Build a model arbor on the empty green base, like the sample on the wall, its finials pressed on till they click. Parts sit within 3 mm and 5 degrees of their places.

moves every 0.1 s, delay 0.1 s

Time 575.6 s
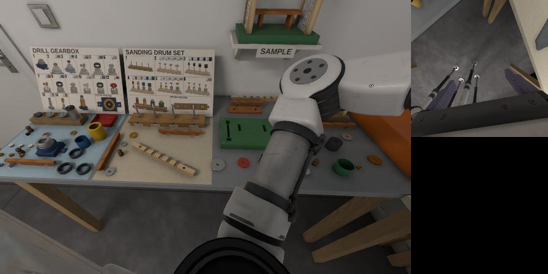C547 R602571250501600500594499465110e548542317 E521546

hold
B501499501
B502495503
B504490506
B506485509
B509480511
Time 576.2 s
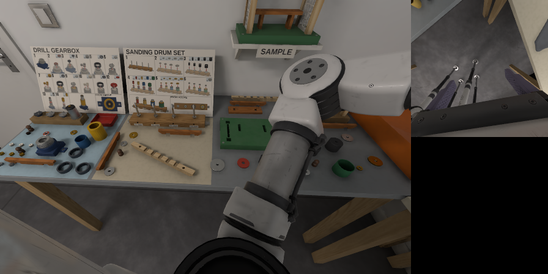C547 R602571250501600500594499465110e548542317 E521546

B511475514
B513471517
B514467519
B516464521
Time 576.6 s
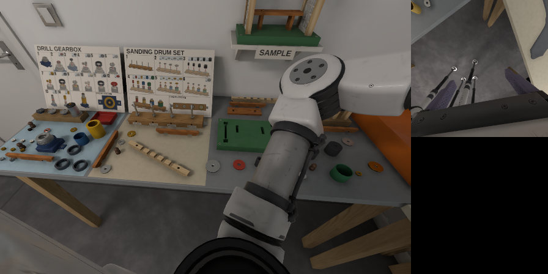C547 R602571250501600500594499465110e548542317 E521546

B517461522
B519459524
B519458525
B520457526
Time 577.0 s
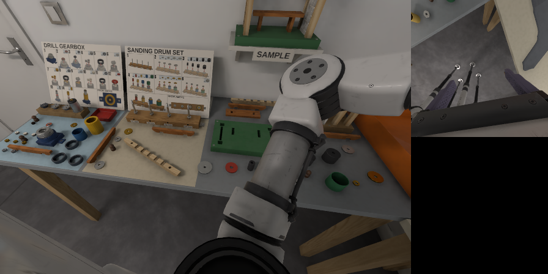C547 R602571250501600500594499465110e549542318 E521546

B520456526
B520455526
B519456525
B519457525
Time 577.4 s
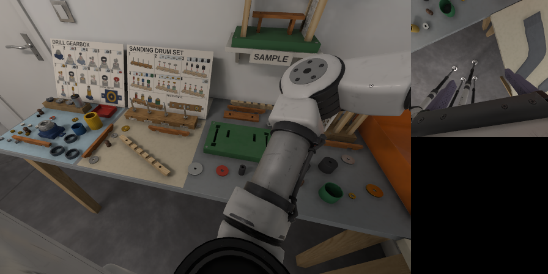C547 R602571250501600500594499465110e548542317 E521546

B519459524
B518462523
B516465521
B514468519
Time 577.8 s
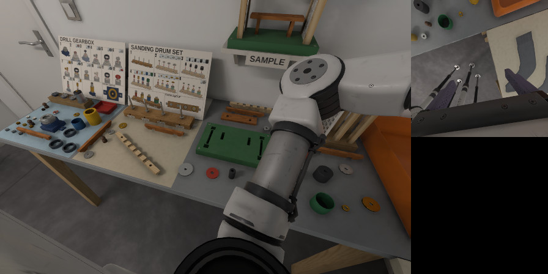C547 R602571250500600500594499465110e549542317 E521546

B512471516
B510475514
B509480511
B507485509
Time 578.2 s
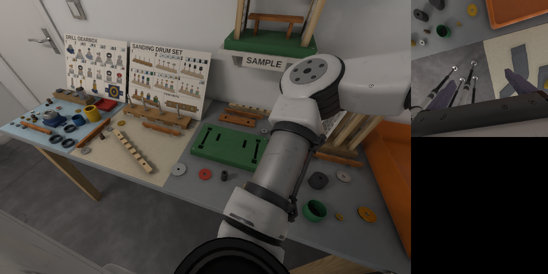C547 R602571250500600500594499465110e548542317 E521546

B504490506
hold
hold
hold
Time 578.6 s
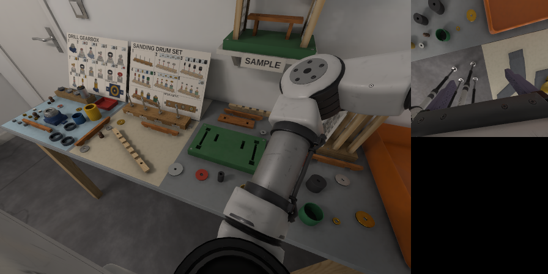C547 R602571250500600500594499465110e548542317 E521546

hold
hold
hold
hold
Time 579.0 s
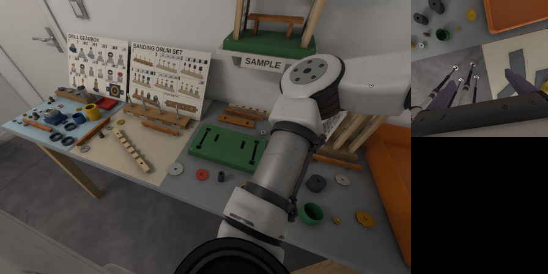C547 R602571250501600500594499465110e548542317 E521546

E496497
E477486
E449470
E426456
E421453
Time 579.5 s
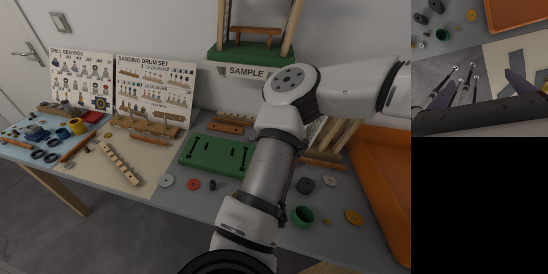C543 R599573261501600500597499476110e538543321 E515542

E439464
hold
hold
hold
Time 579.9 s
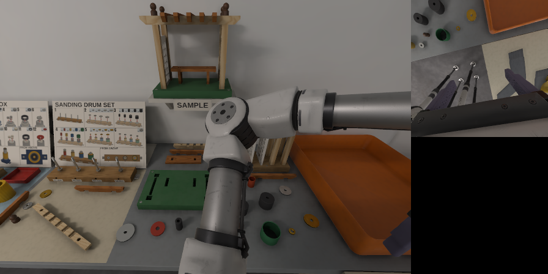C534 R588576283501600500600499501110e514546326 E500533

hold
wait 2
R494504511501500500500
R487508523502500500460
R479512536504500500460
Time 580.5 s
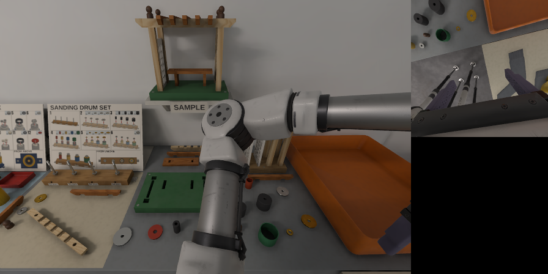C534 R587576285501600501600499501110e512547327 E500533

R475514545505500500460e461513507
R472517550506500500500e451504501
R471517553507500500460e450503498
R471517553508500500460e455508498
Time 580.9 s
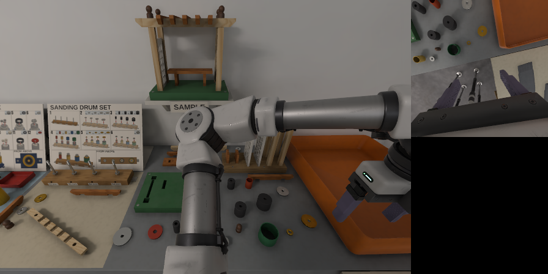C534 R577582303501600507600499501082e496551329 E500533

R471517553508500500461e455502492
R471517553509499501500e457499489
R471516553509499500500e463507491
R472517554509500500500e466515494
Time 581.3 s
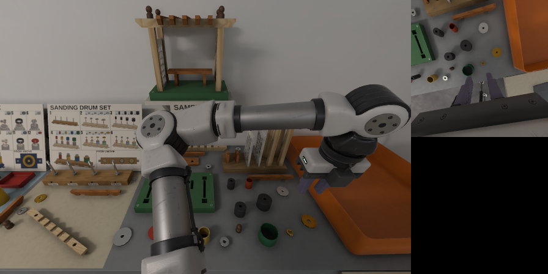C534 R564589325500598519600500502028e477553327 E500533

R472516555509500500500
R471515554509500500500
R471514553509500500500
R471515554509500500500
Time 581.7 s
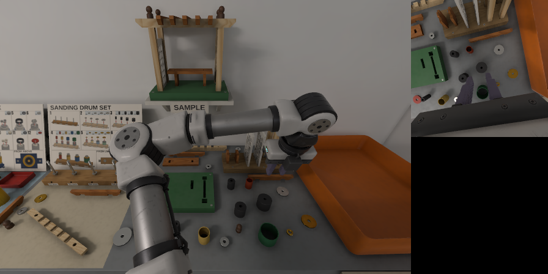C534 R550597351500595532600500501028e460561323 E500533

R472515555509500500500
R472516555509500500500
R473517554509500500500
R475519553508500499500
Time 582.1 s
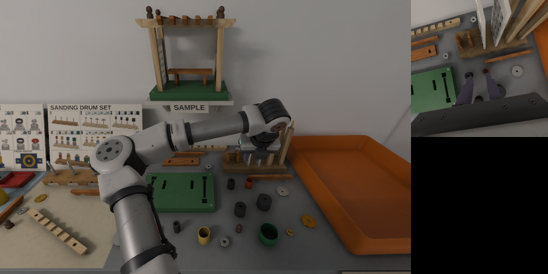C534 R537604373499590543600500501028e452567319 E500533

R477521552507499499500
R481524547506499500500e495521501
R486524539505500500500
R493521527
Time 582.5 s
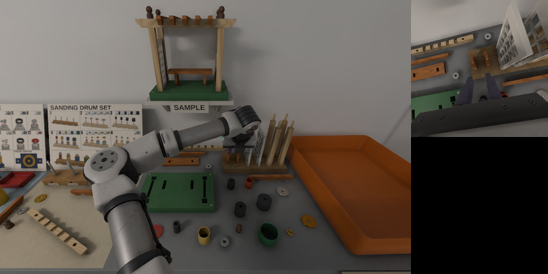C534 R527613393499586551600500502028e450574319 E500533

R498516517
R501509508
hold
hold
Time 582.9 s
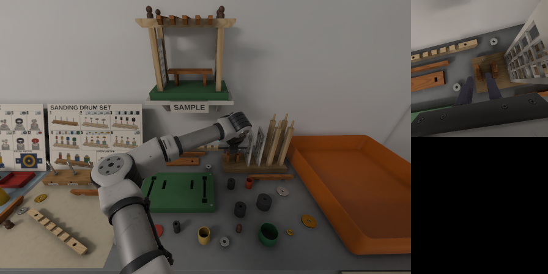C534 R526619400499585552600500501028e450577320 E500533

hold
hold
R499506505501500500497
R497512509
R498517512
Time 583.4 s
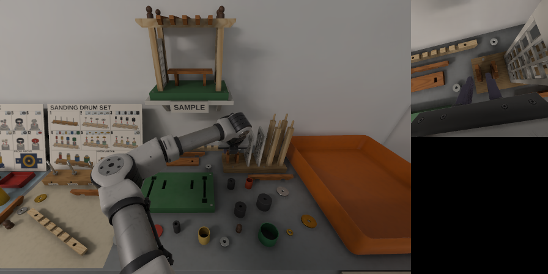C534 R525619400499585553600500502028e450577320 E500533

R499517512
R500516510
R500513508
hold
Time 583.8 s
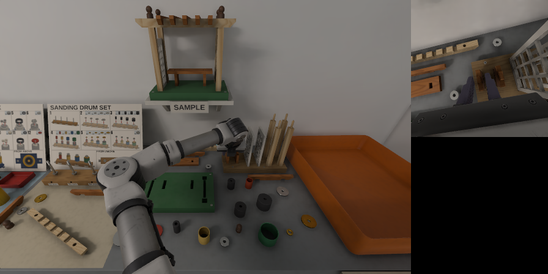C534 R525627405499585553600500501025e452581322 E500533

R500502501
hold
R500500500500500500475
hold
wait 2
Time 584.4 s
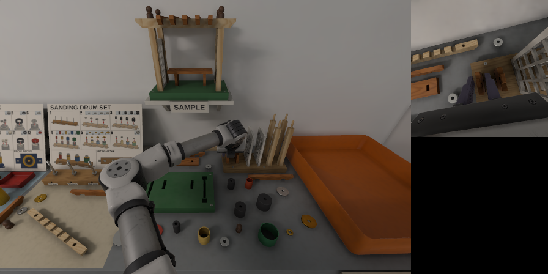C534 R525628406499585553600500501025e452581322 E500533

hold
hold
hold
hold
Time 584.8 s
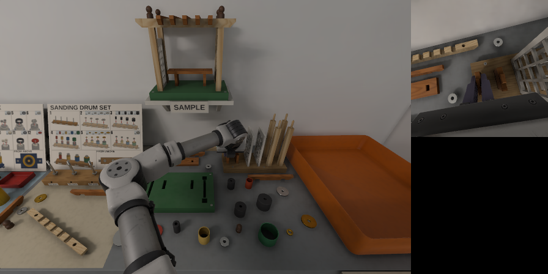C534 R525628406499585553600500501009e452581322 E500533

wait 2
R500489500
R499478500
R495470497
R488469493
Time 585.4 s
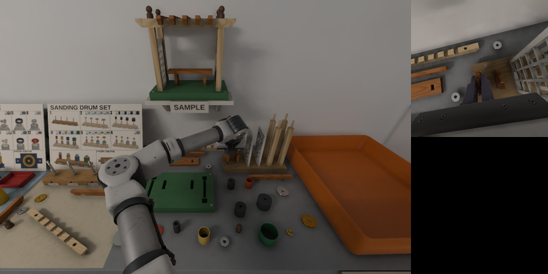C534 R524622406499585553600500501009e452579322 E500533

R473472485e475491481
R458477476
R449484472
R447489470
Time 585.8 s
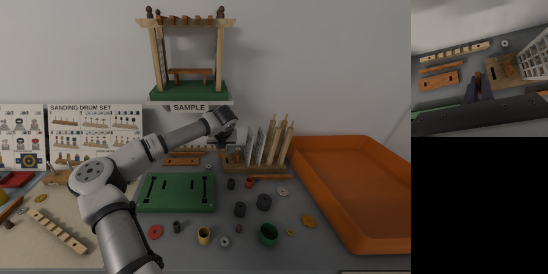C534 R509611397499585553600500501009e439574310 E500533

R446494470
R446498469
R446503469499500500500e466512451
R447507469
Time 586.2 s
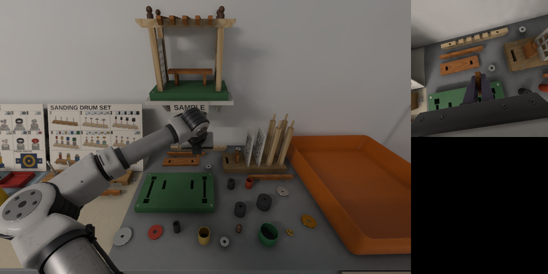C534 R487609384499585553600500501009e423576291 E500533

R447510470
R449512471
R456517474
R465522480
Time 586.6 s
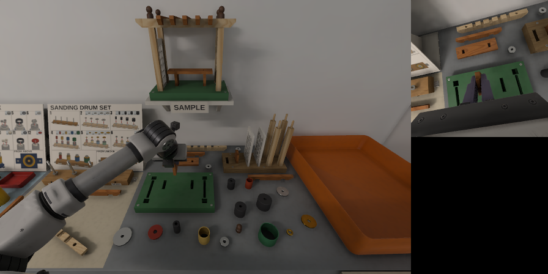C534 R468613373499585553600500501009e416581274 E500533

R478522488499500500500
R490519495
R497511498
hold
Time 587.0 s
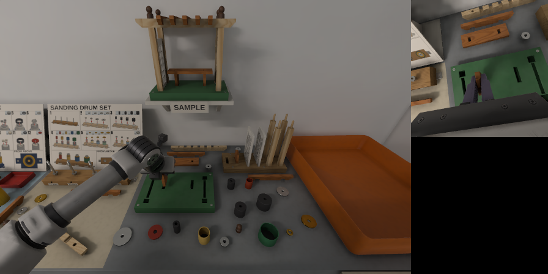C534 R460622368499585552600500501009e413587262 E500533

R500500500
hold
hold
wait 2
R499502501
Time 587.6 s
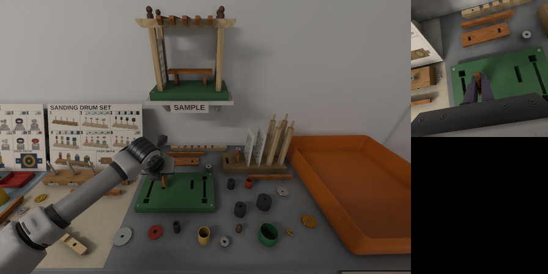C534 R460622368499585552600500501009e413587262 E500533

R497503502
R497504502
R497505502
R498506501e501507501
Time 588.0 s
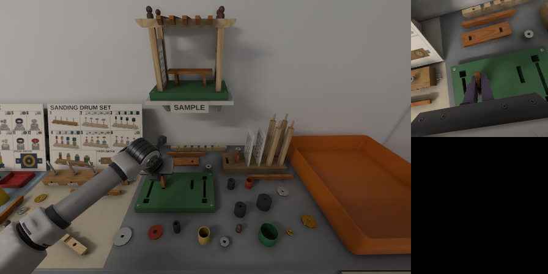C534 R459624369499585552600500501009e413588262 E500533

R499505501
R500505500
R501506500
R501508500
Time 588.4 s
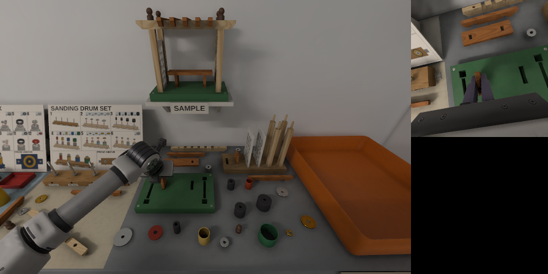C534 R459627369499585552600500501009e413591262 E500533

R500507501
R500506500
R500505501
R500505501
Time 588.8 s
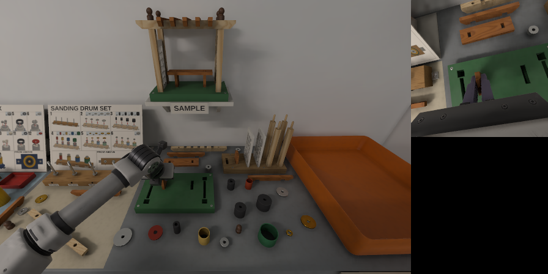C534 R459629369499585552600500501009e413592262 E500533

hold
hold
R500501501
hold
hold
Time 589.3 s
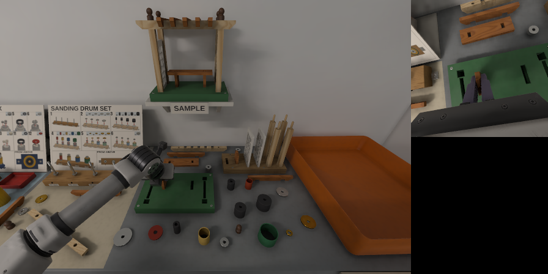C534 R459629369499585552600500501009e413592262 E500533

hold
R500500500
hold
hold
hold
R500500500500500500510
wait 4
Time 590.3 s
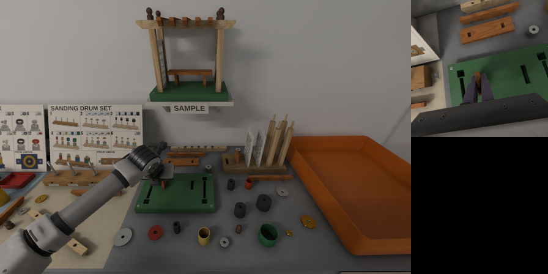C534 R459629369499585552600500501009e413592262 E500533

hold
R500498499
R500491493
R500482487
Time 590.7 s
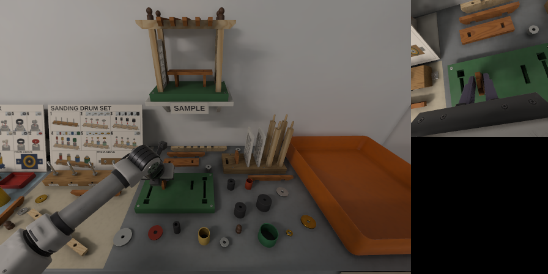C534 R459629369499585552600500501019e413592262 E500533

R503473483499500500500
R510468484497500500507
R526467491494500500500
R542469499491500500500
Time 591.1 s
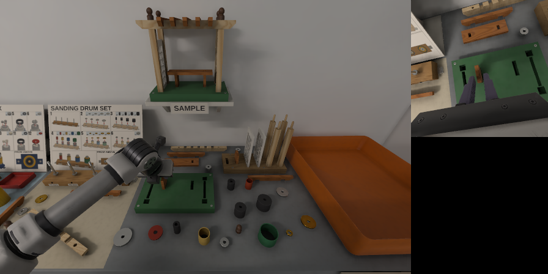C534 R460619363499586551600500502019e412586259 E500533

R552475506489500500500
R555479511489501500500e525471561
R557481513488501500500
R557482512487500500500
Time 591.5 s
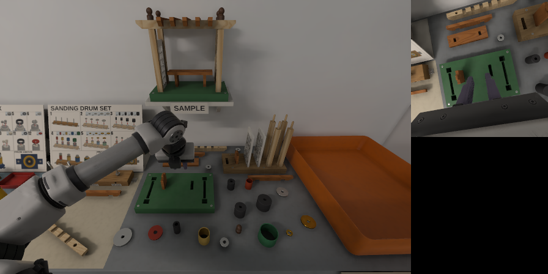C534 R480607365500592538600500501026e419572279 E500533

R557482511487500500500
R557482511488501500500
R557481510488501500500
R557480510488500500500
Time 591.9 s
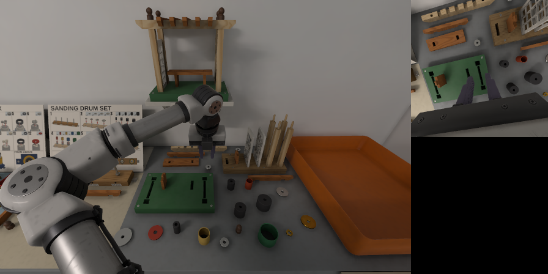C534 R507599371500598519600500501026e441560307 E500533

R557480512489500500500
R556480515490500500500
R553481522493500500500
R548483531495501500500
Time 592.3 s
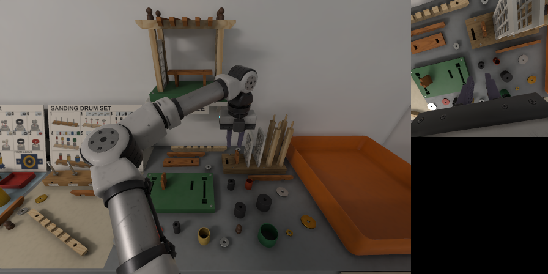C534 R531590376500600503600500501026e465554323 E500533

R538488543
R527495551
R517505550
R511514542
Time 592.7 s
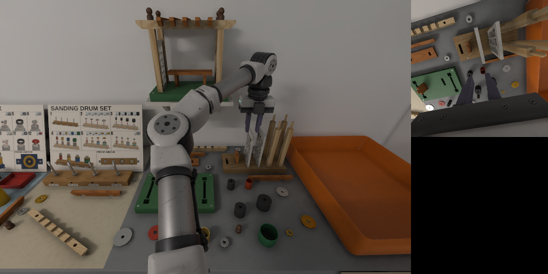C534 R544586392500600499600500500026e486554329 E500533

R505519527
R501518514
R499511505
hold
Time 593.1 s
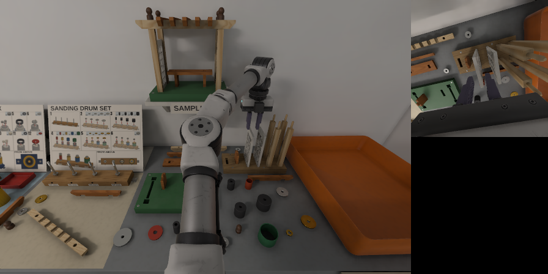C534 R547592403500600499600500500026e499558332 E500533

hold
R499500501
hold
hold
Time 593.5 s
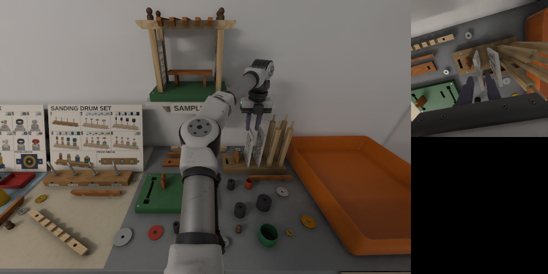C534 R547593404500600500600500500026e498558332 E500533

R500501500500499500497
R499507501
R499514502499499499500
R499519502
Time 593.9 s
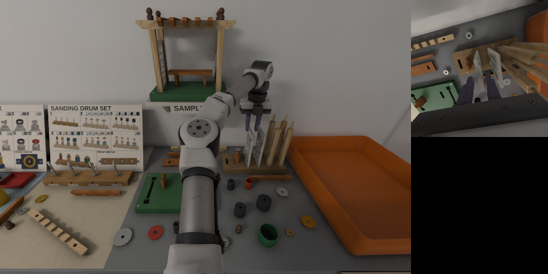C534 R547595404500600500600500501023e498559332 E500533

R499520501
R500519500
R500515500
R500508499
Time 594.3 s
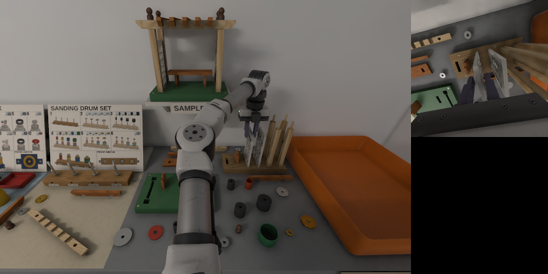C534 R547603405500600499600500502023e495563333 E500533

hold
R500500500
R500500501500500500477
hold
R500500500
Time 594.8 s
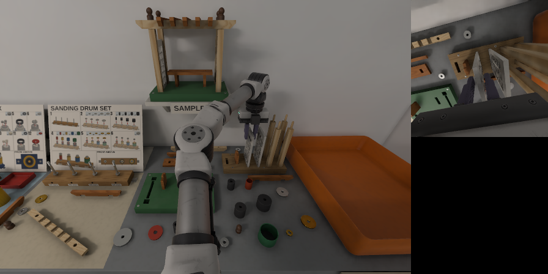C534 R547604405500600499600500502023e495564334 E500533

hold
hold
hold
hold
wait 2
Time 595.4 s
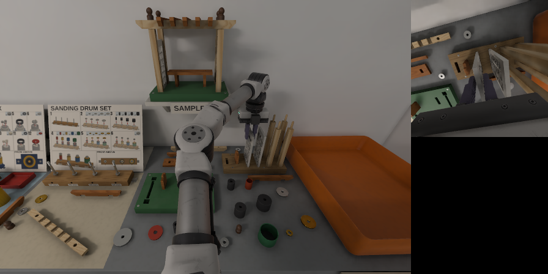C534 R547604405500600499600500502011e494564333 E500533

hold
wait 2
R500490500
R500479499
R499470493
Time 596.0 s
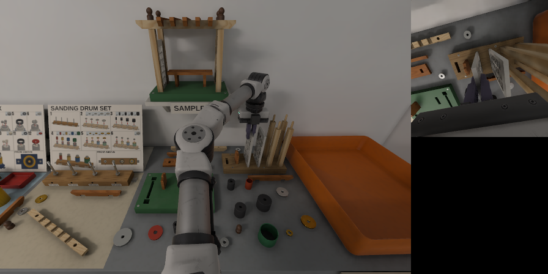C534 R547601404501600499600499502007e496562333 E500533

R497468485
R494470468
R490474453
R479478448
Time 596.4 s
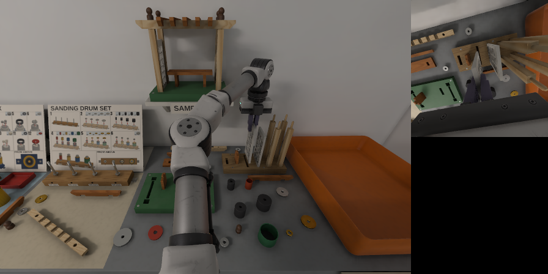C534 R545589395500600500600500502007e485555329 E500533

R468480451
R457482460499500500500
R450482469
R444485476
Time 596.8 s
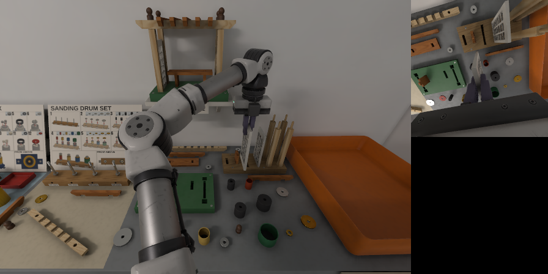C534 R534582378501600500600499502007e468551323 E500533

R441489481
R439493485
R439496488
R438499490e465501469
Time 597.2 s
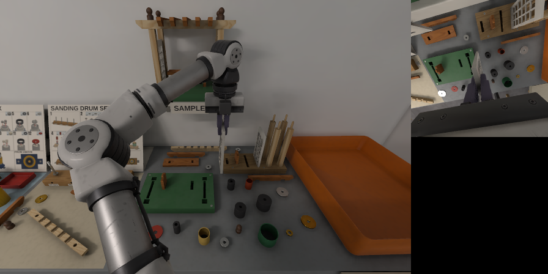C534 R508577369501600500600499502007e445552308 E500533

R438501492e469493464
R438502493499501501500e472496465
R438504494e475504471
R439508495499500500500e476511474
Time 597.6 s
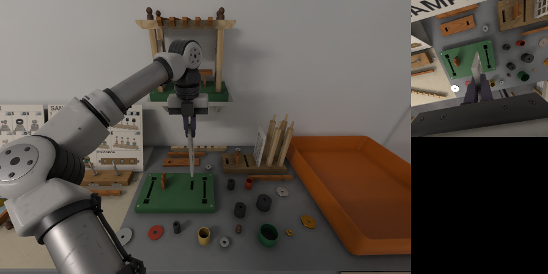C534 R485577365500600499600500501007e436550297 E500533

R440512495e478513475
R443519495e481506471
R447526496e483505471
R459532497e485512479
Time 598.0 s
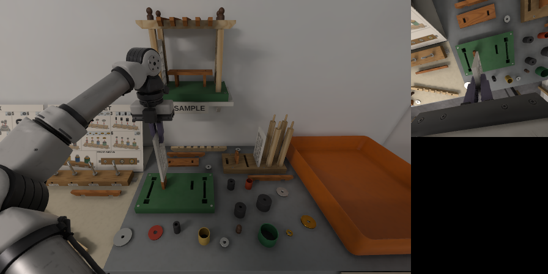C534 R457583362500600498600500501007e425555283 E500533

R473536498e487518486
R486532499e491515491
R494522500
R499511500
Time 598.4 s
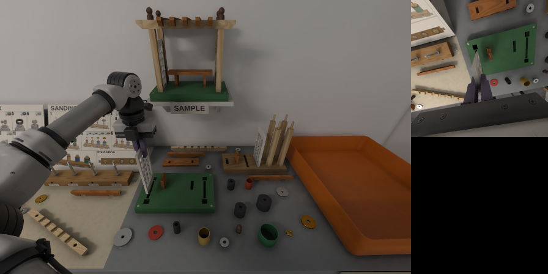C534 R446597361500600498600500501007e421561279 E500533

hold
hold
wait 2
R500501501
R499503502
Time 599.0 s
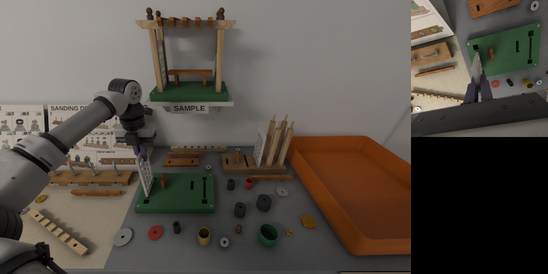C534 R446599361500600498600500501007e421562279 E500533

R499505502
R500506501
R500506500
R500505500
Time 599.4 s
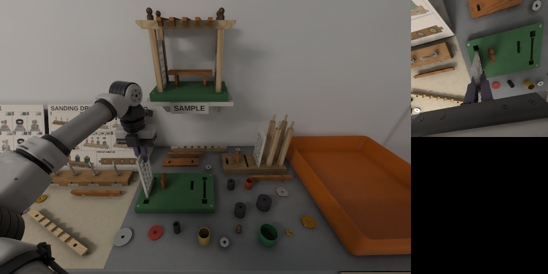C534 R446601362500600498600500501007e421563279 E500533

R500505500
R500506500
R500506500
R500506500
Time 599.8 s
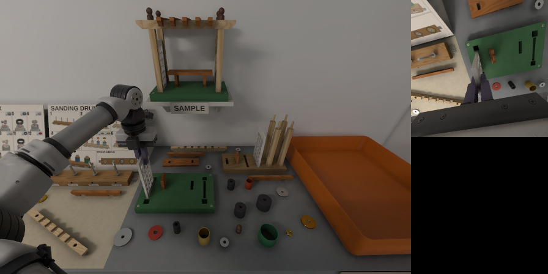C534 R446604362500600498600500501007e420564279 E500533

R500505500
hold
hold
R500500501
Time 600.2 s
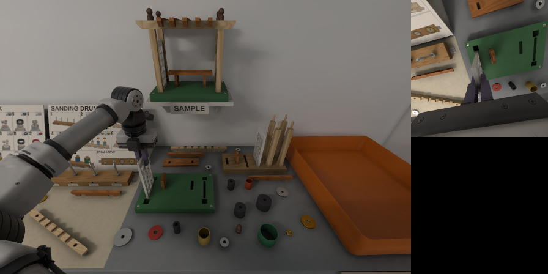C534 R446604362500600498600500501007e420564279 E500533

hold
R500501500
hold
R500500500
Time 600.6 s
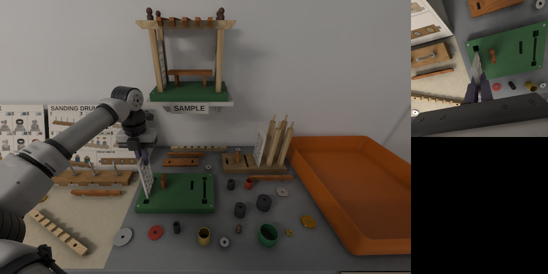C534 R446604362500600498600500501007e420564279 E500533

hold
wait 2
R500500500500500500510
hold
hold
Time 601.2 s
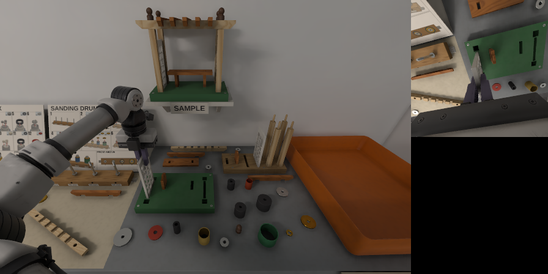C534 R446604362500600498600500501007e420564279 E500533

hold
hold
R500494500
R500485500
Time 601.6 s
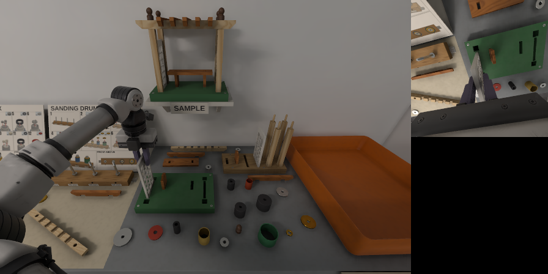C534 R446604362500600498600500501017e420564279 E500533

R501474501
R502467502501500500511
R510468504502500500500
R523473506503500500500
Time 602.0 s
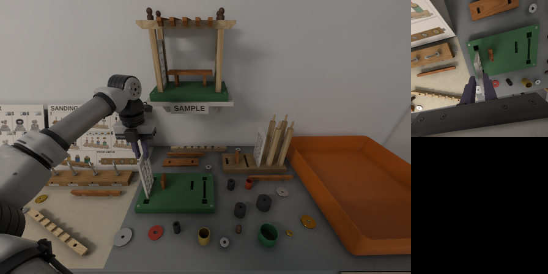C534 R447593363500600499600500501017e423558280 E500533

R538484510505500500500
R549496513506500500500
R554507515507500500500
R555513515507500500500
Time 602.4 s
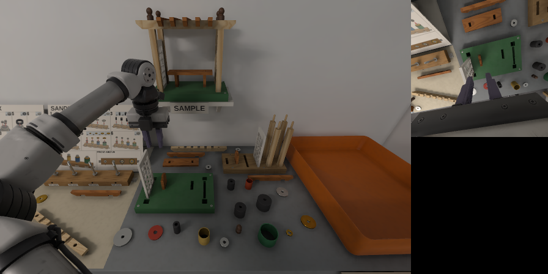C534 R463588367500600506600500501028e427556287 E500533

R554516515508500500500
R554517515509500499500
R554517515509500499500
R554518516508500500500
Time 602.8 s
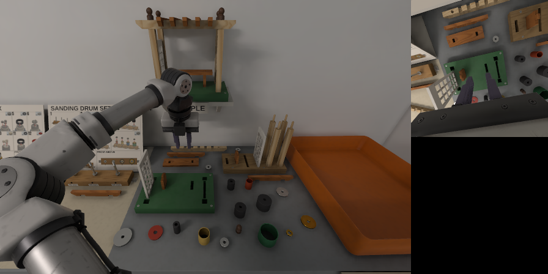C534 R486594374500598518600500501028e432557296 E500533

R552519518508500500500
R551519520508500499500
R550519524508500499500
R549518527508499500500
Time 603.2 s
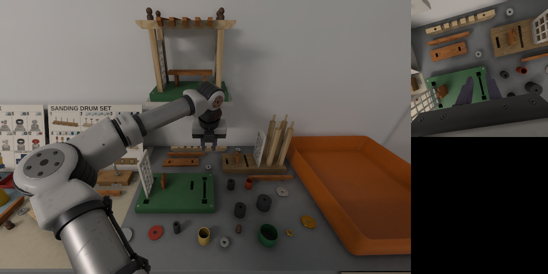C534 R505601381500596527600500501028e439558305 E500533

R547518529507499500500
R545518531505500500500
R540520529
R532523525502500500500
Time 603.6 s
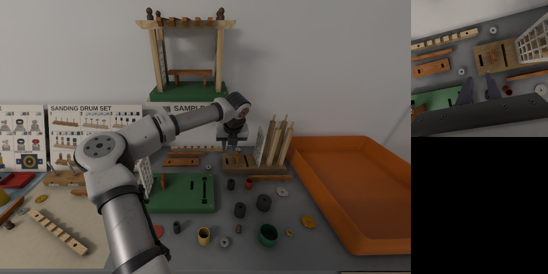C534 R527610395499593536600500502028e457561321 E500533

R520522520
R509518513
R502511507
R500505503
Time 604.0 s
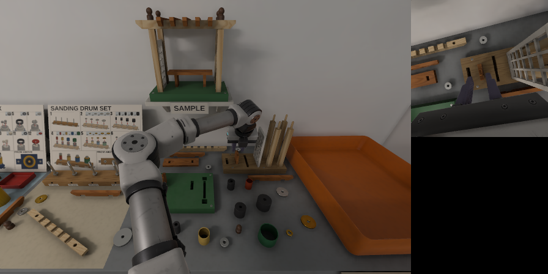C534 R535617401499593537600500502028e463565325 E500533

hold
hold
hold
R501507502500500500497
R501514505499501499500
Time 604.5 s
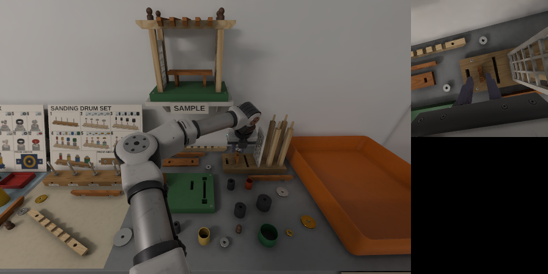C534 R535619402499593538600500502028e464566326 E500533

R501519507
R500519507500500500500
R500516506
R500513505
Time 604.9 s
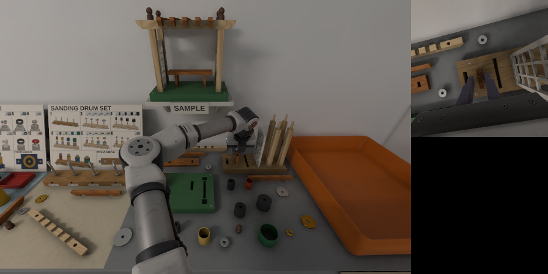C534 R535626405500593537600500501025e465570327 E500533

R501508503
hold
hold
R499499500500500500475
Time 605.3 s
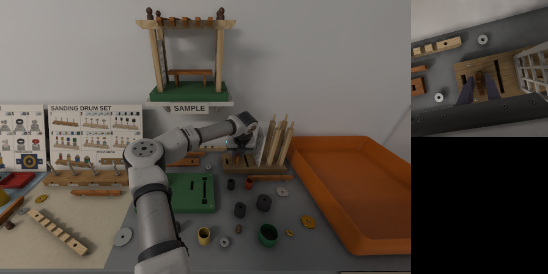C534 R535629406500593537600500501025e465571328 E500533

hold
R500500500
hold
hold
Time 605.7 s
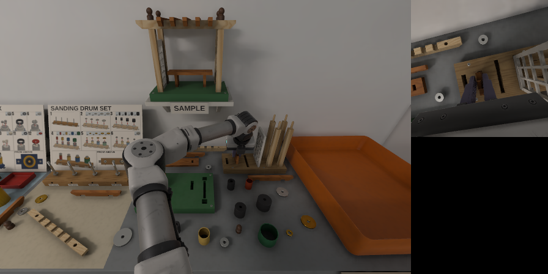C534 R535629406500593537600500501010e465571327 E500533

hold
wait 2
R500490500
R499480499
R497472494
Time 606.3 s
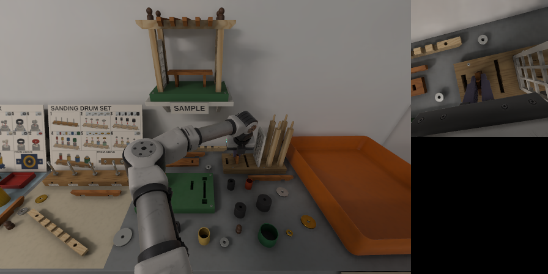C534 R535628406500593537600500501009e465570327 E500533

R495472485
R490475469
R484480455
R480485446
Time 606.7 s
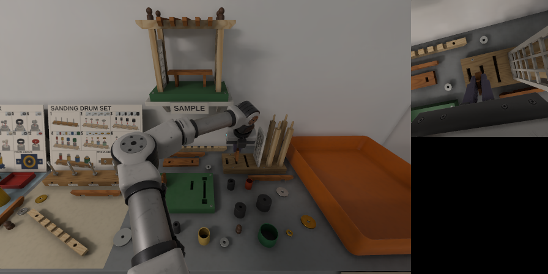C534 R532616397500593538600500501009e457562321 E500533

R478489445
R472493448
R463495455
R453498469
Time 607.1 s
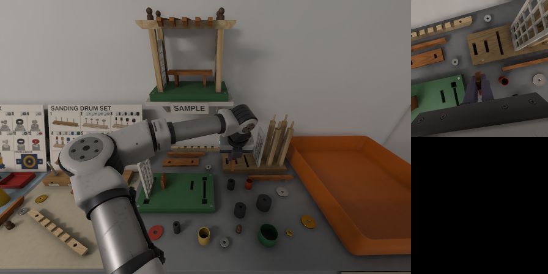C534 R524612377500593538600500501009e445558311 E500533

R446503484
R443509495e465516462
R444513500
R451519501
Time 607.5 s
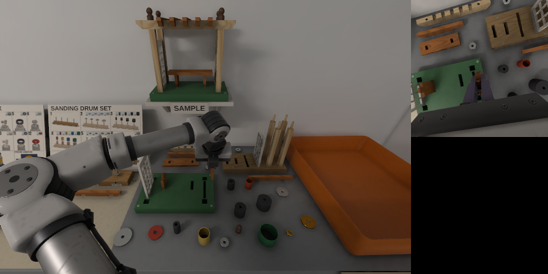C534 R503612368500593537600499501009e429561294 E500533

R462523502
R477523502
R489519501
R497510500
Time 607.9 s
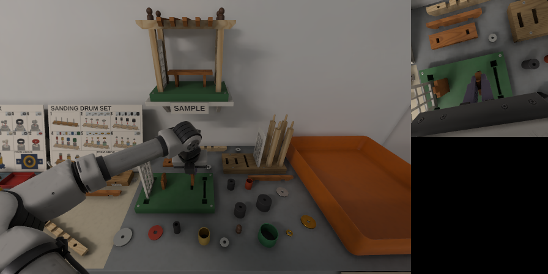C534 R486622369500593537600500501009e421568284 E500533

R499503500500499500500
hold
R500500500
hold
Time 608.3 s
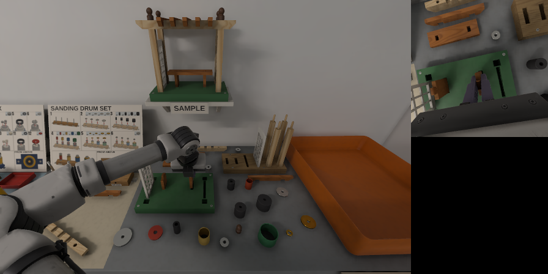C534 R486624369499593537600500502009e421569284 E500533

hold
R500501500
R501503501
R501505501
R501505500
R500506500
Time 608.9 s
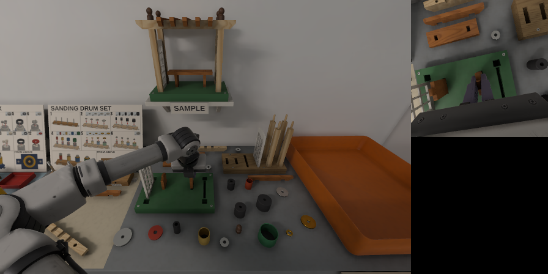C534 R486625369499593537600500502009e421569284 E500533

R500506500
R500506500
R500507500
R500506500
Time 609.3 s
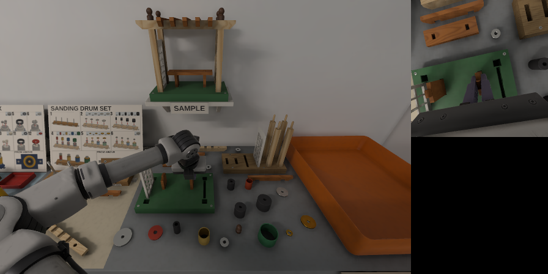C534 R486627369500593537600500502009e421570285 E500533

R500506500
R500505500
hold
hold
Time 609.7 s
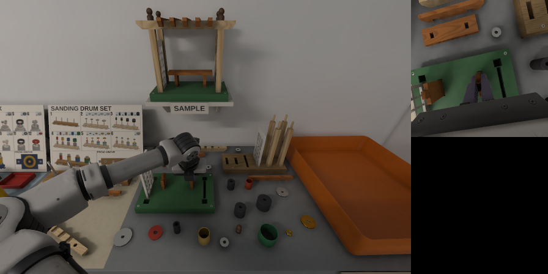C534 R486629369500593537600500502009e421571285 E500533

R500501500
hold
hold
hold
R500500500
hold
hold
hold
R500500500500500500510
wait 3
R500498499
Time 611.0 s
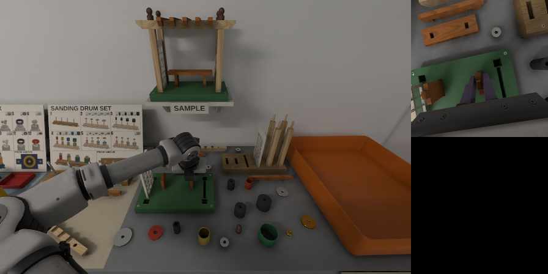C534 R486629369500593537600500502019e421571285 E500533

R500491495
R500482491
R500473486
R503470481500499500540
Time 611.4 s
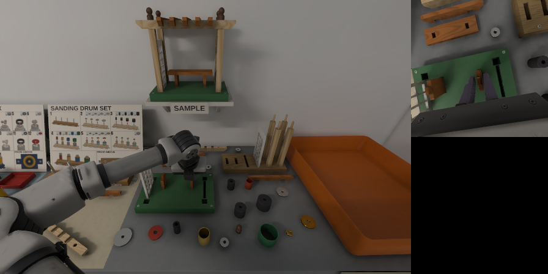C534 R486625367500593537600500502019e421569283 E500533

R511479473501496500540
R518493467502491501540
R522506469504482501540
R523514476505473501534
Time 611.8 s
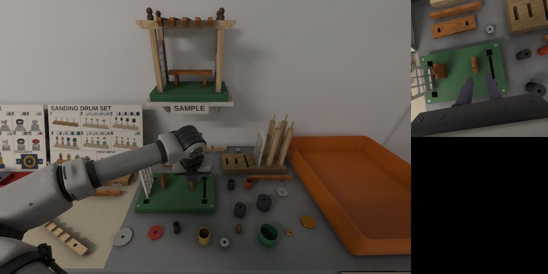C534 R492617355495592539599500511043e422560280 E500533

R522518490506470502500e525486539
R520518504506470503500e533491550
R517516515506469503500
R514514521506468504500
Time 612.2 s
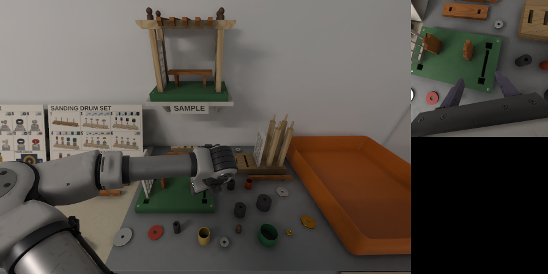C534 R500623352478589541589500546070e430556293 E500533

R511512524505468505500
R508510525505469505500
R505507527504469506500
R503506528503469506500e540514532
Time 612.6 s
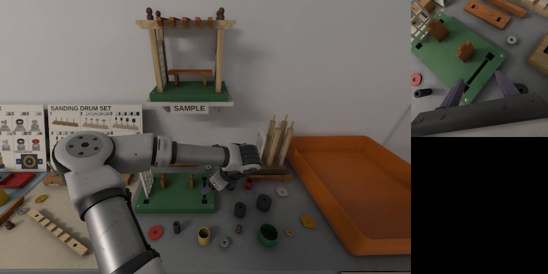C534 R504628361455583532559500581070e448556313 E500533

R500505530502469507500e540513528
R496503534502470507500e542502522
R491498540502473506500e539501518
R487495545501478505500e538501515
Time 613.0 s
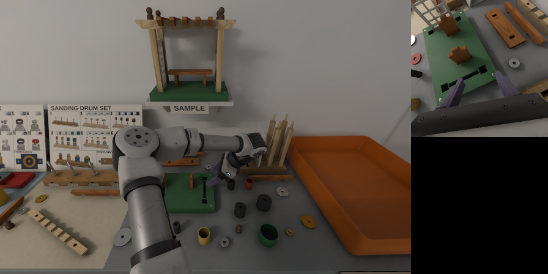C534 R503630376436577507512501599070e470560327 E500533

R481494550500488503500e530501510
R478492552
R477493547
R478496539501501499500
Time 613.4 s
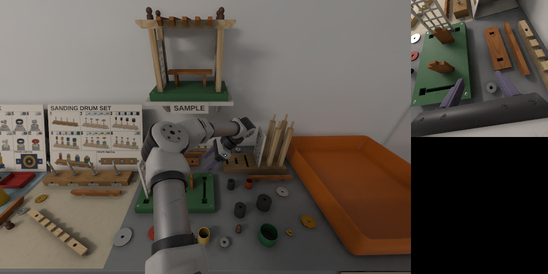C534 R496627394433574497496501600070e479561330 E500533

R482501528
R487503517
R492503508
hold
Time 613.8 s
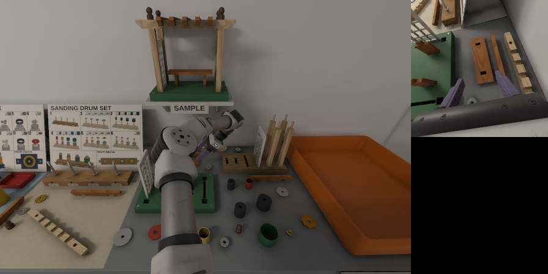C534 R489627406433574497496500600070e482565332 E500533

hold
hold
hold
R490502501500500500495
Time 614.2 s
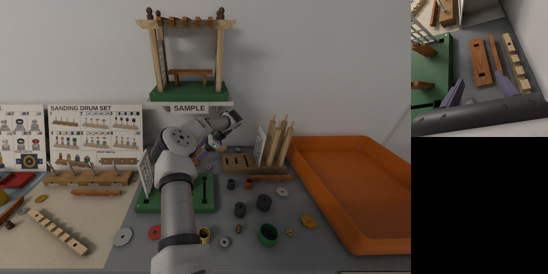C534 R488627406433574498497500600070e482565332 E500533

R479506501
R470511501500501500500
R469516502
R470519502
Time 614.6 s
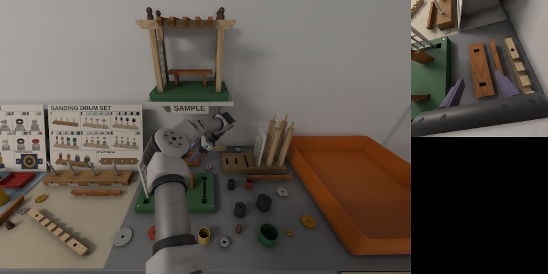C534 R479630407433574498497500600067e477566331 E500533

R473521501
R480518500
R487514500
R494507500
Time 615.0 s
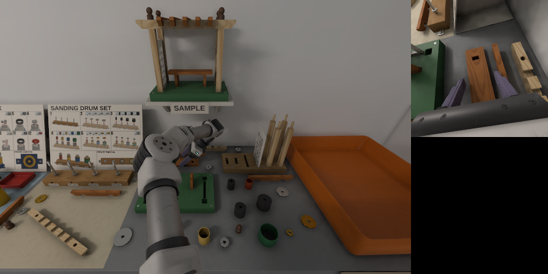C534 R469639407433574498498500600065e471570330 E500533

hold
hold
R500500500500500500460
R500500500499500500460
R500500500499500500460
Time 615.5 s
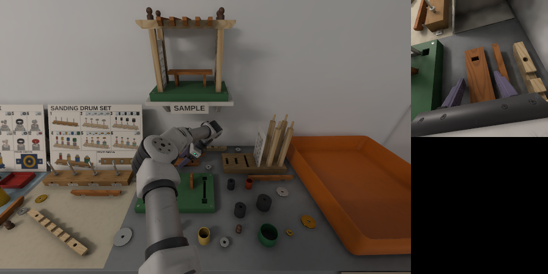C534 R468639407433574499498500600065e471570330 E500533

R501500500500500500500
hold
R500500500500500500460
R500500500500500500490
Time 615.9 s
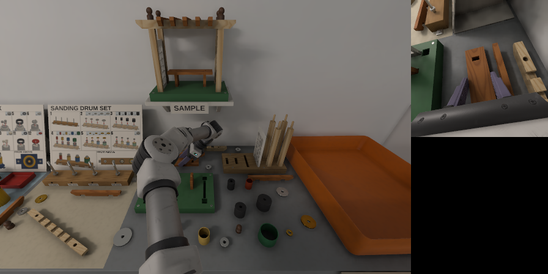C534 R468639407433574498498500600049e471570330 E500533

R500500500500500500490
R500500500500500500490
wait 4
R501492499
R505485497
R516482490
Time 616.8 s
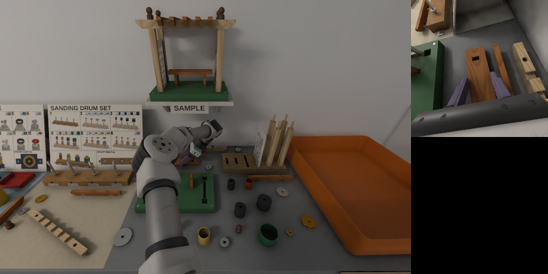C534 R469637407433574498498500600049e471569329 E500533

R528485483
R539487476
R546489472
R549491471
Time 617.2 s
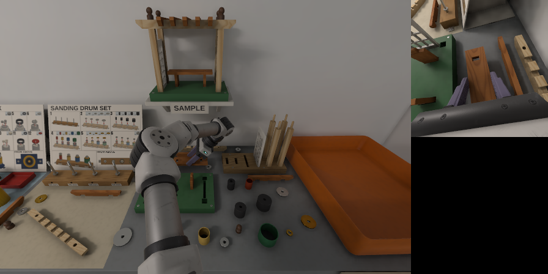C534 R484631398433574499498500600049e472562328 E500533

R550493470
R550492470500500501500
R549489470
R546484471
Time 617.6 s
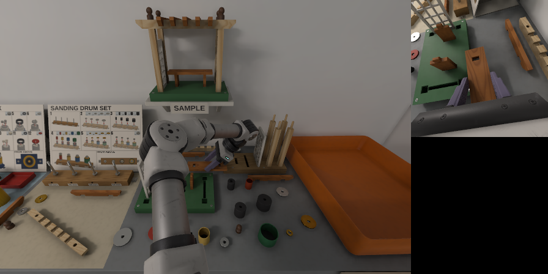C534 R505627386433574499498499600049e479558329 E500533

R540478473
R523469481499500500500
R505462491
R484458498
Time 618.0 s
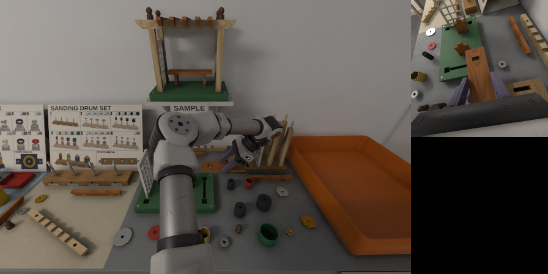C534 R516615378433574499498500600049e483552328 E500533

R468459501500500500500
R456467498
R449477492
R446489487500500500500
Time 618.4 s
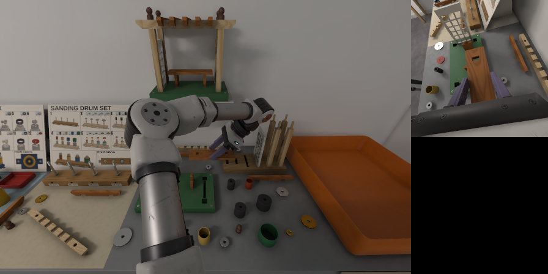C534 R499601376433574499498500600049e471542319 E500533

R445498485
R447510484
R452520484e461508479
R464529488e465521489
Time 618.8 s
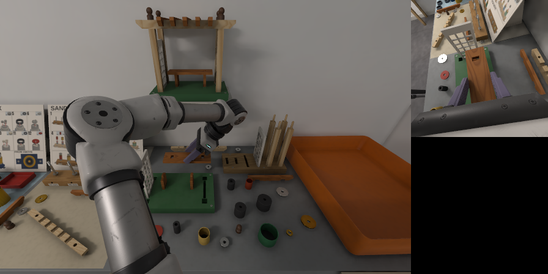C534 R480603370433574499499500600049e458539310 E500533

R477533492e476523497
R489529496
R496521499
R500510500
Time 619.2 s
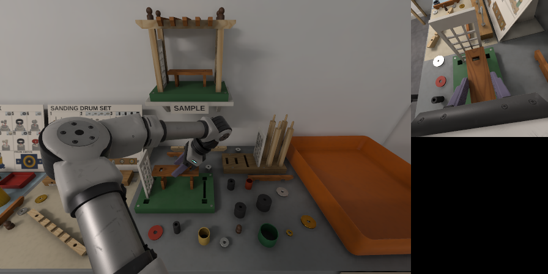C534 R471616367433574499499500600049e447548308 E500533

hold
R500500500
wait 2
R500501500
R501503500501501500500
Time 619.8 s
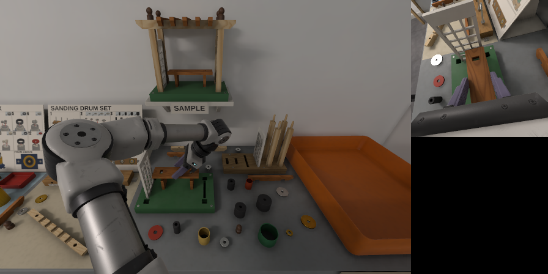C534 R471617367433574499499500600049e447548308 E500533

R501504500
R500504500500501500500
R500505500
R500505500
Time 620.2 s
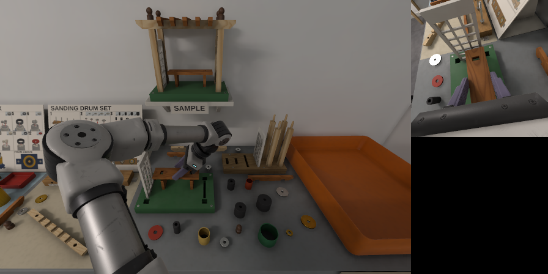C534 R471619367433574500500500600049e447549308 E500533

R501505500
R501504500
R500504500
R500505500
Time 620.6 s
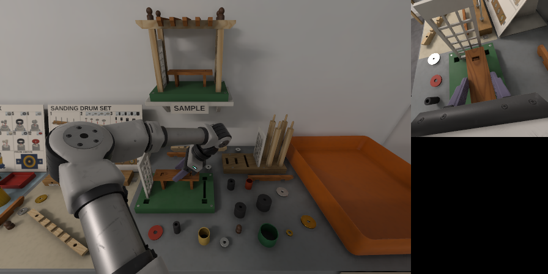C534 R471621367433574500500500600049e447550309 E500533

R500504500
hold
hold
R500500500
hold
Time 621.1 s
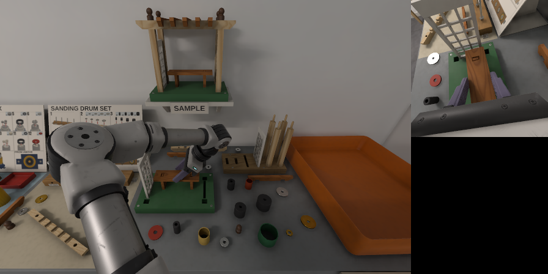C534 R471622367433574500500500600049e447550309 E500533

hold
hold
R500501500500500500510
hold
hold
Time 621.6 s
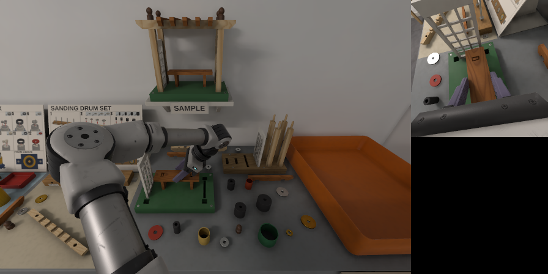C534 R471622367433574500500500600057e447550309 E500533

hold
R503497500
R510490500
R522482503500500500487
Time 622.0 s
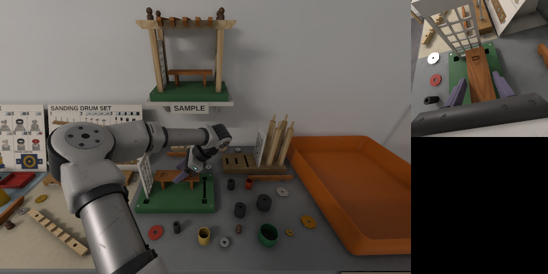C534 R473620367433574500500500600059e448549309 E500533

R535477509
R544479517
R549490526
R547505533500499500500
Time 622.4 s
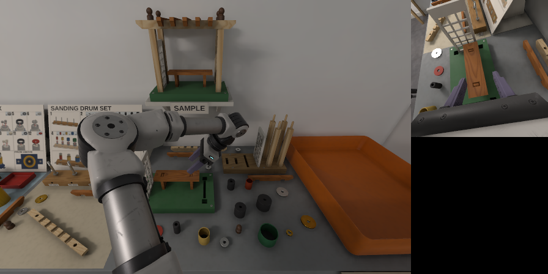C534 R487612372433574500500500600052e457548315 E500533

R538520538
R526529543
R512528550
R501523556
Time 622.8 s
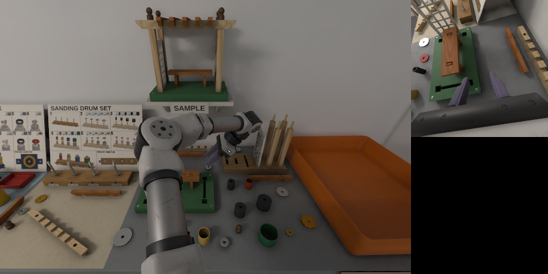C534 R502622392433574499498500600046e479560330 E500533

R491516559500500500500
R485513557
R481514549
R480516536501501500500
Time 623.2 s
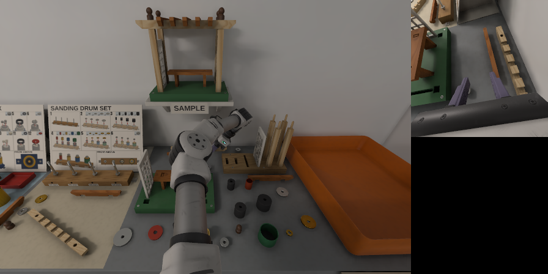C534 R497627414433574498497501600046e495573335 E500533

R482516521
R486512511
R492506504
hold
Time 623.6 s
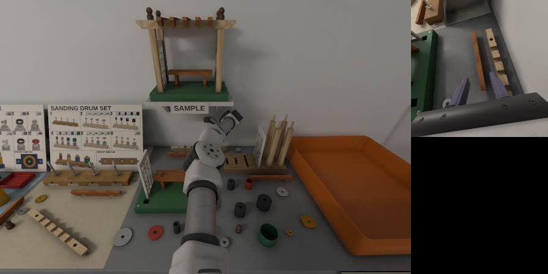C534 R491632420433574498498501600046e500578336 E500533

hold
hold
hold
R490499501500500500481
R479497501
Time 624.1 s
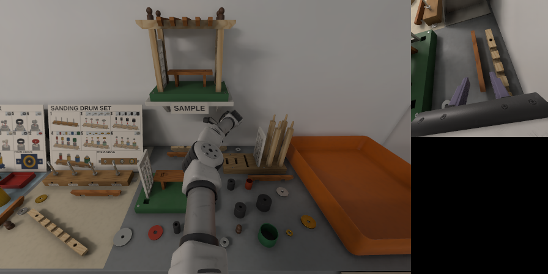C534 R491632420433574499499500600046e498578336 E500533

R469500501501501499500
R466505501
R470511501
R477515501
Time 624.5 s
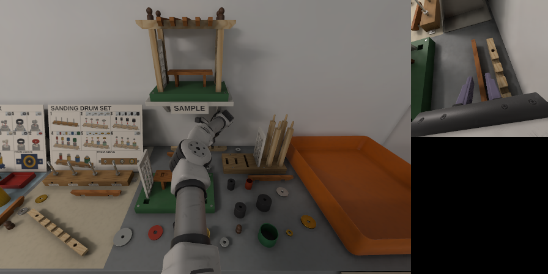C534 R478633420433575500499499600027e488577335 E500533

R484515501
R488512500
R493507500
hold
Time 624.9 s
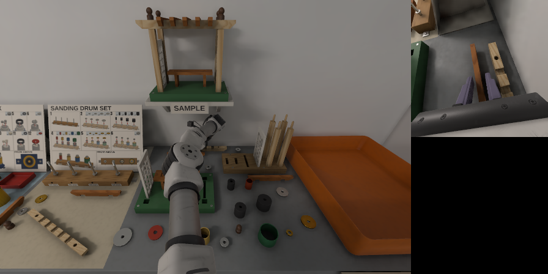C534 R472638420433575500499500600027e485579335 E500533

hold
R501500500500500500473
hold
hold
hold
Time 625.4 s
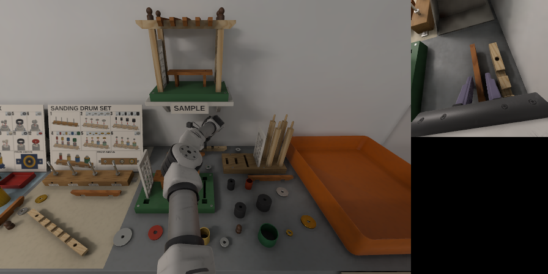C534 R471639420433575500499500600026e485579335 E500533

hold
hold
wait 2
R502492498
R505484495
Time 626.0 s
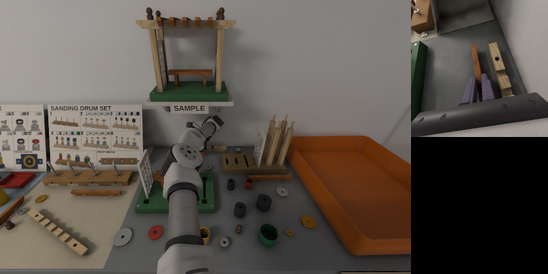C534 R471639420433575500499500600011e485579335 E500533

R515481486
R526484477
R537486468
R543488463
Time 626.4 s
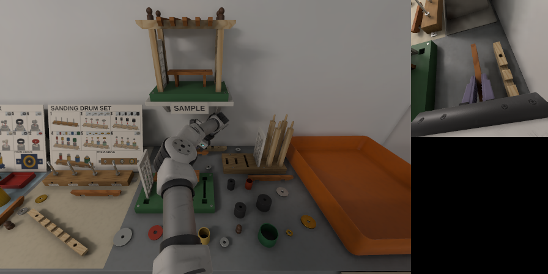C534 R480632413433575501500499600011e480570332 E500533

R546490460
R547491459
R547492459499500501500e509484498
R547493459e515481498
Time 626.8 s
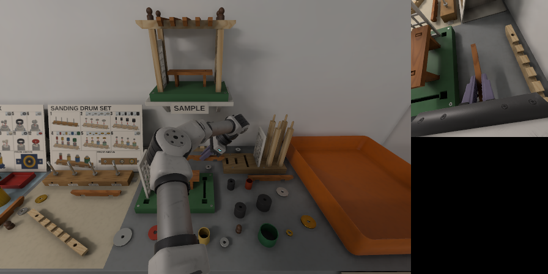C534 R499628397434575501500499600011e480562331 E500533

R546494459
R546494459
R545494458
R544493456
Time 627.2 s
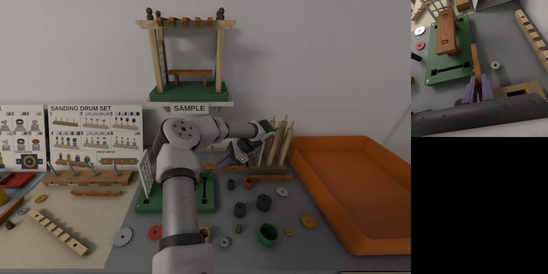C534 R516626383433574501500499600011e485558331 E500533

R540492454500501500500
R535490451500502500500
R524488447499503500500
R511485445499504500500
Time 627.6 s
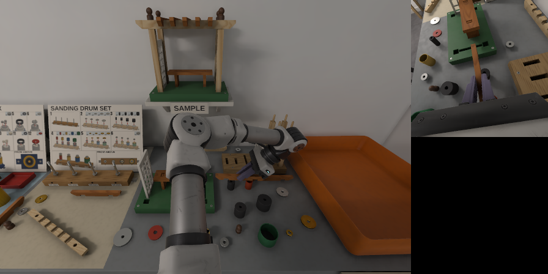C534 R534622361433575502502499600011e491553330 E500533

R490483449500504500500
R471483455500504500500
R456484465499504500500
R448485474499504500500e445489477
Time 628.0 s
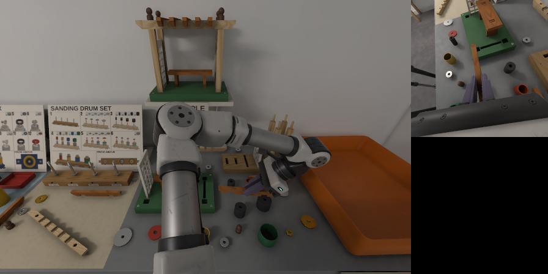C534 R531616343434575507509499600011e484547326 E500533

R443487480499505500500e441494473
R441489484499505500500
R440490487500505500500
R440491490500505500500
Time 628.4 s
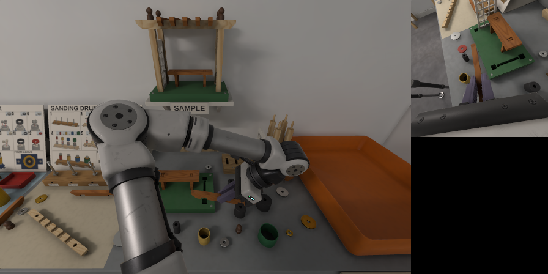C534 R505610332435575511517500599011e454541309 E500533

R440493493500505501500
R440495496500505501500
R439497499500505500500
R439498503500505500500
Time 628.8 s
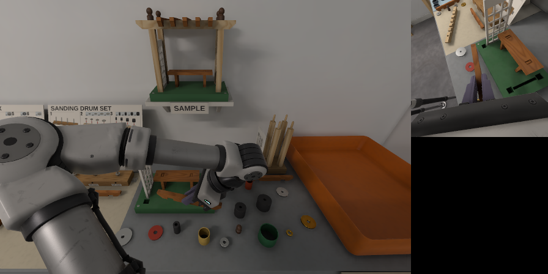C534 R480608330436575516525500597011e433542285 E500533

R440500506500505500500e464519442
R441503510500505500500e469524447
R441506513500504500500e476523452
R442509515500504501500
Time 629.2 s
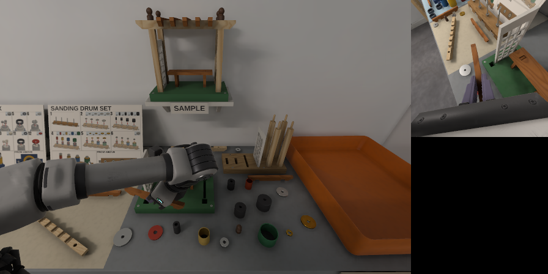C534 R454608332438575520531500595011e420551262 E500533

R444516516501504501500
R447522516501504500500
R452532515
R459540512
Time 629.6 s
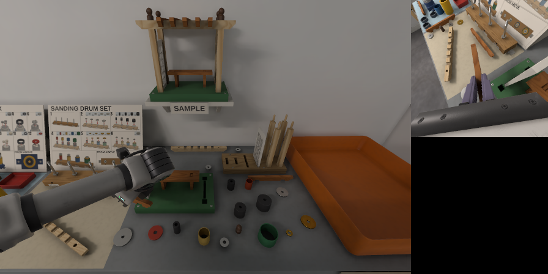C534 R431616338438575524536500593011e416558250 E500533

R472545509e492527498
R484543506
R493535504
R498524502
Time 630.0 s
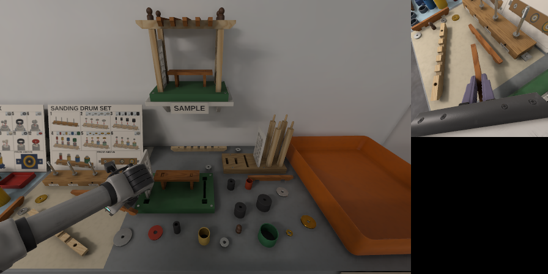C534 R420633341438575524536500593011e413567250 E500533

R501512500
R501504500
hold
hold
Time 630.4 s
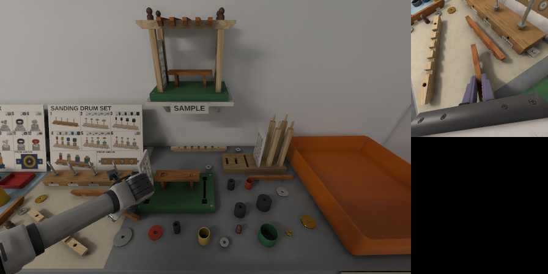C534 R419637341438575524537500593011e413569251 E500533

hold
R500501500
R500504500
R500506500
R500506500
R500506500
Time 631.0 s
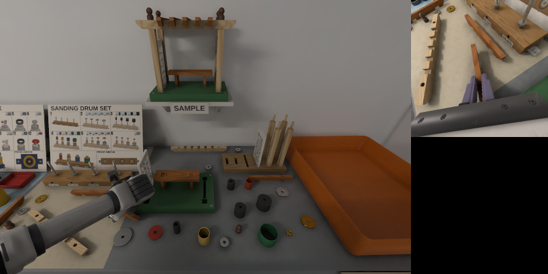C534 R419639341438575524537500593011e413570251 E500533

R500506500
R500500500
hold
hold
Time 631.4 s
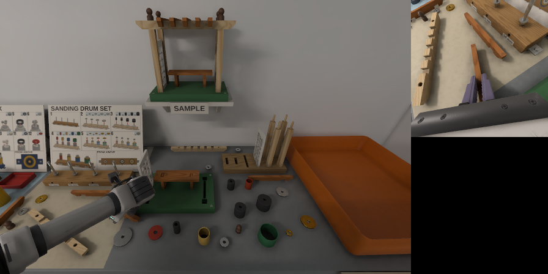C534 R419640341438575524537500593011e413570252 E500533

hold
hold
hold
R500500500500500500510
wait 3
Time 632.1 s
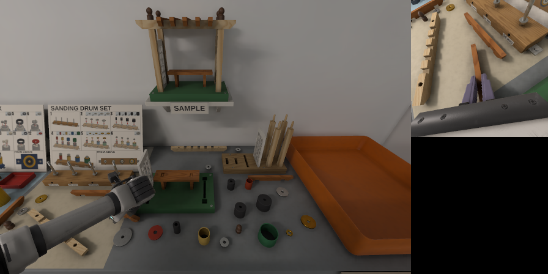C534 R419640341438575524537500593016e413570252 E500533

hold
R505494498
R513485495
R523475493500500499500
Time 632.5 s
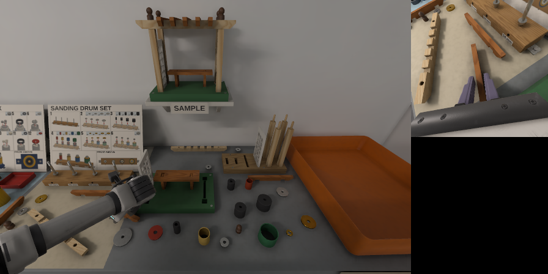C534 R422637340438575524537500593021e413568252 E500533

R532468493501499498525
R540464494502498497500
R546463496502497497500e506486520
R548463497501497497500e507487527
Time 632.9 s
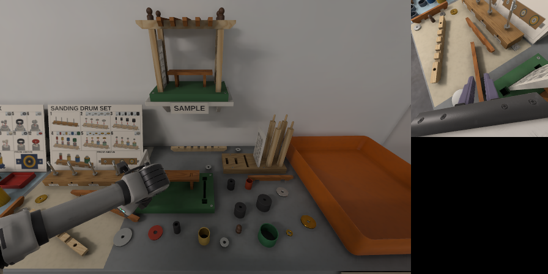C534 R438623338440576525534496594026e415561256 E500533

R549463498502496496500
R550464499502496496500
R551467500502496496500
R554473501503497496500
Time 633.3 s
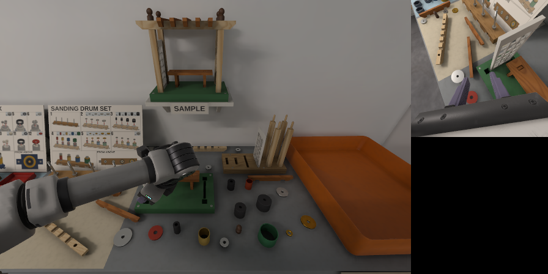C534 R459608338444579524529491595046e420555269 E500533

R557480502503496495500
R560493503503496495500
R560505505503496495500e532496554
R557520506503497495500
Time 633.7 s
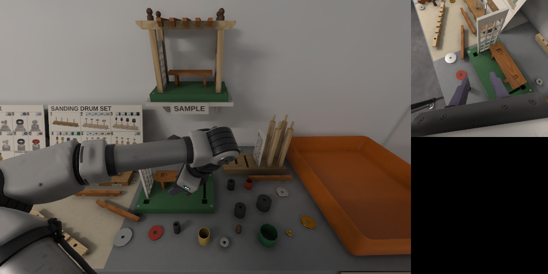C534 R480603339447581525524486596046e428550284 E500533

R552530506504496495500
R547538509504496495500
R543542513504497495500
R538541523504497495500
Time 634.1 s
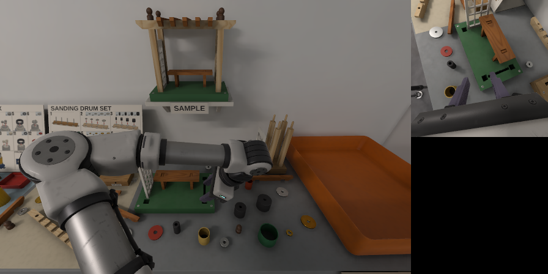C534 R504619343451583527517478596046e445554309 E500533

R533537534504497495500e527525532
R525529546504497495500e522525525
R517521554504497495500
R509512560505497495500
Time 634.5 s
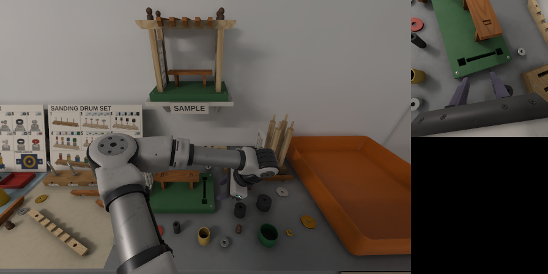C534 R514631358454584529511473596046e454562319 E500533

R502505563505497495500
R497500563505498496500
R494496563504498496500
R492494563504498496500
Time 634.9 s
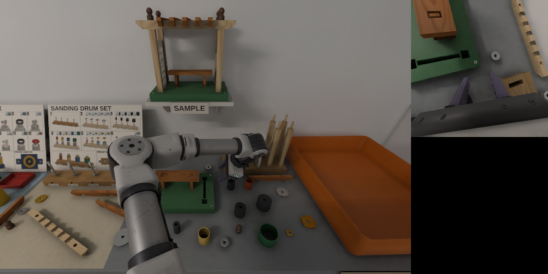C534 R515633383458585532505467594046e460566324 E500533

R491494563505498496500
R490495563505498497500
R489496563504499497500
R489497559504499498500
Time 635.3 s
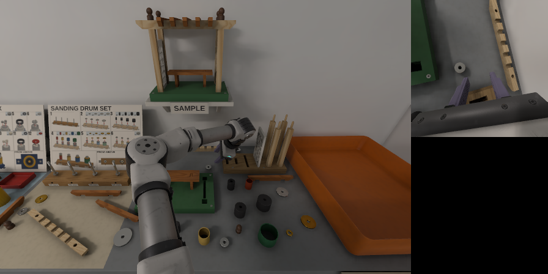C534 R511631409460585535500462592046e466569328 E500533

R489499552503499498500
R491502539
R492503527502500499500
R494503515
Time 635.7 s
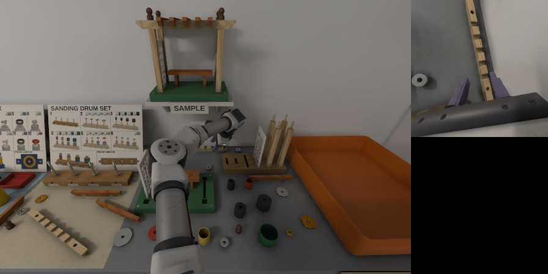C534 R507631428462585537498459591046e477574332 E500533

hold
hold
hold
hold
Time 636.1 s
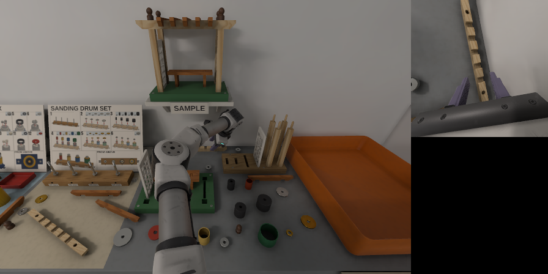C534 R506631430462584538498458591046e478575333 E500533

R487499499501500500483
R476500499501501500500
R471506502
R476513505500501500500
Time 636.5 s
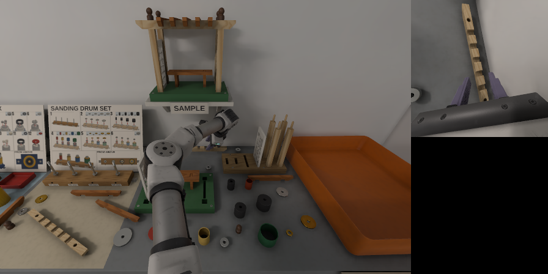C534 R499632430462584539498457590029e473575331 E500533

R483516507
R490514507
R496509504
hold
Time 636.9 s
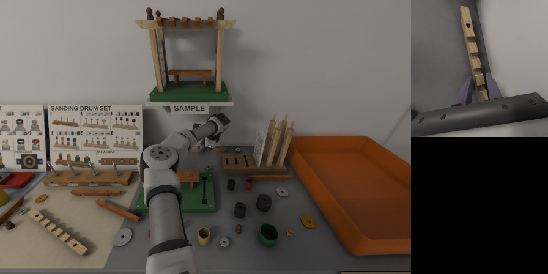C534 R493638432462584539499457590029e472578331 E500533

hold
R501500499500500500471
R500500500
R500500500
hold
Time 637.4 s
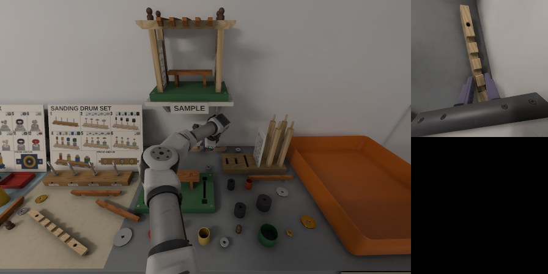C534 R493637433462584539499457590019e472578331 E500533

hold
hold
R503498500
R506492499
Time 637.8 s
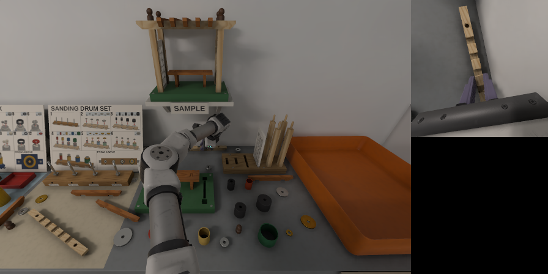C534 R494636432462584539499457590017e472577331 E500533

R514488496501500501500e504498502
R519485491503499502500e502494500
R516482483508498504500
R508478473511497505500
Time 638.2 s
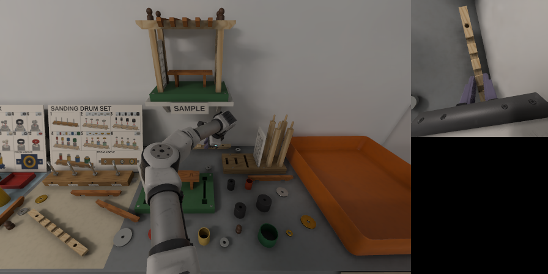C534 R500631429459580543499452588017e471574330 E500533

R504476460507497505500
R504477450500497505500
R506479444493499504500
R508481442488500503500
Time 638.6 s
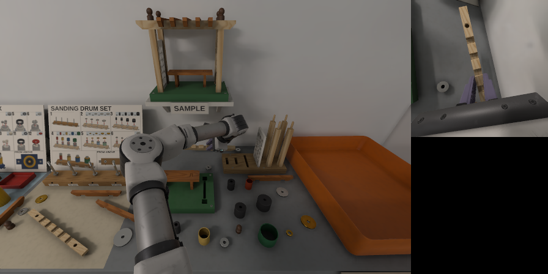C534 R503621409453576545500449586017e463564325 E500533

R507480441486501501500
R505479442487501499500
R501480441488502498500
R498484440489503497500e476490480
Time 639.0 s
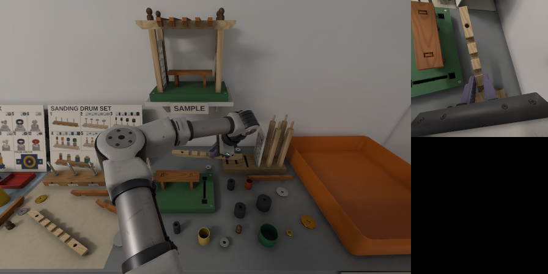C534 R505614388454582533501463593017e458558320 E500533

R495489440490503497500e474494479
R492493440491503497500e473496477
R488496440492503498500
R482499441492503499500
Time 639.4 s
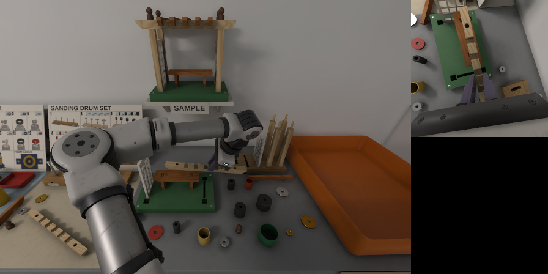C534 R503610360460588524505476597017e444553308 E500533

R476502444493504499500
R471504448494504499500
R464505453495504500500
R457506459495504500500
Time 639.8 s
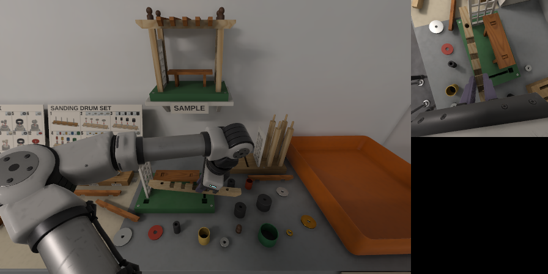C534 R491611338462590520511483598017e430554292 E500533

R451507468495504500500e466506439
R447507476495504500500e471501432
R444506484495504500500e477506434
R442506490496504500500e481515438
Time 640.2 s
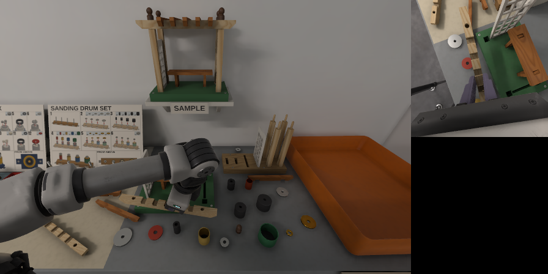C534 R470614327463592516517490598017e418557265 E500533

R441507496497505500500
R441507500497505500500
R442506504497505500500
R442506507497505500500
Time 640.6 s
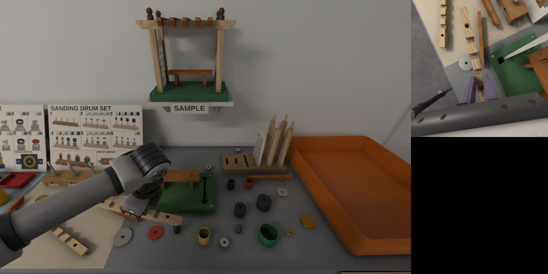C534 R445617327465592514524494597017e414565244 E500533

R442506509498505500500
R442507511498504500500
R443509513498504501500
R444512514498504501500
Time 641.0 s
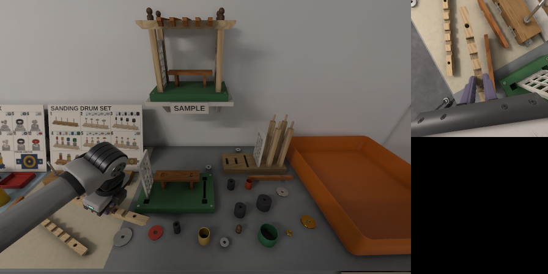C534 R420620330466593513530498595017e413569236 E500533

R445515516499504501500
R448518516500504501500
R457523514500503500500
R469526511500502500500
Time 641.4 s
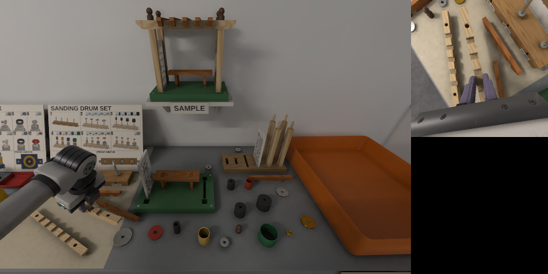C534 R399628335466593513536500593017e412574237 E500533

R482524507e498516506
R492519504500501500500e499512504
R498511502e499508502
hold
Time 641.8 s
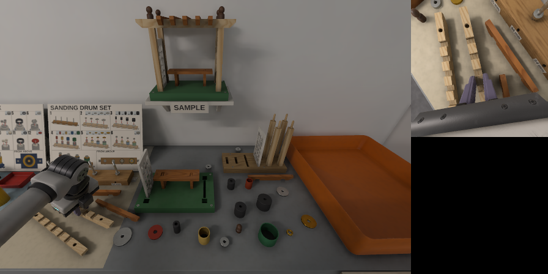C534 R394636337467593513537500593017e412579239 E500533

hold
hold
R500500501
hold
hold
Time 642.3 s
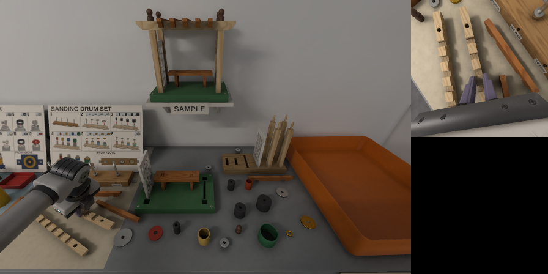C534 R394637337466593513537500593017e412580239 E500533

hold
R500502500
R500504500
R500506500
R500506500
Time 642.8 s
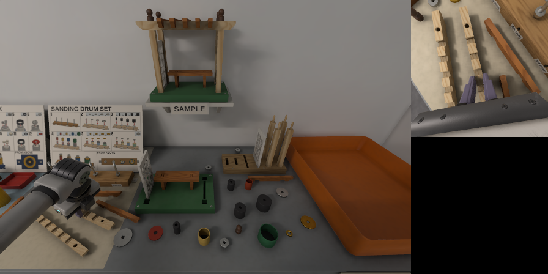C534 R394638337466593514537500593017e412581239 E500533

R500500500
hold
hold
hold
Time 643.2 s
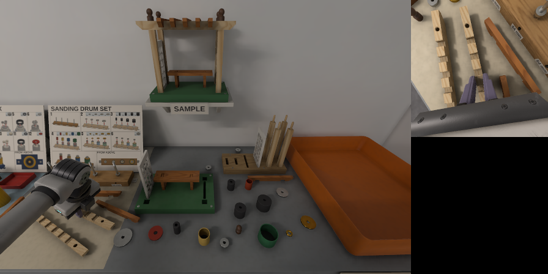C534 R394638337466593514537500593017e412581239 E500533

hold
hold
R500500500500500500510
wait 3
R501499500
R504491498
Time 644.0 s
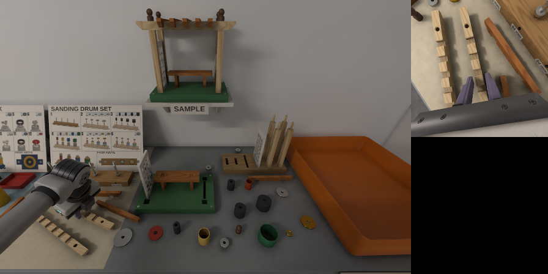C534 R394638337466593514537500593027e412581239 E500533

R507480496
R510467494
R513457491
R510456486
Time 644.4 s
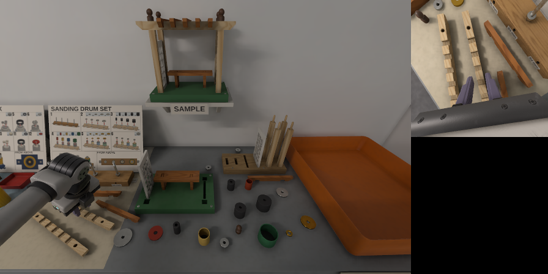C534 R396630336466593514537500593027e412576238 E500533

R504460481
R494478477
R487498475
R486515485e501512484
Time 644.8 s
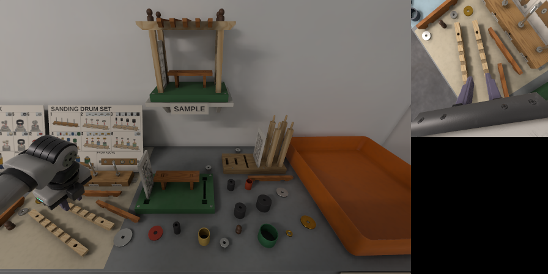C534 R398615329466593514537500593027e414569231 E500533

R490524500e497517501
R498528517
R503527528
R505521527
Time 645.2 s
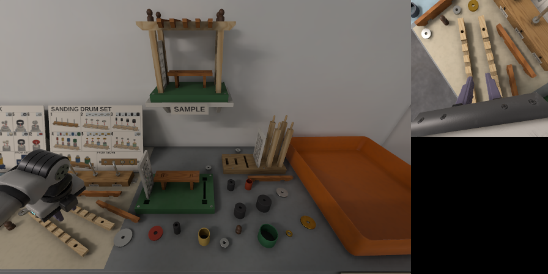C534 R394624327467593514537500593027e414574229 E500533

R504514520
R502507511
hold
hold
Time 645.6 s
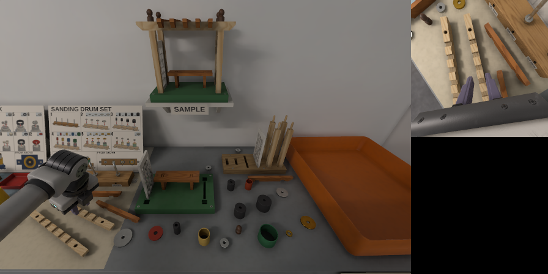C534 R396630336467593513537500593027e412577238 E500533

hold
R500499500
R500494500e500494500
R500487500e500487500
R500479500e500479501
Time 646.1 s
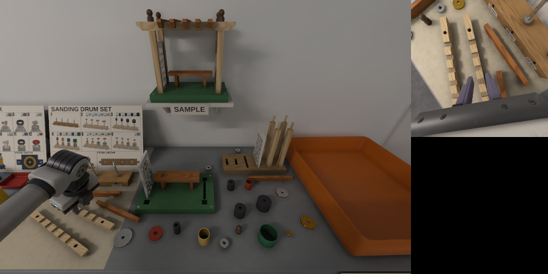C534 R396630336467593514537500593027e412577238 E500533

R500474500e500475501
R500471500e500473500
R500473500e500475500
R500476500e500476500
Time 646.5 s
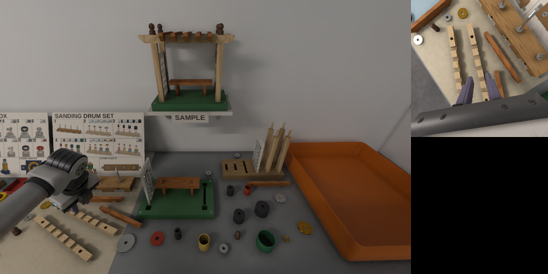C534 R396629336466593514537500593027e412576238 E500533

R500476500e500476500
R500477500e500476500
R500477500e500477500
R500480500e500479500
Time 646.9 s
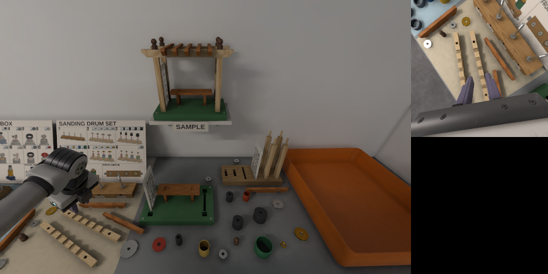C534 R396628336466593514537500593027e412576238 E500533

R500485500e499482500
hold
hold
hold
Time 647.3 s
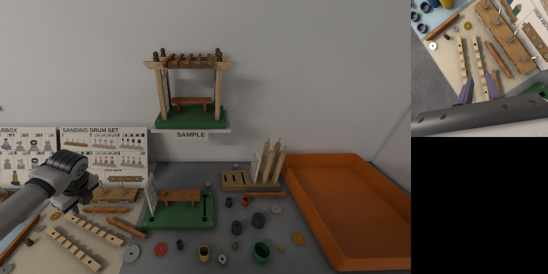C534 R396630336466593514537500593027e412577238 E500533

hold
hold
R511497503
R523494508500500500509
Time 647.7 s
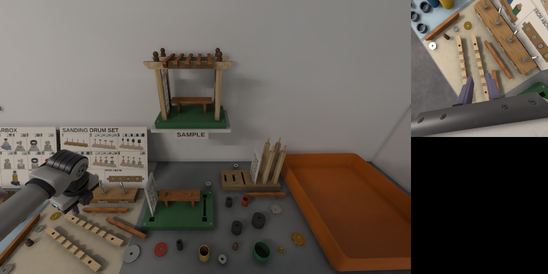C534 R396630336466593514537500593027e412577239 E500533

R536489513
R545485515
R551481517499503500500
R552479517499505499500e503488530
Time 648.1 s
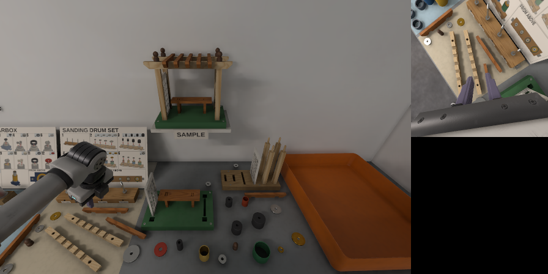C534 R412625342466593514537500593035e412572247 E500533

R553479517499507498500e504490531
R553480518499509497500e505491531
R554481518498510497500e506490532
R555482517498511497500
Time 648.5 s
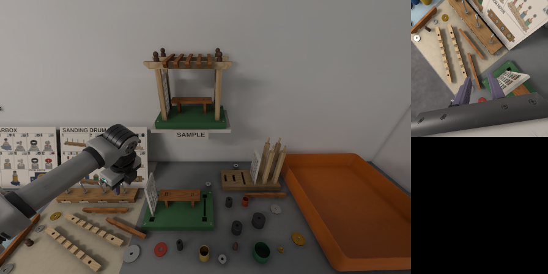C534 R431617349470594516546500589036e414569257 E500533

R556484516498512497500
R556486515498512497500
R556487515497513496500
R556489516497513496500
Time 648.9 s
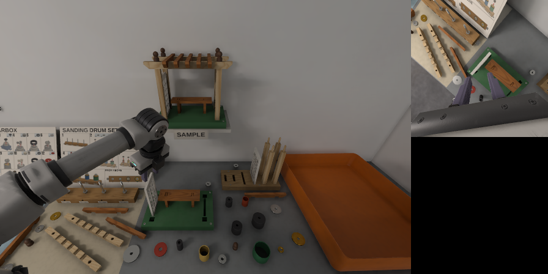C534 R458610357477596517561500579036e419563276 E500533

R557490516497513497500
R557490516497514497500
R557491517497514497500
R556491518497514497500
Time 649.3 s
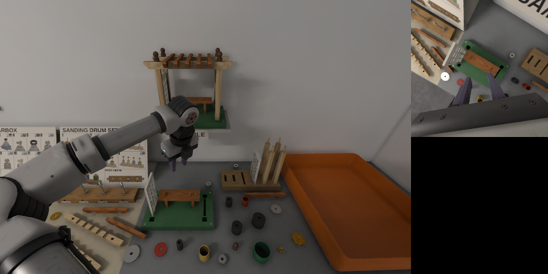C534 R482605364485598516576501565036e429561293 E500533

R556492519497514497500e531501541
R556492519496514497500
R556492519496514497500
R556491519496514498500
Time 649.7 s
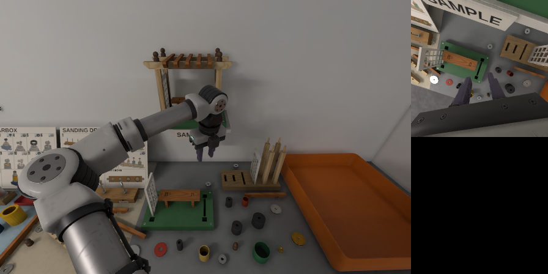C534 R505602372492599513587501549036e443560310 E500533

R556491519497514498500
R556492520497514498500
R555493520497513498500
R555494520497512499500
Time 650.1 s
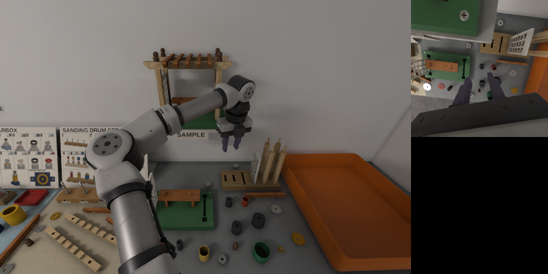C534 R526599380496599509595500532036e458560321 E500533

R555495520497512499500
R556497520497511499500
R556501521497511499500
R554506520497510499500
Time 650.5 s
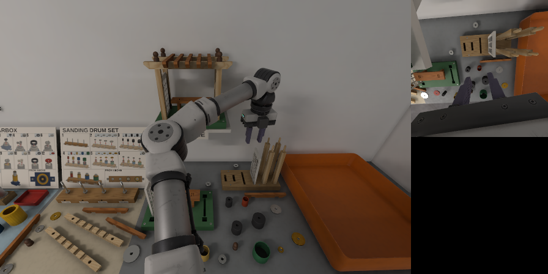C534 R552596389499600504599500514036e489560332 E500533

R546513517498508499500
R536518514499506500500
R521519510500504500500
R510517505500503500500
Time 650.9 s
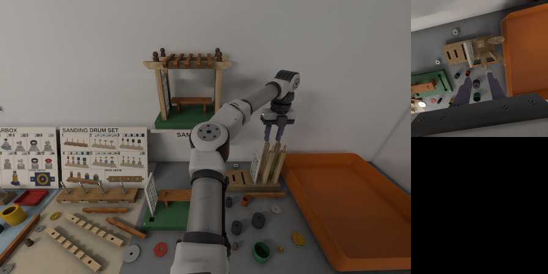C534 R570602396500600500600500503036e509564334 E500533

R502511502
hold
hold
hold
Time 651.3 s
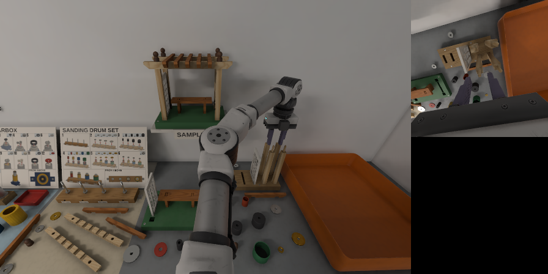C534 R571606397500600500600500501036e509565334 E500533

hold
R500510502500499499497
R500520502
R499527502
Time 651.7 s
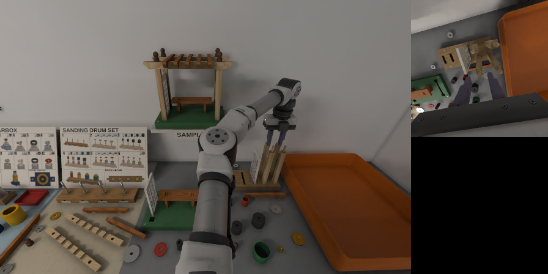C534 R571608397500600500600500501036e508566334 E500533

R499526501
R500525500
R500523500
R500520500
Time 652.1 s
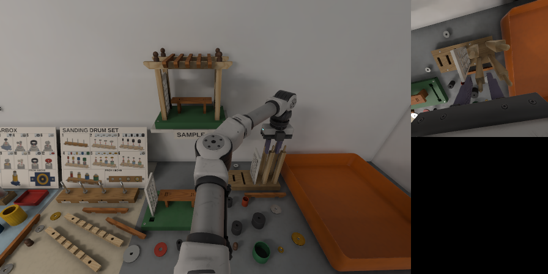C534 R571620397500600500600500501033e506572335 E500533

R500516500
R500509500
R500503500
hold
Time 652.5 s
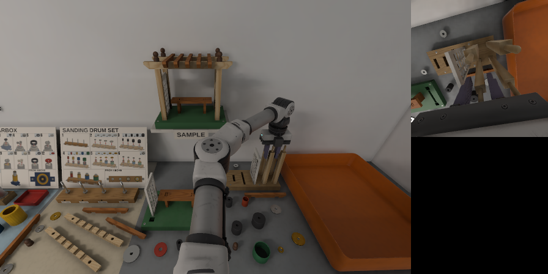C534 R571624397500600500600499501033e505575336 E500533

R500500500500500500467
hold
R500500500
hold
hold
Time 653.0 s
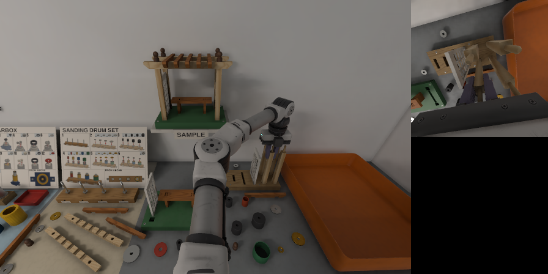C534 R571624398501600500600499501017e505575336 E500533

hold
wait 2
R500489500
R500478500
R499470498501500500500
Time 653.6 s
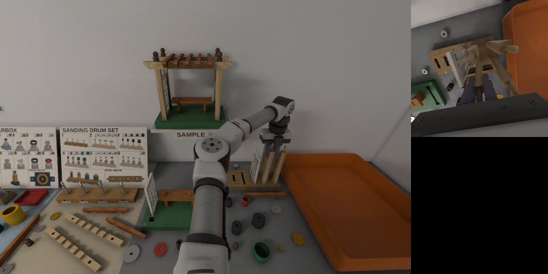C534 R571620397501600500600499501017e506573335 E500533

R497469495503500499500
R488470483505500497500
R477472470507499495500
R467478460508499495500
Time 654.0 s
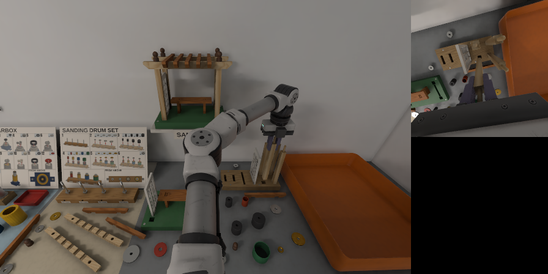C534 R566608391504600508600496502017e492566334 E500533

R461485459508499495500
R452491471508500495500
R444494487507500495500e435506476
R440496503505499496500
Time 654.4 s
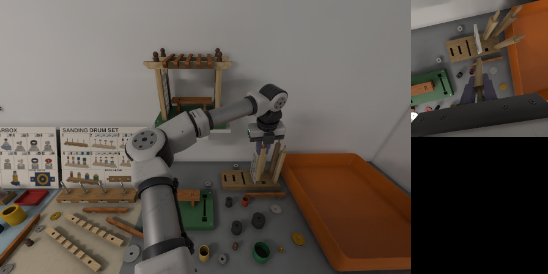C534 R550603379510598519599489501017e469564328 E500533

R440497512504499496500
R439498513503499497500
R438499510503500498500
R438500507
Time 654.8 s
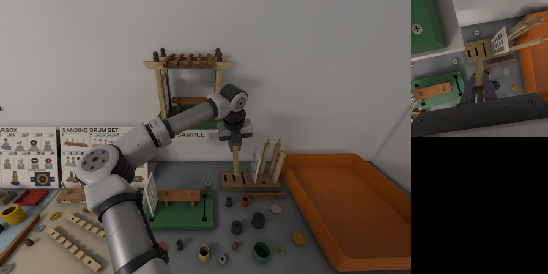C534 R522602383515596525599484501017e444569314 E500533

R438501503
R438501500499500501500
R437501498497500502500
R437501496496500503500
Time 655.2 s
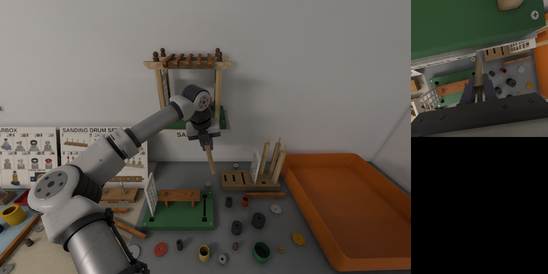C534 R496603383515596524599485501017e432572302 E500533

R437502495495501504500
R437503494493501504500
R437505494492501504500
R437508493492501505500
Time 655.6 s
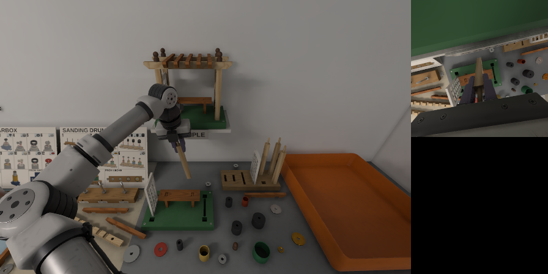C534 R469604380510598514599490501017e426572293 E500533

R440512493492501506500
R448518494492500506500
R458523495492500505500
R474523497494500504500
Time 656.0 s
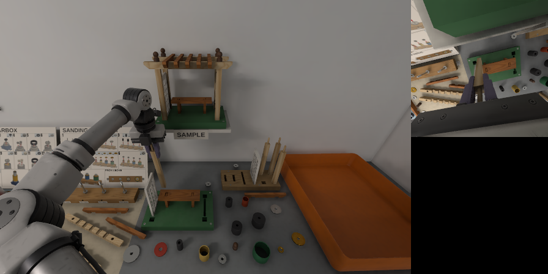C534 R447611377503600503600497501017e424573290 E500533

R488519499496500503500
R497511500
hold
R500500500
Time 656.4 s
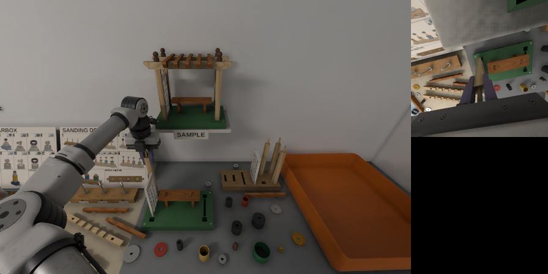C534 R444616376500600499600500501017e424575291 E500533

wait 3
R501500499
R502501499
R504502499
R504503499
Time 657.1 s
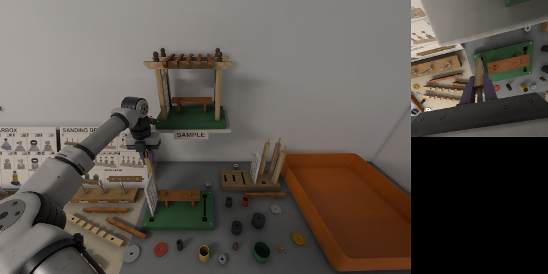C534 R444617376500600499600500501017e424575290 E500533

R504504498
R502504499
R501505499
R500505500
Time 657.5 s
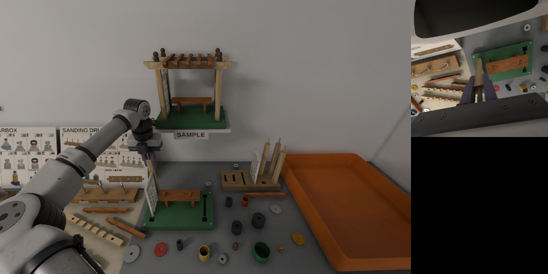C534 R445618376500600499600500501017e423576290 E500533

R500505500
R500505500
R500506500
R500506500
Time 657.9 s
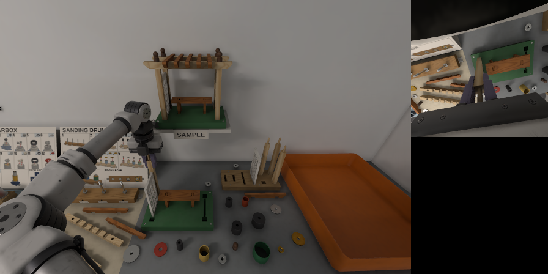C534 R445620376500600499600500501017e423577290 E500533

R500506500
R500505500
R500505500
R500505500
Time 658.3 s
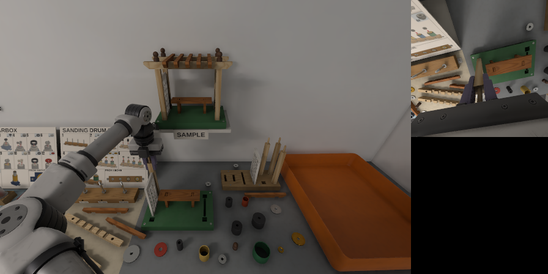C534 R445623376500600499600500501017e423578290 E500533

R500506500
R500506500
R500504500
hold
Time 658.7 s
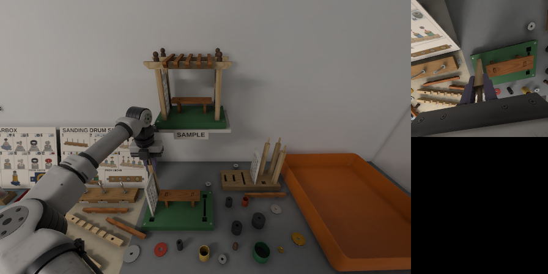C534 R445625376500600499600500501017e423579290 E500533

hold
R500500500
hold
hold
hold
R500501500500500500510
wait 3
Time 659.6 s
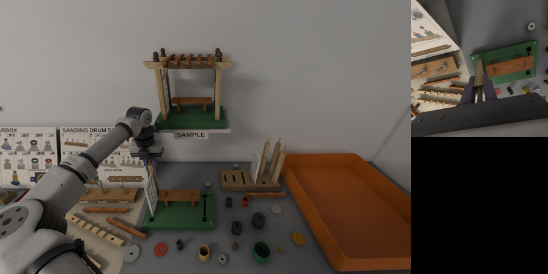C534 R445625376500600499600500501017e423579290 E500533

hold
hold
R500495500
R500486501
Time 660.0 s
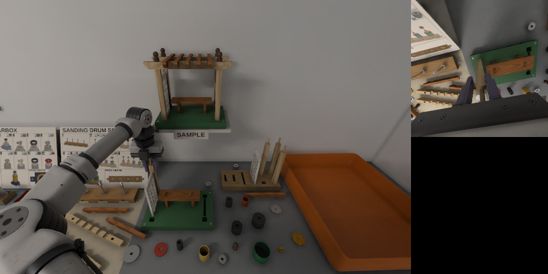C534 R445625376500600499600500501027e423579290 E500533

R500476501
R500468500
R500464500
R502462500e506469499
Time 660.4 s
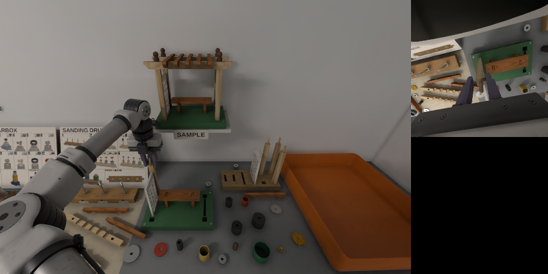C534 R445614376500600499600500501027e424572291 E500533

R511464500500500500509e508468501
R527468498501500500500e509475504
R543476497502500500500
R553484496502500500500
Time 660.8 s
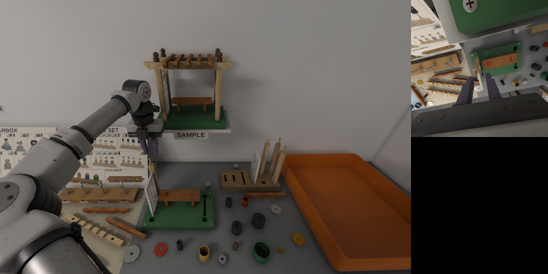C534 R451601376500600500600500501027e427563291 E500533

R558490496502500500500
R560494496502500500500
R560496497503500500500
R560497499503500500500
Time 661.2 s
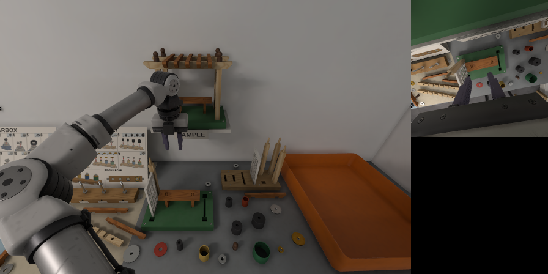C534 R474596375500600503600500501036e431559296 E500533

R560497501503500500500
R561497503503500500500
R560497505503500500500
R560497509503500499500
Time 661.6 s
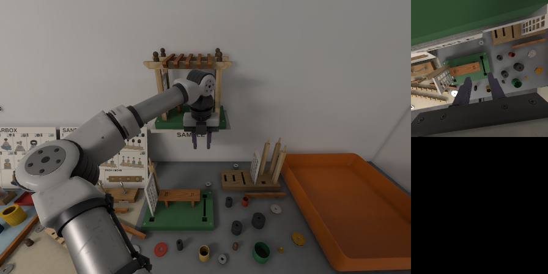C534 R500595375499600508600501501036e440556305 E500533

R559497513503500499500
R558498516503500500500
R557499519503500500500
R557500523504500500500
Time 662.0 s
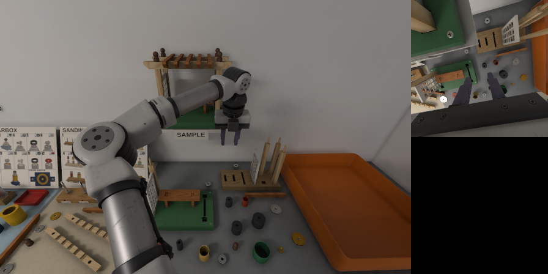C534 R527593381499599512600500502036e461553320 E500533

R555502527504500499500
R554503530503500499500
R552506532503500500500
R550509534503500500500
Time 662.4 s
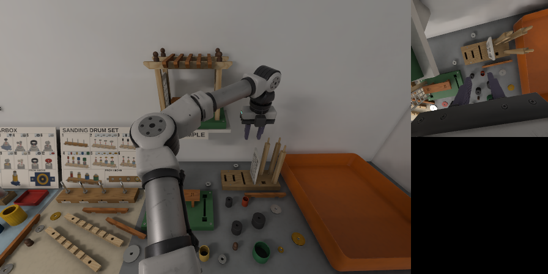C534 R550594393500599516600500502036e485554329 E500533

R546513534503500500500
R538518530503500500500
R528520524
R515520516
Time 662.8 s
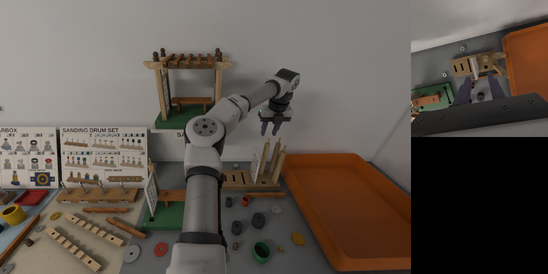C534 R568600406499598519600500502036e507560333 E500533

R506516509
hold
R499502502
R499500501501500500500
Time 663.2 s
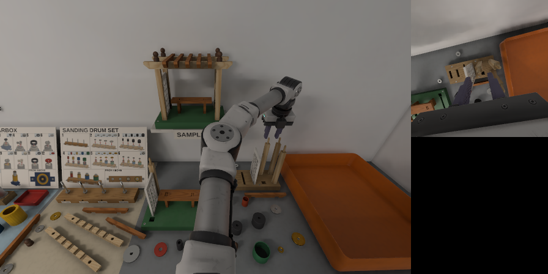C534 R571605409499598520600500502036e510562333 E500533

hold
hold
hold
R499510502500500499497
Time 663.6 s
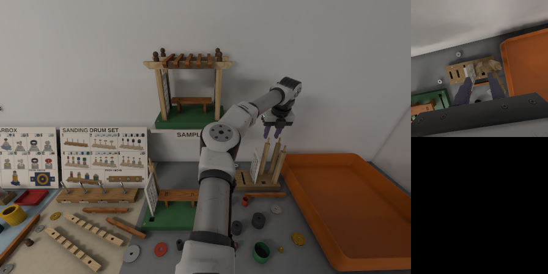C534 R571605409499598521600500502036e509562333 E500533

R499520504
R499527506
R500527506500501500500
R501525506
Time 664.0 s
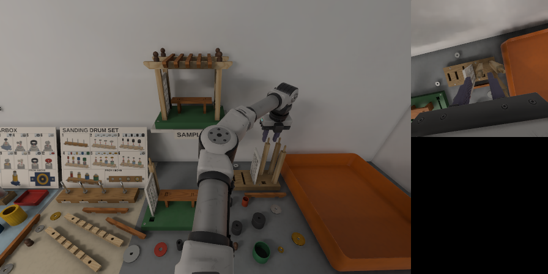C534 R570612411500598521600500502036e508566334 E500533

R500523505
R500519504
R500516503
R500509502
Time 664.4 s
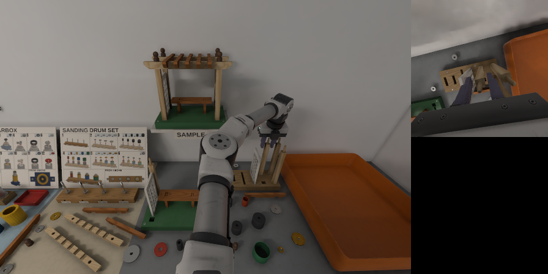C534 R570622413500598521600500501033e509571335 E500533

hold
R500500500
R500500500500500500467
hold
hold
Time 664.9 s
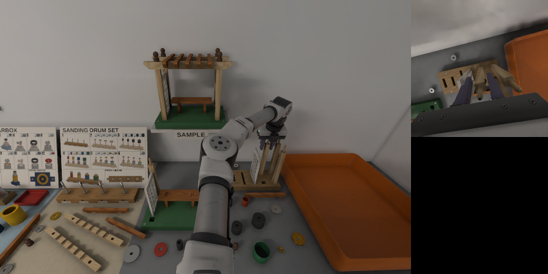C534 R570624413500598521600500501033e509572335 E500533

hold
hold
hold
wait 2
R500490500
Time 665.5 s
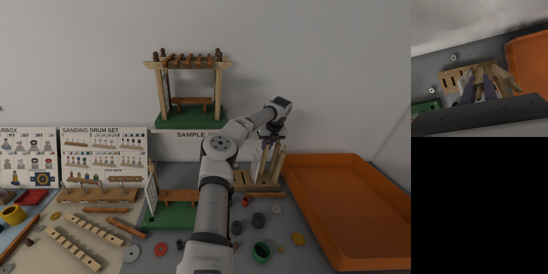C534 R570624413500598521600500501017e509572335 E500533

R500480499
R500472498
R499471495
R497469484
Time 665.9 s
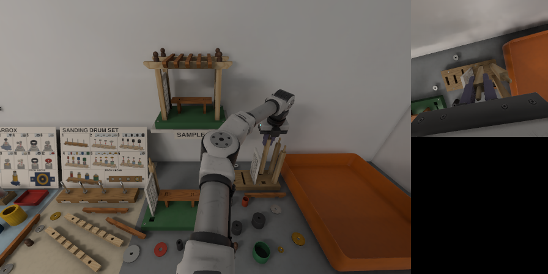C534 R570616413500598521600500501017e509569335 E500533

R494468469
R491471455
R488478447
R486485444
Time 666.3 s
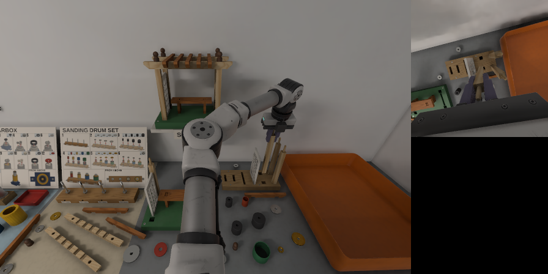C534 R568603399500598522600499501017e499560333 E500533

R484489444
R478492446
R471495448499500501500e458496488
R464498453e454507488
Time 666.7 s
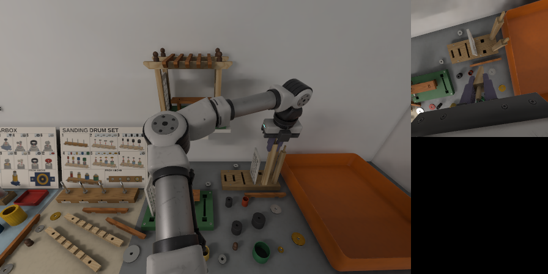C534 R561599376500598522600499501017e481553328 E500533

R459501457e452507484
R454503462e450506479
R451505465e450504474
R449507469e450508471
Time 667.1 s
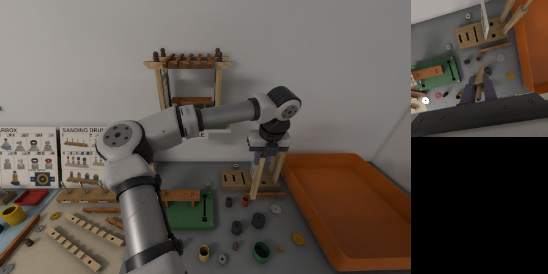C534 R541600357500598521600500501017e456556318 E500533

R448508472
R447508475e452509462
R445508478e454505455
R444508482e456509452
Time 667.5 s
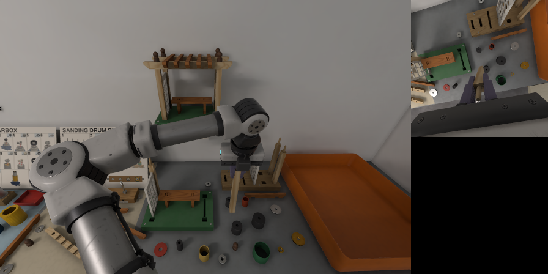C534 R519603346500598521600500501017e436559302 E500533

R443508486
R442507490
R442506494
R442505499
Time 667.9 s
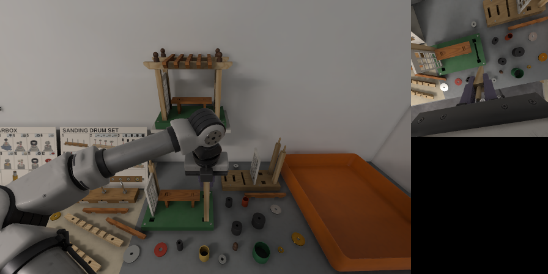C534 R495606341500598520600499501017e420567281 E500533

R442505503
R442506506
R443506509
R443506511
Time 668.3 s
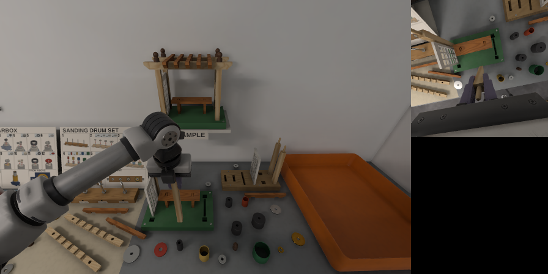C534 R471609343500598520600500501017e414575265 E500533

R445508511
R451511510
R460513508
R474514506
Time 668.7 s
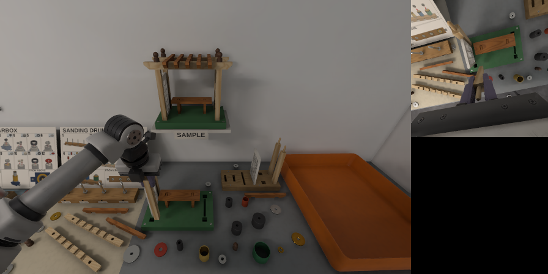C534 R450613347500598520600500501017e412581257 E500533

R486514503
R495508502500499500500
hold
R500500500
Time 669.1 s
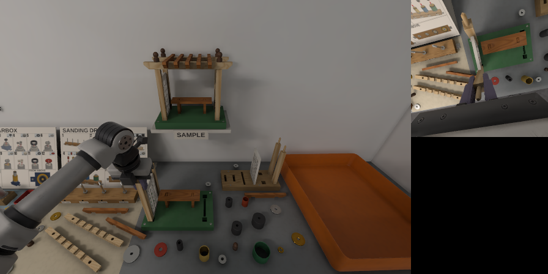C534 R446617348500598520600500501017e412583256 E500533

hold
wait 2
R501500501
R501501503
R501503503
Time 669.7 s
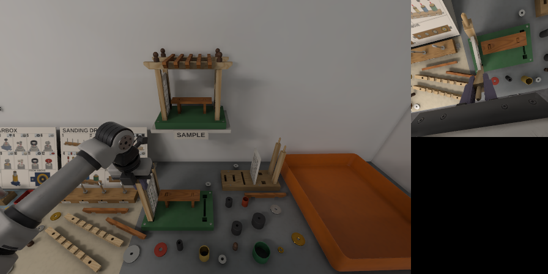C534 R446617348500598520600500501017e412583256 E500533

R500504503
R500505502
R500505501
R500505500
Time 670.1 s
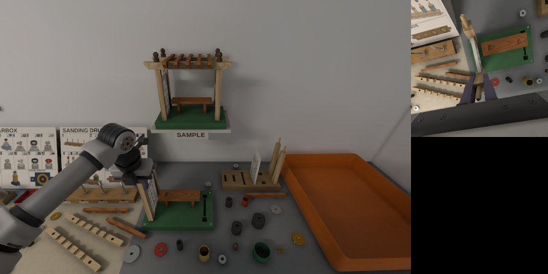C534 R446619349500598520600500501017e412584257 E500533

R500505500
R500506500
R500506500
R500505500
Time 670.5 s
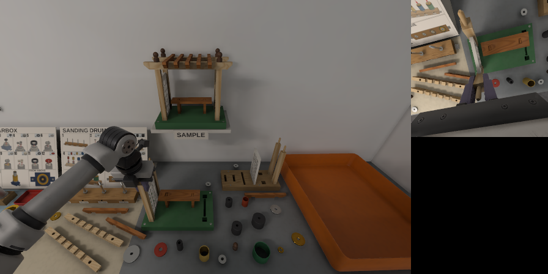C534 R446622349500598520600500501017e412585256 E500533

R500505500
R500505500
R500505500
R500505500
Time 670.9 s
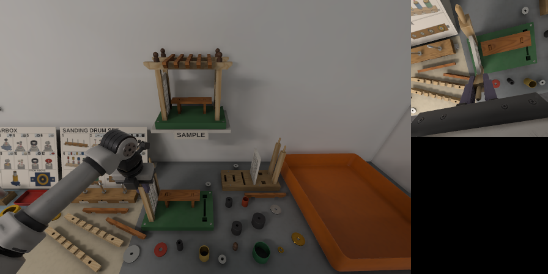C534 R446624349500598520600500501017e412586256 E500533

R500506500
R500505500
hold
hold
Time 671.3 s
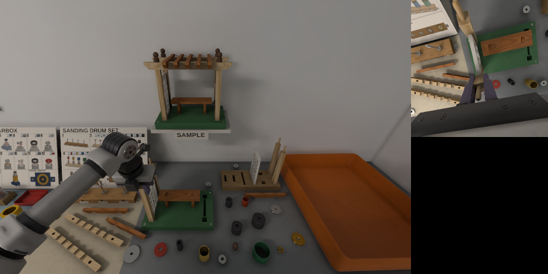C534 R446625349500598520600500501017e412587256 E500533

R500500500
hold
hold
hold
R500500500500500500510
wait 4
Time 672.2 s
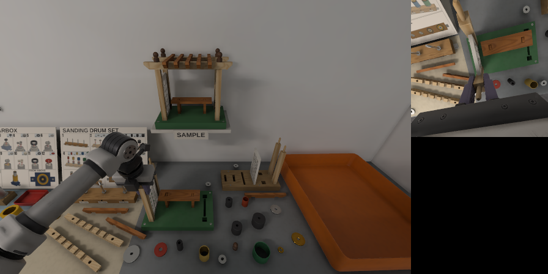C534 R446625349500598520600500501027e412587256 E500533

hold
hold
R500492498
R500481496
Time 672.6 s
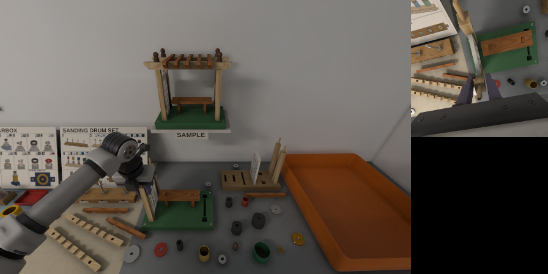C534 R446624348500598520600500501027e412586256 E500533

R500471493
R500466492
R501463493
R503462494
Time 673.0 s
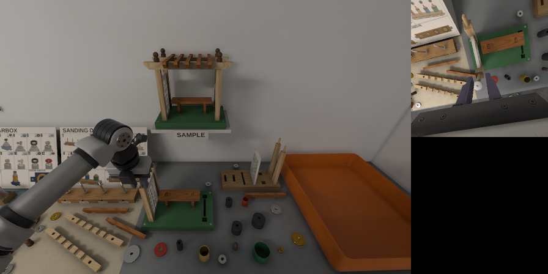C534 R446610346500598520600500502027e412579255 E500533

R517465499
R532470506
R546479514
R553488519
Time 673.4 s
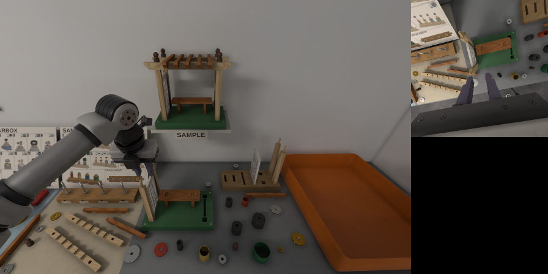C534 R458597348500598520600500502027e414570263 E500533

R556495521499500500500
R556498522498500500500
R556500522497500500500
R557502522497500500500
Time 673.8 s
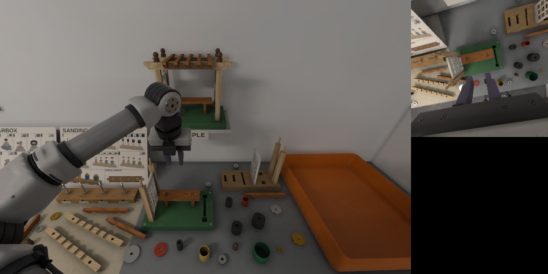C534 R482596357499598517600500502027e423563283 E500533

R557502522496500500500
R556502522496500499500
R556503522496501499500
R556504521495501500500
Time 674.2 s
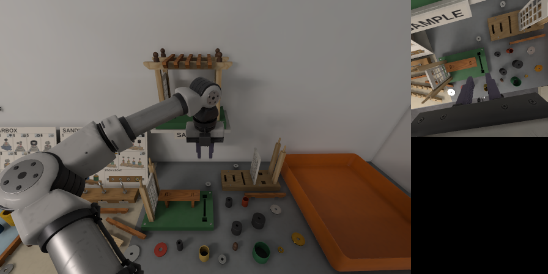C534 R505597367500599511600500501027e438558304 E500533

R556505522495500500500
R556506523496500500500
R554507526496500500500
R553509528496500499500
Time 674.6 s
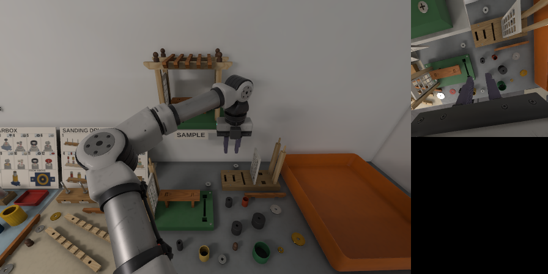C534 R529599377499600504600501501027e459558321 E500533

R550513532497500499500
R546516536498500500500
R541521539499500500500
R537525541
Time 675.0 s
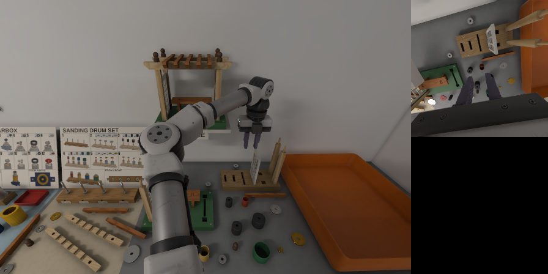C534 R548606391500600499600500502027e483562331 E500533

R530529538
R522531531
R513528520
R506522510
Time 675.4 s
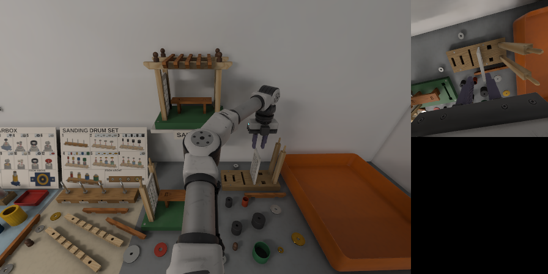C534 R558616403499600499600501502027e499568335 E500533

R501513504
R499505502
R499501501
hold
hold
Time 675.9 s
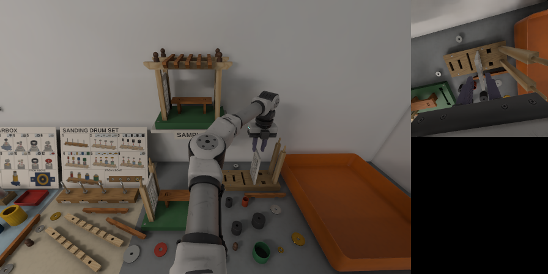C534 R559621405500600500600500501027e502571335 E500533

R500508499499500499496
R500517499
R500522500
R500522500
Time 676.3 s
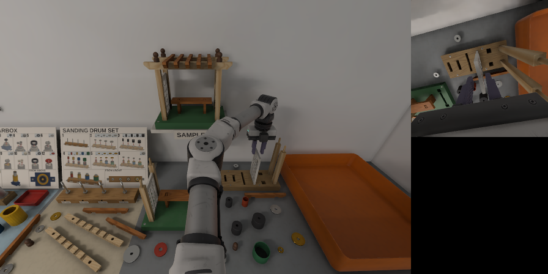C534 R558625405500600499600500501024e501573336 E500533

R500519499
R500515499
R500508500
hold
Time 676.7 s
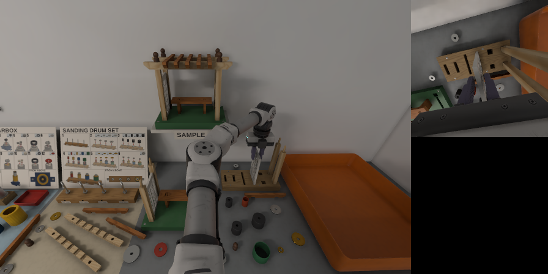C534 R558633405501600499600500501023e500577336 E500533

hold
R500500500500500500477
hold
hold
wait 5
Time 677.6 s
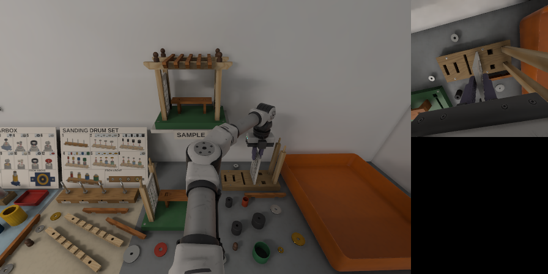C534 R558633405501600500600500501008e500577336 E500533

hold
hold
R500490500
R499479499
R497469495
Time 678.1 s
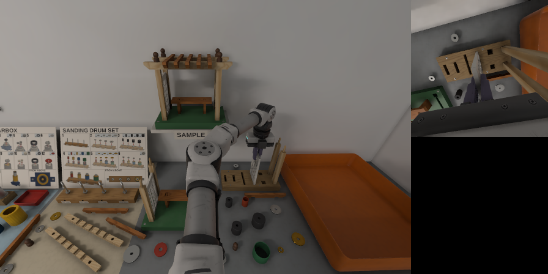C534 R558632405500600499600500501007e500577336 E500533

R493466488
R484467473
R474472460
R465479453
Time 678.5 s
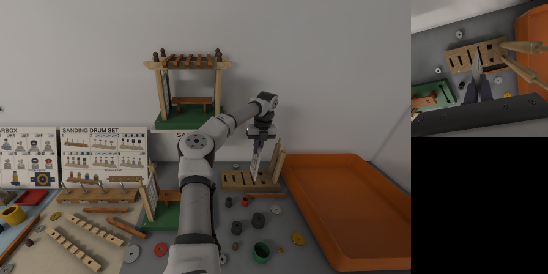C534 R554617397500600500600500501007e486568333 E500533

R459487453
R454496458
R449502464
R445506469498500501500
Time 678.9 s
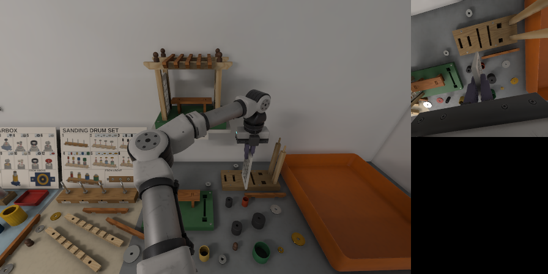C534 R540613380501600500600499501007e467565327 E500533

R443509474
R442512477
R443514480
R450518483
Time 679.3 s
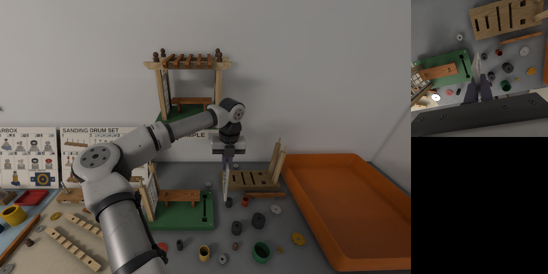C534 R513617367500600499600500501007e441568310 E500533

R460522486
R475522491
R488518496
R496511498
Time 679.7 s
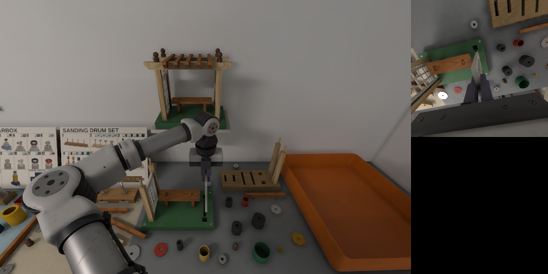C534 R499625362500600498600500501007e432572302 E500533

hold
hold
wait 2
R500501501
R500502502
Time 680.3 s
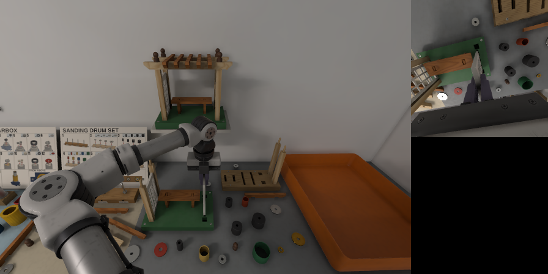C534 R499627362500600498600500501007e432573302 E500533

R501503502
R501503502
R501504501
R500505500
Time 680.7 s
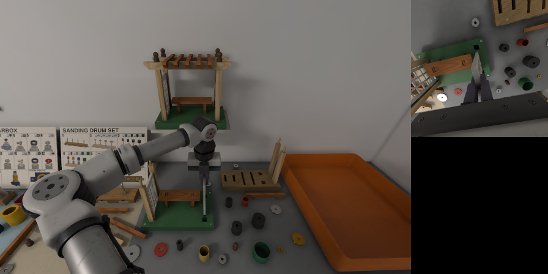C534 R499628363500600498600500501007e432573303 E500533

R500506500
R500506500
R500506500
R500506500
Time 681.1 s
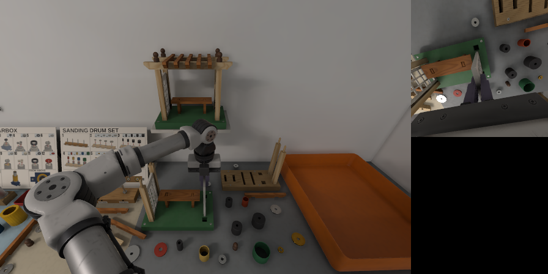C534 R499630363500600498600500501007e432575303 E500533

R500506500
R500506500
R500504500
R500502500
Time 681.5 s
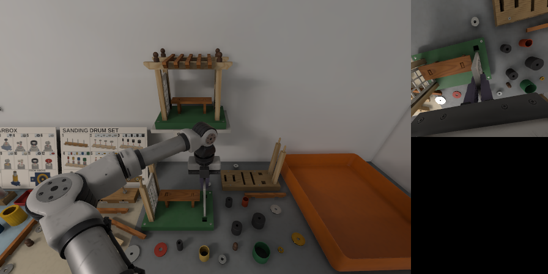C534 R499633363500600498600500501007e432576303 E500533

hold
hold
R500500500
hold
hold
hold
R500500500500500500510
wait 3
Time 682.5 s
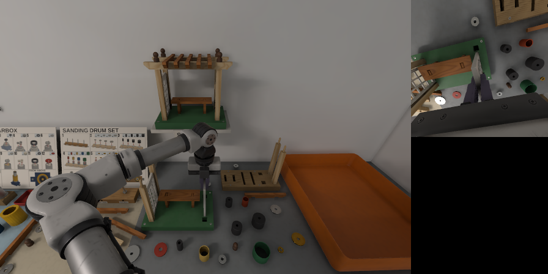C534 R499633363500600498600500501017e432576303 E500533

R500496500
R500487500
R500476501
R501467501
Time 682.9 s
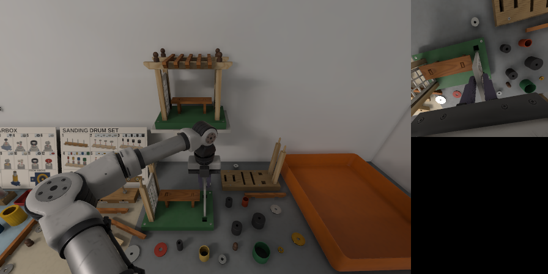C534 R499631363500600498600500501017e432575303 E500533

R507463502500500500519
R520461506
R534464510
R545470512
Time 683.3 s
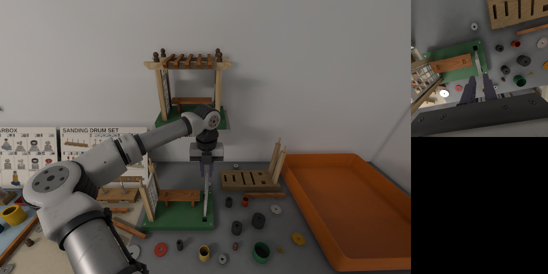C534 R504614365500600499600500501030e439565308 E500533

R551476513
R553481515
R554485516
R554489519501500500500
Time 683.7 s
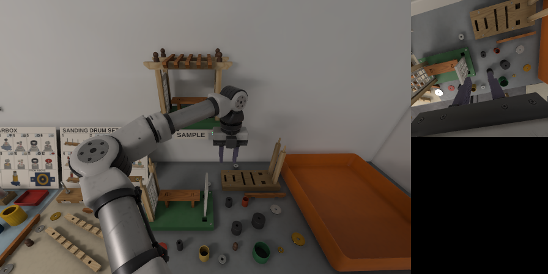C534 R523605370500600498600500502036e452561317 E500533

R555492522
R554495524
R554497524
R553498525
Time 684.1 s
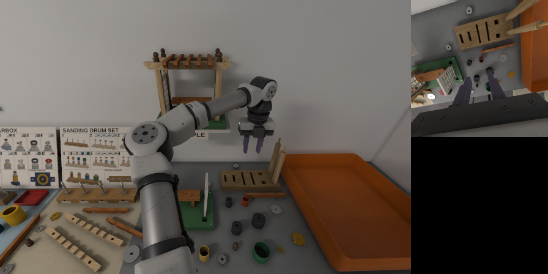C534 R545601379500600499600500502036e473559328 E500533

R553499526
R553501526
R551504525
R545508523
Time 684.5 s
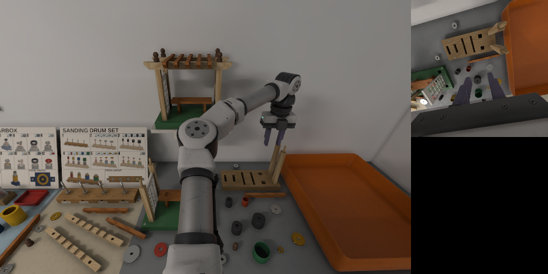C534 R568600389500600499600500502036e500560333 E500533

R535511518
R521514512
R510513507
hold
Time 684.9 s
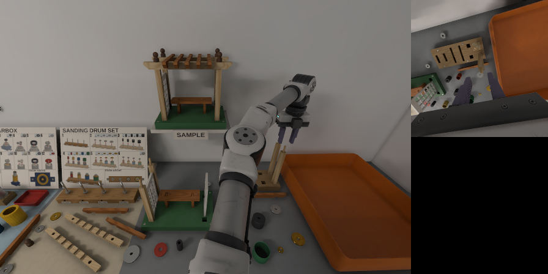C534 R582604396500600499600500501036e524564331 E500533

hold
R500500500
hold
hold
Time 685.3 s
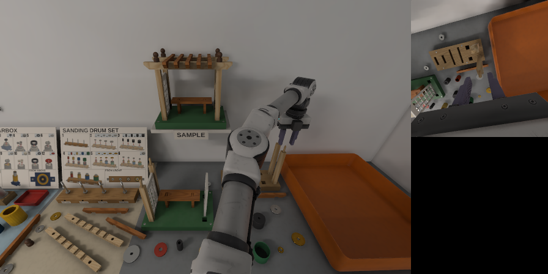C534 R583606397500600500600500501036e525565331 E500533

R500510501500500499497
R501520501
R500526501
R500526500
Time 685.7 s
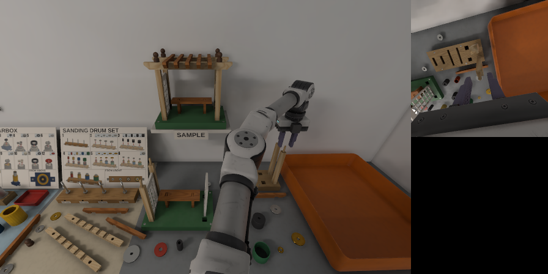C534 R584611398500600500600500501033e523568332 E500533

R500525500
R501523500
R500520500
R500516500
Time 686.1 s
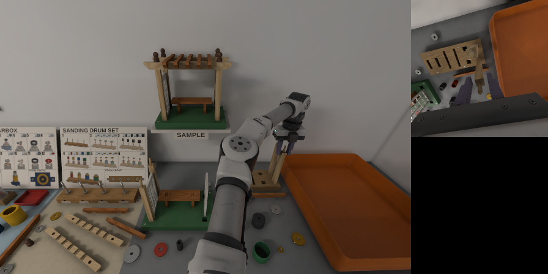C534 R584621398500600500600500501033e520572334 E500533

R499509500
R500503500
hold
R501500500500500500467
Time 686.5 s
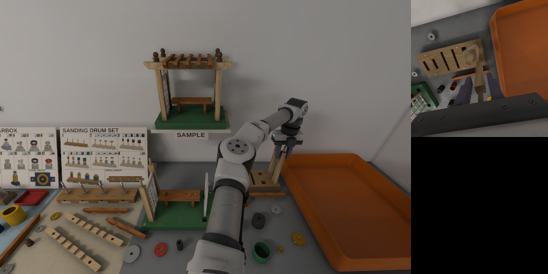C534 R583625398500600500600500501033e520573334 E500533

R500500500
hold
hold
hold
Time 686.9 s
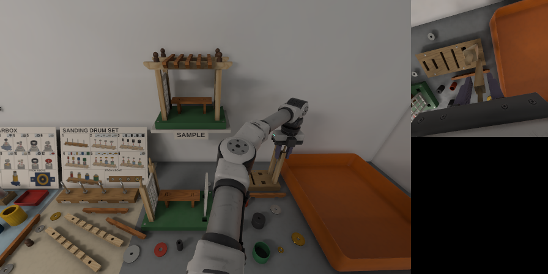C534 R583625398500600500600500501032e520574334 E500533

hold
hold
hold
R500490500
R500480500
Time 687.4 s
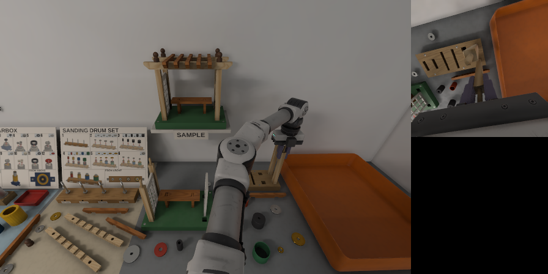C534 R583624398500600500600500501017e520573334 E500533

R500472499
R497470498
R486468492
R473468484
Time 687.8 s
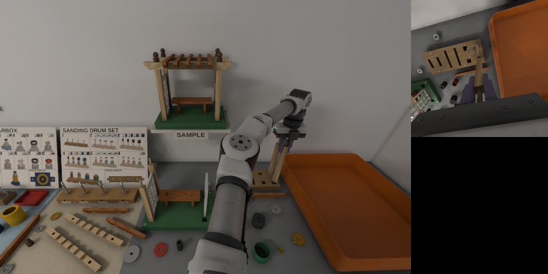C534 R583614397500600500600500501017e521569333 E500533

R460474476
R451482473
R445491477
R442494483
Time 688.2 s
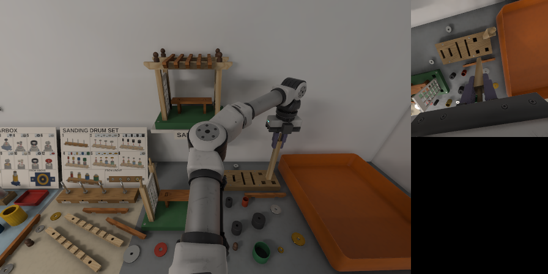C534 R569604389501600501600499502017e499562333 E500533

R441498491
R440500496
R439502498
R439504498
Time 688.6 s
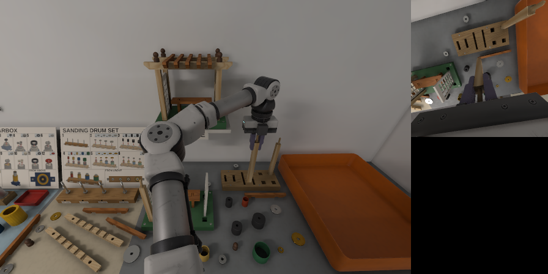C534 R545603384501600500600499502017e475560329 E500533

R441507496
R442509494
R442511491
R444514490e461505474
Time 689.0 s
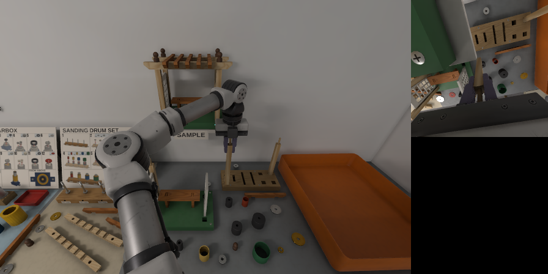C534 R520605382501600500600499501017e455562320 E500533

R452518491
R462520493
R476520495
R488517497
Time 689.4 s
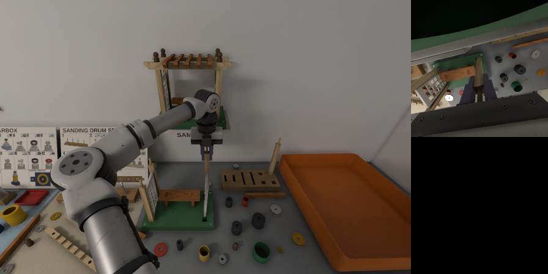C534 R498613378501600499600499501017e439567309 E500533

R496509499
R499503500
hold
hold
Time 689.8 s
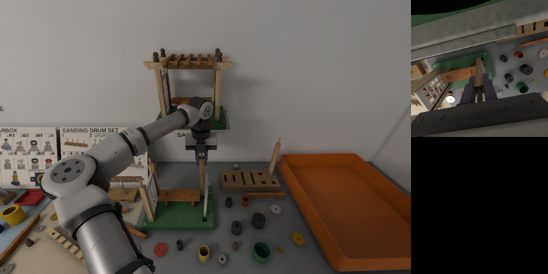C534 R496617377500600499600500501017e438568308 E500533

hold
R502500500
R504500499
R505500498
R505499498
R506499498
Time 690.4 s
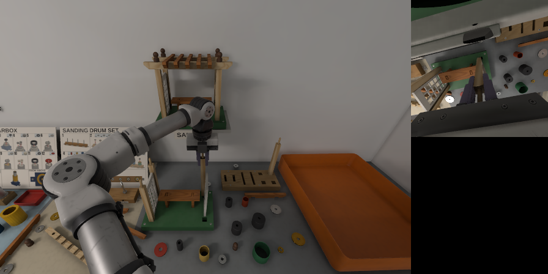C534 R497617377500600499600500501017e439568309 E500533

R506499498
R505499499
R503499499
R502501499
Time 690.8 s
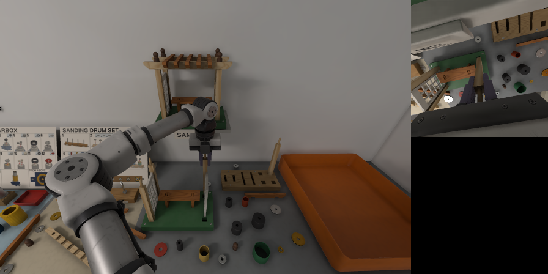C534 R500617376500600499600500501017e440568309 E500533

R501504500
R500506500
R500506500
R500505500
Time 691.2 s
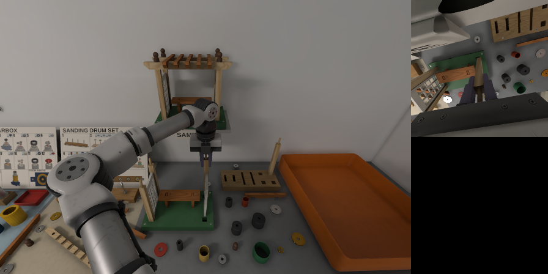C534 R500618376500600499600500501017e440569310 E500533

R500505500
R500505500
R500505500
R500508500
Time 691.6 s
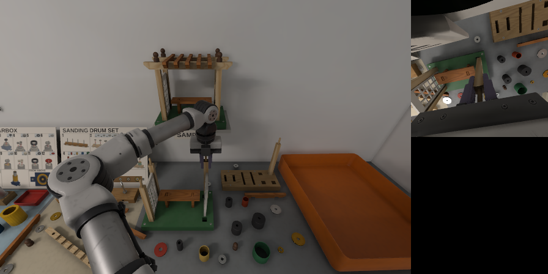C534 R500620376500600499600500501017e439569310 E500533

R500510500
R500501501
hold
hold
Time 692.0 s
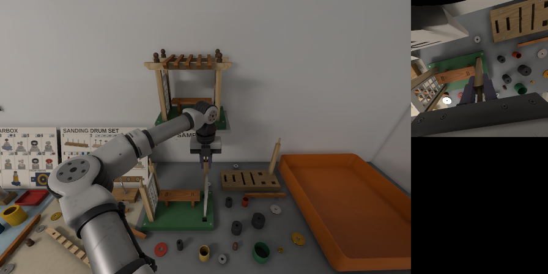C534 R500620376500600499600500501017e440569310 E500533

hold
hold
hold
R500496500
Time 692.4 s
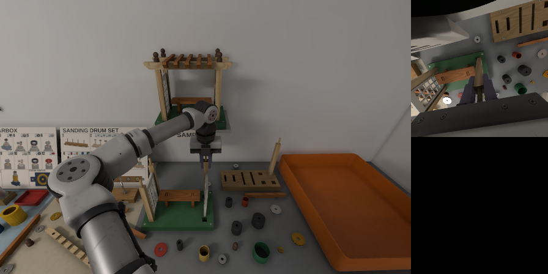C534 R500620376500600499600500501017e439569310 E500533

R500491499
R500488500
R500490500
R500494500
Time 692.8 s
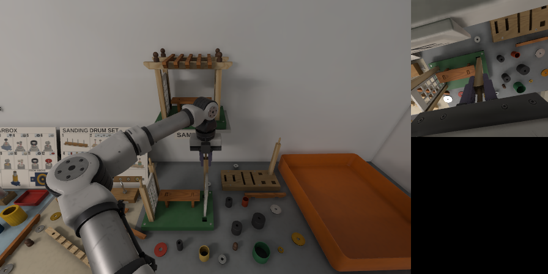C534 R500616376500600499600500501017e440568310 E500533

hold
hold
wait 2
R497503502
R493506504501500500500
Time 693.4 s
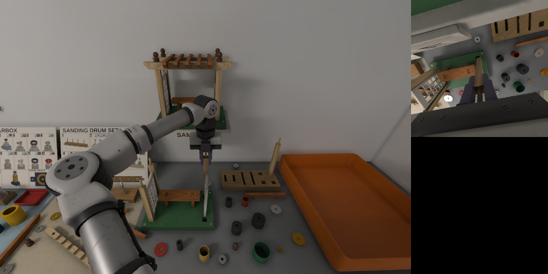C534 R500616376500600499600500501017e440567309 E500533

R490506505
R490503504501500499500
R493501503
hold
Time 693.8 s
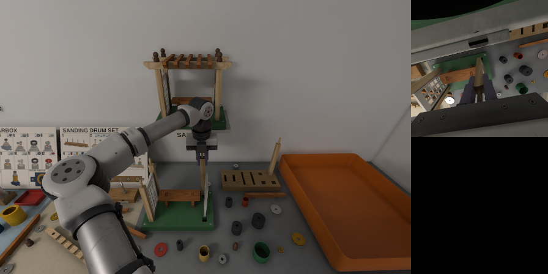C534 R496617378501600500600499501017e438568308 E500533

hold
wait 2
R501500499
R502501499
R504502498
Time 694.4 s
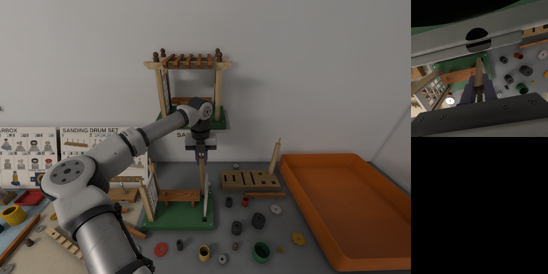C534 R496617378501600500600499501017e438569308 E500533

R505503498
R505503498
R503503499
R502503499
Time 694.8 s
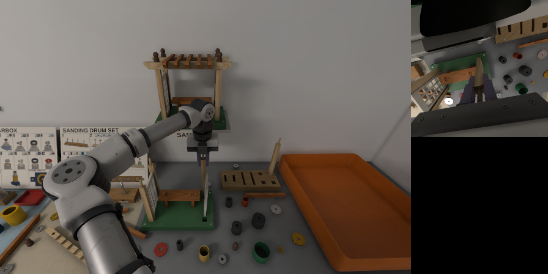C534 R498618377501600500600499501017e438569309 E500533

R501504499
R500505500
R500506500
R500507501
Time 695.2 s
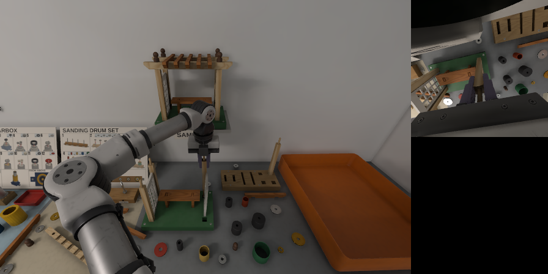C534 R498620377501600500600499501017e438570309 E500533

R500501501
hold
hold
hold
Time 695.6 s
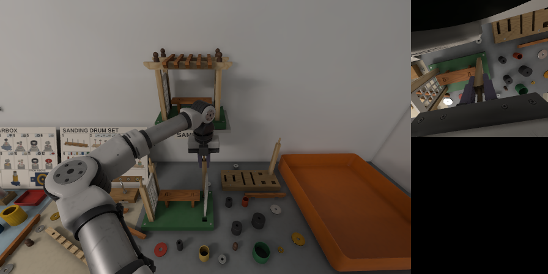C534 R498620377501600500600499501017e439570309 E500533

R500501500
hold
hold
R500498500
R500495500
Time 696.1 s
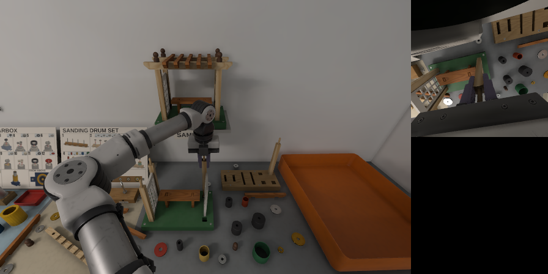C534 R498619377501600500600499501017e438569309 E500533

R500494500
R500496500
hold
hold
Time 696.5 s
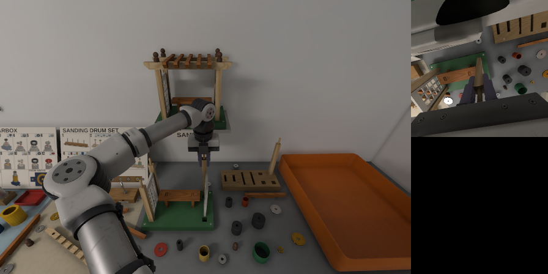C534 R498618377501600500600499501017e439569309 E500533

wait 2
R499502499
R499504499
R499505499
R500505500
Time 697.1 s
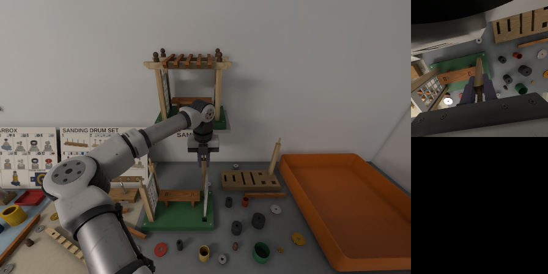C534 R498619376501600500600499501017e438569308 E500533

R500505500
R500505500
R500506501
R500506501
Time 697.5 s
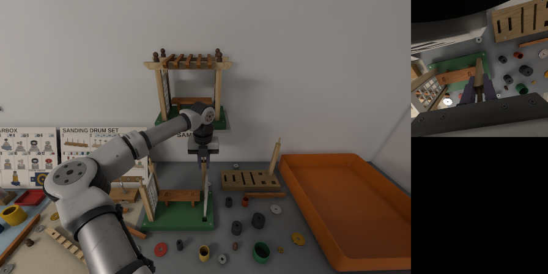C534 R498621376501600500600499501017e438570309 E500533

R500506501
R500506501
R500506501
R500505501
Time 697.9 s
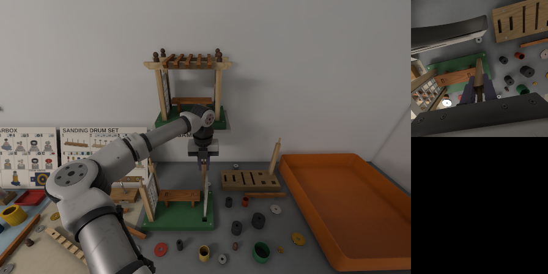C534 R498624376501600499600499501017e438571309 E500533

R500505500
R500505500
hold
R500502501
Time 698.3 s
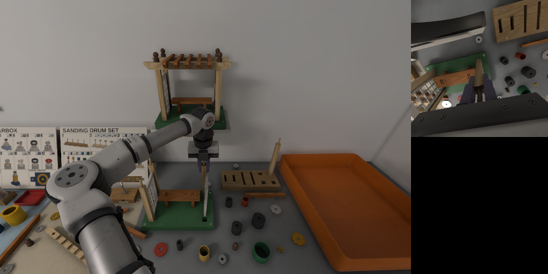C534 R498625376501600500600499501017e438572309 E500533

hold
hold
R500500500500500500500
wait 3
R500500500500500500510
hold
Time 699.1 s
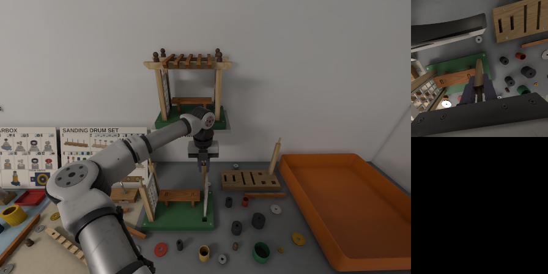C534 R498625376501600500600499501017e438572309 E500533

hold
hold
R500499500
R500491500501500500500
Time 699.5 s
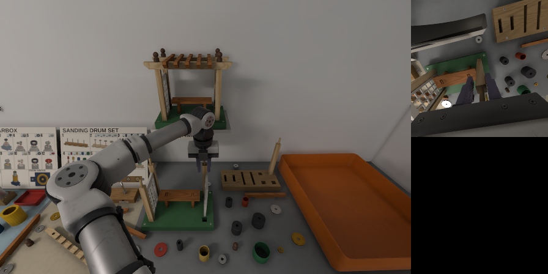C534 R498625376501600500600499501027e438572309 E500533

R500480501
R499471500
R499466500
R501463500
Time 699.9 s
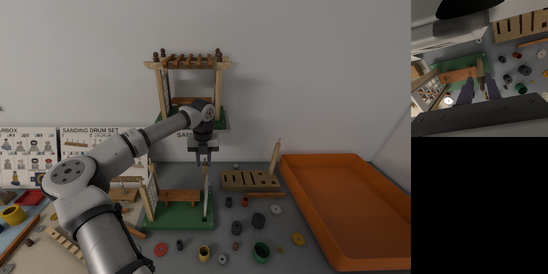C534 R498616376501600501600499501027e438569308 E500533

R504461500501500501509
R518463499502500501500
R533467499502500500500
R547476499503500500500
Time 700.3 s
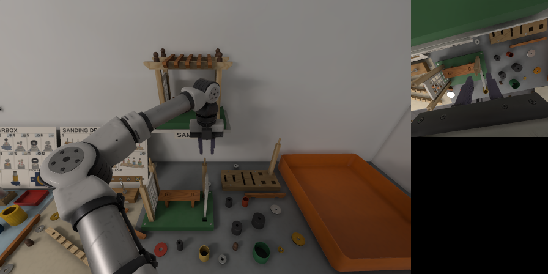C534 R505599376501600503600499501036e444559310 E500533

R555484501503500500500
R559490506504500500500
R558494513504500500500
R556498520504500500500
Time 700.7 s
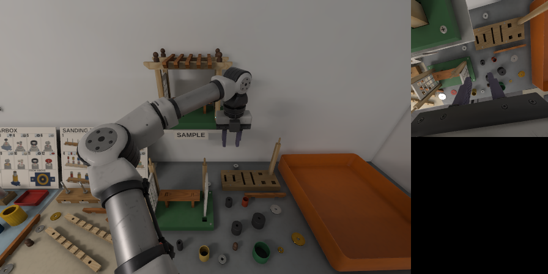C534 R529594379500600508600500501036e459554320 E500533

R554500526504500500500
R554502529505500500500
R554503529505500500500
R554504528505500500500
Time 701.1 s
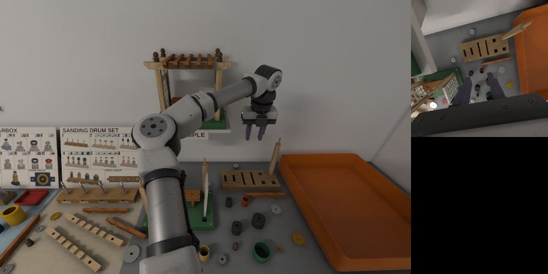C534 R551594391500599514600500502036e481554328 E500533

R553505529505500500500
R553508529504500500500
R552511528504500500500
R545517525
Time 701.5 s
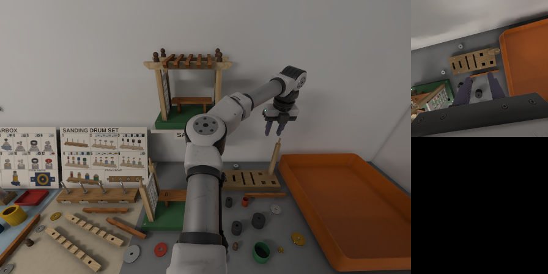C534 R573596402499598519600500502036e508558332 E500533

R535522522
R520523517502500500500
R509519510
R501511505
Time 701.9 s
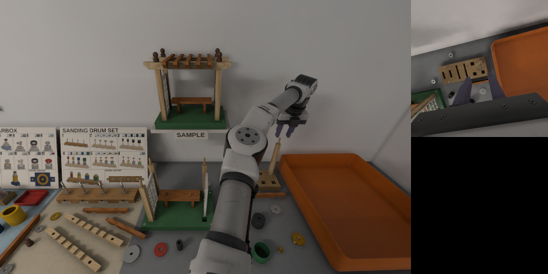C534 R583605409499598521600501502036e524564331 E500533

R500504502
R500501501
hold
hold
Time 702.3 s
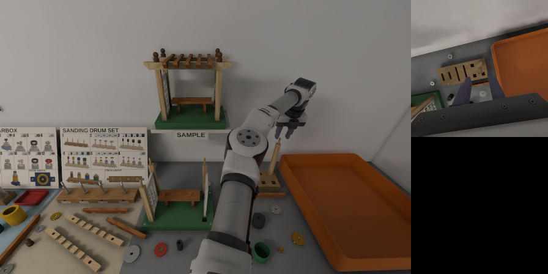C534 R583606410499598521600500502036e524564331 E500533

hold
R500510502500500500497
R500520504
R500526506499500500500
R500525506
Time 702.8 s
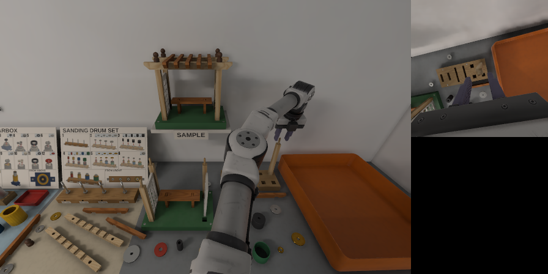C534 R583610410499598521600501501036e524566332 E500533

R500525505
R500522505
R500519504
R500515503
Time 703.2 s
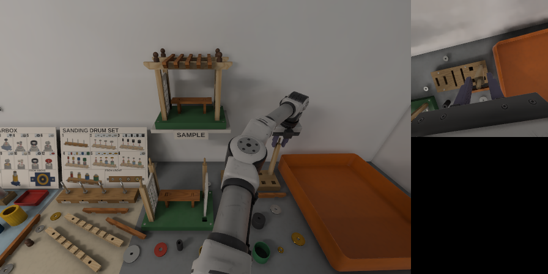C534 R583621413499598520600501501033e526573332 E500533

R500509502
hold
hold
R500500499500500499467
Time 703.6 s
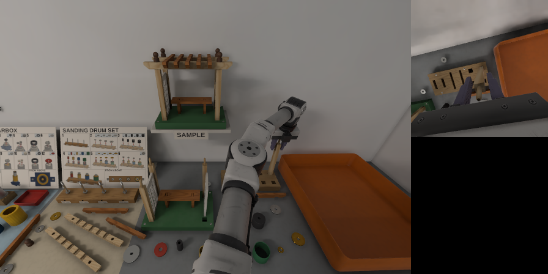C534 R583624414499598521600501501033e526574332 E500533

hold
R500500500500500500500
hold
hold
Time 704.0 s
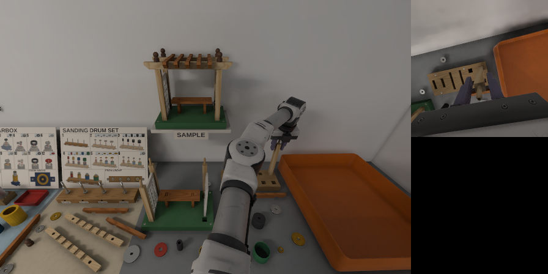C534 R583624413500598521600500501019e525574333 E500533

hold
hold
hold
R500490500
R500479500
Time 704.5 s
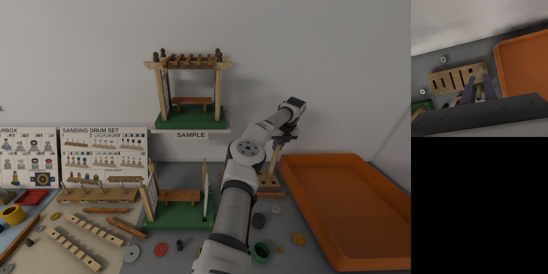C534 R583624413500598521600500501017e525574333 E500533

R499471498
R496470495
R488471486
R480473475
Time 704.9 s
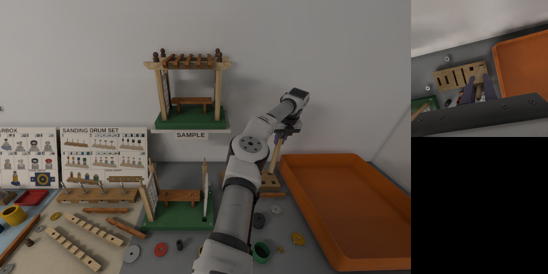C534 R583614412500598521600500501017e525569332 E500533

R472476464
R467479456
R465484452
R464487450
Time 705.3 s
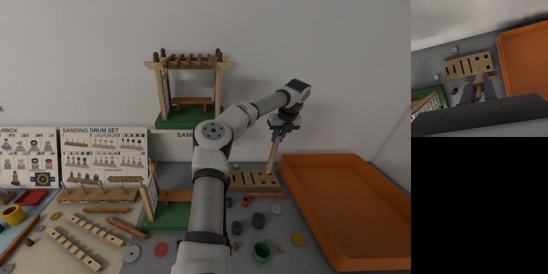C534 R573604399500598521600500501017e501560333 E500533

R464490450
R463491450
R463493450
R463495450
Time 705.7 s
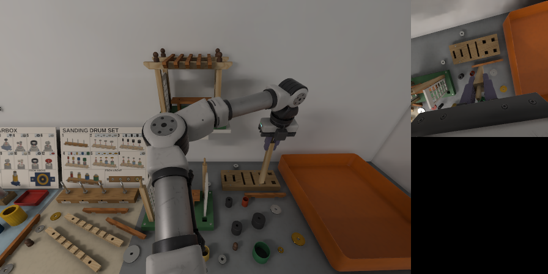C534 R556599376500598521600499501017e472553325 E500533

R462498451
R462501452
R460507454
R458512457
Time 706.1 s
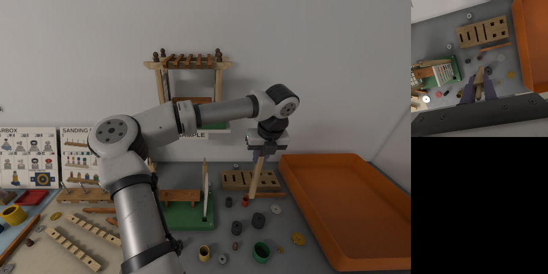C534 R541598355500598521600499501017e453551314 E500533

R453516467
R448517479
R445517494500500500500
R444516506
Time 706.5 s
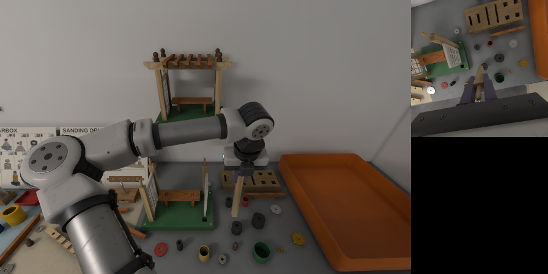C534 R521605343500598520600499501017e434558299 E500533

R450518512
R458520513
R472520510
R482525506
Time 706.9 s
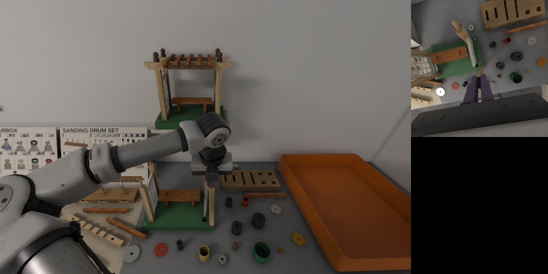C534 R502610348502598521600497501008e424567288 E500533

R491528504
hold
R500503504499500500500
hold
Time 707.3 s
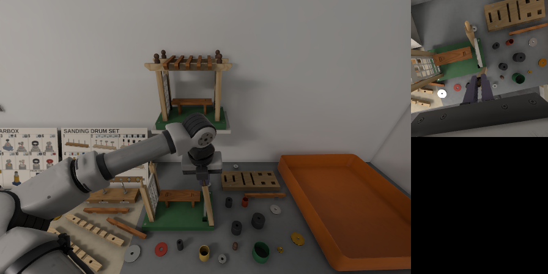C534 R499611349505598521600494501009e422569287 E500533

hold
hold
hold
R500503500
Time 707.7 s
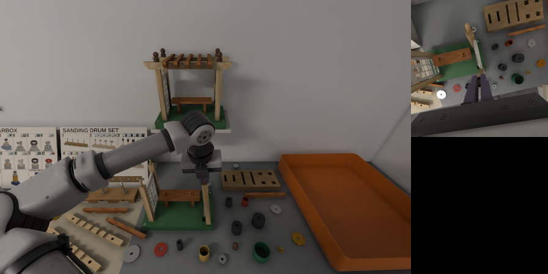C534 R499610349506597522600494501007e422568286 E500533

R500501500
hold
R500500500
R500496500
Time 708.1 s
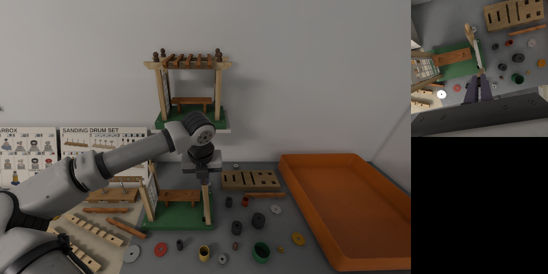C534 R499610349506598521600494501007e422568286 E500533

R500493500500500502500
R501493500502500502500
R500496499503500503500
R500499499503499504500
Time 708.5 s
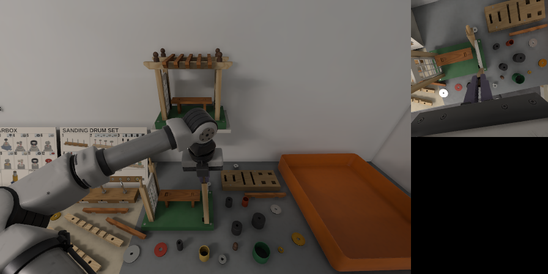C534 R499608349503598522600497501007e423566286 E500533

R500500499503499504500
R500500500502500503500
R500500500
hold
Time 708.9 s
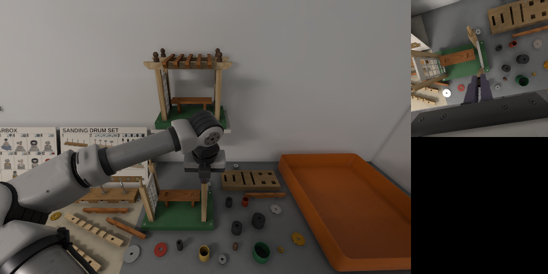C534 R499608348498597526600502501007e424563286 E500533

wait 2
R500500501
R500501503500500499500
R500503505
R500504505500500499500
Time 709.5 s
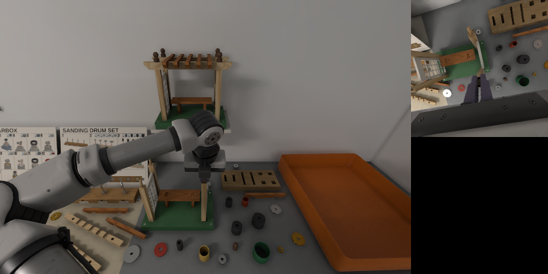C534 R499608349498597526600502501007e424563287 E500533

R500504503500500499500
R500504501
R500505500
R500506500
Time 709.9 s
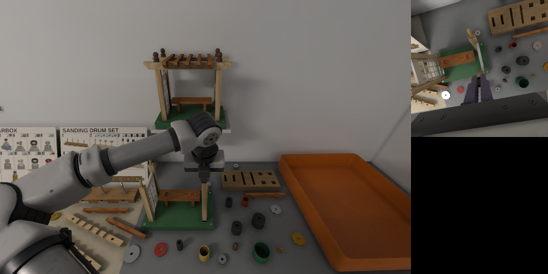C534 R499609350499597526600500501007e424565287 E500533

R500506500
R500506500
R500505500
R500505500
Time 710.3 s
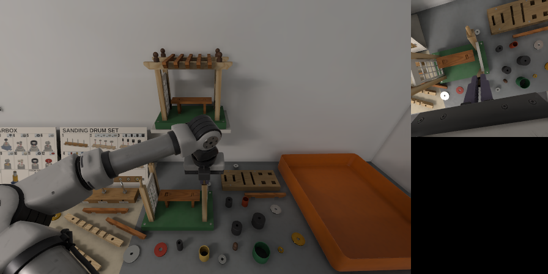C534 R499612350500597525600500501007e424566287 E500533

R500506500
R500506501
R500505501
R500505500
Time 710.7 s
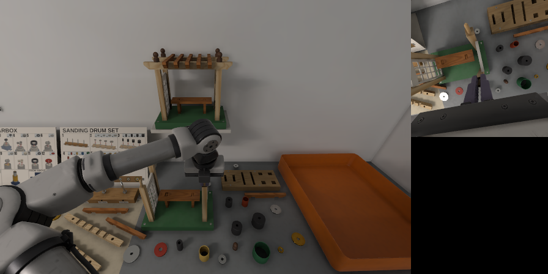C534 R499614350499597525600500501007e423567287 E500533

R500504500
hold
R500502500
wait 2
R500500500
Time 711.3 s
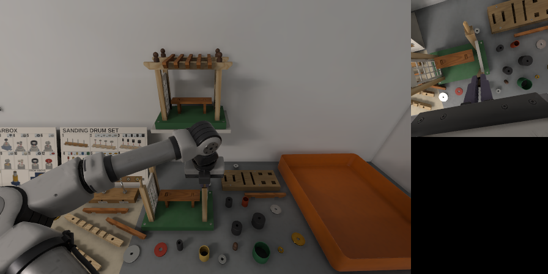C534 R499615350499597526600500501007e423567288 E500533

hold
hold
hold
R500500500500500500517
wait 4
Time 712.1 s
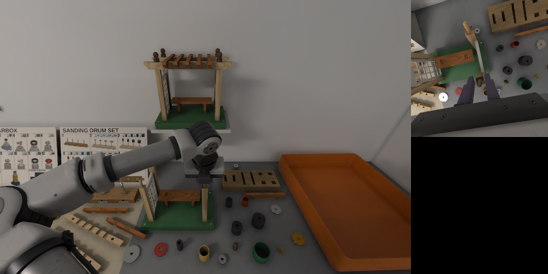C534 R499615350499597526600500501024e423567287 E500533

hold
R500497499
R500488497
R498478493
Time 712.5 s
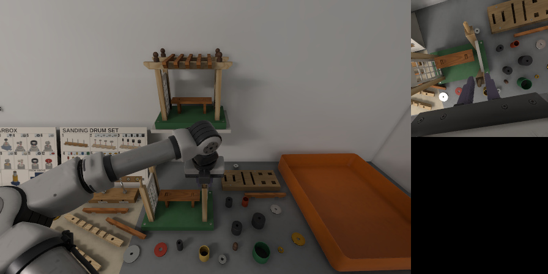C534 R499614350499597526600500501024e423567287 E500533

R496469490499499500500
R490468488499497500522
R475474486498493500500
R460485483498489500500
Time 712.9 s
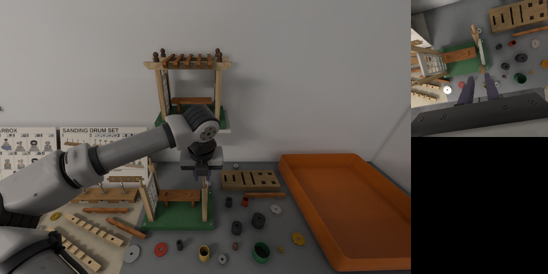C534 R496602346499597525600500504024e423562284 E500533

R449497482497486500500
R444507483496484500500
R443514485496483499500
R443517485496481499500
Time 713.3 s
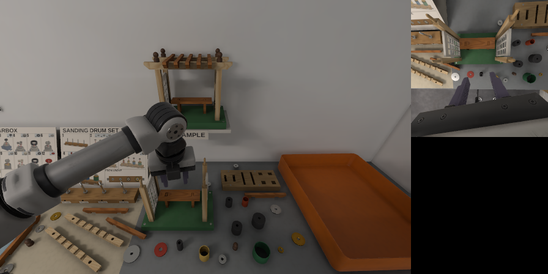C534 R472603337495598519596500528046e415566262 E500533

R444520486495480499500
R446523488495479499500
R447527490496479499500
R448529493496479498500
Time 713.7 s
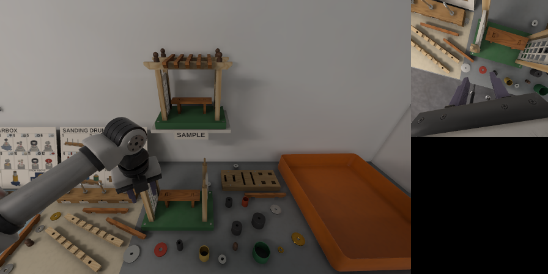C534 R449612332492599511583500555046e412572247 E500533

R449530496496479497500
R449531500496479497500
R449532502497480498500
R450532505497481498500
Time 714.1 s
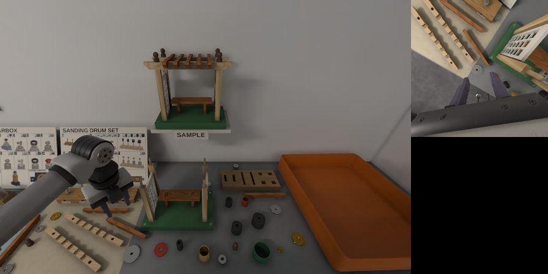C534 R430624330495600504566501575046e412577242 E500533

R452533506498482497500
R455534507498484497500
R462533506499487498500
R471530506499490499500
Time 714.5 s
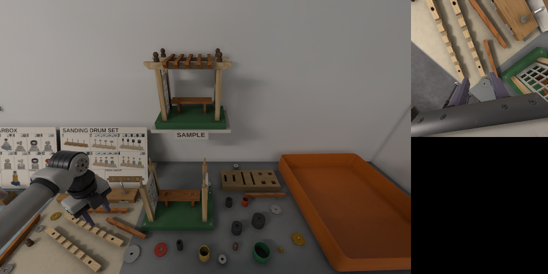C534 R410638332499600499545501589046e411584242 E500533

R483525504500494499500
R492518503500496500500
R497509501
hold
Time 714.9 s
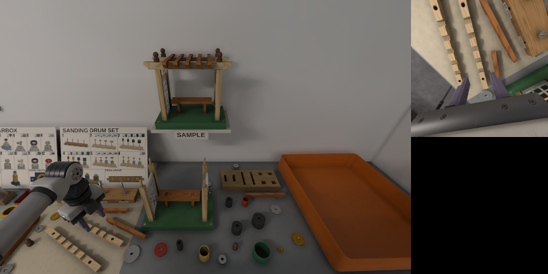C534 R403648333500600498537502593046e411589244 E500533

hold
hold
hold
R492504504500500500487
R484510507501500500500
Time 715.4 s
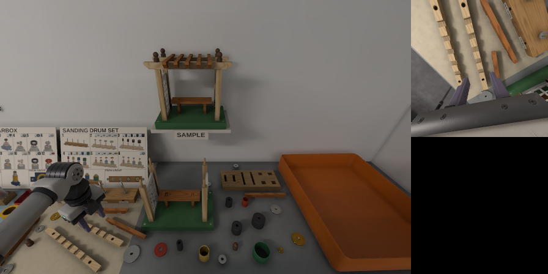C534 R403648333500600498537502593046e411589244 E500533

R478517509
R476522510501500500500
R478526509501499500500
R484529508
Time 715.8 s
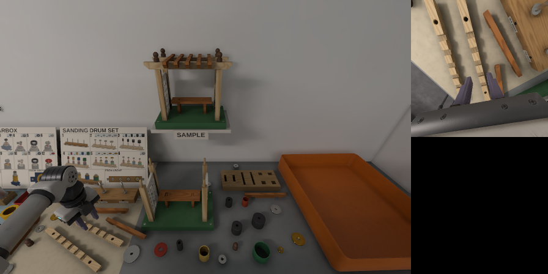C534 R394655337500600499537501593033e411592248 E500533

R490529504
R496526503501500500500
R499521501
R499516500
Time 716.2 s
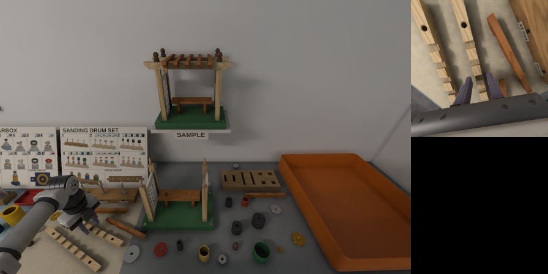C534 R390668338500600500537500593033e412599251 E500533

R500509500
hold
hold
R500499500500500500467
hold
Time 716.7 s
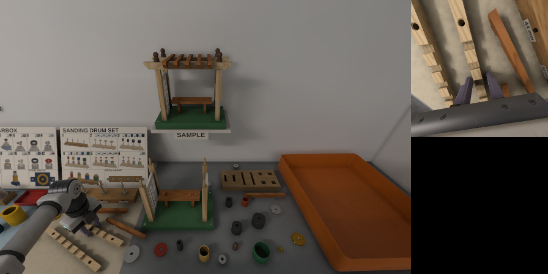C534 R390670338500600500537500593033e412600251 E500533

R500500500
hold
hold
hold
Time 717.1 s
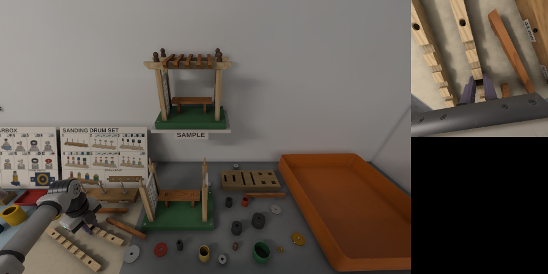C534 R390670338500600500537500593017e412600251 E500533

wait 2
R501489500
R503476500
R508462499e498485494
R515454499500499500500
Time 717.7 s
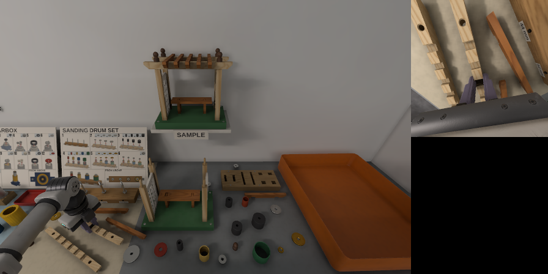C534 R391665338500600501537499593017e412597251 E500533

R523450499499497500500
R528450499499496500500
R531451498499495500500
R532452498499495500500
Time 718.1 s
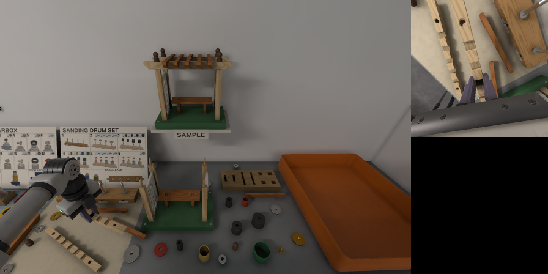C534 R401643338500600500533500595017e411585248 E500533

R534453499499495499500
R536454500500494499500
R537456502500493500500
R538457504499493500500e505468511
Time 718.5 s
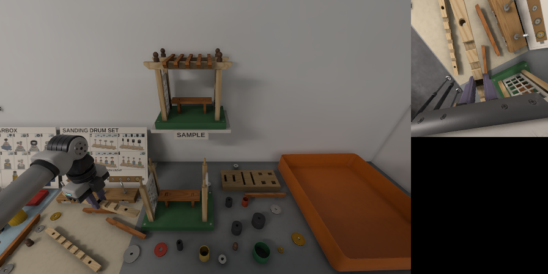C534 R413625338500600500526500597017e412578248 E500533

R539458507499494499500e508461515
R540460511499494499500
R541464517500493500500
R542469523500493500500
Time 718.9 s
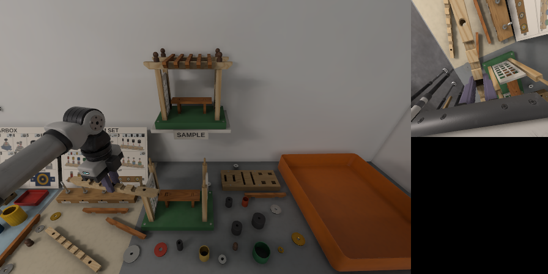C534 R430608341500600499516501599017e414564254 E500533

R542475529499494500500
R542481533499495499500
R543487536500495499500
R543492537501495500500
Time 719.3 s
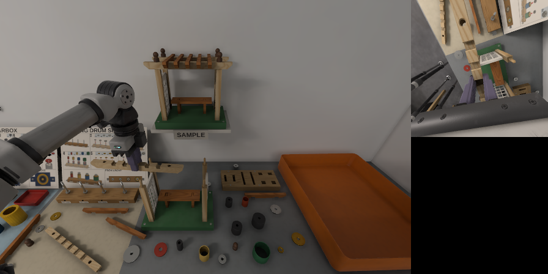C534 R449596355501600498506502600017e422554274 E500533

R543498537500495500500e521500547
R541506536500496500500e521506545
R535515530
R527520523501499500500
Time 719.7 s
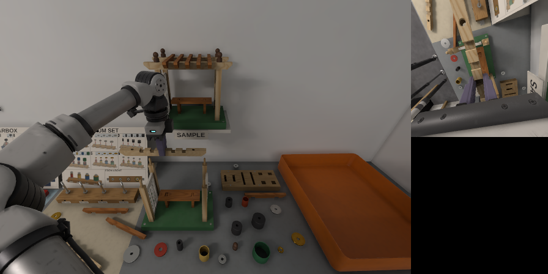C534 R467596370501600498500502600017e430555292 E500533

R516520514
R507517506
R502510502
hold
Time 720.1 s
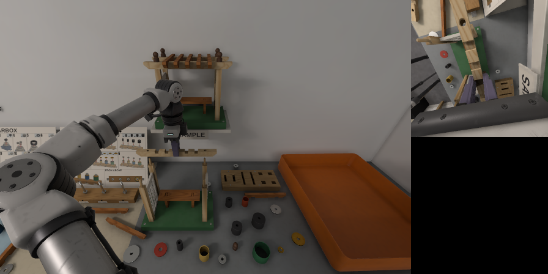C534 R473604376501600499499501600017e432558297 E500533

hold
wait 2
R499501500
R498503500501500501500
R497504500502499501500
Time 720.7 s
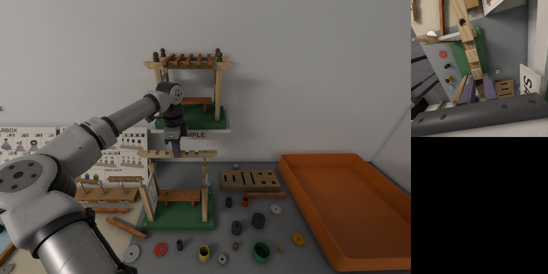C534 R473604376501600499499501600017e432558297 E500533

R498505500
R499505500
R500506500
R500506500
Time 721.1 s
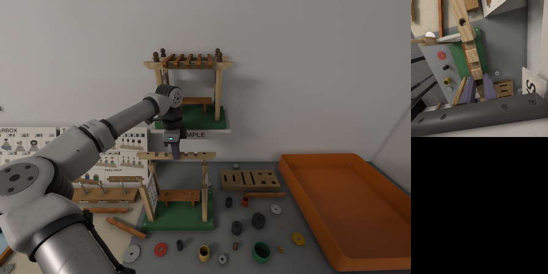C534 R472607376500600501498499600017e431559296 E500533

R500506500
R500505500
R500505500
R500505500
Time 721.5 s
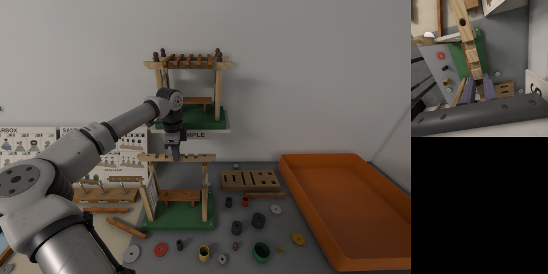C534 R472609376500600501498499600017e431560296 E500533

R500506500
R500506500
R500505500
R500505500
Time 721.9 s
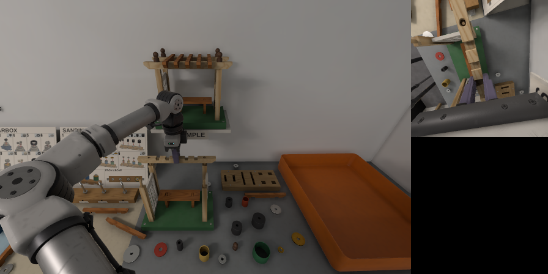C534 R472612376500600501498499600017e430562296 E500533

R500505500
R500506500
R500506500
R500505500
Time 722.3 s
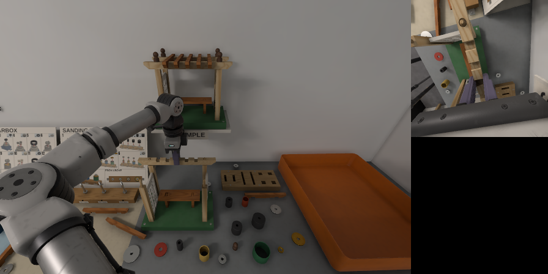C534 R472614376500600501498499600017e430563296 E500533

hold
hold
R500500500
hold
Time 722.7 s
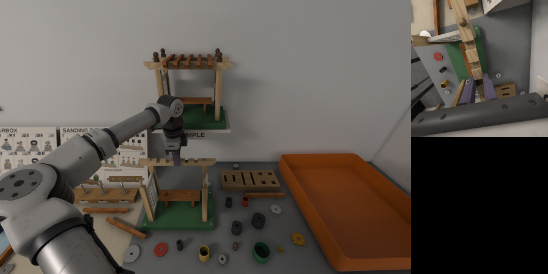C534 R472614376500600501498499600017e430563296 E500533

hold
hold
R500501500500500500510
hold
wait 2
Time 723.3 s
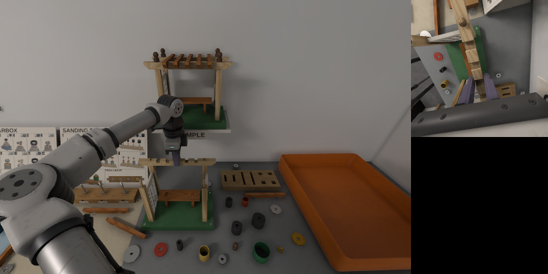C534 R472615376500600501498499600027e430563296 E500533

R500498500
R500489500
R499480499
R492472494500502500500
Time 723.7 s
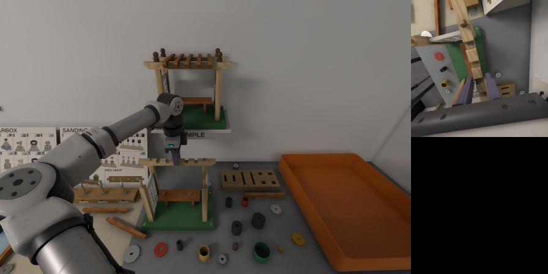C534 R472610376500600501498499600027e430561296 E500533

R482469488500503500519
R468474479500504500500
R458482472500505500500
R453492468500506500500
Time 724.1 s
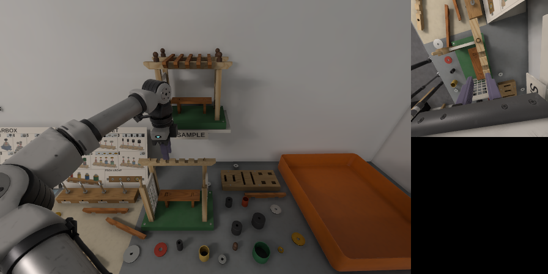C534 R460600368500600501504499600031e425557285 E500533

R453499467499507500500
R453506467499507500500
R454512467499507500500
R456519467500507500500
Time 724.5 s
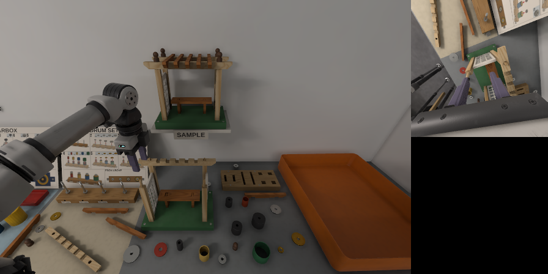C534 R441602353500600500514500599046e417561268 E500533

R458524468500507500500
R460528469499508500500
R462531469499508500500
R463533470499507501500
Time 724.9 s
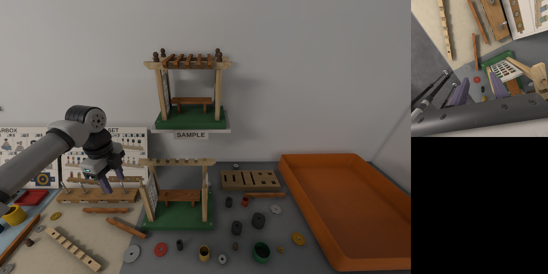C534 R426611341500600500524500597046e414567255 E500533

R464534470500507501500
R464534470500507500500
R463534470500507500500
R464535471499506500500
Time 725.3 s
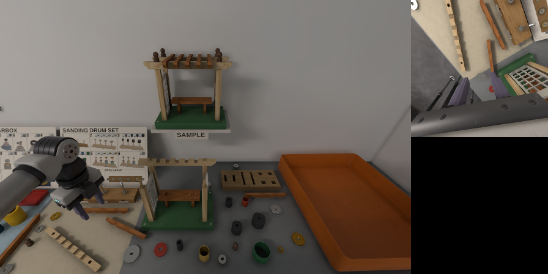C534 R408627327500600499535501594046e412578237 E500533

R466536474499505500500
R472536478500505500500
R479533483500504501500
R488526490
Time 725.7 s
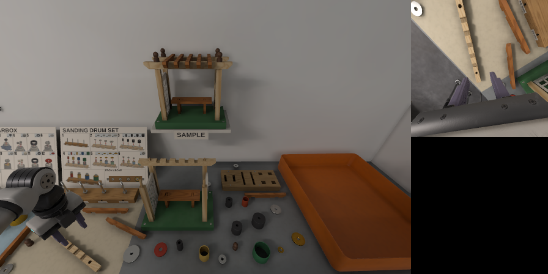C534 R397642317500600499542501591046e413586229 E500533

R494519496500501500500
R498511499
hold
hold
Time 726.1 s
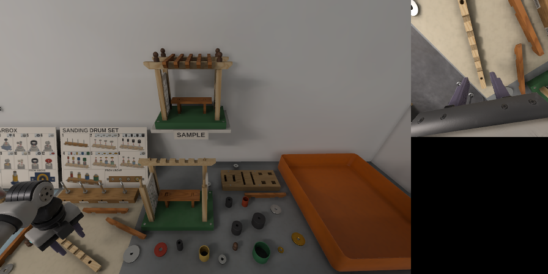C534 R395648316500600499543501590046e413588228 E500533

R500499500
hold
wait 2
R491505504500500500487
R482510508
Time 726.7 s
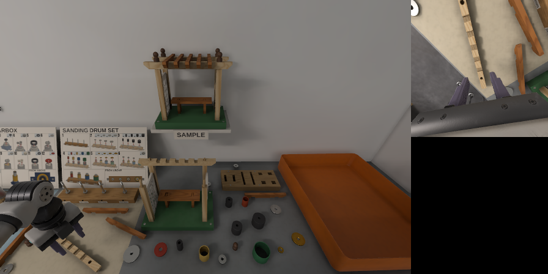C534 R394648316500600499543501590046e413589229 E500533

R476517510501500500500
R475521511
R477526510
R481529509501500500500
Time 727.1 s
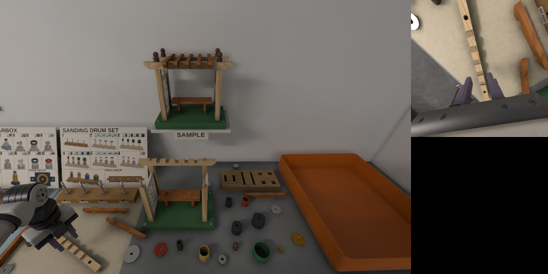C534 R384656320500600499543501590033e412592235 E500533

R488530505
R494526503
R499522501
R499516500
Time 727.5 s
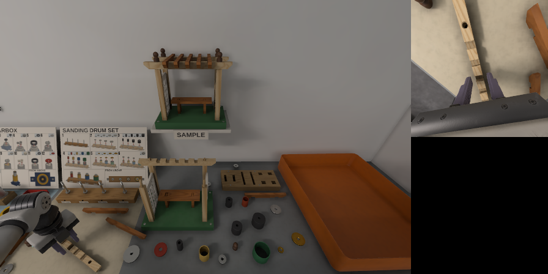C534 R380668322500600500543500590033e412598238 E500533

R500509500
hold
hold
R500500500500500500467
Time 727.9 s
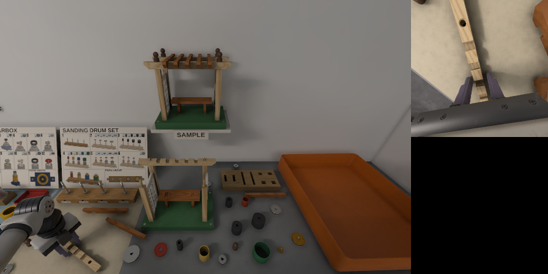C534 R380670322500600500543500590033e412599238 E500533

hold
hold
hold
hold
hold
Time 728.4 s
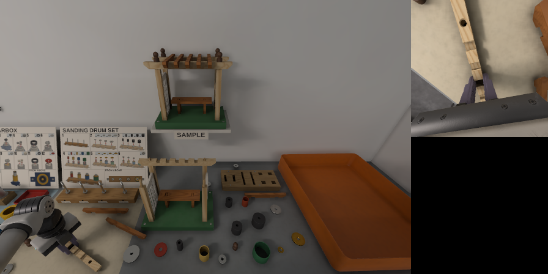C534 R380670322500600500543500590017e412599238 E500533

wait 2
R501488500
R504475500
R512461502500499500500
R522454504500498500500
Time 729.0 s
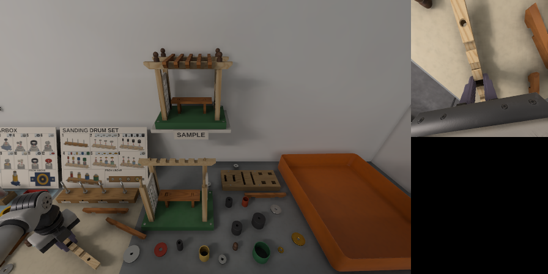C534 R383661322500600500542500591017e412594237 E500533

R532452506500496500500
R538455508499495500500e499480501
R541457508499495500500
R543459509499494499500
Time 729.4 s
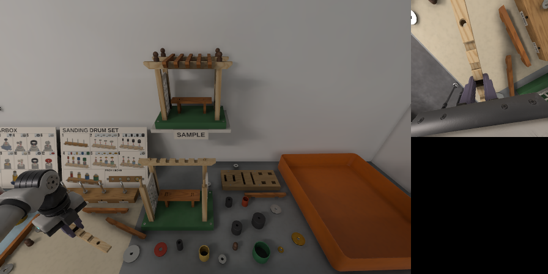C534 R395644325499600500537500593017e412587236 E500533

R544459509500493499500
R545460509500493500500
R544460508499493500500
R544460508499493499500
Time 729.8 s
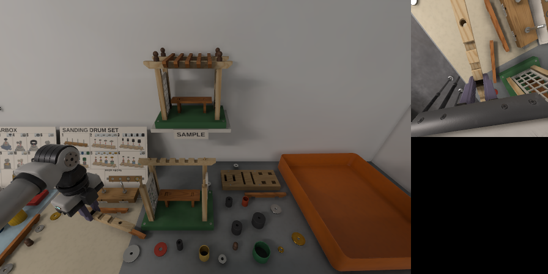C534 R414626329499600500528500596017e412578238 E500533

R544460508500492499500
R545460508500492500500
R546462509500492500500
R548466512499493500500
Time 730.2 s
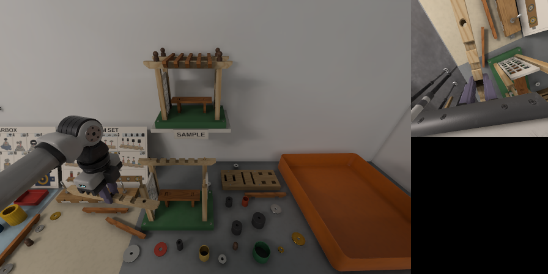C534 R432610333499600500517500599017e413567245 E500533

R550472515499493499500
R552478518500493499500
R553485520500494500500
R553493522500494500500
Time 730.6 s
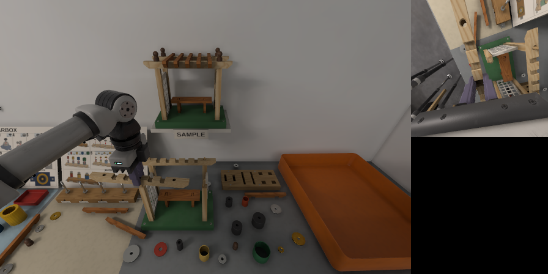C534 R454598340500600499506501600017e417557257 E500533

R546504520500495499500
R537513517500496499500
R522517510
R510516505500499500500
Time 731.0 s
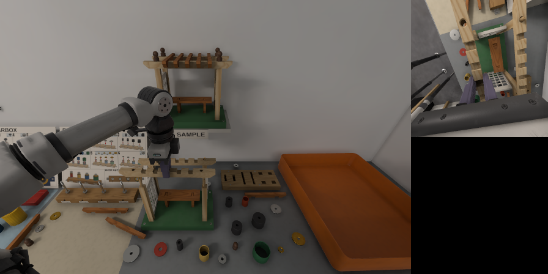C534 R472602348500600499500501600017e422553274 E500533

R503510501
R501504500
hold
hold
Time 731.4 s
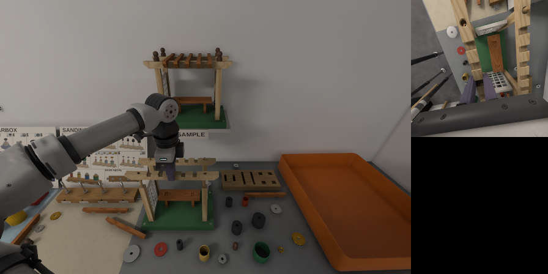C534 R473605348500600499499501600017e422555275 E500533

hold
R499501500501499500500
R498502500502499500500
R498504500502500500500
R499505500
R500506500
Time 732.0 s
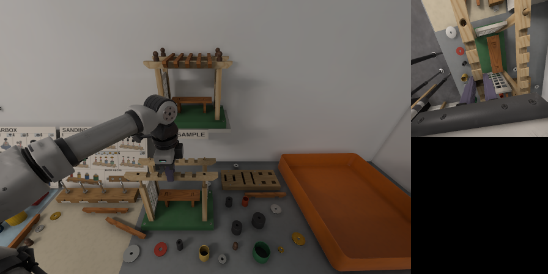C534 R472605348500600501498499600017e421555274 E500533

R501506500
R501505500
R500505500
R500506500
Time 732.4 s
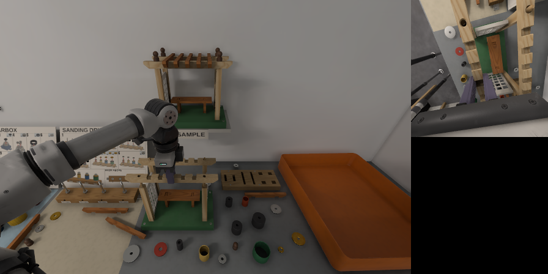C534 R472608348500600501499499600017e421556274 E500533

R500506500
R500505500
R500505500
R500505500
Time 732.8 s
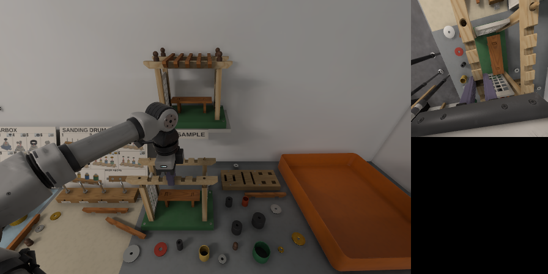C534 R472611348500600501499499600017e420558274 E500533

R500506500
R500506500
R500505500
R500505500
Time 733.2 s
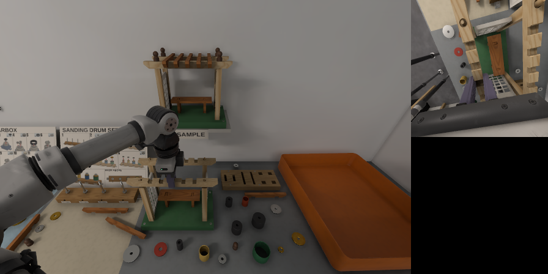C534 R472613348500600501499499600017e420558274 E500533

R500505500
R500504500
hold
R500504500500500500500
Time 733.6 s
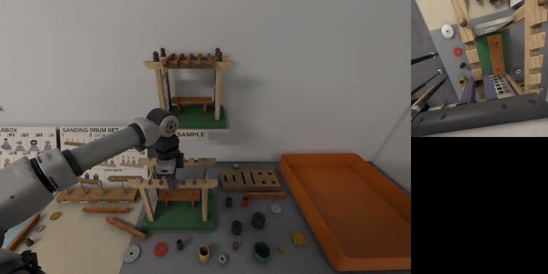C534 R472614348500600501499499600017e420559274 E500533

hold
hold
R500500501
hold
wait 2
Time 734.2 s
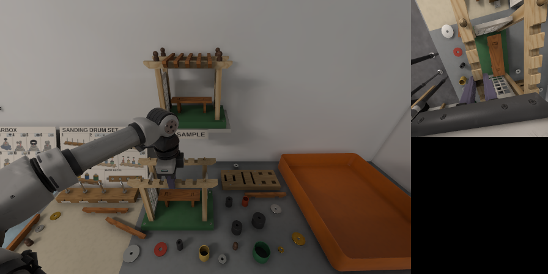C534 R472614348500600501499499600017e420559274 E500533

R500501500500500500510
hold
hold
R500500500
hold
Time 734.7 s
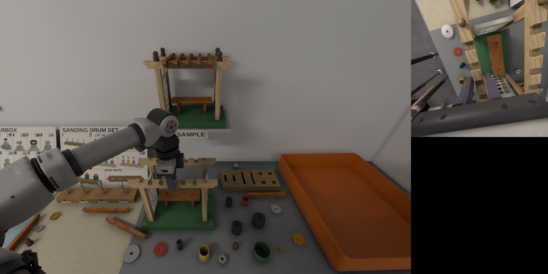C534 R472614348500600501499499600027e420559274 E500533

R500492499
R499482499500500500519
R491473500
R480468501
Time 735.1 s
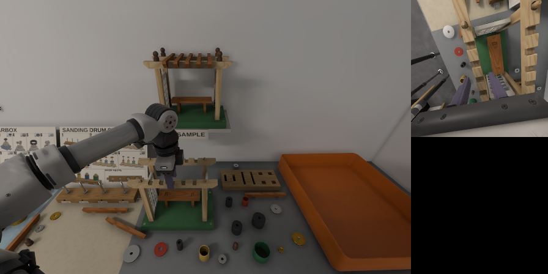C534 R471608348500600501499499600046e420557273 E500533

R464473502
R450482503
R441493505
R439500506
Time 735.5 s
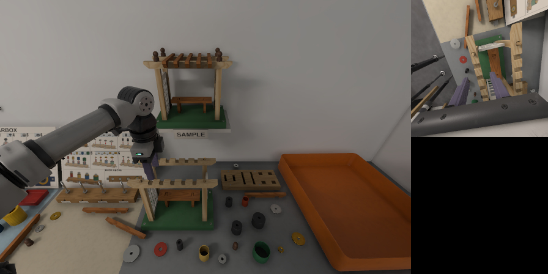C534 R452599349501600501499499600046e419556266 E500533

R440509507499501500500
R443517508
R447528510
R452537512
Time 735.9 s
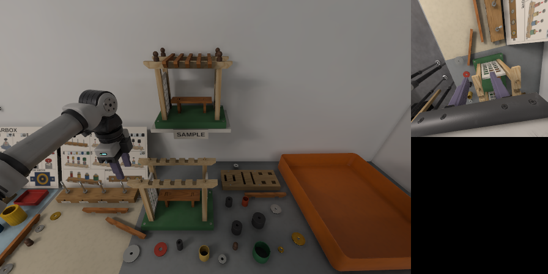C534 R431604352501600500499500600046e417561264 E500533

R458543512
R461546512
R465550511500500500500
R470553510
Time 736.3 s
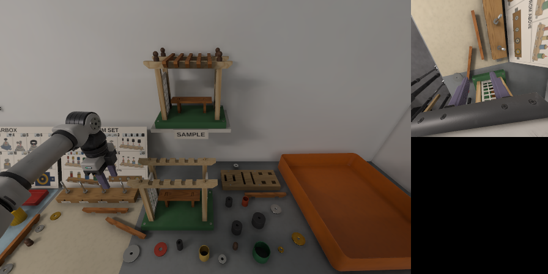C534 R413622356501600499500501600046e415570266 E500533

R479552508500501501500
R487549506
R494539503500500501500
R498528501
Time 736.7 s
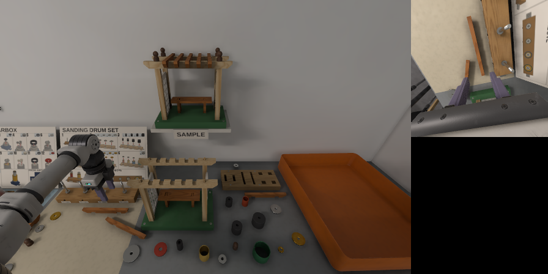C534 R404643358501600499500501600046e414581269 E500533

R500515501
hold
hold
R500500500
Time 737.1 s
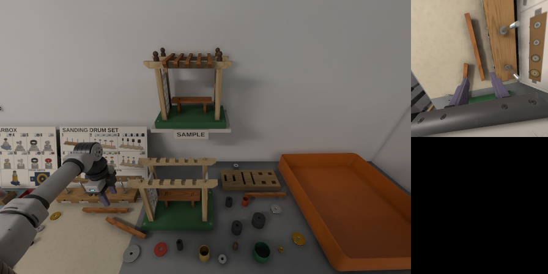C534 R404648358500600499500501600046e414585270 E500533

hold
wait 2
R490506500500500500481
R479514500
R474524501501500500500
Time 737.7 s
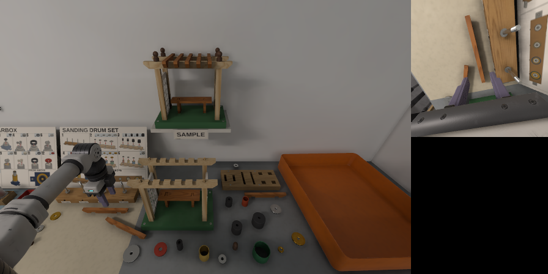C534 R401650358500600499500501600046e414585270 E500533

R476530501
R483533501501500500500
R490532501
R496527500
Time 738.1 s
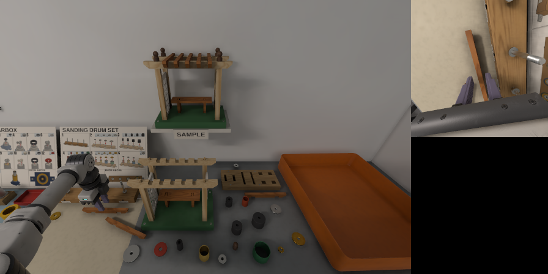C534 R392664358501600499500501600027e415593272 E500533

R499521500
R500511501
hold
hold
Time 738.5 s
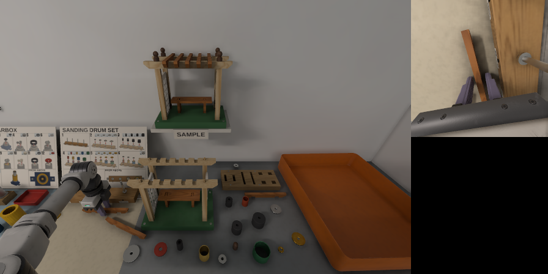C534 R392669359500600500500500600027e416596273 E500533

R500500499500500500473
hold
hold
hold
hold
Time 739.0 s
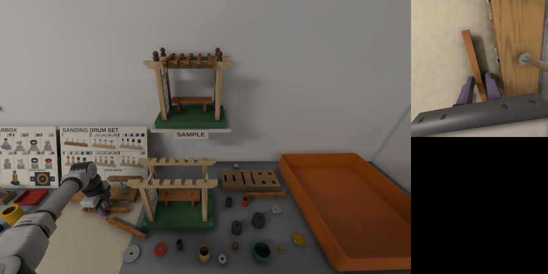C534 R392669358500600500500500600019e416596273 E500533

hold
hold
hold
R500488500500502500500
R501474500500505500500
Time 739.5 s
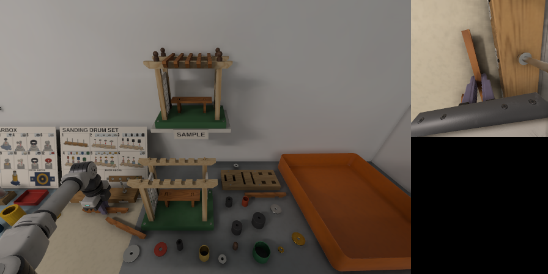C534 R392668358500600500501500600011e416595272 E500533

R504459498501510500500
R509451496500515500500
R515447493500519500500
R522447492500522500500
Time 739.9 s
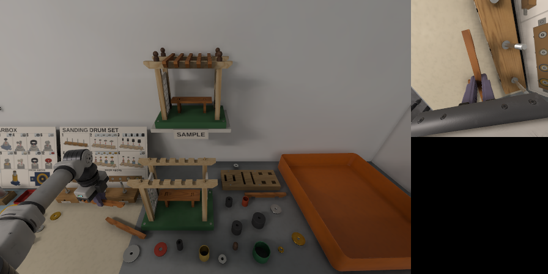C534 R396649357500600500521500598011e414585269 E500533

R526448490499524500500
R529449490499526500500
R531451491499527500500
R532452492500528500500
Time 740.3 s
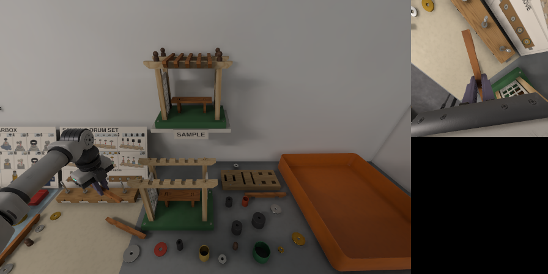C534 R408628353499600500554501584011e414574264 E500533

R534452494500528500500
R535453495499528499500
R539457497499528499500
R544462500500528500500
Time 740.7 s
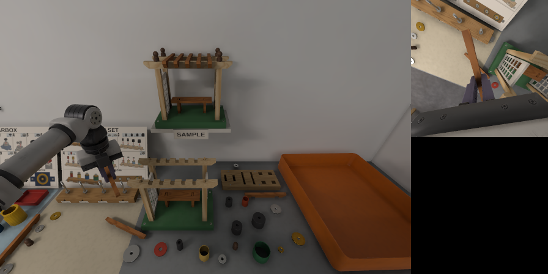C534 R420610352499600500580501560011e415567263 E500533

R549470503500527500500
R552477507499525500500
R555486510499523500500
R557493513500521500500
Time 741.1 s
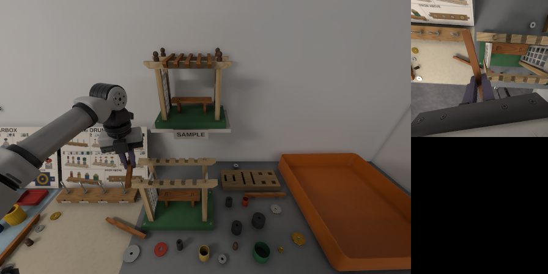C534 R444598355498600499598502522011e419560271 E500533

R556500513500518500500
R554506513500514500500
R547513512500508500500
R537518510
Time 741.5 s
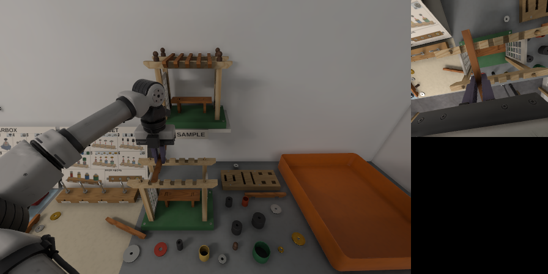C534 R467600360498600500600502501011e424560284 E500533

R522519506
R510517502
R503510501
hold
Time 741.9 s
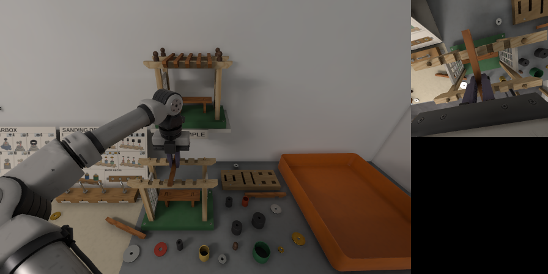C534 R473607362498600500600502501011e425563288 E500533

hold
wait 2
R499501500500499499500
R499503500500499498500
R499505500500499498500
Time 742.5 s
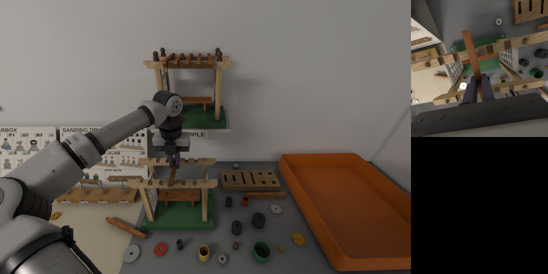C534 R473607362499600500600501501011e425563288 E500533

R500505500
R500505500
R500505500
R500505500
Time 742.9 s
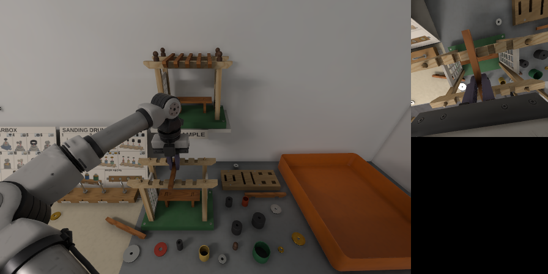C534 R472609362500600500600500502011e424564287 E500533

R500505500
R500505500
R500505500
R500505500
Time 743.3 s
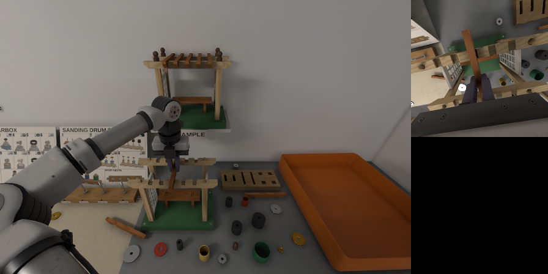C534 R472611362500600500600500502011e424565287 E500533

R500505500
R500504500
hold
R500502500501500500500
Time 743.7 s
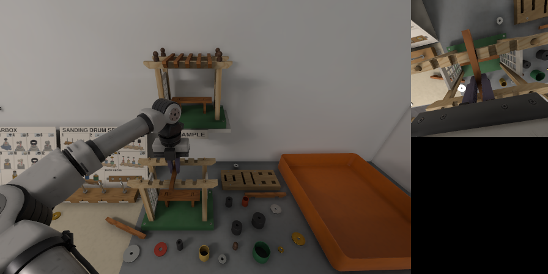C534 R472613362500600499600500502011e424566287 E500533

hold
hold
R500500500500500500500
hold
hold
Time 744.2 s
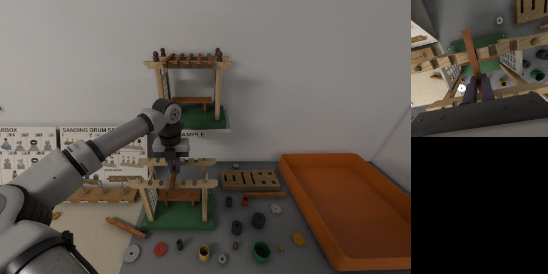C534 R472613362500600499600500502011e423566287 E500533

hold
R500500500500500500510
hold
hold
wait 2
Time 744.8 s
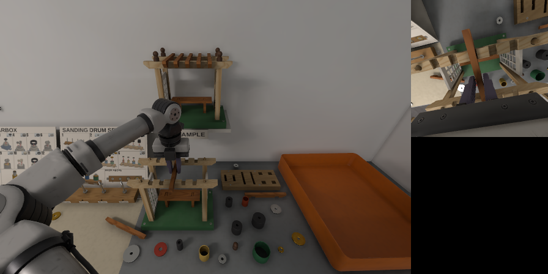C534 R472613362500600499600500502021e423566287 E500533

R500492500501500500500
R499482500
R492473500
R483469500500500500525
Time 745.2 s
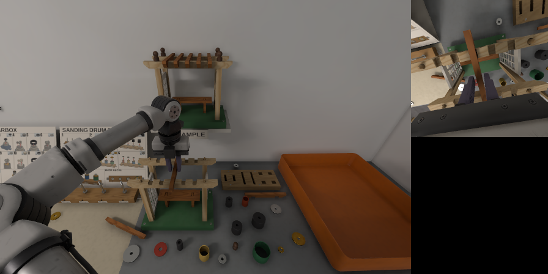C534 R472609362500600500600500502021e424565287 E500533

R468477499500498500500
R454489499499494500500
R444501498497488500500
R442509498496482500500
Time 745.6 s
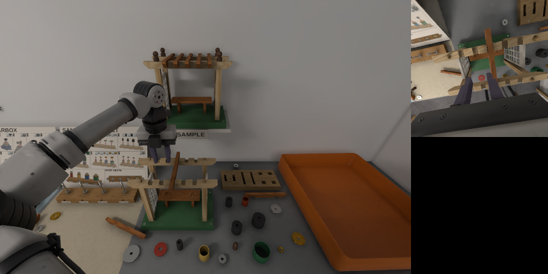C534 R457600361500600499600500508046e421562280 E500533

R444517496496477499500
R447522495496474499500
R453530492495472499500
R460537488495471499500
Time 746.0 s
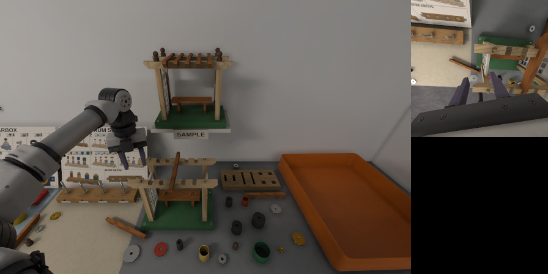C534 R436606360503600494593499536046e419565276 E500533

R472542479495471498500
R483545471495471497500
R493546467496472497500
R499547467497474497500
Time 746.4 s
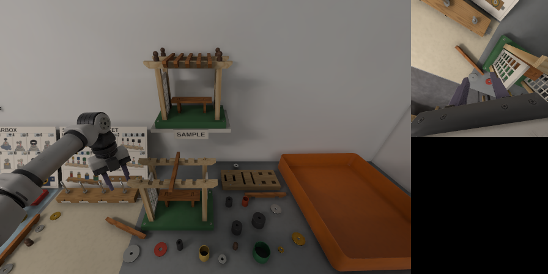C534 R424623351510599490570501571046e415573267 E500533

R504544473497478497500
R506540481498483497500
R505532490499488498500
R504523495499493499500
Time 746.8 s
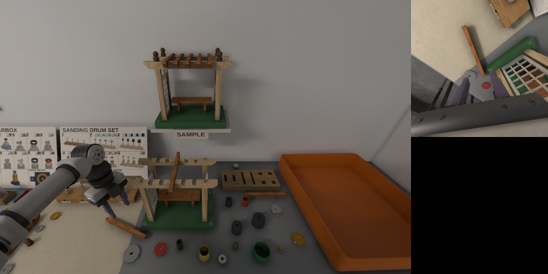C534 R425642340517598490544501590046e412583255 E500533

R502512498
R501504499500499500500
hold
hold
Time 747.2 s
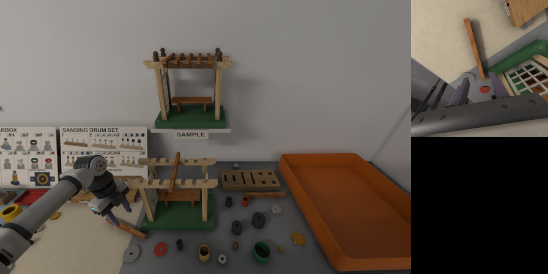C534 R426648338519598491537501593046e411586253 E500533

hold
R494509503500500500481
R488518505500499499500
R487527505
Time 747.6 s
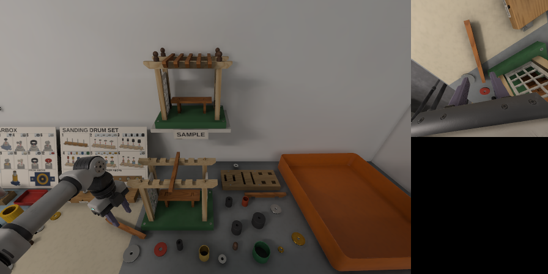C534 R423652339519598491537501593046e411588254 E500533

R489532504501499500500
R495532502
R500528501501499500500
R503523500
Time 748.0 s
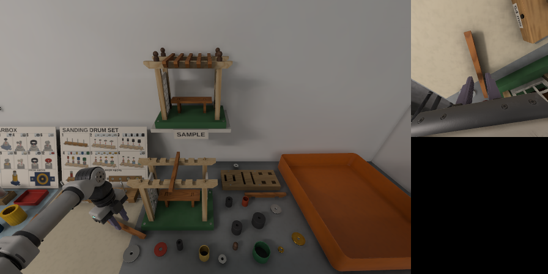C534 R421663340520598492536500593027e412593255 E500533

R502517499
R502509499
R501503500
hold
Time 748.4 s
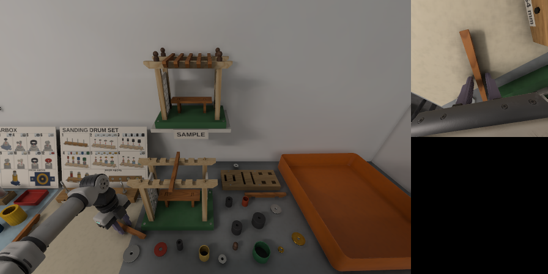C534 R422669340520598492536500593027e412597255 E500533

R500500500500500500473
hold
hold
hold
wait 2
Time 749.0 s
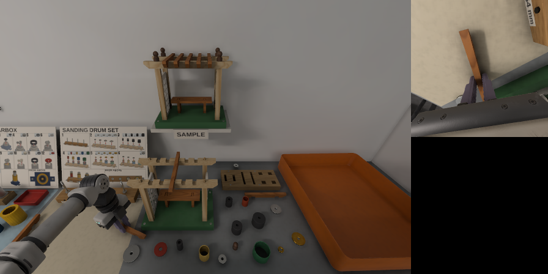C534 R422669340520598492536500593011e412597255 E500533

hold
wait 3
R500488500500501500500
R500474499500503500500
R499459498500507500500
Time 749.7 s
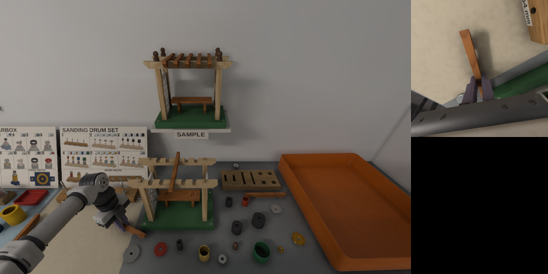C534 R422664340520598492537500593011e412594255 E500533

R499450495500510500500
R499443494500513500500
R499441492500515500500
R500441492499516500500
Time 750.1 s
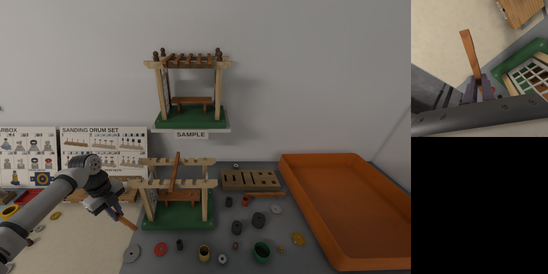C534 R421641338518598489553500585011e412582254 E500533

R502442492499516500500e503466500
R508442495499517500500e506457503
R514443498500518500500e509455506
R524448504500519500500
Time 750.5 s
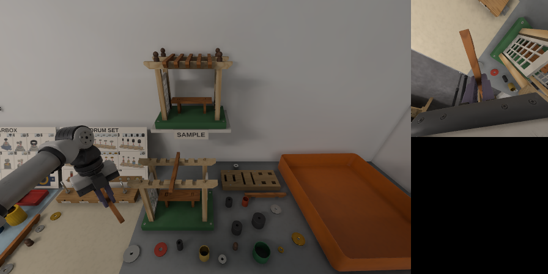C534 R423620335515598485570500572011e413571254 E500533

R532454508499519500500
R539462514499519500500
R545471518500519500500
R549480522500519500500
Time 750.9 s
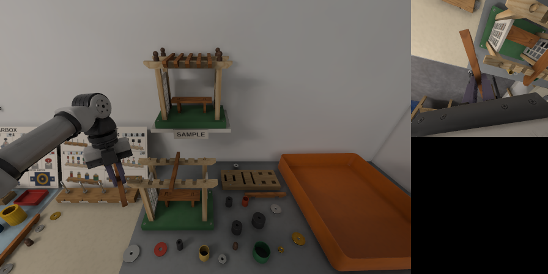C534 R437602340510598481587501550011e417558261 E500533

R551486524500518500500
R552491525500517500500
R552495525500517500500e520494542
R552501525500516500500e522496542
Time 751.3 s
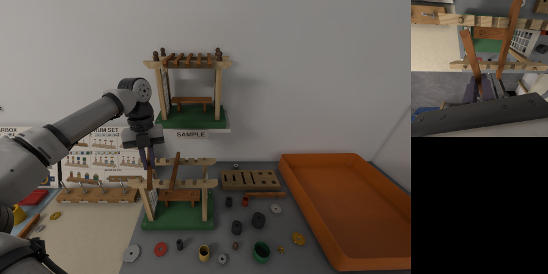C534 R459596350504598479597501526011e423555278 E500533

R550507524500514500500e523500541
R543516520500512500500
R532522516500509499500
R518522510501506499500
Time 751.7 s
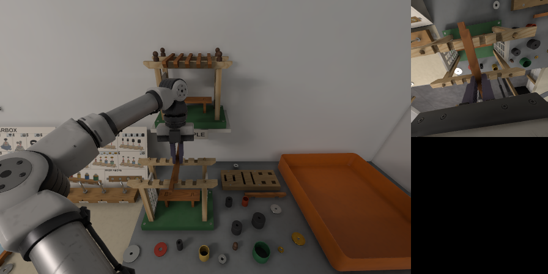C534 R480602360500598478600502505011e433556297 E500533

R508518504501504500500
R502511500
R500504500
hold
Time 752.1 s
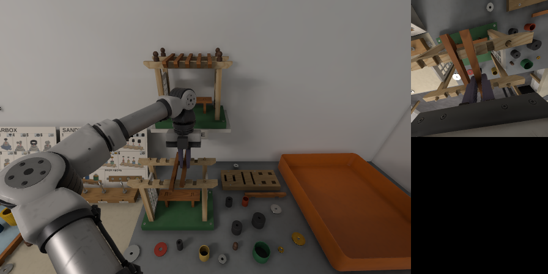C534 R482607362499598479600502501011e433559299 E500533

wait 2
R500501500500500499500
R500503500500499499500
R500504500500499499500
R500505500500499499500
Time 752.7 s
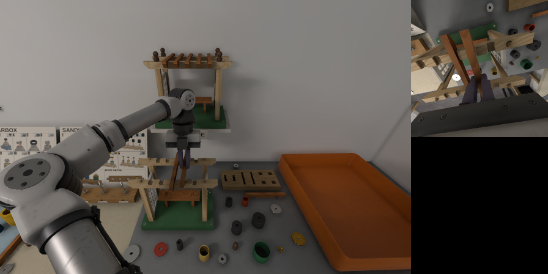C534 R482607362500598479600501502011e433560299 E500533

R500505500
R500505500
R500505500
R500505500
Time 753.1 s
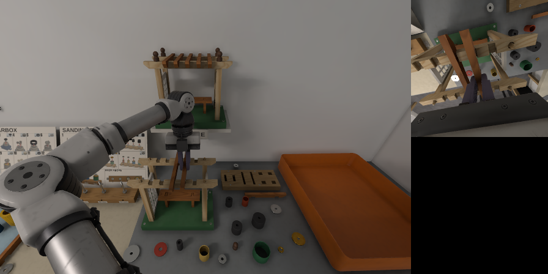C534 R482610362501598479600500503011e432561299 E500533

R500505500
R500505500
R500505500
R500505500
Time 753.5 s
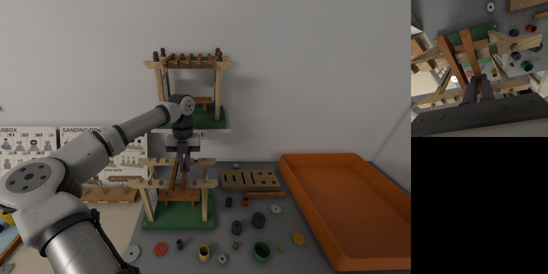C534 R482612362501598479600500503011e432562299 E500533

R500504500
R500504501500500500500
hold
hold
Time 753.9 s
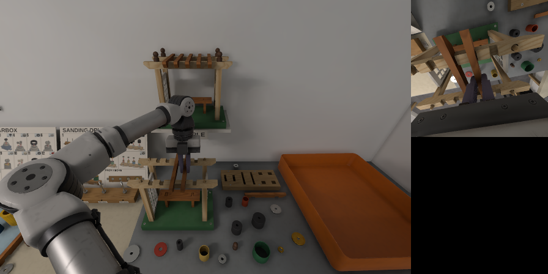C534 R482612362501598479600500503011e432562299 E500533

hold
R500500501
hold
hold
hold
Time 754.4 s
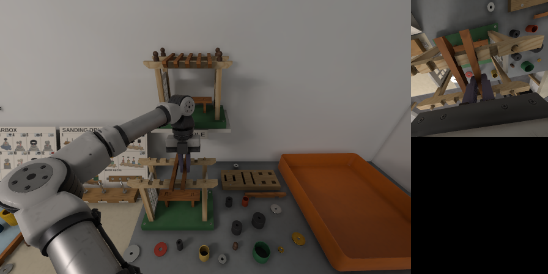C534 R482612362501598479600500503011e432562299 E500533

R500501499500500500510
hold
hold
hold
R500499501
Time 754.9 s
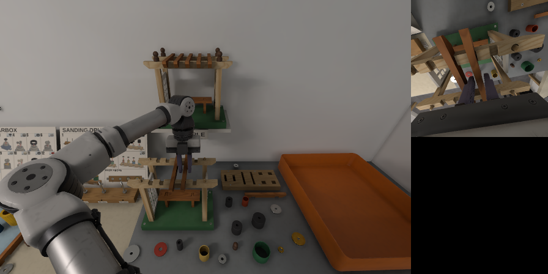C534 R482612362501598479600500503021e432562299 E500533

R500493502
R500484504
R506477505500498500500
R515474506501496500525
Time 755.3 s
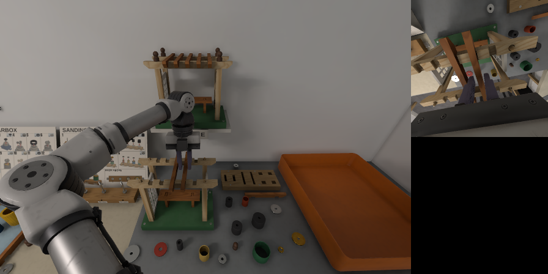C534 R482607363501598479600500504021e434560300 E500533

R531482506501491501500
R547493504502486501500
R556503503502482501500
R558509502503479501500
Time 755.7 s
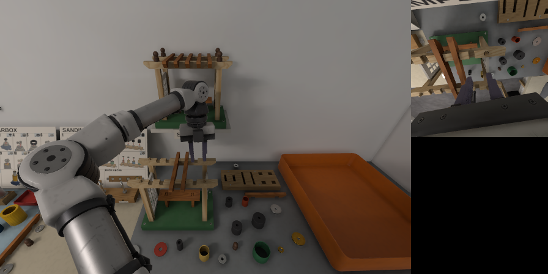C534 R500603365504598482598501522045e441556307 E500533

R558513503503477501500e524493518
R558516505503475501500
R556518508503474501500
R555521510503473502500e530507524
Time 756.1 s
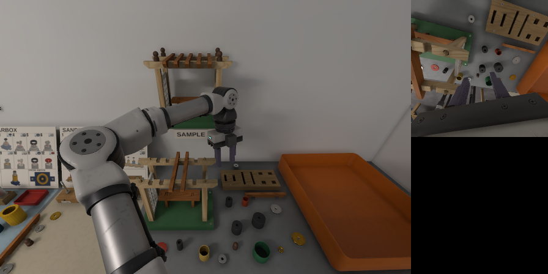C534 R521608367507599487586501550046e449554313 E500533

R553523511503473503500e532514526
R552526512503473503500
R551528513502473503500
R551529512502473503500
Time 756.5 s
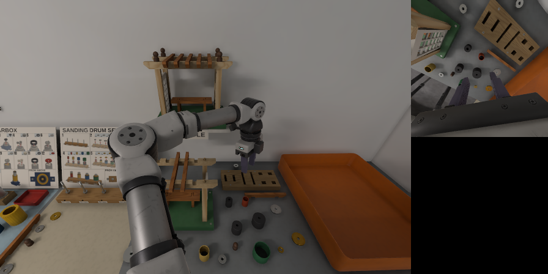C534 R546619373506600494557502582046e468559325 E500533

R550530511502474503500
R549530511502475503500
R548532511502476503500
R547534510501478503500
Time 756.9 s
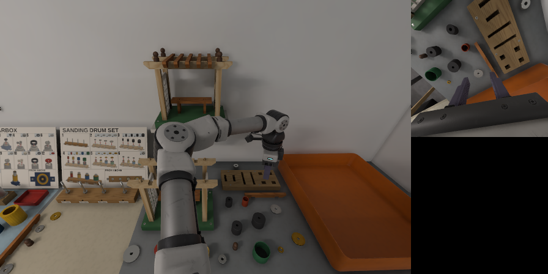C534 R566632378503600497524502597046e488563333 E500533

R541535508501481503500
R532533507501485502500
R520528505501489501500
R510522503500493501500
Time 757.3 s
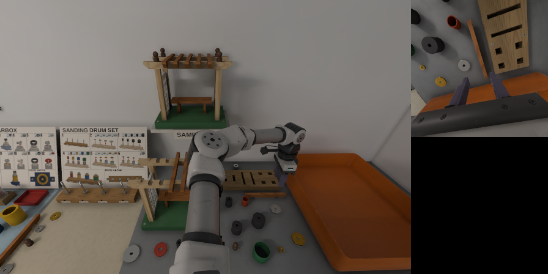C534 R580645381501600498501502600046e504571335 E500533

R504513502
R501506501500499500500
hold
hold
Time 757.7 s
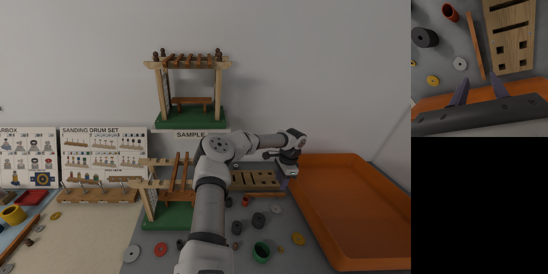C534 R581649381500600498498502600046e506573336 E500533

hold
R489506500501500500481
R479514501
R472523502501500500500
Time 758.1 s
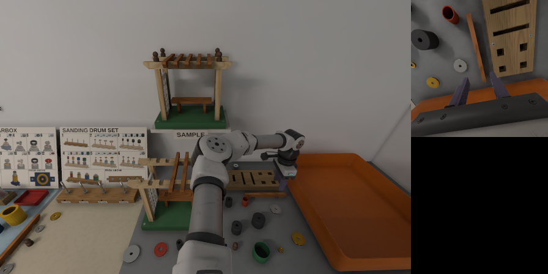C534 R577651381500600499498501600039e502573336 E500533

R474529502501500500500
R481533502
R490532501
R496527501
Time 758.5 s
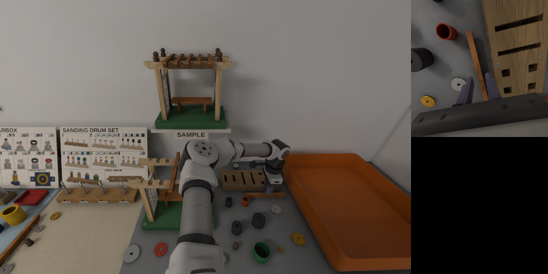C534 R569664382500600500498500600027e496579336 E500533

R499521500
R500511500
hold
hold
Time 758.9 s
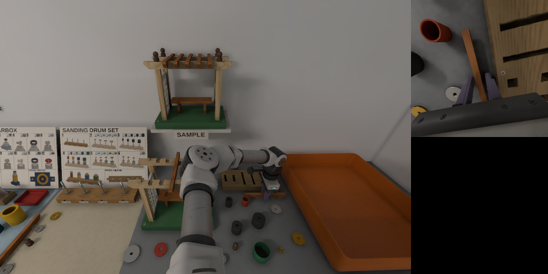C534 R569670382500600500498500600027e496582336 E500533

R500500500501500500473
hold
R500500500500500500500
hold
hold
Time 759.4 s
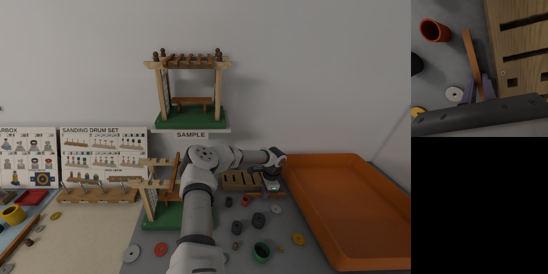C534 R569670382500600501498499600011e496582336 E500533

hold
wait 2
R500487500500502500500
R498473499500505500500
R491459497500511500500
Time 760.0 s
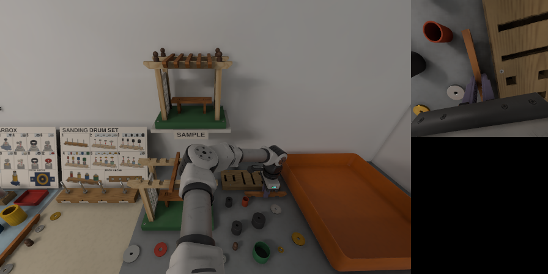C534 R568664382500600501502499600011e495579336 E500533

R482451494500516500500
R475448491500521500500
R469449488499524500500
R464452486499527500500
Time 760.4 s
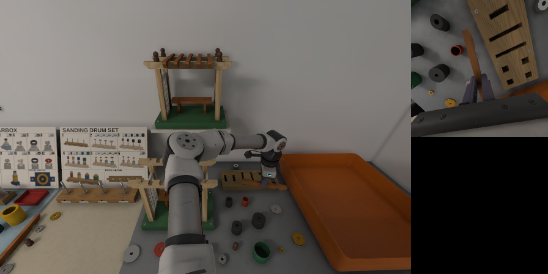C534 R559644378500600501529499596011e483567333 E500533

R461453485499528500500
R460454485499530500500
R460455484499531501500
R460456484499531501500e463492480
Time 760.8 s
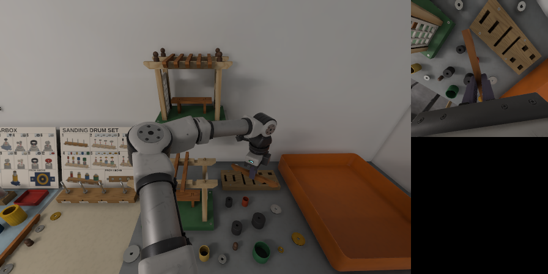C534 R545627372500600500562500579011e470559327 E500533

R459456484499530501500e463496479
R457458484499529500500
R455460485500529500500
R451466487500528501500
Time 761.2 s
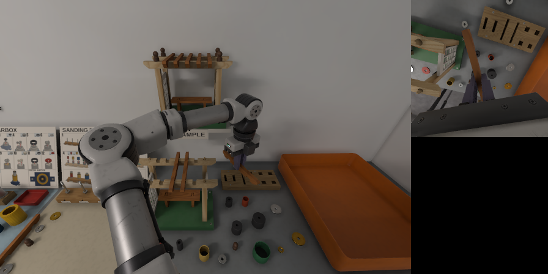C534 R526606365500600501591500541011e451554314 E500533

R447473491499526501500
R443484496499523500500
R442495500499520500500e469504470
R448508502500514501500e474504473
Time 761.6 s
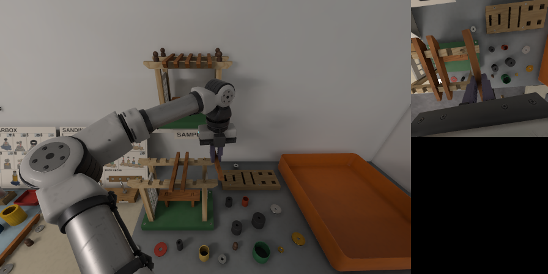C534 R503599362499600500600501508011e437555302 E500533

R459516503500507501500e480509480
R476520502e487512489
R489519502
R497511501
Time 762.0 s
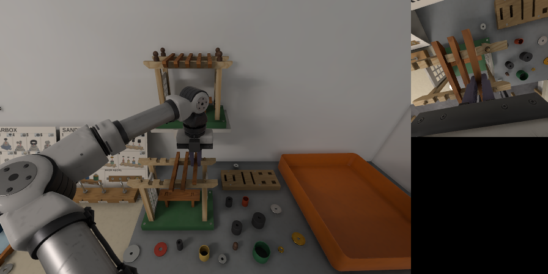C534 R491605362498600500600502502011e432558296 E500533

hold
hold
R500500500
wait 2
R500501499500500499500
R501502499501500498500
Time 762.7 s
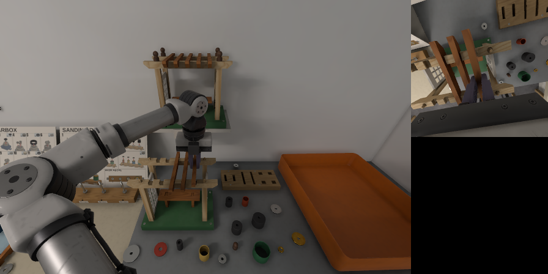C534 R490607362499600500600501502011e431560296 E500533

R501503499
R501504499
R500505500500499500500
R500505500
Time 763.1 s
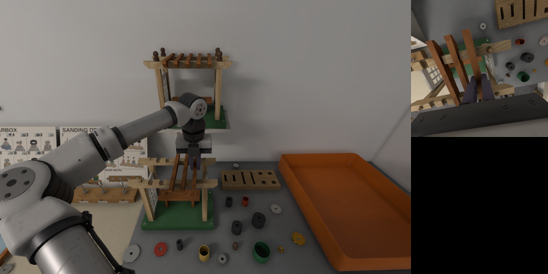C534 R491609362500600501600500502011e430561296 E500533

R499505500
R500505500
R500505500
R500506500
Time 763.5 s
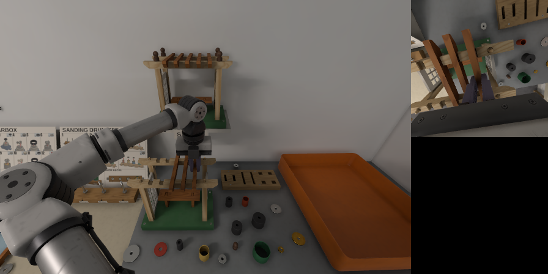C534 R491611362500600501600500503011e430562296 E500533

R500506500
R500505500
R500504500
hold
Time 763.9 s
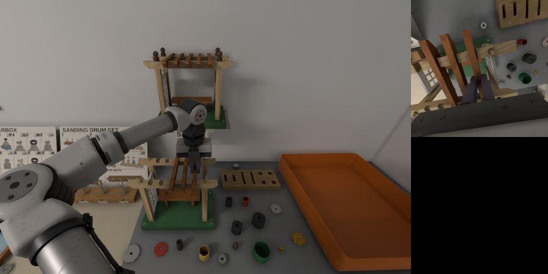C534 R491613362500600501600500503011e430563296 E500533

hold
R500500500500500500500
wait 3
R500500500500500500510
hold
hold
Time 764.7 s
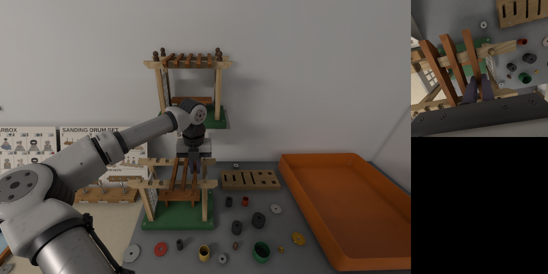C534 R491613362500600500600500503011e430563296 E500533

hold
hold
hold
R500497501
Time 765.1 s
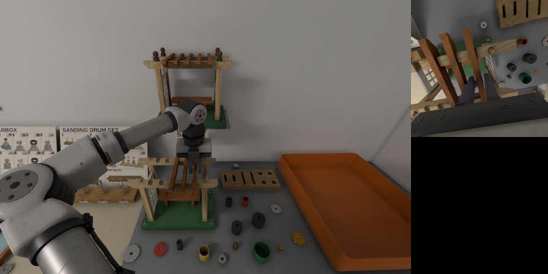C534 R491613362500600501600500503021e430563296 E500533

R500487500
R502477497500500500525
R506471488
R513472477
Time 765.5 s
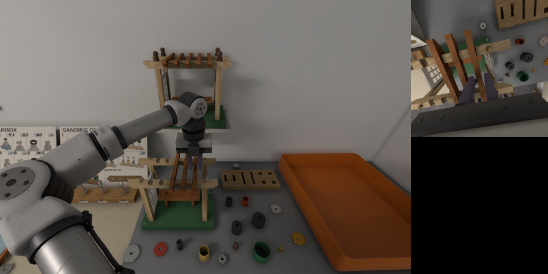C534 R491606361500600501600500503021e430560295 E500533

R521481463
R527494455
R531511454500501501500
R531525459
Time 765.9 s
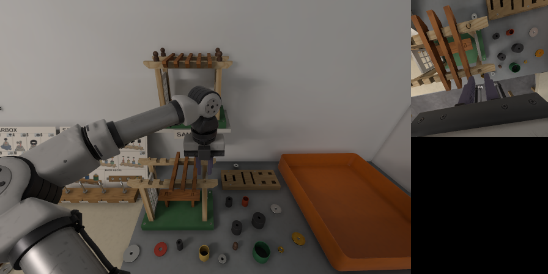C534 R503601344499600501600501502025e430555292 E500533

R530536466
R528543471e505507512
R527547475
R526549477499500500500
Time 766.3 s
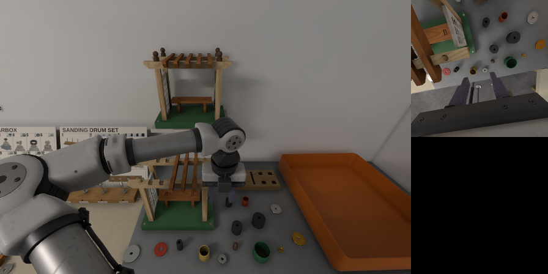C534 R515618331499600501600501502046e432557296 E500533

R525550478
R523550479
R522551481
R519550484
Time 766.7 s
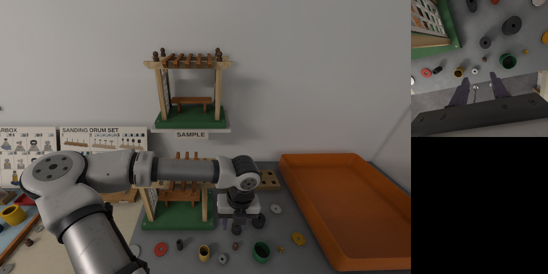C534 R525640323498600500600502502046e438564307 E500533

R513546489499501500500
R507538494
R503528498
R501518499
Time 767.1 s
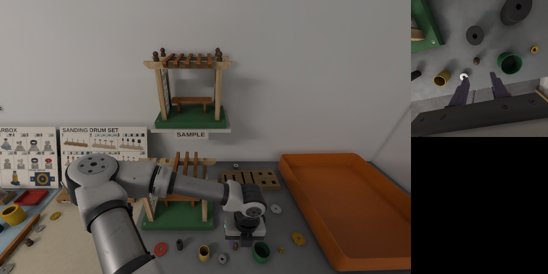C534 R529657319498600499600502501046e443572314 E500533

R500508500
R500502500
hold
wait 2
R498504511500499499488
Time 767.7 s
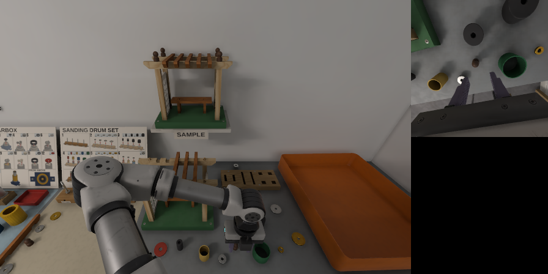C534 R529659319498600499600502501046e443574314 E500533

R496509521501499498500
R497517519
R499522510
R500522504
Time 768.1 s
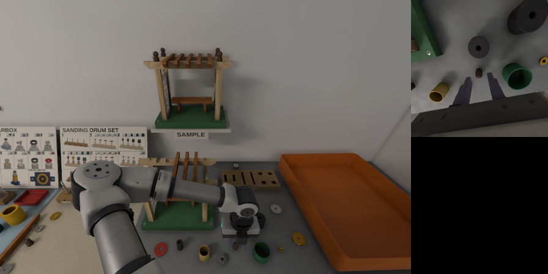C534 R527665326500600500600500502034e443578314 E500533

R500519501
R500511500
hold
hold
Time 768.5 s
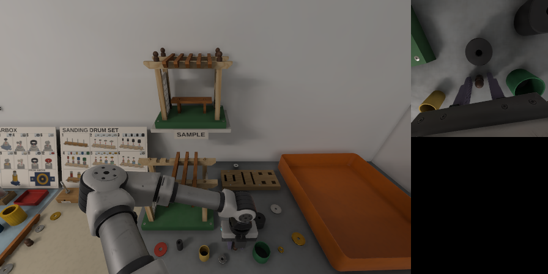C534 R527670326500600500600500502034e443580315 E500533

R500500500500500500466
hold
hold
hold
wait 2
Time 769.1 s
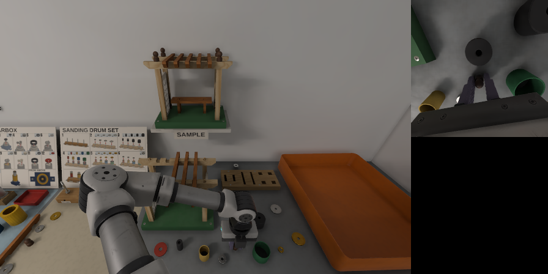C534 R527670326500600500600500502018e443580315 E500533

hold
hold
R500488500
R499474500
R496459502
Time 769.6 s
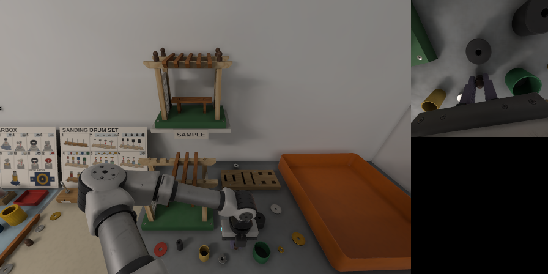C534 R527667326500600500600500502018e443579315 E500533

R494450504e489474486
R491445506
R488443508
R486442510
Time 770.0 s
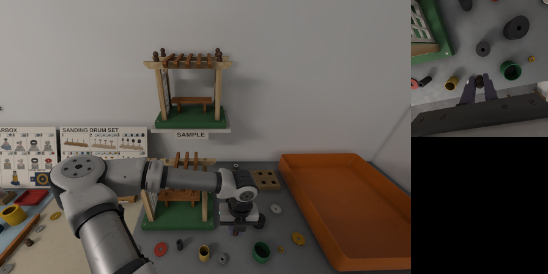C534 R525646328500600501600500502018e439569309 E500533

R486443511500501501500
R486444511
R485444513
R483444516
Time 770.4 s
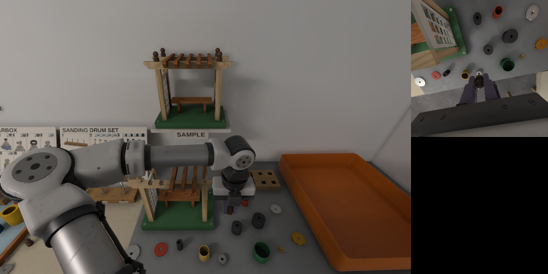C534 R519622332500600501600500501018e435558301 E500533

R481447519
R475456525500500501500
R469468531
R468487532
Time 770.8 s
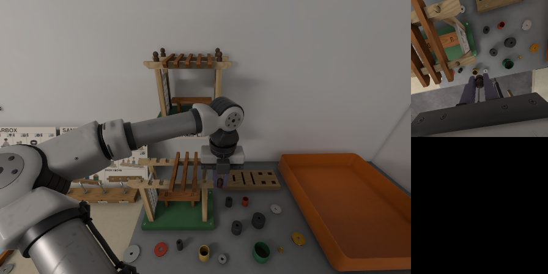C534 R509602341499600501600501501018e433552295 E500533

R472504528
R482514519
R492515509
R498510502
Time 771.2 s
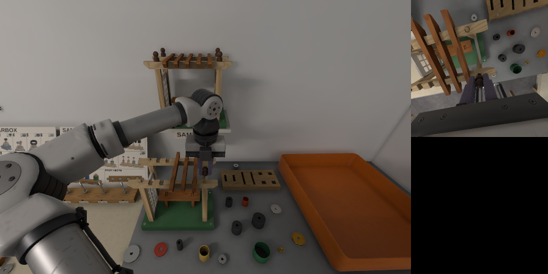C534 R499604351499600501600501501018e431556293 E500533

R500504500
R500501500
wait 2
R500500499
R500501497499500499500
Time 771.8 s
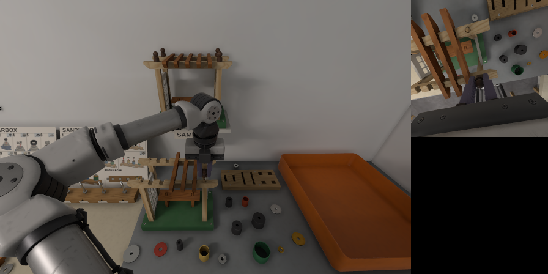C534 R499605351499600501600501501018e431556293 E500533

R500502495
R500503495
R501504496500500499500
R500505498
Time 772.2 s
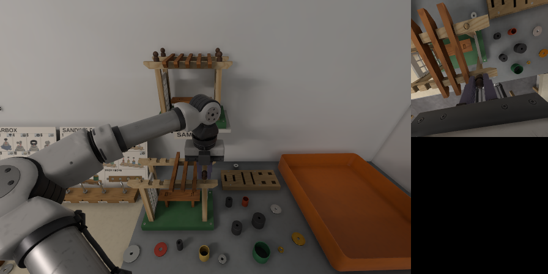C534 R499606349500600500600500501018e430557293 E500533

R500505500
R500505500
R500505500
R500505500
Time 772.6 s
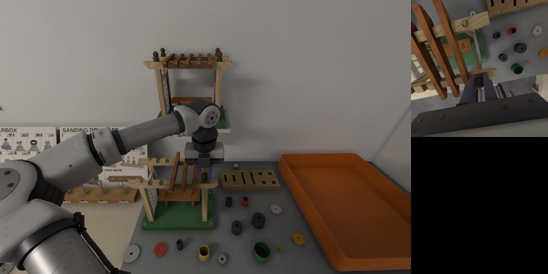C534 R499608349500600500600500501018e429558292 E500533

R500505500
R500505500
R500506500
R500508500
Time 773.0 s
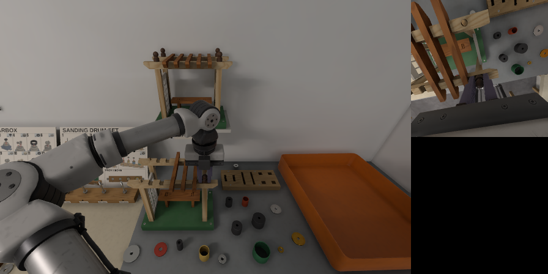C534 R499609349500600500600500501018e429559293 E500533

R500509500
R500509500
hold
R500505501
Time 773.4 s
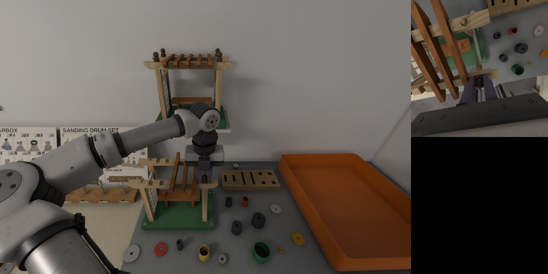C534 R500610349500600501600500501018e429559293 E500533

R500502501
R500500500
hold
hold
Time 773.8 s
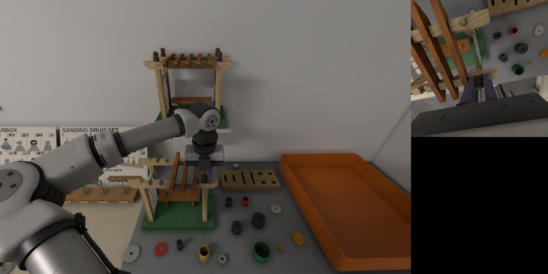C534 R500610349500600500600500501018e429559293 E500533

hold
R500499500499500500510
hold
R500500500
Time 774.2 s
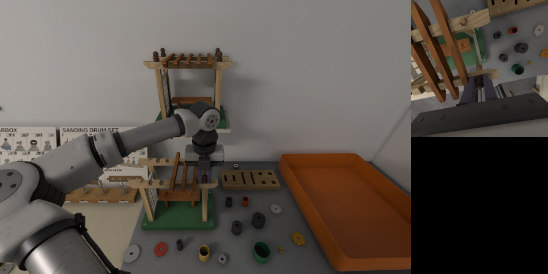C534 R500610349500600500600500501018e429559293 E500533

hold
hold
hold
R500493500e500494497
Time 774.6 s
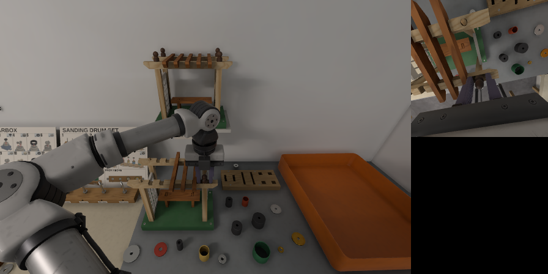C534 R499610349500600500600500501028e429559293 E500533

R499481500
R500468499
R501460497
R505459490
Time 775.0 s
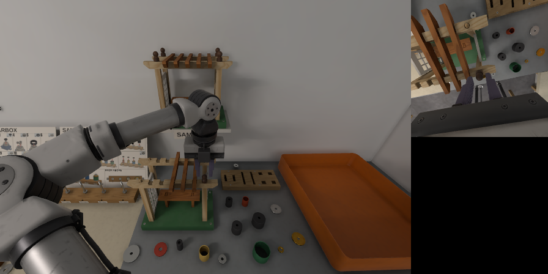C534 R500598348500600500600500501028e431553292 E500533

R511465479
R514481472
R512502472e498494491
R506518483500500500500
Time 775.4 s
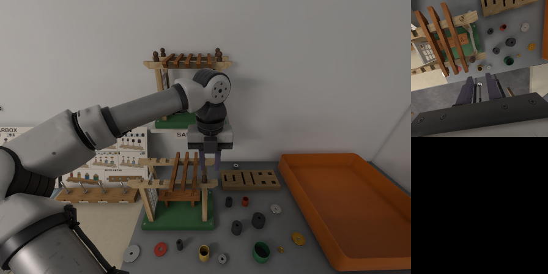C534 R505589339500600500600500501028e431548288 E500533

R498525500
R490519518
R486505531
R487491530
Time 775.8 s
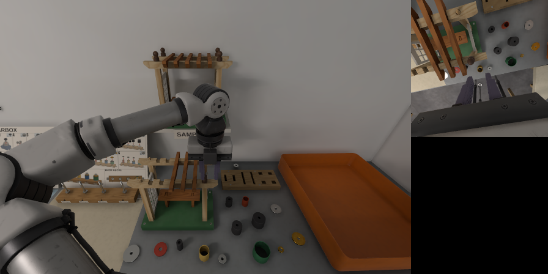C534 R502596342500600500600500501028e430551289 E500533

R492484519
R497486508
R499493502
R500498500
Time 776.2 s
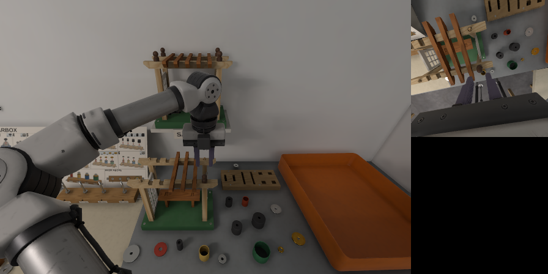C534 R499591349500600500600500501028e432550291 E500533

hold
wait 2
B500503500
B500506500
B500509500
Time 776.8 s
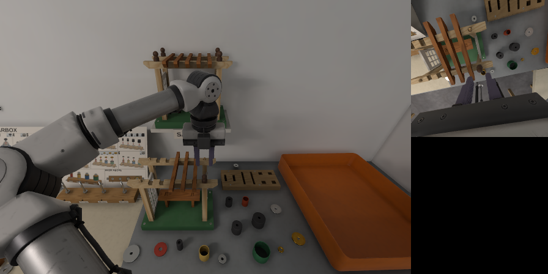C534 R499591349500600500600500501028e431550291 E500533

B500512500
B500515500
B500518500
B500521500
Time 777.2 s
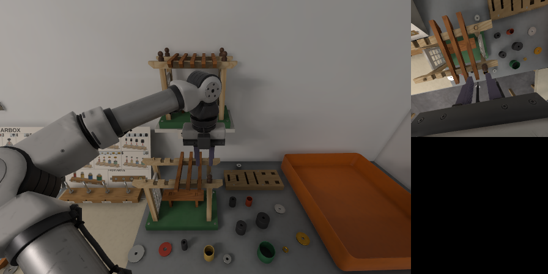C534 R499591349500600500600500501028e431550291 E500533

B500524500
B500526500
B500529500
B500531500
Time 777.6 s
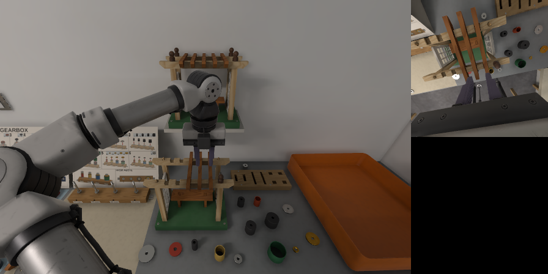C534 R499591349500600500600500501028e430550291 E500533

B500534500
B500536501
B500538501
B500539500
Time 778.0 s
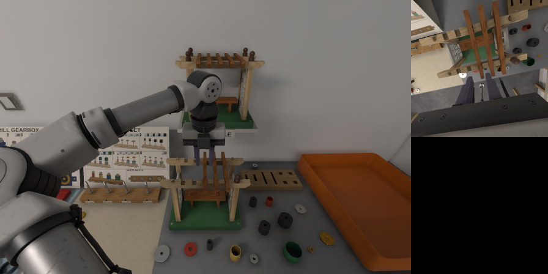C534 R499591349500600500600500501028e432550291 E500533

B500541500
B500543500
B500544500
B500545500
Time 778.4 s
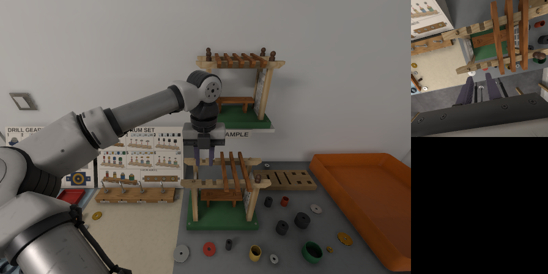C534 R499591349500600500600500501028e429550291 E500533

B500546500
B500546500
B500547500
B500547501
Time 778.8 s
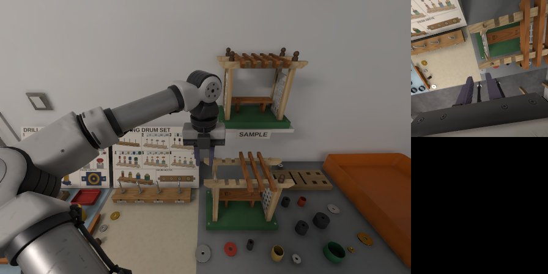C534 R499591349500600500600500501028e429550291 E500533

B500548501
B500547500
B500547500
B500546500
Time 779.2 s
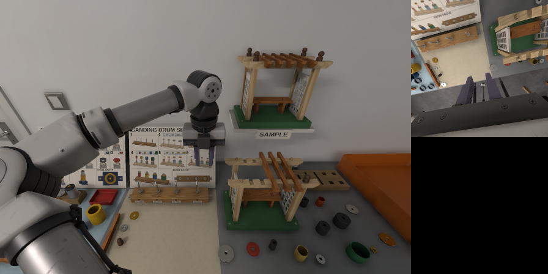C534 R499591349500600500600500501028e430550291 E500533

B500546500
B500545500
B500544500
B500542500
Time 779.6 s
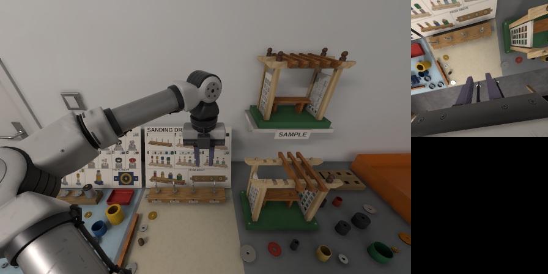C534 R499591349500600500600500501028e432550291 E500533

B500541500
B500539501
B500537501
B500535500
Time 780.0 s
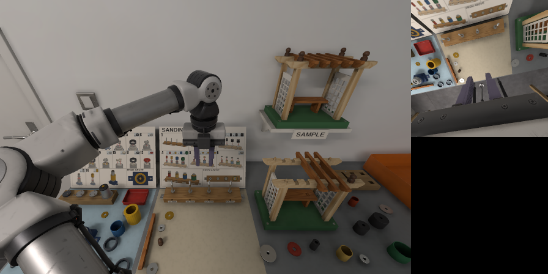C534 R499591349500600500600500501028e432550291 E500533

B500533500
B500530500
B500528500
B500526500
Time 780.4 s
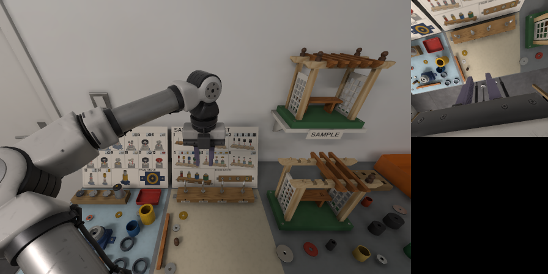C534 R499591349500600500600500501028e431550291 E500533

B500523500
B500520500
B500517500
B500514500
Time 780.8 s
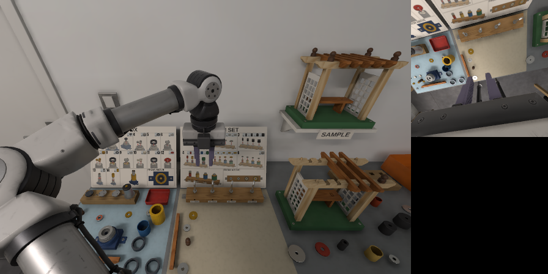C534 R499591349500600500600500501028e432550291 E500533

B500511500
B500508500
B500505500
hold
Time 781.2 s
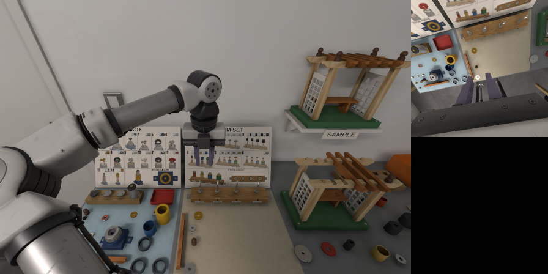C534 R499591349500600500600500501028e432550291 E500533

hold
R499501499500500500518
R491506496500498500500
R480512491500496500500
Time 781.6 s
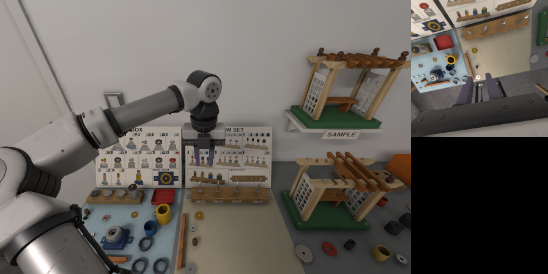C534 R499591348500600500600500501028e431551290 E500533

R468519486500490500500
R460524481500484500500
R456527479500478500500
R454527478500475500500
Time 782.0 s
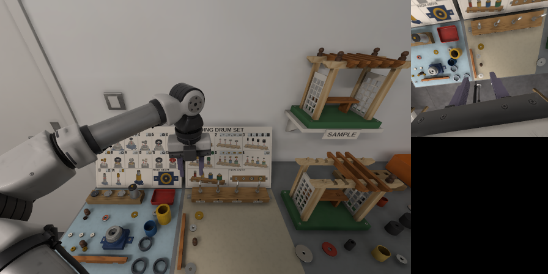C534 R487599343500600500599500515046e424555280 E500533

R453527478500472500500e483508450
R453527478500471500500
R453528478499470501500
R454529479499469500500
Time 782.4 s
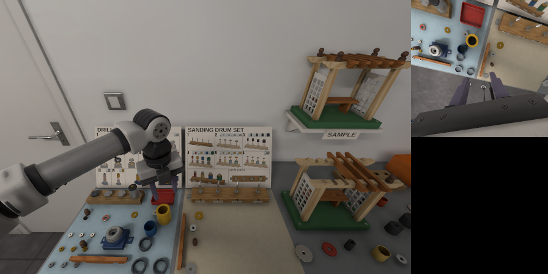C534 R465612332501600500583499556046e415561255 E500533

R454529480500469500500
R454529479500469501500
R455530479500470501500
R455531480500471500500
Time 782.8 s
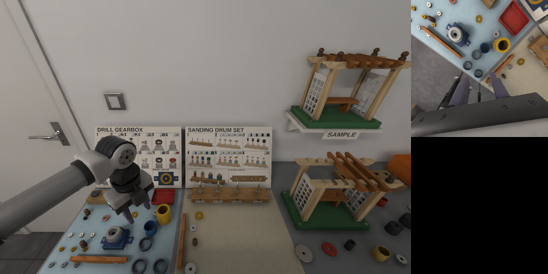C534 R446624323500600500550500587046e414566237 E500533

R456533481500473500500
R458533482500475500500
R464533485500479501500
R472531488500484501500
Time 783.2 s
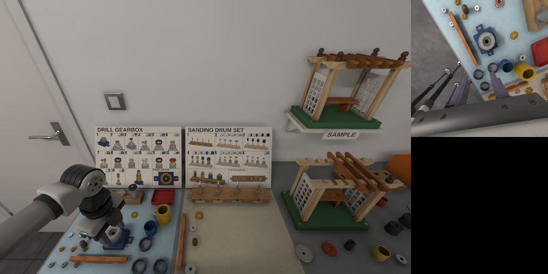C534 R430636316501600500518500598046e415571227 E500533

R483525492500490500500
R492518496500495500500
R497510499
hold
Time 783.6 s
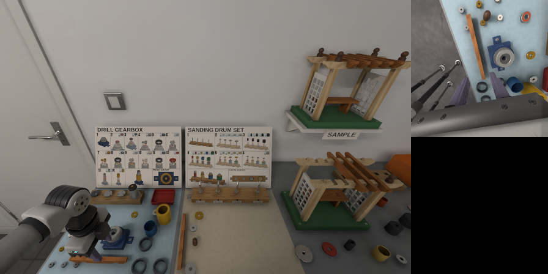C534 R422648312500600500501500600046e415576223 E500533

hold
hold
hold
R490507501500500500481
R480516503
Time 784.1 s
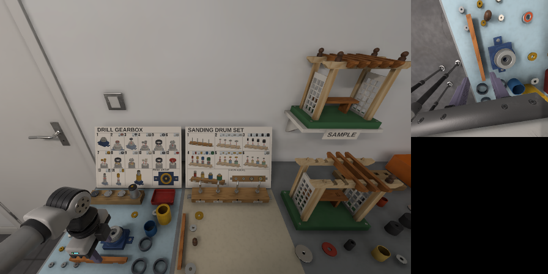C534 R420649312500600500501500600046e415577223 E500533

R476525504
R477530504
R483533502
R491532501
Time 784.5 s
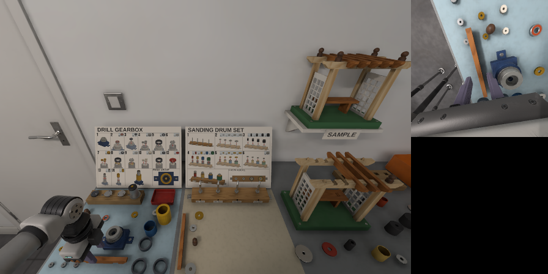C534 R411661313500600500501500600027e414583225 E500533

R497527501
R499520501
R500511500
hold
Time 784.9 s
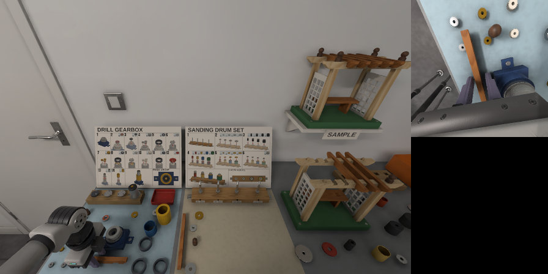C534 R410670313500600500501500600027e413587226 E500533

hold
R500500500500500500473
hold
hold
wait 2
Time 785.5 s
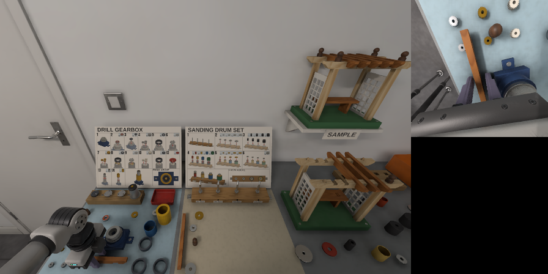C534 R410670313500600500501500600023e413588226 E500533

hold
hold
hold
R501487500
R504473500
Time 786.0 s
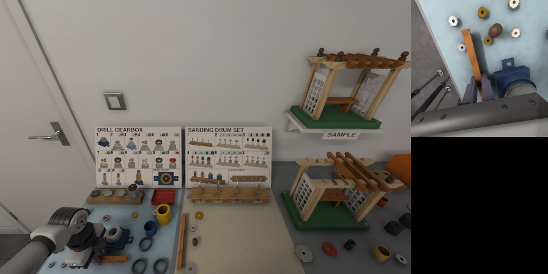C534 R410670313500600500501500600011e413587226 E500533

R513460502
R524455504
R537457507
R546463509
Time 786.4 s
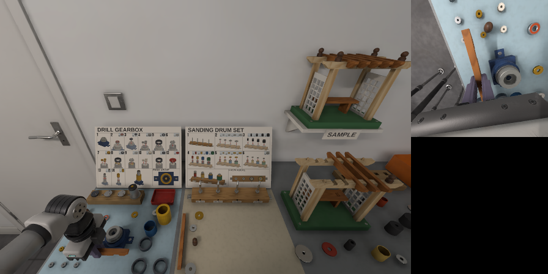C534 R415655314500600500501500600011e414579226 E500533

R551469511e499484519
R554474511500501500500e498489522
R556478511500503500500
R558481512500506500500
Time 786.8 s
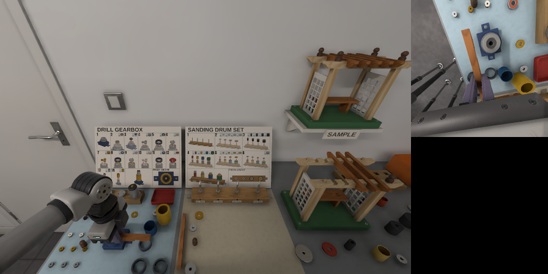C534 R439640320499600500502500600011e413571235 E500533

R558483512499509500500
R559485512499512499500
R558485512500513499500
R558485513500515500500
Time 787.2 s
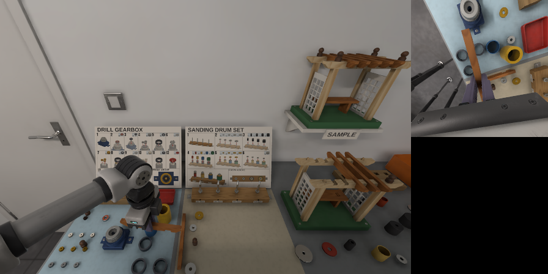C534 R460634324499600500513500599011e413567248 E500533

R558484513500516500500
R558484513500517499500
R558484513500517499500
R558484513500518499500
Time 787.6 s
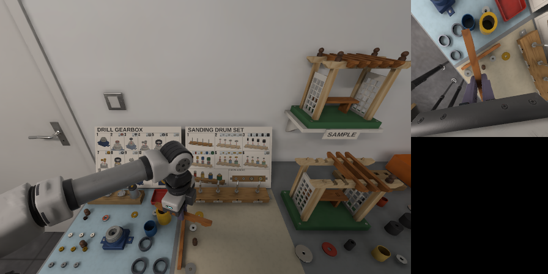C534 R488626331500600500538500592011e420561277 E500533

R557483514501518500500
R557482514500518500500
R557480514500519500500
R557480515500520499500
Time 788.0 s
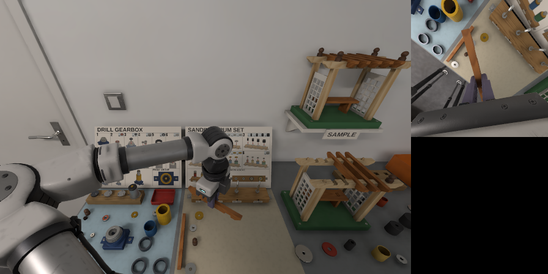C534 R509620336499600500558501581011e430558294 E500533

R556481515500520499500
R556482515500519499500
R557482515501519500500
R558483516501519500500
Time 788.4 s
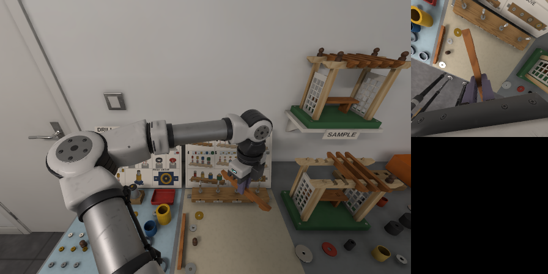C534 R536611344500600500581500559011e454555316 E500533

R558484516500518499500
R558485515500517499500
R558485515501517499500
R559486515501517500500
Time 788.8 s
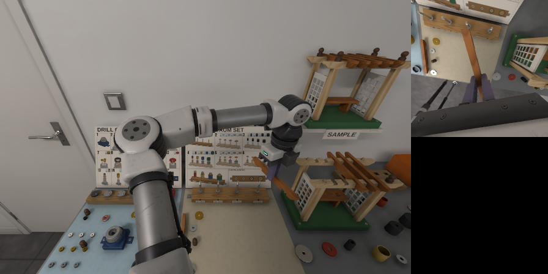C534 R557605350500600500592500539011e471554325 E500533

R559487516501516500500
R559489516500515500500
R559493516500513499500
R558499516501512499500
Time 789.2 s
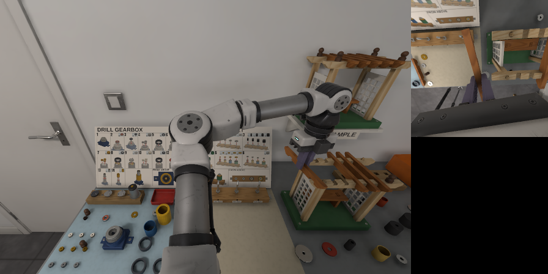C534 R582599356499600500599501516011e497554331 E500533

R551509514501509499500
R541517511501506500500
R524521508
R510519505
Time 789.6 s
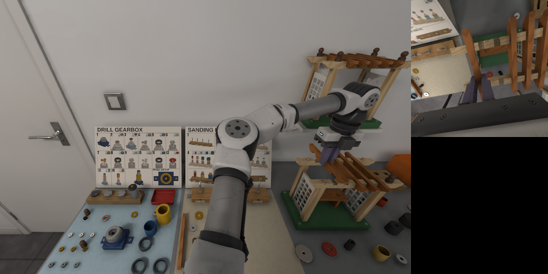C534 R605603362499600500600501502011e523560330 E500533

R502512503
R500504501500500499500
hold
R499500500
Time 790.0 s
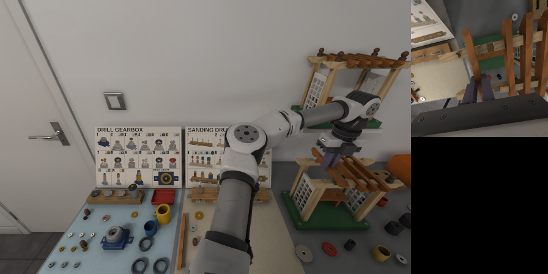C534 R606607363500600501600500502011e523561330 E500533

hold
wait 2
R500501501
R500502502500501500500
R501504503
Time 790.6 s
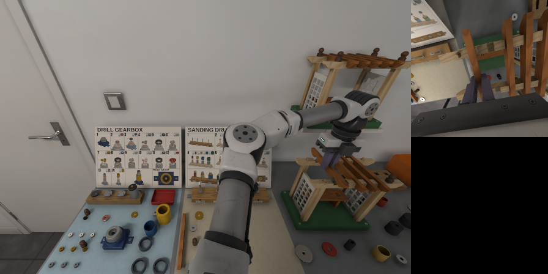C534 R606607363500600501600500502011e523562331 E500533

R501505502
R500505500
R500505500
R500505500
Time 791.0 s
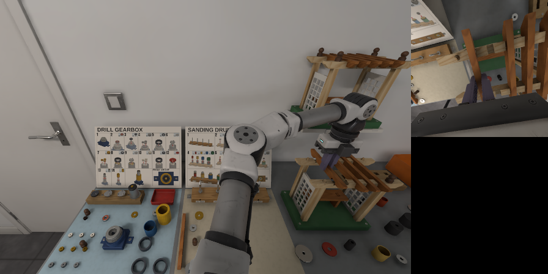C534 R606609364500600501600500501011e523562331 E500533

R500505500
R500505500
R500505500
R500505500
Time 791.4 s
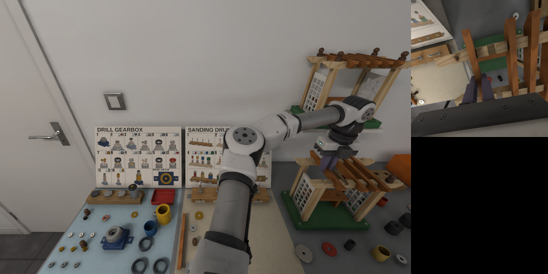C534 R606611364500600501600500501011e523564331 E500533

R500505500
R500504500
hold
R500502500
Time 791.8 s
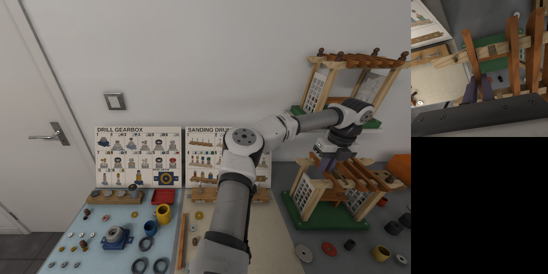C534 R606613364500600501600500501011e522564331 E500533

hold
hold
R500500500
hold
hold
hold
R500500500500500500510
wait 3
R500496500
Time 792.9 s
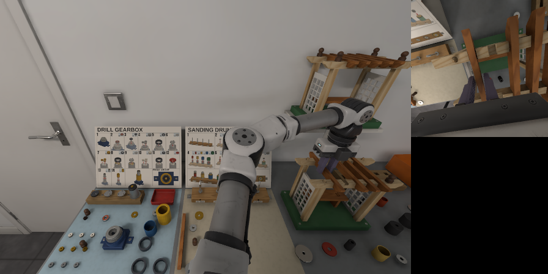C534 R606613364500600501600500501021e523564331 E500533

R500486500
R496476499
R487470496
R474472492500500500525
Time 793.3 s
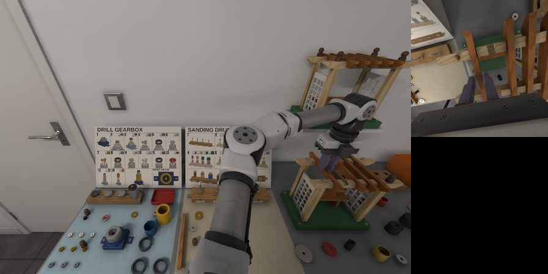C534 R606608364500600500600500501021e522562331 E500533

R459483487
R448495484
R442504482
R442510482500499501500
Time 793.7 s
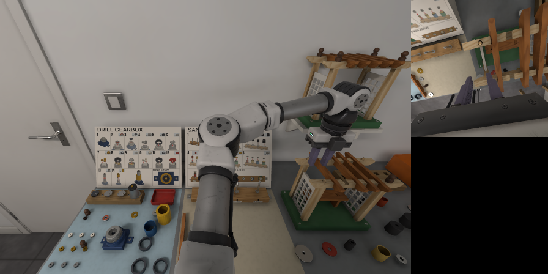C534 R591600359500600501600500501038e505557332 E500533

R443514482
R443516482
R443517482
R443517481
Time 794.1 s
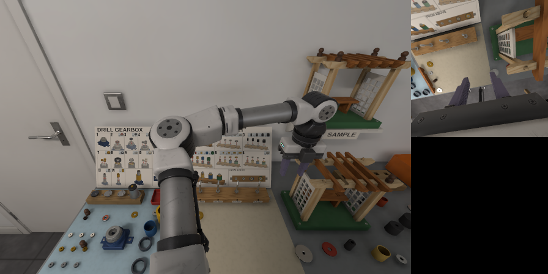C534 R564606350500600501600500502046e474558328 E500533

R444518481
R445520482499499500500
R445522482
R445523482
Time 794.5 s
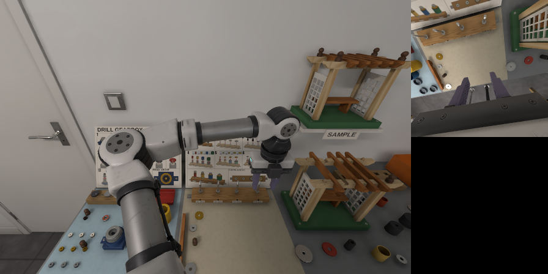C534 R541614342500600501600500502046e451564318 E500533

R446524481e451512463
R447524481e454515460
R447523482e456517456
R447523482e459519452
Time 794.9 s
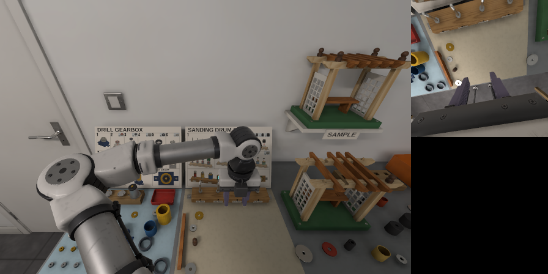C534 R521622335500600501600500502046e436568305 E500533

R447523482500499500500e462517446
R448524482
R448525483
R452526484
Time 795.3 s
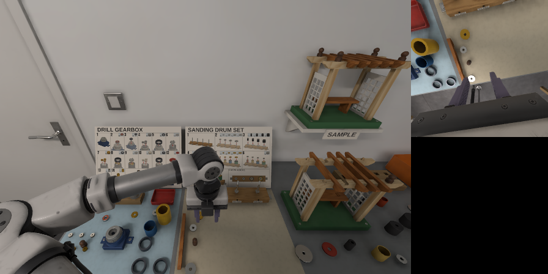C534 R496634326501600501600499503046e417578277 E500533

R460528487
R471527490
R484523495
R493517498
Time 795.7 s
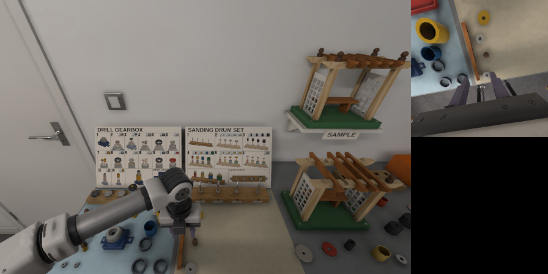C534 R481645321500600500600499503046e412584261 E500533

hold
R499502500
R500500500
hold
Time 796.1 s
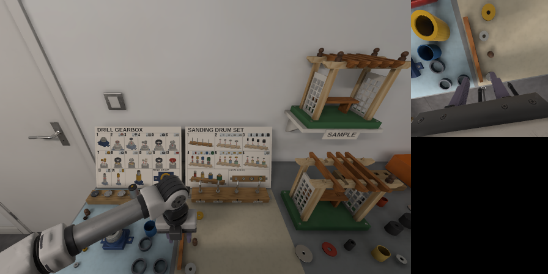C534 R480648321500600500600500503046e412585261 E500533

hold
R499507510500500500481
R498515519
R497525524
R497531522
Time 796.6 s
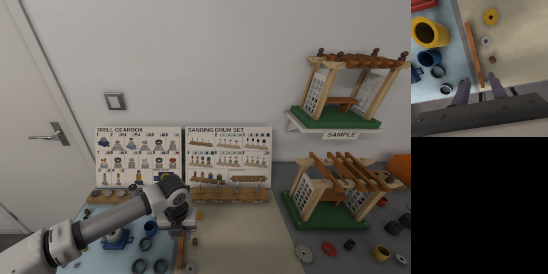C534 R479654327500600500600500503027e413588265 E500533

R498533516
R499532508500500500500e503520506
R500526503e502518502
R501519501e502511502
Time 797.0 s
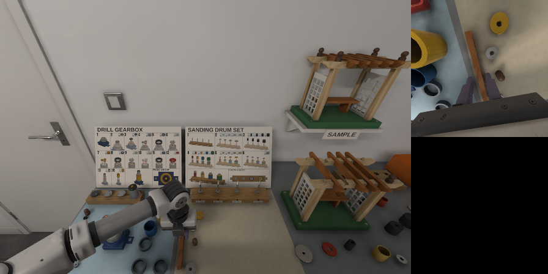C534 R478666331500600499600500503027e414593269 E500533

R500510500
R500504500
hold
R500500500500499500473
hold
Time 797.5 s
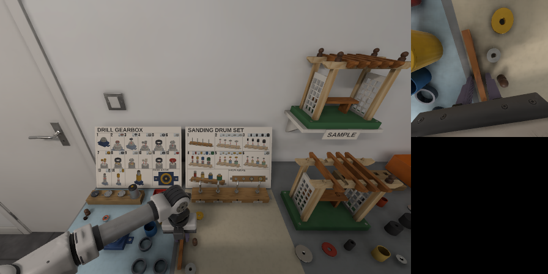C534 R478670331500600500600500503027e415597269 E500533

R500500500500500500500
hold
hold
hold
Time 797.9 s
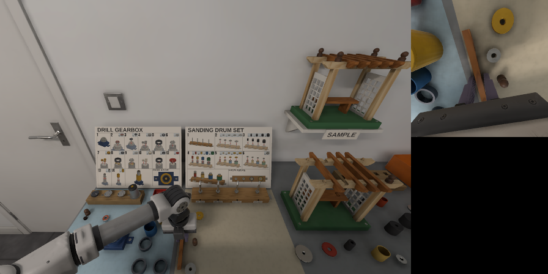C534 R478670331500600500600500503011e415597269 E500533

hold
hold
R501488500
R504475500
R514464503
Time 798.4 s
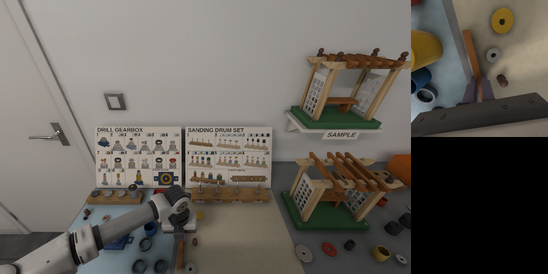C534 R479667331500600500600500503011e415594269 E500533

R527459505
R538459508
R544463509e519486545
R548467510
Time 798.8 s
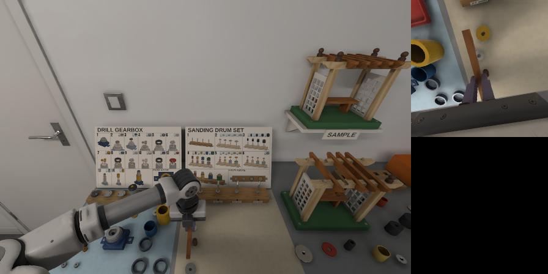C534 R489652334500600500600500504011e417588279 E500533

R550470511500501500500
R552472511
R552473511
R552472511
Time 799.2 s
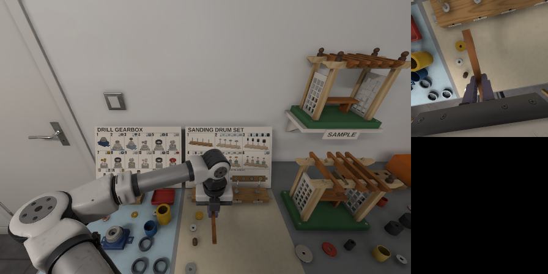C534 R512637339500600500600500503011e432580304 E500533

R551471512
R551471512
R551471512e545485532
R551470512e547486529
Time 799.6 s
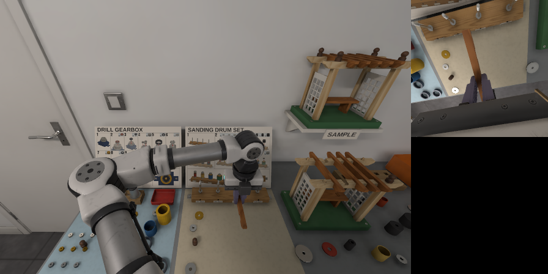C534 R534625344500600500600500503011e450572319 E500533

R550470513
R550470513
R551471512500501499500
R552472513
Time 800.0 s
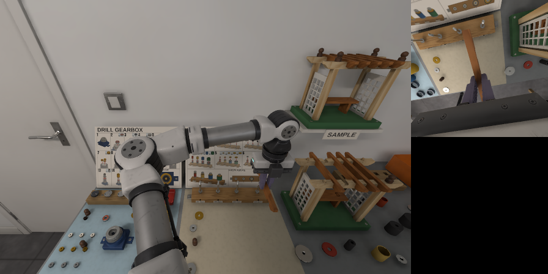C534 R555613350500600500600500503011e471566329 E500533

R553475513501501500500
R554478513
R555481513
R556484513
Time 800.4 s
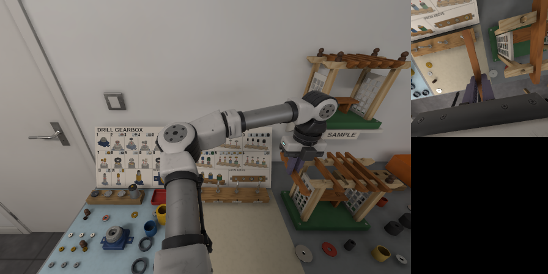C534 R575603355500600500600500502011e489561332 E500533

R557488513
R559494513
R558500513
R549511511
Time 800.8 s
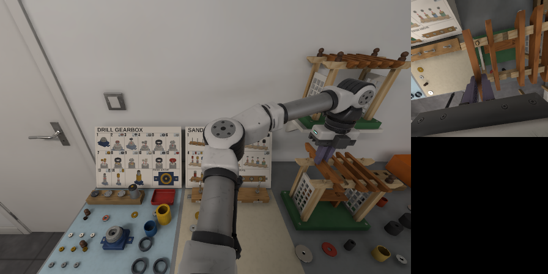C534 R602598361500600500600500502011e523559330 E500533

R537520509
R521523507
R509519504500500499500
R502512502
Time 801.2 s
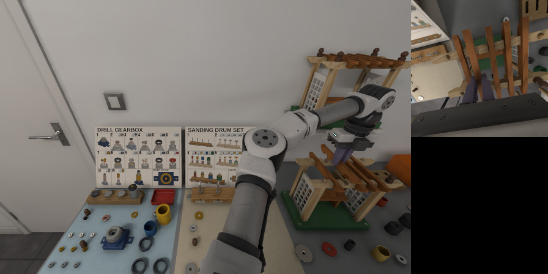C534 R615605364500600501600500502011e534564328 E500533

hold
hold
hold
hold
R499501500
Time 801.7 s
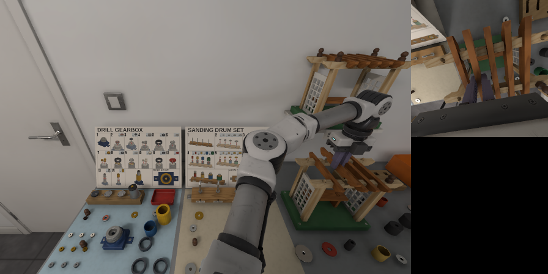C534 R615607364500600501600500502011e534565328 E500533

R499503500500501500500
R499505501
R500506501
R500506500
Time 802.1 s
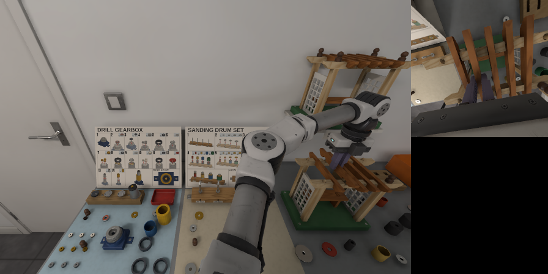C534 R615608364500600501600500501011e533565328 E500533

R500505499
R500505500
R500505500
R500506500
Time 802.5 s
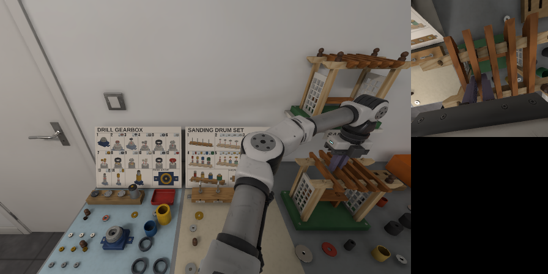C534 R615610364500600501600500501011e533566329 E500533

R500505500
R500505500
R500505500
R500504500
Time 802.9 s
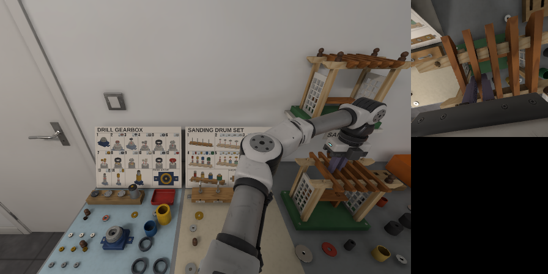C534 R615613364501600501600499501011e533567329 E500533

R500503500
hold
hold
R500500500
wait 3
R500501500500500500510
hold
hold
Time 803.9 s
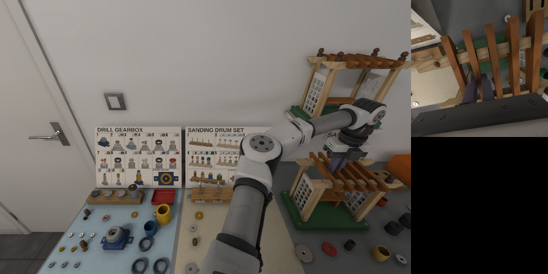C534 R615613364500600501600499501011e533567329 E500533

hold
hold
hold
R500496500
R500487500
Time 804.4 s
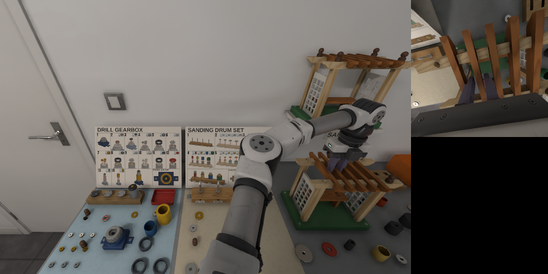C534 R615613364500600501600500501021e533567329 E500533

R497478499
R487472498
R473473498500500500525
R457482498500499500500
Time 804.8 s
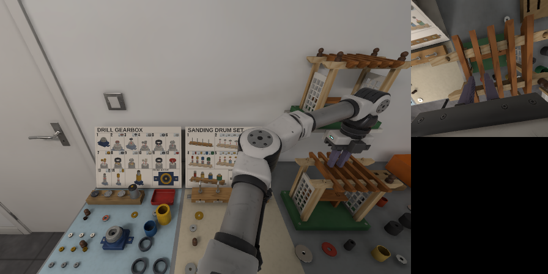C534 R610602364501600501600499501021e528562329 E500533

R445492497500499500500
R439499496501498500500
R439503495501497501500
R439507495501497501500
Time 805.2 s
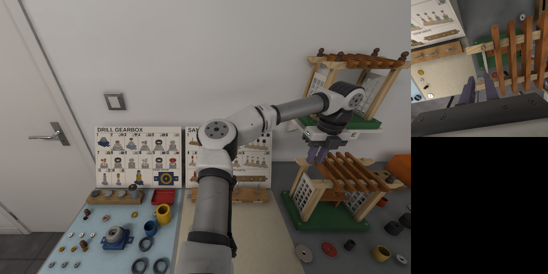C534 R586601362501600503600499504025e502560333 E500533

R440510496500497500500
R439512496500496500500
R439511496501496501500
R440511496501496501500
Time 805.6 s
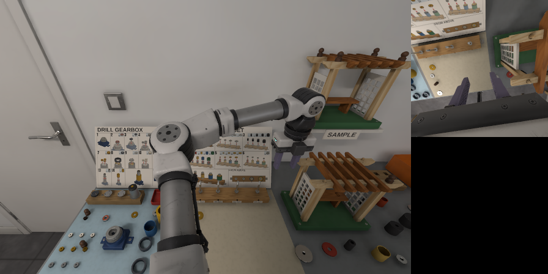C534 R564605360501600504600499508046e482561331 E500533

R441512496501496500500
R440513496501496500500
R440512496501496501500
R440512496501496501500
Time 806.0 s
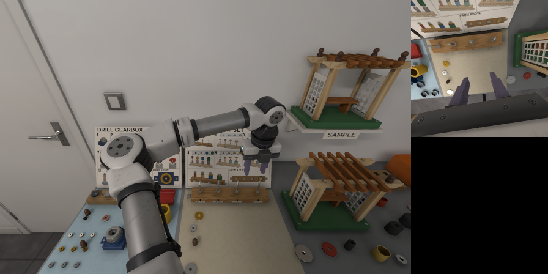C534 R539609358500600506599499514046e459564323 E500533

R441512496501496501500
R441512496501495501500
R441512496502495501500
R441513496502495500500
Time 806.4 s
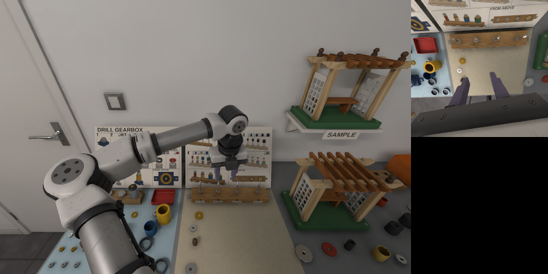C534 R511615356499600509598500521046e435569305 E500533

R441513495501495500500
R441513495501495501500
R441513496502496501500
R442514496502496501500
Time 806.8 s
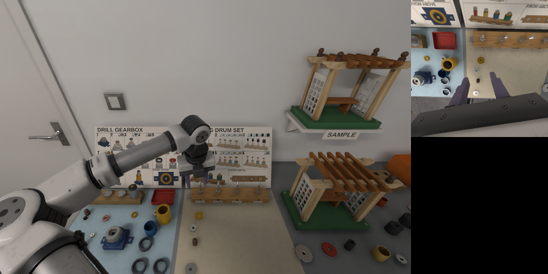C534 R486621353498599511596499527046e421575286 E500533

R442515496501495501500
R442515497501495501500
R441515498502495501500
R442516497502495501500
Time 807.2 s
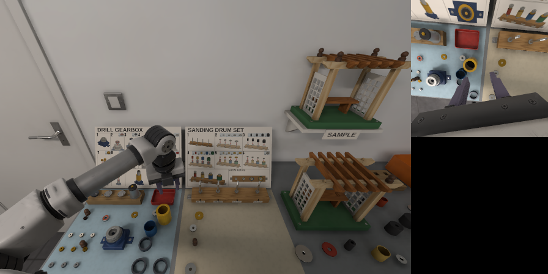C534 R461627351496599513594500533046e414580269 E500533

R442516498502495501500
R442517498502496501500
R442517498501496501500
R442517498501496501500e497513478
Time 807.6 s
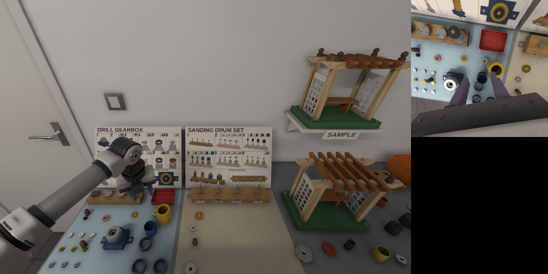C534 R437634350494599515592500539046e412585256 E500533

R442517499502496501500
R442518499502496501500
R442518499501496501500
R442519499501496501500
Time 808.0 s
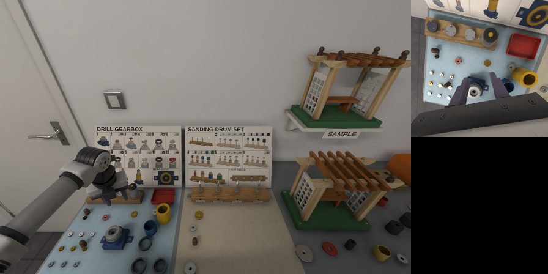C534 R415640349493598516590500544046e411588251 E500533

R443520499502496501500
R444522499502496501500
R446522500502497501500
R453522501501498501500
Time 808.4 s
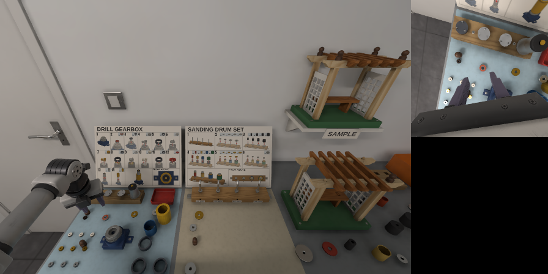C534 R389650348491598517587499549046e411593249 E500533

R462521501501498501500
R475519502501498501500
R487514503
R495507502
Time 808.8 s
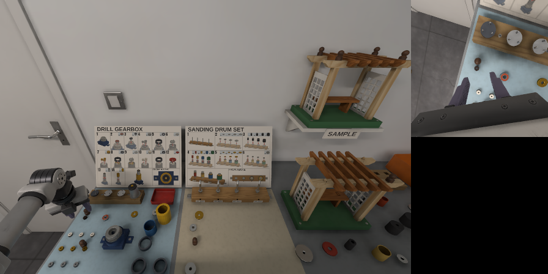C534 R377657348490598518586500551046e412596252 E500533

hold
R500500500
hold
hold
R496504512500500500488
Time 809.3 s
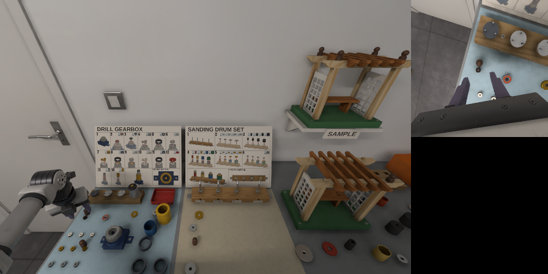C534 R377658348489598518586500551046e412596252 E500533

R493509521
R494517521
R495523513
R496523507
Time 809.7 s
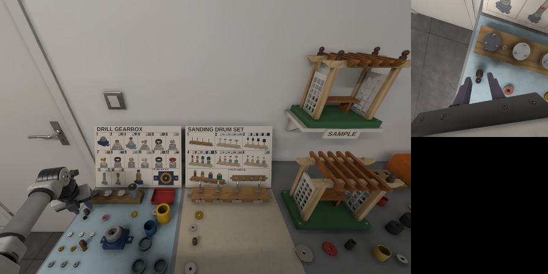C534 R374664355490598518586500551034e413599261 E500533

R497519505500500500500
R499511503
hold
hold
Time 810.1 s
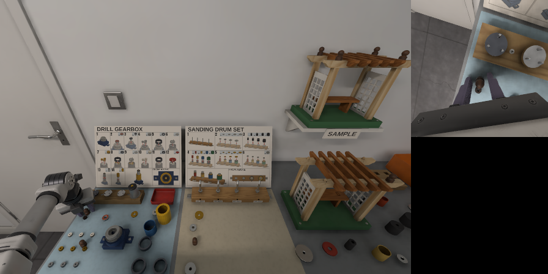C534 R373669357490598518586500551034e414602264 E500533

R500499500500500500466
R500500500
hold
hold
hold
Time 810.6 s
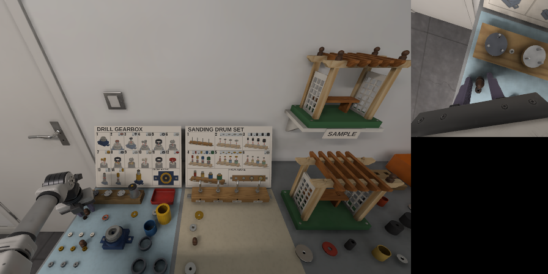C534 R373669357490598518586500551027e414602264 E500533

hold
hold
hold
R502488500e500498497
R507476500500499500500
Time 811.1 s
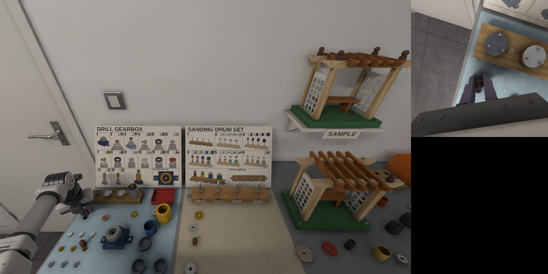C534 R373669357490598517586500551018e414602264 E500533

R520467500500498500500
R535465500500498500500
R546467501500497500500
R551470501499497500500
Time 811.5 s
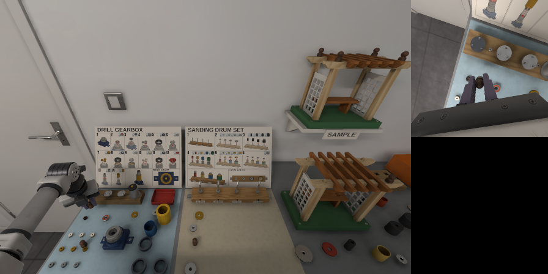C534 R384656357489598518585500553018e413597260 E500533

R554474502499497499500
R555476502500496499500e499490499
R556478501500496499500e500493503
R557479501499496500500e501492509
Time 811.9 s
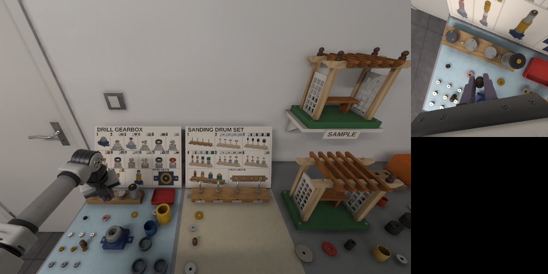C534 R406645358488598517582500558018e412591258 E500533

R557480502499496500500
R557481502500496499500
R557481502500496499500
R557481502500496499500
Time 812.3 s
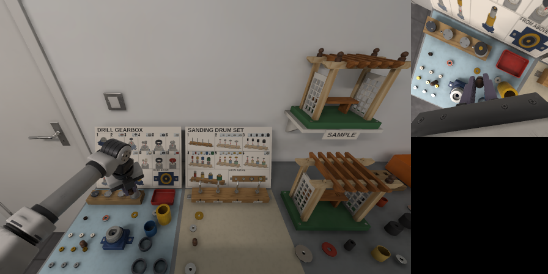C534 R430637359487598517578500562018e413588262 E500533

R557481503500496500500
R557481503499495500500e509489531
R557482503499495500500e512491535
R556482503500495500500
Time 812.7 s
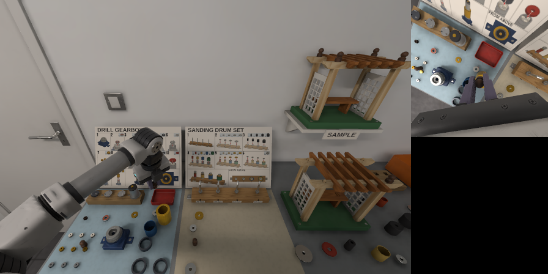C534 R454629361486598515574500568018e415582273 E500533

R556482503500496499500
R556481504500496499500
R557482505500495500500e524479539
R557483506500495500500e528469537
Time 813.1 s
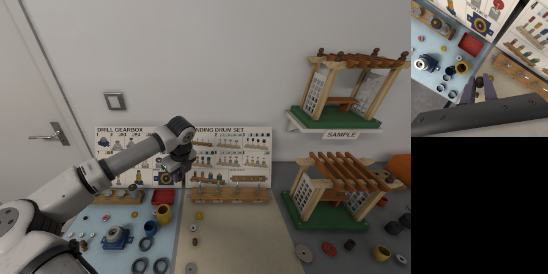C534 R478621363486598515569499572018e422577288 E500533

R557483506500495500500e531471536
R556483506500496499500
R557483507500496499500
R557484508500496500500
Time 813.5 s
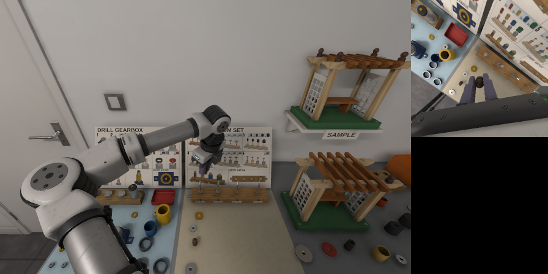C534 R504614366485598514563499578018e439565308 E500533

R557485507500496500500
R557486507500496500500
R558486507500496500500
R558486508500496500500
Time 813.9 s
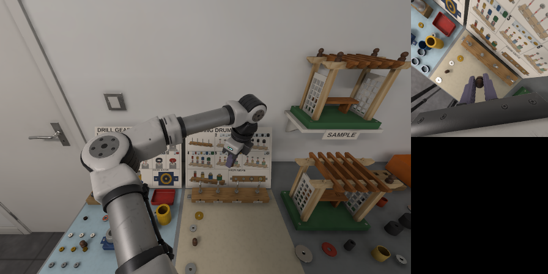C534 R529607370484598512558500581018e459559321 E500533

R557486508500496499500
R557486508501496499500
R558487507501496500500
R559488507501497500500
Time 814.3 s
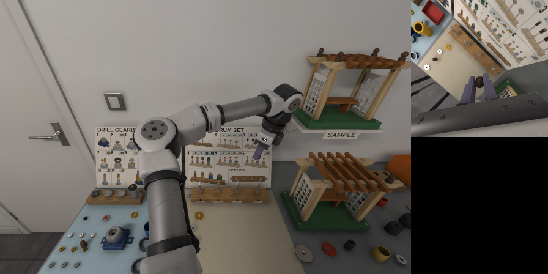C534 R553601373483598511553499585018e481556329 E500533

R559489507501497500500
R558491508500498500500
R558495508500498500500
R558499508
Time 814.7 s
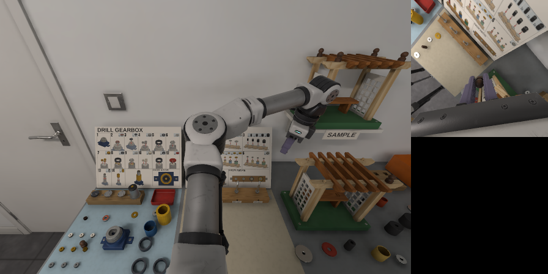C534 R577597376482598510550500587018e508556331 E500533

R551507507
R541514505
R525518504501500499500
R511517503
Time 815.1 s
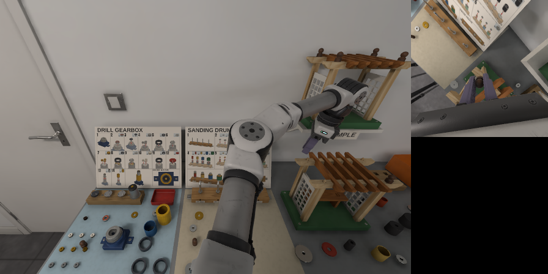C534 R595602379483598511549499587018e527559329 E500533

R503511502
hold
hold
hold
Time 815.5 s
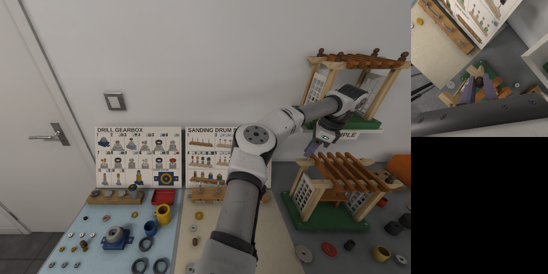C534 R596604379483598511549498587018e528561329 E500533

hold
R500501499
R502502498
R503503497
R503503498
R503504498
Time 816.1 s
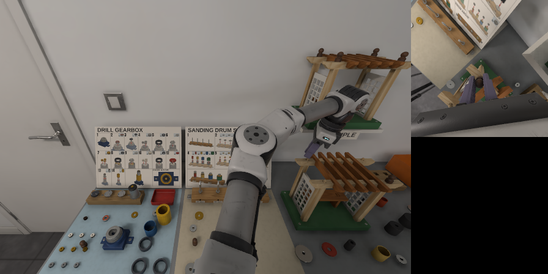C534 R596605378483598511549498587018e528561329 E500533

R502505499
R500505500
R499505500
R500505500
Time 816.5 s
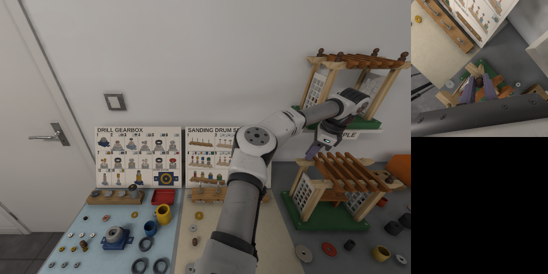C534 R597607378483598511549498587018e528562329 E500533

R500505500
R500505500
R500505500
R500506500
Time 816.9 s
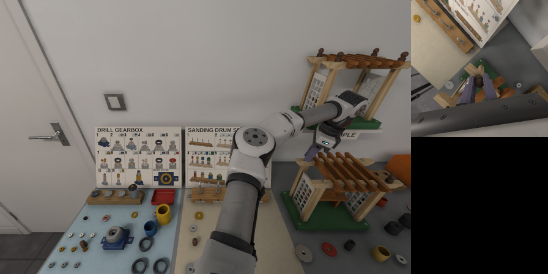C534 R597609378483598512549498587018e527563330 E500533

R500508500
R500510501
hold
R501508501
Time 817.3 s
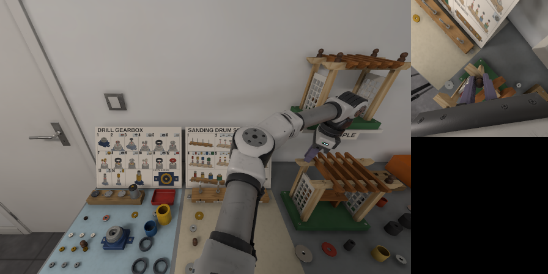C534 R597609378483598512549498587018e527563330 E500533

R500506501
R500503501
R500501501
hold
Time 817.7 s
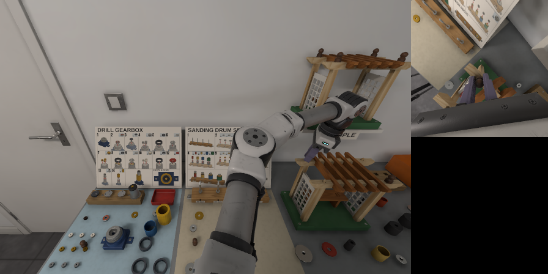C534 R597609378483598512549498587018e528563330 E500533

hold
R500501500500500500510
hold
hold
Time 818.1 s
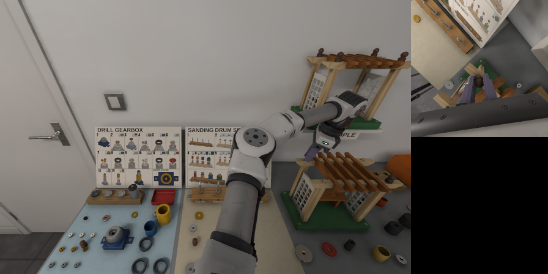C534 R597609378483598511549499587026e528563330 E500533

hold
hold
R501492499
R503482497
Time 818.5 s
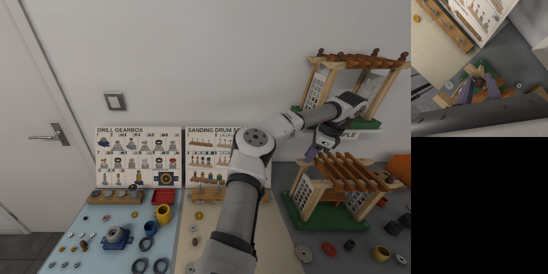C534 R597608378483598511549499587028e528563329 E500533

R503472495
R498467494500500500518
R484470492
R466479488500501500500
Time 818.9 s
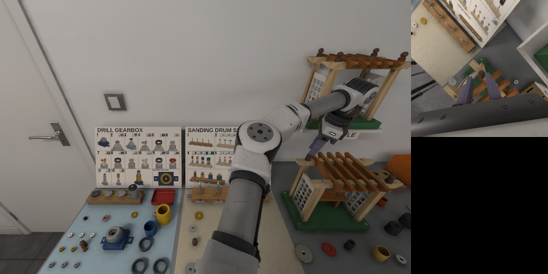C534 R597597376483598511549498587028e529558328 E500533

R451489486e440492510
R444497484499502499500
R441504485499503499500
R441508485498503499500
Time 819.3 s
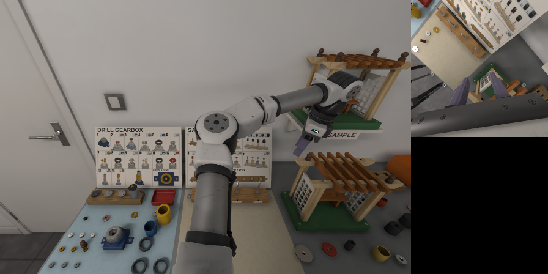C534 R574594369485598512552498585046e500554331 E500533

R441510485498503499500
R441511486498504499500
R441513486498504499500
R442513485498504499500
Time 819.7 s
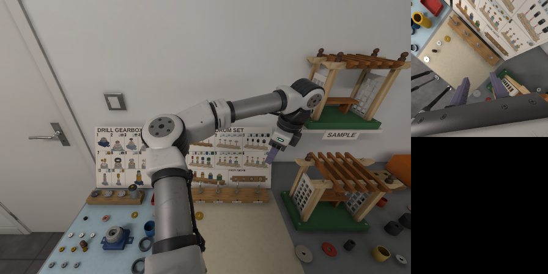C534 R553598363487598511556498583046e480555328 E500533

R442513485499504499500
R442514486499504499500
R442514486498504499500e446501465
R443515485497505499500e449500461
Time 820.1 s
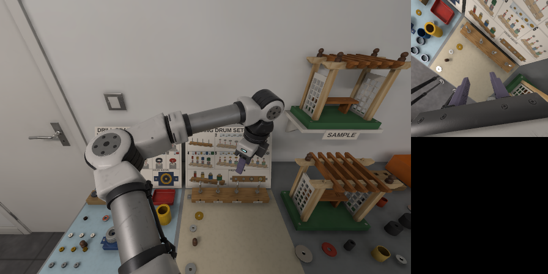C534 R526604356489599510561498579046e450559315 E500533

R443515485498505499500
R444516485498505499500
R444517486498504499500
R445518485498504499500
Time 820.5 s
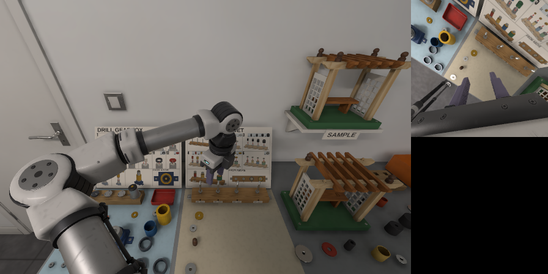C534 R502611350492599509567499574046e430565298 E500533

R445519485499505499500
R445519485499505499500
R445519486498505499500
R445519486498505499500
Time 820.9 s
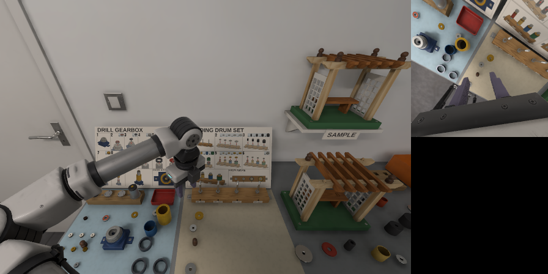C534 R482618344494600508571499570046e420572282 E500533

R445518485498505499500
R445518485498504499500
R445518486499504499500
R444518486499505500500
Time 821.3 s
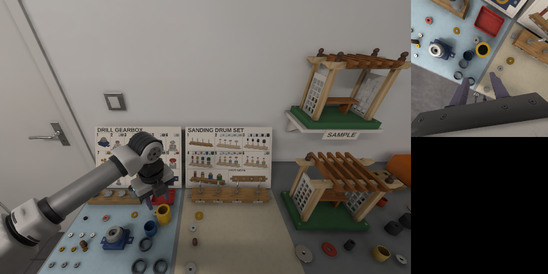C534 R456627337497600505577499564046e412582257 E500533

R444518486498505500500
R444517486498504500500
R445518487499504499500
R444518487499504499500
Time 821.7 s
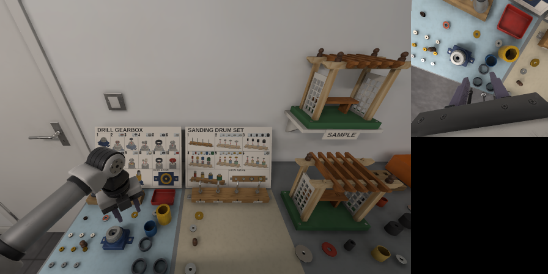C534 R435633331498600503580500560046e411586245 E500533

R445519486499504499500
R445520487499503500500
R446524487499503500500
R448527488499503500500
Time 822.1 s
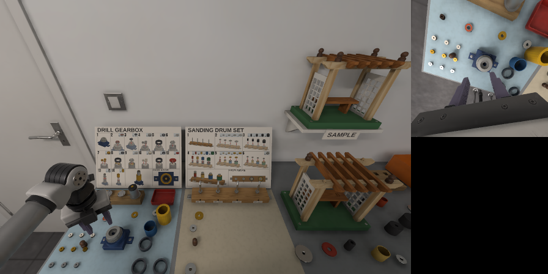C534 R412641325500600502583499555046e412590235 E500533

R455530489499503500500e502515494
R464531491499503500500
R476528495
R488523498
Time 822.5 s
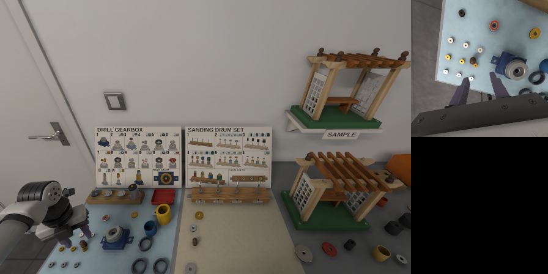C534 R393655320501600500586499551046e413597232 E500533

R496514499
R499506500
hold
hold
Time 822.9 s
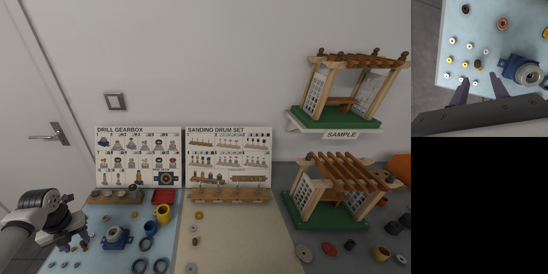C534 R392659320500600500586500551046e413598232 E500533

hold
R496504508500501500480
R492508515
R492513514
R494515508
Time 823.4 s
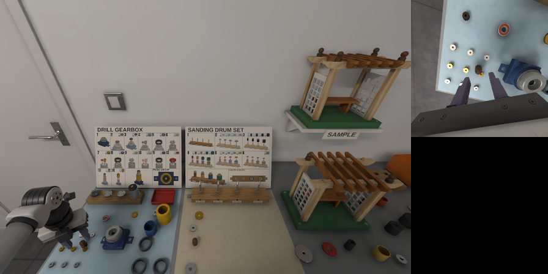C534 R390661323500600500586500551035e413599235 E500533

R497516504
R500516502
R501515500
R500513500
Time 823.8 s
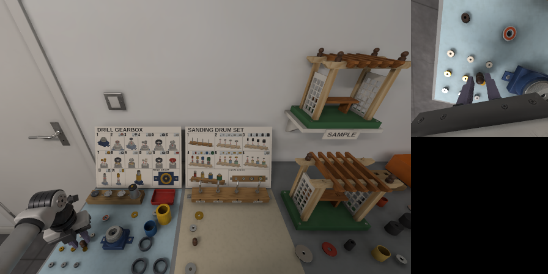C534 R389669325500600500586500550026e413602238 E500533

R499508500
R500503500
hold
R501500500500500500474
R500500500
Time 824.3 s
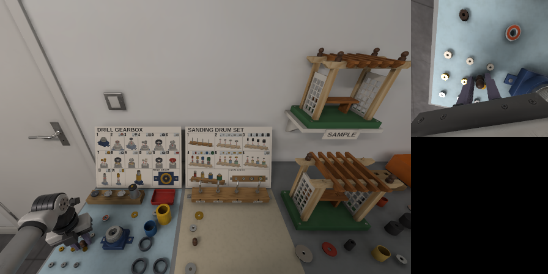C534 R389671325500600500586500551026e413603238 E500533

hold
hold
hold
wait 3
R501488500
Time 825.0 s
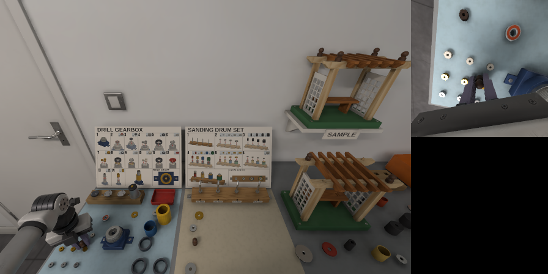C534 R389671325500600500586500551018e413603238 E500533

R504475500
R513462500e498485496
R524457502499500500500e498484498
R536458504
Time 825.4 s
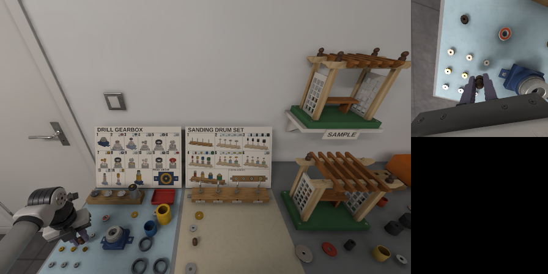C534 R393659325500600500586500551018e412598237 E500533

R544463505499499500500
R550469505500497500500
R554473505500497500500
R555477505500497499500
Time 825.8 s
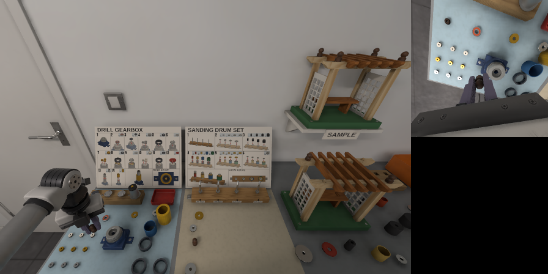C534 R412644328499600500585501553018e412591238 E500533

R556479506500496499500e499495516
R557481506500496499500
R557481506499496500500
R557481505499496500500
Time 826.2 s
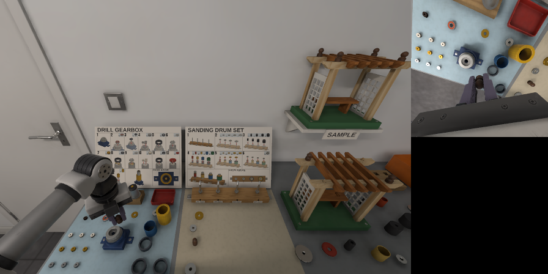C534 R432637330499600500582500557018e411589243 E500533

R557481506500495499500e502473529
R557482505500495499500e503470529
R557482504500495499500e505474532
R557482504500496499500e508480537
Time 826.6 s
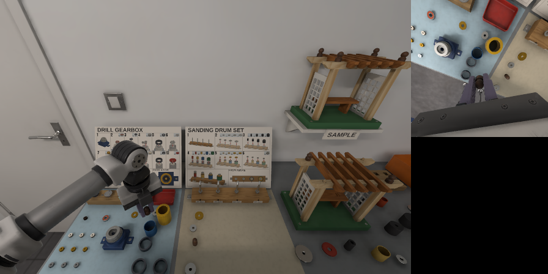C534 R459628333499600500578501563018e412577258 E500533

R557482504500495500500e511482542
R557483504500495500500
R557483504500495499500
R557484505500495499500
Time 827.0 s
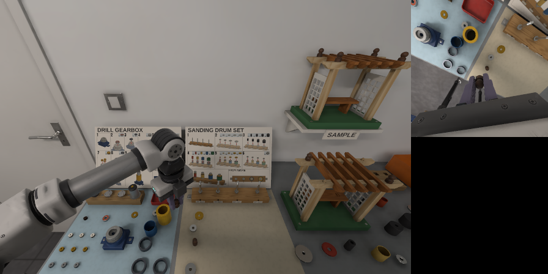C534 R480621335499600500574501568018e416572272 E500533

R558485506500495499500
R558485506500495500500
R557485507500495500500
R557485507501495499500e537489544
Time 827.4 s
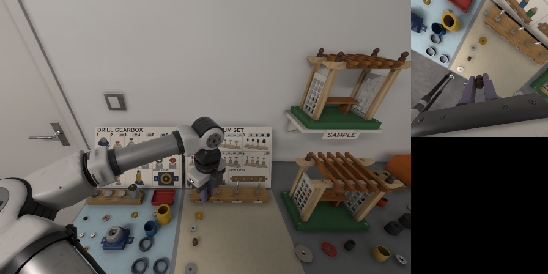C534 R507614338499600500568500574018e431561296 E500533

R558486507501495499500e540491542
R558486508500495500500e545488540
R558486508500495500500e548484535
R558486508500495499500
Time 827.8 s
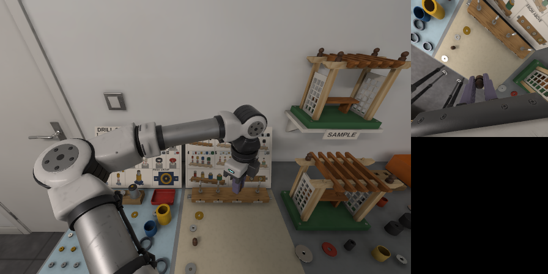C534 R532607341500600500562500578018e450556313 E500533

R557487508501496499500
R557487508501496500500
R558488508500496500500e555496523
R559489509500496499500e556501520
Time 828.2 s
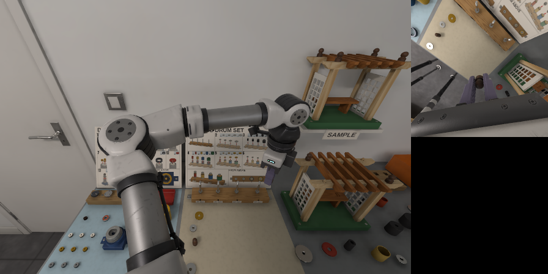C534 R556602345499600501557500582018e472551324 E500533

R559492509500496499500e557500515
R559495509501496500500e558499511
R558498508501497500500
R551505507501498500500
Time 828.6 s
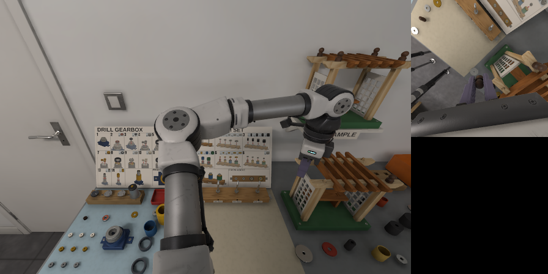C534 R581599349500600500552500586018e497551330 E500533

R542512507501498499500
R526516505501498499500
R512516503
R503510502
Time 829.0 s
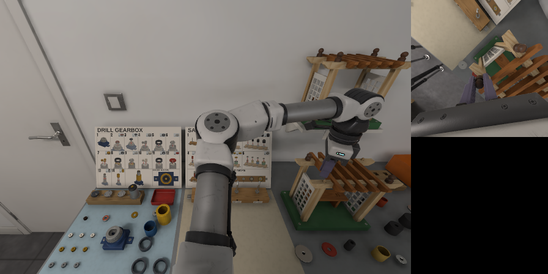C534 R595603351500600501549499587018e508554330 E500533

hold
hold
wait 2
R501501499
R503502498
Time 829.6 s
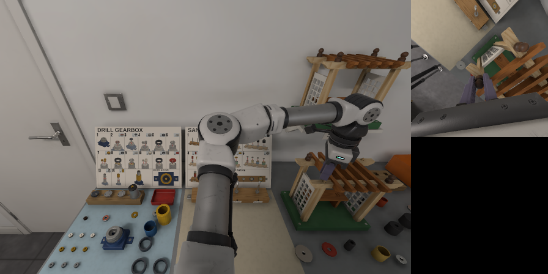C534 R596605351500600501549499587018e509555331 E500533

R504503498
R504503499
R503504499
R502505499
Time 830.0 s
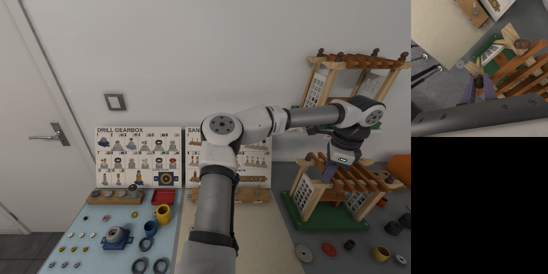C534 R598606350500600501549499587018e510556331 E500533

R501505499
R500505500
R500505500
R500505500
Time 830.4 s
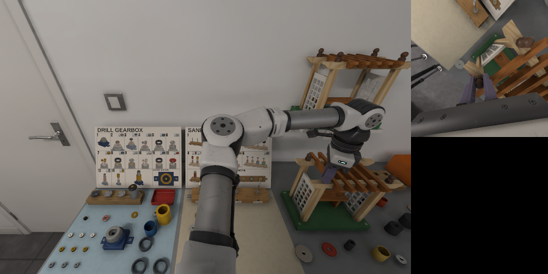C534 R598608350500600501549499587018e510557331 E500533

R500505500
R500505500
R500505501
R500507501
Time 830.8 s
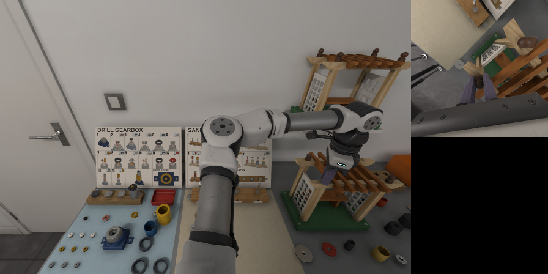C534 R599610350500600501549499587018e510557332 E500533

R500509501
hold
hold
R500506501
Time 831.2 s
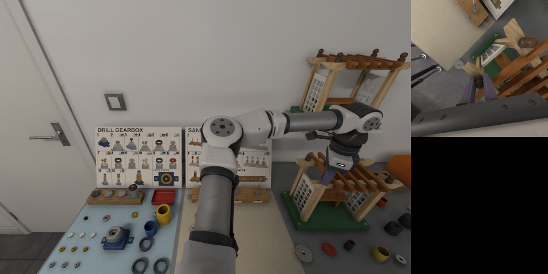C534 R599610350501600502549498587018e510558332 E500533

R500503501
R500501501
hold
R500500500
hold
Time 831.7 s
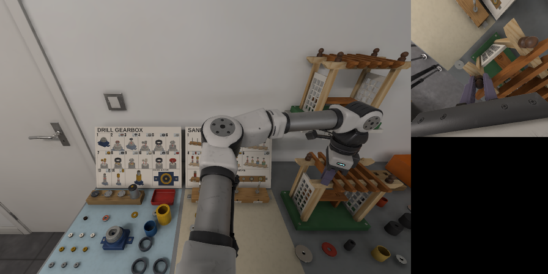C534 R598610350500600501549499587018e510557332 E500533

hold
R500501500500500500510
hold
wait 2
R500499500
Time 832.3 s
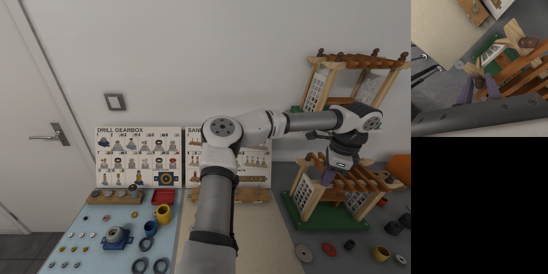C534 R598610350500600501549499587028e510558332 E500533

R500490500
R500478500
R499465500
R497458501
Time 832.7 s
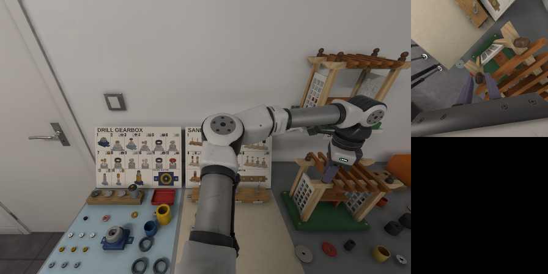C534 R598604350500600501549499587028e510556331 E500533

R490460506
R481468512
R476486516
R476505515
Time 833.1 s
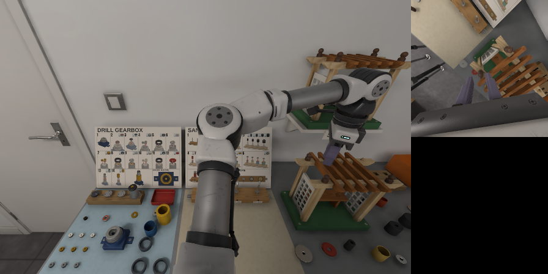C534 R592589354500600501549499587028e507549328 E500533

R488520508
R504526498
R520517488
R528501482
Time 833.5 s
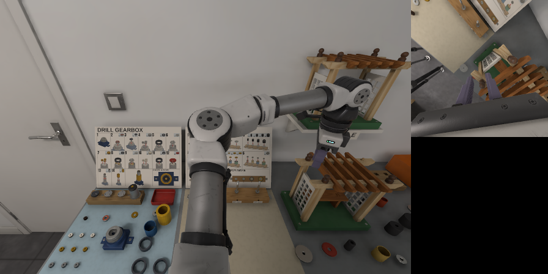C534 R592597354500600501549499587028e506552330 E500533

R523488485
R513483491
R504487498
R501495499
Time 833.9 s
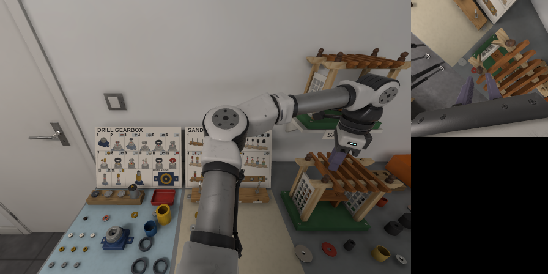C534 R598592350500600501549499587028e512550328 E500533

R500500500
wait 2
B500497500
B500492500
B500485500
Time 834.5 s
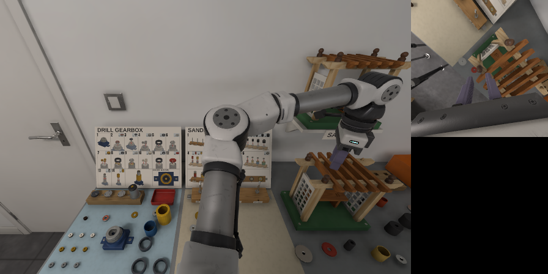C534 R598592350500600501549499587028e513550328 E500533

B500478500
B500471500
B500466500
B500462499
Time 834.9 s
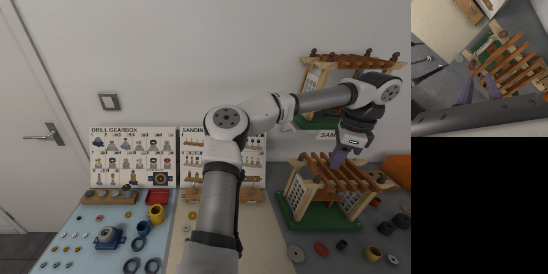C534 R598592350500600501549499587028e514550328 E500533

B500460499
B500459500
B500459500
B500459500
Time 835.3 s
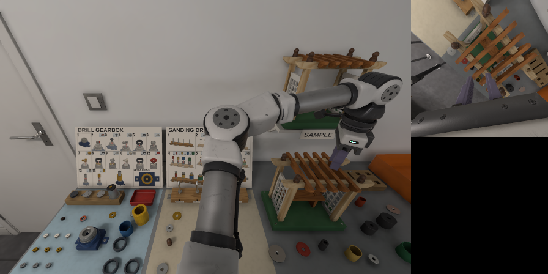C534 R598592350500600501549499587028e512550328 E500533

B499461500
B499465500
B500470499
B500476499
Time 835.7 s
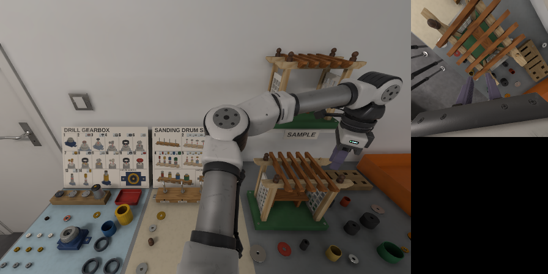C534 R598592350500600501549499587028e513550329 E500533

B500482500
B500489500
hold
hold
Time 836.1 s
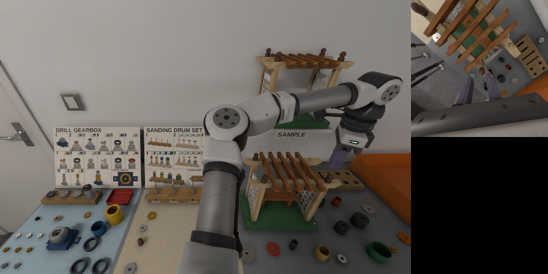C534 R598592350500600501549499587028e512550328 E500533

R497500500 B500500500
R488503497
R477506493500500500518
R462509488
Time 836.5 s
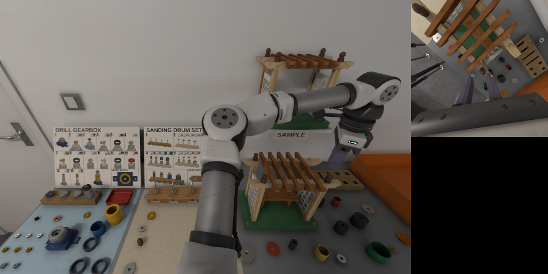C534 R595593349500600501549499587028e506550329 E500533

R450509484500501500500
R444509481500502500500
R443509479500502500500
R443510480499502500500
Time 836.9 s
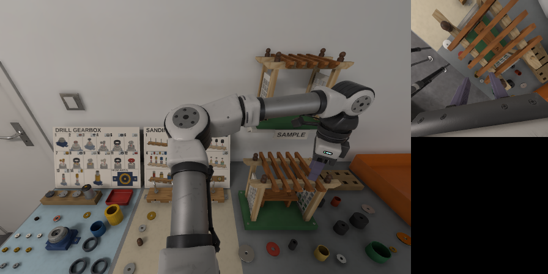C534 R578596343501600502550498586046e489550328 E500533

R442511481499503501500
R442513483499503501500
R442515484499503501500
R442517487499503500500
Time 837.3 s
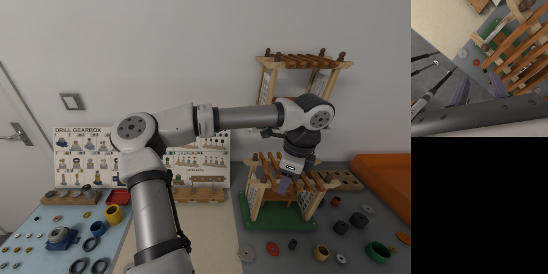C534 R551602334500600501554499584046e459554319 E500533

R443519489499503500500
R443522492500503500500
R444524494500503501500
R445526495499503501500
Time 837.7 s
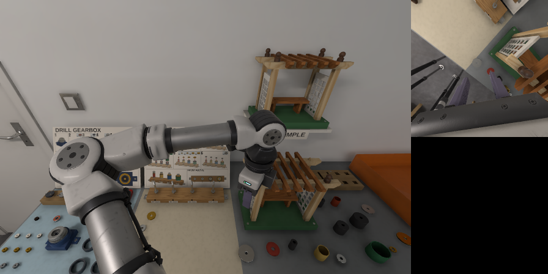C534 R527610330501600501558498582046e437563305 E500533

R446527497499504501500
R446528498
R446528497500503500500
R446527496500503500500
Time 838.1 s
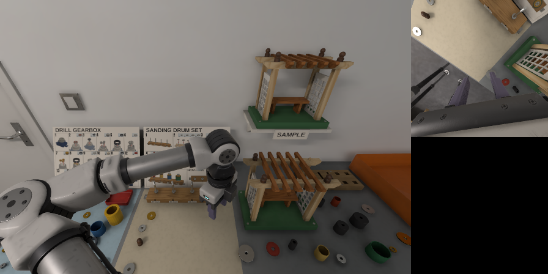C534 R507620328500600500561499579046e425572292 E500533

R446527497500503501500
R446527497500503501500
R446527496500503500500
R446527496500503500500
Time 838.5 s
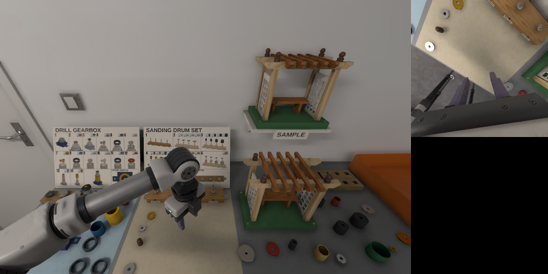C534 R484632326500600500565500576046e414583270 E500533

R446527496500503501500
R447529496500502501500
R450531496500502500500
R457531497500502500500
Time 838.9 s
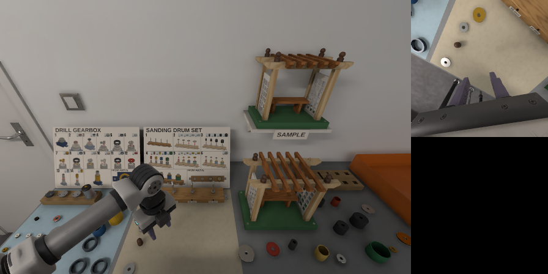C534 R461644324500600500568500574046e411591249 E500533

R465530498
R478525499500501501500
R489519499
R496511499
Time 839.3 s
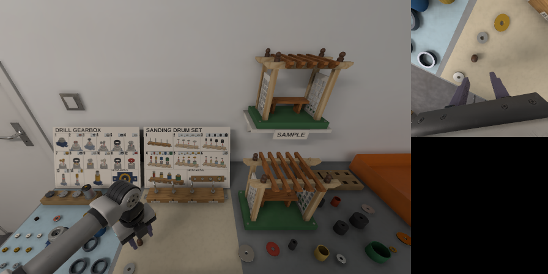C534 R446657323500600500570500572046e412596239 E500533

hold
hold
hold
hold
R494502506500500500488
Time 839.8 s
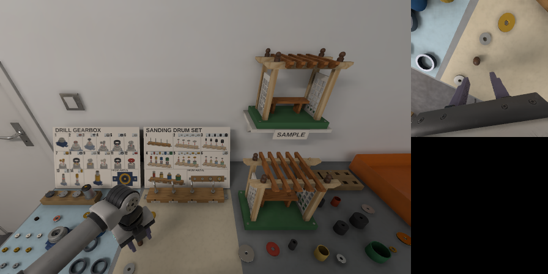C534 R445659322500600500570500572046e412597239 E500533

R488505512
R486510514
R489515511
R493518507
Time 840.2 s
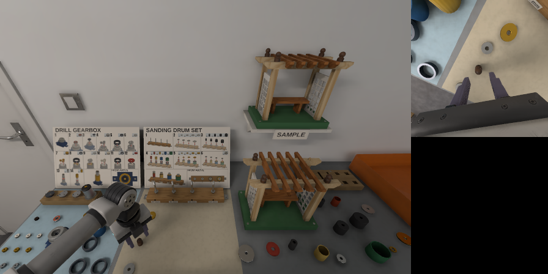C534 R441662327500600500570500572036e412597241 E500533

R498519503
R500517501
R500514500
R500508499
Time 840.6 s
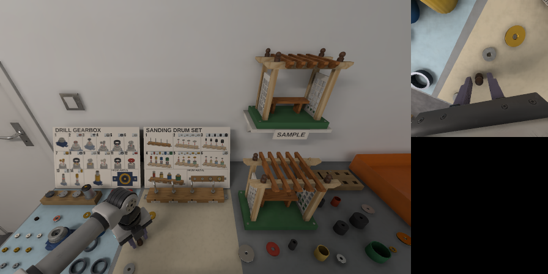C534 R440669328500600500570500572034e412601243 E500533

R500503500
hold
R500500500500500500466
hold
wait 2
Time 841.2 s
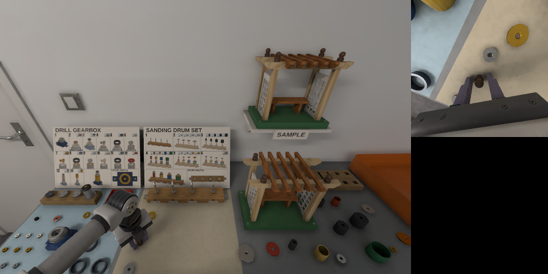C534 R440671328500600500570500572033e413601243 E500533

hold
hold
hold
hold
R501488501
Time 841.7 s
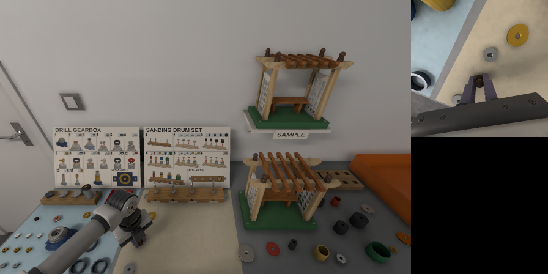C534 R440671328500600500570500572018e413601243 E500533

R505476502e498491501
R517465505e498490509
R529462509e498487520
R538462512
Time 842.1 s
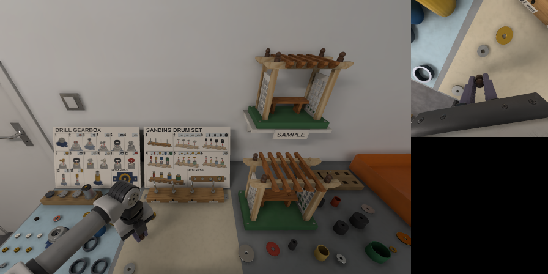C534 R446658330500600500570500572018e412597247 E500533

R544465514
R547467515
R548469516
R548469516
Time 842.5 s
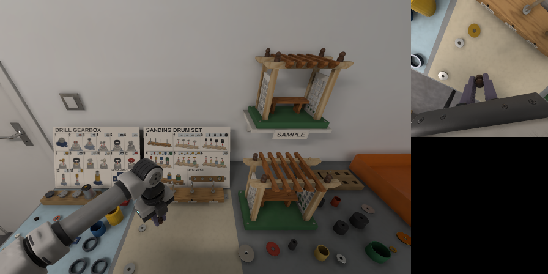C534 R463645336500600500569500572018e412591259 E500533

R548469515
R549470515e516486547
R549470515
R549470516
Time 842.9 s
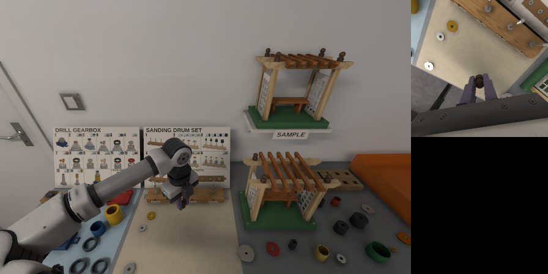C534 R483632343500600500569500572018e417584278 E500533

R548470516
R548470515
R549470515
R550471516
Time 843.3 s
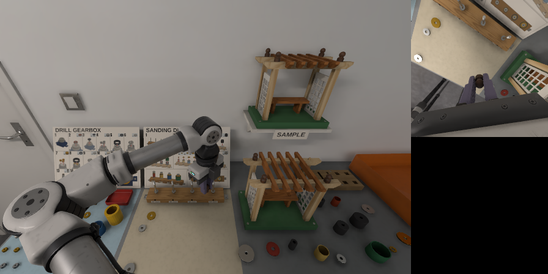C534 R504619350500600500569500572018e428576298 E500533

R550472516e538467532
R551475516e542465529
R552476516
R553479516
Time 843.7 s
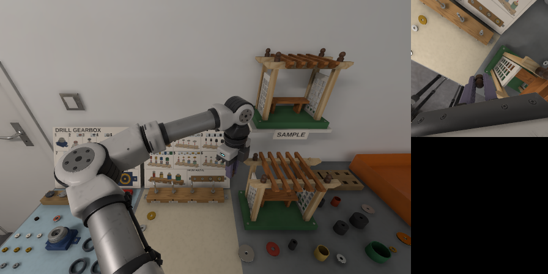C534 R528607358500600500569500572018e449561316 E500533

R554482517
R555485517
R556487517
R556489517501501500500
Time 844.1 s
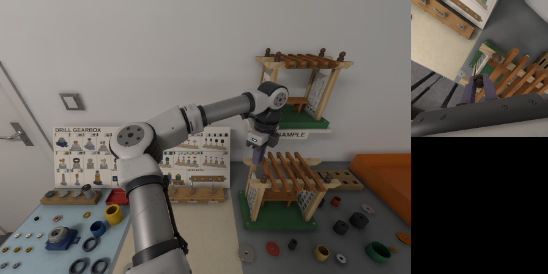C534 R551600365500600500569500572018e471557326 E500533

R556492518
R557495518
R557498518
R557501518
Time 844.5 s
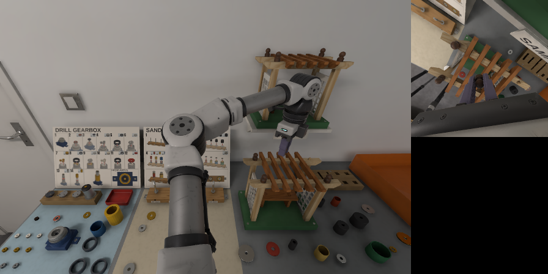C534 R575597372500600500570500572018e496556331 E500533

R555505518
R549510516
R540514513
R526517509
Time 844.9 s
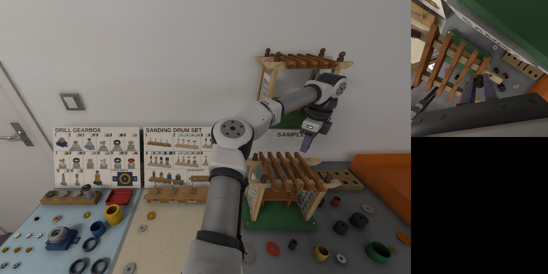C534 R593599378500600500570500572018e516558331 E500533

R513517505
R503511503500500499500
hold
hold
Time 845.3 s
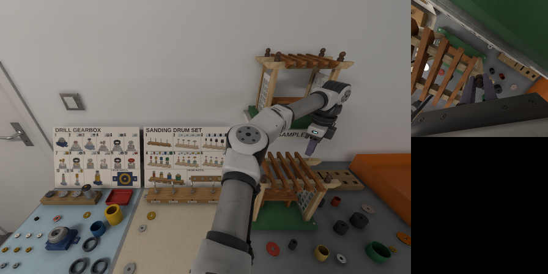C534 R598604380501600501570499572018e524562330 E500533

R500500500
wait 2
R501501499
R502501497
R503501495499500499500
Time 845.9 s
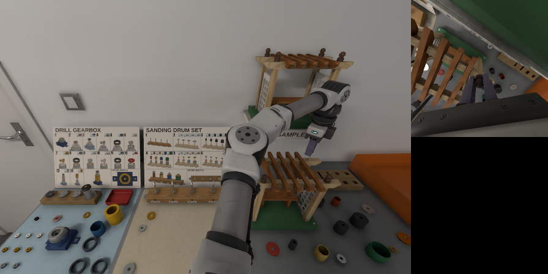C534 R599604380501600501570499572018e524562330 E500533

R503501494
R502501495499500499500
R502502497499500499500
R501503499
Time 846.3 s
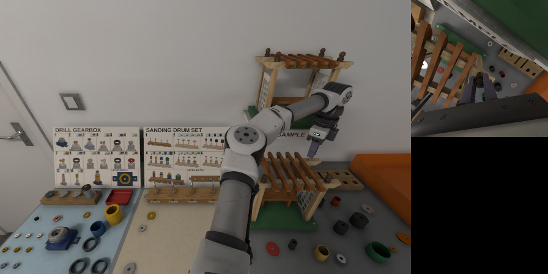C534 R600605378502600500570499571018e523562331 E500533

R500504499
R500505500
R500505500
R500505500
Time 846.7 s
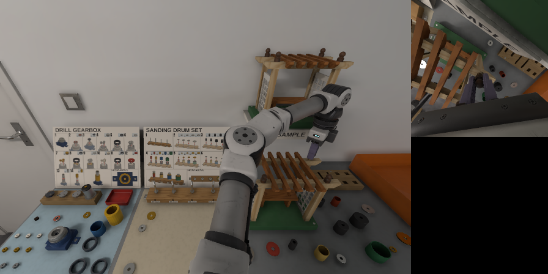C534 R600607377503600499570499572018e523564331 E500533

R500505500
R500506500
R500505500
R500505500
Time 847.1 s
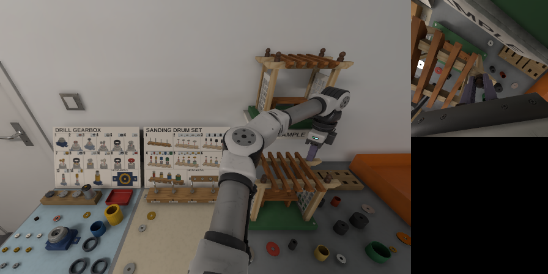C534 R600609377503600499570499572018e522564331 E500533

R500505500
R500506500
hold
R500505501
R500502501
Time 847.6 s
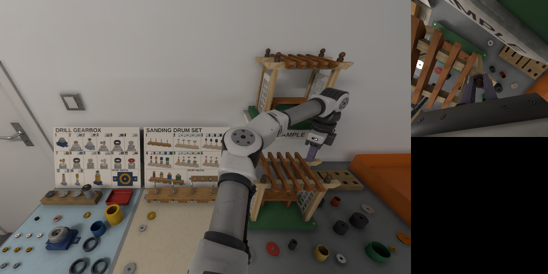C534 R600609378503600499570498572018e522565332 E500533

R500500500
R500499500
hold
hold
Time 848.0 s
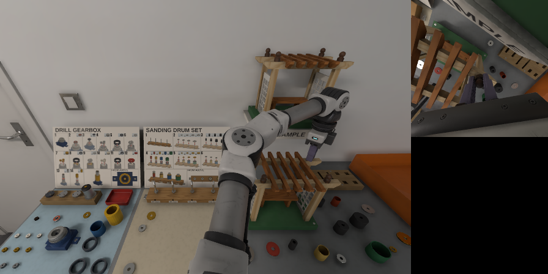C534 R600609378503600499570499572018e522564331 E500533

R501499500500500500510
hold
hold
hold
hold
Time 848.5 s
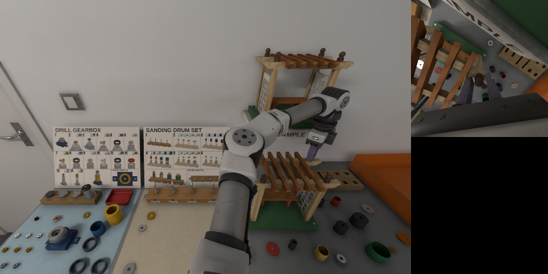C534 R600609378503600499570499572028e523564331 E500533

R499493500
R499485500
R499480500500500501500
R499481500501500502500
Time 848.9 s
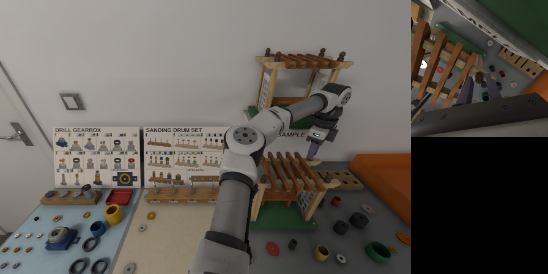C534 R600603378502600499570499572028e524562331 E500533

R499488500501500502500
R499495500
hold
R500500500500500500472
hold
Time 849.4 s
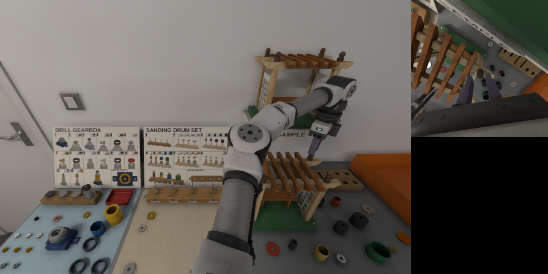C534 R599600378500600500570500572028e525560330 E500533

hold
hold
hold
hold
hold
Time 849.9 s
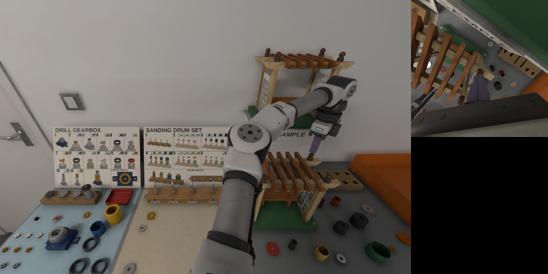C534 R599600378500600500570500572000e525560330 E500533

hold
R500501500
R500503500
R500505500
R500506500
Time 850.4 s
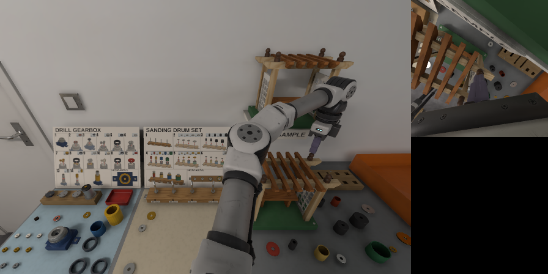C534 R600601378500600500570500572000e525561330 E500533

R500506500
R500506500
R500507500
R500509501
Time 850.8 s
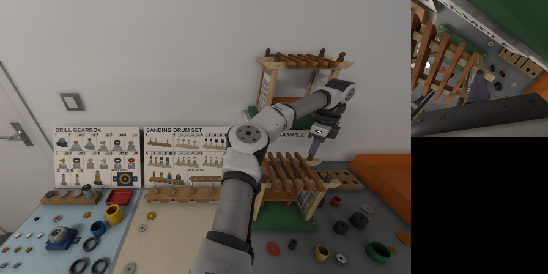C534 R600602378501600500570499571000e524561330 E500533

R500510501
hold
R500508501
R500506502
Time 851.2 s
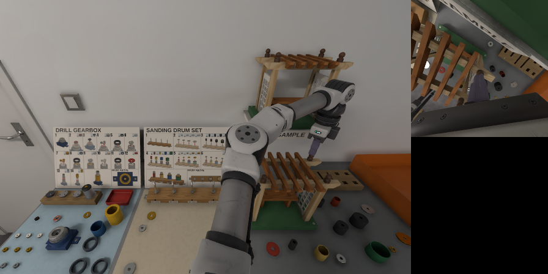C534 R600603378501600500570499571000e524561331 E500533

R500503502
R500501501
R500499500
R500498500
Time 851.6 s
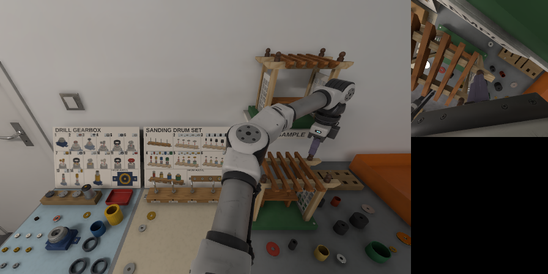C534 R599602378500600500570500572000e524561330 E500533

hold
hold
R501499500
hold
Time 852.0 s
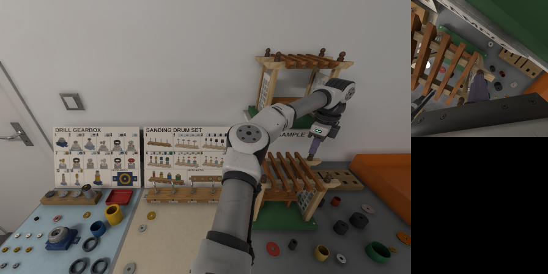C534 R600602378500600500570500572000e525561330 E500533

R500500500
R499494499
R500484497
R500474488500500501540
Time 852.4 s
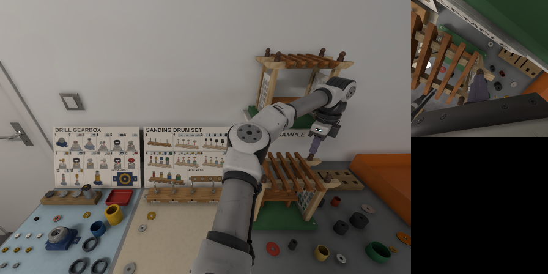C534 R599599377500600500570500572000e525560329 E500533

R501470473500500501540
R500472459500500500540
R500478450500500500540
R499484446500500500540
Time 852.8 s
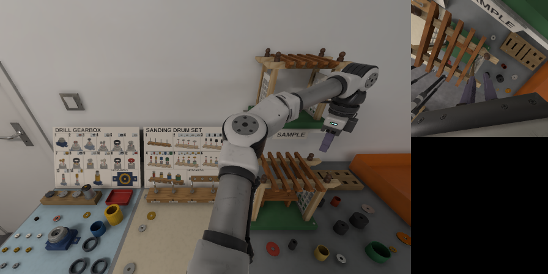C534 R600588362500600500570500572032e520553328 E500533

R500488444500500500540
R499492446500500500534
R498493453
R498495464
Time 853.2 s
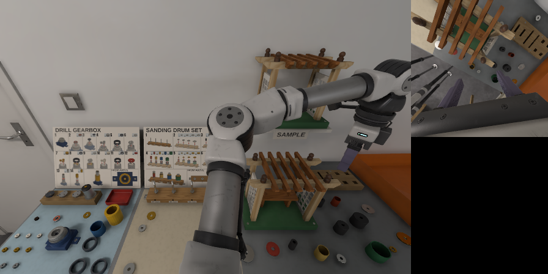C534 R600584340500600501570499571080e513548327 E500533

R499495474
R500497485
R500498493
hold
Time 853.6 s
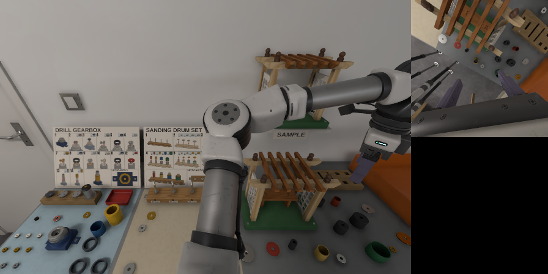C534 R600582333500600500570499572080e513546327 E500533

hold
hold
hold
hold
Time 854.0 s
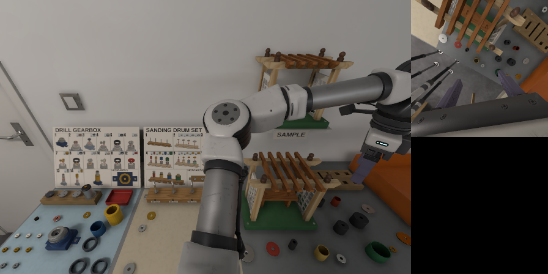C534 R600582332500600500570500572080e513546327 E500533

hold
hold
hold
hold
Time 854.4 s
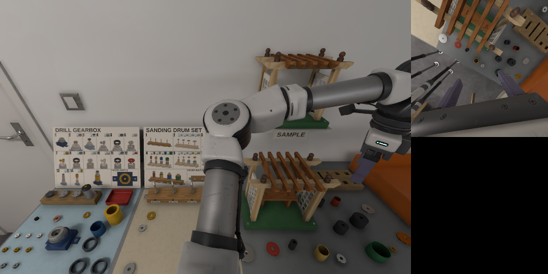C534 R600582333500600500570500572080e513546327 E500533

done
